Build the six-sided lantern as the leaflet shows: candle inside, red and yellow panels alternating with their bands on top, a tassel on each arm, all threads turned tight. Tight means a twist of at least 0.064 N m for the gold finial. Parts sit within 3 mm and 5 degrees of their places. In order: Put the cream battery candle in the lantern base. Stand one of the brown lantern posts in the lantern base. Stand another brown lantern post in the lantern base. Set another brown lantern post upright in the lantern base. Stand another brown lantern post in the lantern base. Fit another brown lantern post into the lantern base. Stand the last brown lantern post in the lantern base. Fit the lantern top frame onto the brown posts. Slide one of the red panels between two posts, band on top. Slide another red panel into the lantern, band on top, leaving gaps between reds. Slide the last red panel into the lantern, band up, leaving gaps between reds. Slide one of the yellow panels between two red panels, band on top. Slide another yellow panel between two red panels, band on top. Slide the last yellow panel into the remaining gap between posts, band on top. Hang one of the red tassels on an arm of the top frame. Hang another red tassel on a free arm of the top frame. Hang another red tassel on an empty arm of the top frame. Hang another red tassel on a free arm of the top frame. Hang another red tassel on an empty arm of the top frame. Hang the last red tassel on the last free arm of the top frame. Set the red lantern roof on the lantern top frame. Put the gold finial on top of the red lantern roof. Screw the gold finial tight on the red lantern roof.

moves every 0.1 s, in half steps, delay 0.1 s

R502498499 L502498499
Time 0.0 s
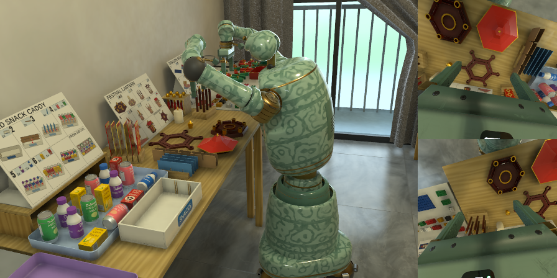C525 R515648761501600500464501407110e563618810 L479652697500600500465500406110e478606625

R502494499 L502494499
R504482498e509480496 L504482498e514472497
R505466497501500502500e514460493 L504466498501500502500e525450496
R507452496e517446489 L505452497e528442497
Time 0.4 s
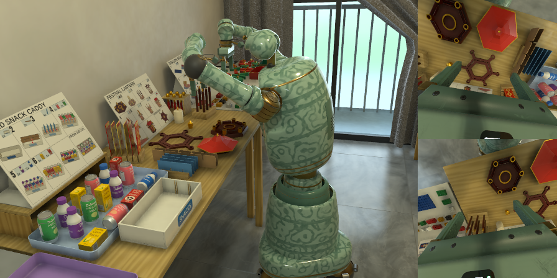C525 R516646761501600500464501407110e564616809 L479649697500600500465500406110e480603625

R504446498e516444487 L505446497e527444500
R500450500e514448488 L500450500e523448502
R500454500e514450488 L500454500e521452501
R502460499e513454491 L502460499e516458501
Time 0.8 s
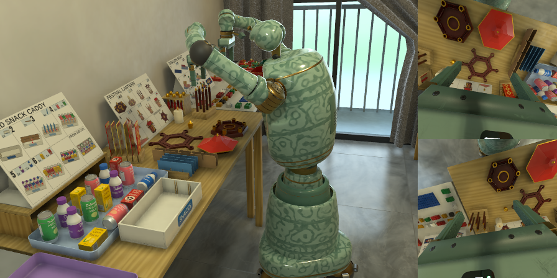C525 R516635761500600500464501407110e567605807 L479638697499600500465500406110e486591625

R502460499e511454490 L502458499e516458501
R500460500e511456490 L500460500e514458502
R500460500e511456490 L500460500e514460502
R500464500e509458491 L500464500e512464501
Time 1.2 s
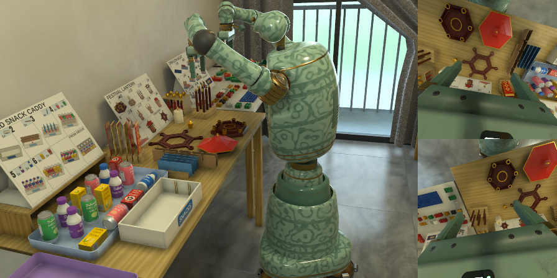C525 R516626761500600500464501407110e570594804 L479629697500600500465500406110e489581625

R498464501e507458492 L500464500e510464502
R498464501e507456492 L498466501e510462502
R498472501500500500500e508458494 L497472499e508464503
R498486501e504474496 L497484499e504478503
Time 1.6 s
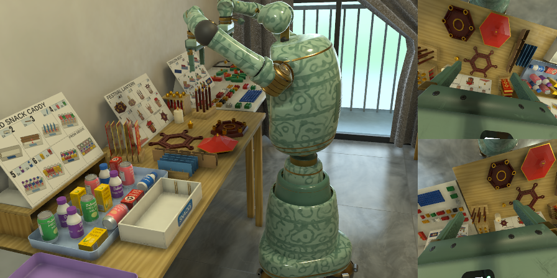C525 R516618761500600500464501407110e572585803 L479621697500600500465500406110e492573626

L498498501
hold
R500498500500500500500
L504494498500500500500
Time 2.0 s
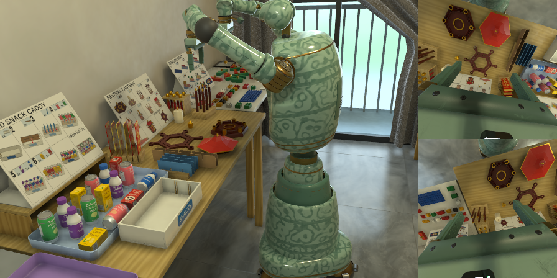C525 R515618762501600500464501407110e572582802 L478621697500600500465500406110e492571626

hold
hold
R501498497498502501500
R501500493496502500500
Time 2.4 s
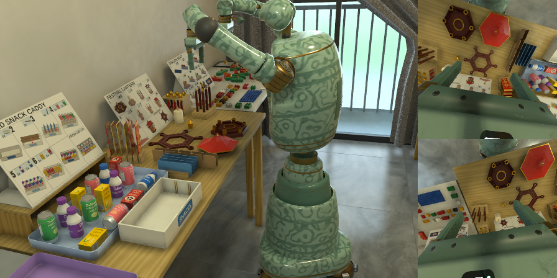C525 R515617761501600500464500407110e572582802 L479620697500600500465500406110e492570626

R500502487493504499500
R499504480488508499500e498504501
R499506476484512499500e501504502
R499506471481514498500e500508504
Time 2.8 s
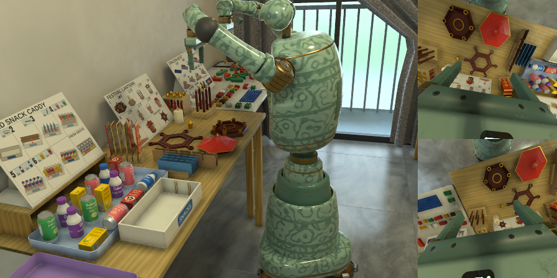C525 R515618758501600493460494409110e572583802 L479620697500600500465500406110e492571626

R498506465478516496500e497508504
R498504456473520496500e498512505
R497500450468522494500e496516506
R497496445464526491500e497518508
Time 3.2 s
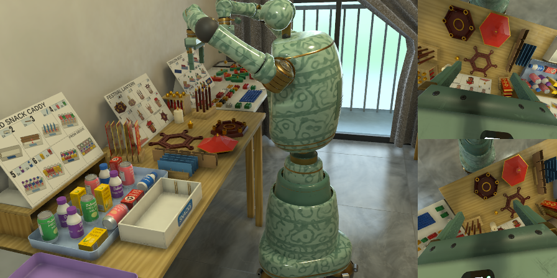C525 R515620750502597475447480417110e571584803 L479620697500600500465500406110e492570626

R497492441461532488500e497520508
R497486436457536481500e497520508
R494476434453538477500e496518506
R491464433447542471500e500522509
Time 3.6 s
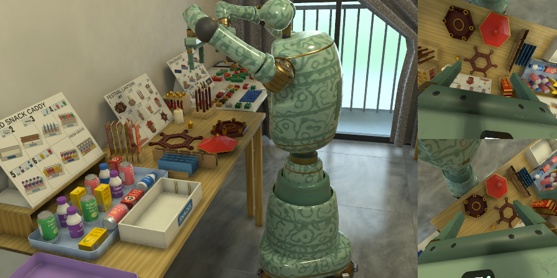C525 R514617737504585447426467441110e570588805 L479620697500600500465500406110e492570626

R489454434444546463500e501526511
R483444439441550454500e498528510
R478434446437550446500e504528512
R468426458433552437500e501532511
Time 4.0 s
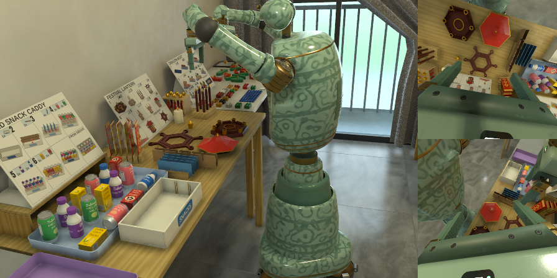C525 R511607723501556417404478484110e570593806 L479620697500600500465500406110e492570626

R458420474430550428500e500530509
R448418490426548419500
R437420509424546411500
R427428528420544403500
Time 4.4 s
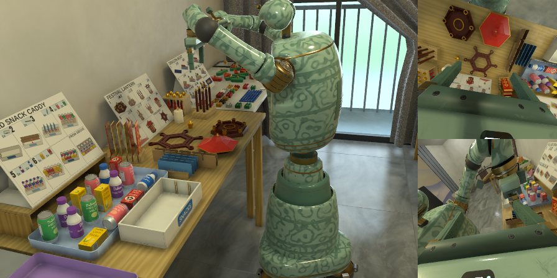C525 R500590718485512402409536518110e570599808 L479620697500600500465500406110e492570626

R417442548415540397500
R410462565410536393500
R406488581409532389500
R406516590405528386500
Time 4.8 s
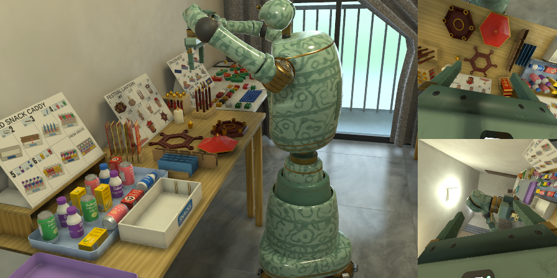C525 R482580729452478415468595493110e571605810 L479620697500600500465500406110e492570626

R413544595401526386500
R424574594396526386500
R437600589396526386500
R457624580397526388500e509530504
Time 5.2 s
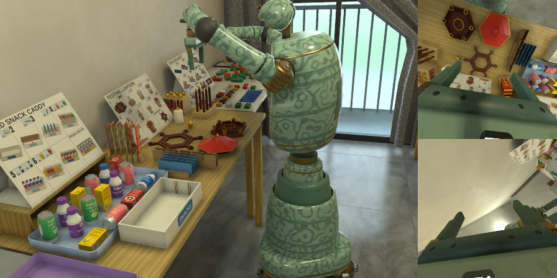C525 R463592749419483445536560428110e572611811 L479620697500600500465500406110e492570626

R479640564396526391500e514528506
R500646549399530392500e511528504
R508624525427528404500e495512498
R506582504470522426500e473488491
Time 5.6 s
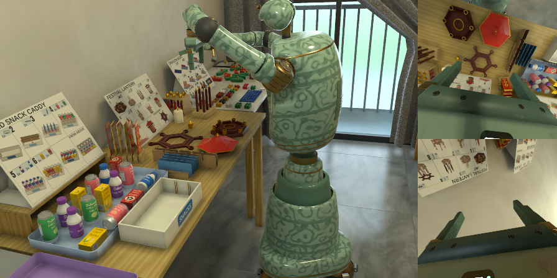C525 R460621762410522462529464411110e575618812 L479620697500600500465500406110e492570626

R507554492495514437500e459472485
R515538490504512442500e461466484
R527532491508510445500e462466483
R535524494511508450500e467466483
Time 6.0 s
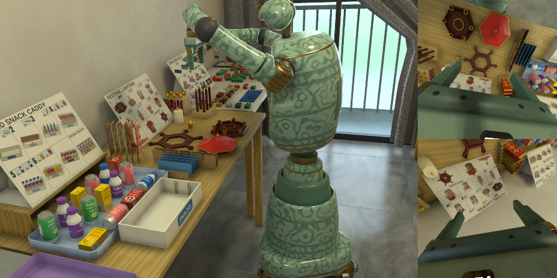C525 R462633760426559469498453412110e568613810 L479620697500600500465500406110e492570626

R539516494512506453500e465466479
R544508494513504455500e470466479
R546502497517502458500e471464479
R546500506517502462500e475474481
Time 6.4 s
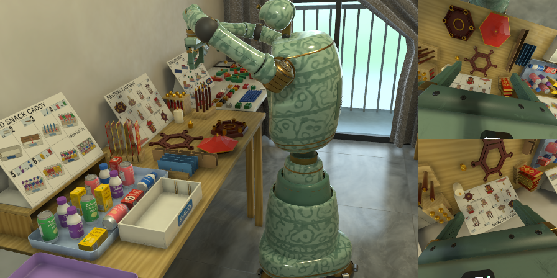C525 R471636759450584479480465408110e561606806 L479620697500600500465500406110e492570626

R545508522513506464500e482484487
R544514534510508466500e493494495
R543512537509506469500e494500496
R539508534510504470500e494502496
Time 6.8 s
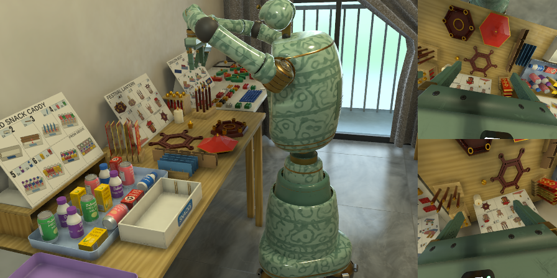C525 R480638764472595489469480407110e558603803 L479620697500600500465500406110e492570626

R535504529509504473500e493496495
R530502525509502478500e493496495
R525500523507502483500e496498497
R521500521506500486500e496498497
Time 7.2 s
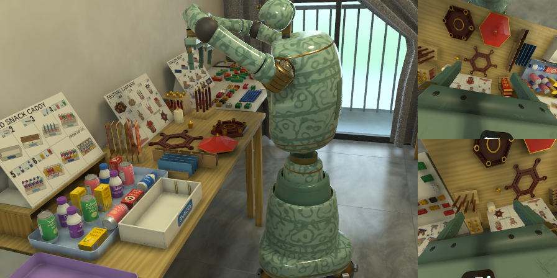C525 R487639770490599496465492407110e557602803 L479620697500600500465500406110e492570626

R518500518504500487500e496498497
R513498513504500489500e496498497
R510498511504500494500e497502499
R508498507503500496500e497500499
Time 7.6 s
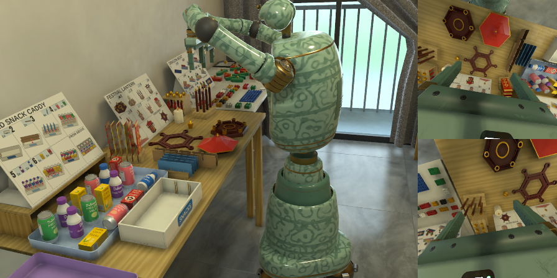C525 R490639774499600499464498407110e556602802 L479620697500600500465500406110e492570626

Re500500500
R503498501502500499500
hold
hold
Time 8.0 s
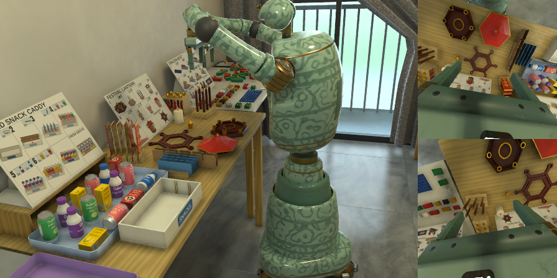C525 R491639775500600500464500407110e556602802 L479620697500600500465500406110e492570626

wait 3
R502498499
hold
R502498499
hold
hold
R487518504500500500460 L496510470
R470540508 L490522440
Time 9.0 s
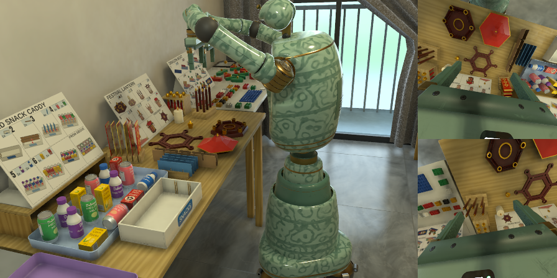C525 R491639775500600500464500407110e556602802 L479620697500600500465500406110e492570626

R453560510 L485532416
R446570513 L484536401
R444574517500500500500 L484538396
R444574517 L484540396
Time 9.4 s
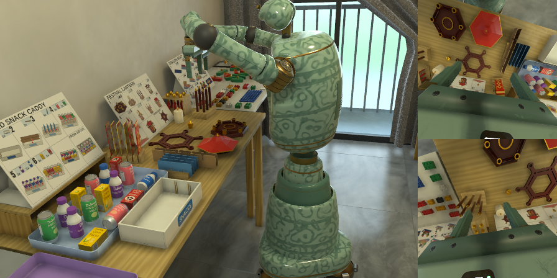C525 R482651777500600500464500407070e550610799 L476627680500600501465500406110e491575609

R444574517 L484540396
R445572516 L485540394497500499500
R457556513 L485538394
R470538508 L484538396
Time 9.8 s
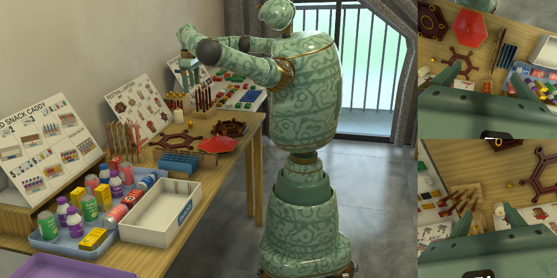C525 R470667781501600499464500407070e541619791 L472636658500600501465500406110e493584589

R485518505 L484538396
L486538400
R500498500 L488530419
L491520442497500499500
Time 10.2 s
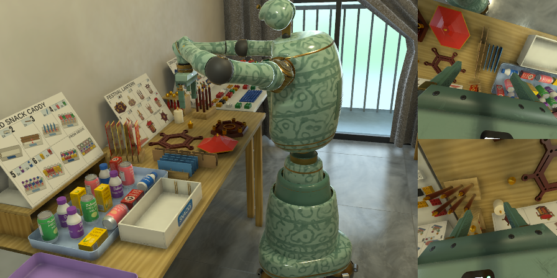C525 R466672782500600500464500407070e538622788 L469644636500600501465501406110e501596572

L496510469
hold
hold
L500498500500500500500
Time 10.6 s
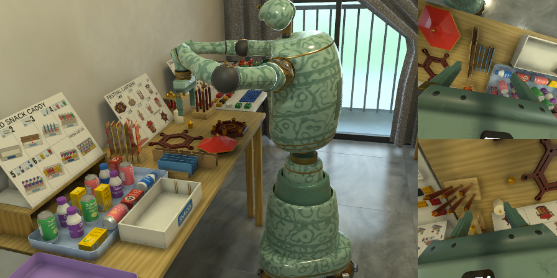C525 R465672782500600500464500407070e538622788 L468647628500600500465500406110e504601567

hold
hold
B503496504
B508490512
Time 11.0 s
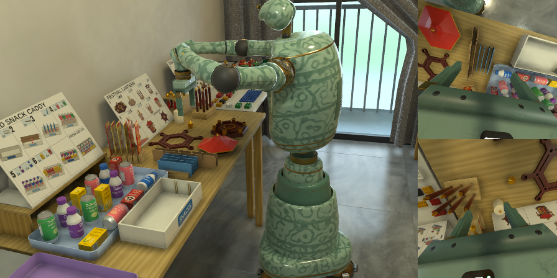C525 R465672782500600500464500407070e538622788 L467647628500600500465500406110e504601567

B513484520
B517480525
B520477528
B520477529
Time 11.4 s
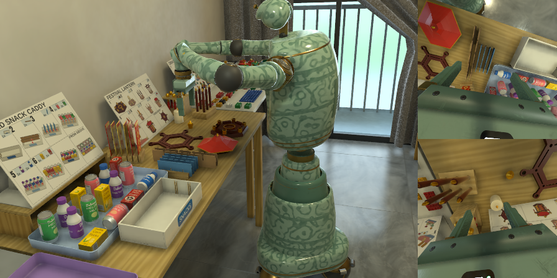C525 R457672783500600500469500405070e529622792 L467647629500600500470500405110e507601570

B518479527
L502500499 B514483521
B510489514
B504495506
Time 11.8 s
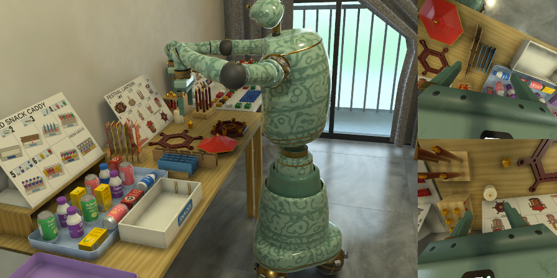C525 R445672783500600500477500403070e516622798 L467647631500600500477500403110e512601574

hold
hold
hold
hold
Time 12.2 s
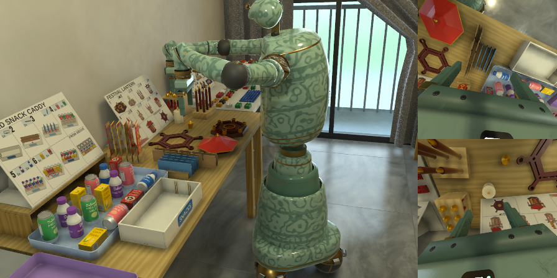C525 R444672782500600500478500402070e514622798 L467647630500600500478500402110e512601575

R500524500
R500548500
R501570502
R499580503
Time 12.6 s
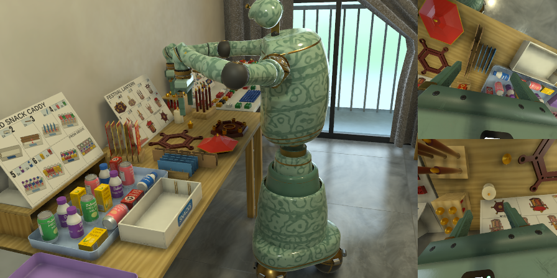C525 R443677782500600500478500402070e514625798 L467647631500600500478500402110e512601575

R501570502
R501548502
R500522500
hold
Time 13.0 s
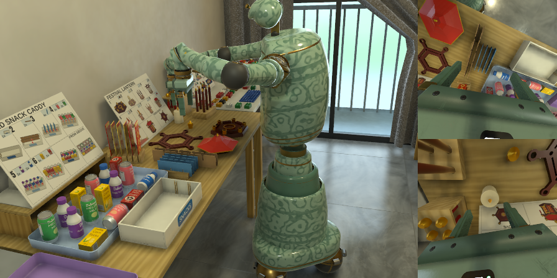C525 R443692783500600500478500402070e514633796 L467647631500600500478500402110e512601575

hold
hold
R508506491
R513518483
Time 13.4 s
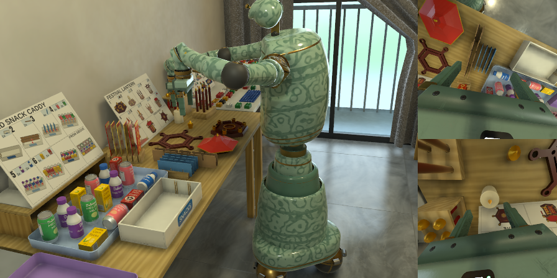C525 R443693783500600500478500402070e514633796 L467647631500600500478500402110e512601575

R510538486
R504554494502500499500
R501560497
R501552502
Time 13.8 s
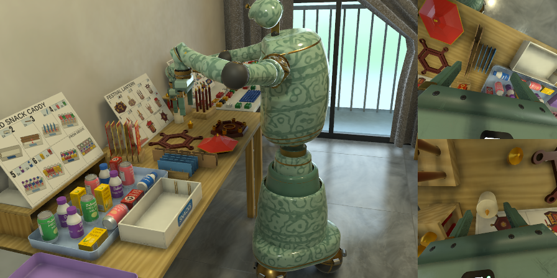C525 R445702780500600501478501403070e515637795 L467647631500600500478500402110e512601575

R501530502
hold
hold
hold
R502498499500500500475
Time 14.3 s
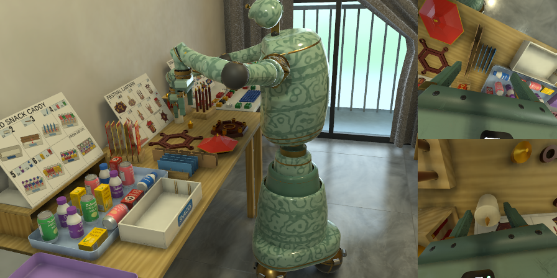C525 R445708780500600501478501403070e515641793 L467647631500600500478500402110e512601575

hold
hold
hold
R507488496
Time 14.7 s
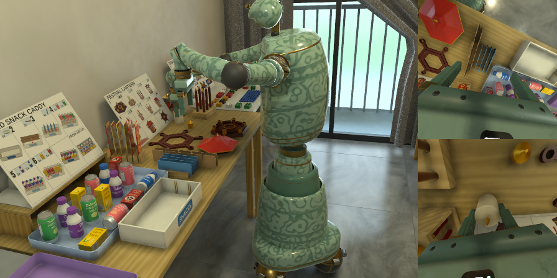C525 R445708780500600500478501403049e515641793 L467647631500600500478500402110e512601575

R521470489
R542458475
R568458463498500501500
R583464453e541480560
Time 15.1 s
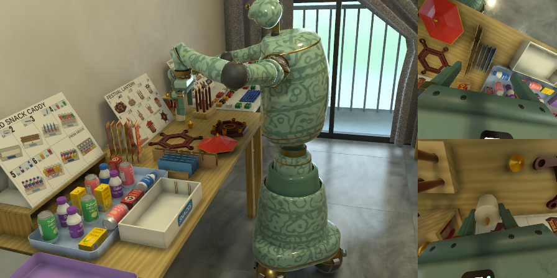C525 R449703778500600501478501403049e518639799 L467647631500600500478500402110e512601575

R589468451
R589470449
R590476449
R590482449
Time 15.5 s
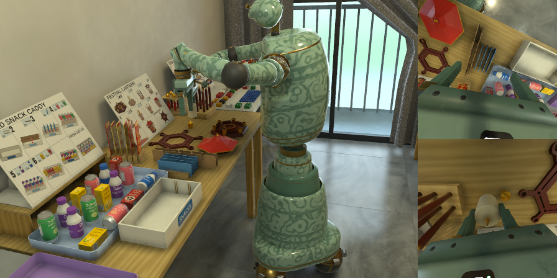C525 R468695768499600500478500403049e527635811 L467647631500600500478500402110e512600575

R592490448
R592494448497500499500
R590498449
R580500454
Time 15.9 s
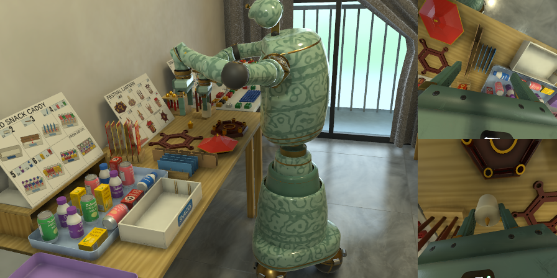C525 R487693757499600500478500403049e531633816 L467647631500600500478500402110e512600575

R560500465
R537498479
R518498490
hold
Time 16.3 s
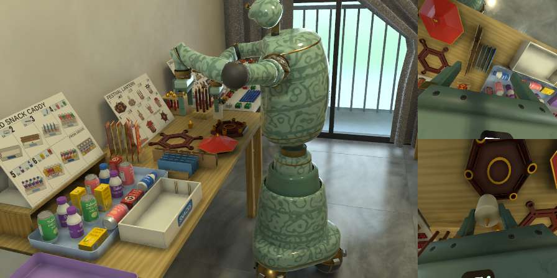C525 R501693750500600499478499403049e531633816 L467647631500600500478500402110e512600575

R500500500
hold
B497498505
B490494518
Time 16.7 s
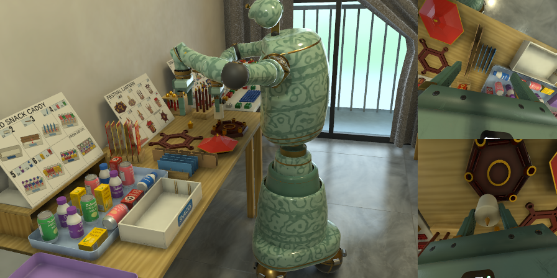C525 R501693750500600499478499403049e531633816 L467647631500600500478500402110e512600575

B480487535
B471481550
B465477560
B465476562
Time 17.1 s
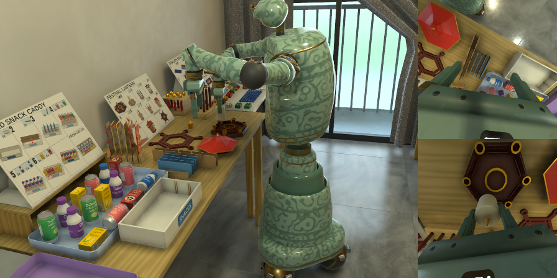C525 R504693744501600499487499401049e529633813 L482647623501600500488500401110e533600572

B468478556
B474483545
B484490528
B494496511
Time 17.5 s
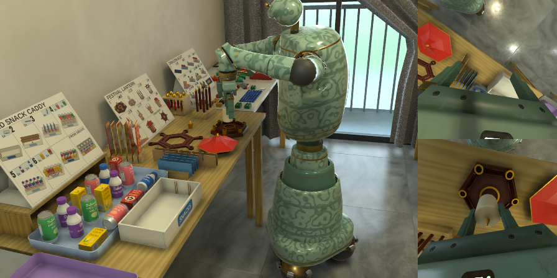C525 R513693737500600499504499400049e525633808 L511647613500600500504500400110e569600571

hold
hold
hold
hold
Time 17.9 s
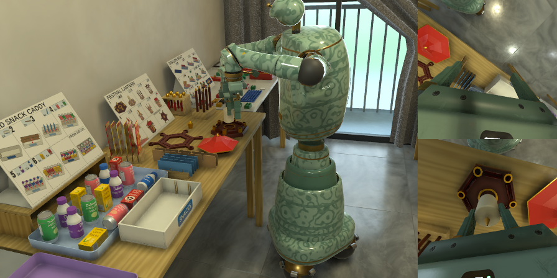C525 R513693736501600499506499400049e524633808 L514647612500600500506500400110e573600571

hold
hold
R500524498
R500546498502500498500
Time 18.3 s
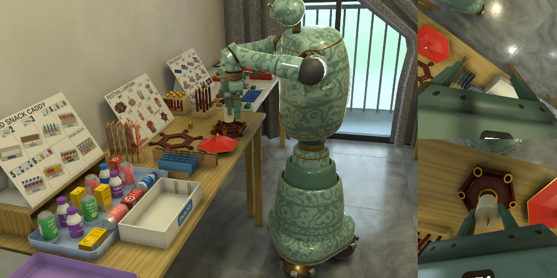C525 R514693736500600499506499400049e524633808 L514647612500600500506500400110e573600571

R502538498
R502520500
R500510500
R500510500
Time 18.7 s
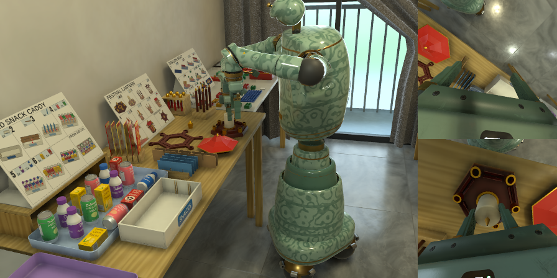C525 R514701735501600500506500400049e525637807 L514647612500600500506500400110e573600571

R502510500
R502510500
R500508500
R500508502
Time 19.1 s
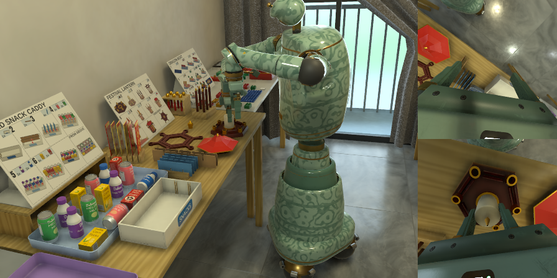C525 R514702735501600500506500400049e525638806 L514647612500600500506500400110e573600571

hold
hold
R500508502500500500513
hold
hold
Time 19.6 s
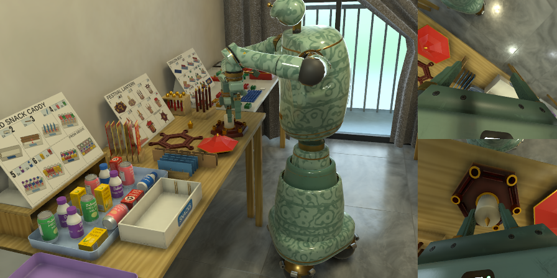C525 R514702735501600500506500400049e525639807 L515647612500600500506500400110e573600571

hold
hold
R502498500
hold
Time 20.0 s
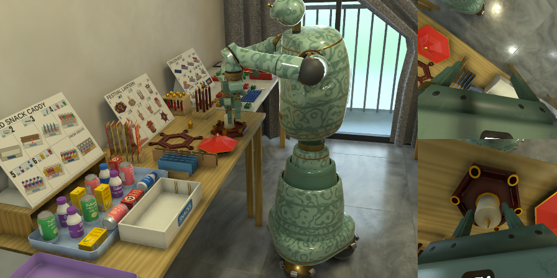C525 R513704735501600500505500400062e525639807 L514647612500600500506500400110e573600571

hold
R502496500 L502496500
R502484500e500478496 L502484500e500494500
R500470500e502456496 L502470500e502482500
R500458500e504444496 L504458500e504468502
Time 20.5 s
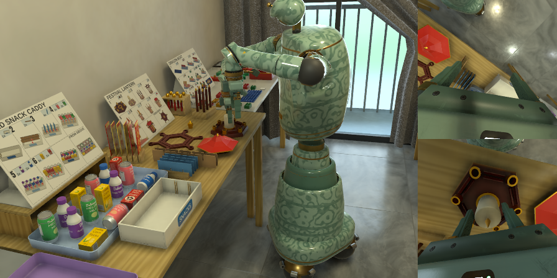C525 R514702735501600500505500400062e525637807 L514646612500600500506500400110e573600571

R502450500e504440496 L504450502500500502500e502462504
R500448500e504438496 L502448502e502460504
R500454500e506446496 L500454500e502460504
R502458500e508452496 L500460500e500462504
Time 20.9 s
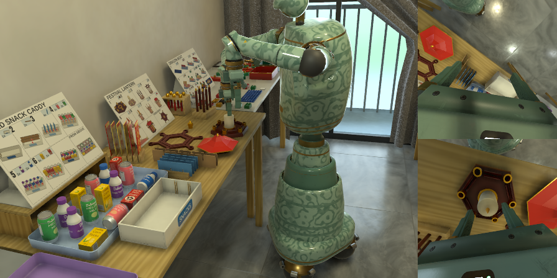C525 R513692735501600500505500400062e526624806 L515635612499600500506500400110e574592572

R502460500e508452496 L500460500e500460504
R500460500e508452496 L502458500e502458504
R500458500e506450496 L502458500e502458504
R502460500e506454498 L500462500e500462504
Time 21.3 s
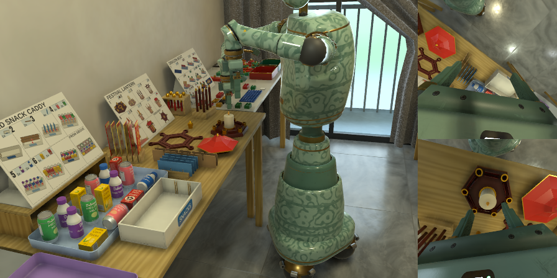C525 R513683735501600500506500400062e528613805 L515626612499600500506500400110e574583573

R500464502e506456498 L500464500e500464504
R500464502e506456498 L500462502e500464504
R500460500e506456496 L500462502e498464504
R502460500e506454496 L500462500e500462504
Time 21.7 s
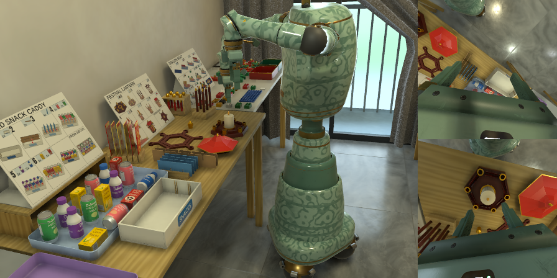C525 R513675735501600500506500400062e529603805 L515618612500600500506500400110e574575574

R502468500e506456494 L500468498500500498500e500464502
R500480500e504466494 L500478500e500474502
R500492500
hold
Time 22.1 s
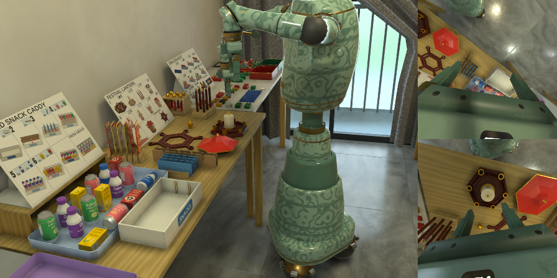C525 R513668735501600500506500400062e530594804 L514611612500600500506500400110e574568574

L500500500
hold
hold
R489498522500496500466
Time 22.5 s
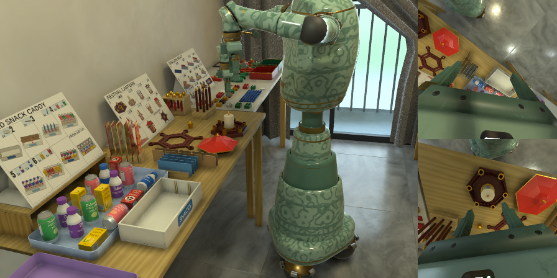C525 R514668735501600500506500400062e530594804 L514611612501600500506500400110e574568574

R474498547500494500500
R463500568500492500500
R455500580500488500500
R451500586500488500500
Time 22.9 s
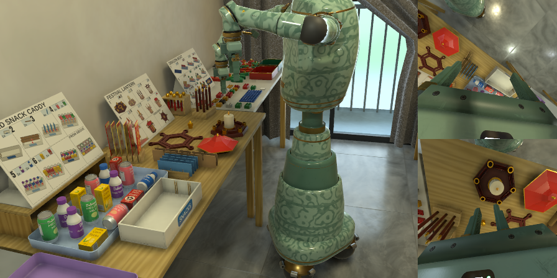C525 R507668746501600500511500401028e534594809 L514611612500600500506500400110e574568574

R451498586500488500500
R453498586500488500500
R451500586500488500500
R451500586500488502500
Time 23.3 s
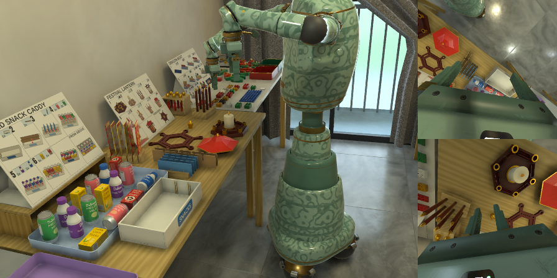C525 R496668765502600499520499402028e540593818 L514611612500600500506500400110e574568574

R451500584500488502500
R453500582500488502500
R455498580502488500500
R465498565502490500500
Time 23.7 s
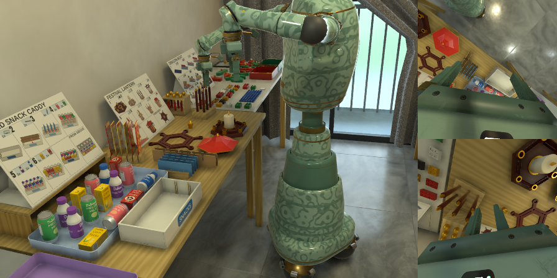C525 R485668783501600499529498404028e544594821 L514611612500600500506500400110e574568574

R476500543500494502500
R487500521500496502500
R496498506
hold
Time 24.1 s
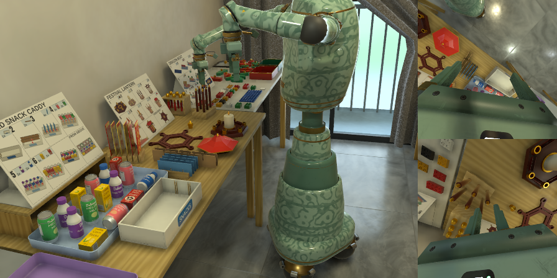C525 R480668791501600499533499406028e544594821 L514611612500600500506500400110e574568574

hold
R502526500
R502552500
R502568498502500500500
R500570500
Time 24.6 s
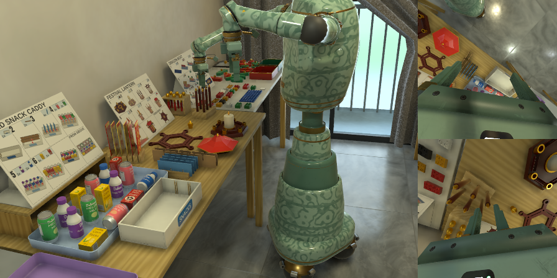C525 R481674791501600499533499406028e543597820 L514611612500600500506500400110e574568574

R502562500
R502548500
R502526500
R500508500
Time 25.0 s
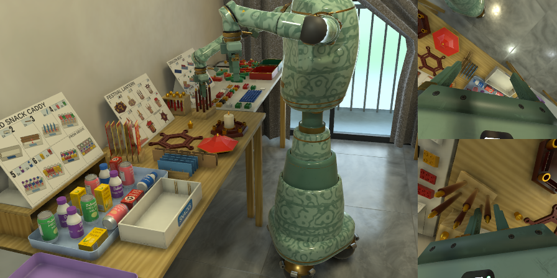C525 R481687791501600500533499406028e542603816 L514611612500600500506500400110e574568574

hold
hold
R502498500500500500472
hold
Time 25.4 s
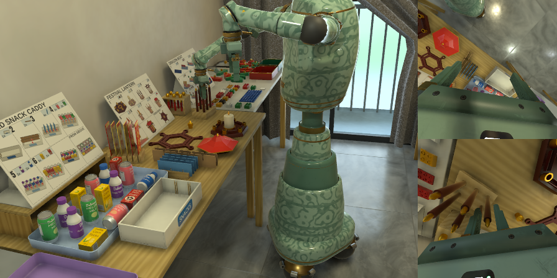C525 R480689791501600500533500406028e542604816 L514611612500600500506500400110e574568574

R500498500
hold
R500494500
R500474500
R500448500
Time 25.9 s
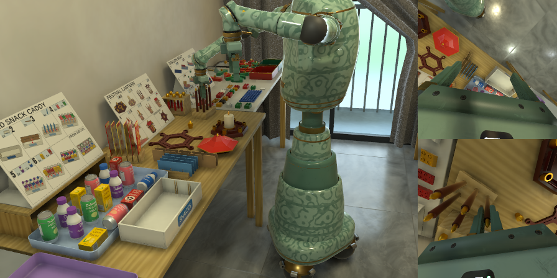C525 R480688791501600500533500406013e542604816 L514611612500600500506500400110e574568574

R502428500e505458520
R502416500
R502404498
R506400490
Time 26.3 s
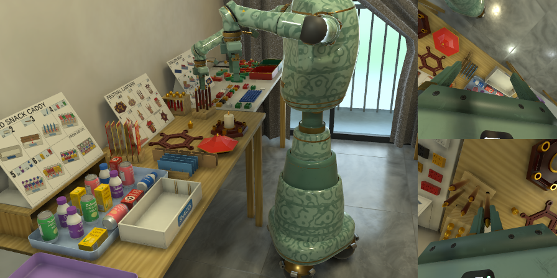C525 R481674791500600500533500406013e543596820 L514611612500600500506500400110e574568574

R524424461
R545456430
R557482414
R558494406
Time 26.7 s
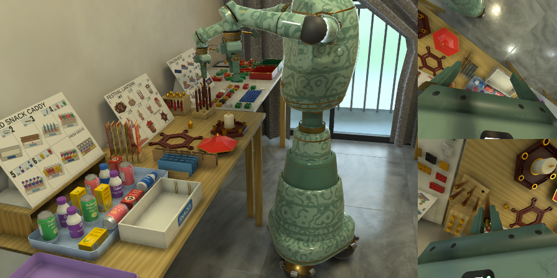C525 R486658783500600500533500406013e545589823 L514611612501600500506500400110e574568574

R560500404
R560502404
R560502404
R560500403
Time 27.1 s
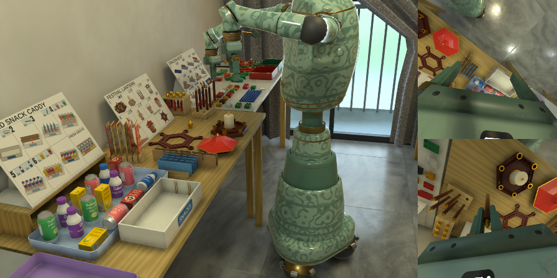C525 R499657763501600500533500406013e541589820 L514611612501600500506500400110e574568574

R558498406
R558500406
R560500405
R558502406
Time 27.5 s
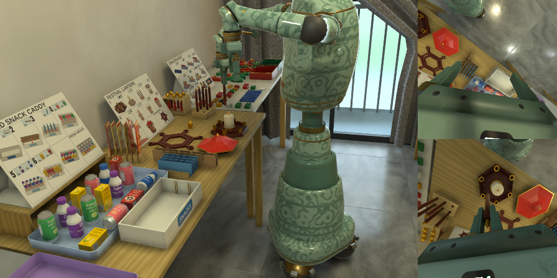C525 R511657742501600501533500406013e533589810 L514611612500600500506500400110e574568574

R556510408
R553522416
R534556447
R513586479
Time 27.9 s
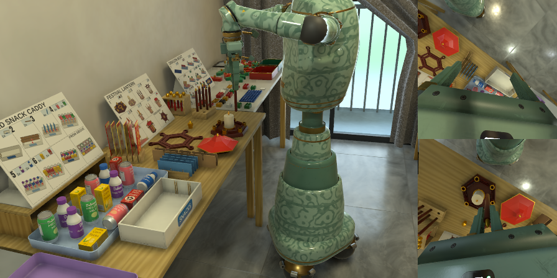C525 R524660723501600501533501406013e525590794 L514611612500600500506500400110e574568574

R504584498
R502562502
R500532502
hold
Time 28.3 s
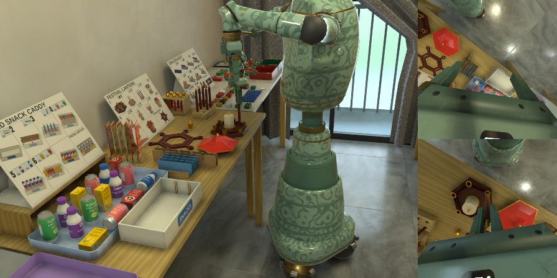C525 R526676720502600500533500406013e526601790 L514611612500600500506500400110e574568574

hold
hold
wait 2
R502504502
R502508502
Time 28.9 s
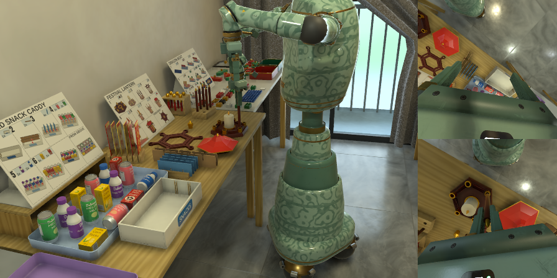C525 R526677720501600500533500406013e526602790 L514611612500600500506500400110e574568574

R500510502
R500512500
R500514500
R500518500
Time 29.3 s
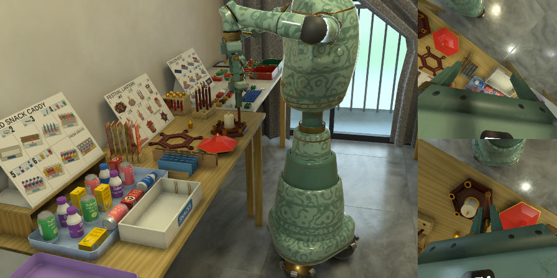C525 R526680720502600500533500406013e527604790 L514611612500600500506500400110e574568574

R500524502
R502526502500500502500
R502516500
R500506500
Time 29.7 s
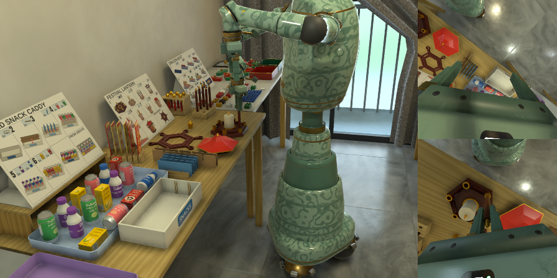C525 R526684720501600500533500406013e528607790 L514611612500600500506500400110e574568574

hold
hold
R500504502500500500515
hold
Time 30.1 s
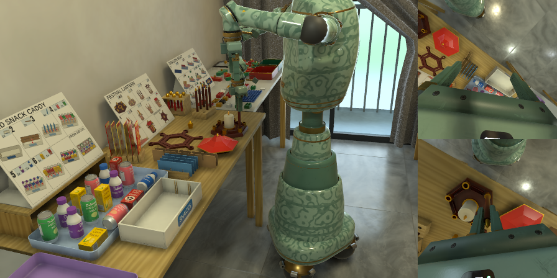C525 R526685720501600500533500406015e528607789 L514611612500600500506500400110e574568574

hold
hold
R500492500
R500470500
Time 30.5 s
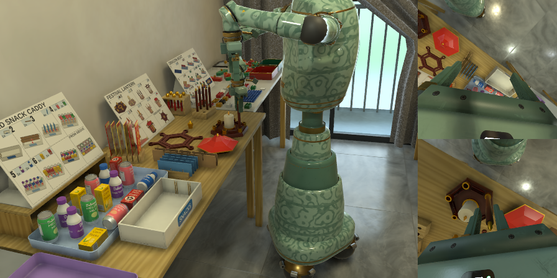C525 R526685720501600500533500406028e528608789 L514611612500600500506500400110e574568574

R500442500
R502416500
R500402502
R493402514
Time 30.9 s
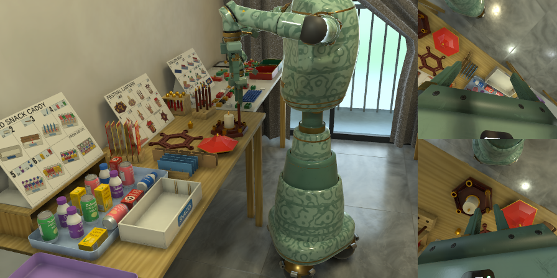C525 R526671721501600500533500406028e526600791 L514611612500600500506500400110e574568574

R485414533500502500500
R472454561
R459492584
R454512594
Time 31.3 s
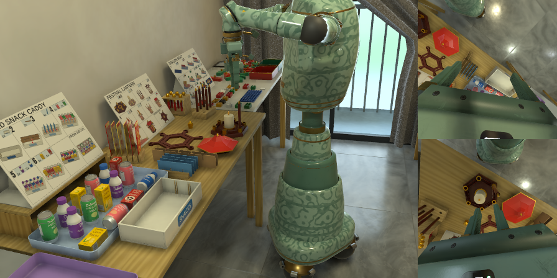C525 R521658730500600500532500405028e527588799 L514611612500600500506500400110e574568574

R454518596
R456520596
R456518596
R456518594
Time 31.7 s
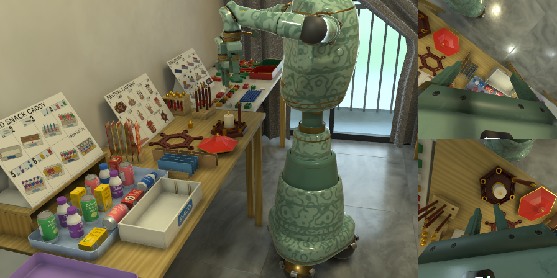C525 R511662750501600499533499405028e537590814 L514611612500600500506500400110e574568574

R454518594500502500500
R454520594
R454518594
R456518594
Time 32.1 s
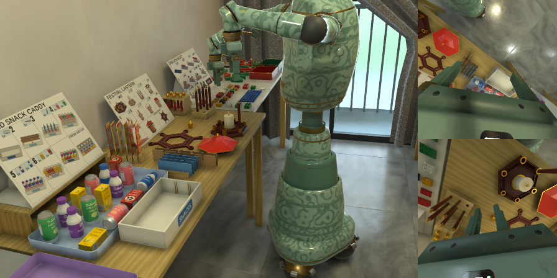C525 R500666771501600499532499405028e545591823 L514611612500600500506500400110e574568574

R456518594
R456518594
R456518590
R465514571
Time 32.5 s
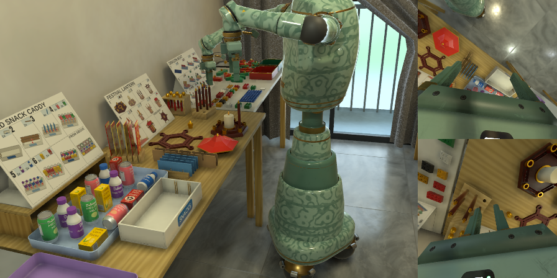C525 R490670791501600499532498405028e549593826 L514611612500600500506500400110e574568574

R476508549
R487504525
hold
hold
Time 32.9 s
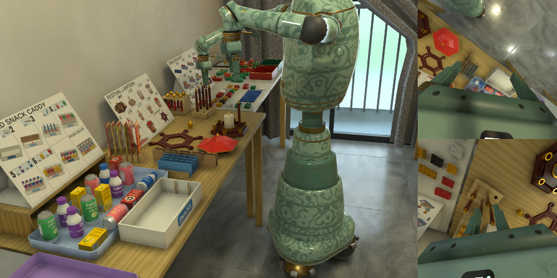C525 R485672800501600499532499405028e549594826 L514611612500600500506500400110e574568574

hold
hold
hold
R500520500
R500542498
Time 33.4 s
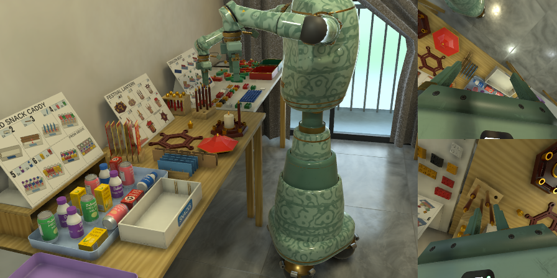C525 R485672800500600499532499405028e549594826 L514611612500600500506500400110e574568574

R500556498
R500560500
R500552500
R502538500
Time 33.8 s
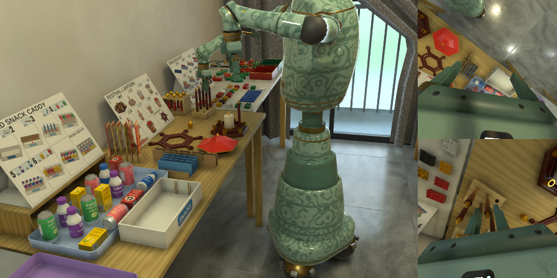C525 R485685800501600499531499405028e548599823 L514611612500600500506500400110e574568574

R502520500
hold
R500500500
hold
R500498500502500500472
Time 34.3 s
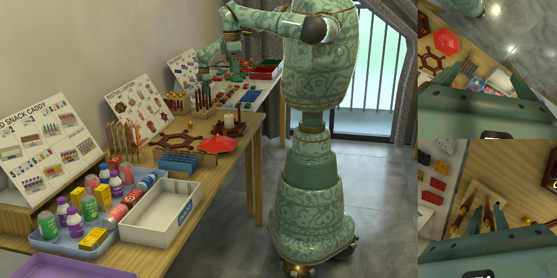C525 R485689800500600499531499405028e547602822 L514611612500600500506500400110e574568574

hold
hold
hold
R500496500
R500474500
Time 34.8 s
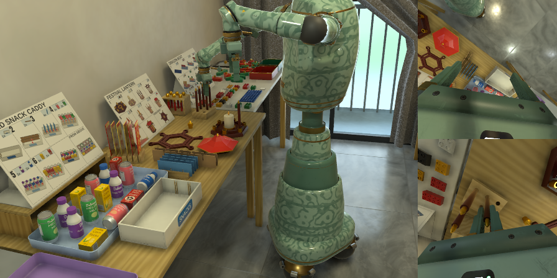C525 R485688800500600500532500405013e547602822 L514611612500600500506500400110e574568574

R500448500
R502428500
R504422492
R510440462
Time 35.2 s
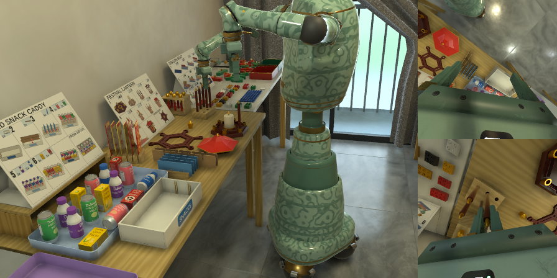C525 R485676800500600500531500405013e548598824 L514611612500600500506500400110e574568574

R517464425e488480494
R524488405e479490485
R526502397
R526510395
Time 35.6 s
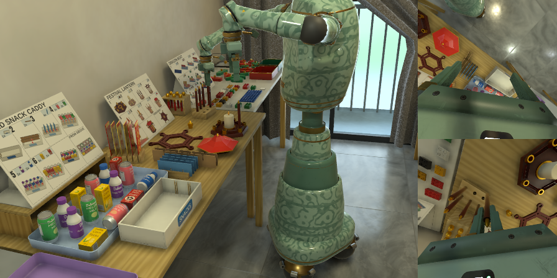C525 R489670783500600500532500405013e547593824 L514611612500600500506500400110e574568574

R526510395
R526510395
R526510395
R526510395
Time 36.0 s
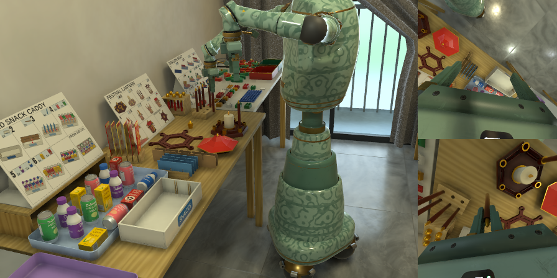C525 R495672761501600500531500405013e539596816 L514611612500600500506500400110e574568574

R526508397
R526508397
R526508395
R526510397
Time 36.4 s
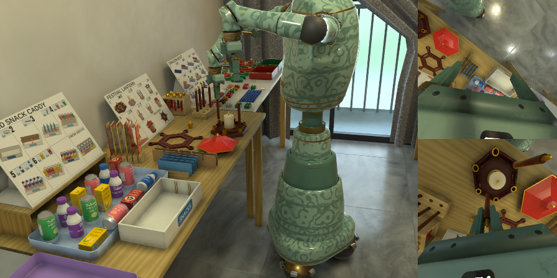C525 R501675738501600501531500405013e531599803 L514611612500600500506500400110e574568574

R524510401
R519510421
R514510445
R507506474
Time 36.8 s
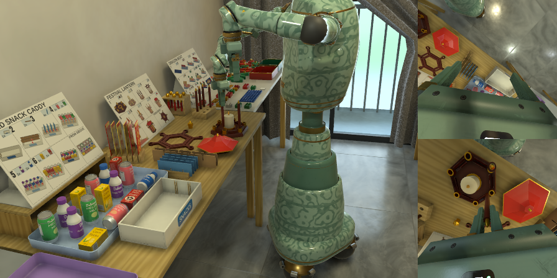C525 R505677719501600501532500405013e525601787 L514611612500600500506500400110e574568574

hold
hold
hold
R502500500
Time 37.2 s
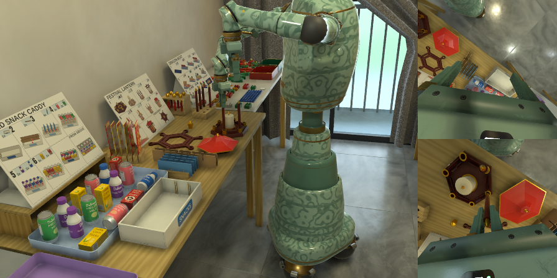C525 R506678717501600500532500405013e524602784 L514611612500600500506500400110e574568574

hold
R504502500498500502500
R504506500
R504508500
R502512500
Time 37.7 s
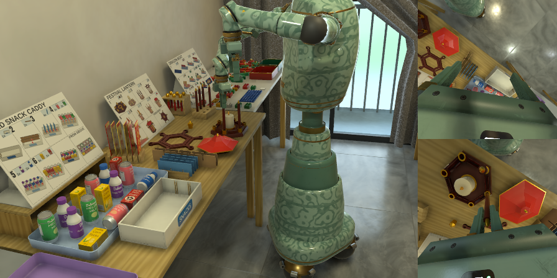C525 R506679717500600499531499405013e525603785 L514611612500600500506500400110e574568574

R500516500
R500522500
R500526500
R502522500
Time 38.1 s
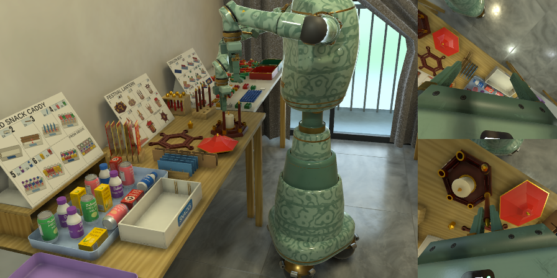C525 R506683717500600499531499405013e525605784 L514611612500600500506500400110e574568574

hold
hold
hold
hold
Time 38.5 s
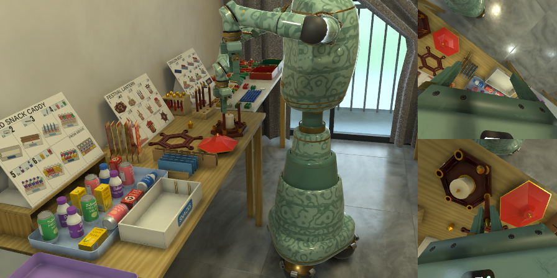C525 R507685717500600499532499405013e526607783 L514611612500600500506500400110e574568574

hold
hold
hold
hold
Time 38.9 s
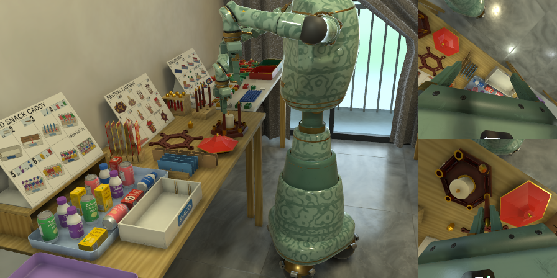C525 R507685717500600499532499405013e526607783 L514611612500600500506500400110e574568574

R500500502500500500515
hold
R502500500
hold
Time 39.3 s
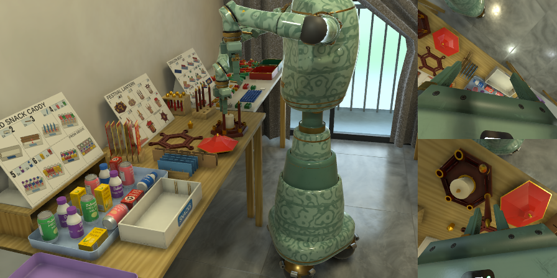C525 R506685717500600499532499405028e526607784 L514611612500600500506500400110e574568574

R500496500
R500472500
R500444500
R500418500
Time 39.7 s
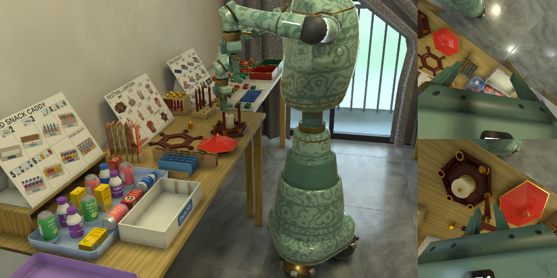C525 R507681717500600499532499405028e525606784 L514611612500600500506500400110e574568574

R500404502
R494402512
R487414529
R476452559
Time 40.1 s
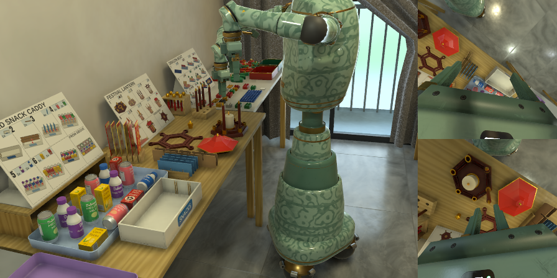C525 R506661719499600499532500405028e523594788 L514611612500600500506500400110e574568574

R465490583
R460512594
R460518594
R462520594
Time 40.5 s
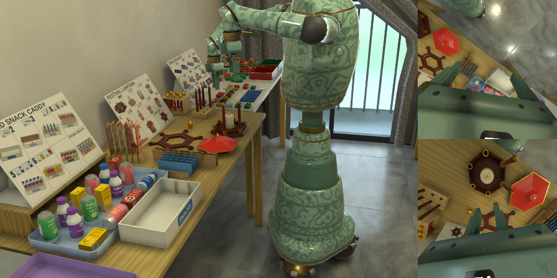C525 R498659736500600499532499405028e528590800 L514611612500600500506500400110e574568574

R462518594
R460518594
R460518594500502500500
R460520594
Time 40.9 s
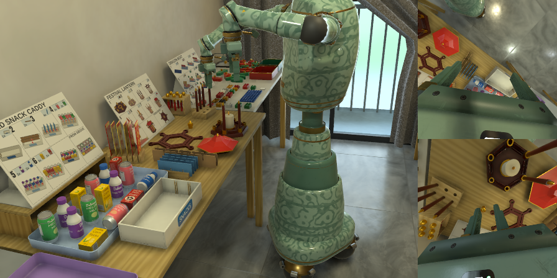C525 R489664756500600499532499405028e534593810 L514611612500600500506500400110e574568574

R460520594
R462520594
R460518592
R462518592502500500500
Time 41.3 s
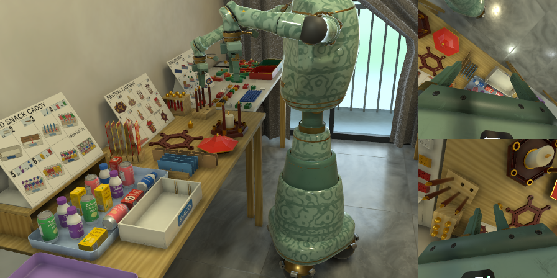C525 R480668776500600498531498405028e539595815 L514611612500600500506500400110e574568574

R463516588
R471514569
R478510549
R489504524
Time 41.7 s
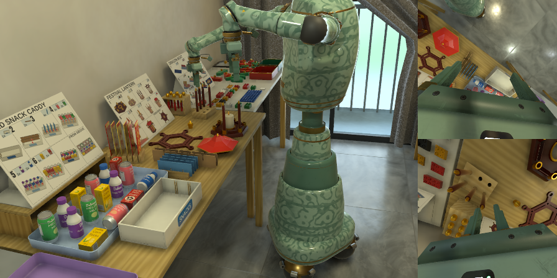C525 R472672793501600499531499405028e539597815 L514611612500600500506500400110e574568574

hold
R500498500
hold
R500502500
R500520498
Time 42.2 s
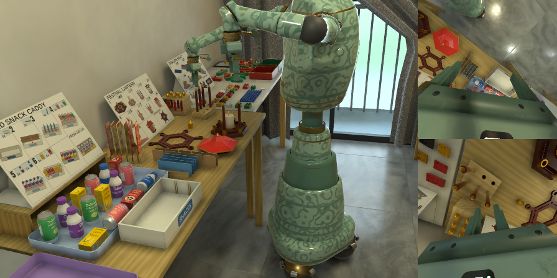C525 R471672795500600499531499405028e539598815 L514611612500600500506500400110e574568574

R500540498
R500554498
R498558500
R498550500500500500500
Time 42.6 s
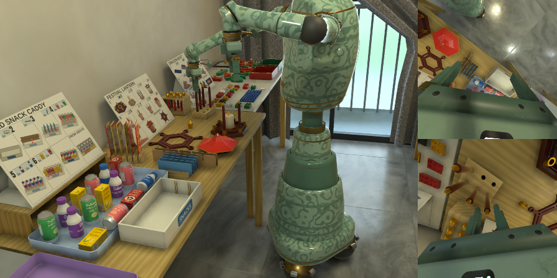C525 R471681795500600499531499405028e538602812 L514611612500600500506500400110e574568574

R500538500
R502520500
hold
hold
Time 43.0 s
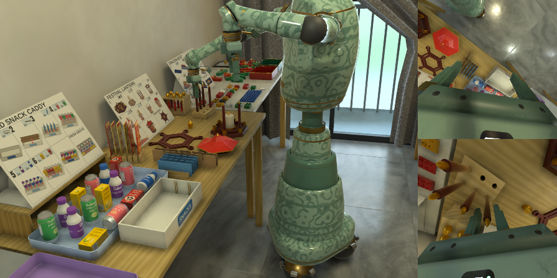C525 R471688795501600499531499405028e537606808 L514611612500600500506500400110e574568574

R500498500500500500472
hold
R500500500
hold
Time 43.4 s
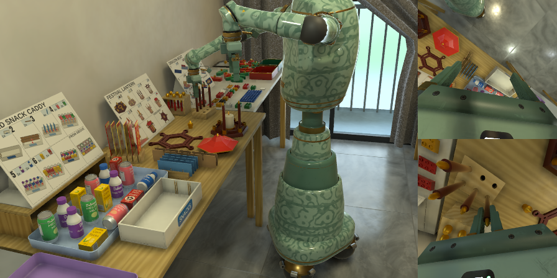C525 R471688795501600499531499405013e537606808 L514611612500600500506500400110e574568574

R502496500e498490502
R500474500
R500448500
R502430500
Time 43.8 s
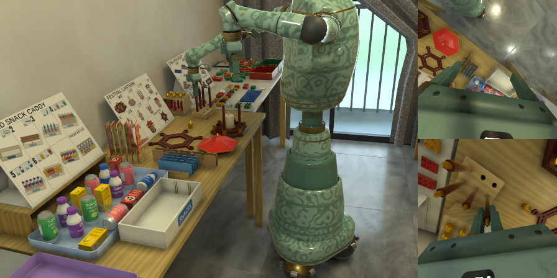C525 R471685795500600499531499405013e537604809 L514611612500600500506500400110e574568574

R506424496
R527438475
R552460450
R569484435
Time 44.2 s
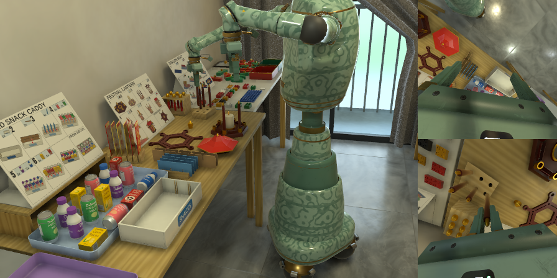C525 R475671791500600500531500405013e539597816 L514611612501600500506500400110e574568574

R577502429
R579510427
R579512425
R581512425
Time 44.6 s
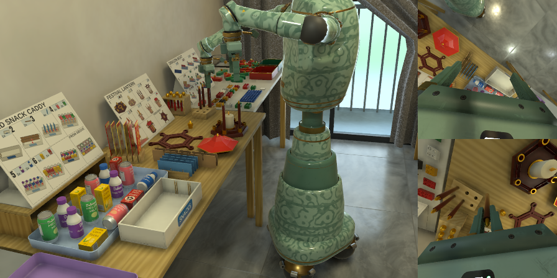C525 R491671776500600500531500405013e544595821 L514611612501600500506500400110e574568574

R581510425e496500496
R579510427
R577510427
R579512427
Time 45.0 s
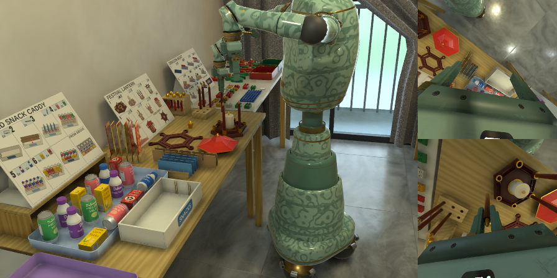C525 R508673761501600500531500405013e544596821 L514611612500600500506500400110e574568574

R579510427
R577508427
R573508431500500500500
R560512446
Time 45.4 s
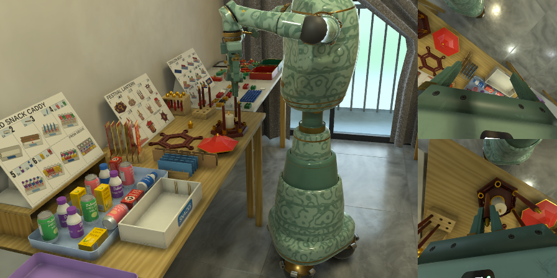C525 R525675745501600500531500405013e540600815 L514611612500600500506500400110e574568574

R541512462
R521506481
hold
hold
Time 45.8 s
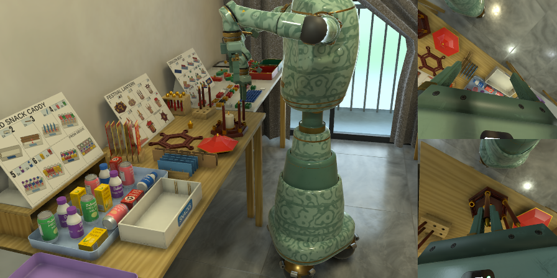C525 R533677738501600500531500405013e536603809 L514611612500600500506500400110e574568574

hold
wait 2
R498500500
hold
R500500500
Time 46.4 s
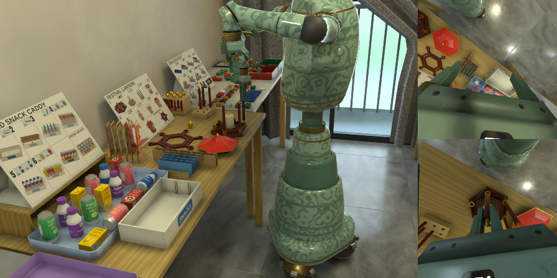C525 R532677738501600500531500405013e536603809 L514611612500600500506500400110e574568574

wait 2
R502504500
R502508500
R502510500
R502510500
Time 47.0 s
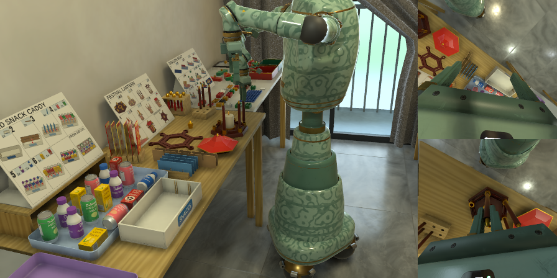C525 R533678738501600500531500405013e536604809 L514611612500600500506500400110e574568574

R500514500
R500518500
R502524500
R502526500
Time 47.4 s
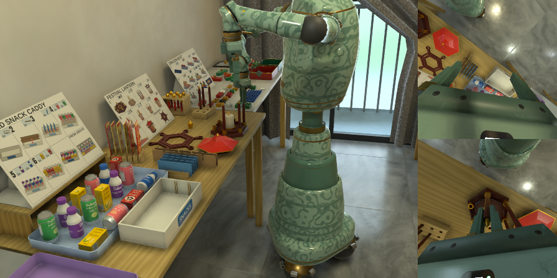C525 R533682738501600500531500405013e537606808 L514611612500600500506500400110e574568574

R500516500
R500506500
hold
hold
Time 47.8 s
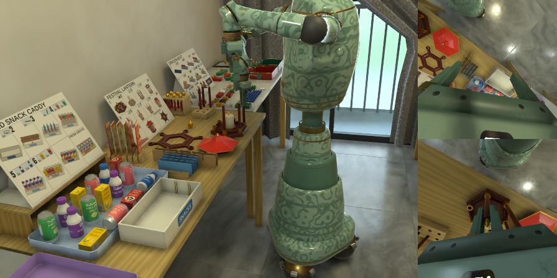C525 R533685738501600500531500405013e537608807 L514611612500600500506500400110e574568574

R500502502500500500515
hold
hold
hold
R502494500
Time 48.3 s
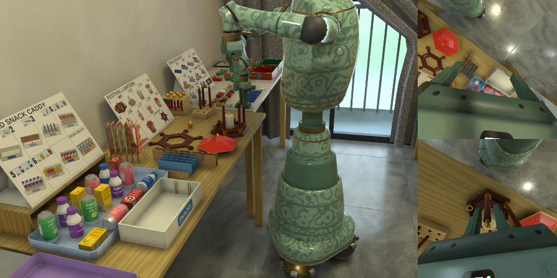C525 R533685738501600500531500405028e537608807 L514611612500600500506500400110e574568574

R500468500
R500438500
R500412498
R498398502
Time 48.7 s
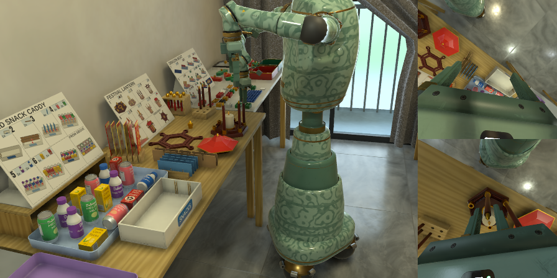C525 R533678738501600500531500405028e536604809 L514611612500600500506500400110e574568574

R489404520
R478424541
R461464568
R449500586
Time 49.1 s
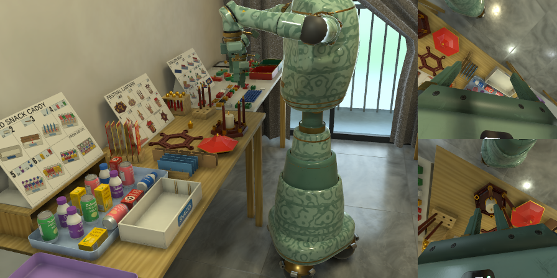C525 R530659743501600500531500405028e537591814 L514611612500600500506500400110e574568574

R446518594
R446520596
R446520596500500500500
R446522594
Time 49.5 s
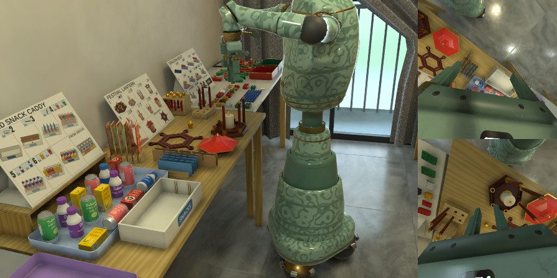C525 R518661762501600500531499405028e548590826 L514611612500600500506500400110e574568574

R446522594
R446522594
R446520594
R446520594
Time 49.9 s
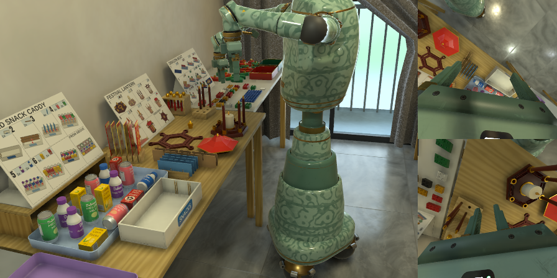C525 R506666782501600499531499405028e556591831 L514611612500600500506500400110e574568574

R446520594
R448522588
R457516572
R470510551
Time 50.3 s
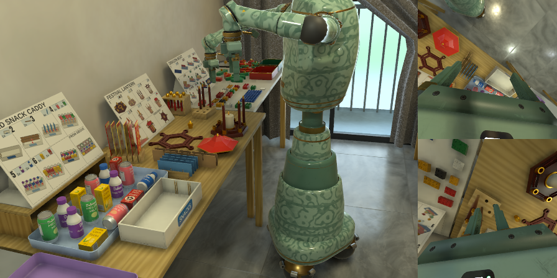C525 R494670802501600499531498405028e556593831 L514611612500600500506500400110e574568574

R485506525
R494502506
hold
hold
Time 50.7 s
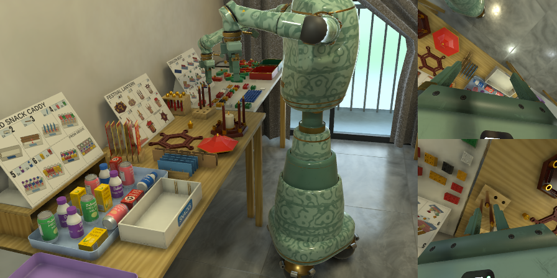C525 R490672809501600499531499405028e555594830 L514611612500600500506500400110e574568574

R500520500
R502542500
R502556498
R500558498
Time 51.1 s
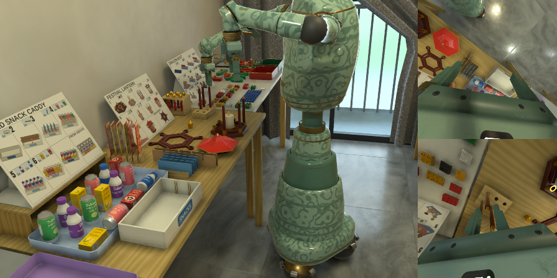C525 R490678809501600499531499405028e554596829 L514611612500600500506500400110e574568574

R500550500
R502538500
R502520500
hold
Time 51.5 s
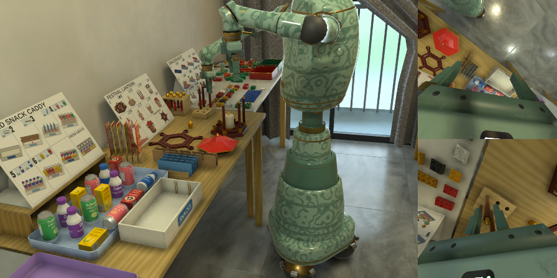C525 R490688809501600499531499405028e552601827 L514611612500600500506500400110e574568574

R500498500
hold
R500498500500500500472
hold
hold
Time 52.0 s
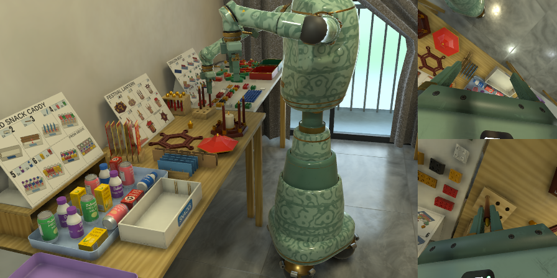C525 R490688809501600499531499405013e552601826 L514611612500600500506500400110e574568574

hold
R500496500
R500474500
R502446500
R502424498e509460518
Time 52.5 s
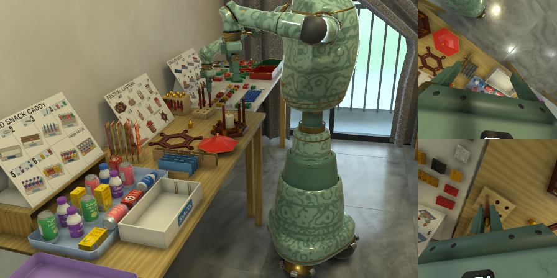C525 R489685809500600499531499405013e553600827 L514611612501600500506500400110e574568574

R502418490
R502440456
R505470418
R504494396
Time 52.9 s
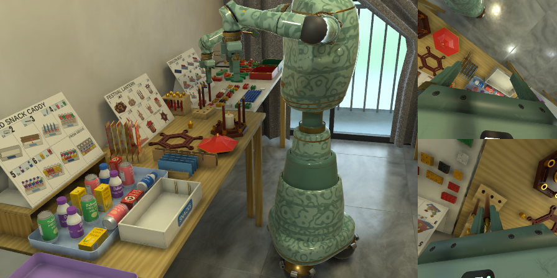C525 R490671803500600499531499405013e554593830 L514611612500600500506500400110e574568574

R505506388
R505510388
R506510390
R508512390
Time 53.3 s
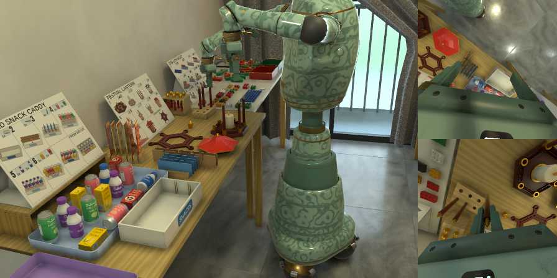C525 R491672779501600500531500405013e546595824 L514611612500600500506500400110e574568574

R507512388
R505510388e452506440
R506510390
R506510392
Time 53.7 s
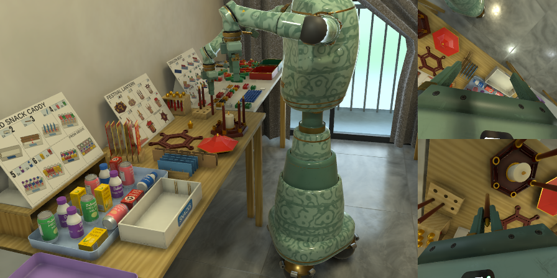C525 R493674755501600500531500405013e536597812 L514611612500600500506500400110e574568574

R506510396
R505510416
R504510440
R501506470
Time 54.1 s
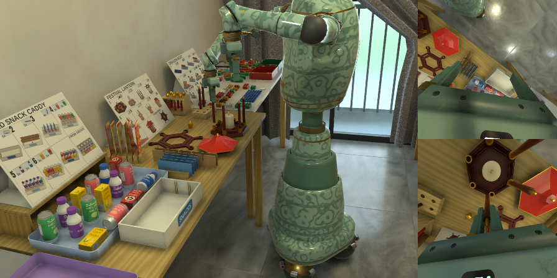C525 R494677734501600500531500405013e528600796 L514611612500600500506500400110e574568574

R502502492
hold
hold
R500502500
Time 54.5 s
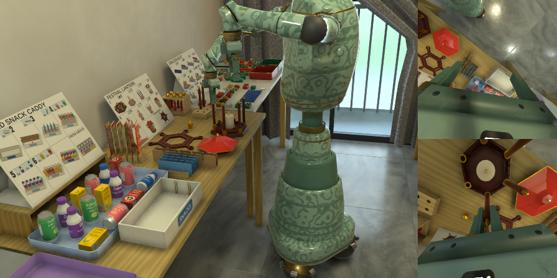C525 R494677732501600500531499405013e527601793 L514611612500600500506500400110e574568574

R498504498
R500508498
R502510500
R502514502
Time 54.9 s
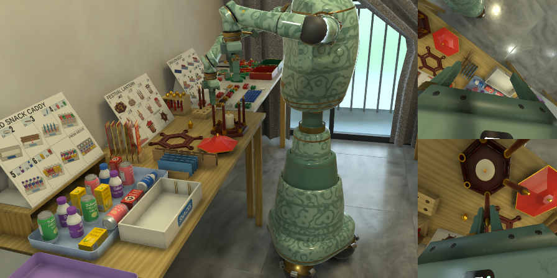C525 R494679732501600500531499405013e527602793 L514611612500600500506500400110e574568574

R500518500
R500524500
R500526500
R502516502
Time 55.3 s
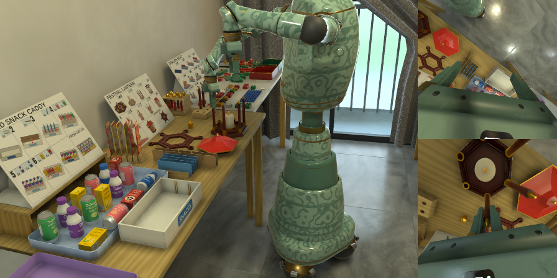C525 R494684732501600500531499405013e527604792 L514611612500600500506500400110e574568574

R500504502
hold
hold
R500502500502500500515
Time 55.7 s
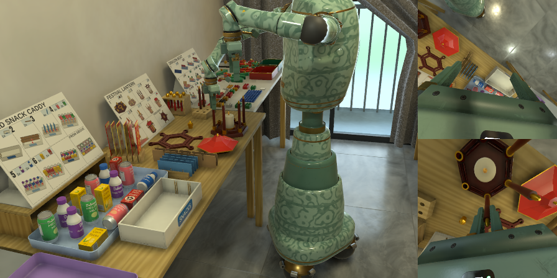C525 R494685732501600499531499405013e528605792 L514611612500600500506500400110e574568574

hold
hold
R502498500
R502494500
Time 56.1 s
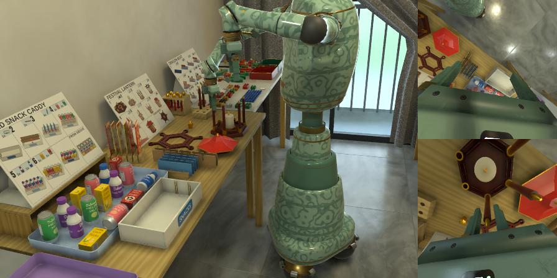C525 R494685732502600500531500405028e528605791 L514611612500600500506500400110e574568574

R500470500
R500444500
R500418500
R500404502
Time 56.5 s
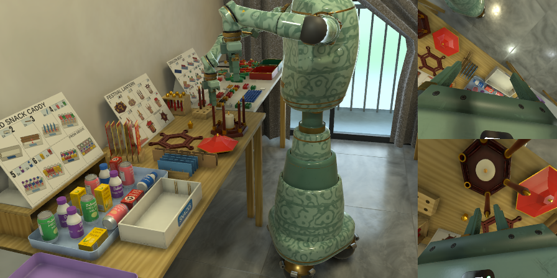C525 R494677732501600500531500405028e527602793 L514611612500600500506500400110e574568574

R497402514
R493414530500500500500
R486454561
R479494587
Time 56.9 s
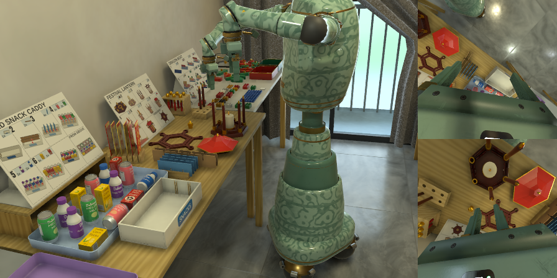C525 R493658737500600500531500405028e527590798 L514611612500600500506500400110e574568574

R476516601
R476522601
R478522599500500500500
R478522599
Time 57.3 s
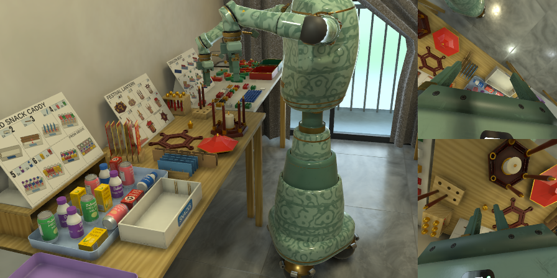C525 R487661758501600500531499405028e533591810 L514611612500600500506500400110e574568574

R476520599
R478522599
R476522599
R476522599
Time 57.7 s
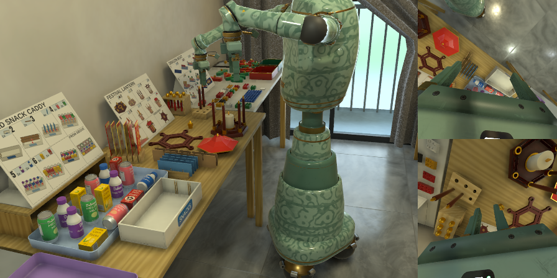C525 R482666779501600499531499405028e540593817 L514611612500600500506500400110e574568574

R478520597
R480520593
R483516575
R486510553
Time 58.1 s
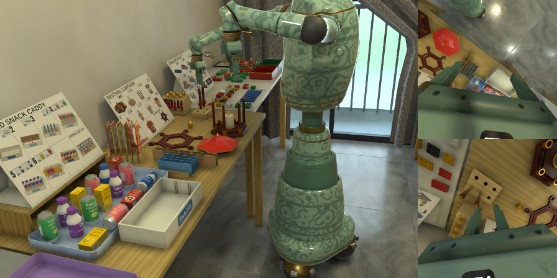C525 R477671800501600499531499405028e543596820 L514611612500600500506500400110e574568574

R493504526
hold
hold
hold
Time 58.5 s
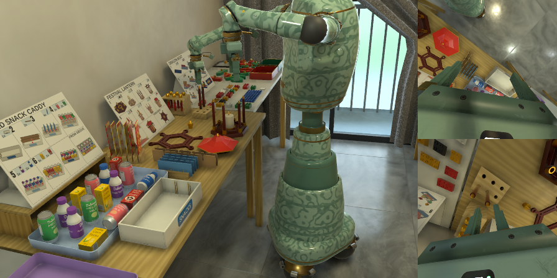C525 R475672805501600499531499405028e543597820 L514611612500600500506500400110e574568574

hold
R502520500
R502544500
R502558500
R502560500
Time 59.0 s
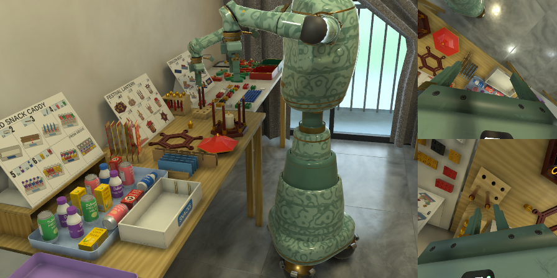C525 R475676805501600500531499405028e543599819 L514611612500600500506500400110e574568574

R502552500
R502538500
R500520500
R500506500
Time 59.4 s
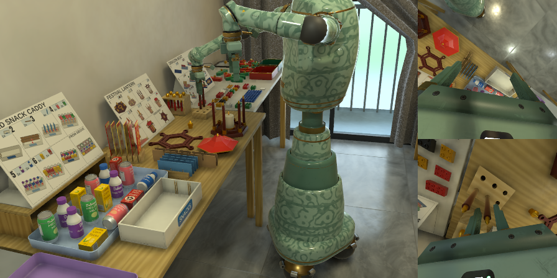C525 R475688804501600499531499405028e542605815 L514611612500600500506500400110e574568574

hold
hold
R502498500500500500472
hold
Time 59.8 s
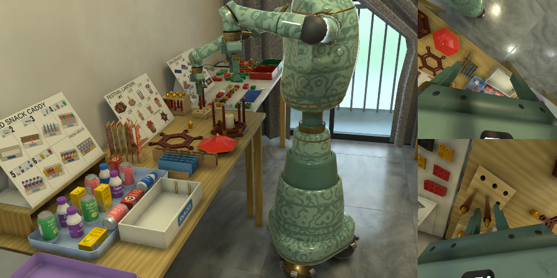C525 R475689804500600500531499405026e542605815 L514611612500600500506500400110e574568574

hold
hold
R500494500e500490502
R500476500e500480508
R500452500
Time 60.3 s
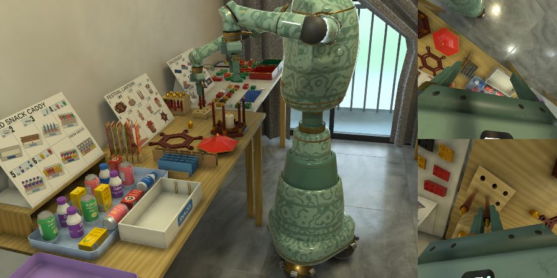C525 R475688804500600499531499405013e541605815 L514611612500600500506500400110e574568574

R500434500
R504428496
R521438475
R542456452
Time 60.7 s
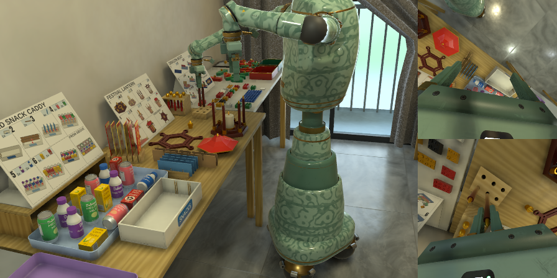C525 R476676804500600500531500405013e543598819 L514611612500600500506500400110e574568574

R557482436
R565502427
R567512423
R567512421
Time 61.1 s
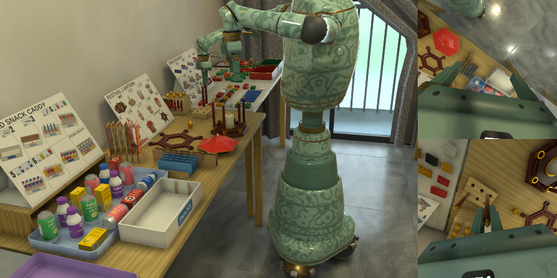C525 R487670792500600500531500405013e548595825 L514611612500600500506500400110e574568574

R569512421
R569512421
R567512421
R567512421e483506485
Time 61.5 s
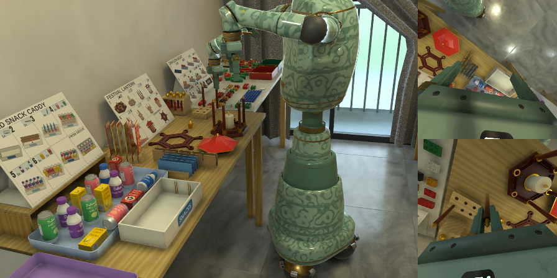C525 R502673775500600500531500405013e549596825 L514611612501600500506500400110e574568574

R565512423
R561510427
R550512442
R534512461
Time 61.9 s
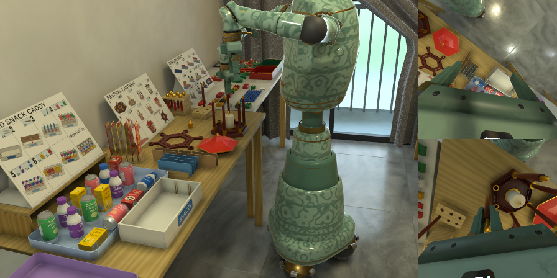C525 R516676759501600500531500405013e545598821 L514611612501600500506500400110e574568574

R519508481
hold
hold
hold
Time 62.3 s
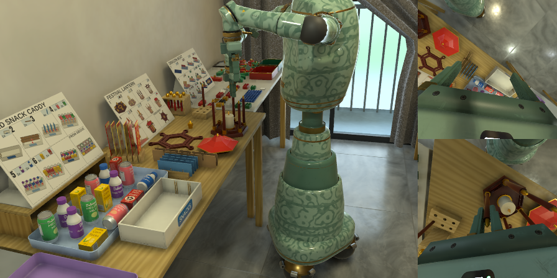C525 R521677753501600500531499405013e543600819 L514611612500600500506500400110e574568574

R498504500
R498508498
R498510498
R498510500
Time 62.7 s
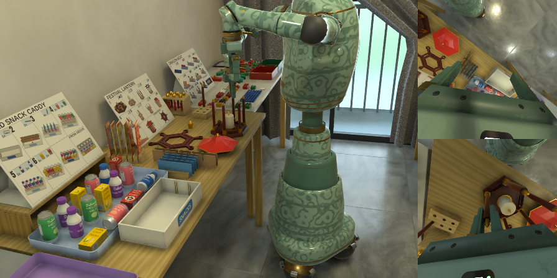C525 R520678753501600500531499405013e543601819 L514611612500600500506500400110e574568574

R500514500
R502518500
R502524500
R500526500
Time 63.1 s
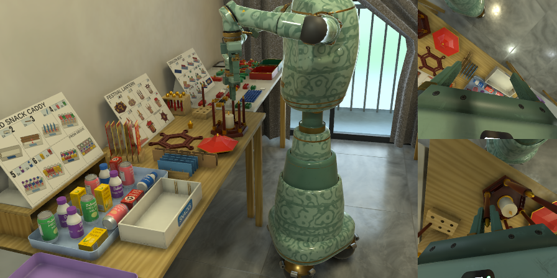C525 R520682753501600500531499405013e543603818 L514611612500600500506500400110e574568574

R500516500
hold
hold
R500500502500500500515
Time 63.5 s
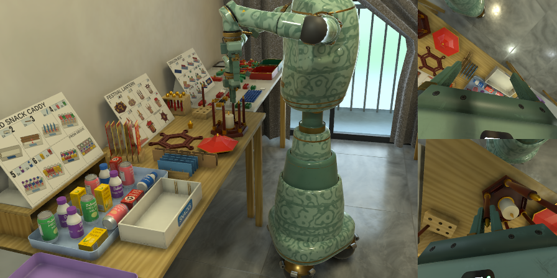C525 R520685753501600500531499405013e543604817 L514611612500600500506500400110e574568574

hold
hold
R502500500
R502486500
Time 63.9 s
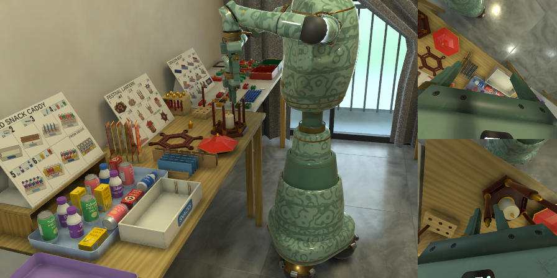C525 R520685753501600500531499405028e543605817 L514611612500600500506500400110e574568574

R500458500
R500430500
R500412498
R496404504
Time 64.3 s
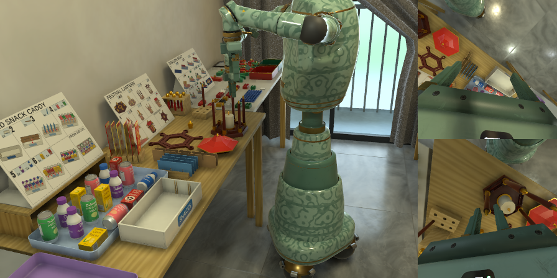C525 R520674753501600500531499405028e543600819 L514611612500600500506500400110e574568574

R492404512
R479430533
R460472562
R449506582
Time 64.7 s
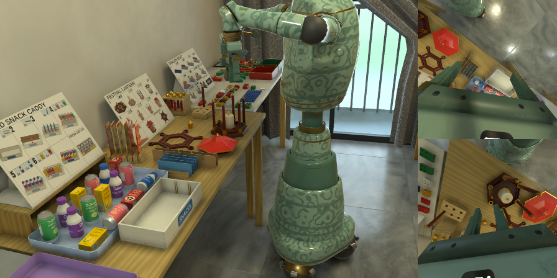C525 R517658758501600500532499405028e545590823 L514611612500600500506500400110e574568574

R447520586
R447522586
R445522584
R447522584
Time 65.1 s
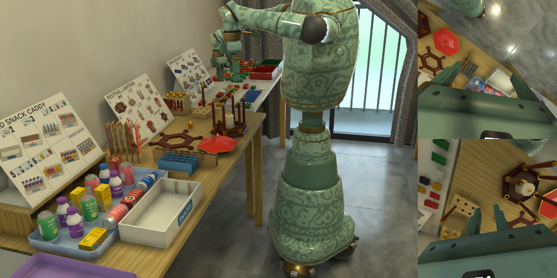C525 R504662777501600499531499405028e552590829 L514611612500600500506500400110e574568574

R447524584
R445522584
R445522584
R447522584
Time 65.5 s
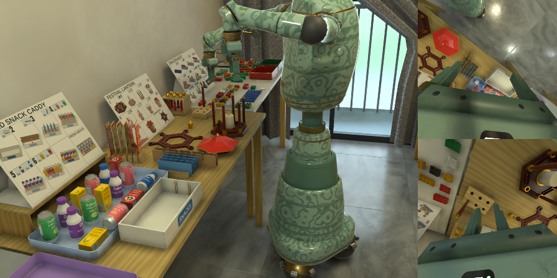C525 R492667795501600499531499405028e553592829 L514611612500600500506500400110e574568574

R447524582
R453520572
R466514553
R479508531
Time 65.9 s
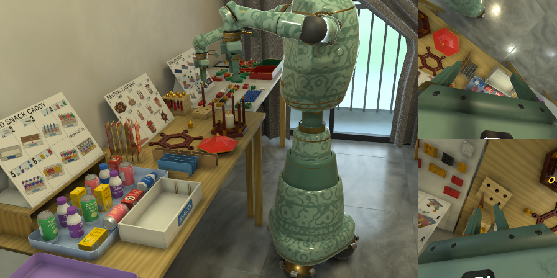C525 R482671811501600499531499405028e550595826 L514611612500600500506500400110e574568574

R490502512
hold
hold
R500520500
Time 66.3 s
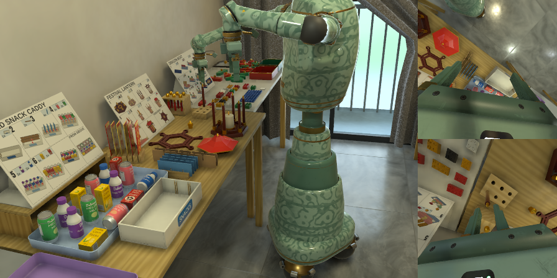C525 R480672814501600499531499405028e548596825 L514611612500600500506500400110e574568574

R502542500
R502558498e491520486
R502560500
R502550500
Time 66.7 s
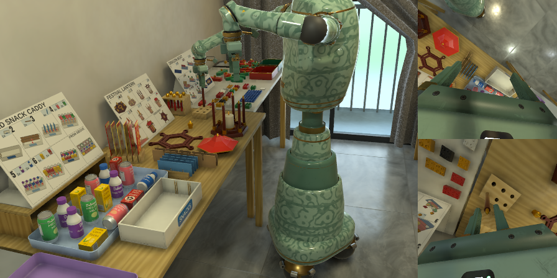C525 R480682814501600499531499405028e547599823 L514611612500600500506500400110e574568574

R502536500
R502520500
hold
hold
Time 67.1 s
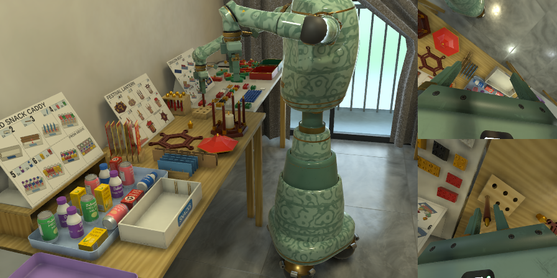C525 R480689814501600499531499405028e546603820 L514611612500600500506500400110e574568574

hold
hold
R500500500500500500472
hold
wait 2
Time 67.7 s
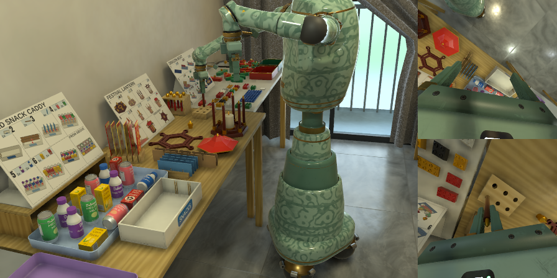C525 R480689814501600499531499405013e546603820 L514611612500600500506500400110e574568574

R502494500
R502474500
R502450500
R502432500
R510428496
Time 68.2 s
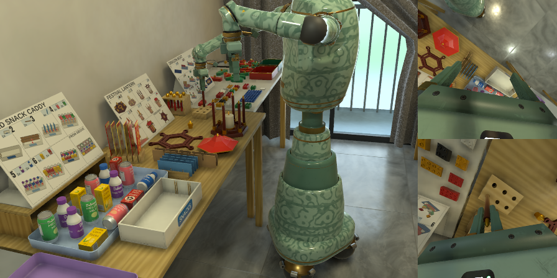C525 R480683814500600500531500405013e547601822 L514611612501600500506500400110e574568574

R541456478
R577490463
R594508456
R592510458498500500500
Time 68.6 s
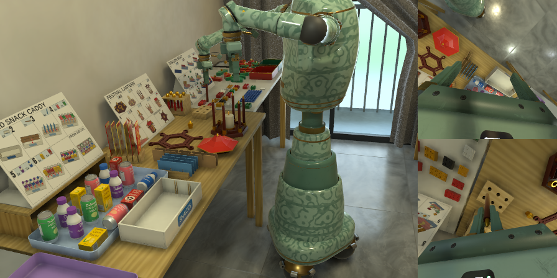C525 R489674810500600500531500405013e555595830 L514611612501600500506500400110e574568574

R573510465
R553510474
R527506487
R510502496
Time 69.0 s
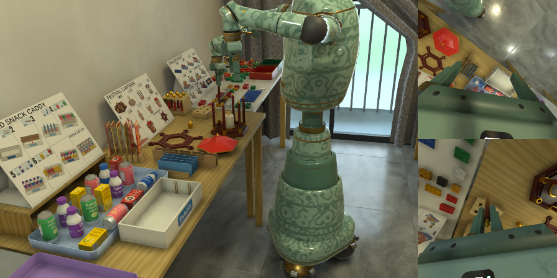C525 R504676802500600499531500405013e564594835 L514611612500600500506500400110e574568574

hold
hold
hold
B502505497
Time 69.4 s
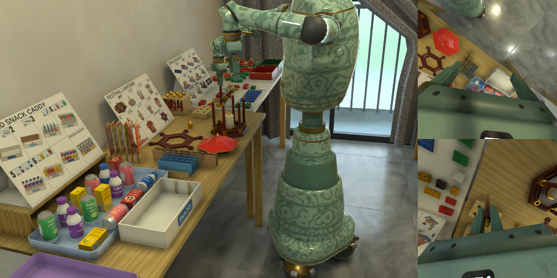C525 R506676802500600499531499405013e564594836 L514611612500600500506500400110e574568574

B505513492
R500498498 B509521486
B514530481
B517538476
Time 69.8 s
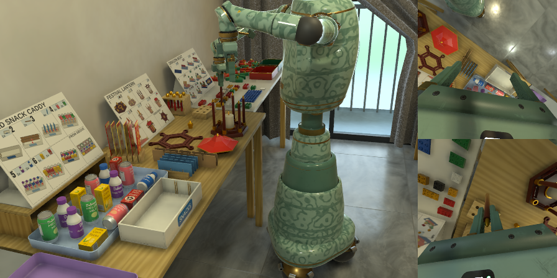C525 R506676799500600499528499404013e566594832 L509611609500600500503500400110e570568570

B520545472
B523550468
B526555465
B527559462
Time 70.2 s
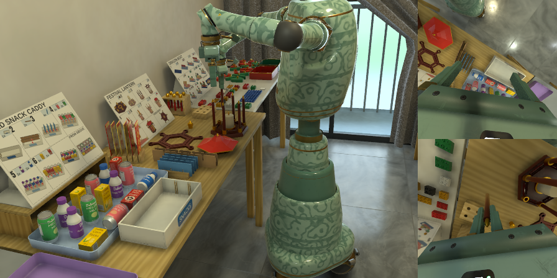C525 R507676787500600499520499402013e568594816 L493611597500600500494500400110e551568555

B528561460
B529562460
B529562461
B528560461
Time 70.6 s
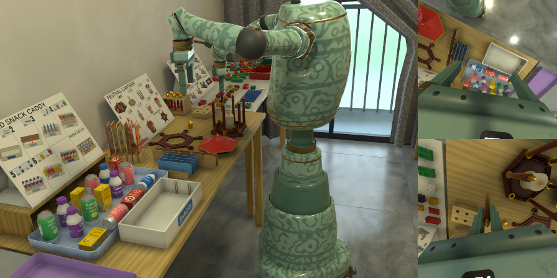C525 R505676771500600499508499400013e570594793 L469611585500600500482500402110e522568536

B527557463
B525554466
B522548469
B519542473
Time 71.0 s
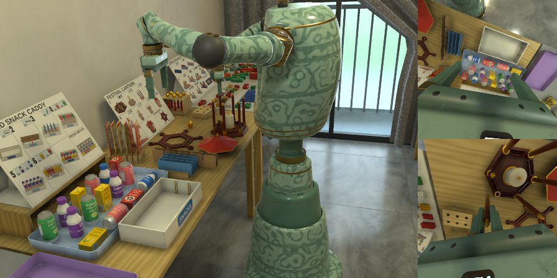C525 R503676758500600499497499400013e570594772 L446611576501600500472500404110e493568522

B516535478
B512527483
B508518488
B504509494
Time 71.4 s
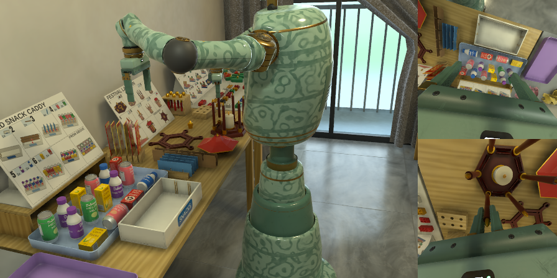C525 R500676750500600499491499400013e568594759 L432612573501600500466500406110e474568515

hold
hold
hold
hold
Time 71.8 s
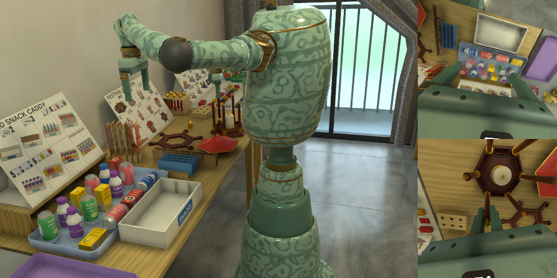C525 R501676750500600499490499400013e568594757 L432611573500600500465500406110e471568514

R499500498
R498508501
R498516501
R498516501
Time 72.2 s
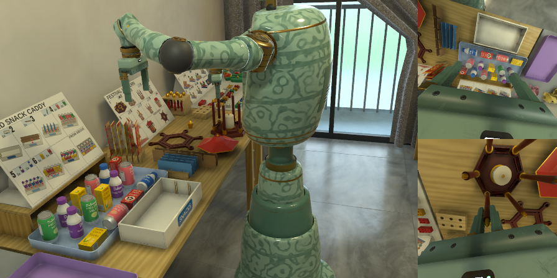C525 R500677750500600499490499400013e567594757 L432611573500600500465500406110e471568514

R500512500
R502514499
R502518499
R500524500
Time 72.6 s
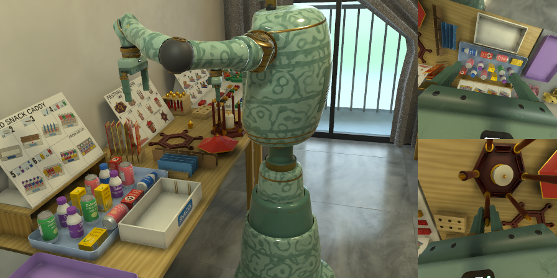C525 R500681750500600499490499400013e566595756 L431611573500600500465500406110e471568514

R500526500
R500518500
hold
hold
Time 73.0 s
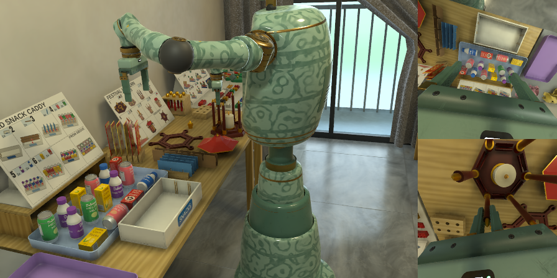C525 R500685750500600499490499400013e565597756 L431611573500600500465500406110e471568514

hold
R500500500500500500540
R500500500500500500540
R502500499500500500529
hold
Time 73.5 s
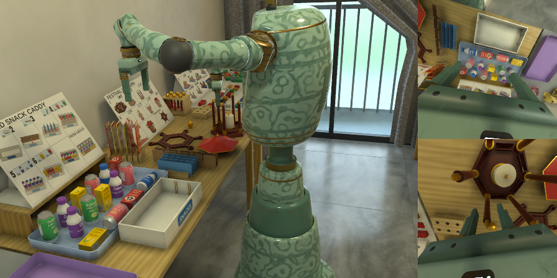C525 R500685750500600499490499400054e565597756 L431611573500600500465500406110e471568514

R500494500
R500468500
R500438500500498500500
R496418497500490500500
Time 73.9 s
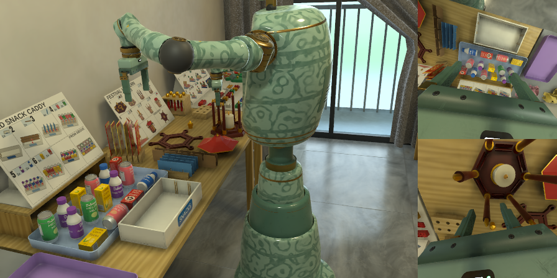C525 R500683750500600499490499400056e566596756 L431611573500600500465500406110e471568514

R491414491500480500500
R476440474500470500500
R458474456499464498500
R444494445499462498500
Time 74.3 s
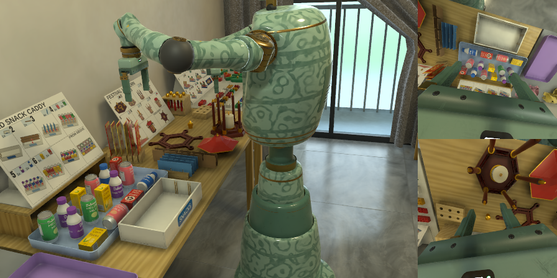C525 R498666747499600500504500400056e567591757 L432611573500600500465500406110e471568514

R440498441500462500500
R441502440500462500500
R444506441500462500500
R448522445500464500500e437516480
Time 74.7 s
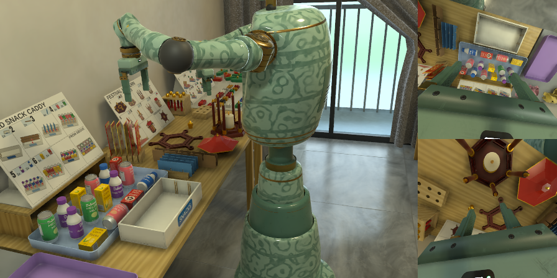C525 R485666735500600499533499405056e553595755 L431611573500600500465500406110e471568514

R456542452500464500500
R462558459500462500500
R464566462498462501500
R466568463499464503500
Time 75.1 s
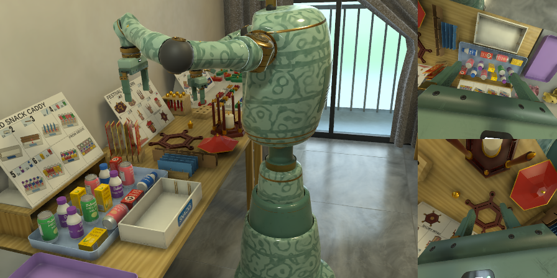C525 R475674724501600499558499418056e540600749 L431611573500600500465500406110e471568514

R466568463501462502500
R466570463501462502500
R466570463500464500500
R467568465500464500500
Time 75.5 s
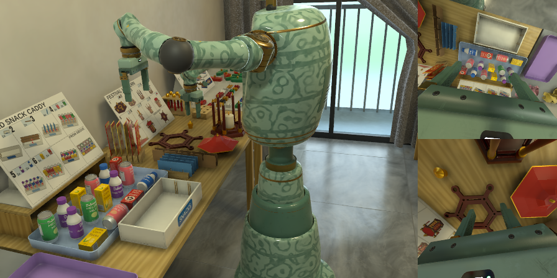C525 R467689716501600499578499438056e531610741 L431611573500600500465500406110e471568514

R468566467501464502500
R473554473499470503500
R481538480499480503500
R491518491501490502500
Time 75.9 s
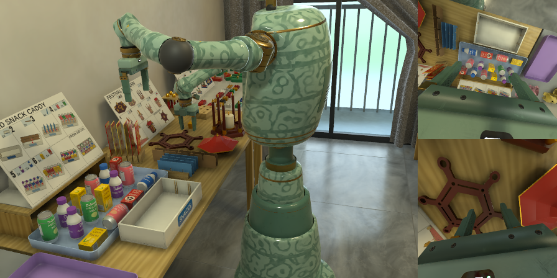C525 R460703708501600499592499460056e523618730 L431611573500600500465500406110e471568514

R499506498
hold
hold
R499510503
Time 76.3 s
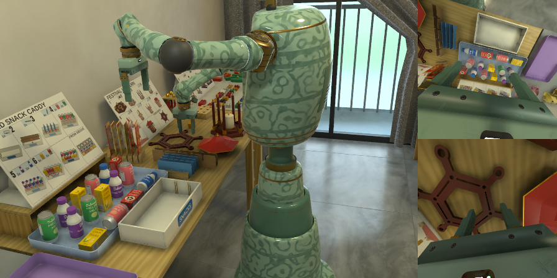C525 R459705707500600499593499464056e522620728 L431611573500600500465500406110e471568514

R500524504
R499536503
R501544502
R502546499
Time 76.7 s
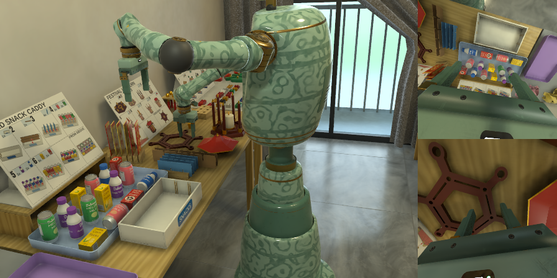C525 R459712708500600499593499464056e521622725 L431611573500600500465500406110e471568514

R500538500
R500522500
R500506500
hold
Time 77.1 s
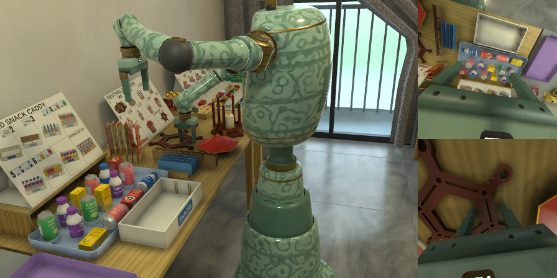C525 R459718708500600499593499464056e520626720 L431611573500600500465500406110e471568514

hold
hold
R500500500501500502460
R500500500500500500460
R503500501500500500460
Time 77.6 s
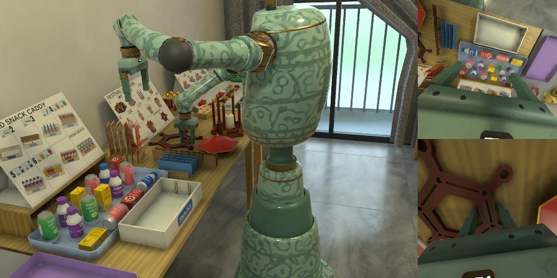C525 R459718708500600500593500464033e520626720 L431611573500600500465500406110e471568514

R503498501500500500490
R500494500500500500490
R502472499500500500490
R504444500
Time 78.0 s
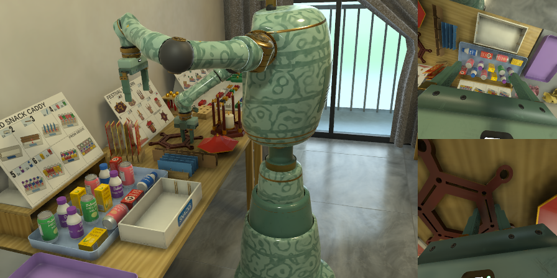C525 R459718708500600499593500464033e521626721 L431611573500600500465500406110e471568514

R509418505e513456554
R513404505e517446556
R518398505e520446555
R518396505e519446548
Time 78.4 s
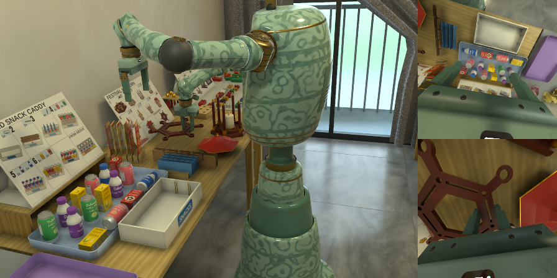C525 R461700708500600500593500464033e524618731 L431611573500600500465500406110e471568514

R518396505
R521396505
R531402509499502498500
R545410514
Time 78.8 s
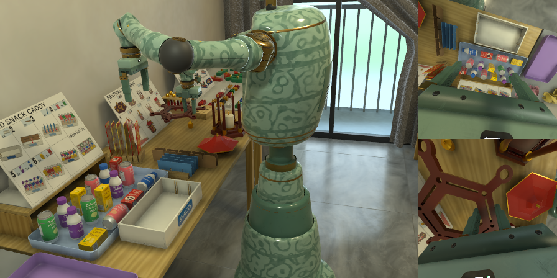C525 R466678710500600500593500464033e528606741 L431611573501600500465500406110e471568514

R565430519
R584454526
R596478528
R601494528
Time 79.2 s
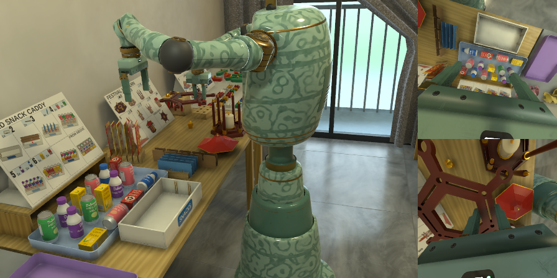C525 R481665715500600500593500463033e540597750 L431611573501600500465500406110e471568514

R602502530
R602504530
R602506530
R602508530
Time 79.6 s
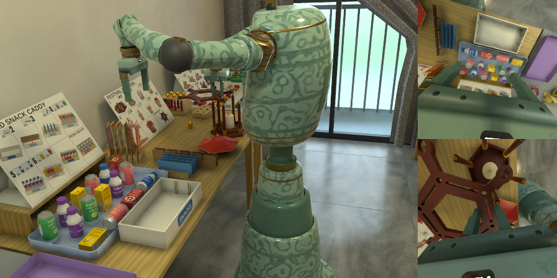C525 R502665721500600499593500463033e561594756 L431611573501600500465500406110e471568514

R599508529
R594508527
R576510523
R552510515
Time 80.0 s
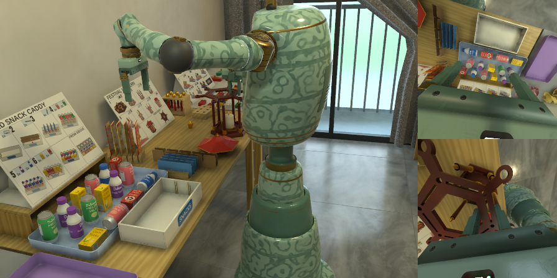C525 R523667728500600499593499463033e583588756 L432611573500600500465500406110e471568514

R526506507
hold
hold
hold
R498504501498498501500
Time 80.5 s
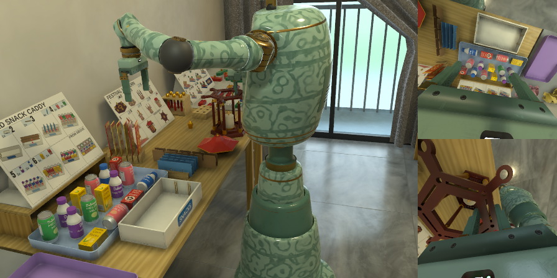C525 R528669729501600499593499463033e589585755 L431611573500600500465500406110e471568514

R499510503
R501510502
R500508500501500502500
R499508498
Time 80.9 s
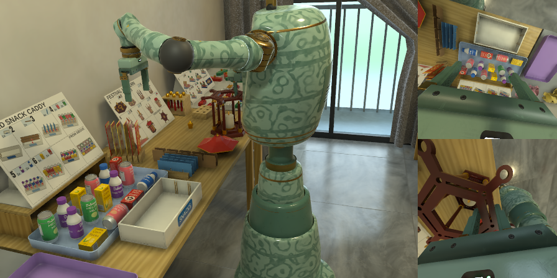C525 R528671729501600498593499464033e589586755 L431611573500600500465500406110e471568514

R500510500
R500512500
R500512500
R500514500
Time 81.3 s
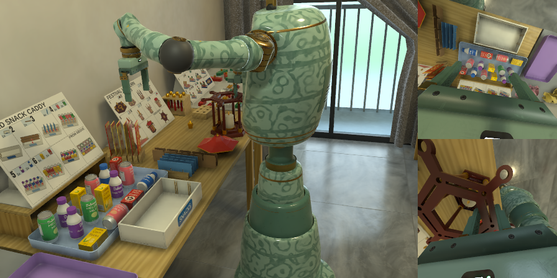C525 R527673729500600498593499464033e588587755 L431611573500600500465500406110e471568514

R502514499
R502508499
hold
hold
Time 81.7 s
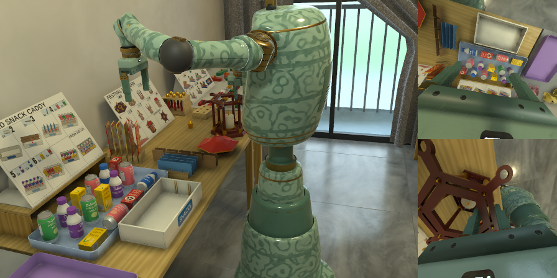C525 R527676729500600499593500464033e587588755 L431611573500600500465500406110e471568514

R500502500500500500513 L500500500500500500460
L500500500500500500460
L500498500500500500460
L502498499500500500460
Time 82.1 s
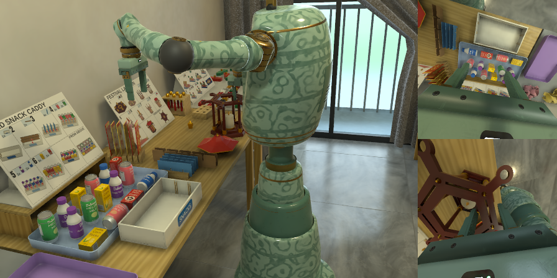C525 R527676729500600499593500464046e587588756 L431611573500600500465500406069e471568514

L502500499500500500460
L500500500500500500476
hold
hold
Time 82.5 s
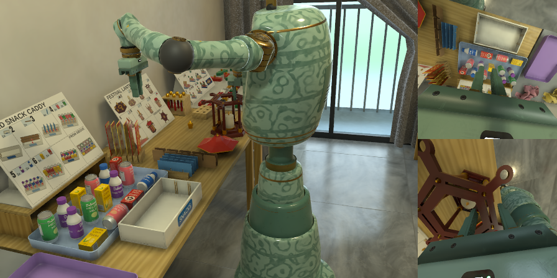C525 R527676729500600499593500464046e587588756 L431611573500600500465500406016e471568514

R500494500 L503502496
R500474500 L501516479500504500500
R499452503500504500500 L500536460500510500500
R496434506500516500500 L501554439500514500500
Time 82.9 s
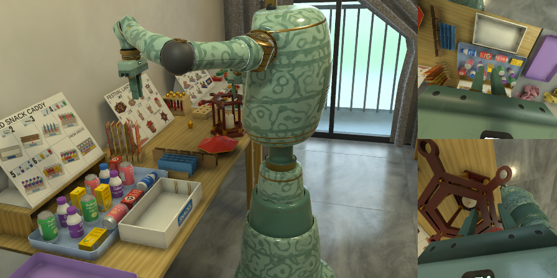C525 R527672730500600499593500464046e588587755 L431614570500600500463500407016e472569513

R491422509500528500500 L502564428500514500500
R490416512499534498500 L502568423500516500500
R491418513499534498500 L500568424500516500500
R489422514500534500500 L500568424500516500500
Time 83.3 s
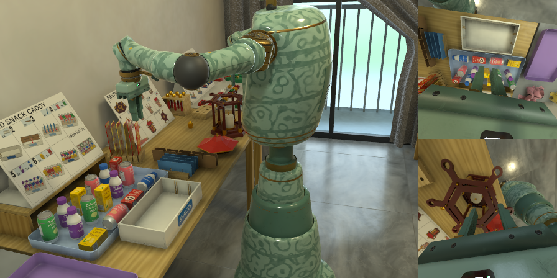C525 R526655732500600499584499446046e592583754 L432628555501600500453500412016e480576504

R486428516500534500500 L500568424501516502500
R484436521500532500500 L502568423501516502500
R479444526500530500500 L502568423498518501500
R478462528499526498500 L500568424498518501500
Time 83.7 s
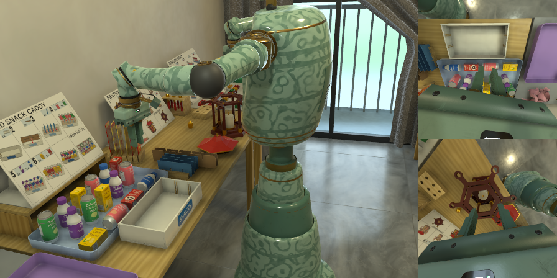C525 R522640736500600499569499427046e593580754 L432643538500600500442501418016e490581498

R479478526499518498500 L500568424500516500500
R486490518500508500500 L500566424500516500500
L500562428499516503500
L503550443499512503500
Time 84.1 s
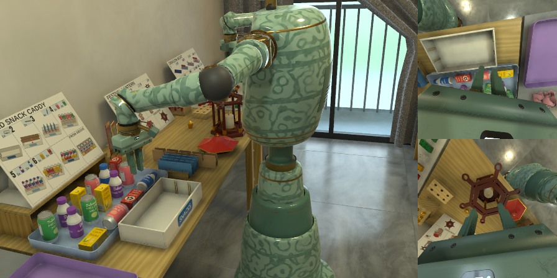C525 R519636740500600498560499420046e590581755 L432658522501600500433501426016e495583495

L502534459500510500500
L501518479
hold
hold
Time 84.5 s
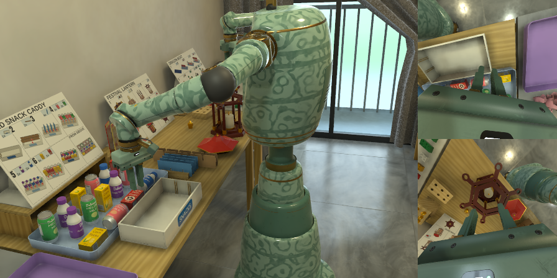C525 R519636740500600499560499420046e590581755 L432665514501600500428501430016e496583495

hold
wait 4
L501498502
hold
hold
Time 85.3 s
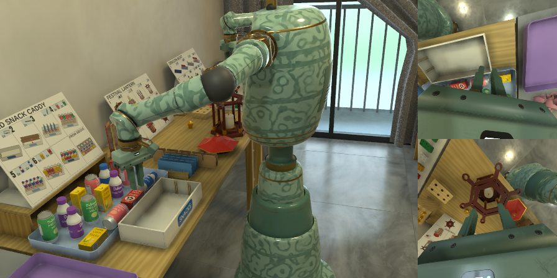C525 R519636740500600499560499420046e590581755 L432664515500600500429500430016e496583495

L500500500
B500499497
B501498490
B502495479
B503493468
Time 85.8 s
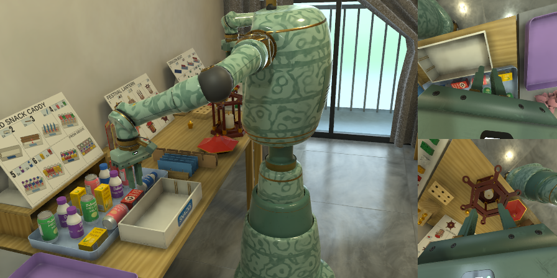C525 R521636742500600499559499419046e592581755 L430665518500600500427500431016e494583496

B504490458
B505488449
B506486440
B507485433
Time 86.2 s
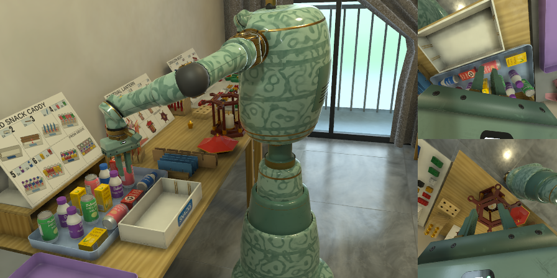C525 R538636751500600499547499412046e608581754 L417665541500600500418500442016e480583509

B507483428
B507482424
B507482422
B507482421
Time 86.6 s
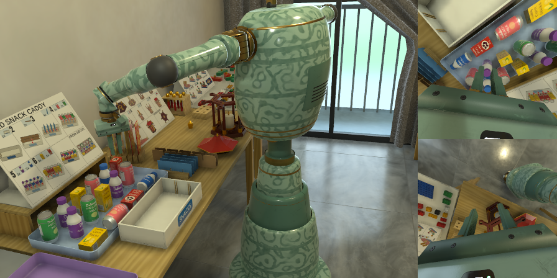C525 R568636760499600499526499404046e636581748 L403665583500600500408500462016e458583536

B507481422
B507482425
B507483429
B506485434
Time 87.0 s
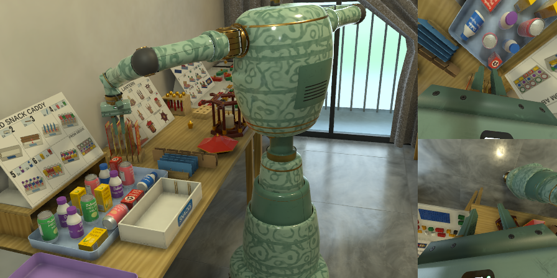C525 R600636763499600499503499400046e664581735 L400664628500600500401500484016e442583570

B505487442
B505489450
B504490459
B503493470
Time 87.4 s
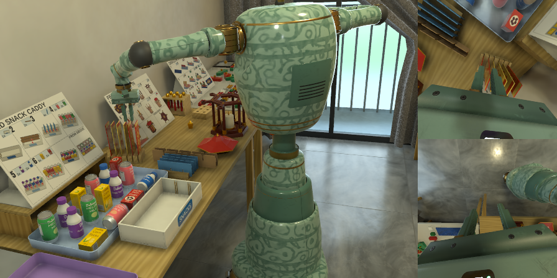C525 R624636759499600499486499401046e683581721 L403664661500600500400500501016e435583599

B502496481
B501498492
hold
hold
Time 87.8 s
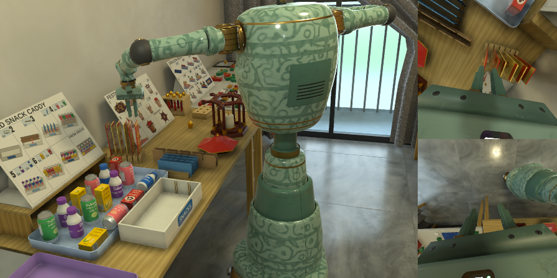C525 R630636758499600499482499402046e690581715 L405664670500600500400500506016e433583609

hold
hold
L506506508
L508516515500502500500
L507528512
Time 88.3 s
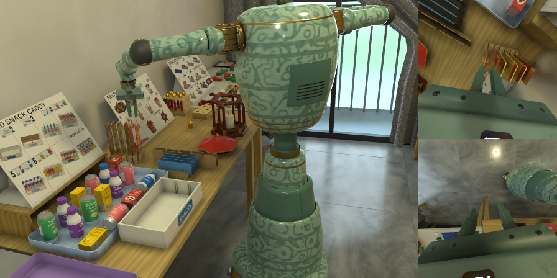C525 R630636758499600499482499402046e689581715 L406665670500600500400500506016e433583609

L503538503
L501538498
L499534498
L500520500
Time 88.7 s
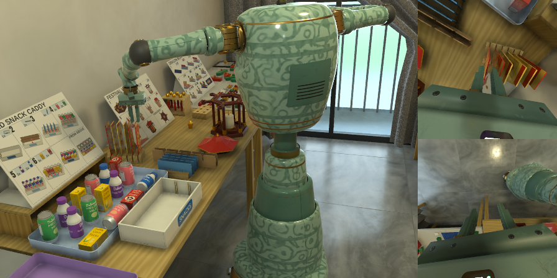C525 R630636758499600499482499402046e689581715 L407672672501600500400501506016e432585613

hold
hold
hold
hold
hold
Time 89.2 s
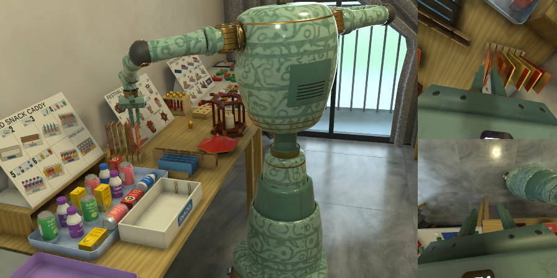C525 R630636758499600499482499402046e689581715 L407675672500600500400500506016e432585614

L500500500500500500484
hold
hold
hold
L500484500
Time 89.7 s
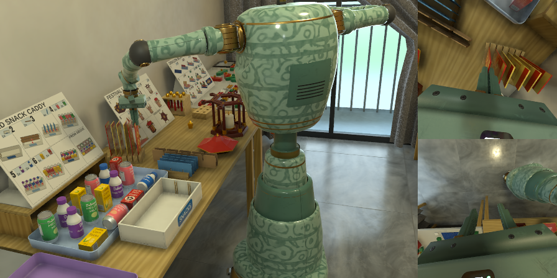C525 R630636758499600499482499402046e689581715 L407675672500600500400500506002e432585614

L500458500
L501432498500502500500
L502416501
L500404500500504500500
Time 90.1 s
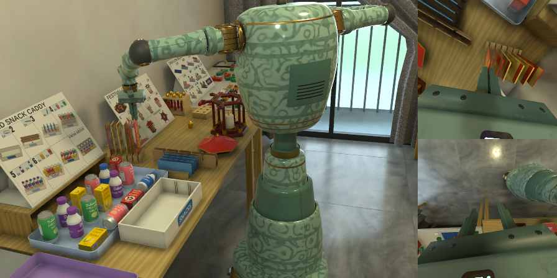C525 R630636758499600499482499402046e689581715 L406667672500600500400500507002e433584611

L500396500498504499500
L503392503498506499500
L510392507500506500500
L529402515500506500500
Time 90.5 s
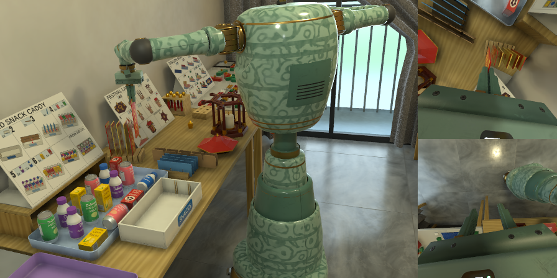C525 R630636758499600499482499402046e689581715 L407645672500600500401500510002e435582606

L553418526498508499500
L575444536498508499500
L592472543501506498500
L599490546501506498500
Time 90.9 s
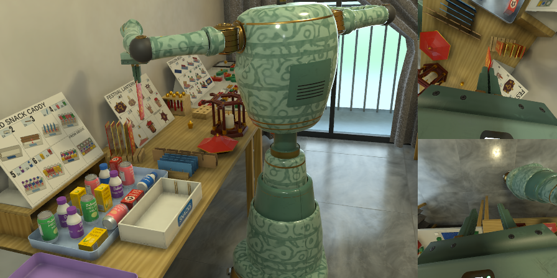C525 R630636758499600499482499402046e689581715 L417627677499600499401499515002e434580607

L603498547501506498500
L602500549501506498500
L602500549501506498500e486494563
Re500498500 L603502547499506498500e488488569
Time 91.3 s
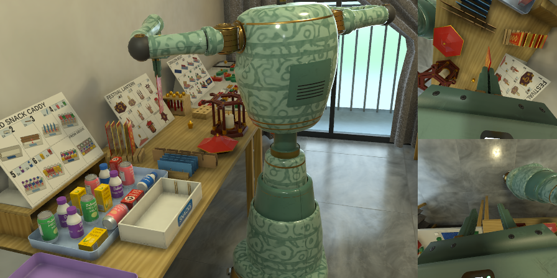C525 R630636758499600499482499402046e689581715 L438626687499600500402499520002e432580616

L601500546501506498500
L601500546500506500500
L601500548501506498500
L601500548501506498500
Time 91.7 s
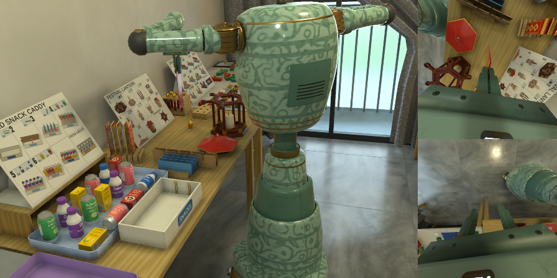C525 R630636758499600499482499402046e689581715 L460626697499600499403499524002e430578632

L601500546
L601500546501504498500
L601500546501506498500
L601500546501506498500
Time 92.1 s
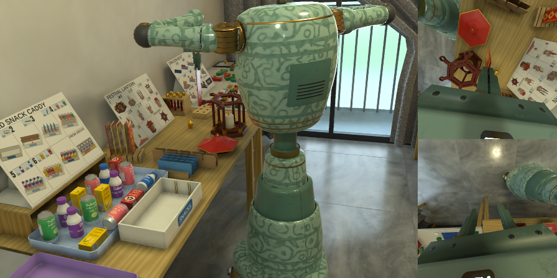C525 R630636758499600499482499402046e689581715 L481626707499600499404499527002e433575655

L601500546501506498500
L601500546502506499500
L601500546502506499500
L601500546501506498500
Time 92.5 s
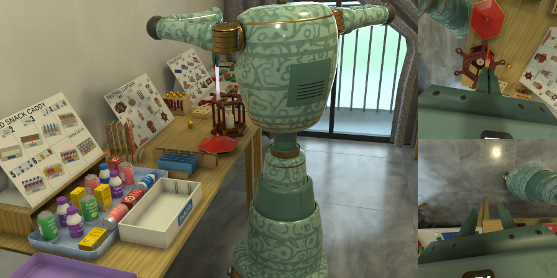C525 R630636758499600499482499402046e689581715 L503627717499600499405499532002e443572677

L601500546500506500500
L588502540
L566504532502504499500
L540504520
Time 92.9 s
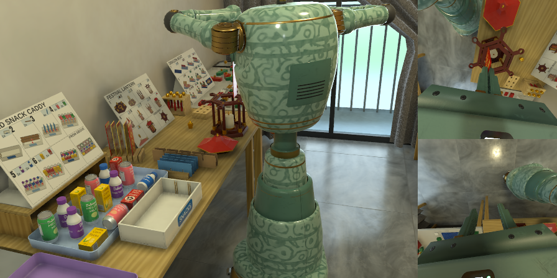C525 R630636758499600499482499402046e689581715 L523627727498600499406499535002e460570695

hold
L502502501
L500500500
hold
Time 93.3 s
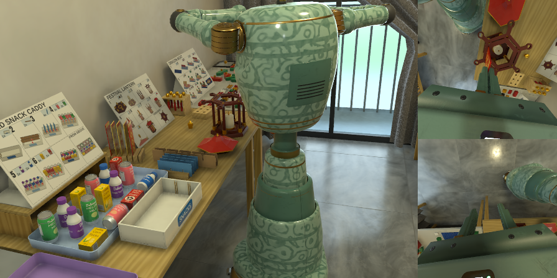C525 R630636758499600499482499402046e689581715 L528628729499600500407499537002e464570698

L500506500
L500518500500498500500e498518501
L500522500e498522501
L500516500500498500500e499518502
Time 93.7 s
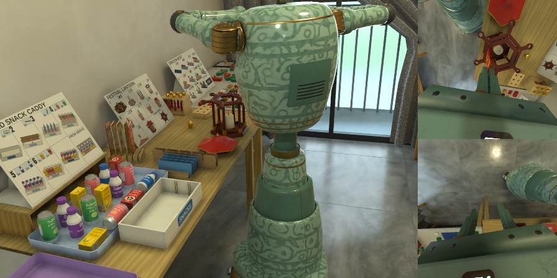C525 R630636758499600499482499402046e689581715 L529630729499600500407499536002e464572698

L501510498e501510502
L501508498e498504499
L500504500e500502500
hold
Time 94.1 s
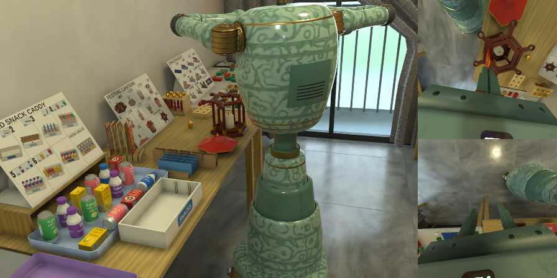C525 R630636758499600499482499402046e689581715 L529633729499600500406499535002e464575698

hold
hold
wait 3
L499500498
hold
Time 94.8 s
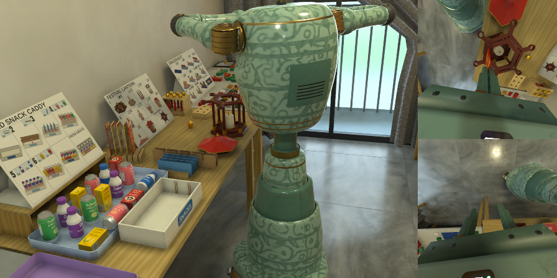C525 R630636758499600499482499402046e689581715 L529633729499600500406499535002e464575698

hold
hold
L501528498
L501562498
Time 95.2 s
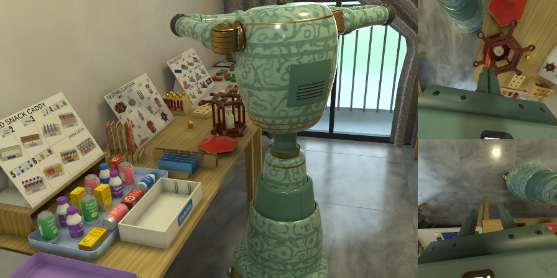C525 R630636758499600499482499402046e689581715 L528633729499600500406499535002e464575698

L498588499
L500602500499500498500
L500606500e504584493
L501600498e507580490
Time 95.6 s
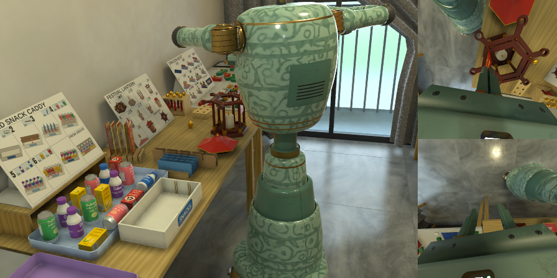C525 R630636758499600499482499402046e689581715 L528653729500600499406501535002e464588698

L501578498
L501556498
L501538498
L500528500
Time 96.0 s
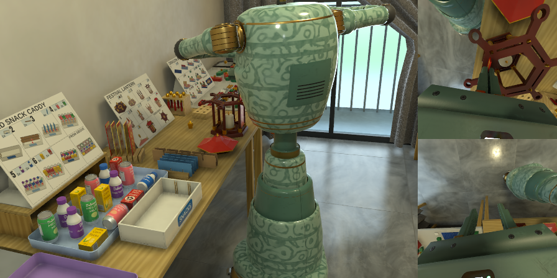C525 R630636758499600499482499402046e689581715 L529669729500600499406501535002e466601697

L501516498
hold
hold
hold
L498504499498500499514
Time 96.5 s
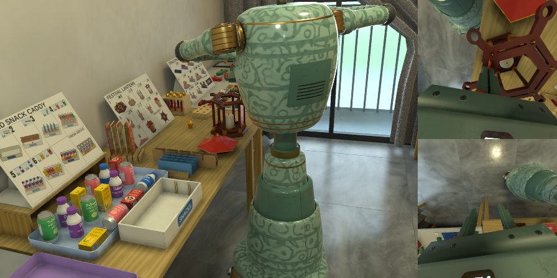C525 R630636758499600499482499402046e689581715 L529671729500600499406500535002e466603696

hold
L501502498500500500500
hold
L500482500
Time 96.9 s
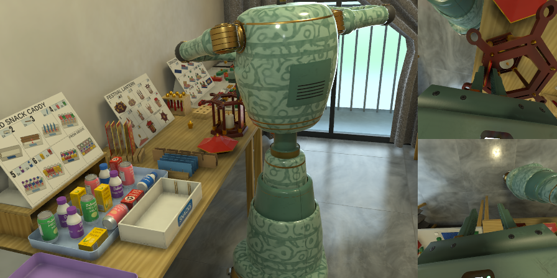C525 R630636758499600499482499402046e689581715 L528672729500600499406501535016e466604696

L500454500
L494426498500498500500
L483408493500494500500
L459420482500494500500
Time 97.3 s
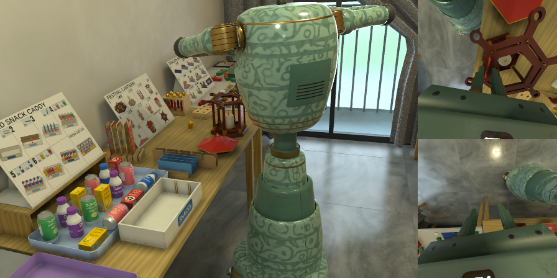C525 R630636758499600499482499402046e689581715 L528663729500600499406500535016e465597697

L426458468500494500500
L404490457498494499500e421496429
L397504453498494499500e422508417
L397510453500492500500
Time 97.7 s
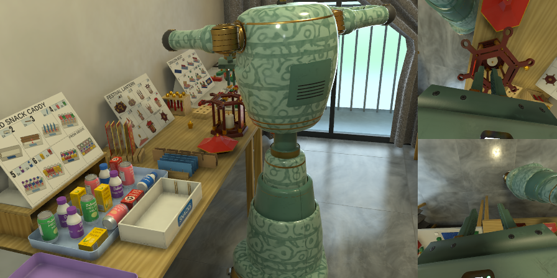C525 R630636758499600499482499402046e689581715 L514653723500600500405501530016e452590688

L397514453499492502500
L397514453498494501500
L398516451498494501500
L397514453499494502500
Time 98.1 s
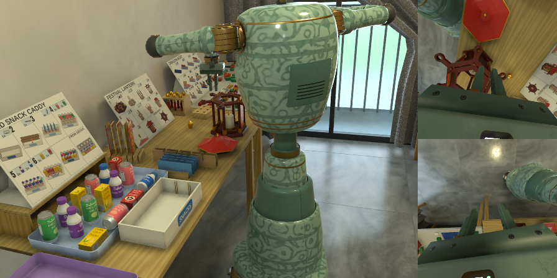C525 R630636758499600499482499402046e689581715 L492655713501600499403501525016e438591667

L397514453500494500500
L399514454500494500500
L399514454499494502500
L399514454499494502500
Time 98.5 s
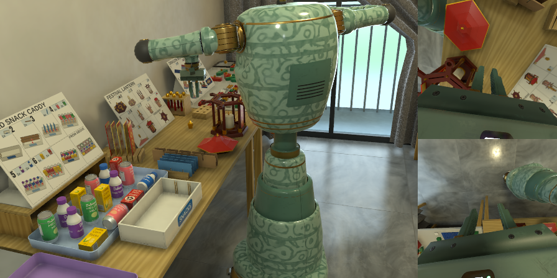C525 R630636758499600499482499402046e689581715 L470658703501600500402501521016e431590644

L399514454499494502500
L399512454500494500500
L401512454500494500500
L401514454499494502500
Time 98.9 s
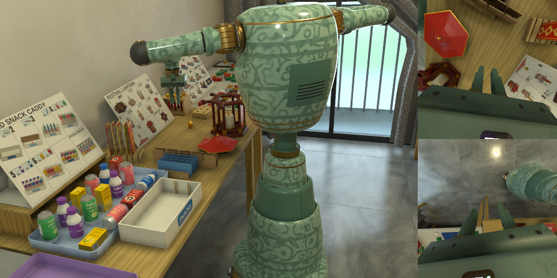C525 R630636758499600499482499402046e689581715 L448662693501600500401501517016e430588626

L399514454499494502500
L398512456500494500500
L398512456500494500500
L400512456499494502500
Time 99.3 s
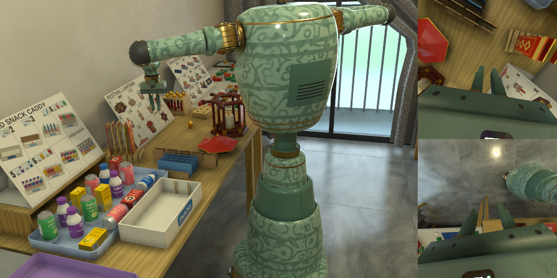C525 R630636758499600499482499402046e689581715 L426665684501600499401501512016e432585616

L401514454499494502500
L414512460
L434508468499496502500
L459504482
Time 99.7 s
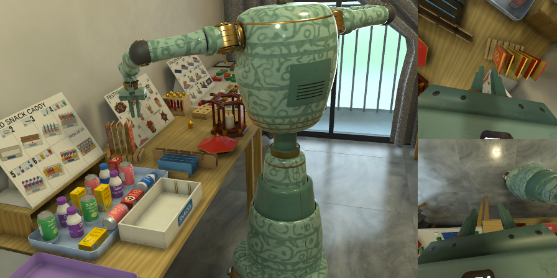C525 R630636758499600499482499402046e689581715 L405667674501600499400501508016e432585614

L483502493
hold
hold
hold
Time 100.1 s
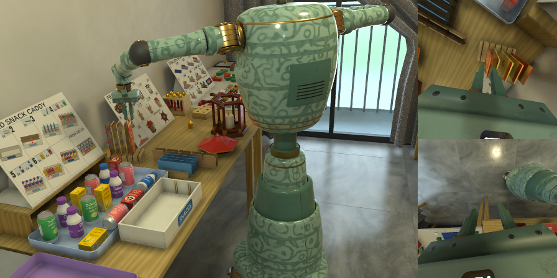C525 R630636758499600499482499402046e689581715 L400668672500600499400500507016e432585614

hold
L501510498502498501500
L499522498
L499530498
L500532500
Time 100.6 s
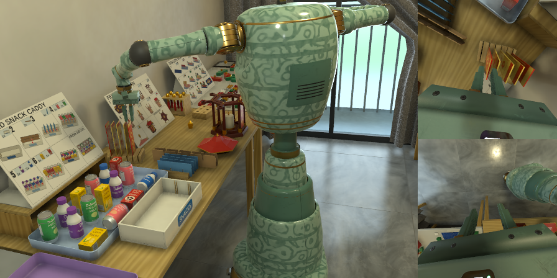C525 R630636758499600499482499402046e689581715 L400671672500600500400500506016e432586615

L502520501
hold
L500498500500500500500
L500498500
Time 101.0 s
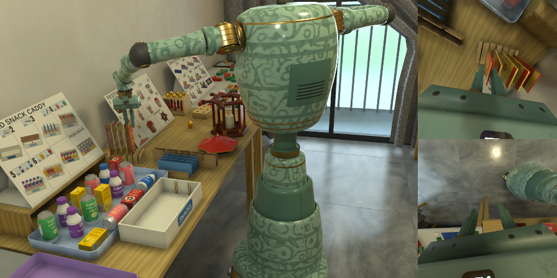C525 R630636758499600499482499402046e689581715 L400675672500600500400500506016e432587616

L500500500500500500484
hold
hold
hold
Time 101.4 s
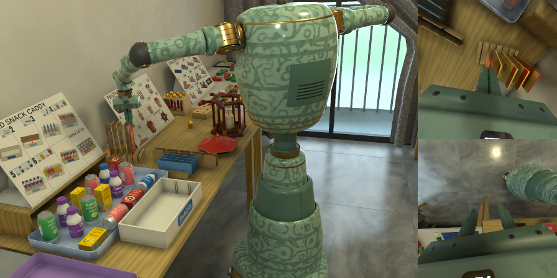C525 R630636758499600499482499402046e689581715 L400675672500600500400500506002e432587616

L500494500
L500470500
L500444500
L501422498500506500500
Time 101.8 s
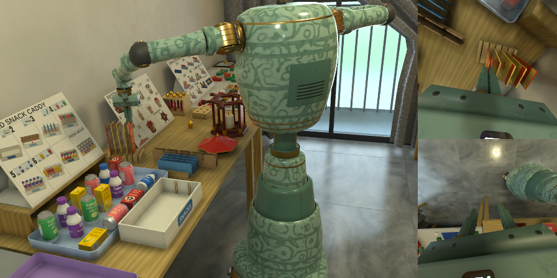C525 R630636758499600499482499402046e689581715 L400671672500600500400500506002e432586615

L500406500500514500500
L500396500501518498500
L499392502499522498500
L505390506498526499500
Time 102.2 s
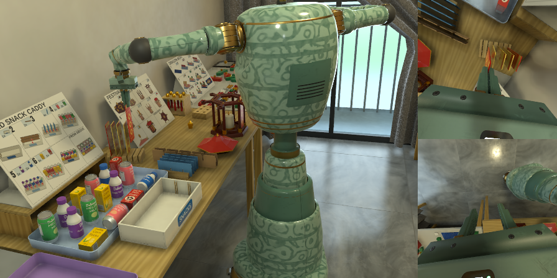C525 R630636758499600499482499402046e689581715 L400650672500600500401500517002e433582610

L512394510500528500500
L533406524500530500500
L557424542498532499500
L575454557498530499500
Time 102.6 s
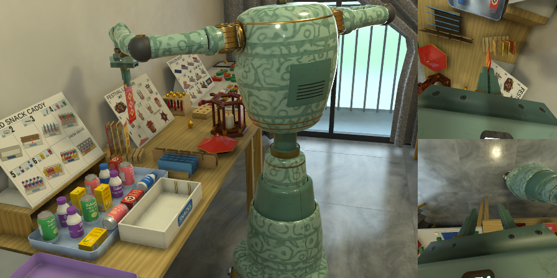C525 R630636758499600499482499402046e689581715 L405629675499600500407499537002e434580609

L585480564501528498500
L591494568501526498500
Re501500498 L591498568501524498500e489500553
L591500566501524498500
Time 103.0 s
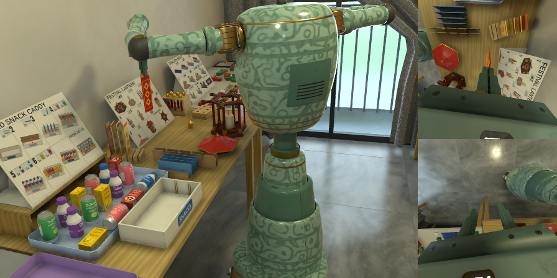C525 R630636758499600499482499402046e689581715 L423625689499600499417500556002e431581617

L591498566501524498500
L591500566501524498500
L589500566501524498500
L589500566501524498500
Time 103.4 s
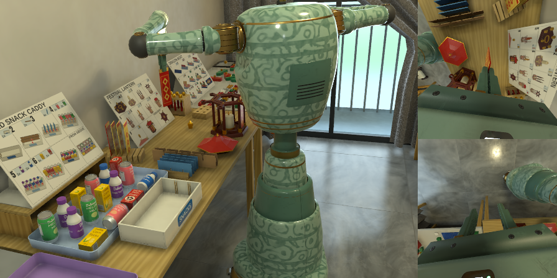C525 R630636758499600499482499402046e689581715 L442625703500600499428500570002e430581632

L589498566502524501500
L589498566502524501500
L589500566501524498500
L589500566501524498500
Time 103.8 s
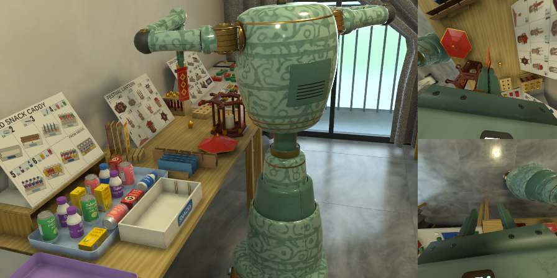C525 R630636758499600499482499402046e689581715 L462625718499600500442500582002e431581651

L590498564502526499500
L590498564502526501500
L589500566500524500500
L589500566501524498500
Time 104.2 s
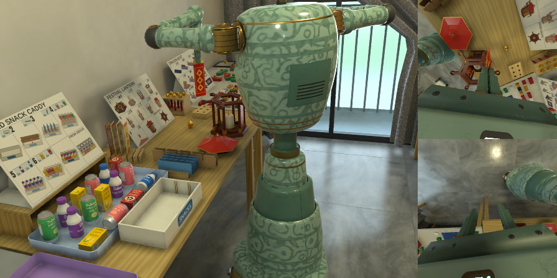C525 R630636758499600499482499402046e689581715 L481625732499600499459500591002e439581671

L589502566502526499500
L587508565502526499500
L584512562502522501500
L565514548502516501500
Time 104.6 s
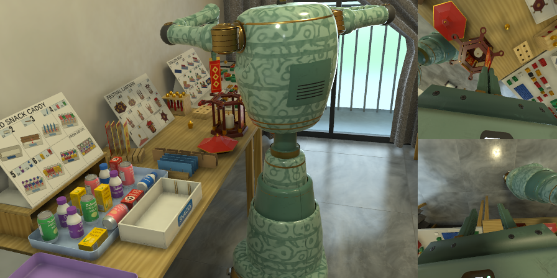C525 R630636758499600499482499402046e689581715 L500626747500600499477501597002e453582690

L544516534502510499500
L520510516502506499500
hold
hold
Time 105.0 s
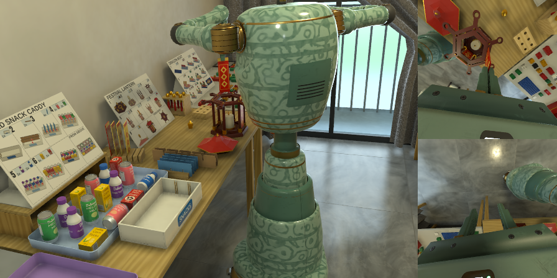C525 R630636758499600499482499402046e689581715 L509628753500600500484500599002e463584698

hold
L502508499
L503516497
L502516499e504522501
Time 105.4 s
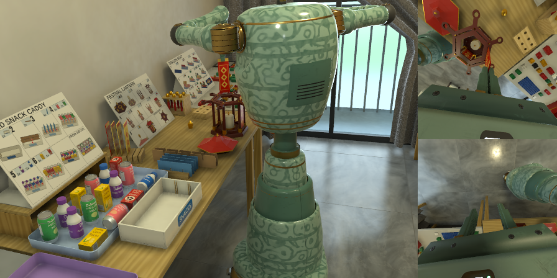C525 R630636758499600499482499402046e689581715 L509630753500600500484500599002e463585698

L500512500e502516501
L501510498
L499506498
L499504498
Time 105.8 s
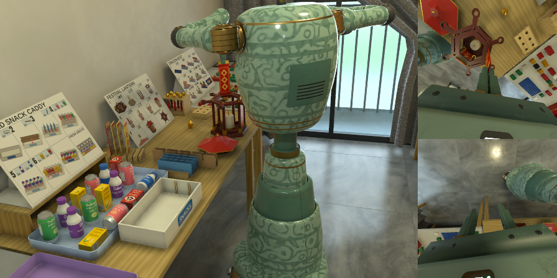C525 R630636758499600499482499402046e689581715 L509632753500600500484500599002e463588698

hold
hold
hold
L500528500
L501562498
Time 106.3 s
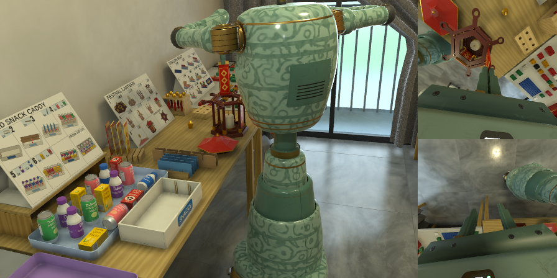C525 R630636758499600499482499402046e689581715 L509633753500600500484500599002e463588698

L501588498
L502602501
L502606499
L501600498499500502500
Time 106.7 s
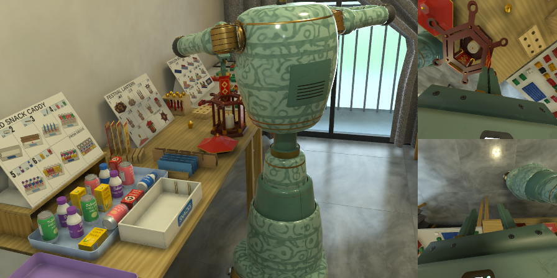C525 R630636758499600499482499402046e689581715 L509650753500600500483500599002e465600696

L501578498
L501556498
L500538500
L500528500e509524492
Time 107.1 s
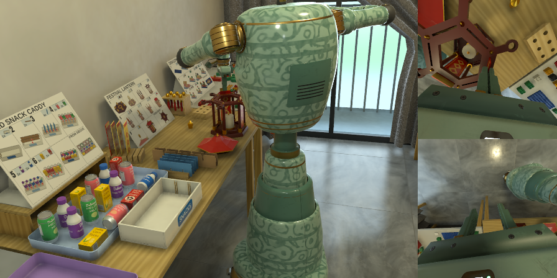C525 R630636758499600499482499402046e689581715 L509668753499600499483501599002e468610694

L501514498
hold
L498504499
L498504499
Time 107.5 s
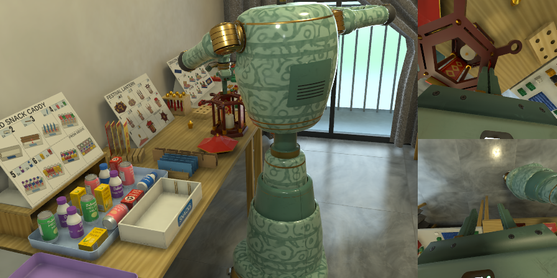C525 R630636758499600499482499402046e689581715 L509671753499600500483500599002e469613693

L499504498500500500514
hold
hold
hold
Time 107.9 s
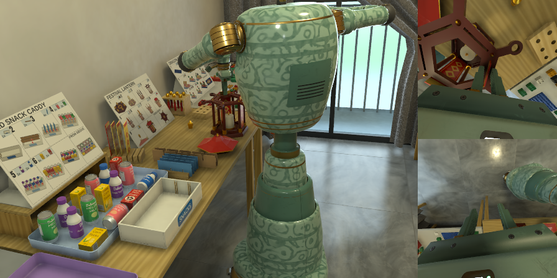C525 R630636758499600499482499402046e689581715 L509672753500600500483500599016e469614693

L500494500
L500468500500498500500
L496440499500494500500
L479428488500484500500
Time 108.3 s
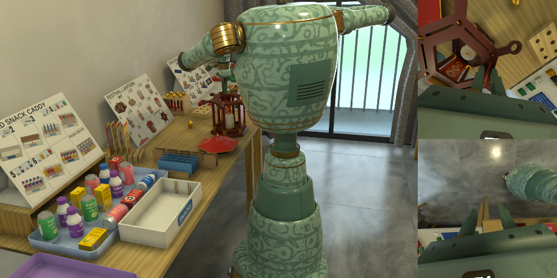C525 R630636758499600499482499402046e689581715 L509670753500600500483500599016e468612694

L457432475500474500500
L431458459500474500500
L411486447498476499500
L402504442498474499500
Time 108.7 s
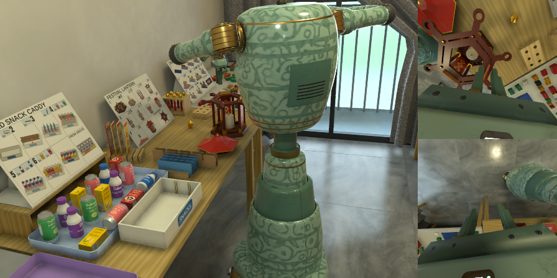C525 R630636758499600499482499402046e689581715 L501656748499600501468499595016e458604689

L402508442498472499500
L404508443500472500500
L404508443500474500500
L404510443498474499500
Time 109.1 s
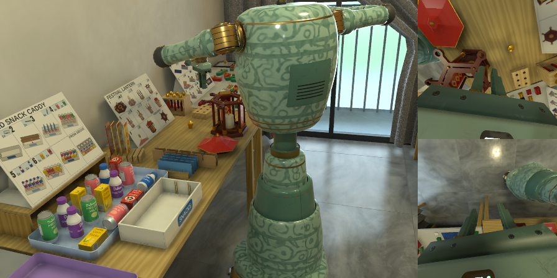C525 R630636758499600499482499402046e689581715 L480657735500600501450499586016e443603673

L404510443498474501500
L404510443499476502500
L406508443500476500500
L406508443500474500500
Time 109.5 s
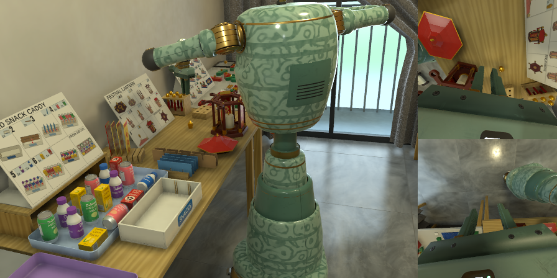C525 R630636758499600499482499402046e689581715 L459660723500600500434500575016e435601655

L404508445500474500500
L404510443498474501500
L404508443498474501500
L406508443500476500500
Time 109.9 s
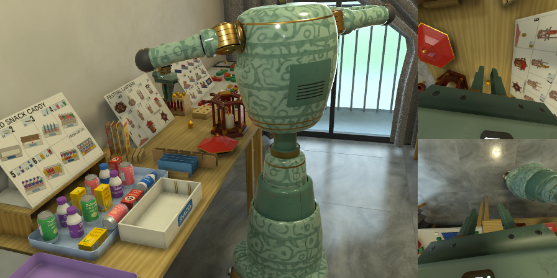C525 R630636758499600499482499402046e689581715 L438662711500600500421500561016e431597640

L406508443500476500500
L404510443499474502500
L404508445499474502500
L406508445500474500500
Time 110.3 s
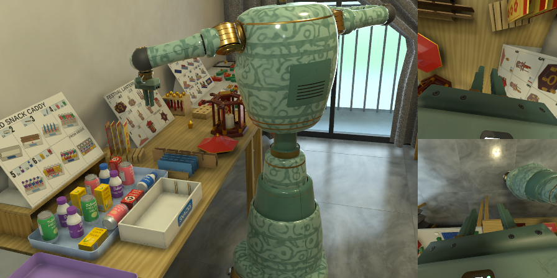C525 R630636758499600499482499402046e689581715 L417664698500600499411500545016e431594630

L406508443500474500500
L406508443499476502500
L406508445501476502500
L406510445499474502500
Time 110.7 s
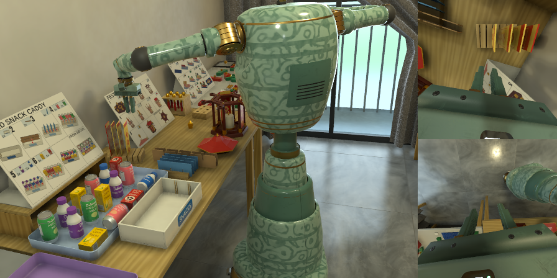C525 R630636758499600499482499402046e689581715 L397666686501600499404501527016e431593626

L409508446499476502500
L427506458499480502500
L448504470499486502500
L473502486
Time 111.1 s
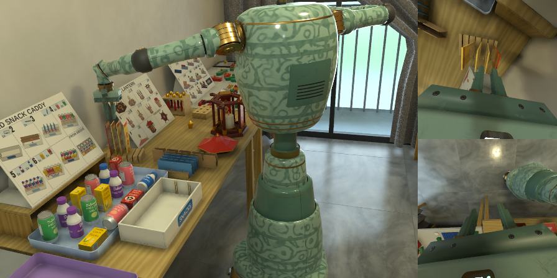C525 R630636758499600499482499402046e689581715 L378668675501600500400501509016e431595630

hold
hold
hold
hold
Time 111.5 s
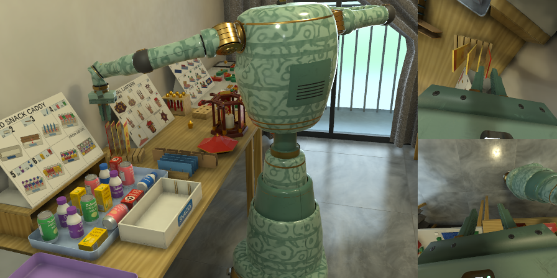C525 R630636758499600499482499402046e689581715 L374668673500600500400500507016e431596632

hold
L501512502500498500500
L501524504
L501532502
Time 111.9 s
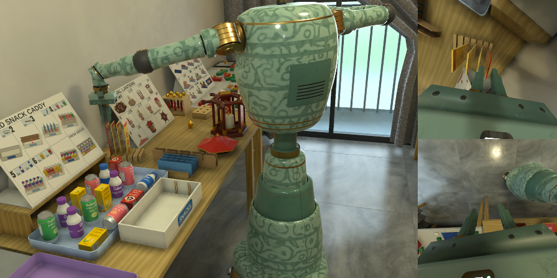C525 R630636758499600499482499402046e689581715 L374670674500600500400500506016e431597633

L500532500
L500518500
hold
hold
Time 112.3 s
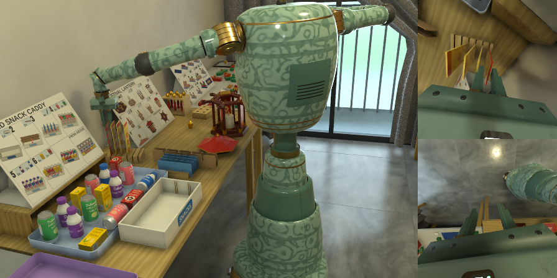C525 R630636758499600499482499402046e689581715 L374675674500600500400500506016e432600636

L501500498500500500484
hold
hold
hold
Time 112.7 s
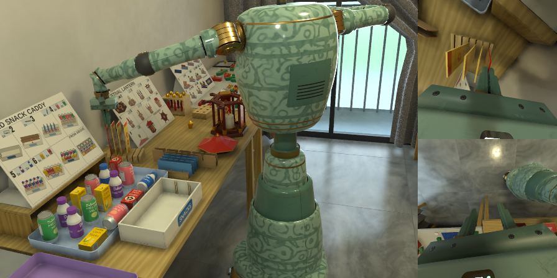C525 R630636758499600499482499402046e689581715 L374675674500600500400500506002e432600635

L500496500
L500472500
L500444500
L500422500500496500500
L501408498500494500500
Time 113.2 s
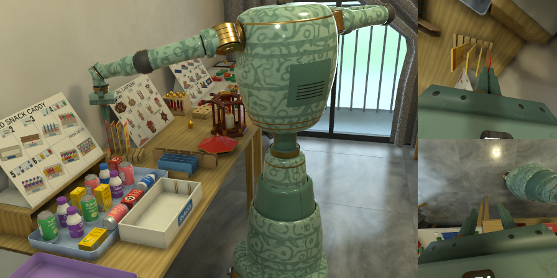C525 R630636758499600499482499402046e689581715 L374667674500600499400500506002e431597633

L500398500500490500500
L500394500500488500500
L500392500500488500500
L502390501501486498500
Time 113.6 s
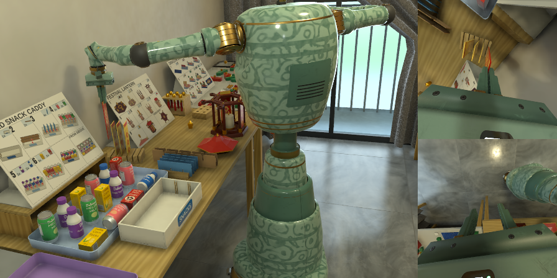C525 R630636758499600499482499402046e689581715 L374645674499600499400499498002e430589628

L506392502501486498500
L515400506500486500500
L546430520500486500500
L580466534500486500500
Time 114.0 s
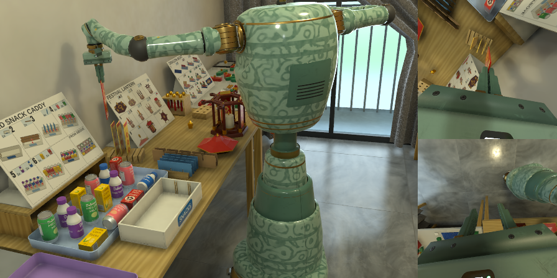C525 R630636758499600499482499402046e689581715 L377623675499600500401499487002e430584628

L599490539501486498500
L605500541501486498500
L607502542499488498500
L606502543499488496500
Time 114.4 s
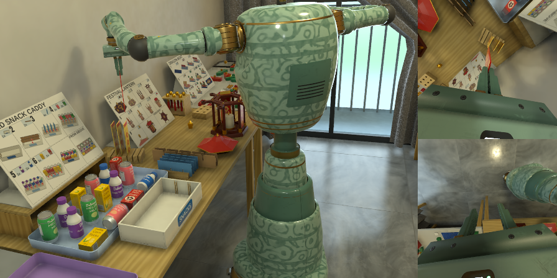C525 R630636758499600499482499402046e689581715 L398620683498600500403498477002e430582621

L604502543501488496500
L604502543501486498500e497496512
L604502543501486498500
L606500543501488498500
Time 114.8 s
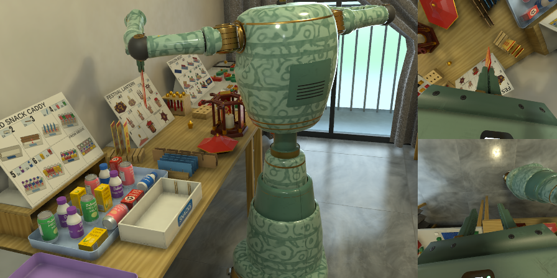C525 R630636758499600499482499402046e689581715 L420620692498600500405498468002e430582622

L606500543501488498500
L604500543501488498500
L605502541501488498500
L607500542501486498500
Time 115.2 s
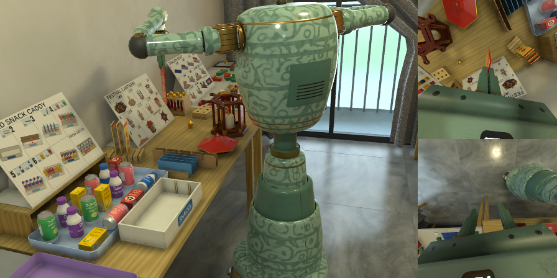C525 R630636758499600499482499402046e689581715 L442621701498600500409498459002e430582631

L604500543501486498500
L602500542501488498500
L603500540501488498500
L603500540501488498500
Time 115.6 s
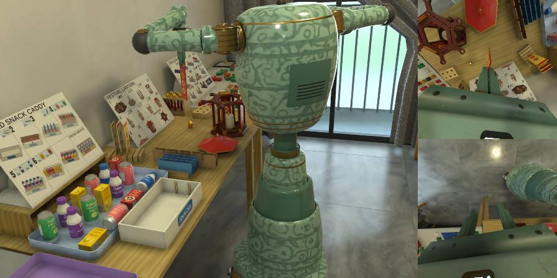C525 R630636758499600499482499402046e689581715 L464621710499600500413499450002e430581646

L602502542501488498500
L602506542501486498500
L599520539501486498500
L592530535501488498500
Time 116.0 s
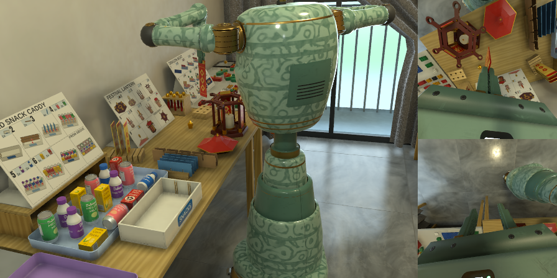C525 R630636758499600499482499402046e689581715 L486622719499600499419499442002e436578665

L571532527501490498500e533522558
L548528520502494499500
L524518509
L508506502
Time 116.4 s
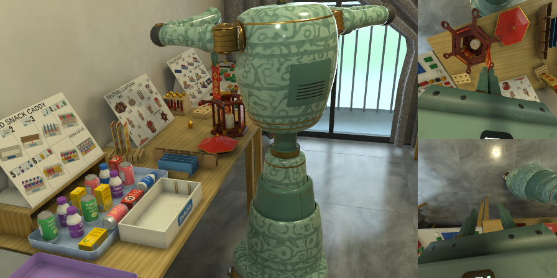C525 R630636758499600499482499402046e689581715 L499628725500600500422500437002e444581679

hold
hold
L500506500498498499500
L498514499497498497500
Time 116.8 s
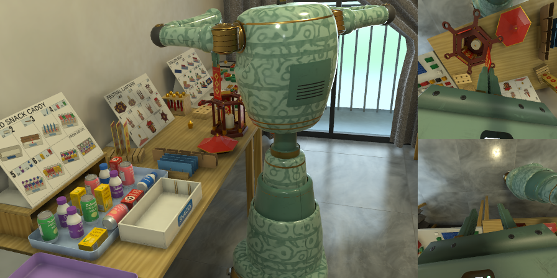C525 R630636758499600499482499402046e689581715 L500629725500600500422500437002e444581679

L498514499
L500510500
L500508500
L500508500
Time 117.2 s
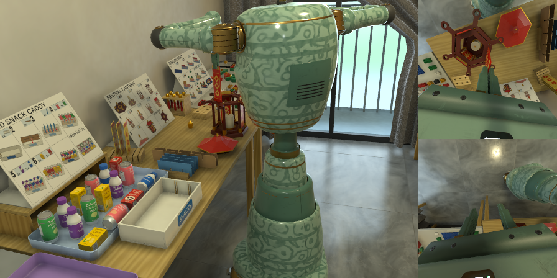C525 R630636758499600499482499402046e689581715 L500632725501600499423500436002e444583679

hold
hold
hold
L501530498
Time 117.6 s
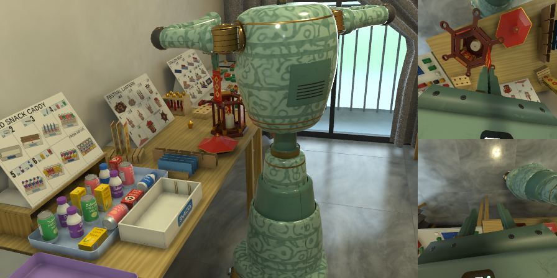C525 R630636758499600499482499402046e689581715 L499633725501600499423500436002e444584679

L501562498
L501588498
L501602498e507576490
L503606497e510580486
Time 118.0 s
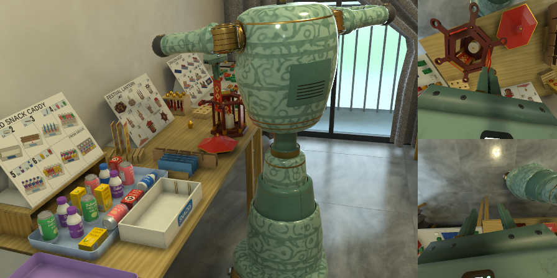C525 R630636758499600499482499402046e689581715 L500647725501600498423500436002e445592679

L503600497
L501578498
L501556498
L501540498
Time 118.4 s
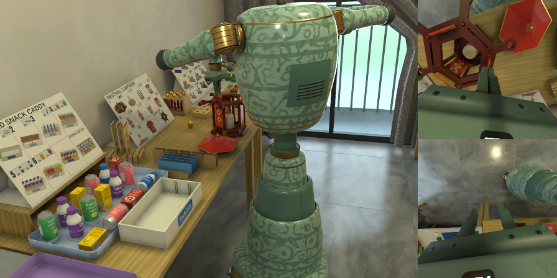C525 R630636758499600499482499402046e689581715 L500667725501600499423500436002e447607676

L501538496
L502536494
hold
hold
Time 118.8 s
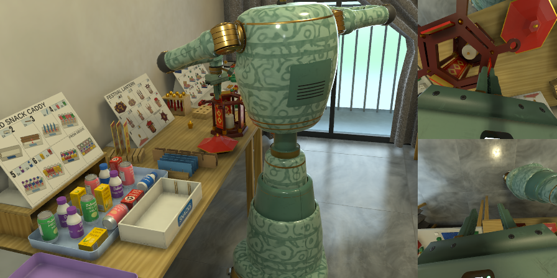C525 R630636758499600499482499402046e689581715 L500669726501600500423501436002e448609676

hold
hold
L501506496
L501494496
L501490496498500499500
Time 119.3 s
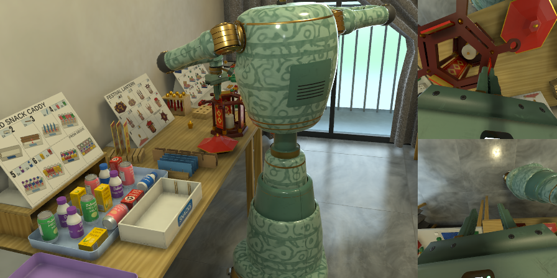C525 R630636758499600499482499402046e689581715 L500669726501600500423501436002e448609676

L501490498498500501500
hold
L501498498
hold
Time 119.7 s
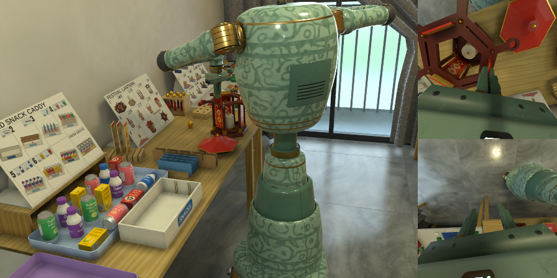C525 R630636758499600499482499402046e689581715 L500668726500600499423499436002e448608676

hold
L501506498
L501512498
L502516499
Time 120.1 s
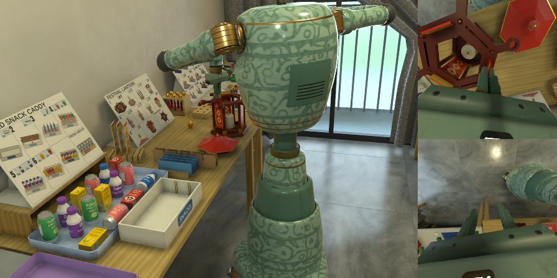C525 R630636758499600499482499402046e689581715 L500669726500600499423499436002e448608676

L501518498
L501518496
hold
hold
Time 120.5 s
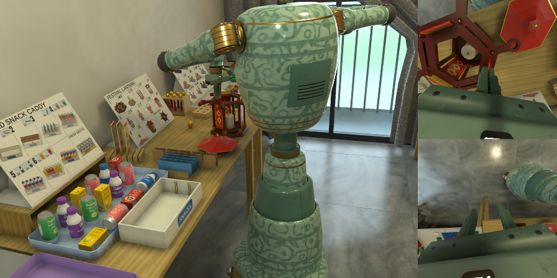C525 R631636758499600499482499402046e689581715 L500669726500600499423499436002e448609676

L501506496
L501496496
L504492495498500506500
L504492495499500510500
L503494497498500508500
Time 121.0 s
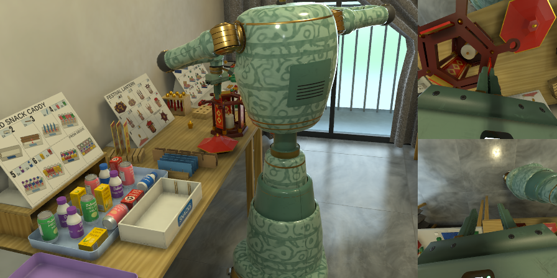C525 R630636758499600499482499402046e689581715 L500669725498600499423498436002e448608677

hold
hold
hold
hold
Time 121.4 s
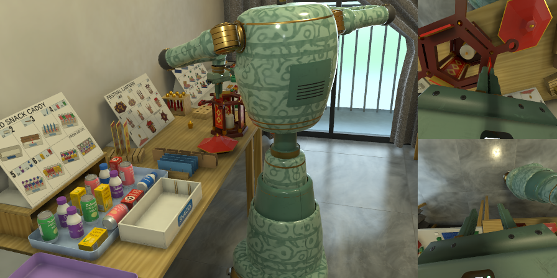C525 R630636758499600499482499402046e689581715 L500668725495600498423495436002e449607679

L500504500501500502500
L498506501
L498508501502500501500
L498510499
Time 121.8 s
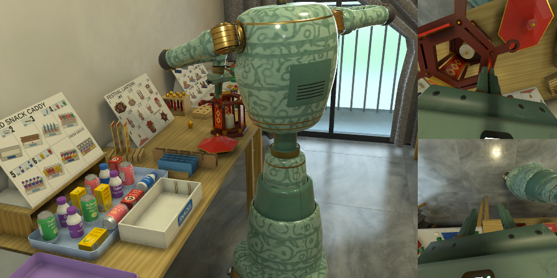C525 R630636758499600499482499402046e689581715 L500669725494600499423494436002e450607679

hold
hold
hold
L501500498502500499500
L501500498506500495500
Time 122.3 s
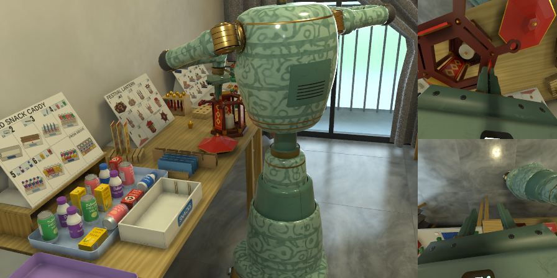C525 R630636758499600499482499402046e689581715 L500670725494600499423495436002e450608678

L498500499504500493500
L498502499504502495500
L501506498
L501510498
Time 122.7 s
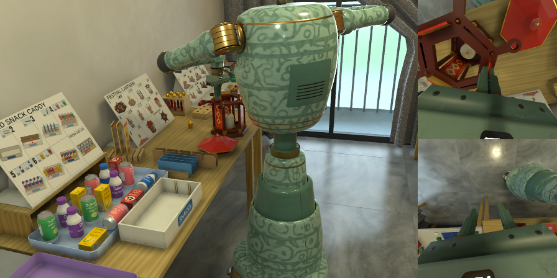C525 R630636758499600499482499402046e689581715 L500671725498600502423500437002e448609676

hold
hold
hold
L502500501501500498512
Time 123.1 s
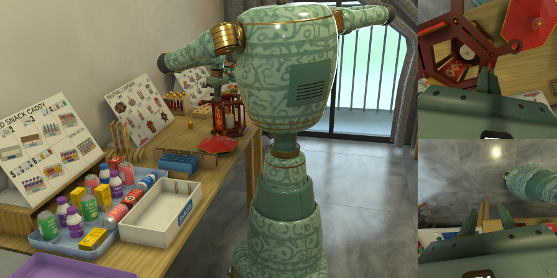C525 R630636758499600499482499402046e689581715 L500672725498600502423500437002e448610675

hold
L501500498
hold
hold
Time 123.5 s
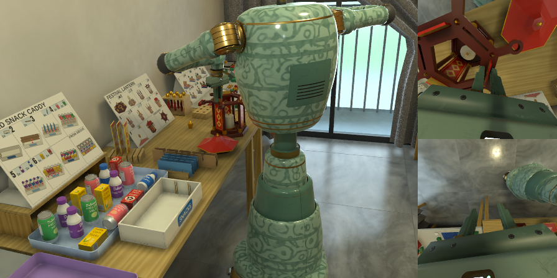C525 R630636758499600499482499402046e689581715 L500672725498600503423501437014e448610675

hold
L500472500
L498440499500502500503e492470506
L494416498499508502500e486454506
L485410494499516502500e481446501
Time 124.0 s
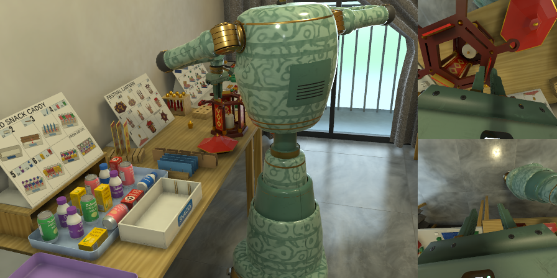C525 R630636758499600499482499402046e689581715 L500666725498600503422501437015e447607675

L456434479498518499500e467458470
L425468464498518499500e454478435
L409494455498518499500e454492416
L406508452498518499500e460500407
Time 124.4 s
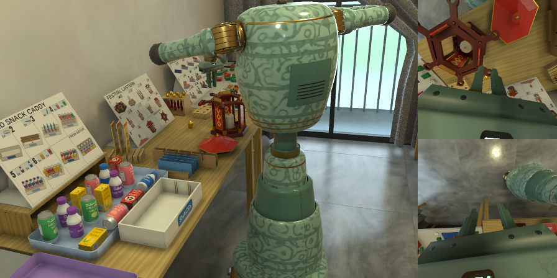C525 R631636758499600499482499402046e689581715 L491652721498600503415500447017e440599669

L408514452498516499500
L408516452498516501500
L408514452498518501500
L405514454498518501500
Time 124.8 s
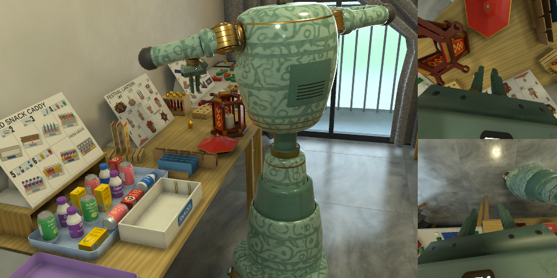C525 R630636758499600499482499402046e689581715 L471655710499600502409500459017e433598649

L405516454500516500500
L407516454500516500500
L410514453498518499500
L408514452498518501500
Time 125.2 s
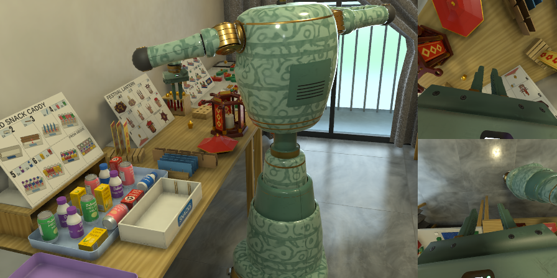C525 R630636758499600499482499402046e689581715 L450658700499600501404500471017e431594631

L408516452499516502500
L407516454500516500500
L407514454500518500500
L407514454500518500500
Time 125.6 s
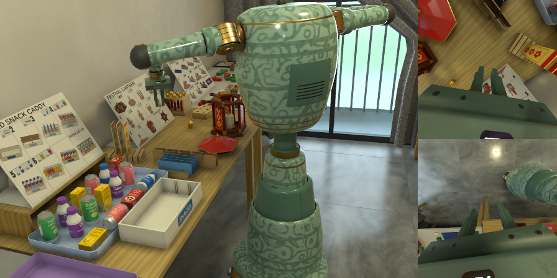C525 R630636758499600499482499402046e689581715 L430662690500600500401500483017e431590620

L407514454498516499500
L410514453498516499500
L409514455499518502500
L413514456499518502500
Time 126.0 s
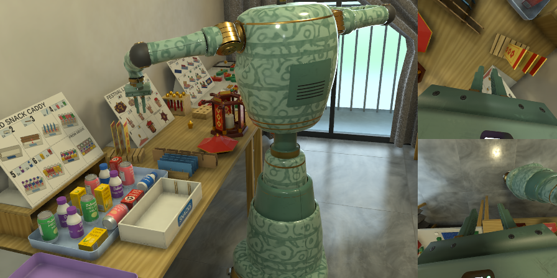C525 R630636758499600499482499402046e689581715 L410665680501600500400501495017e432587616

L431512465500514500500
L451508475500508500500
L477504487499504502500
L493500496
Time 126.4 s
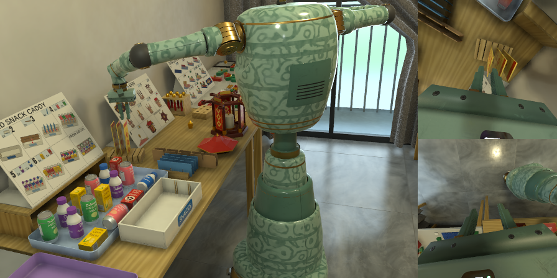C525 R630636758499600499482499402046e689581715 L395668673501600500400501505017e432588616

hold
hold
hold
hold
L502500501
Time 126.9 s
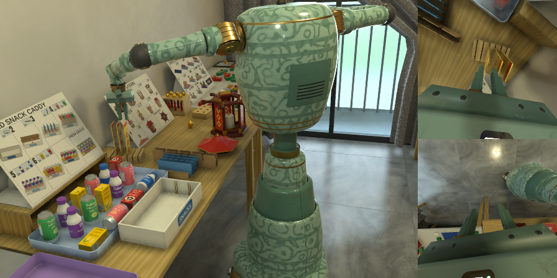C525 R630636758499600499482499402046e689581715 L394668672500600499400500506017e432588616

L501500502
hold
hold
hold
L500510500
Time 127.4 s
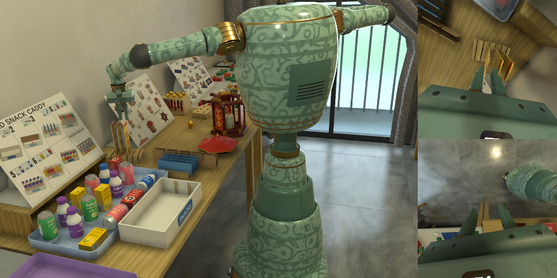C525 R630636758499600499482499402046e689581715 L394668673500600499400500506017e432589617

L500524500
L500532500
L500530500
L500520500
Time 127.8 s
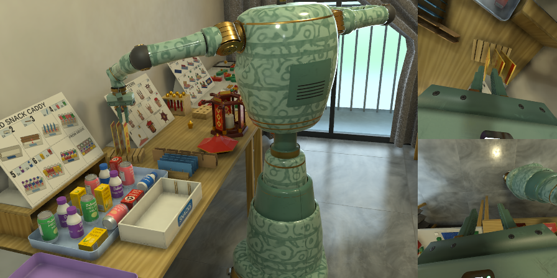C525 R630636758499600499482499402046e689581715 L394672673500600499400500506017e432590618

hold
hold
hold
L500498500500502500483
hold
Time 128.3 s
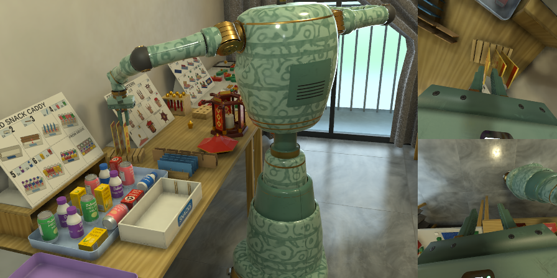C525 R630636758499600499482499402046e689581715 L394675673500600499400500506017e432591619

hold
hold
L502484501
L500458500
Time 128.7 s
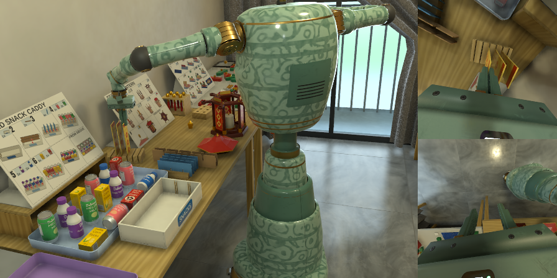C525 R630636758499600499482499402046e689581715 L394675673500600499400500507002e432591619

L501432498500498500500
L501416498500494500500
L500404500500492500500
L500396500501490498500
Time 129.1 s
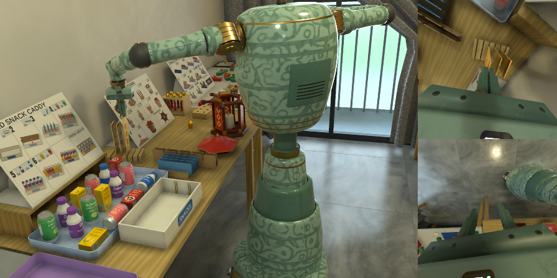C525 R630636758499600499482499402046e689581715 L394662673500600500400500505002e432587615

L500392500501488498500
L500392500500488500500
L511394505500486500500
L528400517500486500500
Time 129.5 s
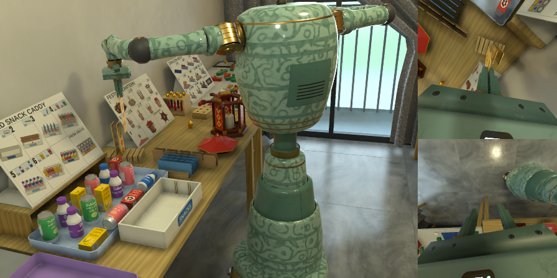C525 R630636758499600499482499402046e689581715 L394639673500600500400500497002e433582612

L550420529498486499500
L574448540498484499500
L590472549501486498500
L597488553501488498500
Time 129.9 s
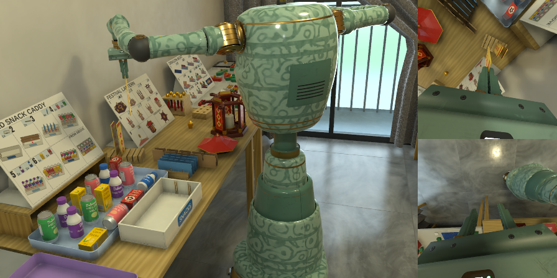C525 R630636758499600499482499402046e689581715 L404622678499600499401499486002e432581613

L597498553501488498500
L599502554501488498500e491508539
L599502554501488498500
L599500554501488498500
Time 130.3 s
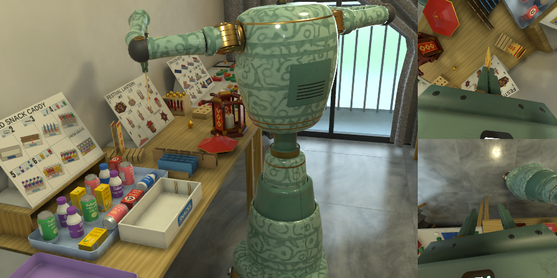C525 R630636758499600499482499402046e689581715 L424620689499600500403499477002e431583619

L599500554501488498500
L597498553501488498500
L597500553501488498500
L597500553501488498500
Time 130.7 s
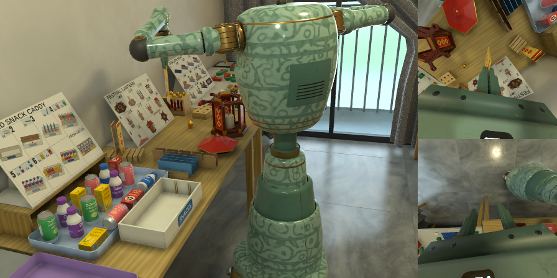C525 R630636758499600499482499402046e689581715 L445620701499600500405499468002e430585633

L598498551500488500500
L598498551500488500500
L597500553501488498500
L595500553501488498500
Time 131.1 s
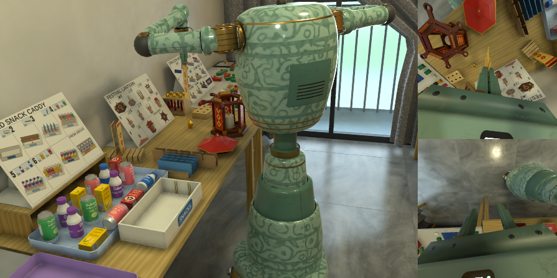C525 R630636758499600499482499402046e689581715 L466620712499600499409499459002e432584652

L596502551502488499500e535498587
L596506551502488499500e543502588
L595508553501488498500e551502588
L595510553501488498500e557500583
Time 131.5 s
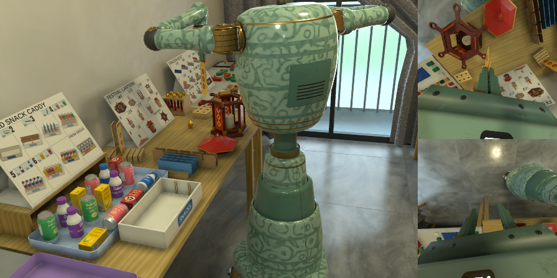C525 R630636758499600499482499402046e689581715 L487621724500600500413500451002e440583672

L596514551502488501500e562502579
L595514553502488501500e568504574
L593516552501488498500e574506569
L593516552501488498500e576506562
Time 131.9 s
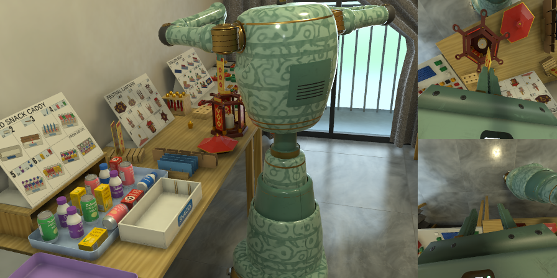C525 R630636758499600499482499402046e689581715 L507624735499600499417499444002e454583690

L581516544502490499500e571508550
L561514532502494499500e556510535
L536512519502496499500
L514506508
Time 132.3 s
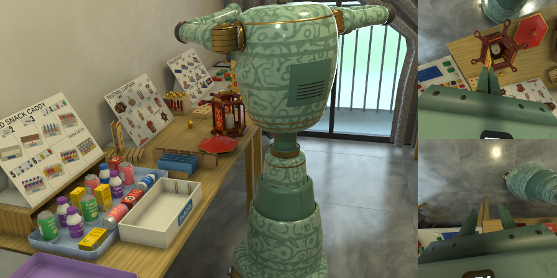C525 R631636758499600499482499402046e689581715 L525627745500600499422499438002e469583701

hold
hold
hold
hold
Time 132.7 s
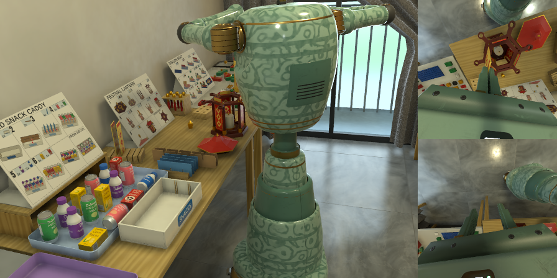C525 R630636758499600499482499402046e689581715 L527628746500600500422500437002e470584702

L498500499
hold
hold
L499498498
hold
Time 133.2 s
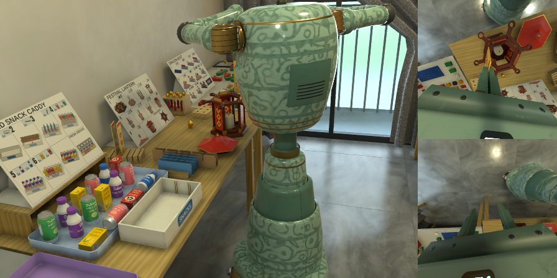C525 R630636758499600499482499402046e689581715 L526628746500600500422500437002e470584702

hold
L499508502
L499518502500498500500
L498518499
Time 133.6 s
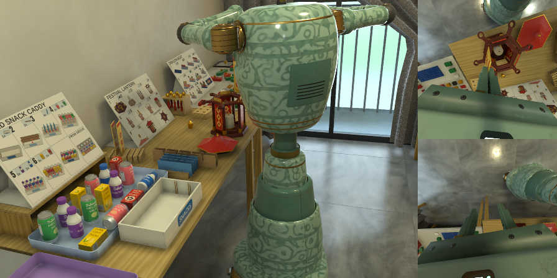C525 R630636758499600499482499402046e689581715 L526629746500600500422500437002e470585702

L498512499
L500510500
L500508500
hold
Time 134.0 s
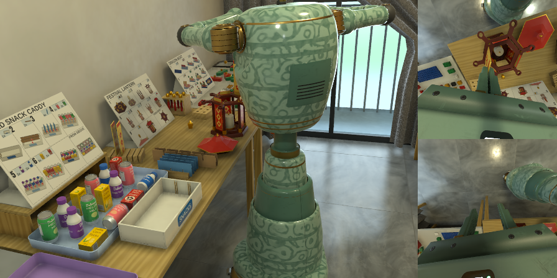C525 R630636758499600499482499402046e689581715 L526632746500600500423500436002e470587702

hold
hold
L501524498
L501552498
L500576500e503562490
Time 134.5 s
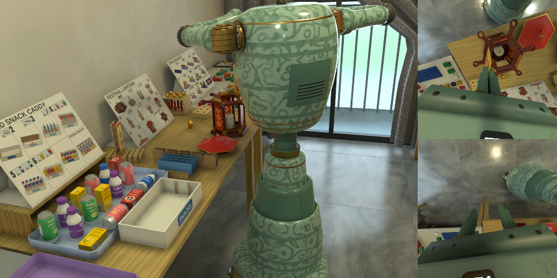C525 R630636758499600499482499402046e689581715 L526635746500600500423500436002e470589702

L500588500e508574488
L501594498
L501590498500500500500
L500572500
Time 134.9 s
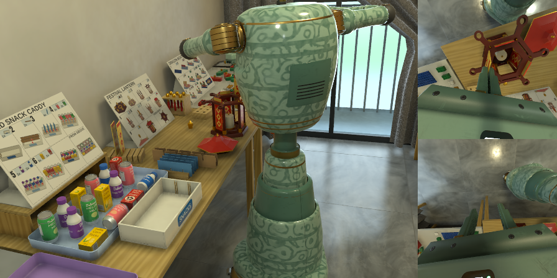C525 R630636758499600499482499402046e689581715 L526653746500600500423500436002e472603699

L500550500501500498500
L501524498
L499506498500500500500
hold
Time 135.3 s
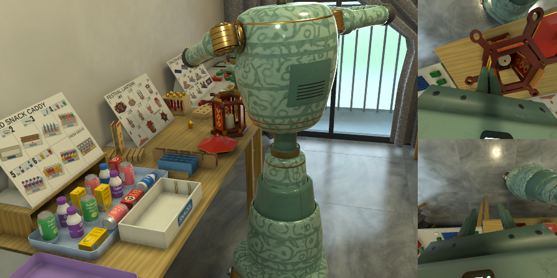C525 R630636758499600499482499402046e689581715 L526665746501600500423501436002e473610697

L500498500
hold
L499500502
L498504501
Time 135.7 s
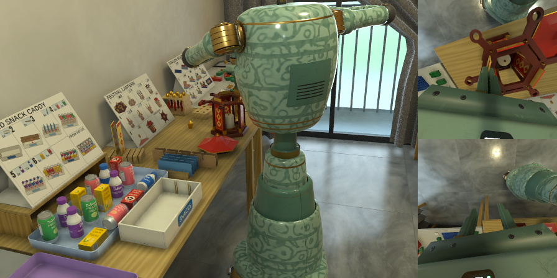C525 R630636758499600499482499402046e689581715 L526665746501600499423500436002e473610697

L498512499
L500520500
L500528500
L500532500
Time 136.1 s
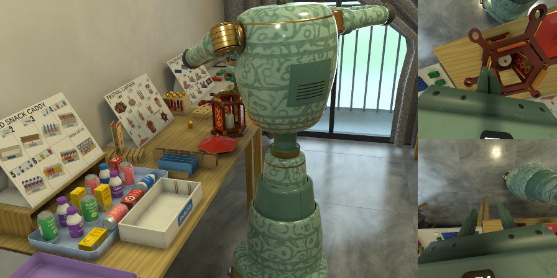C525 R630636758499600499482499402046e689581715 L526668747501600499423500436002e474612697

L501522498
hold
hold
hold
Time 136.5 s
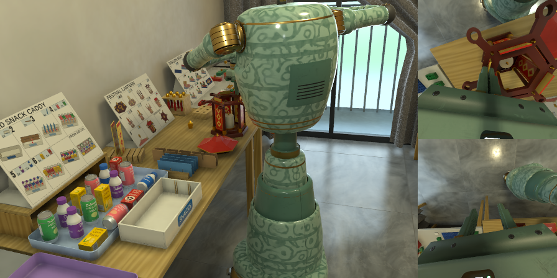C525 R630636758499600499482499402046e689581715 L526671747501600500423500436002e475614696

L501506498500500500514
hold
L500502500
hold
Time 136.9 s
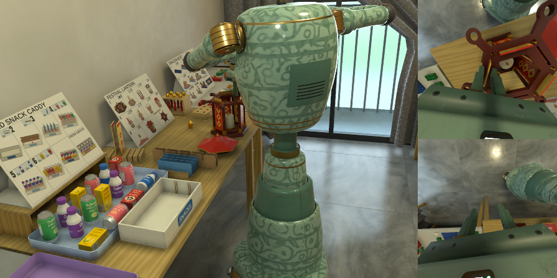C525 R630636758499600499482499402046e689581715 L526672747501600499423500436016e475615696

L498482499
L500452500500502500500
L489432495500506500500e478466504
L468426482500512500500e460462495
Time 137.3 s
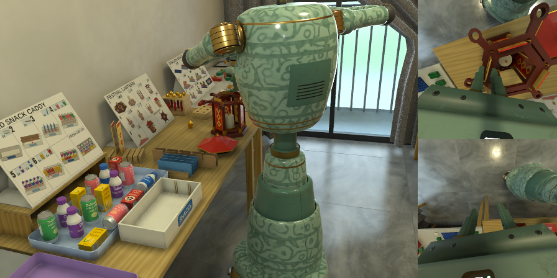C525 R630636758499600499482499402046e689581715 L526666747501600500422500437016e474612697

L441442468498514499500e439472474
L417472455498516499500
L404498449500516500500
L401508446500514500500
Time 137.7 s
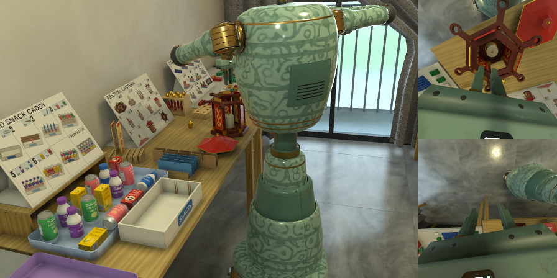C525 R630636758499600499482499402046e689581715 L512656739501600500416501446016e461606691

L399510446498514499500
L399510446498514501500
L399510446499514502500e446506413
L401510446500514500500
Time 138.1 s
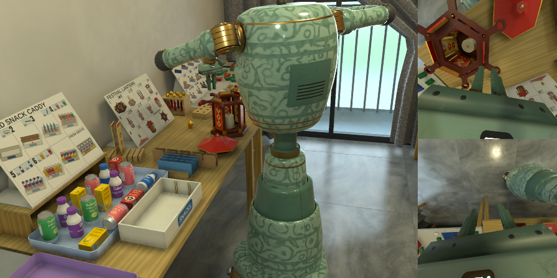C525 R630636758499600499482499402046e690581715 L490658728501600500410501456016e446607674

L401510446498514499500
L401510446498514501500
L402508449499514502500
L402508449500514500500
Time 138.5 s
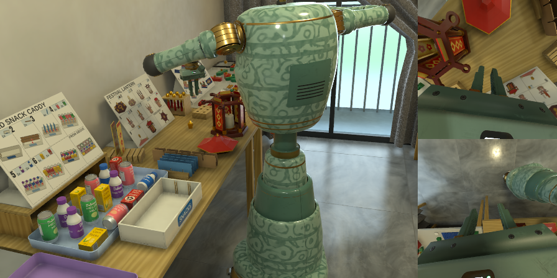C525 R630636758499600499482499402046e689581715 L469660716501600499406500466016e437606655

L403510447500514500500
L403510447499514502500
L402508449499514502500
L401508448500514500500
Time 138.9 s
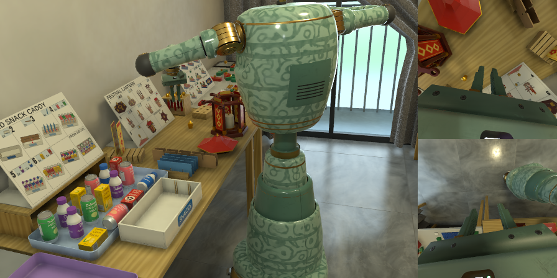C525 R630636758499600499482499402046e689581715 L448662705500600500403500476016e432601637

L401508446500516500500
L403508447500516500500
L402510449499514502500
L402510449499514502500
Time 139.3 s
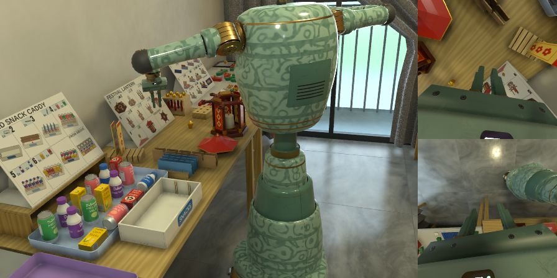C525 R630636758499600499482499402046e689581715 L426664694501600499401501487016e431595624

L403508447500514500500
L403508447500514500500
L403508447499516502500
L404508449501516502500
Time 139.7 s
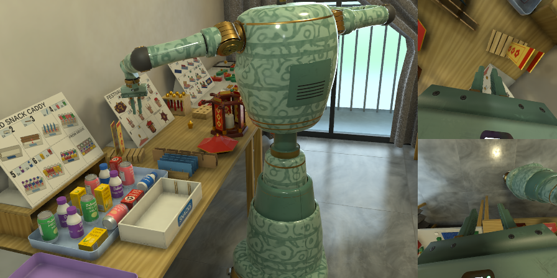C525 R630636758499600499482499402046e689581715 L405666682501600499400501497016e432592619

L415508454501512502500
L435506466500510500500
L460504480
L485500494
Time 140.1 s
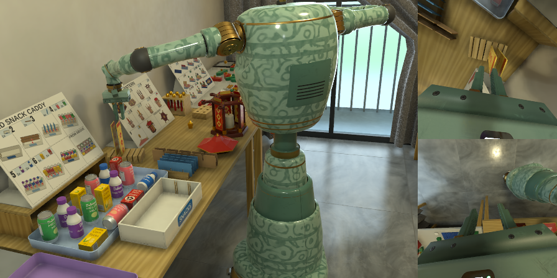C525 R630636758499600499482499402046e689581715 L388668673501600500400501506016e432592619

L498498499
hold
hold
hold
hold
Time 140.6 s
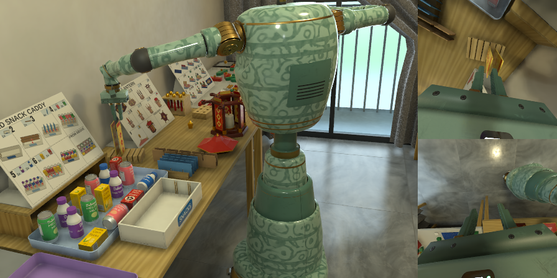C525 R630636758499600499482499402046e689581715 L387668673500600500400500506016e432593620

L502500501
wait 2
L499512502499502502500
L499524502
L498532499
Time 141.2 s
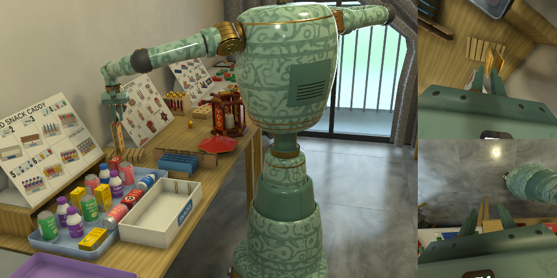C525 R630636758499600499482499402046e689581715 L388670674500600500400500507016e432593620

L498530499
L500518500
hold
L502500499
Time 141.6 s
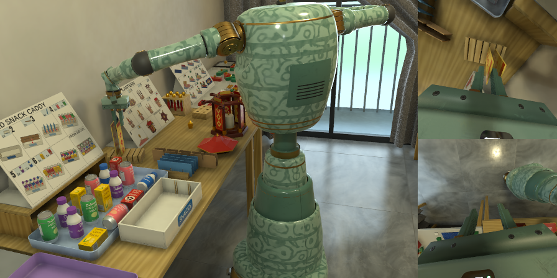C525 R630636758499600499482499402046e689581715 L387675674500600499400500507016e432596622

hold
L500500500500500500484
hold
hold
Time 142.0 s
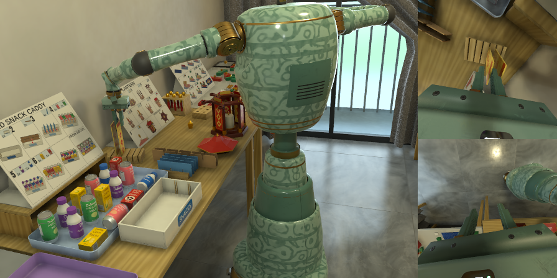C525 R630636758499600499482499402046e689581715 L387675674500600499400500507002e432596622

hold
L500494500
L500470500
L500444500500502500500
L501420498500506500500
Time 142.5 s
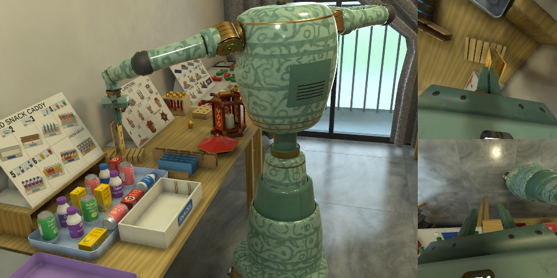C525 R630636758499600499482499402046e689581715 L387673674500600499400500507002e432595621

L501406498501512498500
L500396500501518498500
L500392500500524500500
L505390504500526500500
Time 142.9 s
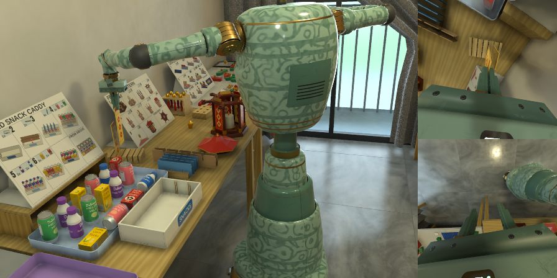C525 R630636758499600499482499402046e689581715 L387653673500600500401500516002e432588617

L515392506501526498500
L538406513498530499500
L564426523498532499500
L587454530501530498500
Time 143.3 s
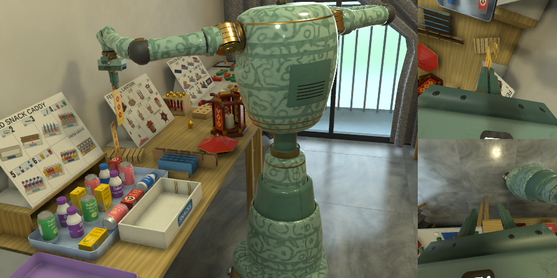C525 R630636758499600499482499402046e689581715 L391631675499600500407499536002e432583615

L602480536501528498500
L606494537499526498500
L608500538499524498500
L608502538501524498500
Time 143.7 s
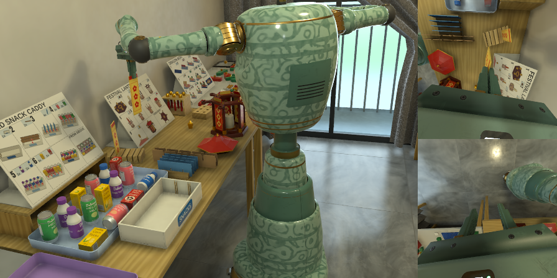C525 R630636758499600499482499402046e689581715 L412624682498600499416499555002e432582614

L610500538501524498500
L610500538501524496500
L610502538501524496500
L608502538501524498500
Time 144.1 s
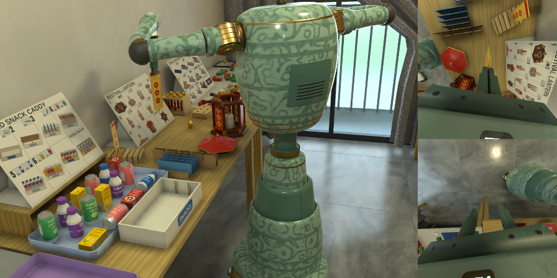C525 R630636758499600499482499402046e689581715 L434624690498600500427499569002e431585620

L607500540501524498500
L608500538499526498500
L608500538498526499500
L606498537500524500500
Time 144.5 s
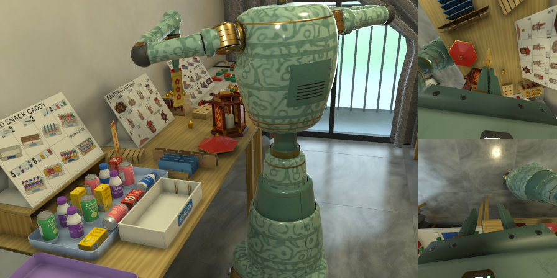C525 R630636758499600499482499402046e689581715 L457625698499600500441499581002e430591635

L606498537501524498500
L606500535501524496500e524492597
L606500537501524498500
L606500537501526498500
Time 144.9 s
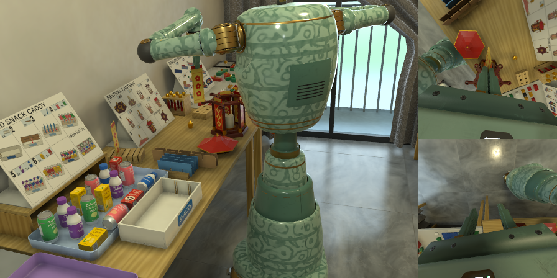C525 R630636758499600499482499402046e689581715 L480625706499600500457500590002e433591656

L606504537501526498500
L604508537501524498500
L601512534501522498500e566516588
L580514527501516498500e558524565
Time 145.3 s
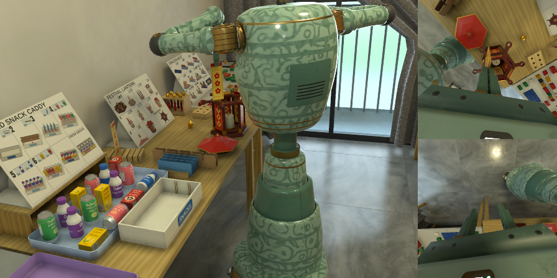C525 R630636758499600499482499402046e689581715 L503625714499600500475500597002e444590678

L555516518501512498500
L529510508
hold
hold
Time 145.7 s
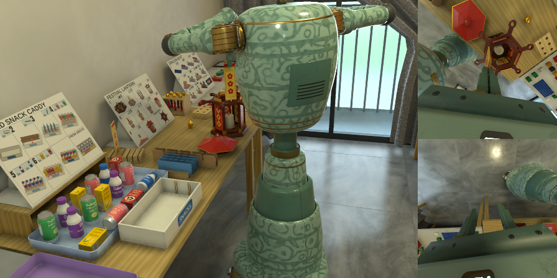C525 R630636758499600499482499402046e689581715 L515628719499600500484500599002e454594689

hold
hold
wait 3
L498498499
hold
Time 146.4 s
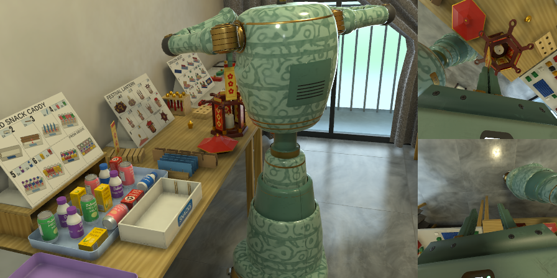C525 R630636758499600499482499402046e689581715 L515628719500600500484500599002e454594689

hold
L501500498
L500506500
L498514501
L497516503
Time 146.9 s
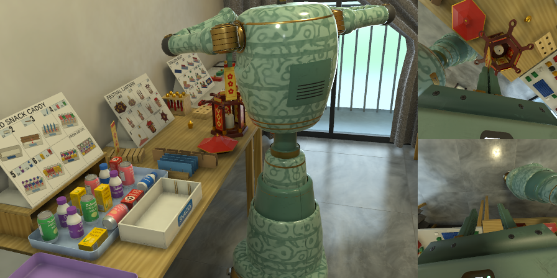C525 R630636758499600499482499402046e689581715 L515629719500600500484500599002e453594688

L498514501
L500510500
L501508498
L501506498
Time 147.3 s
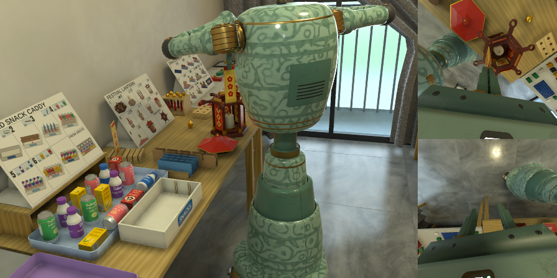C525 R630636758499600499482499402046e689581715 L515632719500600500484500599002e454597688

hold
hold
hold
L500524500
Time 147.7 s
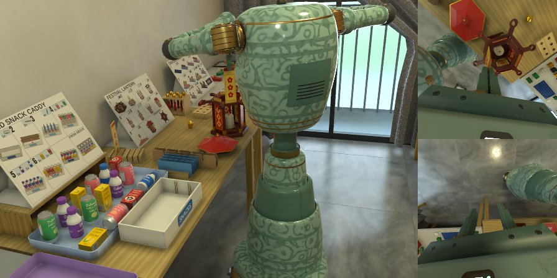C525 R630636758499600499482499402046e689581715 L515633719500600500484500599002e454598687

L501552498
L501576498e511574478
L501588498502500501500e517588472
L502594499e520588466
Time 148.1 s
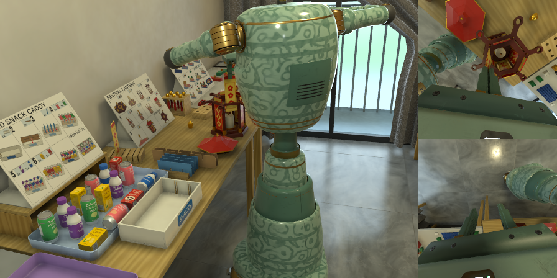C525 R630636758499600499482499402046e689581715 L515646719500600500484500599002e455607685

L502590499e521578462
L501572498e520562468
L501550498e516542475
L500524500e508520488
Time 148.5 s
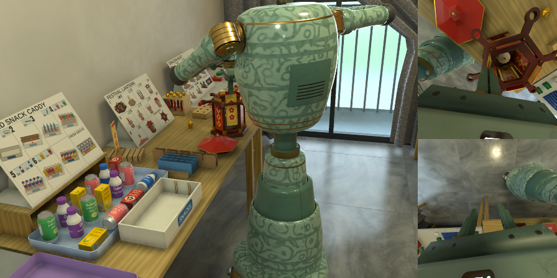C525 R630636758499600499482499402046e689581715 L515663719499600500484500599002e459624678

L500506500
hold
hold
L498500499
L496504499
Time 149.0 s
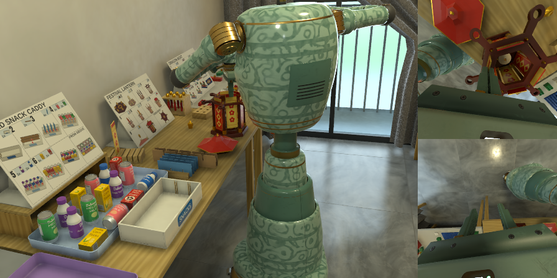C525 R630636758499600499482499402046e689581715 L515665719499600501484499599002e460627676

L496512499
L498522499
L500530500
L501532498
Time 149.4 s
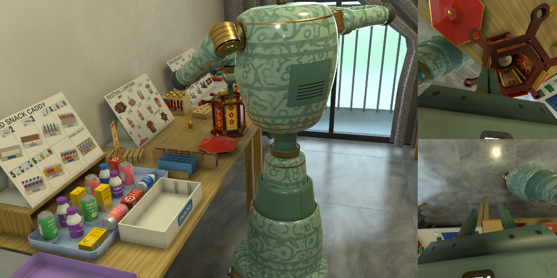C525 R630636758499600499482499402046e689581715 L515669719500600500484500599002e461628674

L501520498
hold
hold
hold
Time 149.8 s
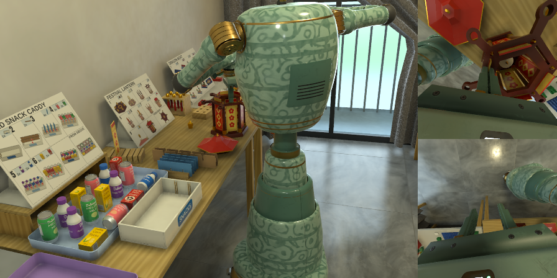C525 R631636758499600499482499402046e689581715 L515672719499600501484499599002e462631672

hold
L498504499500500500521
hold
hold
hold
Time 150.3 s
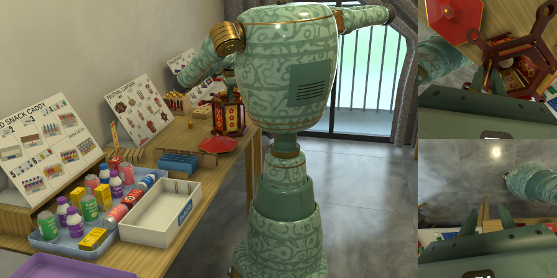C525 R630636758499600499482499402046e689581715 L515672719499600500484499599023e462631672

L501482498500498500500
L500452500500496500500e488470521
L494424498500488500500e476446531
L483408495500478500500e461424532
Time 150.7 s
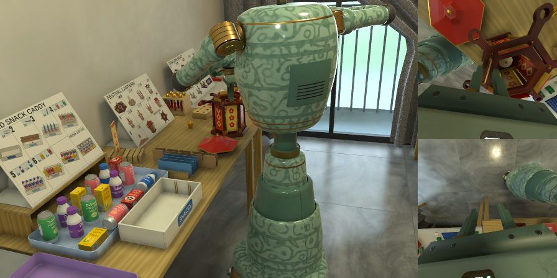C525 R630636758499600499482499402046e689581715 L515668719499600501482499598023e461629674

L458422486500472500500e449428504
L424460474500472500500e438456457
L400490465500472500500e436480421
L393506460498470499500e442490406
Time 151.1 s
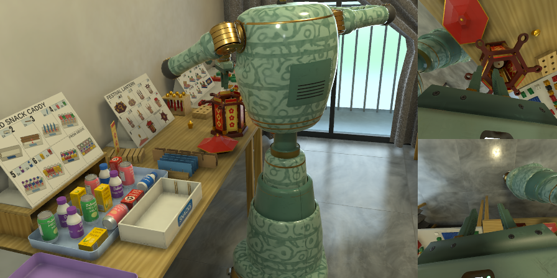C525 R631636758499600499482499402046e689581715 L506653716499600501465498594023e450615673

L394510463498470499500e451490402
L396512465500472500500e460488403
L396514465499472502500e467484405
L394514463499472502500e472476409
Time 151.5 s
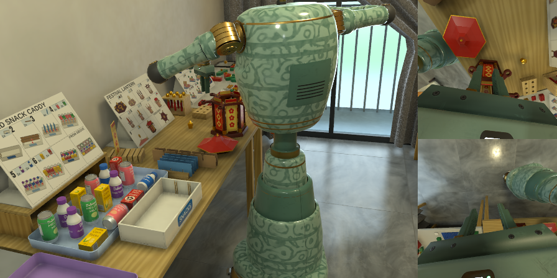C525 R630636758499600499482499402046e689581715 L483655708500600501445499584023e439613652

L394514463500472500500e478470412
L394512463500474500500e484466420
L396512465499474502500
L396514465499472502500
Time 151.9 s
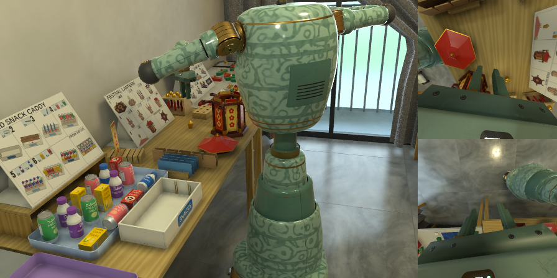C525 R630636758499600499482499402046e689581715 L460658700500600501429499571023e434607633

L396514463500472500500
L394512463500474500500
L394512465500474500500
L396512465500472500500
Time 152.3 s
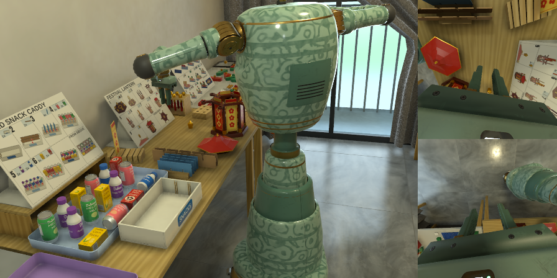C525 R630636758499600499482499402046e689581715 L437661693500600500416500555023e432598621

L396514463499472502500
L396512463499472502500
L396514465499472502500
L396514465500474500500
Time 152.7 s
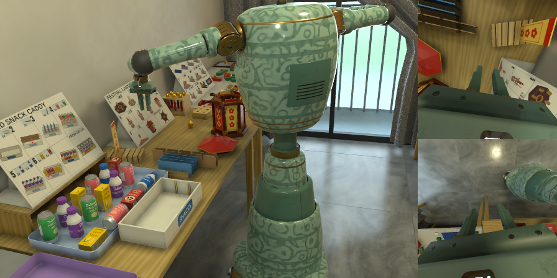C525 R630636758499600499482499402046e689581715 L414664685500600500407500536023e432594617

L396514465502474501500
L397512466501472502500
L410512472499476502500
L431510478499482502500
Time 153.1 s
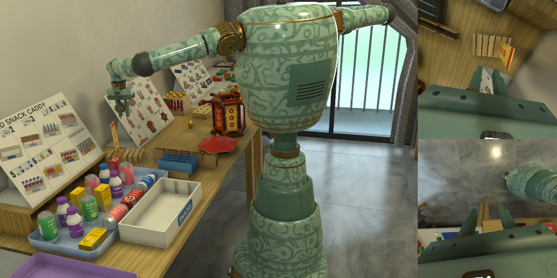C525 R630636758499600499482499402046e689581715 L391666677500600501401500516023e432597620

L458506488499488502500
L485502496
hold
hold
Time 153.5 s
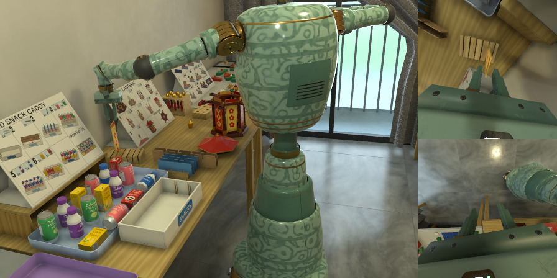C525 R630636758499600499482499402046e689581715 L380668674500600501400500507023e433601625

hold
L500500500
L500502500
L502514501
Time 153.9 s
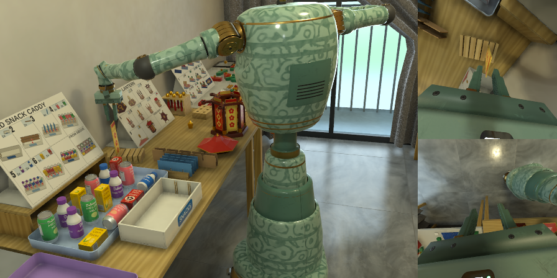C525 R630636758499600499482499402046e689581715 L380668674499600500400499507023e433601625

L502526501498500499500
L501532498
L501528498
L501516498
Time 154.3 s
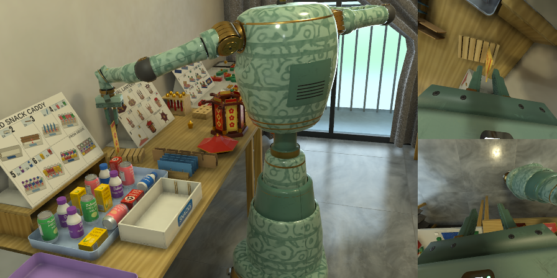C525 R630636758499600499482499402046e689581715 L381674674500600500400500507023e433603627

L500504500
hold
hold
L501500498500500500477
hold
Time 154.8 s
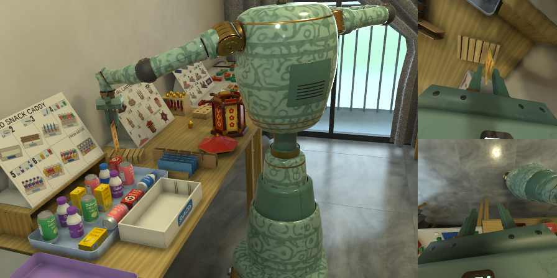C525 R630636758499600499482499402046e689581715 L381675674500600500400500507023e433604627

L500498500
hold
L500494500
L500472500
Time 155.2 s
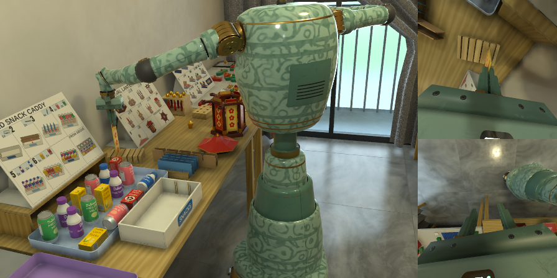C525 R630636758499600499482499402046e689581715 L380675674500600500400500507002e433604627

L500446500
L501424498500502500500
L500410500
L500398500501504498500
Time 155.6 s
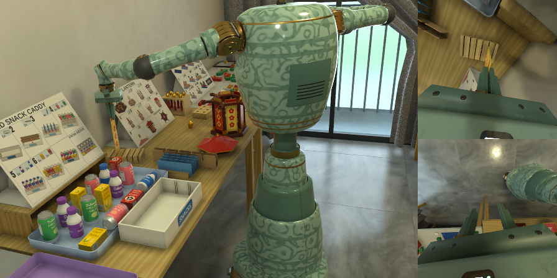C525 R630636758499600499482499402046e689581715 L381665674499600499400499507002e432600624

L502394501499506498500
L507394504500506500500
L518398511500506500500
L543414525501506498500
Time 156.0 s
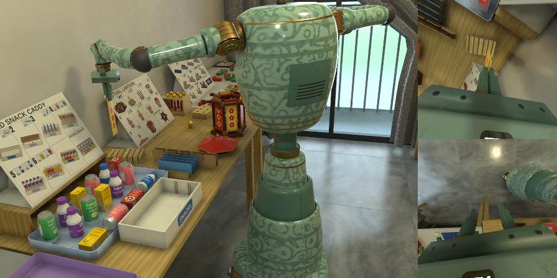C525 R630636758499600499482499402046e689581715 L381642674499600500401499511002e431592622

L564434539501508498500
L582462549500506500500
L593484554498506499500
L596498555499506498500
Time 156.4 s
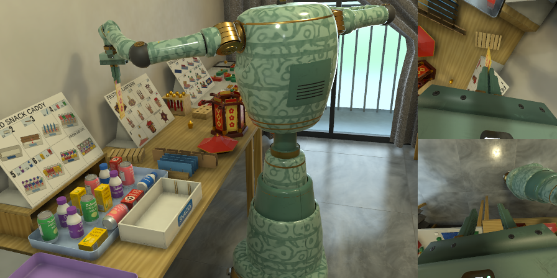C525 R630636758499600499482499402046e689581715 L394628682499600500401499516002e431588621

L596502555501506496500
L596502555501506498500
L596500555501506498500
L598500558
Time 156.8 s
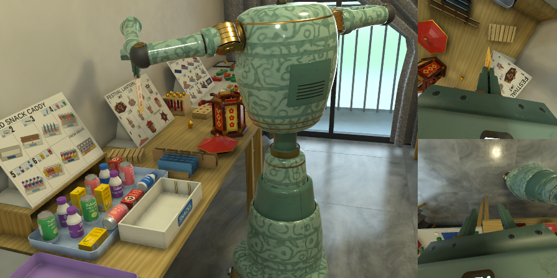C525 R630636758499600499482499402046e689581715 L414627693499600499402499520002e430590626

L598502558501504498500
L596500555501506498500
L594500555501506498500
L594500555501506498500
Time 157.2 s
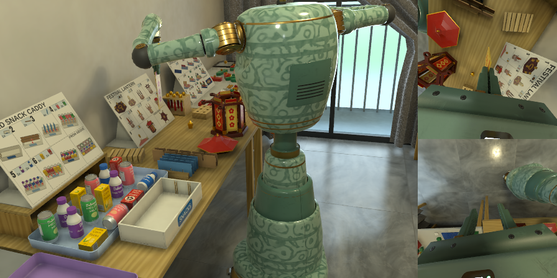C525 R630636758499600499482499402046e689581715 L435627705499600499403499524002e430593637

L594500555500506500500
L594498555502506501500e517510576
L594498555502506499500e523512578
L595498553501506498500e528506581
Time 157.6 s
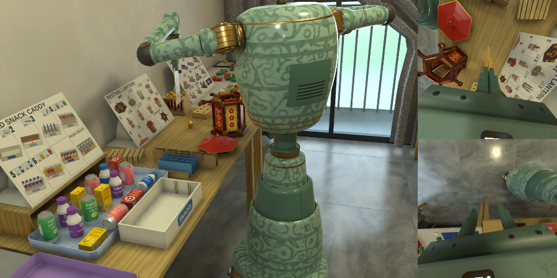C525 R630636758499600499482499402046e689581715 L455628718499600499404499528002e433594653

L593498552
L593500554501504498500
L594500555501506498500
L593498552502506501500e552502578
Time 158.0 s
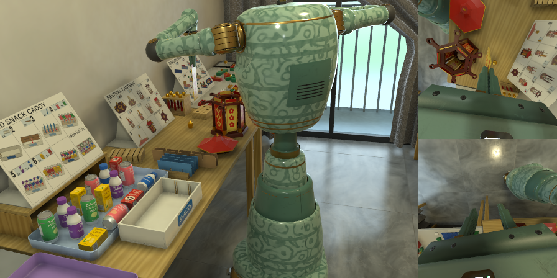C525 R630636758499600499482499402046e689581715 L475628730500600499405500531002e440594671

L589498551502506501500e556506573
L572504540
L548506527501502498500
L523504513
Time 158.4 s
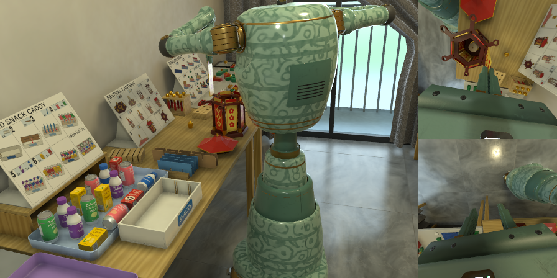C525 R631636758499600499482499402046e689581715 L494628740499600499406500535002e452594686

hold
hold
hold
L498508499
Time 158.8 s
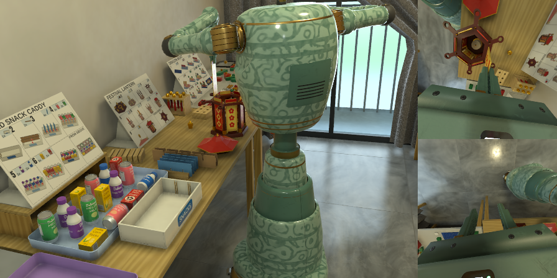C525 R630636758499600499482499402046e689581715 L497629742500600500406500535002e454595688

L499516498
L499516498
L498510499
L498508499
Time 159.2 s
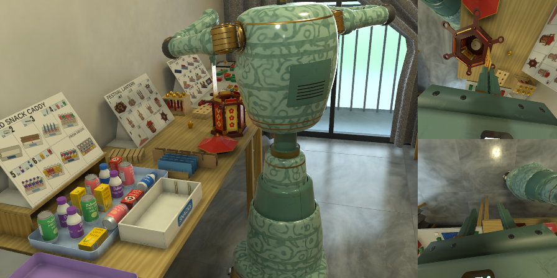C525 R630636758499600499482499402046e689581715 L497631742500600500406501535002e454597688

L501508498
hold
hold
hold
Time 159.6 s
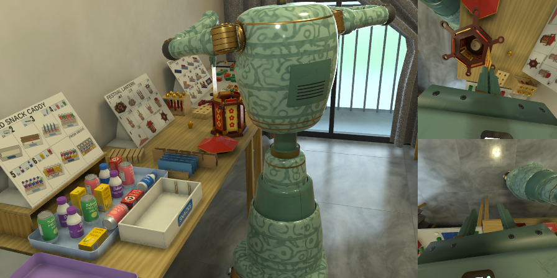C525 R630636758499600499482499402046e689581715 L497633742500600500406500535002e454598688

L500524500
L500552500e509548490
L501576498e517568486
L501588498e520574481
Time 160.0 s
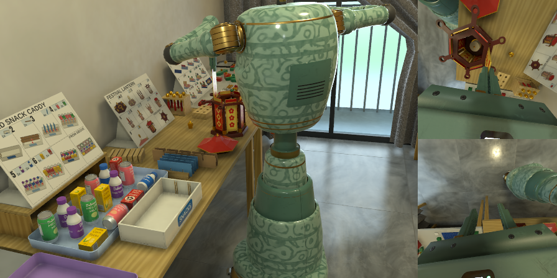C525 R630636758499600499482499402046e689581715 L497640742500600499406501535002e455603687

L501594498501502502500e523574480
L502590499
L502572499
L500550500
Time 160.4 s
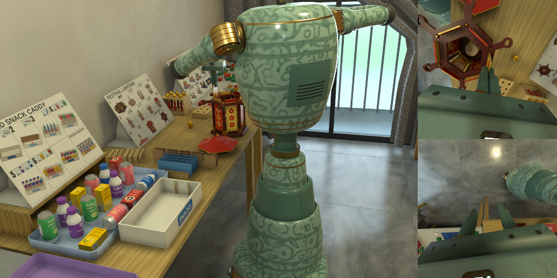C525 R630636758499600499482499402046e689581715 L497660742499600499407500536002e459618683

L500524500
L501506498
hold
hold
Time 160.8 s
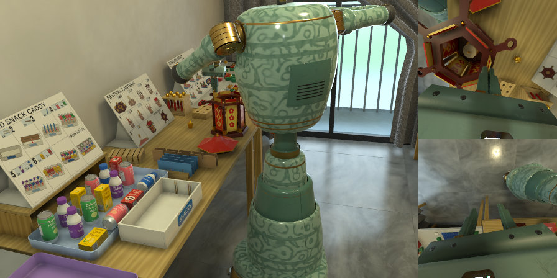C525 R630636758499600499482499402046e689581715 L497665742499600500407499536002e461623681

L500510500
L500524500
L501532498
L500532500
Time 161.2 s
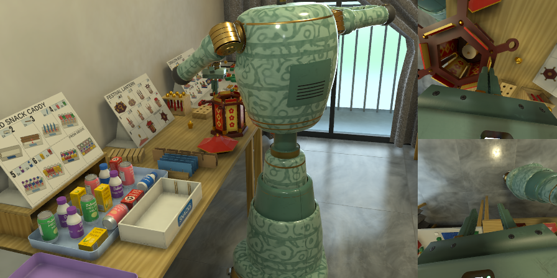C525 R630636758499600499482499402046e689581715 L497668742499600500407500536002e462624680

L500522500
hold
hold
hold
R500500500500500500486 L499502498500500500512
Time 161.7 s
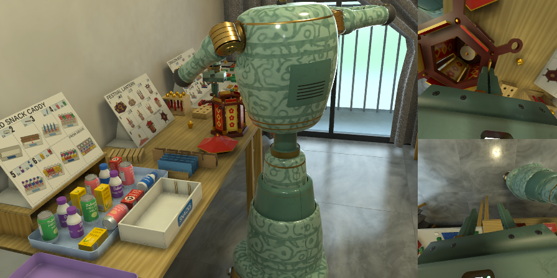C525 R630636758499600499482499402046e689581715 L497672742499600500407499536002e463627679

hold
hold
hold
R512506503500506500500 L501484498500498500500e499496502
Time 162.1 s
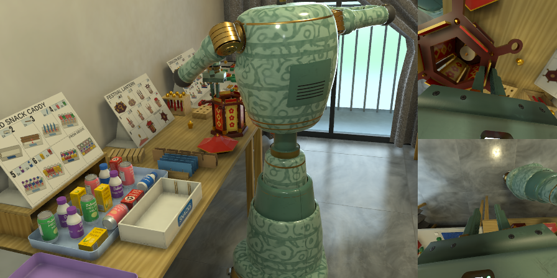C525 R630636758499600499482499402032e689581715 L497672742499600500407499536014e463627679

R530520513500514500500 L500456500500496500500e491480510
R550534521500524500500 L500424500500492500500e480458519
R567544528500532500500 L500404500500486500500
R574548532500536500500 L497394497500480500500
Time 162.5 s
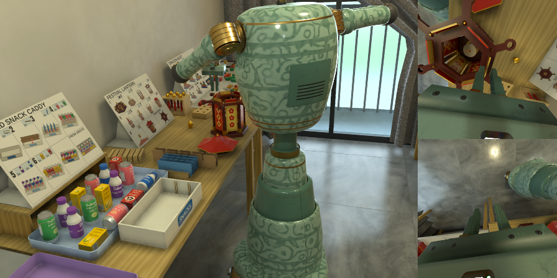C525 R638642761499600499469498405032e691580712 L497661742499600500405499531014e461622681

R578552531501536498500 L489392488500476500500
R578552531501536498500 L474406469498474499500
R576550533502536501500 L453430447498472499500e442440462
R574550532502536501500 L439456430500472500500e437462436
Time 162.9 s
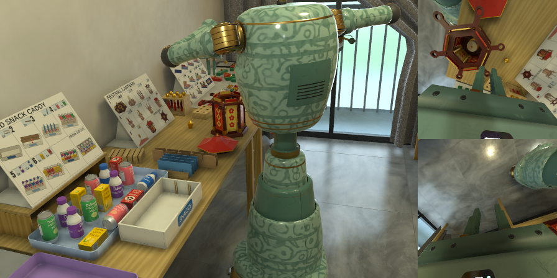C525 R655653769499600498444498417032e692580709 L493640737499600500401499514014e452605683

R576550533501536498500 L432478420500474500500e437476417
R576550533501536498500 L428492417499476498500e442484406
R576550533501536498500 L427498416498478499500e449486398
R576550533501536498500 L427500414498478499500e458484394
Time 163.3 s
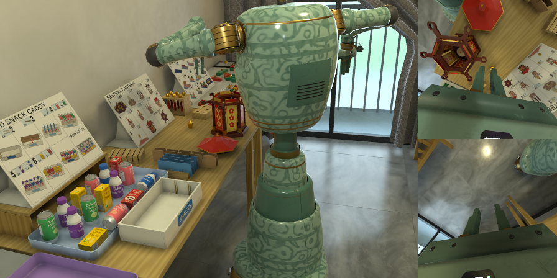C525 R671665776499600499424498435032e691582712 L478636720500600501400500495014e439599666

R576550533502536499500 L427500414498478499500e466484388
R574550532502538499500 L427500414498478499500
R574550532501536498500 L427500416498478499500
R564546529501532498500 L427500416498478499500
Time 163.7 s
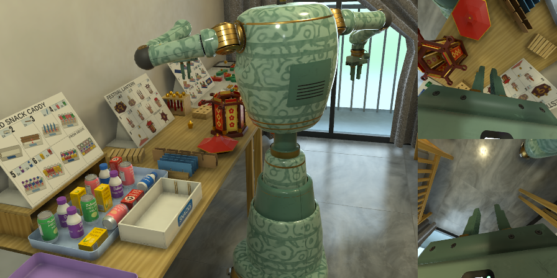C525 R688676784499600499409499458032e687587718 L463636702500600501402500479014e431595642

R549534525502524499500 L428500417499480502500
R529520515502514499500 L438500426499482502500
L452498444500486500500
R501502502500502500500 L468498466498490499500
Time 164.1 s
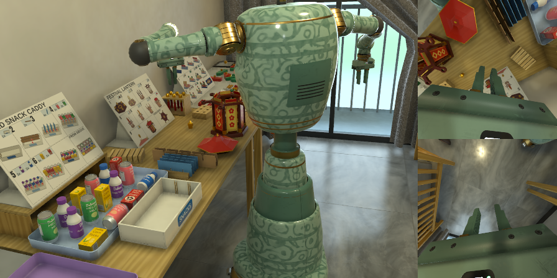C525 R697682788499600500404499473032e682594725 L449636686499600500406499465014e431585618

L486500485
hold
hold
hold
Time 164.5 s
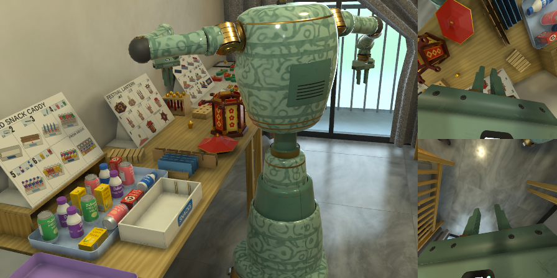C525 R697683788499600499404499473032e681595726 L446636683500600499407499462014e432582612

B500500501
B500498506
B501496512
B501495519
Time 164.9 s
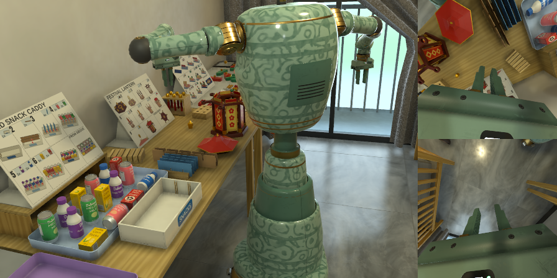C525 R696682790499600499404499472032e681595726 L446636681500600499408499461014e433582611

B501493525
B501491532
B502489538
B503488543
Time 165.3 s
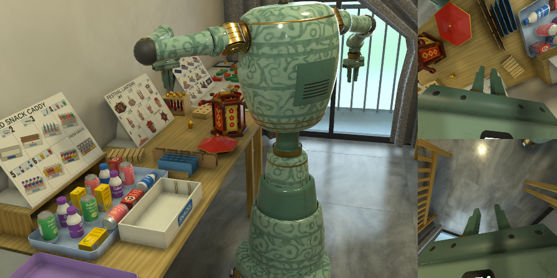C525 R686682802499600499407499464032e677595736 L446636673500600499411499454014e438582603

B503487548
B503485554
B503483559
B504482564
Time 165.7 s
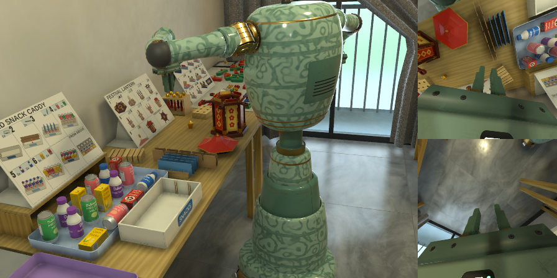C525 R666682822499600499413499450032e668595755 L449636658500600499419499441014e451582589

B504481568
B504480572
B504480575
R501498498 B505479578
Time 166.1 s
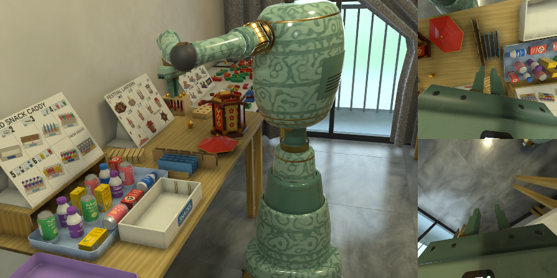C525 R634683844500600499426499433032e651595778 L456636638500600499434499425014e472582571

B505478580
B505477582
B505477583
B506476584
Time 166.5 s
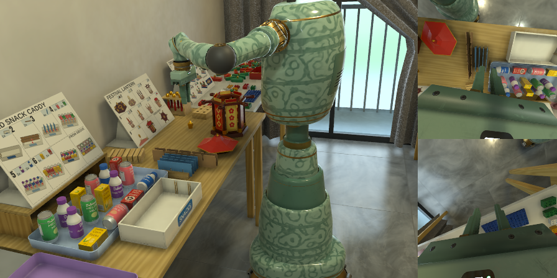C525 R592682860500600499444499417032e625595800 L470636617500600499454499411014e501582556

B506476585
B506476585
B505477584
B505477583
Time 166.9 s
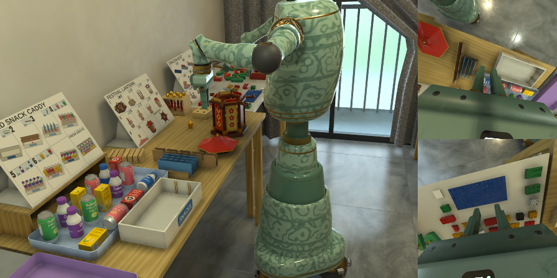C525 R545682866500600499467499405032e592595816 L489636600500600499478499402014e534582549

B505478582
B505478580
B505479577
B505479574
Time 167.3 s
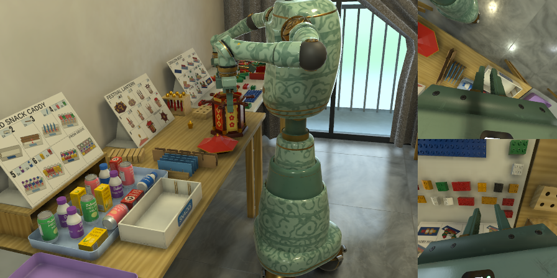C525 R500682860500600499491499400032e558595823 L511636588500600499503499400014e568582549

B504480570
B504481566
B504483562
B503484558
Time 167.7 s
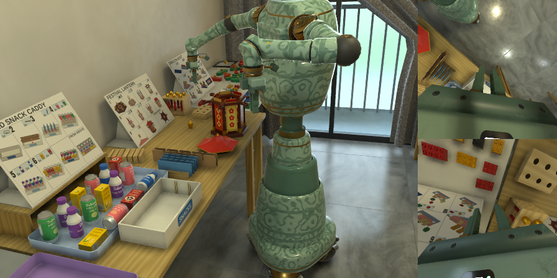C525 R464682846501600499512499401032e527595822 L531636583500600499523499403014e596582557

B503486553
B502487547
B502488542
B502490536
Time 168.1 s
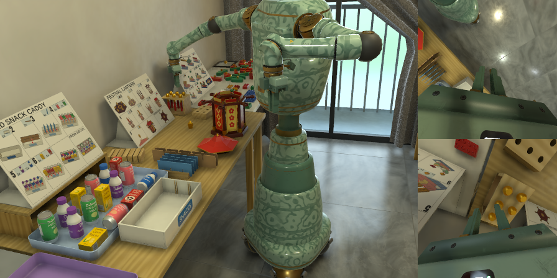C525 R440682831501600499528499404032e505595817 L547636581501600500538499408014e615582567

B502492530
B501493523
B501495517
B500497510
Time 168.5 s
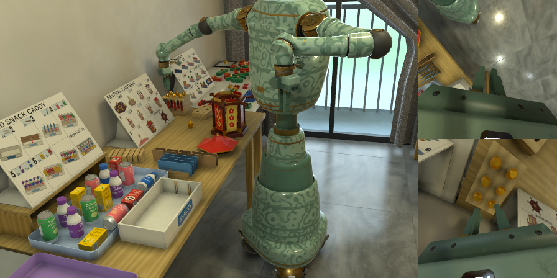C525 R428682822501600499536499407032e492595812 L555636581501600500546499411014e626582574

B500499504
hold
hold
hold
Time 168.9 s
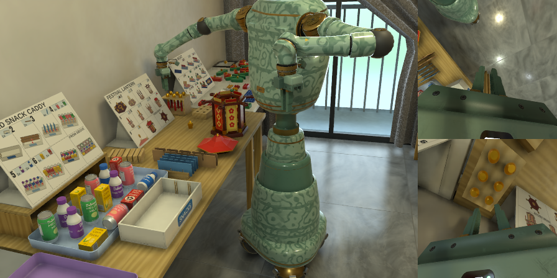C525 R426682820501600499537499407032e490595811 L556636581501600500547499412014e628582575

hold
R509506499
R515514495
R512526496
R505534498
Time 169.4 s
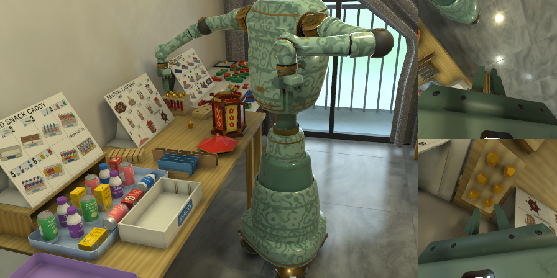C525 R428684820501600499537499407032e491594812 L556636581501600500547499412014e628582575

R503540499
R500536500
R500522500
hold
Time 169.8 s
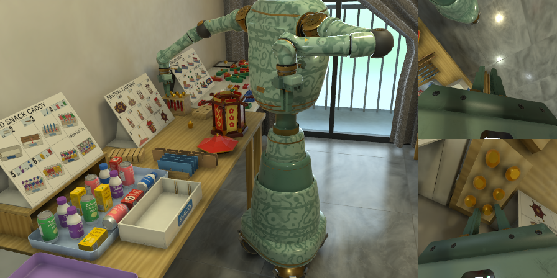C525 R428692819501600499537499407032e489599809 L556636581501600500547499412014e628582575

hold
hold
R500498500500500500468
hold
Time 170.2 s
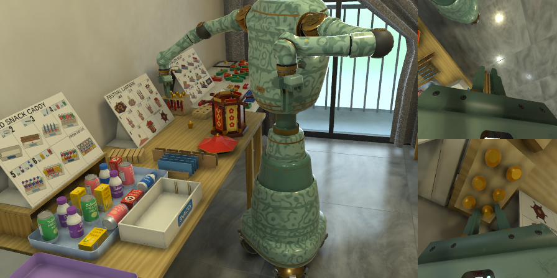C525 R428693820501600499537499407032e489600809 L556636581501600499547499412014e628582575

hold
hold
R500486500
R500460500
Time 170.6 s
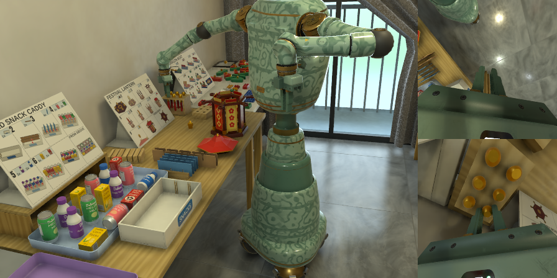C525 R428693819501600499537499407022e489600809 L556636581501600500547499412014e628582575

R502434501
R502416501
R500408500
R500406500
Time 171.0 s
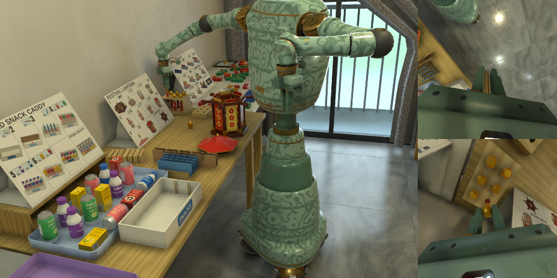C525 R428678820500600500537499407022e493592814 L556636581501600499547499412014e628582575

R503404499500498500500
R505400498
R522408489498496499500
R549428475498496499500
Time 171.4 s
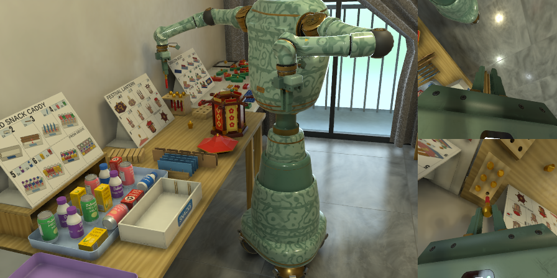C525 R429656819500600500538500408022e499584820 L556636581501600499547499412014e628582575

R573454463501496498500
R589478456499496497500e569470532
R594496454496496498500
R594502454496496498500
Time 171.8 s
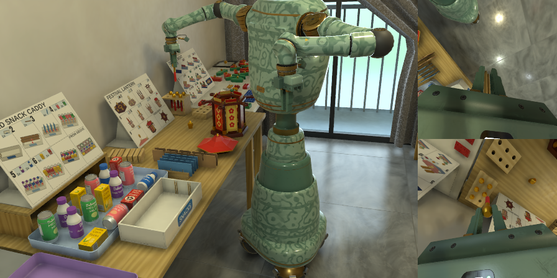C525 R445648811500600500541500409022e512576827 L556636581501600499547499412014e628582575

R594502454499496497500
R593502451499496497500
R595502452499496497500
R594502454499496497500
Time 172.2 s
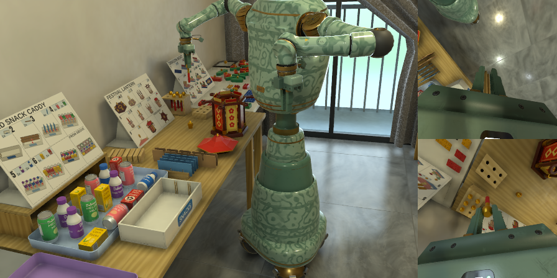C525 R465648802500600500544500410022e526570831 L556636581501600500547499412014e628581575

R581502460e547482502
R562502469498498499500e537492500
R538500481
R516500492
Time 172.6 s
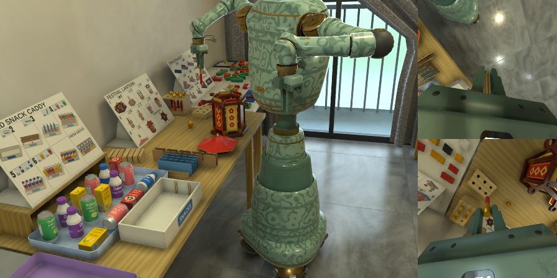C525 R481648794500600500545500411022e537565831 L556636581501600500547499412014e628582575

R505502498499500497500
hold
hold
R500498500 B500502499
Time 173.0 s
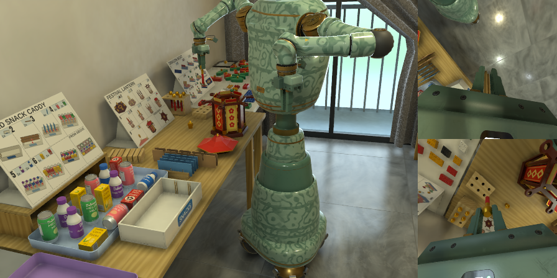C525 R482648794501600499545499411022e538565831 L556636581501600499547499412014e628582575

B499507497
B497515494
B495524491
B494531488
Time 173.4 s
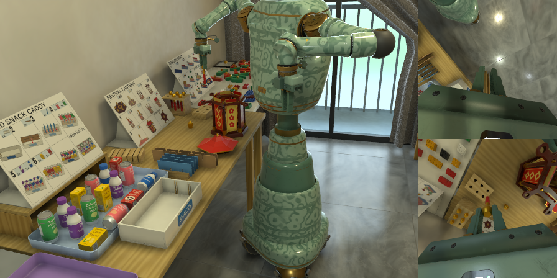C525 R486648792501600499544498410022e541565829 L557636579501600499546499411014e629582572

B493537485
B493541483
B493543483
B492544482
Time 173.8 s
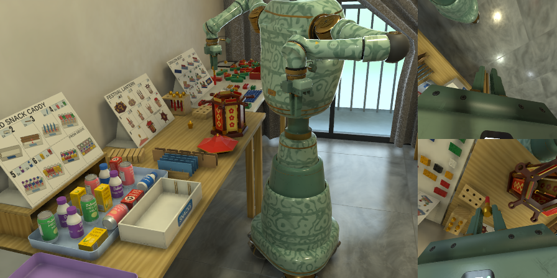C525 R500648782501600499540499408022e556565818 L562636566501600499542499409014e632582558

B492544482
B493542483
B493538485
B494533487
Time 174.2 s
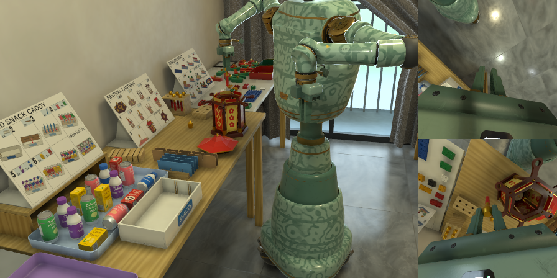C525 R516648771501600499535499406022e573565804 L566636552500600500537499407014e636582540

B495527489
B496519492
B498511496
hold
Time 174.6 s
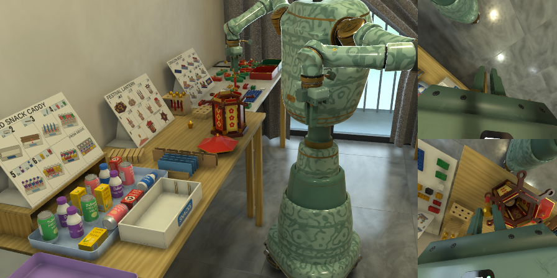C525 R525648764501600499532499405022e584565795 L568636544500600500534500406014e638582528

hold
hold
hold
hold
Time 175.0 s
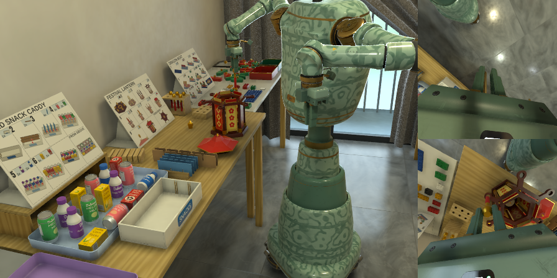C525 R524648765501600499532499405022e585565794 L568636544501600499534499406014e638582528

hold
hold
R498512500
R497524497
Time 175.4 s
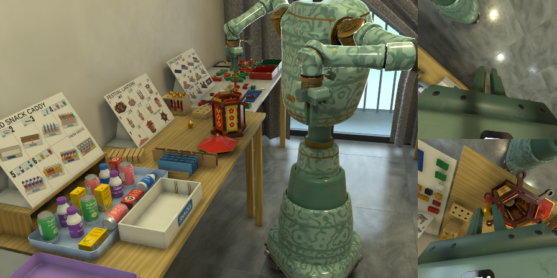C525 R524648764501600499532499405022e585565794 L568636544501600499534499406014e638582528

R497522497
R498512500
R500508500
R502508500
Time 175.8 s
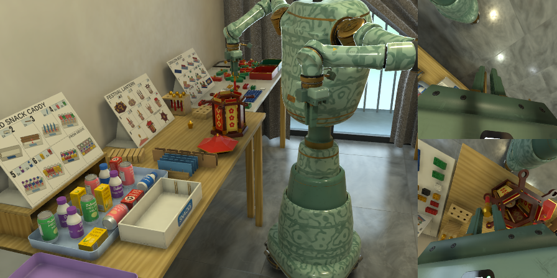C525 R524652764501600499532499405022e582566794 L568636544501600499534499406014e638582528

R500506500
R500502500
hold
hold
R500526500
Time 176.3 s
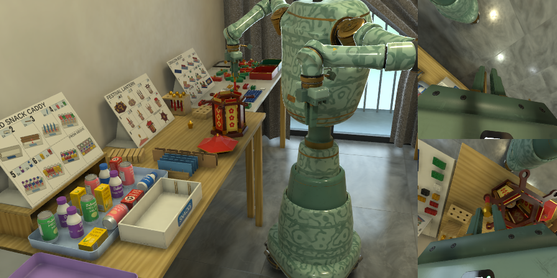C525 R524653764501600499532499405022e582566794 L568636544501600499534499406014e638582528

R500556500
R500574500e468526504
R500576500e466530504
R502558500
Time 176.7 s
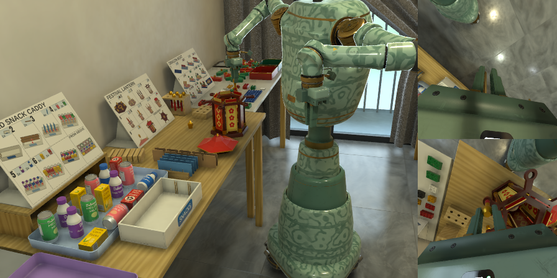C525 R524664764501600499532499405022e577570795 L568636544501600499534499406014e638582528

R502536500
R502516500
R500504500
hold
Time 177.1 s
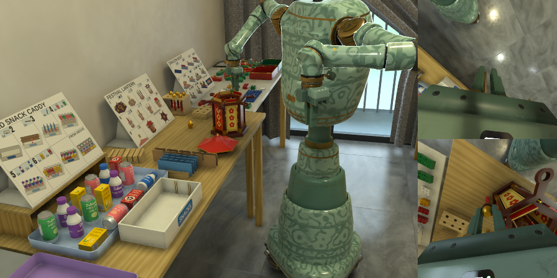C525 R524673764501600499532499405022e572573795 L568636544501600499534499406014e638582528

hold
R500500500500500500510
hold
hold
hold
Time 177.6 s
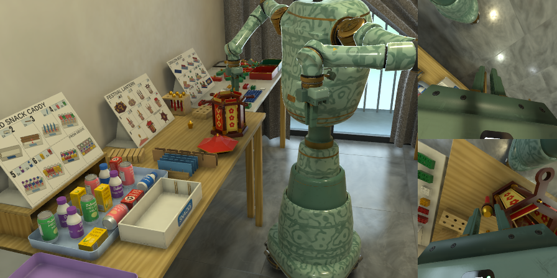C525 R524673764501600499532499405032e572573795 L568636544501600499534499406014e638582528

R502494500
R502472500
R500444500
R500420500500504500500e542476498
R496410507500506500500e546476497
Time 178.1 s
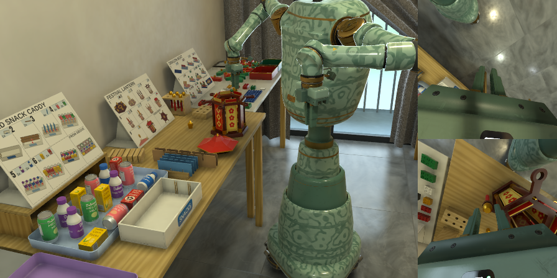C525 R524667764501600499532499405032e575571795 L568636544501600499534499406014e638582528

R485438535500506500500e530486497
R473480565500506500500e509498498
R465516582500508500500e489512501
R464538586500510500500e474522504
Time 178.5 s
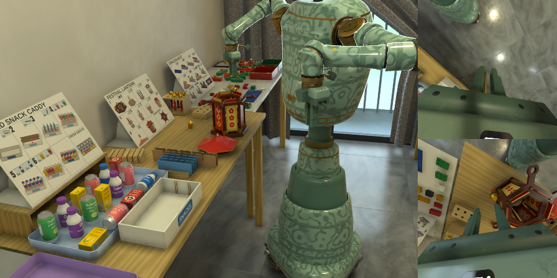C525 R521654771500600499528499404032e582567794 L568636544500600500534499406014e638582528

R466548586500510500500e466524504
R467552584500508500500e460526502
R467552584502508500500e459526500
R465550584502508500500e453530499
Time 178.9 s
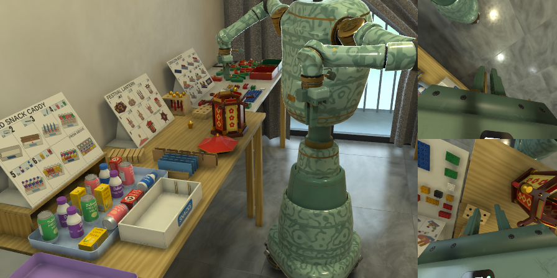C525 R513664790501600498522498402032e575572795 L568636544501600500534499406014e638582528

R467550584502506500500
R467550584502506500500
R467552584502508500500
R466550580502508500500
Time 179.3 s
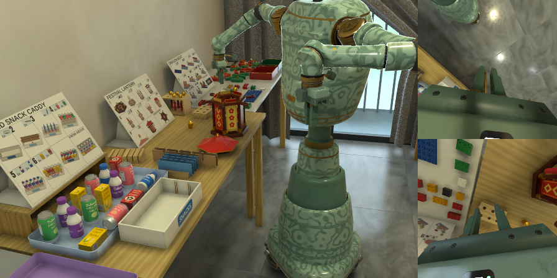C525 R505675808501600498516498401032e563579794 L568636544500600499534499406014e638582528

R471538565503506503500
R480526547
R492512525502502500500
R498504508
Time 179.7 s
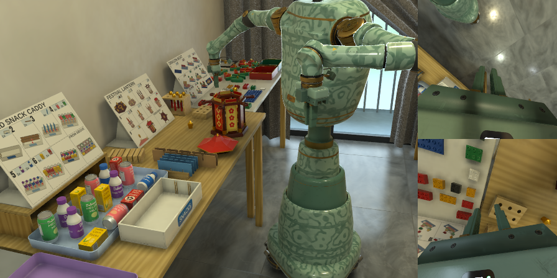C525 R499684822500600499512499401032e548586789 L568636544501600499534499406014e638582528

hold
hold
hold
B501495504
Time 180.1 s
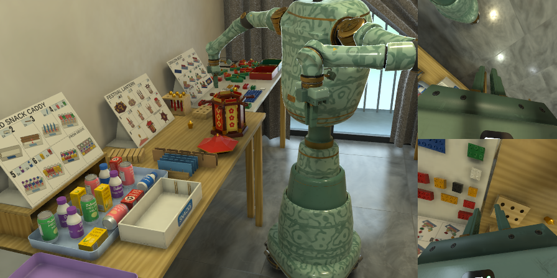C525 R499684823501600499511499401032e547587789 L568636544501600499534499406014e638582528

B502486511
B503476518
B504468524
B505461530
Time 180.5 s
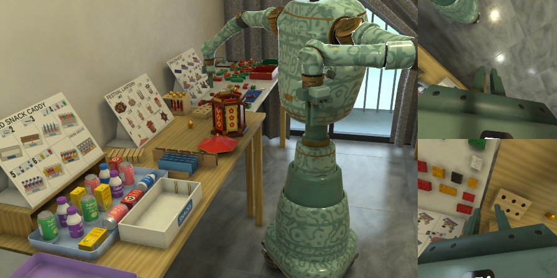C525 R489684825500600500515500401032e541587792 L570636549500600500538500407014e640582533

R499500502 B506455534
B507452537
B507451537
B507452537
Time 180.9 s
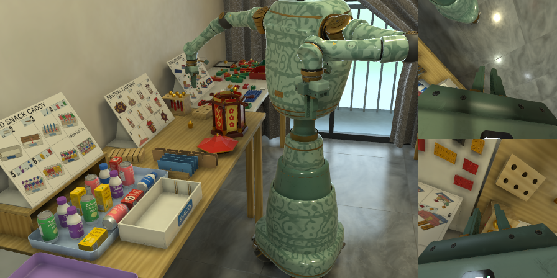C525 R463684829500600500526499403032e519587801 L572636563501600500547499412014e643582554

B506455534
R501498498 B505461531
B504468525
B503475519
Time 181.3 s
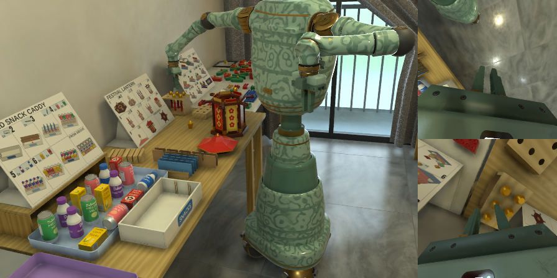C525 R439685830501600499535499406032e496587808 L573636576501600499556499417014e645582575

B502484512
hold
hold
hold
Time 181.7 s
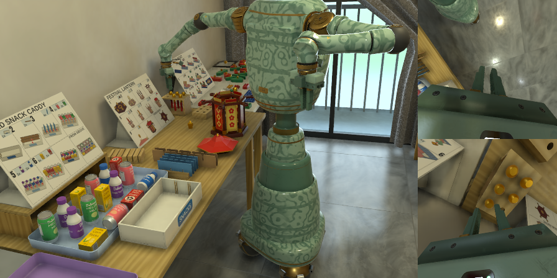C525 R431685830501600500538499407032e487587810 L573636581501600499558499419014e645582583

hold
hold
hold
hold
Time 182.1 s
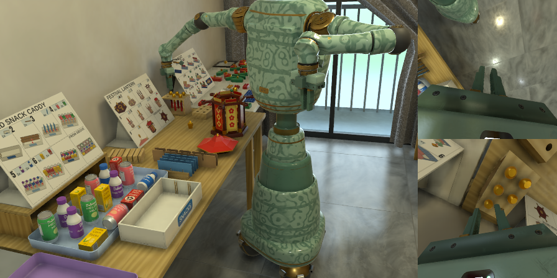C525 R431684830501600500538499407032e487587810 L573636580501600500558499419014e645582583

hold
R504506498
R505516496
R503522495
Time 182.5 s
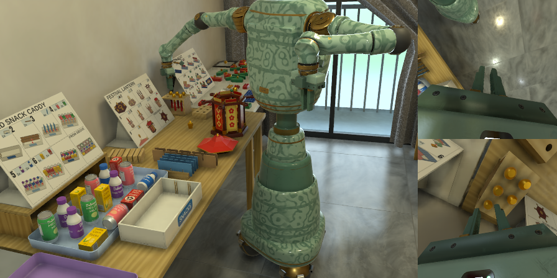C525 R432685830501600500538499407032e487587810 L574636580501600500558499419014e645582583

R501526498
R500526500
R502524501
R502516501
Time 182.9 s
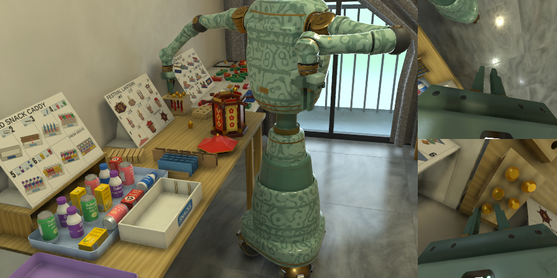C525 R432691829501600500538499407032e484590807 L574636580501600500558499419014e645582583

hold
hold
hold
hold
R500498500502500501468
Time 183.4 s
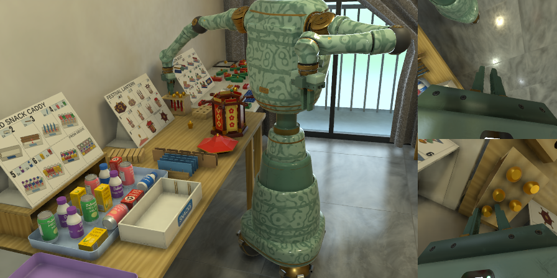C525 R432692829501600500538499407032e484592806 L574636580501600500558499419014e645582583

hold
hold
hold
R500496500
R500472500
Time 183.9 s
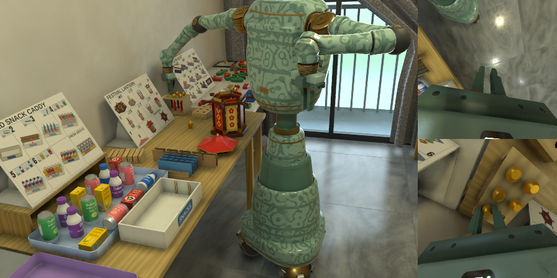C525 R432692829500600500538500407022e484591807 L574636580501600500558499419014e645582583

R500442500
R502418501498500499500
R503406499
R503400499
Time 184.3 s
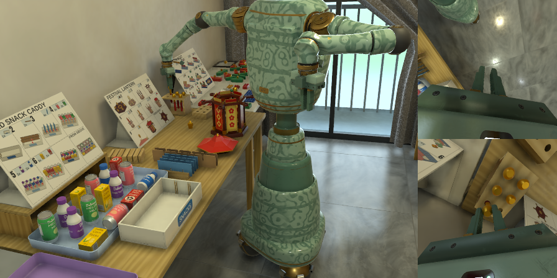C525 R432681829500600500538500407022e490585812 L574636580501600500558499419014e645582583

R501398498
R503398490
R507402476
R516426444
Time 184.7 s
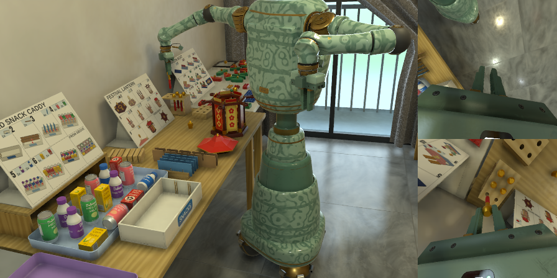C525 R432659828500600500538500407022e500579819 L574636580501600500558499419014e645582583

R525454415
R530480400498500499500e526490510
R531494393
R532500392
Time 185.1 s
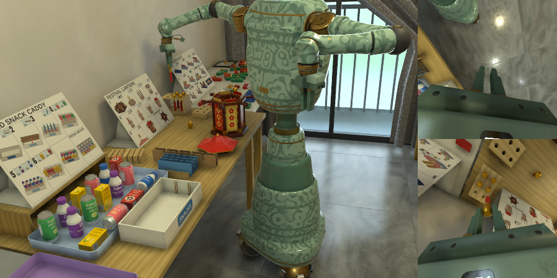C525 R437648813500600501538501407022e507575822 L574636580501600500558499419014e645582583

R532502392
R532502392
R533502390e481510494
R533502390
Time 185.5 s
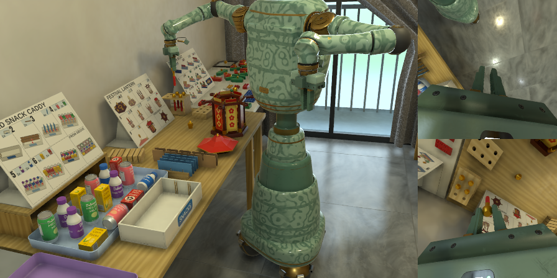C525 R444648790500600500538500407022e507573822 L574636580501600500558499419014e645582583

R532502392
R531502393
R531500393
R533500394
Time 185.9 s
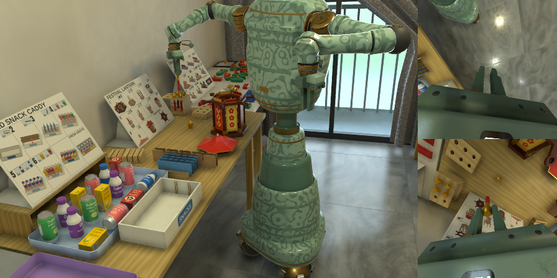C525 R451648767500600500538500407022e499576818 L574636580501600500558499419014e645581583

R532502396
R530500395
R530500395
R532500396
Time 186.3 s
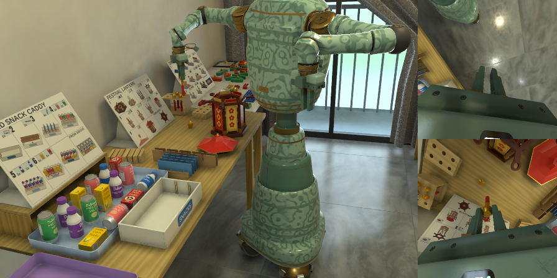C525 R458648744501600500538500408022e487581810 L574636580501600500558499419014e645581583

R532500396
R530500395
R530500400
R525498420
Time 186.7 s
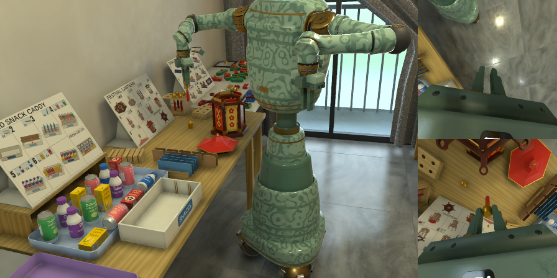C525 R465648722501600500538500408022e473589794 L574636580501600499558499419014e645581583

R518498444
R509500473
R502500492
hold
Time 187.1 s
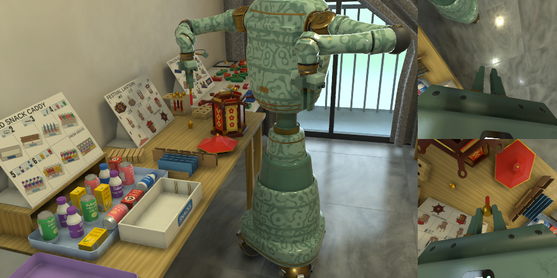C525 R469648709501600500538500408022e466592781 L574636580501600500558499419014e645581583

hold
B499500499
B492501489
B481503472
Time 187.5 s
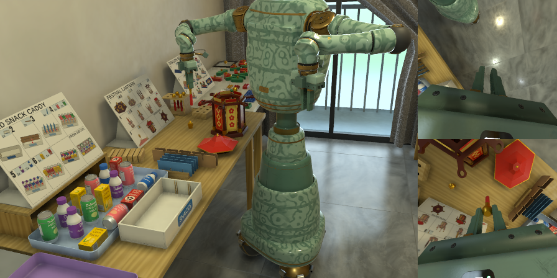C525 R469648709501600500538500407022e466592781 L573636580501600500558499419014e645581583

B471505458
R508496506499500502500 B469505455
B474504463
B487502480
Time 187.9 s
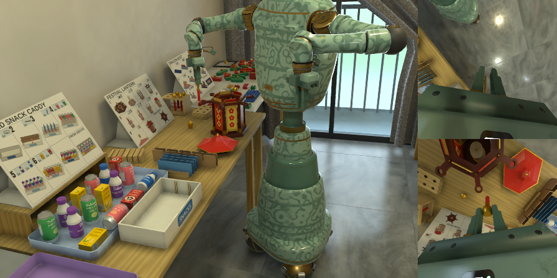C525 R480648726501600500528499404022e485592798 L570636587501600499549499413014e641581581

hold
hold
hold
hold
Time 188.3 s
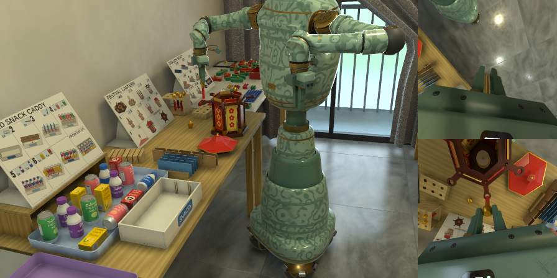C525 R483648730501600500524500403022e491592803 L568636588501600500546499411014e640581581

hold
hold
hold
hold
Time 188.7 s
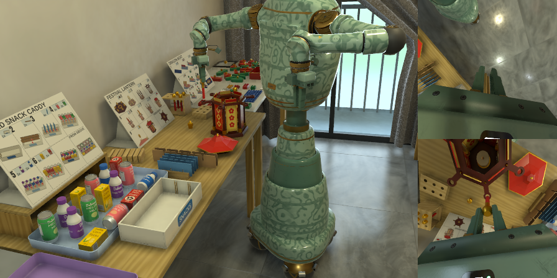C525 R483648730501600500525500403022e491592803 L569636588501600499546499411014e640581581

hold
R502508501
R501516503
R501514503
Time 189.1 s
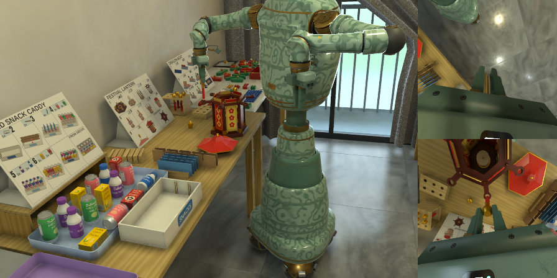C525 R483649730501600500524500403022e491593803 L569636588501600499546499411014e640581581

R502510501
R502508501
R500508500
R500506500
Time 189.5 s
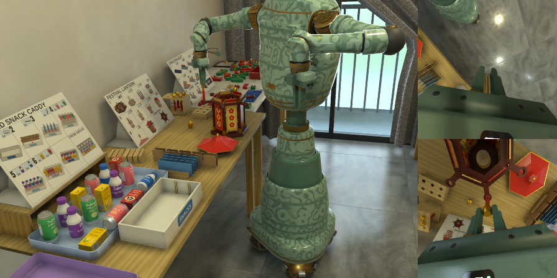C525 R484651731501600500525500403022e491594803 L569636588501600500546499411014e640581581

hold
hold
hold
R500526500
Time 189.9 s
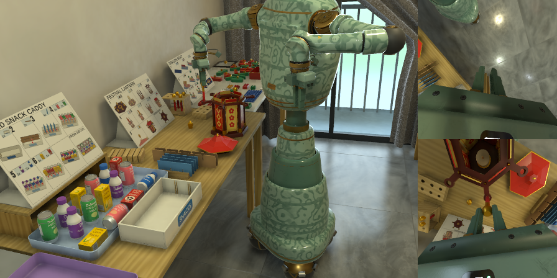C525 R484652730501600500525500403022e492594803 L568636588501600500546499411014e640581581

R500556500
R502574501
R502576501
R501560503
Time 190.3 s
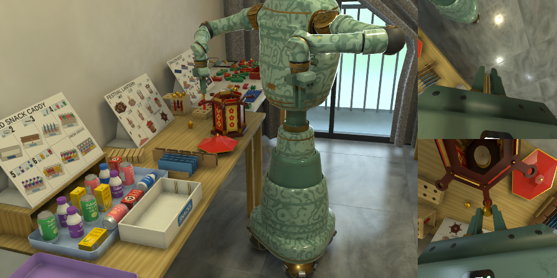C525 R484665730501600500524500403022e492599802 L568636588501600500546499411014e640581581

R502538501
R500516500
R500504500
hold
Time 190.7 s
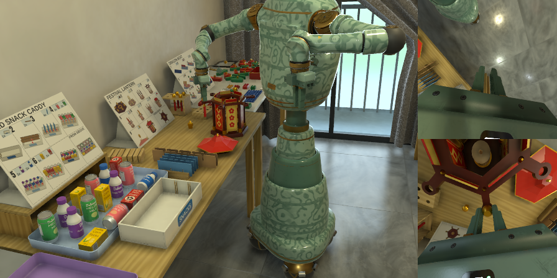C525 R484672730501600500524499403022e493603801 L568636588501600500546499411014e640581581

hold
hold
R500500500500500500510
hold
hold
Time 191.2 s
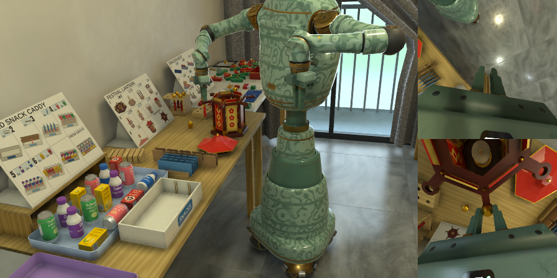C525 R484672730501600500524499403032e493603801 L568636588501600500546499411014e640581581

R502498501
R502494501
R499470502
R499444504
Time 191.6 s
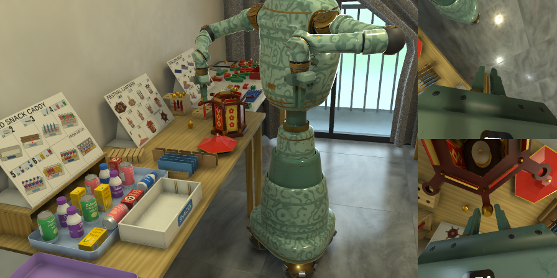C525 R484672730501600500524499403032e493603801 L568636588501600500546499411014e640581581

R493424512500498500500
R486422529500496500500
R472456555
R460498581501496498500
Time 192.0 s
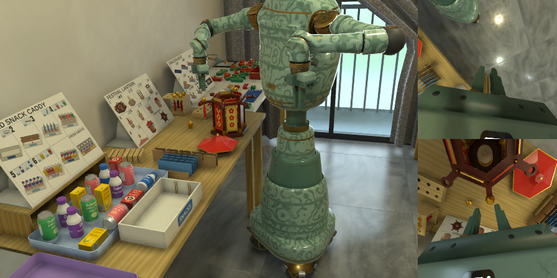C525 R482657733501600499526499403032e494596805 L568636588501600500546499411014e640581581

R453524591501496498500
R453532591500496500500
R456534590500496500500
R454534589500496500500
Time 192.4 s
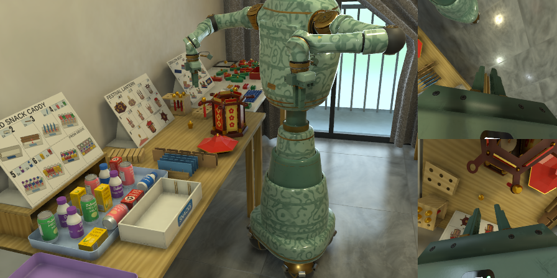C525 R472660751502600499529499404032e502592817 L568636588501600500546499411014e640581581

R454534589502496501500
R454534589501496503500
R454534589499496502500
R456534590500496500500
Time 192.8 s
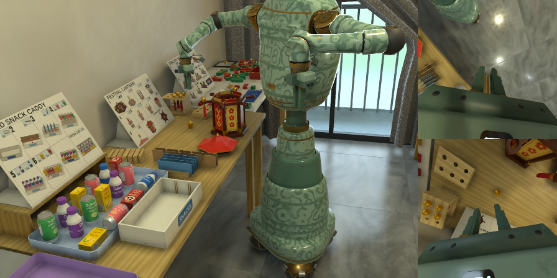C525 R462668771501600499531499405032e508589822 L568636588501600500546499411014e640581581

R456534590502496501500
R454536589501496503500
R455536588500496500500
R455534588500496500500
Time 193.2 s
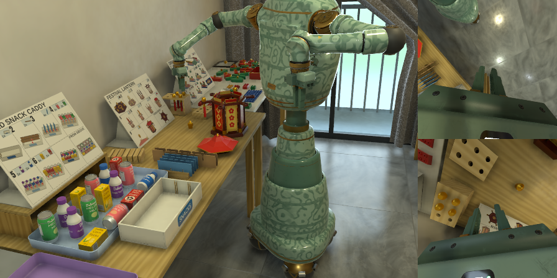C525 R452676790501600499534499406032e509590823 L568636588501600500546499411014e640581581

R455534588502496501500
R457532582501496503500
R466526564
R475518546500498500500
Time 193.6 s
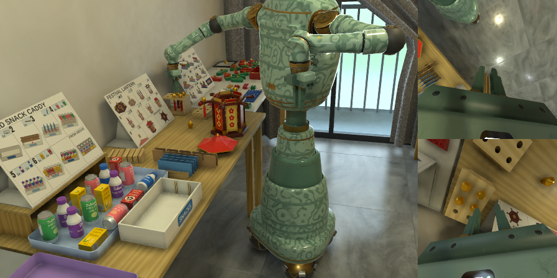C525 R441683809501600499536499407032e505595819 L568636588501600500546499411014e640581581

R487510523
R496504505
hold
hold
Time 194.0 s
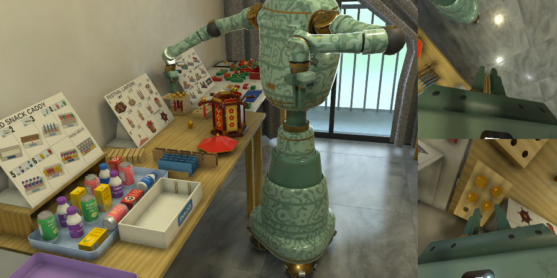C525 R438686816501600499537498407032e503599815 L568636588501600500546499411014e640581581

hold
R500514500
R501528498502500501500
R499532497
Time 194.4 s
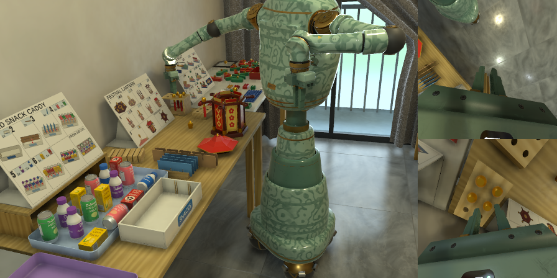C525 R438687816501600499537499407032e503600815 L568636588501600499546499411014e640581581

R500526500
R500514500
hold
hold
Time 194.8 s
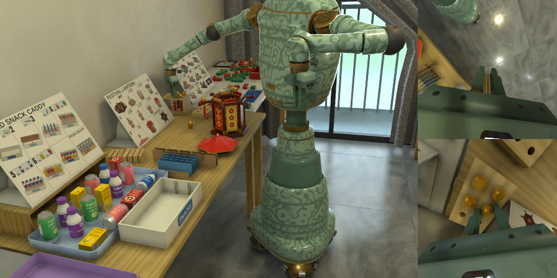C525 R438693815501600500537499407032e502603812 L568636588501600500546499411014e640581581

R501500498499500502468
hold
hold
hold
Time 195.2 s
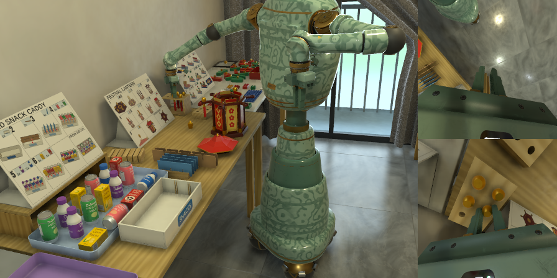C525 R438693815500600499537499407022e502603813 L568636588501600499546499411014e640581581

R499494502
R499470502
R500442500
R503420499
R502410501
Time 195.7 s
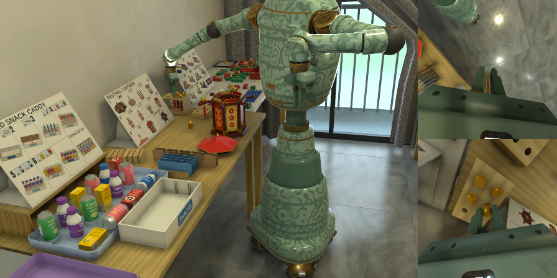C525 R438687815500600500537500407022e503599816 L568636588501600499546499411014e640581581

R500404500
R500400500
R503396499
R504396495
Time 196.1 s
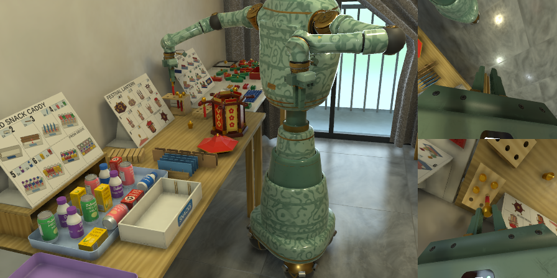C525 R438666815499600500537500407022e507590822 L568636588501600499546499411014e640581581

R513404477
R526416456
R539442434
R548470416
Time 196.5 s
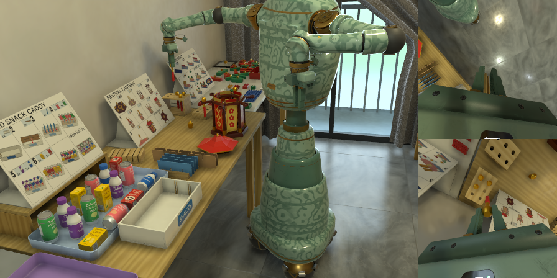C525 R441645811499600500538500407022e512583826 L568636588501600499546499411014e640581581

R554490407
R554498405
R554502405
R556502406
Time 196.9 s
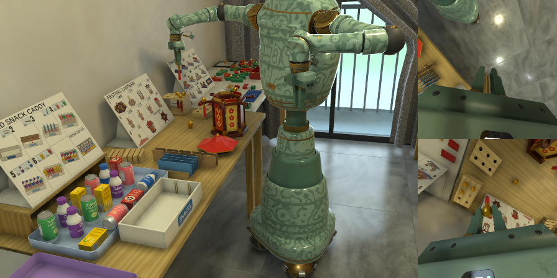C525 R452641792499600500538500407022e515580828 L568636588501600499546499411014e640581581

R556502406
R555500404
R555502404
R554502405e463514475
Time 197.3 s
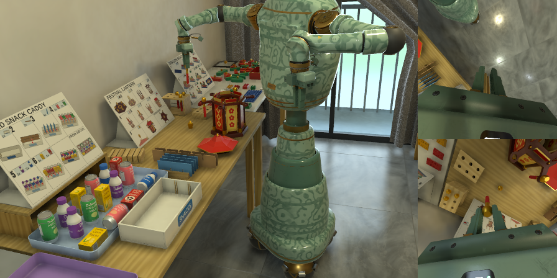C525 R464641772500600500537500407022e513582826 L569636588501600499546499411014e640581581

R554500405e456516463
R554498405
R556504406
R556506408
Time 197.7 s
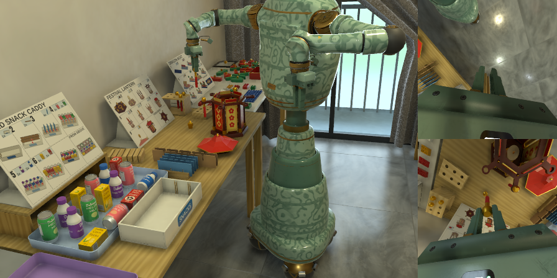C525 R476641752500600500538500407022e504586819 L568636588501600499546499411014e640581581

R554508407
R554512407
R553514409
R555516410
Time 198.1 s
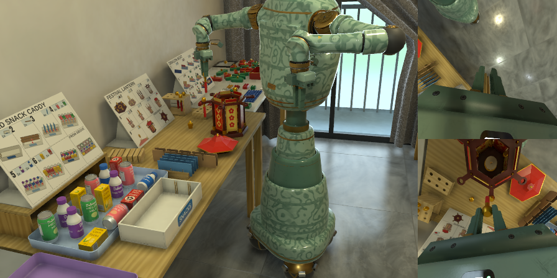C525 R488643732500600501538500407022e492592804 L568636588501600499546499411014e640581581

R554518412
R551518415
R540516432
R527516453
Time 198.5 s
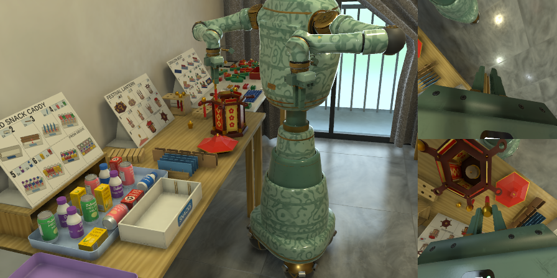C525 R500647713500600501538501407022e483596783 L568636588501600499546499411014e640581581

R515510478
hold
hold
hold
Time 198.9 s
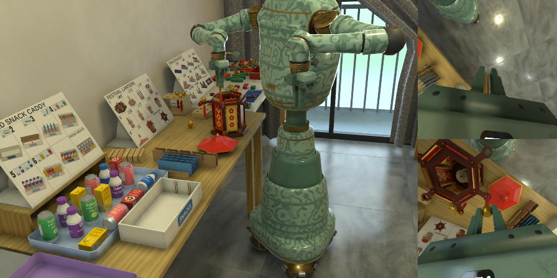C525 R504649707501600500538500407022e482598776 L568636588501600499546499411014e640581581

R496506500
R494512500
R496512500
R500508500
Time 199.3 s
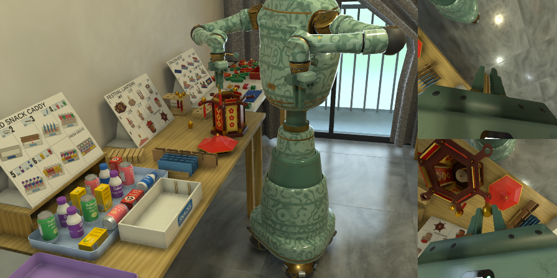C525 R503650707501600500538500407022e482599776 L568636588501600500546499411014e640581581

R500508500e504514500
R502508501
R502506501
hold
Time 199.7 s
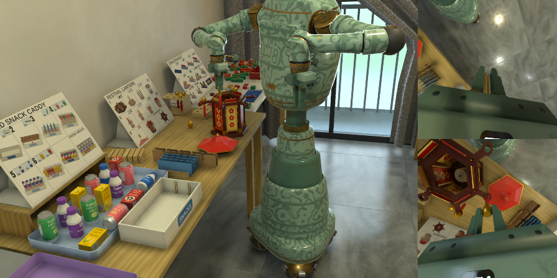C525 R503652707501600500538500407022e483601777 L568636588501600499546499411014e640581581

R500500500
hold
R500502500
R500526500
R501554503
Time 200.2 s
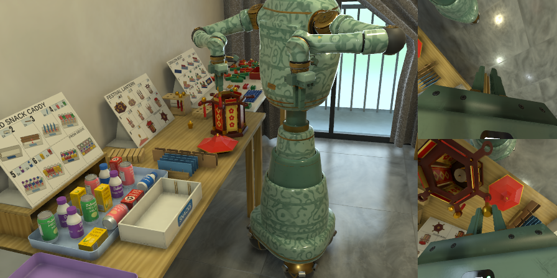C525 R503654707501600500538500407022e483602777 L568636588501600500546499411014e640581581

R501572503
R500576500
R500560500
R502538501
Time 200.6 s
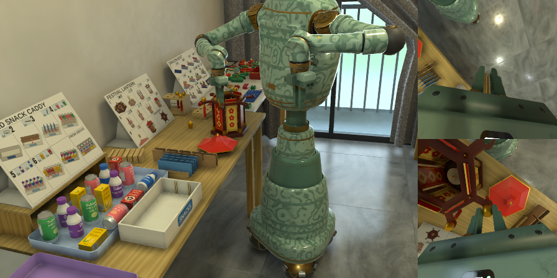C525 R503669707501600501538500407022e486611777 L568636588501600500546499411014e640581581

R502516501
hold
R500500500
hold
R500498500501500498510
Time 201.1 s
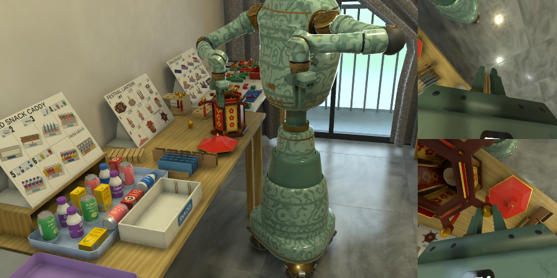C525 R503672707501600500538500407022e488614778 L568636588501600500546499411014e640581581

R500498500
hold
hold
R502494501
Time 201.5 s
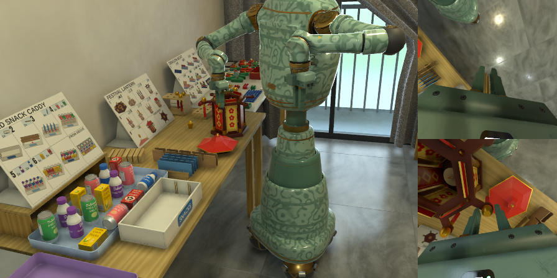C525 R503672707502600500538500407032e488614778 L568636588501600500546499411014e640581581

R502470501
R499440502e487470501
R496416505
R492406516
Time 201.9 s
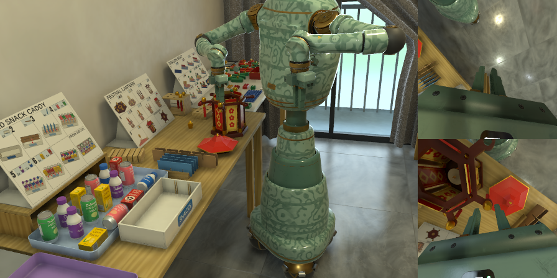C525 R503664707502600500538500407032e486610778 L568636588501600500546499411014e640581581

R476434549500500500500
R460472579
R454502596
R453518598
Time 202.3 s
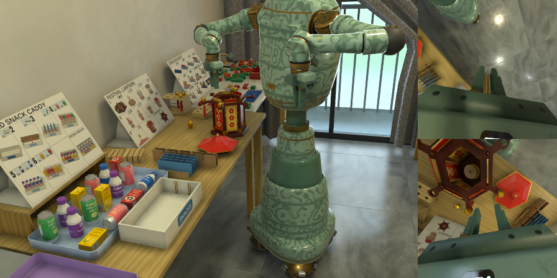C525 R496652719501600500538499407032e486600788 L568636588501600500546499411014e640581581

R452524595
R452526595
R454530596
R454530596
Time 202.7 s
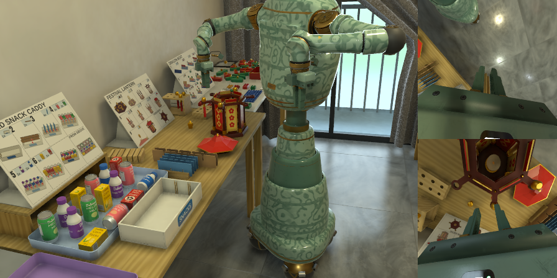C525 R486658739502600499538499407032e496597809 L568636588501600500546499411014e640581581

R452528595
R452528595
R454530594
R454530594
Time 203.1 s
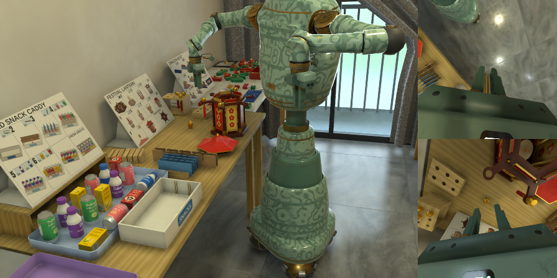C525 R475665760502600499537499407032e507591821 L568636588501600500546499411014e640581581

R452528595
R452528595
R454528594
R454528594
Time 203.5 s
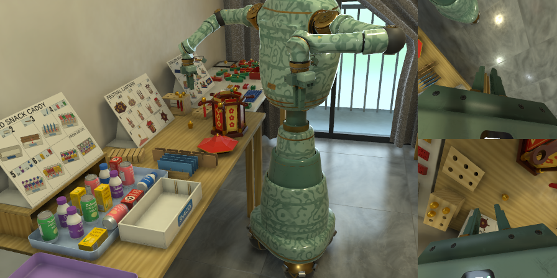C525 R464671780501600499537499407032e512587826 L568636588501600500546499411014e640581581

R454528594
R454530594
R453530593
R453530593
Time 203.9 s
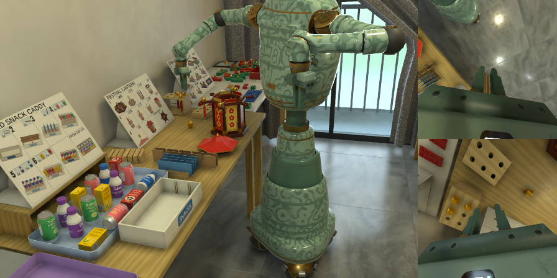C525 R454678801501600499537499407032e512587826 L568636588501600500546499411014e640581581

R453528593
R455528588
R464522570502498501500
R476516549
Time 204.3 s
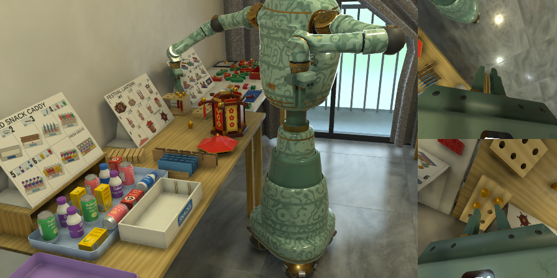C525 R444684820501600499537499407032e508594821 L568636588501600500546499411014e640581581

R489508523
R496502505
hold
hold
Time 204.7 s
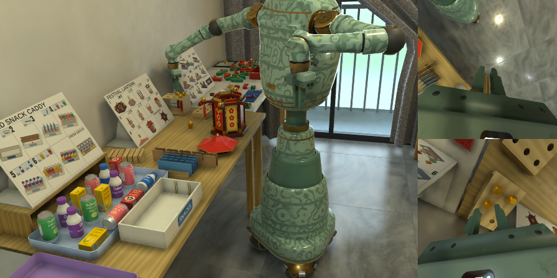C525 R441686825501600500538499408032e505598818 L568636588501600499546499411014e640581581

hold
R500500500
R502506501
R504518501
R506528500
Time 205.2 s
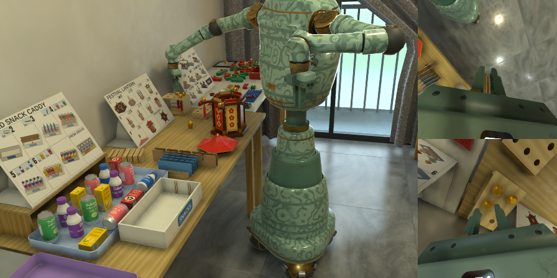C525 R441686825501600500538500408032e505598818 L568636588501600500546499411014e640581581

R504534500
R502528501
R500512500
hold
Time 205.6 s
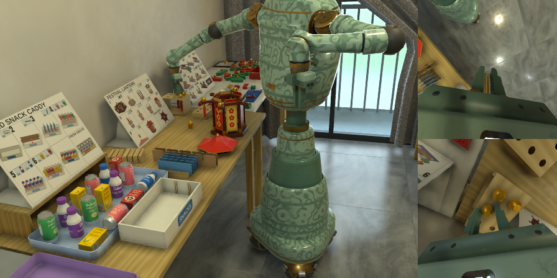C525 R442693825501600500538499407032e504602816 L568636588501600500546499411014e640581581

hold
hold
R500500500498500499468
hold
hold
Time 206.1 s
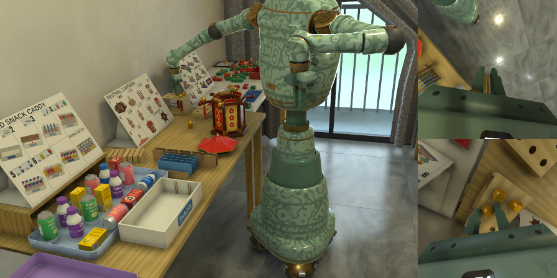C525 R442693825501600499538499408032e504603815 L568636588501600499546499411014e640581581

hold
R500484500
R500456500
R499430502
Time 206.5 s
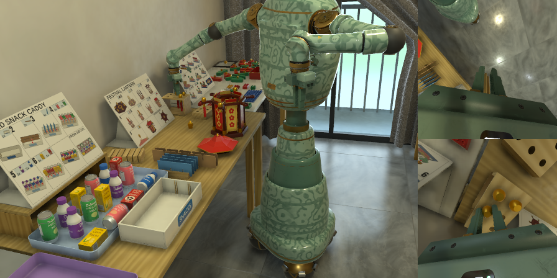C525 R442692825501600499538499408022e504602816 L568636588501600499546499411014e640581581

R502414501
R502406501
R502402501500500500500
R500400500
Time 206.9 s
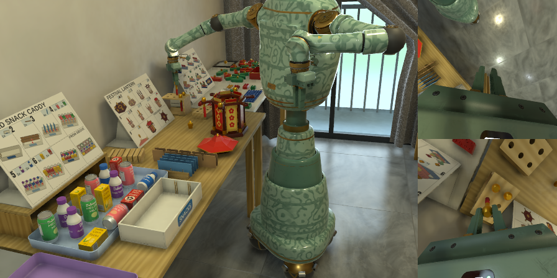C525 R442674825501600499538499408022e509592822 L568636588501600499546499411014e640581581

R501396498
R512404485
R530418462
R547440441
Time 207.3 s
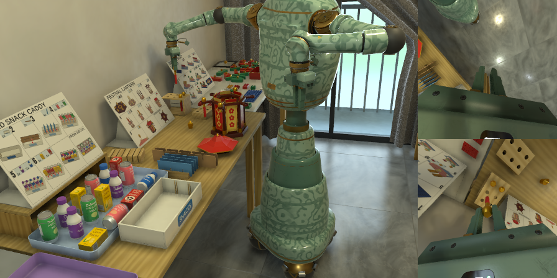C525 R443653824500600500538500408022e514582827 L568636588501600499546499411014e640581581

R561466427
R566486419e538476519
R567498417
R567500417
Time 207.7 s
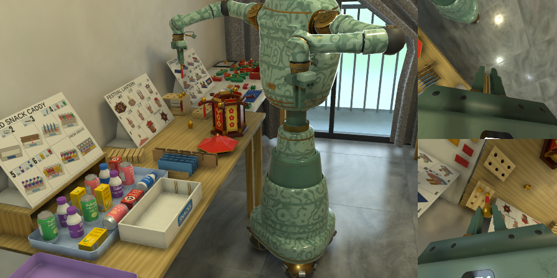C525 R455644810500600500538500408022e523575832 L569636588501600499546499411014e640581581

R568502415
R568500415
R568500415
R568500415
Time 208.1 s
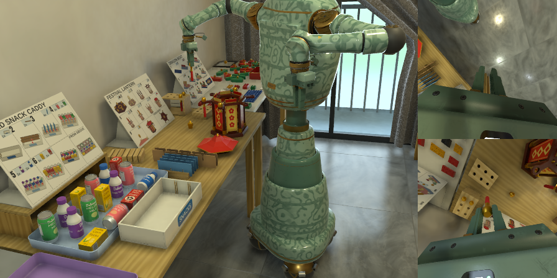C525 R470644792500600500538500408022e527571833 L568636588501600499546499411014e640581581

R567502417
R559502427
R544502442
R527500463
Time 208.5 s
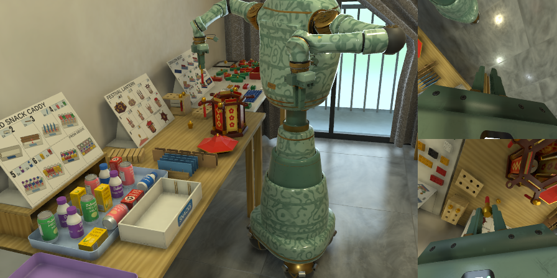C525 R484643775501600500538500408022e525572833 L568636588501600499546499411014e640581581

R512500485498500499500
hold
hold
hold
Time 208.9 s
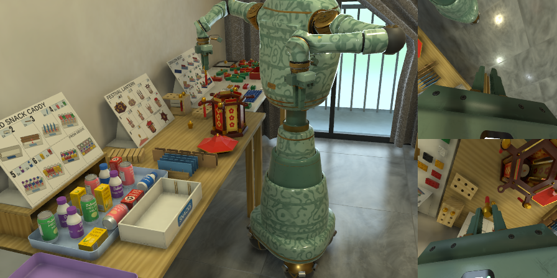C525 R487643771501600499538499408022e523573832 L568636588501600499546499411014e640581581

B499501501
B495504502
B490509504
B485515506
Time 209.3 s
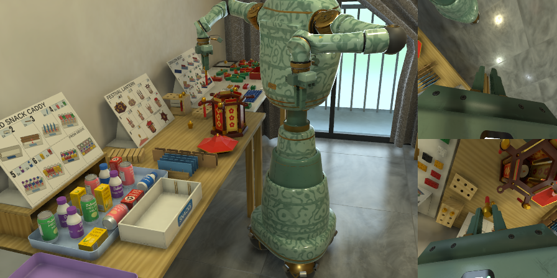C525 R488644770501600499539499408022e524573832 L570636588501600499546499411014e641581581

B481519508
B476522510
B473526512
B470529513
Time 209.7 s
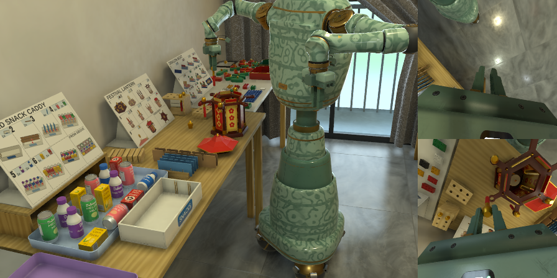C525 R499644763501600499541499409022e532573827 L586636583501600500549499413014e655581579

B468530514
B466531515
B465532515
B466532514
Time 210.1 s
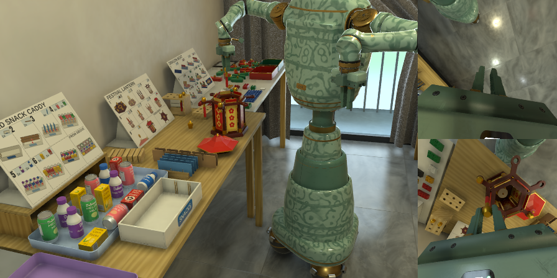C525 R516644754501600499545499411022e545573819 L611636578501600500552499415014e679581577

B467531514
B469529513
B472526512
B476523511
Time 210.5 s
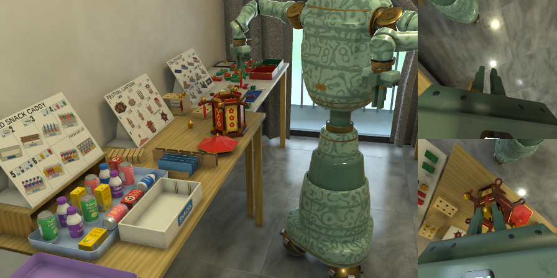C525 R533643746501600499549499413022e560573812 L635636574500600500556499417014e704581575

B480520509
B484515507
B489510505
B494506502
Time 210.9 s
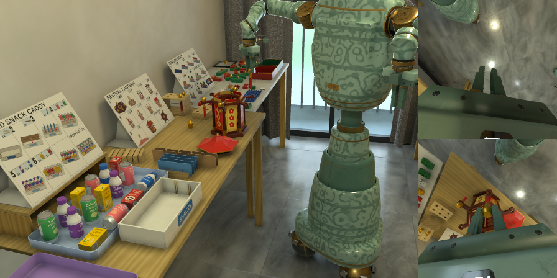C525 R543643741501600499551499414022e569573807 L649636572500600500558500419014e720581575

hold
hold
hold
hold
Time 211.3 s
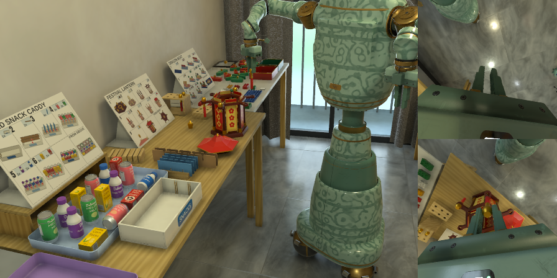C525 R544644741501600499551499414022e571573807 L650636571501600500558499419014e722581575

hold
R503514499
R501530498
R501536498
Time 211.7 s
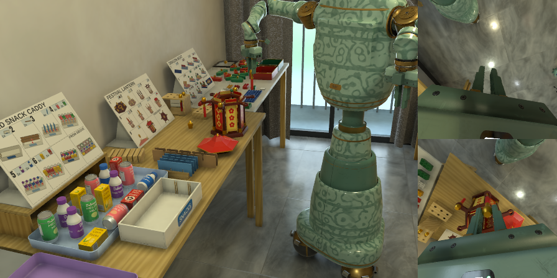C525 R544646741501600499551499414022e571573806 L650636571501600500558499419014e722581575

R501532498
R503522499
R502512501
R500508500
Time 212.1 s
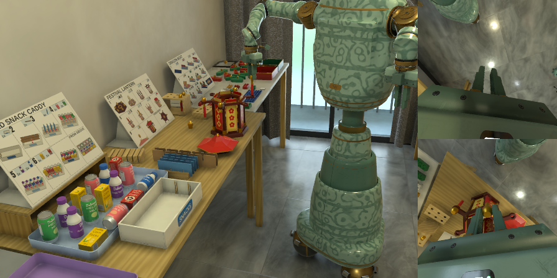C525 R545652740501600499551499414022e569575805 L650636572501600500558499419014e722581575

R500508500
R500506500
hold
hold
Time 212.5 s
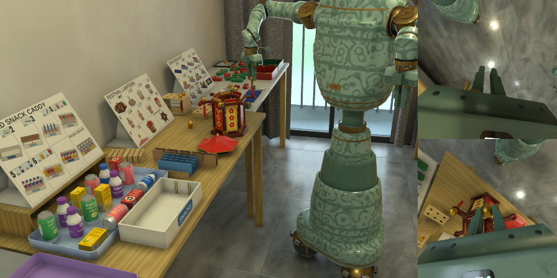C525 R544653740501600499551499414022e569576805 L650636571501600500558499419014e722581575

hold
R502526501
R502556501
R500574500
R500576500
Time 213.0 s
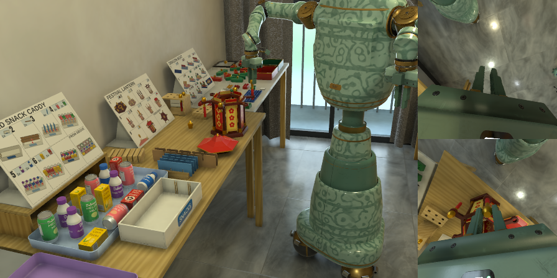C525 R545659740501600499551499414022e567578804 L650636571501600500558499419014e722581575

R502560501
R502536501
R502516501
hold
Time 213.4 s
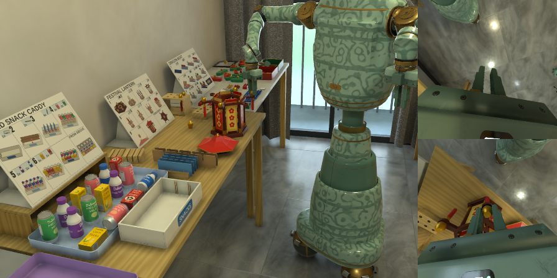C525 R545672740501600499551499414022e564583802 L650636572501600500558499419014e722581575

R500500500
hold
R500498500500500500510
hold
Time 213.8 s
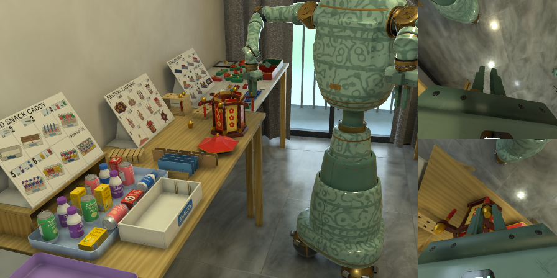C525 R545673740501600499551499414022e564584802 L650636571501600500558499419014e722581575

hold
hold
R500496500
R500472500
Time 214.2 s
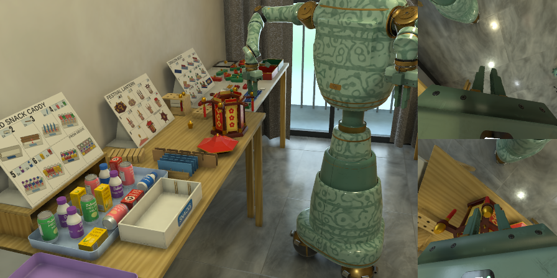C525 R545673740501600499551499414032e564584802 L650636571501600500558499419014e722581575

R499444502
R494420506500504500500
R488412516500508500500
R469432542500510500500
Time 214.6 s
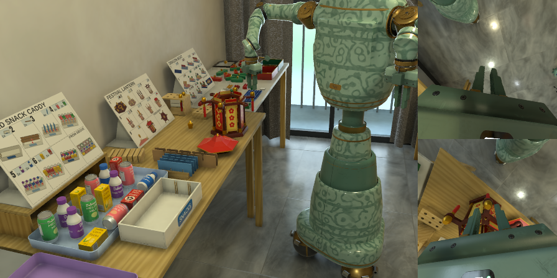C525 R544662741501600499550499413032e567578804 L650636571501600500558499419014e722581575

R448460567501510498500
R436482581501510498500e530478517
R434496584500510500500
R435508582500510500500
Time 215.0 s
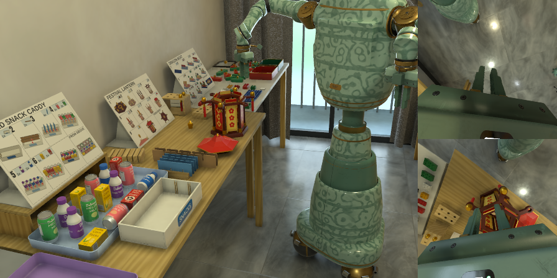C525 R534652753501600499543499410032e574571808 L650636572501600500558499419014e722581575

R436516581502508501500
R438530580502508501500
R440542576502510501500
R443554571502510501500
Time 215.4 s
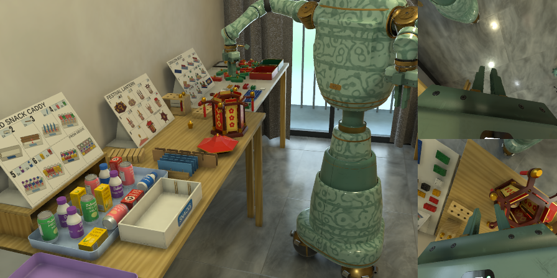C525 R520656770501600499537498407032e574571808 L650636571501600500558499419014e722581575

R447562569502508501500
R451566566501508503500
R450568564501508503500
R450568564502508501500
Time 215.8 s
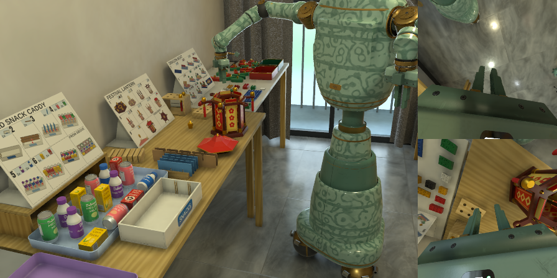C525 R508668785501600499530498405032e568578805 L650636572501600500558499419014e722581575

R453566558502508501500
R463554548502506501500
R474538534502504501500
R487520518
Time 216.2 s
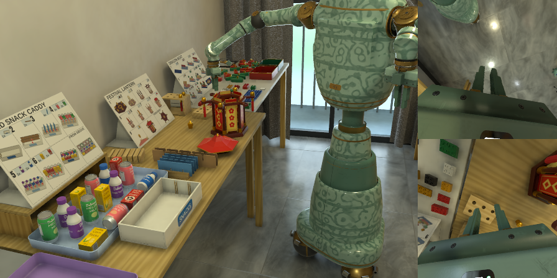C525 R497682798501600499525498403032e560591797 L650636572501600500558499419014e722581575

hold
hold
hold
hold
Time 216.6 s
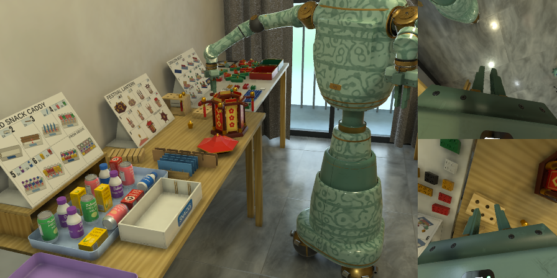C525 R496684800501600499524499403032e558594795 L650636572501600500558499419014e722581575

B501495502
B501486506
R497502501 B502476510
B503467513
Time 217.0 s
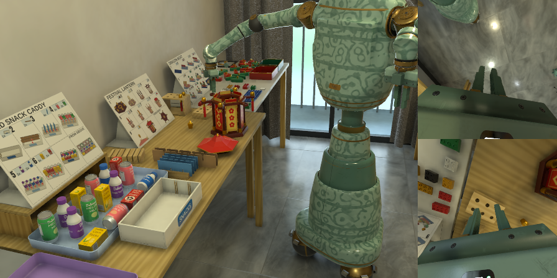C525 R494684800500600500525500403032e556594796 L650636573500600500559500419014e721581577

B504460516
B505455519
B505452520
B505451520
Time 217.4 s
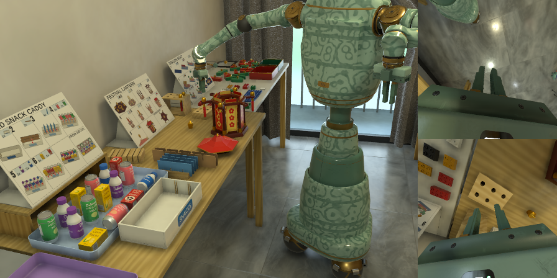C525 R477684805501600499530499405032e540594804 L645636586501600500563499422014e716581593

B505452520
B505456519
B504462516
B503469513
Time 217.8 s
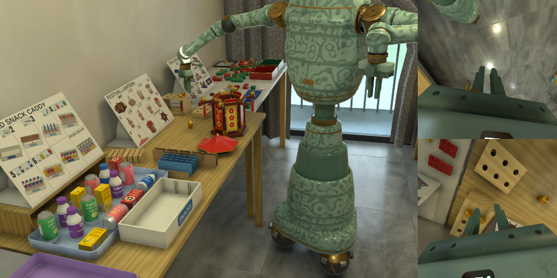C525 R457685810501600499535499406032e520594812 L637636601501600499567499426014e708581612

B502478509
B501487505
hold
hold
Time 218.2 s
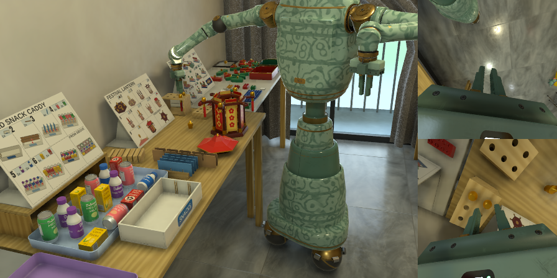C525 R447685812501600499538499408032e510594815 L633636608501600499569499428014e704581621

hold
hold
hold
hold
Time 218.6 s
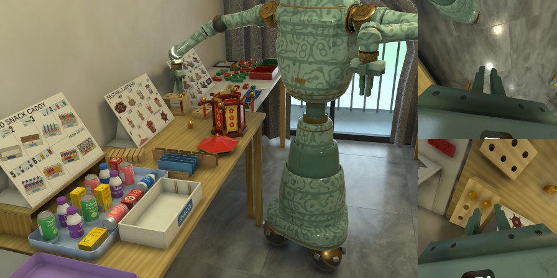C525 R448684811501600499538499408032e510594815 L634636608501600500569499428014e704581621

hold
hold
R503508500
R504518501
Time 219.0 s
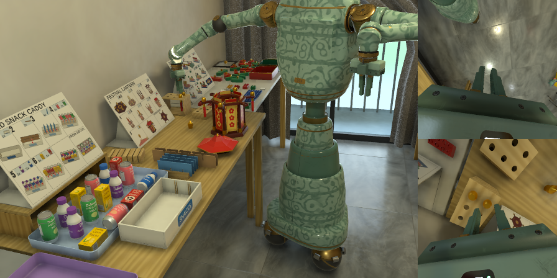C525 R447684811501600499538499408032e510594816 L634636608501600500569499428014e704581621

R503524500
R501526498
R501528498
R502524501
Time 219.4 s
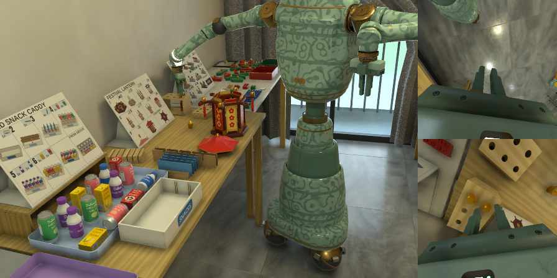C525 R448689811501600499538499408032e510597814 L633636608501600500569499428014e704581621

R502516501
hold
hold
hold
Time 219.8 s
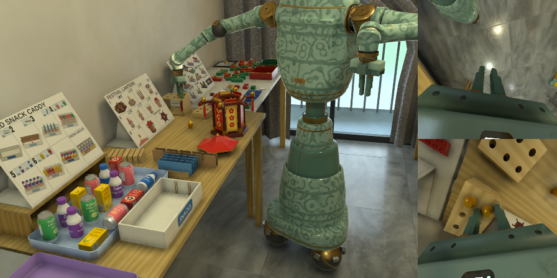C525 R448693811501600499538499408032e509599812 L633636608501600500569499428014e704581621

R500498500500500500468
hold
hold
hold
R500484500
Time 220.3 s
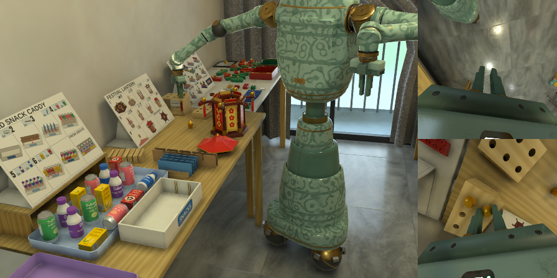C525 R448693811501600499538499408022e509599812 L633636608501600500569499428014e704581621

R500454500
R500426500
R500408500
R500400500
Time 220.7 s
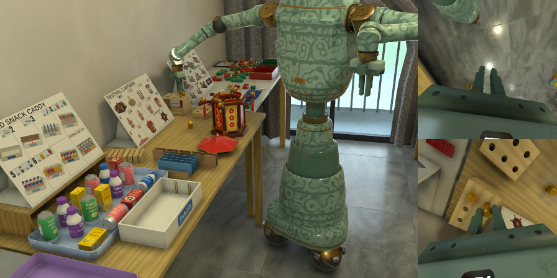C525 R448684811500600500538499408022e511593816 L633636608501600500569499428014e704581621

R500396500
R500392500500498500500
R500390500
R509394492498496499500
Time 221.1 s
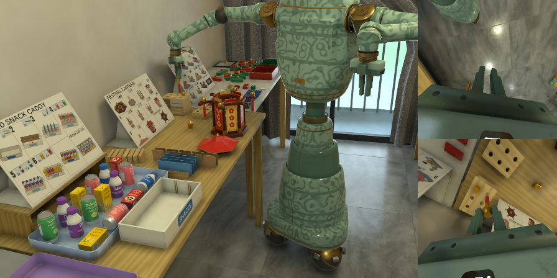C525 R448661811500600500539500408022e515582823 L633636608501600500569499428014e704581621

R522406474
R540434452500496497500
R558470431500496497500
R570494417498496499500e524482518
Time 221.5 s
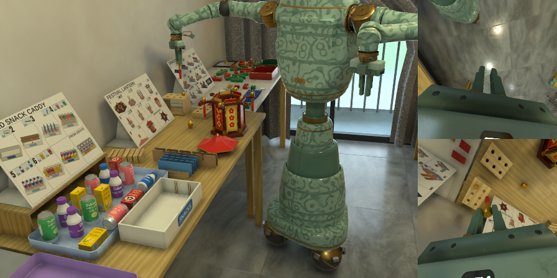C525 R452642806500600500541500409022e520574828 L633636608501600500569499428014e704581621

R573500413498496499500e517490514
R573500413498496499500
R573502413
R574502411498496499500
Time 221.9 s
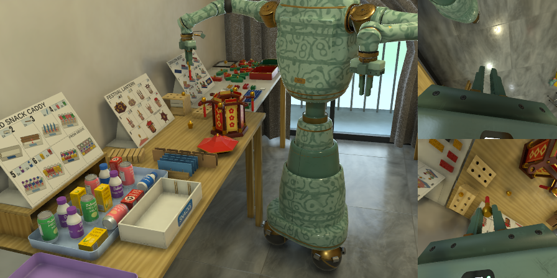C525 R468641788500600500544500410022e524570831 L633636608501600500569499428014e704581621

R574502411
R574502411500496497500
R574502411
R574500411498496499500
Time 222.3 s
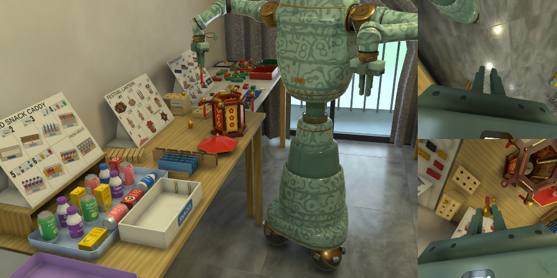C525 R484641770500600500546500411022e522571830 L634636608501600500569499428014e704581621

R573500413
R573500413498496499500
R573500413500496497500
R573500413500496497500e448560427
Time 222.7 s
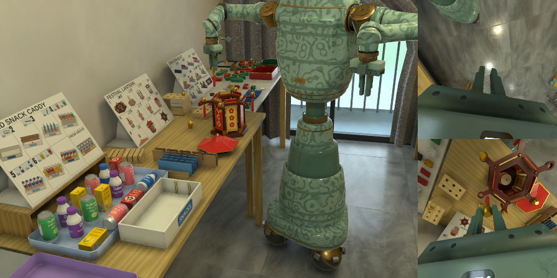C525 R500641751500600500548500412022e514580822 L634636608501600500569499428014e704581621

R573500413e450556415
R572500414500498500500e454554403
R574504415498496499500
R572512417
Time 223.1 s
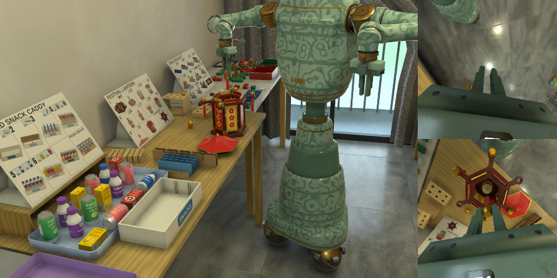C525 R516641733501600501551500414022e503593804 L633636608501600500569499428014e704581621

R570526420500498500500
R560534430500498500500
R543532448498498499500
R527522472498498499500
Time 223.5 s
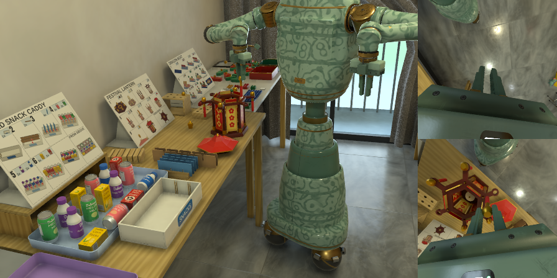C525 R530646716501600501553501415022e498602780 L633636608501600500569499428014e704581621

R510510490
hold
hold
hold
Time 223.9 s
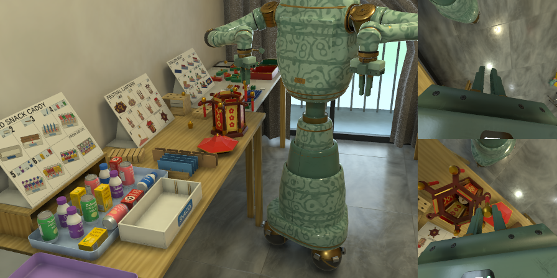C525 R534649712501600501553500415022e499605775 L633636608501600500569499428014e704581621

R499508502
R498514503e505518506
R499514502
R500510500
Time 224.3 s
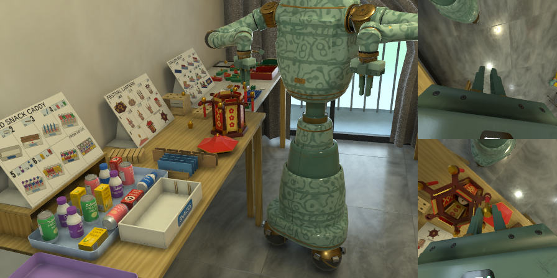C525 R534651712502600501553500415022e499606775 L634636608501600500569499428014e704581621

R500508500
R500508500
R500506500
hold
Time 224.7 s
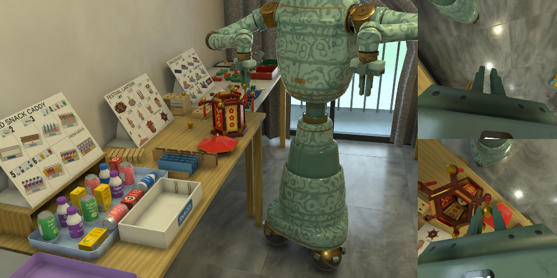C525 R534653712501600501553500415022e500608776 L634636608501600500569499428014e704581621

hold
hold
R500526503
R500556503499500502500
R502574501497500500500
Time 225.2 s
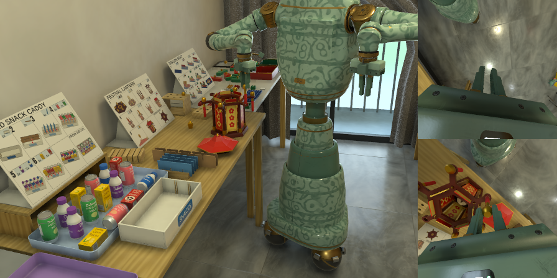C525 R534655712501600501553500415022e501610776 L634636608501600500569499428014e704581621

R502576501
R500560503e526540515
R500538500
R500518500
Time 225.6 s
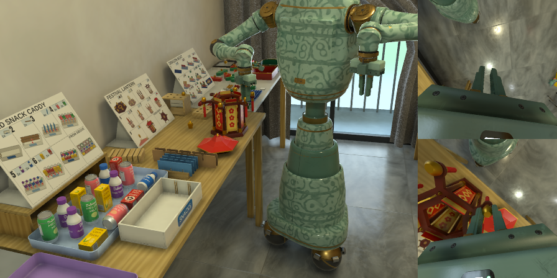C525 R534670712502600500553499415022e506619780 L633636608501600500569499428014e704581621

hold
hold
hold
hold
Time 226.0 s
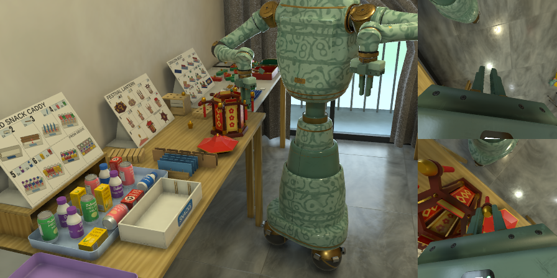C525 R534673712501600499553499415022e507621780 L633636608501600500569499428014e704581621

R502498501500500500510
hold
hold
R500500500
R500484500
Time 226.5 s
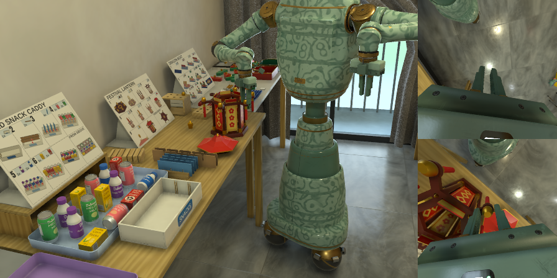C525 R534672712501600499553499415032e507621780 L633636608501600500569499428014e704581621

R500454500
R498424503500502500500
R493406509
R478418531500504500500
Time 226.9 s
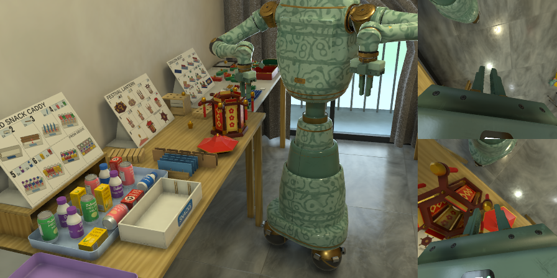C525 R534663712501600499553499415032e504615779 L633636608501600500569499428014e704581621

R456454562e496454573
R440490583501504498500e515468608
R436512592501504498500
R436524589500504500500
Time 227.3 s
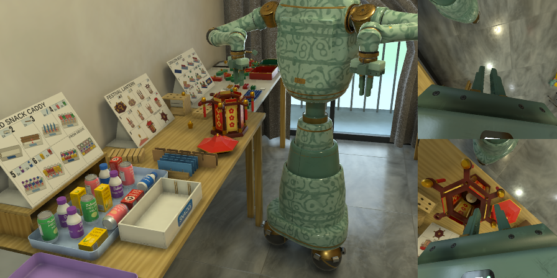C525 R525652723501600499551498414032e502605793 L633636608501600500569499428014e704581621

R437528588502504501500
R437528588502504501500
R437528588500504500500
R436528589500504500500
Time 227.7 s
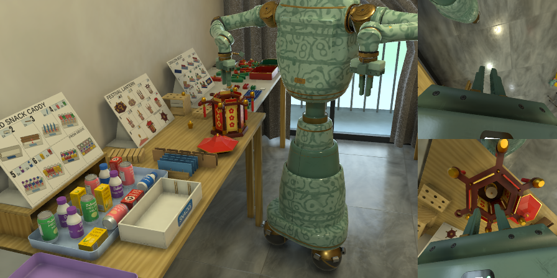C525 R511658742502600499548498412032e510593815 L634636608501600500569499428014e704581621

R436530589
R437530588502502501500
R438528586502504501500
R438528586500504500500
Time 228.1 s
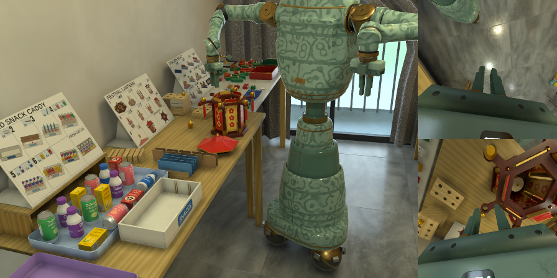C525 R497665761502600499545498411032e516579824 L634636608501600500569499428014e704581621

R437528588500504500500
R437528588
R437530588500502503500
R437530588500504503500
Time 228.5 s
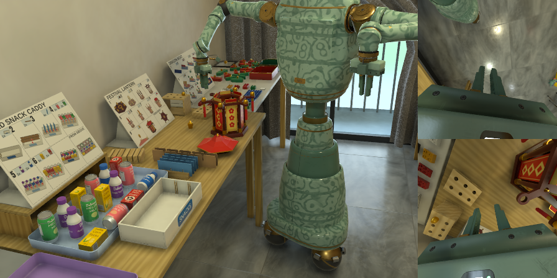C525 R483672780502600499543498410032e518574827 L633636608501600500569499428014e704581621

R438528586500504500500
R438528586500504500500
R438530586
R438530586502502501500
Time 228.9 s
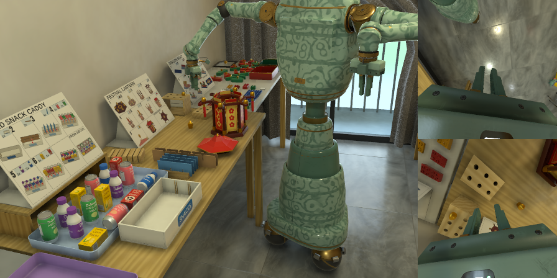C525 R469678799501600498540498408032e518577826 L633636608501600500569499428014e704581621

R439530584502504501500
R445526574
R459520556
R474512533
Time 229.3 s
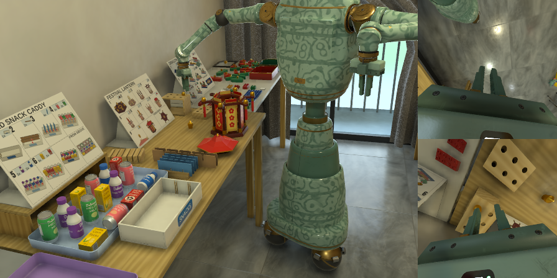C525 R455685817501600499538498407032e514588822 L633636608501600500569499428014e704581621

R490504513
hold
R501500498
hold
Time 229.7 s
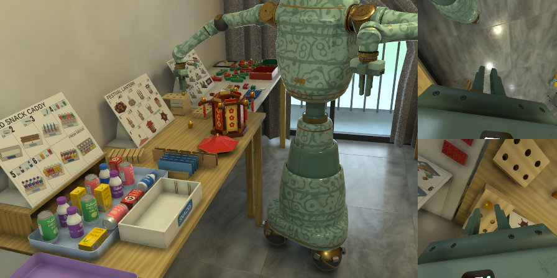C525 R452686822500600499538499407032e513593820 L633636608501600500569499428014e704581621

R501508498501502498500
R502518497
R504526495
R501530498
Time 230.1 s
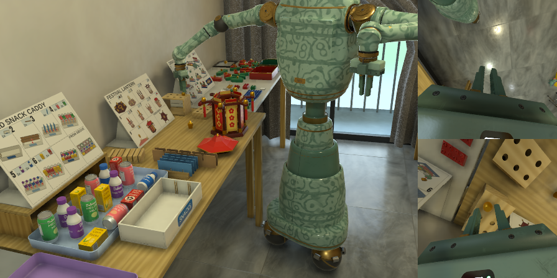C525 R452688821501600499537499407032e513594819 L633636608501600500569499428014e704581621

R501526498
R500512500
hold
hold
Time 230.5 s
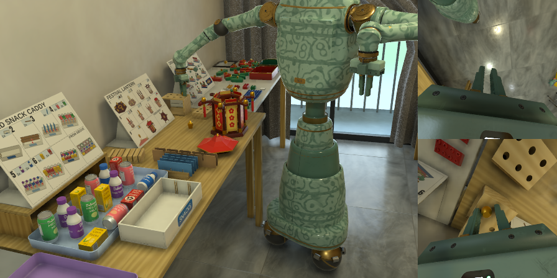C525 R452693821501600499537499407032e512599817 L633636608501600500569499428014e704581621

R500498500500500500468
hold
hold
hold
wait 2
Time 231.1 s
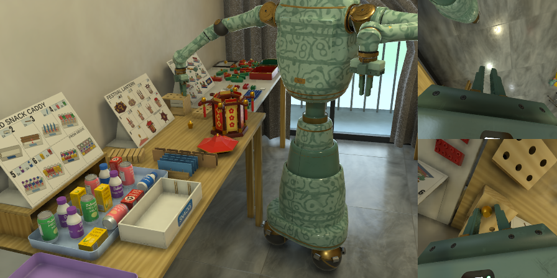C525 R452693821501600499537499407030e512599817 L633636608501600500569499428014e704581621

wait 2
R500496500
R500472500
R500444500
R502422501
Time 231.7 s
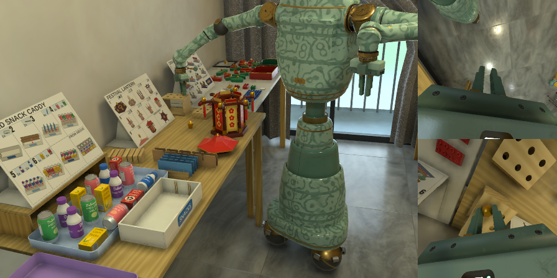C525 R452691821501600500537499407022e513597818 L633636608501600500569499428014e704581621

R502408501
R501402498
R501402498
R503400492
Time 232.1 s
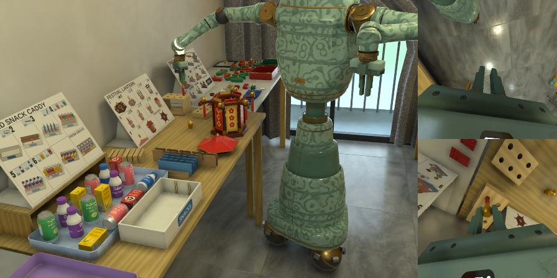C525 R452672821501600500537500407022e515582824 L633636608501600500569499428014e704581621

R509402485e527448521
R528422461e530448521
R546450434e529452518
R556474419e523464513
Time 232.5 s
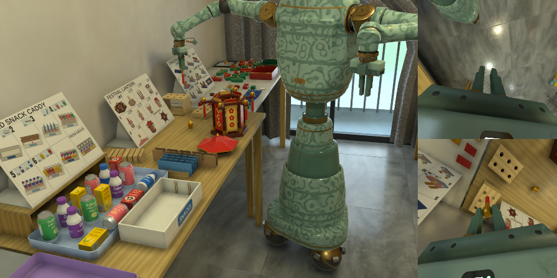C525 R455652817501600500537499407022e521570828 L633636608501600500569499428014e704581621

R559490411e514474505
R559498409
R560502410
R559502411
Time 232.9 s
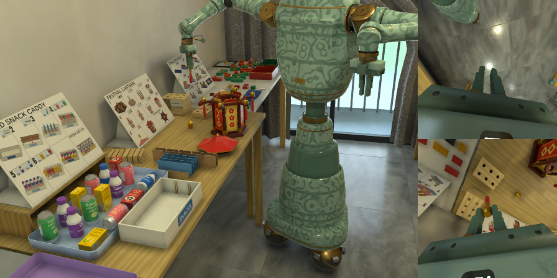C525 R467649799501600500537500407022e525563830 L633636608501600500569499428014e704581621

R560502410
R560502410
R560502410
R559500411
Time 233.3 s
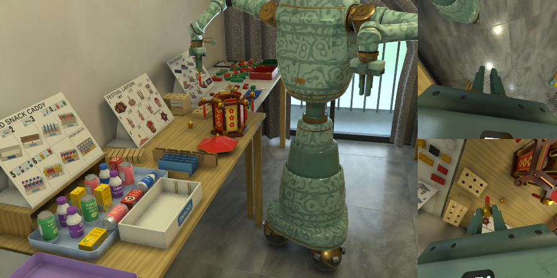C525 R481649780501600500537500407022e523563829 L633636608501600500569499428014e704581621

R557500417
R546504434
R530508455
R516506477
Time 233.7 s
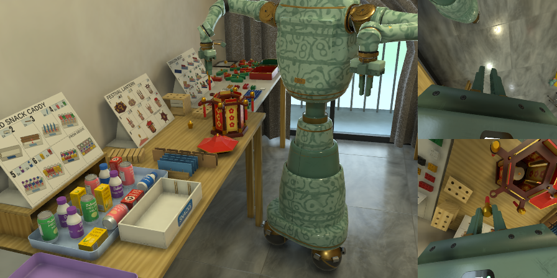C525 R493649763502600500537499407022e518570826 L633636608501600500569499428014e704581621

hold
hold
hold
R498504499
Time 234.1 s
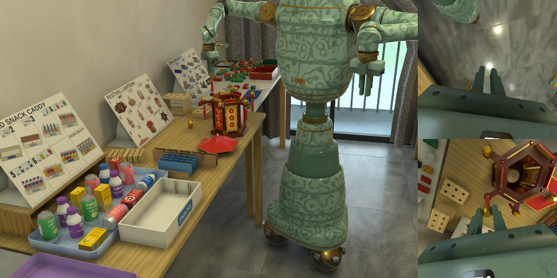C525 R495650760502600500537499407022e517573825 L633636608501600500569499428014e704581621

R497510498
R498512499
R500510500
R500508500
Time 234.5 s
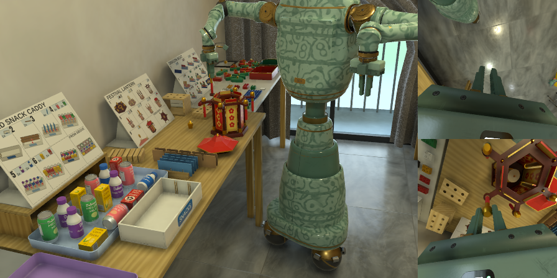C525 R494652759502600500537499407022e516575825 L633636608501600500569499428014e704581621

R500508500
hold
hold
hold
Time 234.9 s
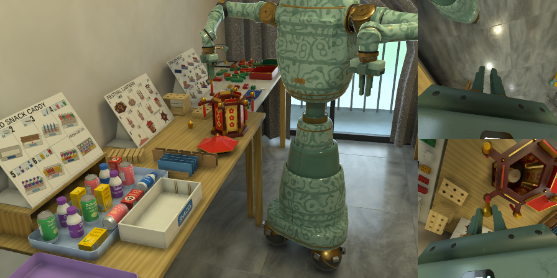C525 R494653759502600500537499407022e516575824 L633636608501600500569499428014e704581621

R502526501
R502556501
R500574500
R500576500
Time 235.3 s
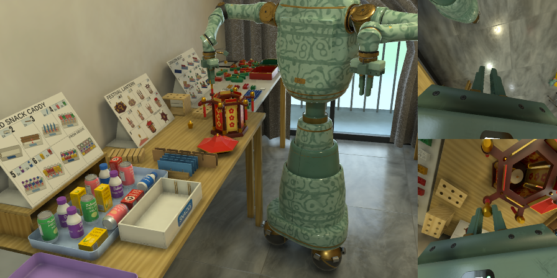C525 R494661759502600500537499407022e515579824 L634636608501600500569499428014e704581621

R502560501
R502538501
R502518501
hold
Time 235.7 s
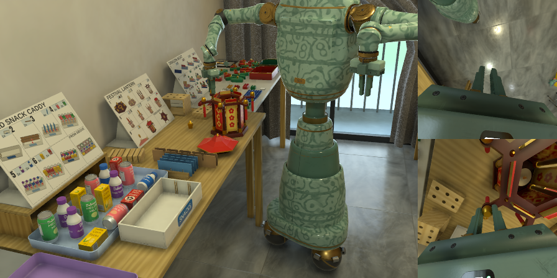C525 R494673759502600500537499407022e514586822 L633636608501600500569499428014e704581621

hold
R500498500500500500510
hold
hold
hold
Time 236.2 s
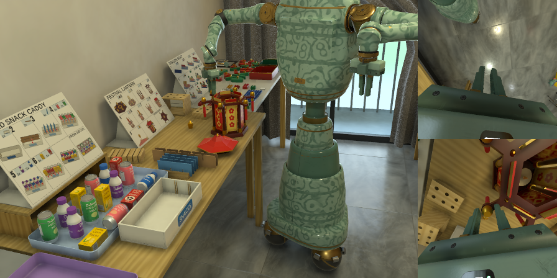C525 R494673759502600500537499407032e514587822 L633636608501600500569499428014e704581621

R500496500
R500472500
R500444500
R501422493500496500500
R500412480500490500500
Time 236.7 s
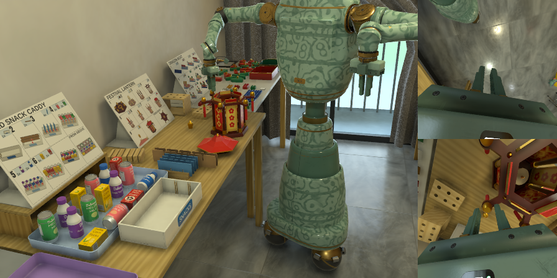C525 R494667759502600499537499407032e514583823 L633636608501600500569499428014e704581621

R502430448500488500500
R504460417500488500500e468584453
R502484400500488500500
R501494394500490500500
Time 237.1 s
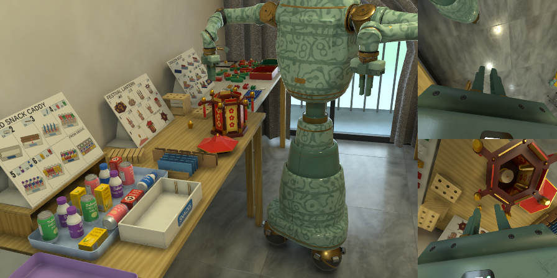C525 R495652749501600499545499410032e512588819 L634636608501600500569499428014e704581621

R505498392500490500500
R507500394500490500500
R506504395500490500500
R503512398499490502500
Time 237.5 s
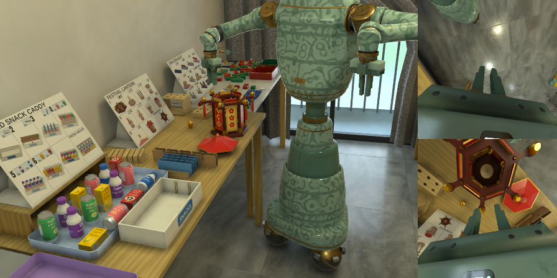C525 R496652726502600500552499414032e504605798 L633636608501600500569499428014e704581621

R504528404499488502500
R504544410499488502500
R503562421499490502500
R502576433499490502500e529558434
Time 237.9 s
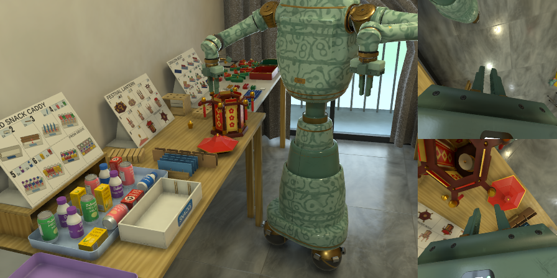C525 R496657705501600500559500419032e503613776 L633636608501600500569499428014e704581621

R501586443499490502500e537560443
R505590448497490500500
R503590451497490500500
R503588454499492502500
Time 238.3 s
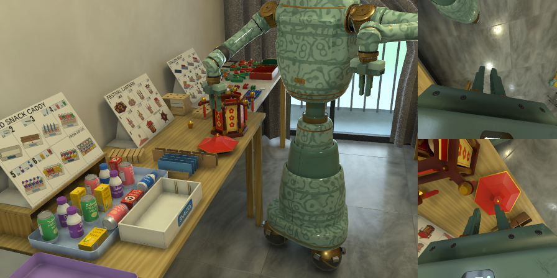C525 R497674691501600500565499424032e509625762 L633636608501600500569499428014e704581621

R501570463499494502500
R500550474499494502500
R499528489
hold
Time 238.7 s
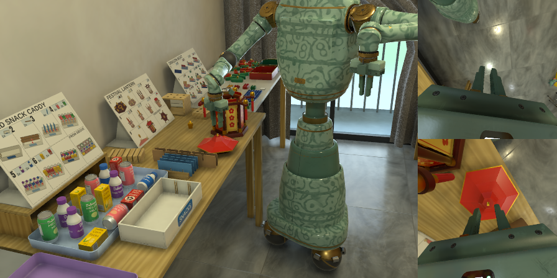C525 R498689682501600500569499427032e516630752 L633636608501600500569499428014e704581621

hold
hold
hold
hold
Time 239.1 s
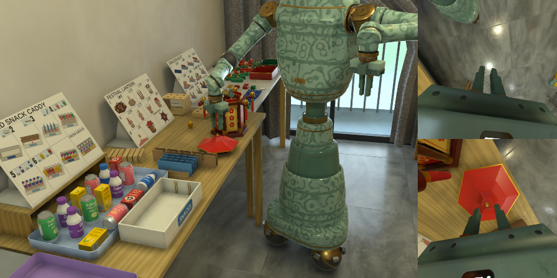C525 R498691681501600500569499428032e516630752 L633636608501600500569499428014e704581621

R502500501500500500492
hold
hold
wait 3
R499508502
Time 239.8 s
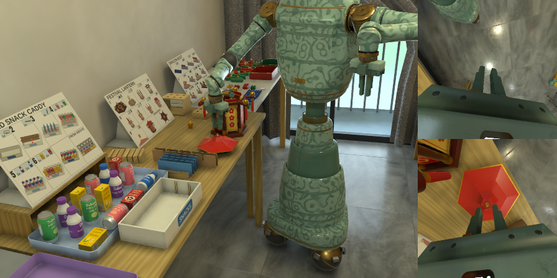C525 R498691682501600500569499428024e516630752 L633636608501600500569499428014e704581621

R497526500
R500540500
R500542500497500500500
R499530502
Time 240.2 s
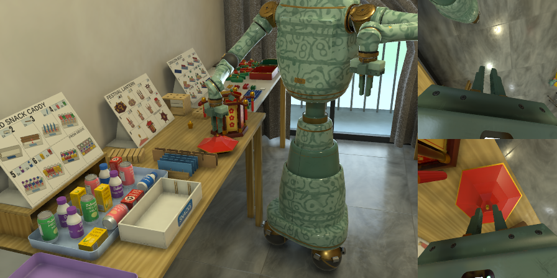C525 R497696681501600500569499428024e518631751 L633636608501600500569499428014e704581621

R499512502
R500502500
hold
hold
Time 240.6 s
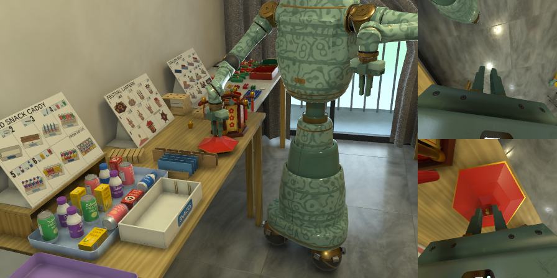C525 R497700681501600499569498428024e519632750 L633636608501600500569499428014e704581621

R500498500500500500476
hold
hold
R502500501
R502486501
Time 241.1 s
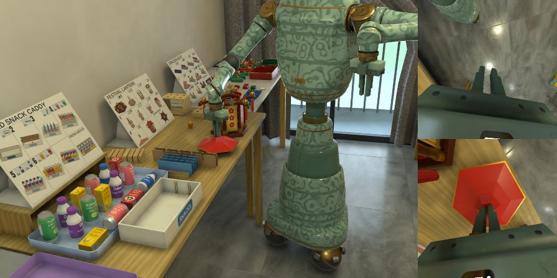C525 R497700681501600499569499428007e519632750 L633636608501600500569499428014e704581621

R500462500
R498434499
R500414500
R500398500
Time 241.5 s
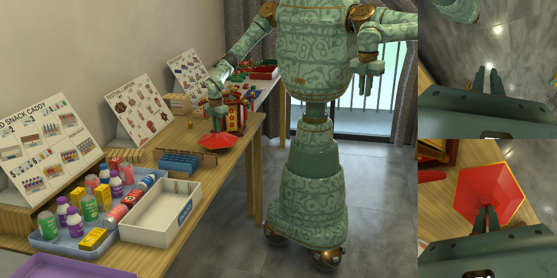C525 R497693681501600499569499428007e517631752 L633636608501600500569499428014e704581621

R498390499
R498386499
R500384500
R500384500
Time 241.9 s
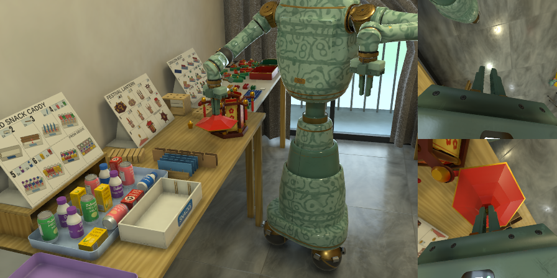C525 R497670681501600499569499428007e510623753 L633636608501600500569499428014e704581621

R497384500
R505398519
R517424554
R528456585e477472578
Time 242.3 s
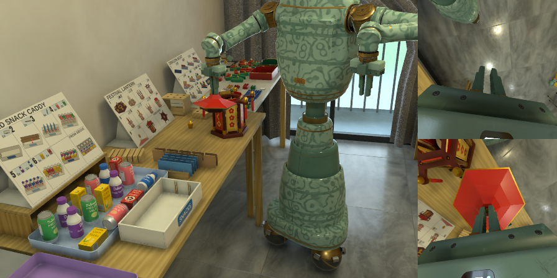C525 R498647683501600499569499428007e502609754 L633636608501600500569499428014e704581621

R531480603501500498500e486488596
R535494608
R536498609
R536498609
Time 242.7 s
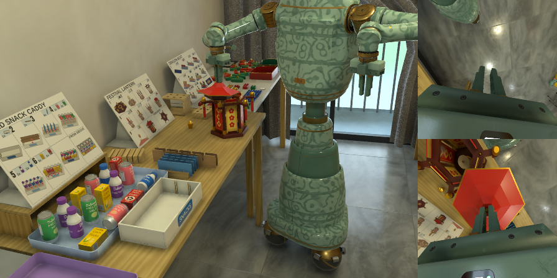C525 R504641703501600499569499428007e499605774 L633636608501600500569499428014e704581621

R536498609
R534506605e528480608
R531520597
R522536570
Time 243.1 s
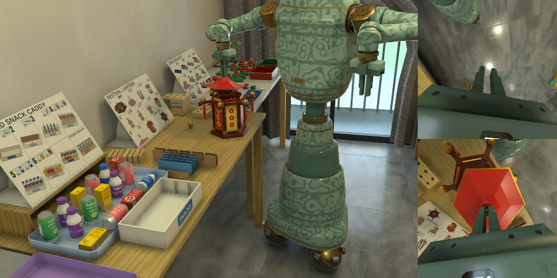C525 R511642726501600499569499428007e503601798 L633636608501600500569499428014e704581621

R510546533
R504540508
R500518500
R500502500
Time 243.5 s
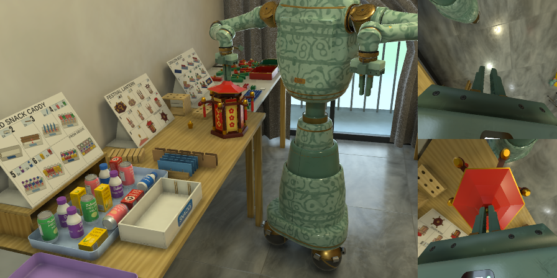C525 R514651736501600500569499428007e507600808 L633636608501600500569499428014e704581621

hold
hold
R500500500502494497500
R500502500505490494500
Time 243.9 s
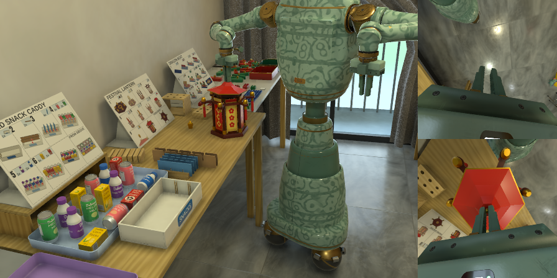C525 R514651736501600499569499428007e507600808 L633636608501600500569499428014e704581621

R500502500505488494500
R499502502506488495500
R499504502508488493500
R502504501506490495500
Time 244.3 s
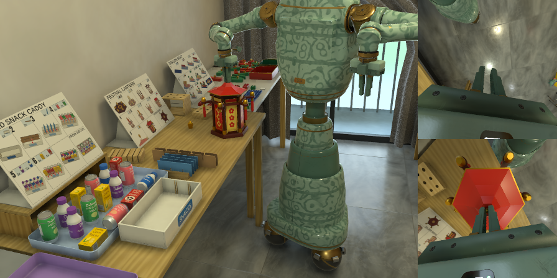C525 R514652736506600504575498434007e507602806 L633636608501600500569499428014e704581621

R502502501502494497500
R502502501501498498500
R500504500
R500506500
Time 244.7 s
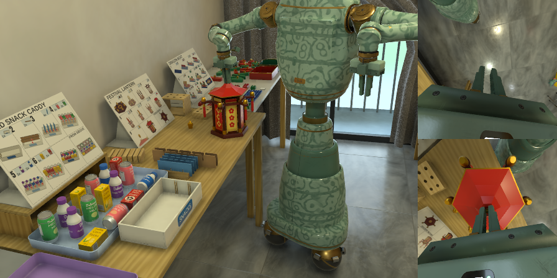C525 R514653736508599507578498438007e506603804 L633636608501600500569499428014e704581621

R500508500
R500508500
R502510501
R502510501
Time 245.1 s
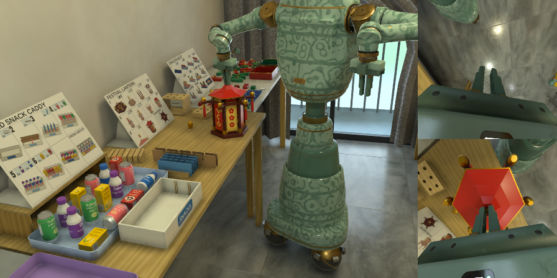C525 R514655736508599507578498438007e506604804 L633636608501600500569499428014e704581621

hold
hold
R499504502
hold
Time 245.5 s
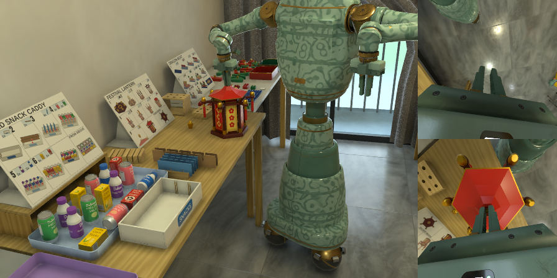C525 R514656736508599507578498438007e506604804 L634636608501600500569499428014e704581621

hold
R502504501500500500539
hold
hold
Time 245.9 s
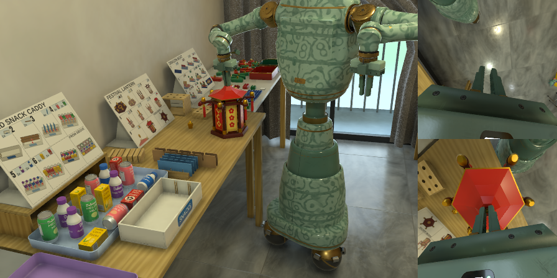C525 R514656736508599507578498438017e507604804 L634636608501600500569499428014e704581621

hold
hold
R499488502
R499460502
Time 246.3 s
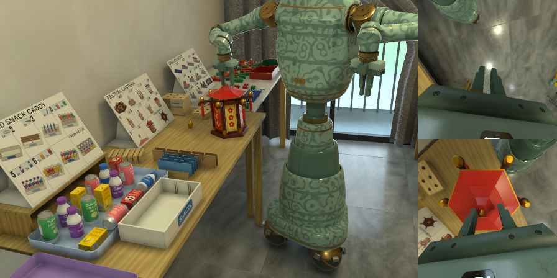C525 R514656736508599507578498438045e507604804 L634636608501600500569499428014e704581621

R495430504498494499500
R491410505497484500500
R466420514497476500500
R435448525496474499500
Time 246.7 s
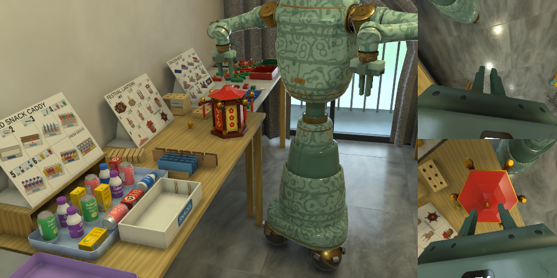C525 R513643736507600507582498442046e505597805 L633636608501600500569499428014e704581621

R413480536496474499500
R407506541497474500500e517496531
R414532539499476502500
R424558532498476503500
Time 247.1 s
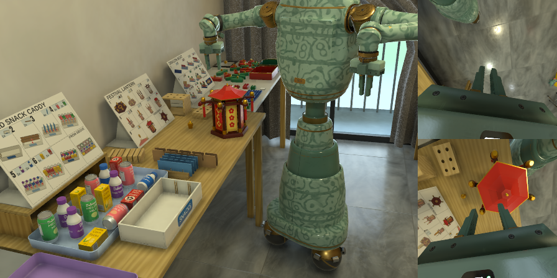C525 R496637743507600505591496459046e507593811 L633636608501600500569499428014e704581621

R436576526496474502500
R450590522496474502500
R460596519498476503500
R464598517498478503500
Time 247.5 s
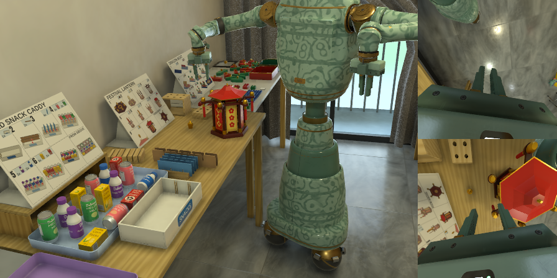C525 R482652748506600503597495477046e509597813 L633636608501600500569499428014e704581621

R463598515498478503500
R463600515498478503500
R465600516498478503500
R466600517498478503500e516560477
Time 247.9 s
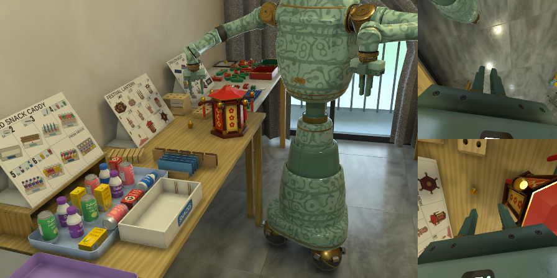C525 R474673752504600501600496494046e511607810 L633636608501600500569499428014e704581621

R466598514498478503500
R466596514496478505500
R472584513499482504500
R480564510499486504500
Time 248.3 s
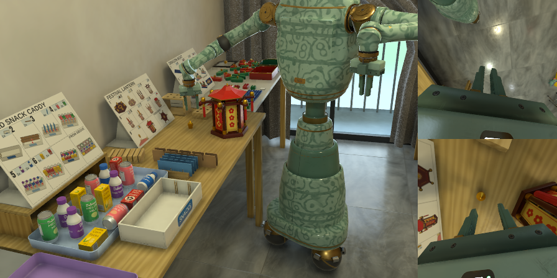C525 R466694755503600499599497510046e514619804 L633636608501600500569499428014e704581621

R489538504
R496516502500496503500
hold
R500500500500500500500
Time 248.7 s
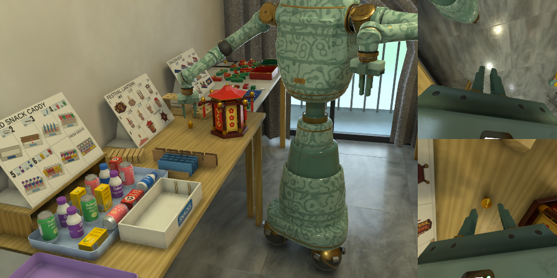C525 R463703756501600499599499517046e515624800 L633636608501600500569499428014e704581621

hold
hold
R500512500
R500528500
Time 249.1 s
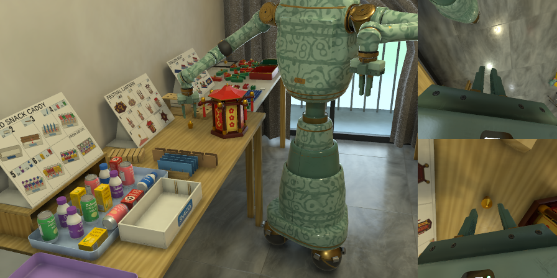C525 R462704756501600499599499517046e515624800 L633636608501600500569499428014e704581621

R501540498
R500542500
R500542500
R500538500
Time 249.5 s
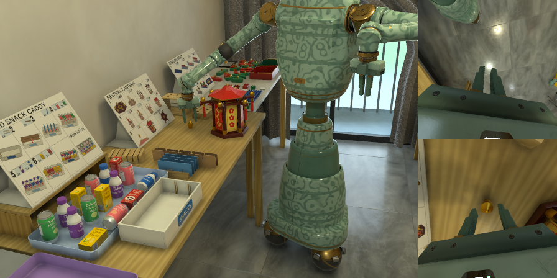C525 R462711756501600499599499517046e516627795 L633636608501600500569499428014e704581621

R499524502
R499508502
hold
R501500498
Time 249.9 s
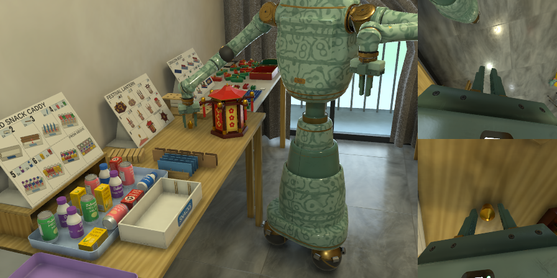C525 R462717756501600499599499517046e516630792 L633636608501600500569499428014e704581621

R500500500500500500477
hold
hold
hold
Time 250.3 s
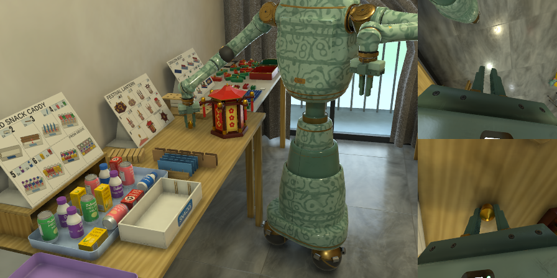C525 R462717756501600499599499517029e516630792 L633636608501600500569499428014e704581621

hold
R504482498
R507456498500496500500
R514430495500488500500
R527412491500478500500
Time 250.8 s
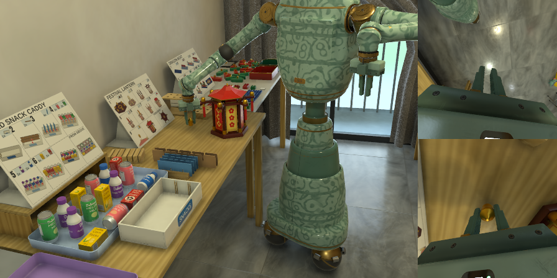C525 R463711756501600499598499519029e516628795 L633636608501600500569499428014e704581621

R535404487500472500500
R538402484500470497500
R538404484500470497500
R537404485500472497500
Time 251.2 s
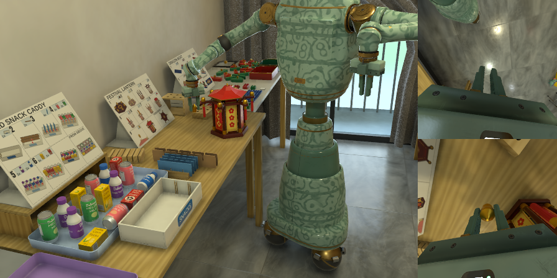C525 R471690753500600499592500539029e515618807 L633636608501600500569499428014e704581621

R537402485500472497500
R537402485500470497500
R538402484501470498500
R538402484500470500500
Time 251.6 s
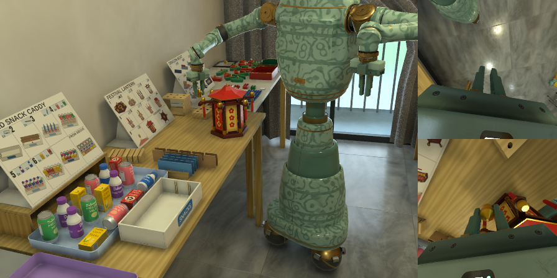C525 R479669750501600499582500558029e512606813 L633636608501600500569499428014e704581621

R545408482498468499500
R553416478500466497500
R565434472501466498500
R580456466501468498500
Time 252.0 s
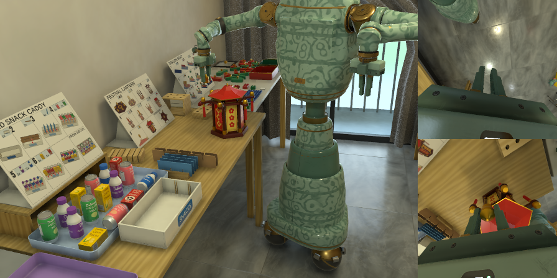C525 R489650745501600499565500576029e511596815 L633636608501600500569499428014e704581621

R591480462500468497500
R592498460498468499500
R579508467498474499500
R556510477501484498500
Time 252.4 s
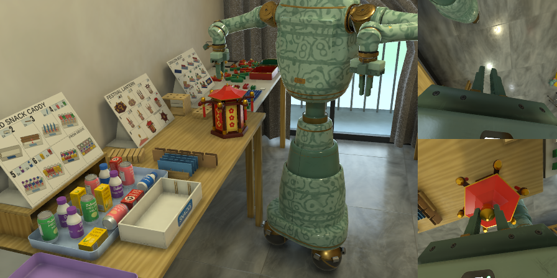C525 R508647738501600499546500589029e509599811 L634636608501600500569499428014e704581621

R531510486501472498500e498528483
R512504494498444499500e505524494
R503500500498420499500
R500500500500406500500
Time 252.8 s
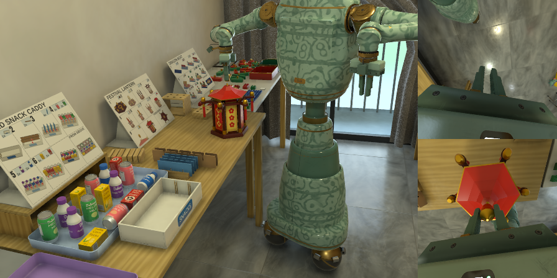C525 R514649735502600500516500599029e508605807 L633636608501600500569499428014e704581621

R500500500500400500500
R500498500500396500500e508524496
R500500500500396500500
R500500500500396500500
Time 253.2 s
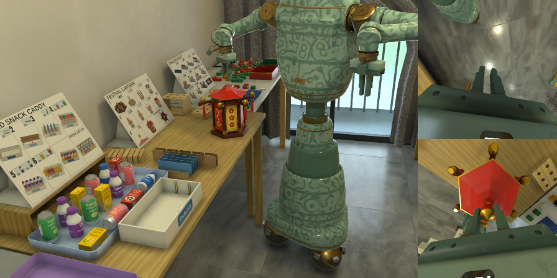C525 R514649735502600500443501582029e510609806 L633636608501600500569499428014e704581621

R500500500500396500500e509528495
R502500501500396500500
R502500501500402500500e505514496
R499498502500414500500e500500500
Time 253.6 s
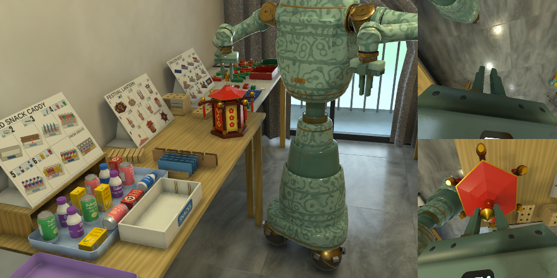C525 R514649735501600500402501519029e512615805 L633636608501600500569499428014e704581621

R500498500498440499500e498494503
R500500500498474499500
R500500500500494500500
hold
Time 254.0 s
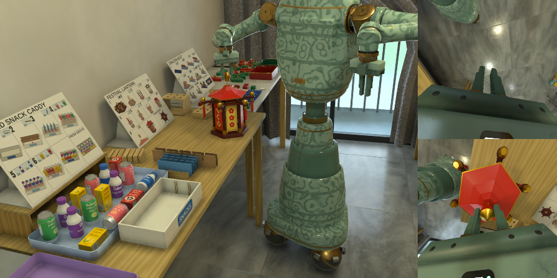C525 R514649735502600500401501483029e512614805 L633636608501600500569499428014e704581621

hold
R499504502
R498512503
R498514503
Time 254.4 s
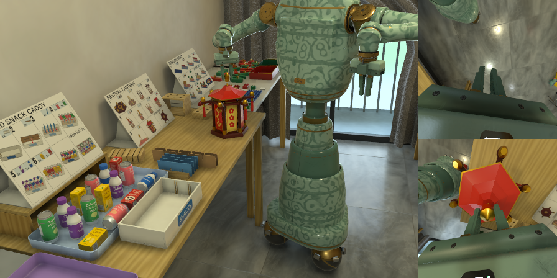C525 R513649735501600500401501483029e512614805 L633636608501600500569499428014e704581621

R499510502
R500508500
R500508500
R500510500
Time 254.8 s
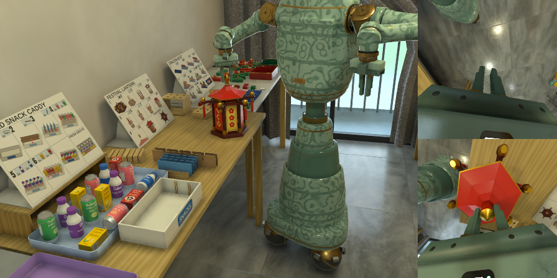C525 R513652736502600500401501483029e513616806 L633636608501600500569499428014e704581621

R500510500
R502508501
hold
hold
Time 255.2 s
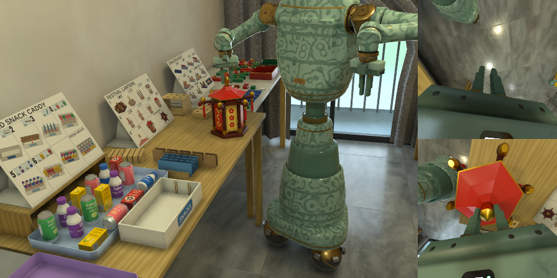C525 R513654736501600500401501483029e514618806 L633636608501600500569499428014e704581621

hold
R500500500500504500500
R500500500500532500500
R500500500500566500500
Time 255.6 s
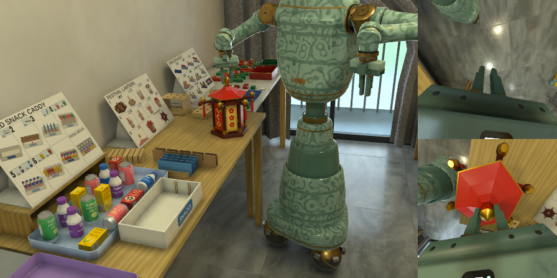C525 R513654736501600500401501488029e514618806 L633636608501600500569499428014e704581621

R500500500500588500500e492480507
R500500500500600500500
R500500500500606500500
R500500500500606500500e492480504
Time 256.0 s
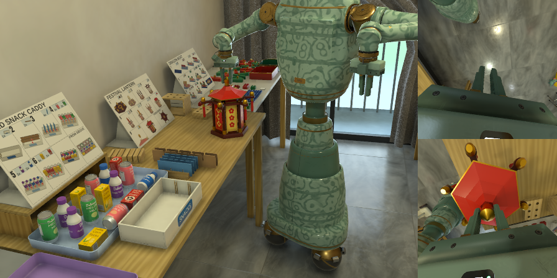C525 R513654736501600500415501553029e512613807 L634636608501600500569499428014e704581621

R500500503500606500500
R500500503500606500500
R500500500500606500500
R500500500500606500500e495490496
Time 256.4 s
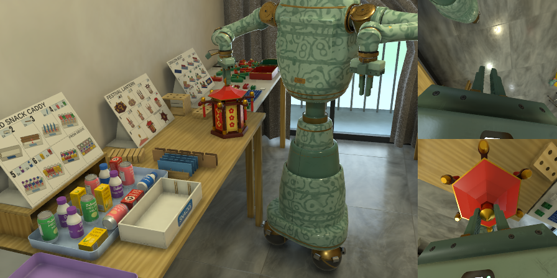C525 R513654736501600499479501598029e510608808 L634636608501600500569499428014e704581621

R500500500500606500500
R500500500500606500500
R500500500500606500500
R499500502501606498500
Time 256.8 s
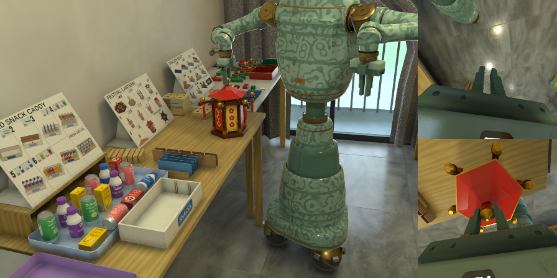C525 R513654736501600499555500584029e509606808 L633636608501600500569499428014e704581621

R500500500501606498500
R500500500500606500500
R502500501500606500500
R502500501501606498500e498498499
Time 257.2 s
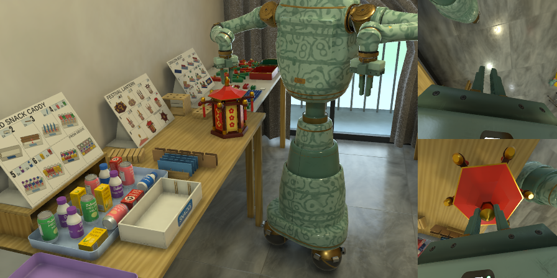C525 R513654736501600499598499519029e508602808 L633636608501600500569499428014e704581621

R500500500501606498500
R500500500500606500500
R500500500500606500500
R500500500500606500500
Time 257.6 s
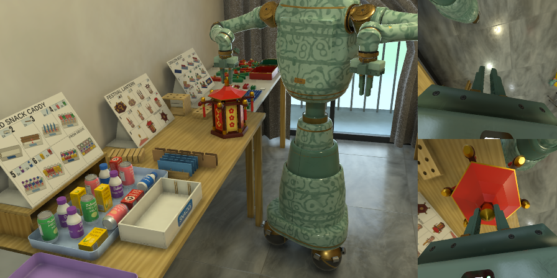C525 R513654736501600499582499443029e508601808 L633636608501600500569499428014e704581621

R500500500500608500500
R500500500500606500500
R500500500500594500500
R502500501501580498500
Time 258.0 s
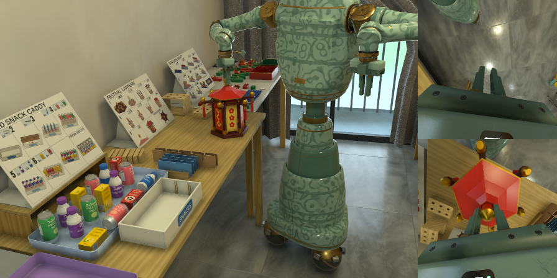C525 R513654736501600499517499402029e507599808 L633636608501600500569499428014e704581621

R500500503500548500500
R499500502500516500500
R500500500
hold
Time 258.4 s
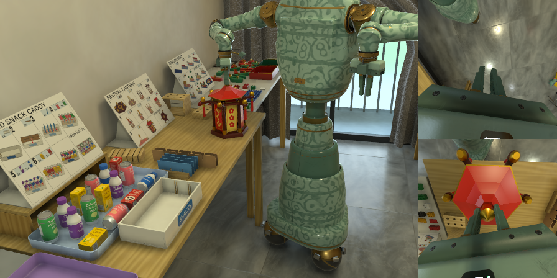C525 R513654736502600499488500401029e507598809 L634636608501600500569499428014e704581621

hold
R500500500500500500511
hold
hold
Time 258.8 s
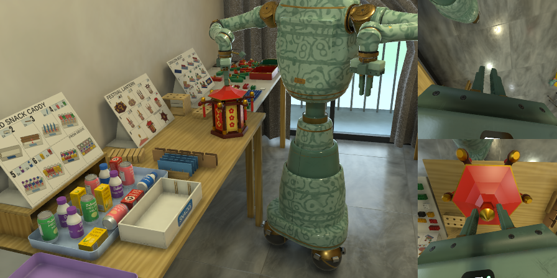C525 R513654736501600499488500401040e507598808 L633636608501600500569499428014e704581621

hold
R502500501500494500500
R502500501500468500500
R500500500500438500500
R500500500500414500500
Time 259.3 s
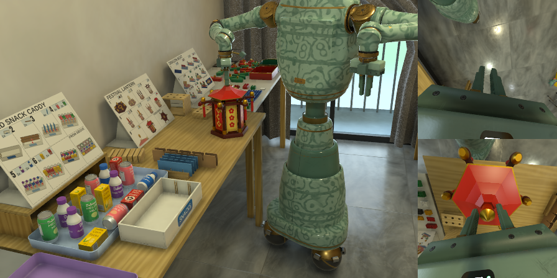C525 R513654736501600499498499400040e507598808 L633636608501600500569499428014e704581621

R500500500500402500500e503510500
R500498500500398500500
R502498501500396500500
R502500501500396500500
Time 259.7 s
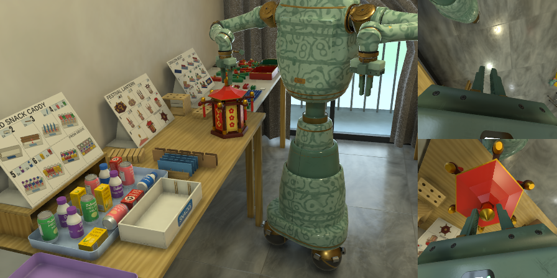C525 R513654736502600500563499422040e507600808 L633636608501600500569499428014e704581621

R500500500500396500500e504514501
R500500500500396500500
R499500502500398500500
R500500500500398500500
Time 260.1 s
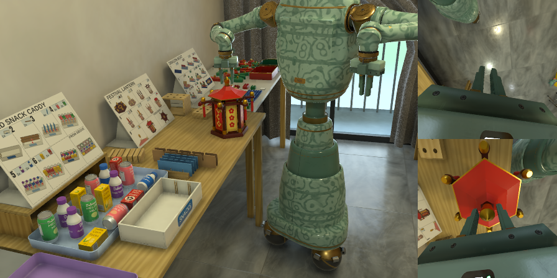C525 R513654736502600500599498490040e508602808 L633636608501600500569499428014e704581621

R500500500500396500500
R500498500500396500500
R500498500498396499500e504514501
R502500501498396499500
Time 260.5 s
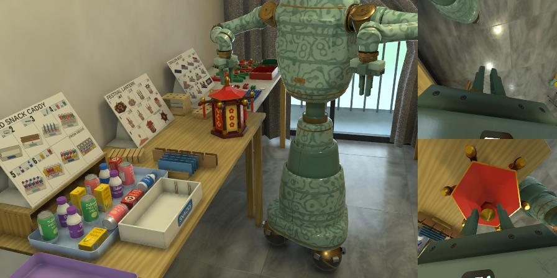C525 R513654736501600500578499562040e508604808 L633636608501600500569499428014e704581621

R502500501500398500500
R500500500499398502500
R500500500499396502500e508518499
R500500500500396500500
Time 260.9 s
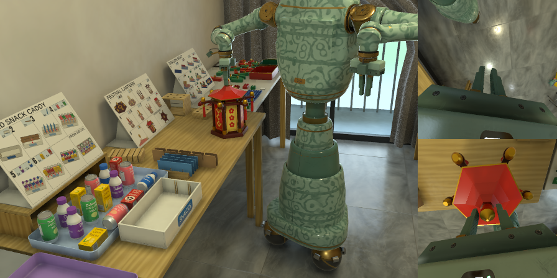C525 R513654736501600500513500599040e509607808 L633636608501600500569499428014e704581621

R500500500500396500500
R500498500500396500500e507520498
R502498501500398500500
R502500501500398500500
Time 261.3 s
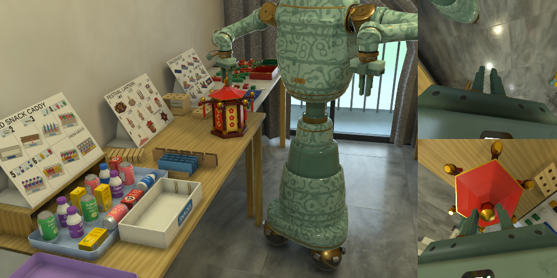C525 R513654736501600500439501579040e511611807 L633636608501600500569499428014e704581621

R502500501500398500500e511524496
R500500500500406500500
R500500500500422500500
R500500500500456500500
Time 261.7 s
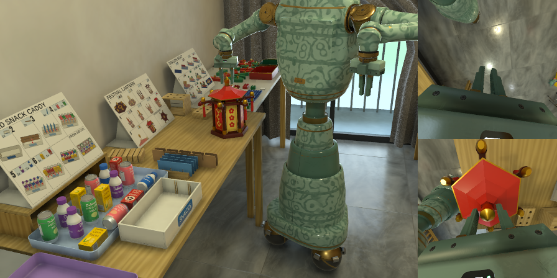C525 R513654736501600500401501516040e513615807 L633636608501600500569499428014e704581621

R500500500500484500500
hold
hold
R500498500500502500483
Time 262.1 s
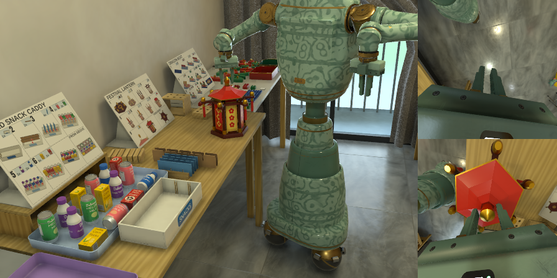C525 R513654736501600500400501496040e513616806 L633636608501600500569499428014e704581621

hold
hold
hold
R502500501500506500500
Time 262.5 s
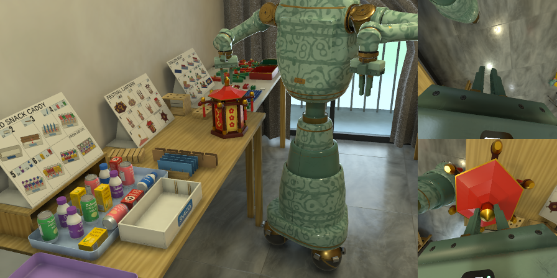C525 R513654736501600500400501496029e513616806 L633636608501600500569499428014e704581621

R502500501500532500500
R500500500500562500500e495488506
R499500502500586500500
R499500502500598500500
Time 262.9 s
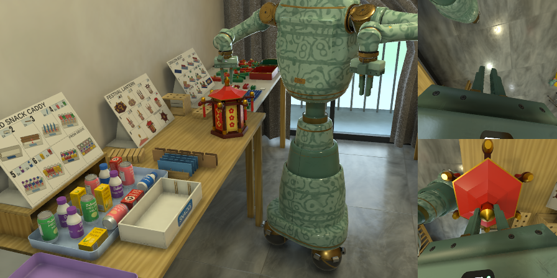C525 R513654736501600500402501520029e513615807 L634636608501600500569499428014e704581621

R500500500500602500500e492482504
R500500500500604500500
R500500500500604500500
R502500501500602500500
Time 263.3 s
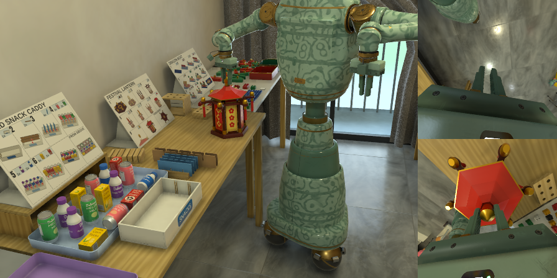C525 R513654736501600499443501582029e511610808 L633636608501600500569499428014e704581621

R502500501500602500500e496488502
R500500500502604501500
R500500500502604501500
R499500502500604500500
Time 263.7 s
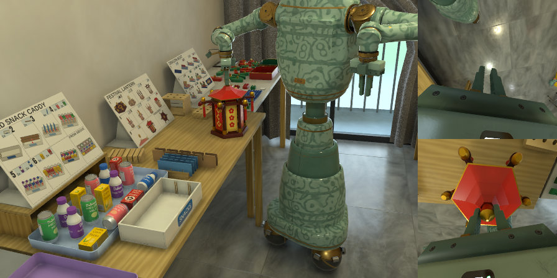C525 R513654736501600500517500599029e510607808 L633636608501600500569499428014e704581621

R500500503500604500500
R500500500500604500500
R500498500500602500500e498496499
R500500500500602500500
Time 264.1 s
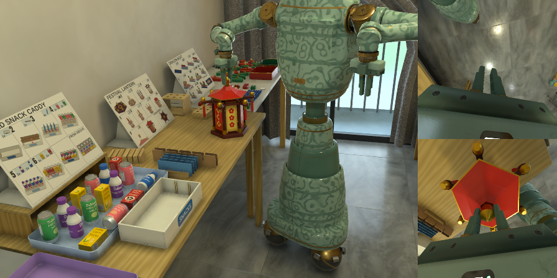C525 R513654736501600499581500558029e508603808 L634636608501600500569499428014e704581621

R500500500500604500500
R500500500500604500500
R500500500500604500500
R500500500500604500500
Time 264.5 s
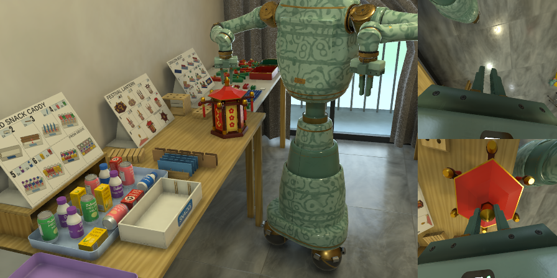C525 R513654736501600499599499485029e508602808 L634636608501600500569499428014e704581621

R499500502500604500500
R502500501500602500500
R502500501500602500500
R500500500500602500500
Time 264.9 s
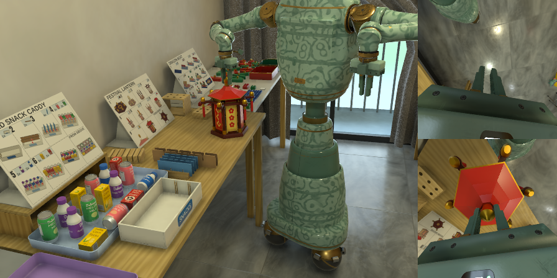C525 R513654736501600499560499420029e507600808 L634636608501600500569499428014e704581621

R499500502500594500500
R499500502500578500500
R500500500500546500500
hold
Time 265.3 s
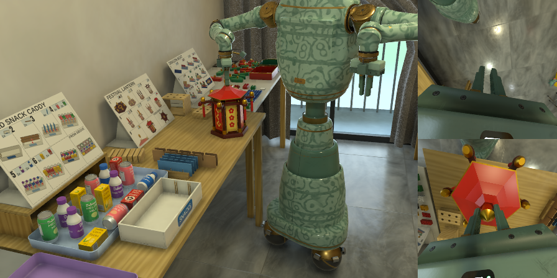C525 R513654736501600499495500400029e507598809 L633636608501600500569499428014e704581621

hold
hold
hold
R500500500500500500511
hold
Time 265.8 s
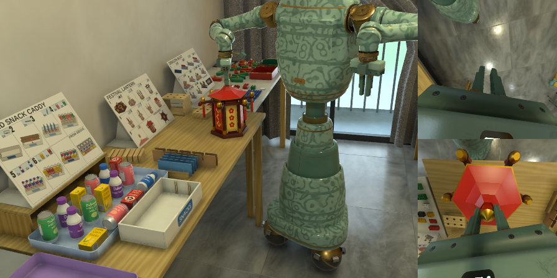C525 R513654736501600499488500401029e507598808 L633636608501600500569499428014e704581621

hold
hold
R502498501500482500500
R502498501500452500500
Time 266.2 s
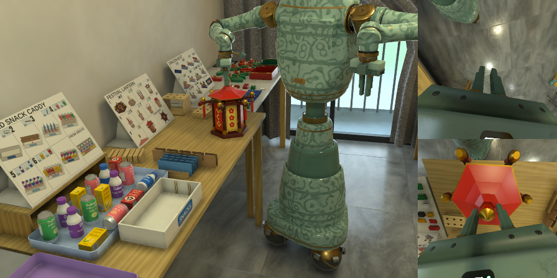C525 R513655736501600499488500401040e507598808 L633636608501600500569499428014e704581621

R499500502500424500500e504510501
R500500500500408500500
R502500501500400500500
R500498500500396500500
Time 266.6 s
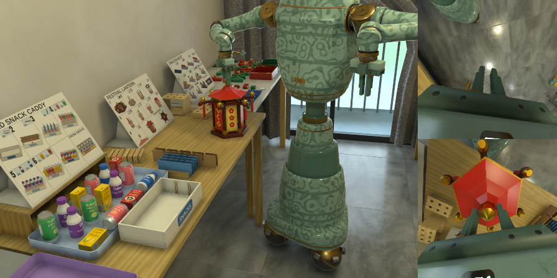C525 R513655736501600500538499408040e507600808 L633636608501600500569499428014e704581621

R500500500500396500500
R502500501500396500500
R502500501500396500500
R500500500500396500500e504514498
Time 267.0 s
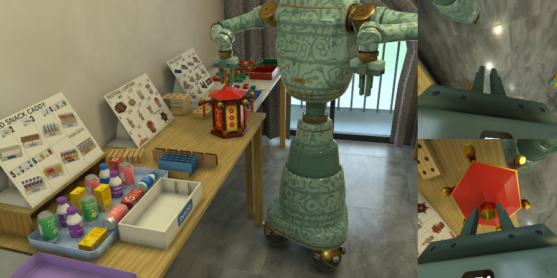C525 R513654736501600499592499461040e508601809 L633636608501600500569499428014e704581621

R500500500500398500500
R500498500500398500500
R500498500500396500500
R500500500500396500500
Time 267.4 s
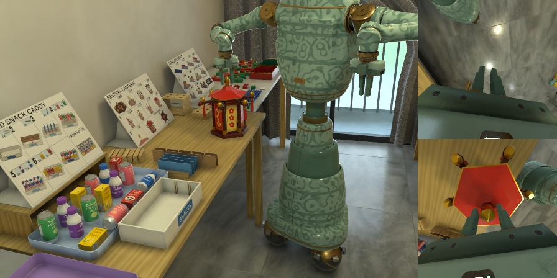C525 R513654736502600499593499537040e508603808 L633636608501600500569499428014e704581621

R502500501500396500500e506516499
R502500501500396500500
R500500500500398500500
R500500500500398500500
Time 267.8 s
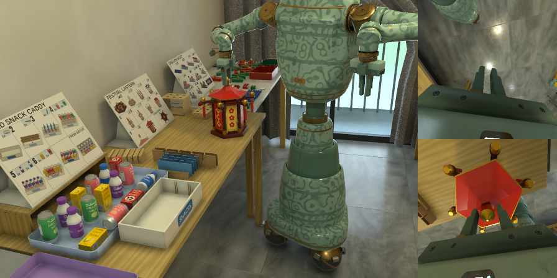C525 R513654736502600500540500592040e509606808 L633636608501600500569499428014e704581621

R500500500500396500500e506518502
R499498502500396500500
R502498501498396499500
R500500500498396499500e508520499
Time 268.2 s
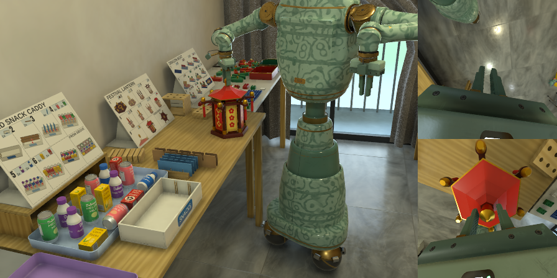C525 R513654736501600500464500593040e510609808 L633636608501600500569499428014e704581621

R500500500500398500500
R500500500500398500500
R502500501500402500500e511522496
R502500501500412500500
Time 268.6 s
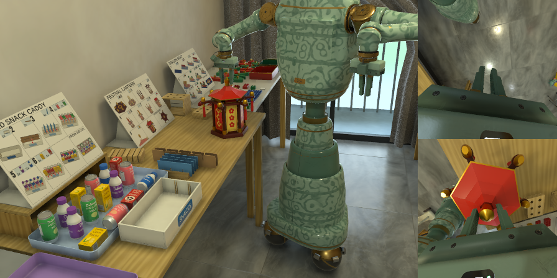C525 R513654736502600500409502542040e512613807 L633636608501600500569499428014e704581621

R500500500500438500500
R500500500500472500500
hold
hold
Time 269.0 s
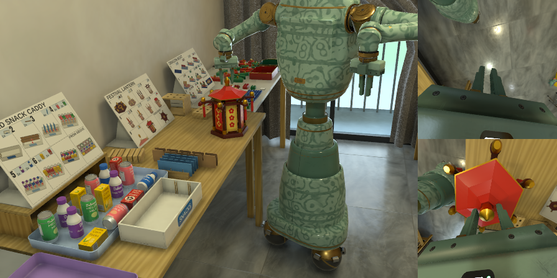C525 R513655736501600500400501497040e513616806 L633636608501600500569499428014e704581621

R500498500500500500483
hold
hold
hold
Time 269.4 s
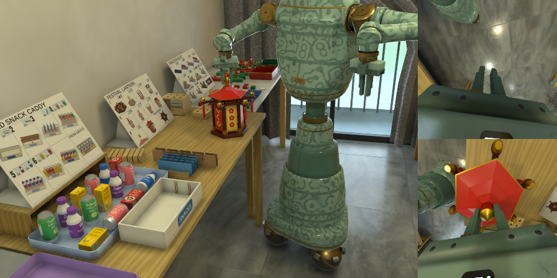C525 R513654736501600500400501496029e513616806 L633636608501600500569499428014e704581621

R502500501500506500500
R502500501500532500500
R500500500500564500500
R499500502500586500500e494484505
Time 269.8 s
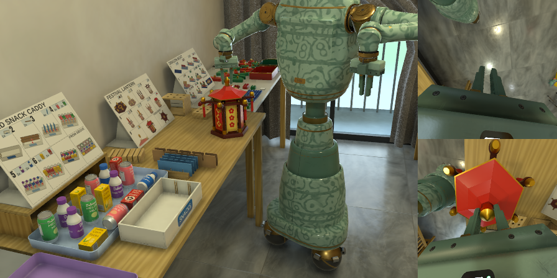C525 R513654736501600500400501506029e513615807 L634636608501600500569499428014e704581621

R499500502500598500500
R500500500500602500500
R500500500500602500500e494484501
R500500500502604501500
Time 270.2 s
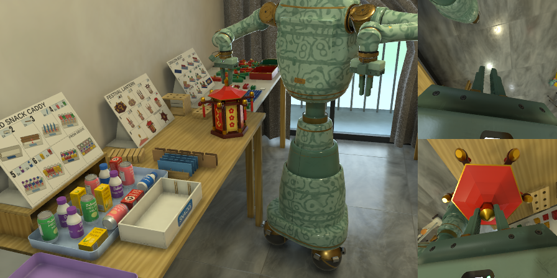C525 R513654736502600500428501569029e511611808 L634636608501600500569499428014e704581621

R499500502502604501500
R499500502500604500500
R499500502500604500500
R502500501502602501500e496492502
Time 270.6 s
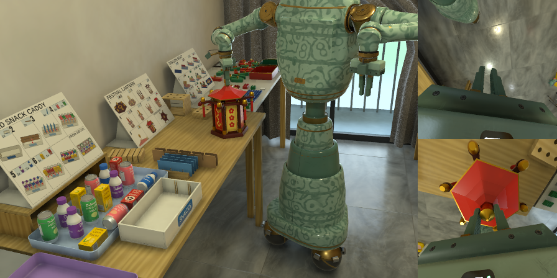C525 R513655736502600499498501600029e510607808 L634636608501600500569499428014e704581621

R502500501502602501500
R500500500500604500500
R500500500500604500500
R500500500500604500500
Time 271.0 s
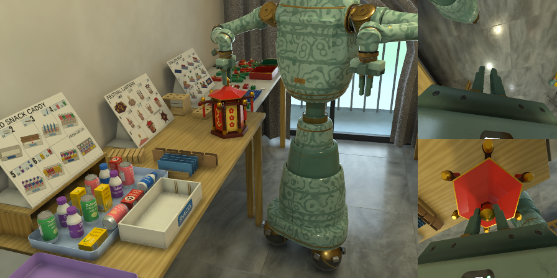C525 R513655736501600499568500573029e509604808 L633636608501600500569499428014e704581621

R500500500500604500500
R499500502500604500500
R499500502500602500500
R500500500500602500500e500500497
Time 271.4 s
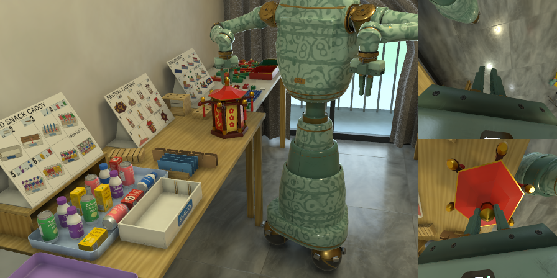C525 R513655736501600499600499504029e508602809 L633636608501600500569499428014e704581621

R500500500500604500500
R502500501500604500500
R502500501500604500500
R500500500500604500500
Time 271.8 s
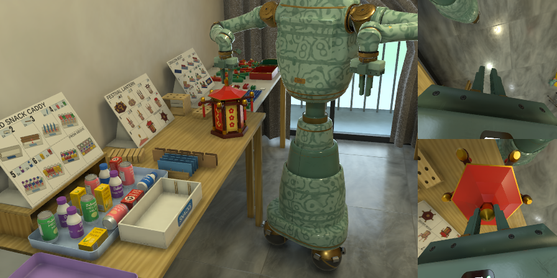C525 R513655736501600499574499433029e508601809 L633636608501600500569499428014e704581621

R500500500501602498500
R500500500500592500500
R499500502500578500500
R499500502500546500500
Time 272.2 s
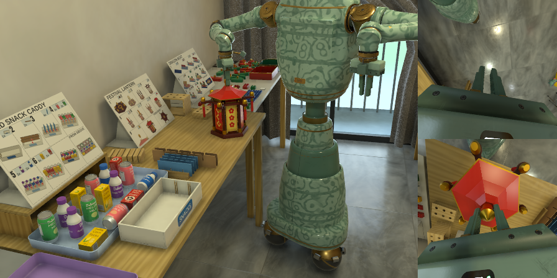C525 R513655736501600499509499400029e507599808 L633636608501600500569499428014e704581621

hold
R500500500500502500500
hold
R500500500500500500511
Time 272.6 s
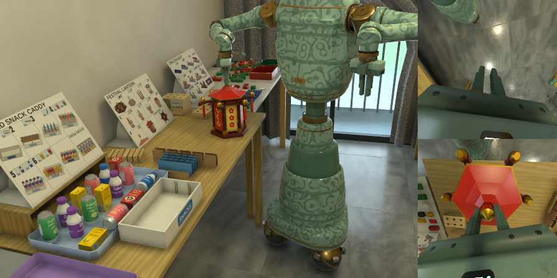C525 R513655736501600499488500401029e507599809 L633636608501600500569499428014e704581621

hold
hold
hold
R502498501500494500500
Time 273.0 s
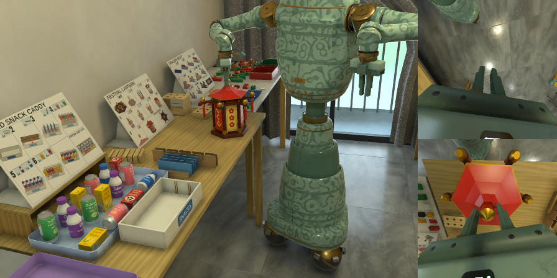C525 R513655736501600499488500401040e507599808 L633636608501600500569499428014e704581621

R502498501500468500500
R500500500500436500500
R500500500500414500500
R500500500500402500500
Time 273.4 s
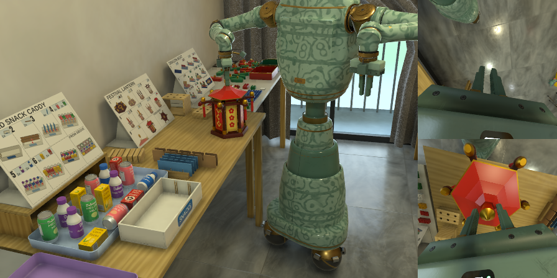C525 R513655736501600499513499401040e507599808 L633636608501600500569499428014e704581621

R500498500500398500500e503512500
R500500500500396500500
R502500501500396500500
R502500501500398500500
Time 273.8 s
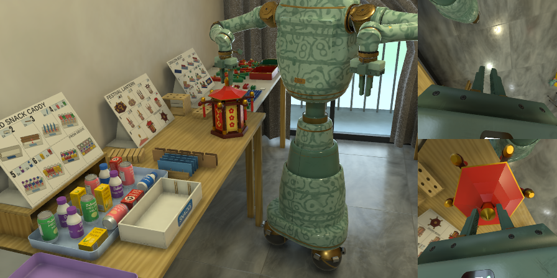C525 R513655736501600500577499436040e508601808 L633636608501600500569499428014e704581621

R500498500500398500500
R500500500500396500500
R500500500500396500500e504514501
R500500500500396500500
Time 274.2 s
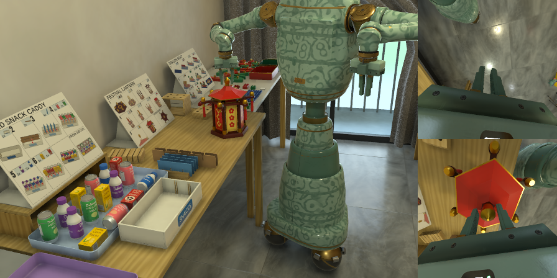C525 R513655736501600500600499508040e508602808 L633636608501600500569499428014e704581621

R502500501500396500500
R502498501500396500500
R500498500500396500500
R500500500500398500500e506516499
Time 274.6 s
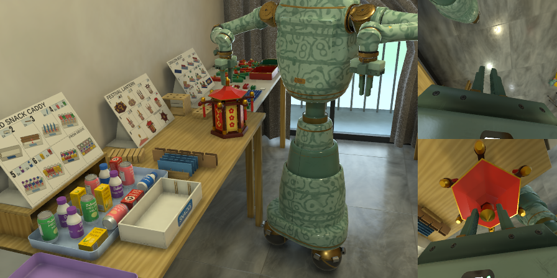C525 R513655736501600500565499576040e509604808 L633636608501600500569499428014e704581621

R500500500498398499500
R500500500498396499500
R500500500500396500500
R500500500500396500500e507520498
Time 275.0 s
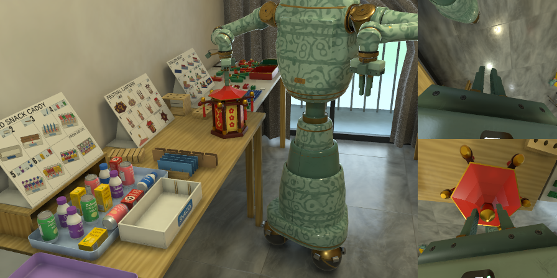C525 R513655736502600499493501600040e510607808 L633636608501600500569499428014e704581621

R500498500500398500500
R502500501500398500500
R500500503499396502500e510520500
R500500500498398499500
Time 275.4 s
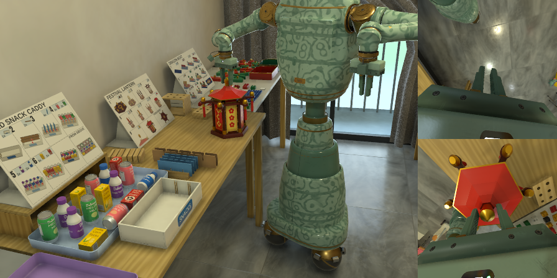C525 R513655736502600500425501566040e511611807 L633636608501600500569499428014e704581621

R500500500500408500500
R500498500500422500500e508518496
R500498500500454500500
R502500501500484500500
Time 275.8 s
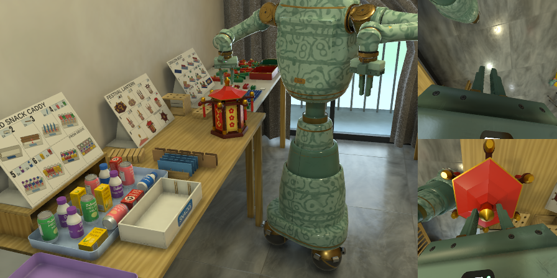C525 R513655736501600500400501503040e513615807 L633636608501600500569499428014e704581621

hold
R500500500
R500500500500502500483
hold
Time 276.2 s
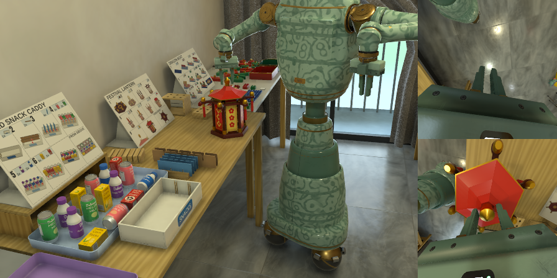C525 R513655736501600500400501496040e513616807 L633636608501600500569499428014e704581621

hold
hold
R500498500500504500500
R500498500500532500500
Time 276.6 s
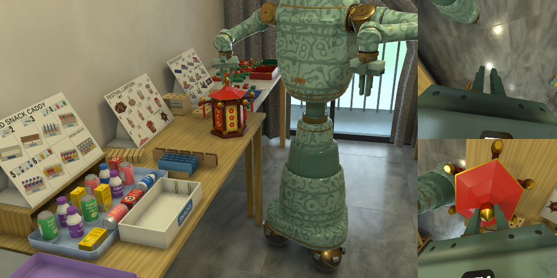C525 R513655736501600500400501497029e513616807 L633636608501600500569499428014e704581621

R499498502500564500500
R499498502500586500500
R500498500500598500500e493484502
R500498500502602501500
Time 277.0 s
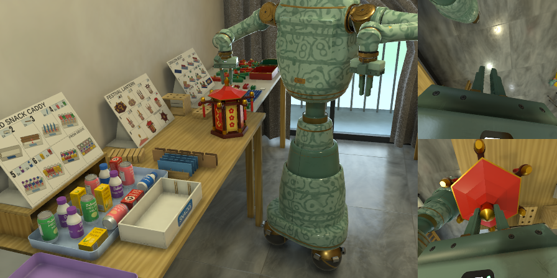C525 R513655736502600500407502537029e512612807 L633636608501600500569499428014e704581621

R502498501502602501500
R502498501500604500500
R499500502500604500500e495486504
R499498502502602501500
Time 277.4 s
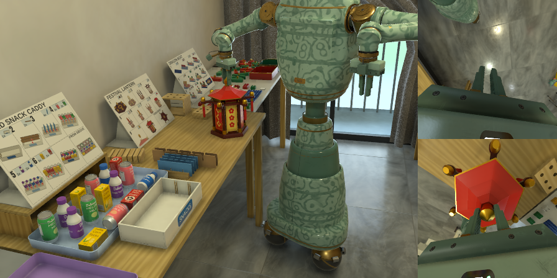C525 R513655736502600500460501592029e510608808 L633636608501600500569499428014e704581621

R500498500502602501500
R500500500500604500500
R502500501500604500500
R500498503502604501500e498494499
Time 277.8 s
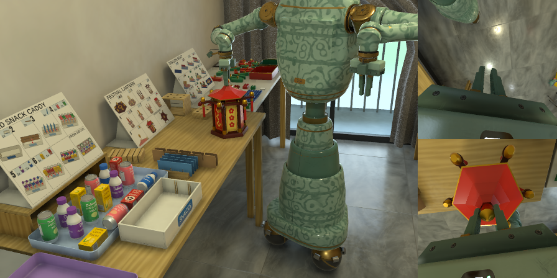C525 R513655735501600499535500594029e509605808 L633636608501600500569499428014e704581621

R499498502500604500500
R500500500500604500500
R502498501501604498500
R502498501501602498500
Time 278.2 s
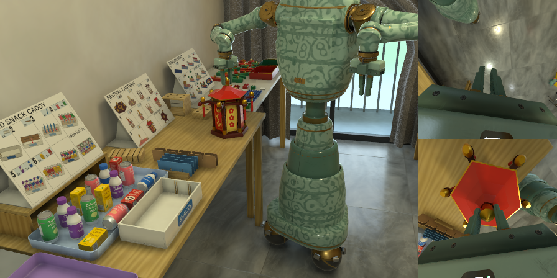C525 R513655736501600499591499541029e509603809 L633636608501600500569499428014e704581621

R500500500500602500500
R500500500500604500500
R502498501500604500500
R500498500500604500500
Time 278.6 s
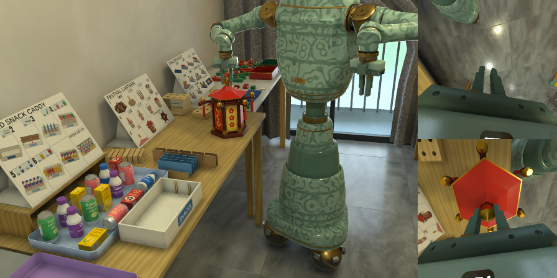C525 R513655736501600499594499466029e508601808 L633636608501600500569499428014e704581621

R500498500500604500500
R500500500500604500500
R500500500500602500500
R500498500500594500500
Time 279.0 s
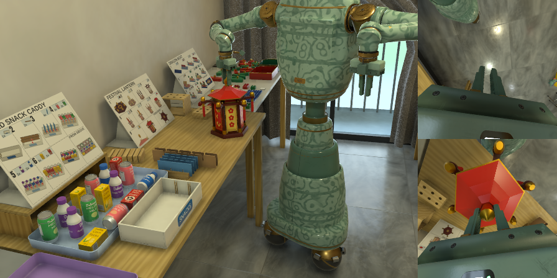C525 R513655736501600500543499410030e507599808 L633636608501600500569499428014e704581621

R500498500500580500504
R502500501500546500500
R502500501500518500500
hold
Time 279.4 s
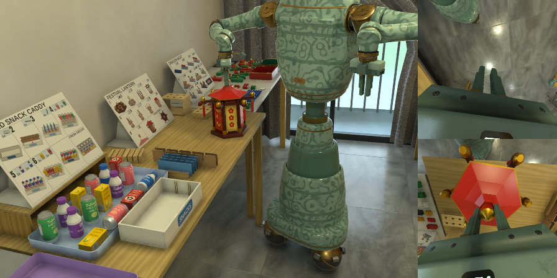C525 R513655736501600500490500401030e507598808 L633636608501600500569499428014e704581621

R500500500500500500504
hold
hold
R500500500500518500500
R500500500500536500500e502506501
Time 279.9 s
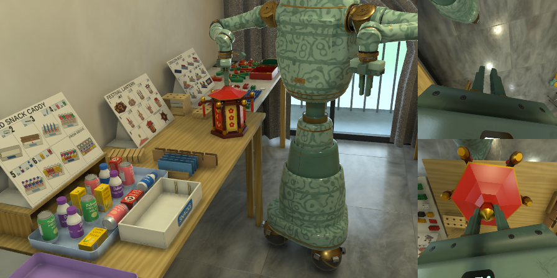C525 R513655736501600500488500401029e507598808 L633636608501600500569499428014e704581621

R500500503500544500500
R502500501500542500500
R500500500500528500500
hold
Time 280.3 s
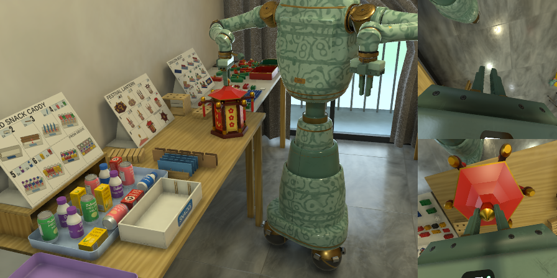C525 R513655736501600500461500408030e507599808 L633636608501600500569499428014e704581621

hold
R500498500500500500517
hold
hold
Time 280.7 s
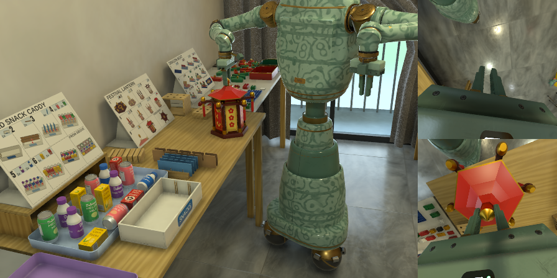C525 R513655736501600500457500410033e507599808 L633636608501600500569499428014e704581621

hold
R500496500
R500470500
R499440502
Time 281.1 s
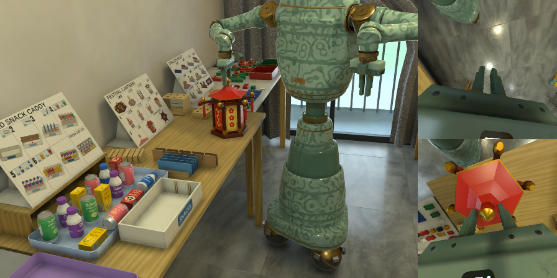C525 R513655736501600500457500410046e507598808 L633636608501600500569499428014e704581621

R500416503
R494408508
R467436530
R441474553
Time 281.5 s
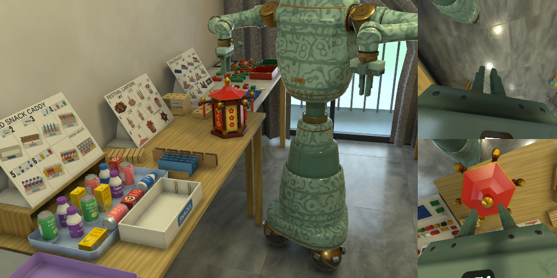C525 R512638736501600499457500410046e506592809 L634636608501600500569499428014e704581621

R440494554
R454498543
R476500522
hold
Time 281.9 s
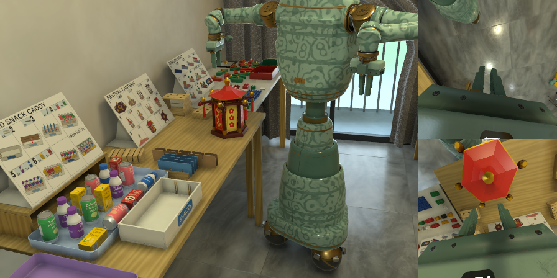C525 R501635746502600499457500410046e511584818 L633636608501600500569499428014e704581621

hold
hold
hold
hold
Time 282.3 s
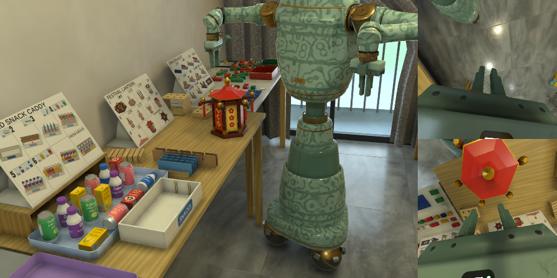C525 R500635747501600499457500410046e511583819 L633636608501600500569499428014e704581621

hold
hold
hold
hold
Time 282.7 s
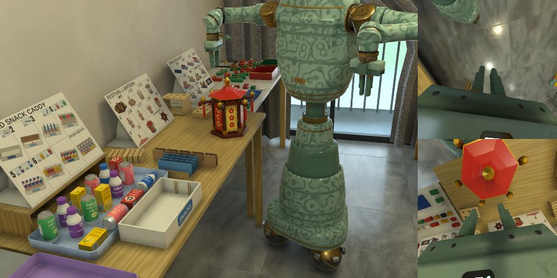C525 R500635747501600500457500410046e511583819 L633636608501600500569499428014e704581621

hold
hold
hold
hold
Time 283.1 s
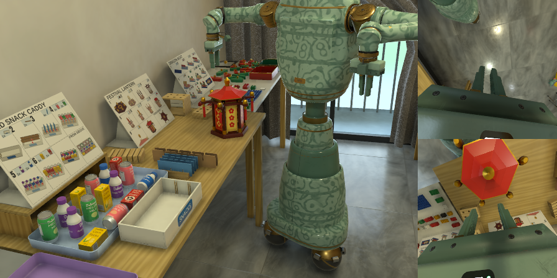C525 R500635747501600499457500410046e511583819 L633636608501600500569499428014e704581621

done
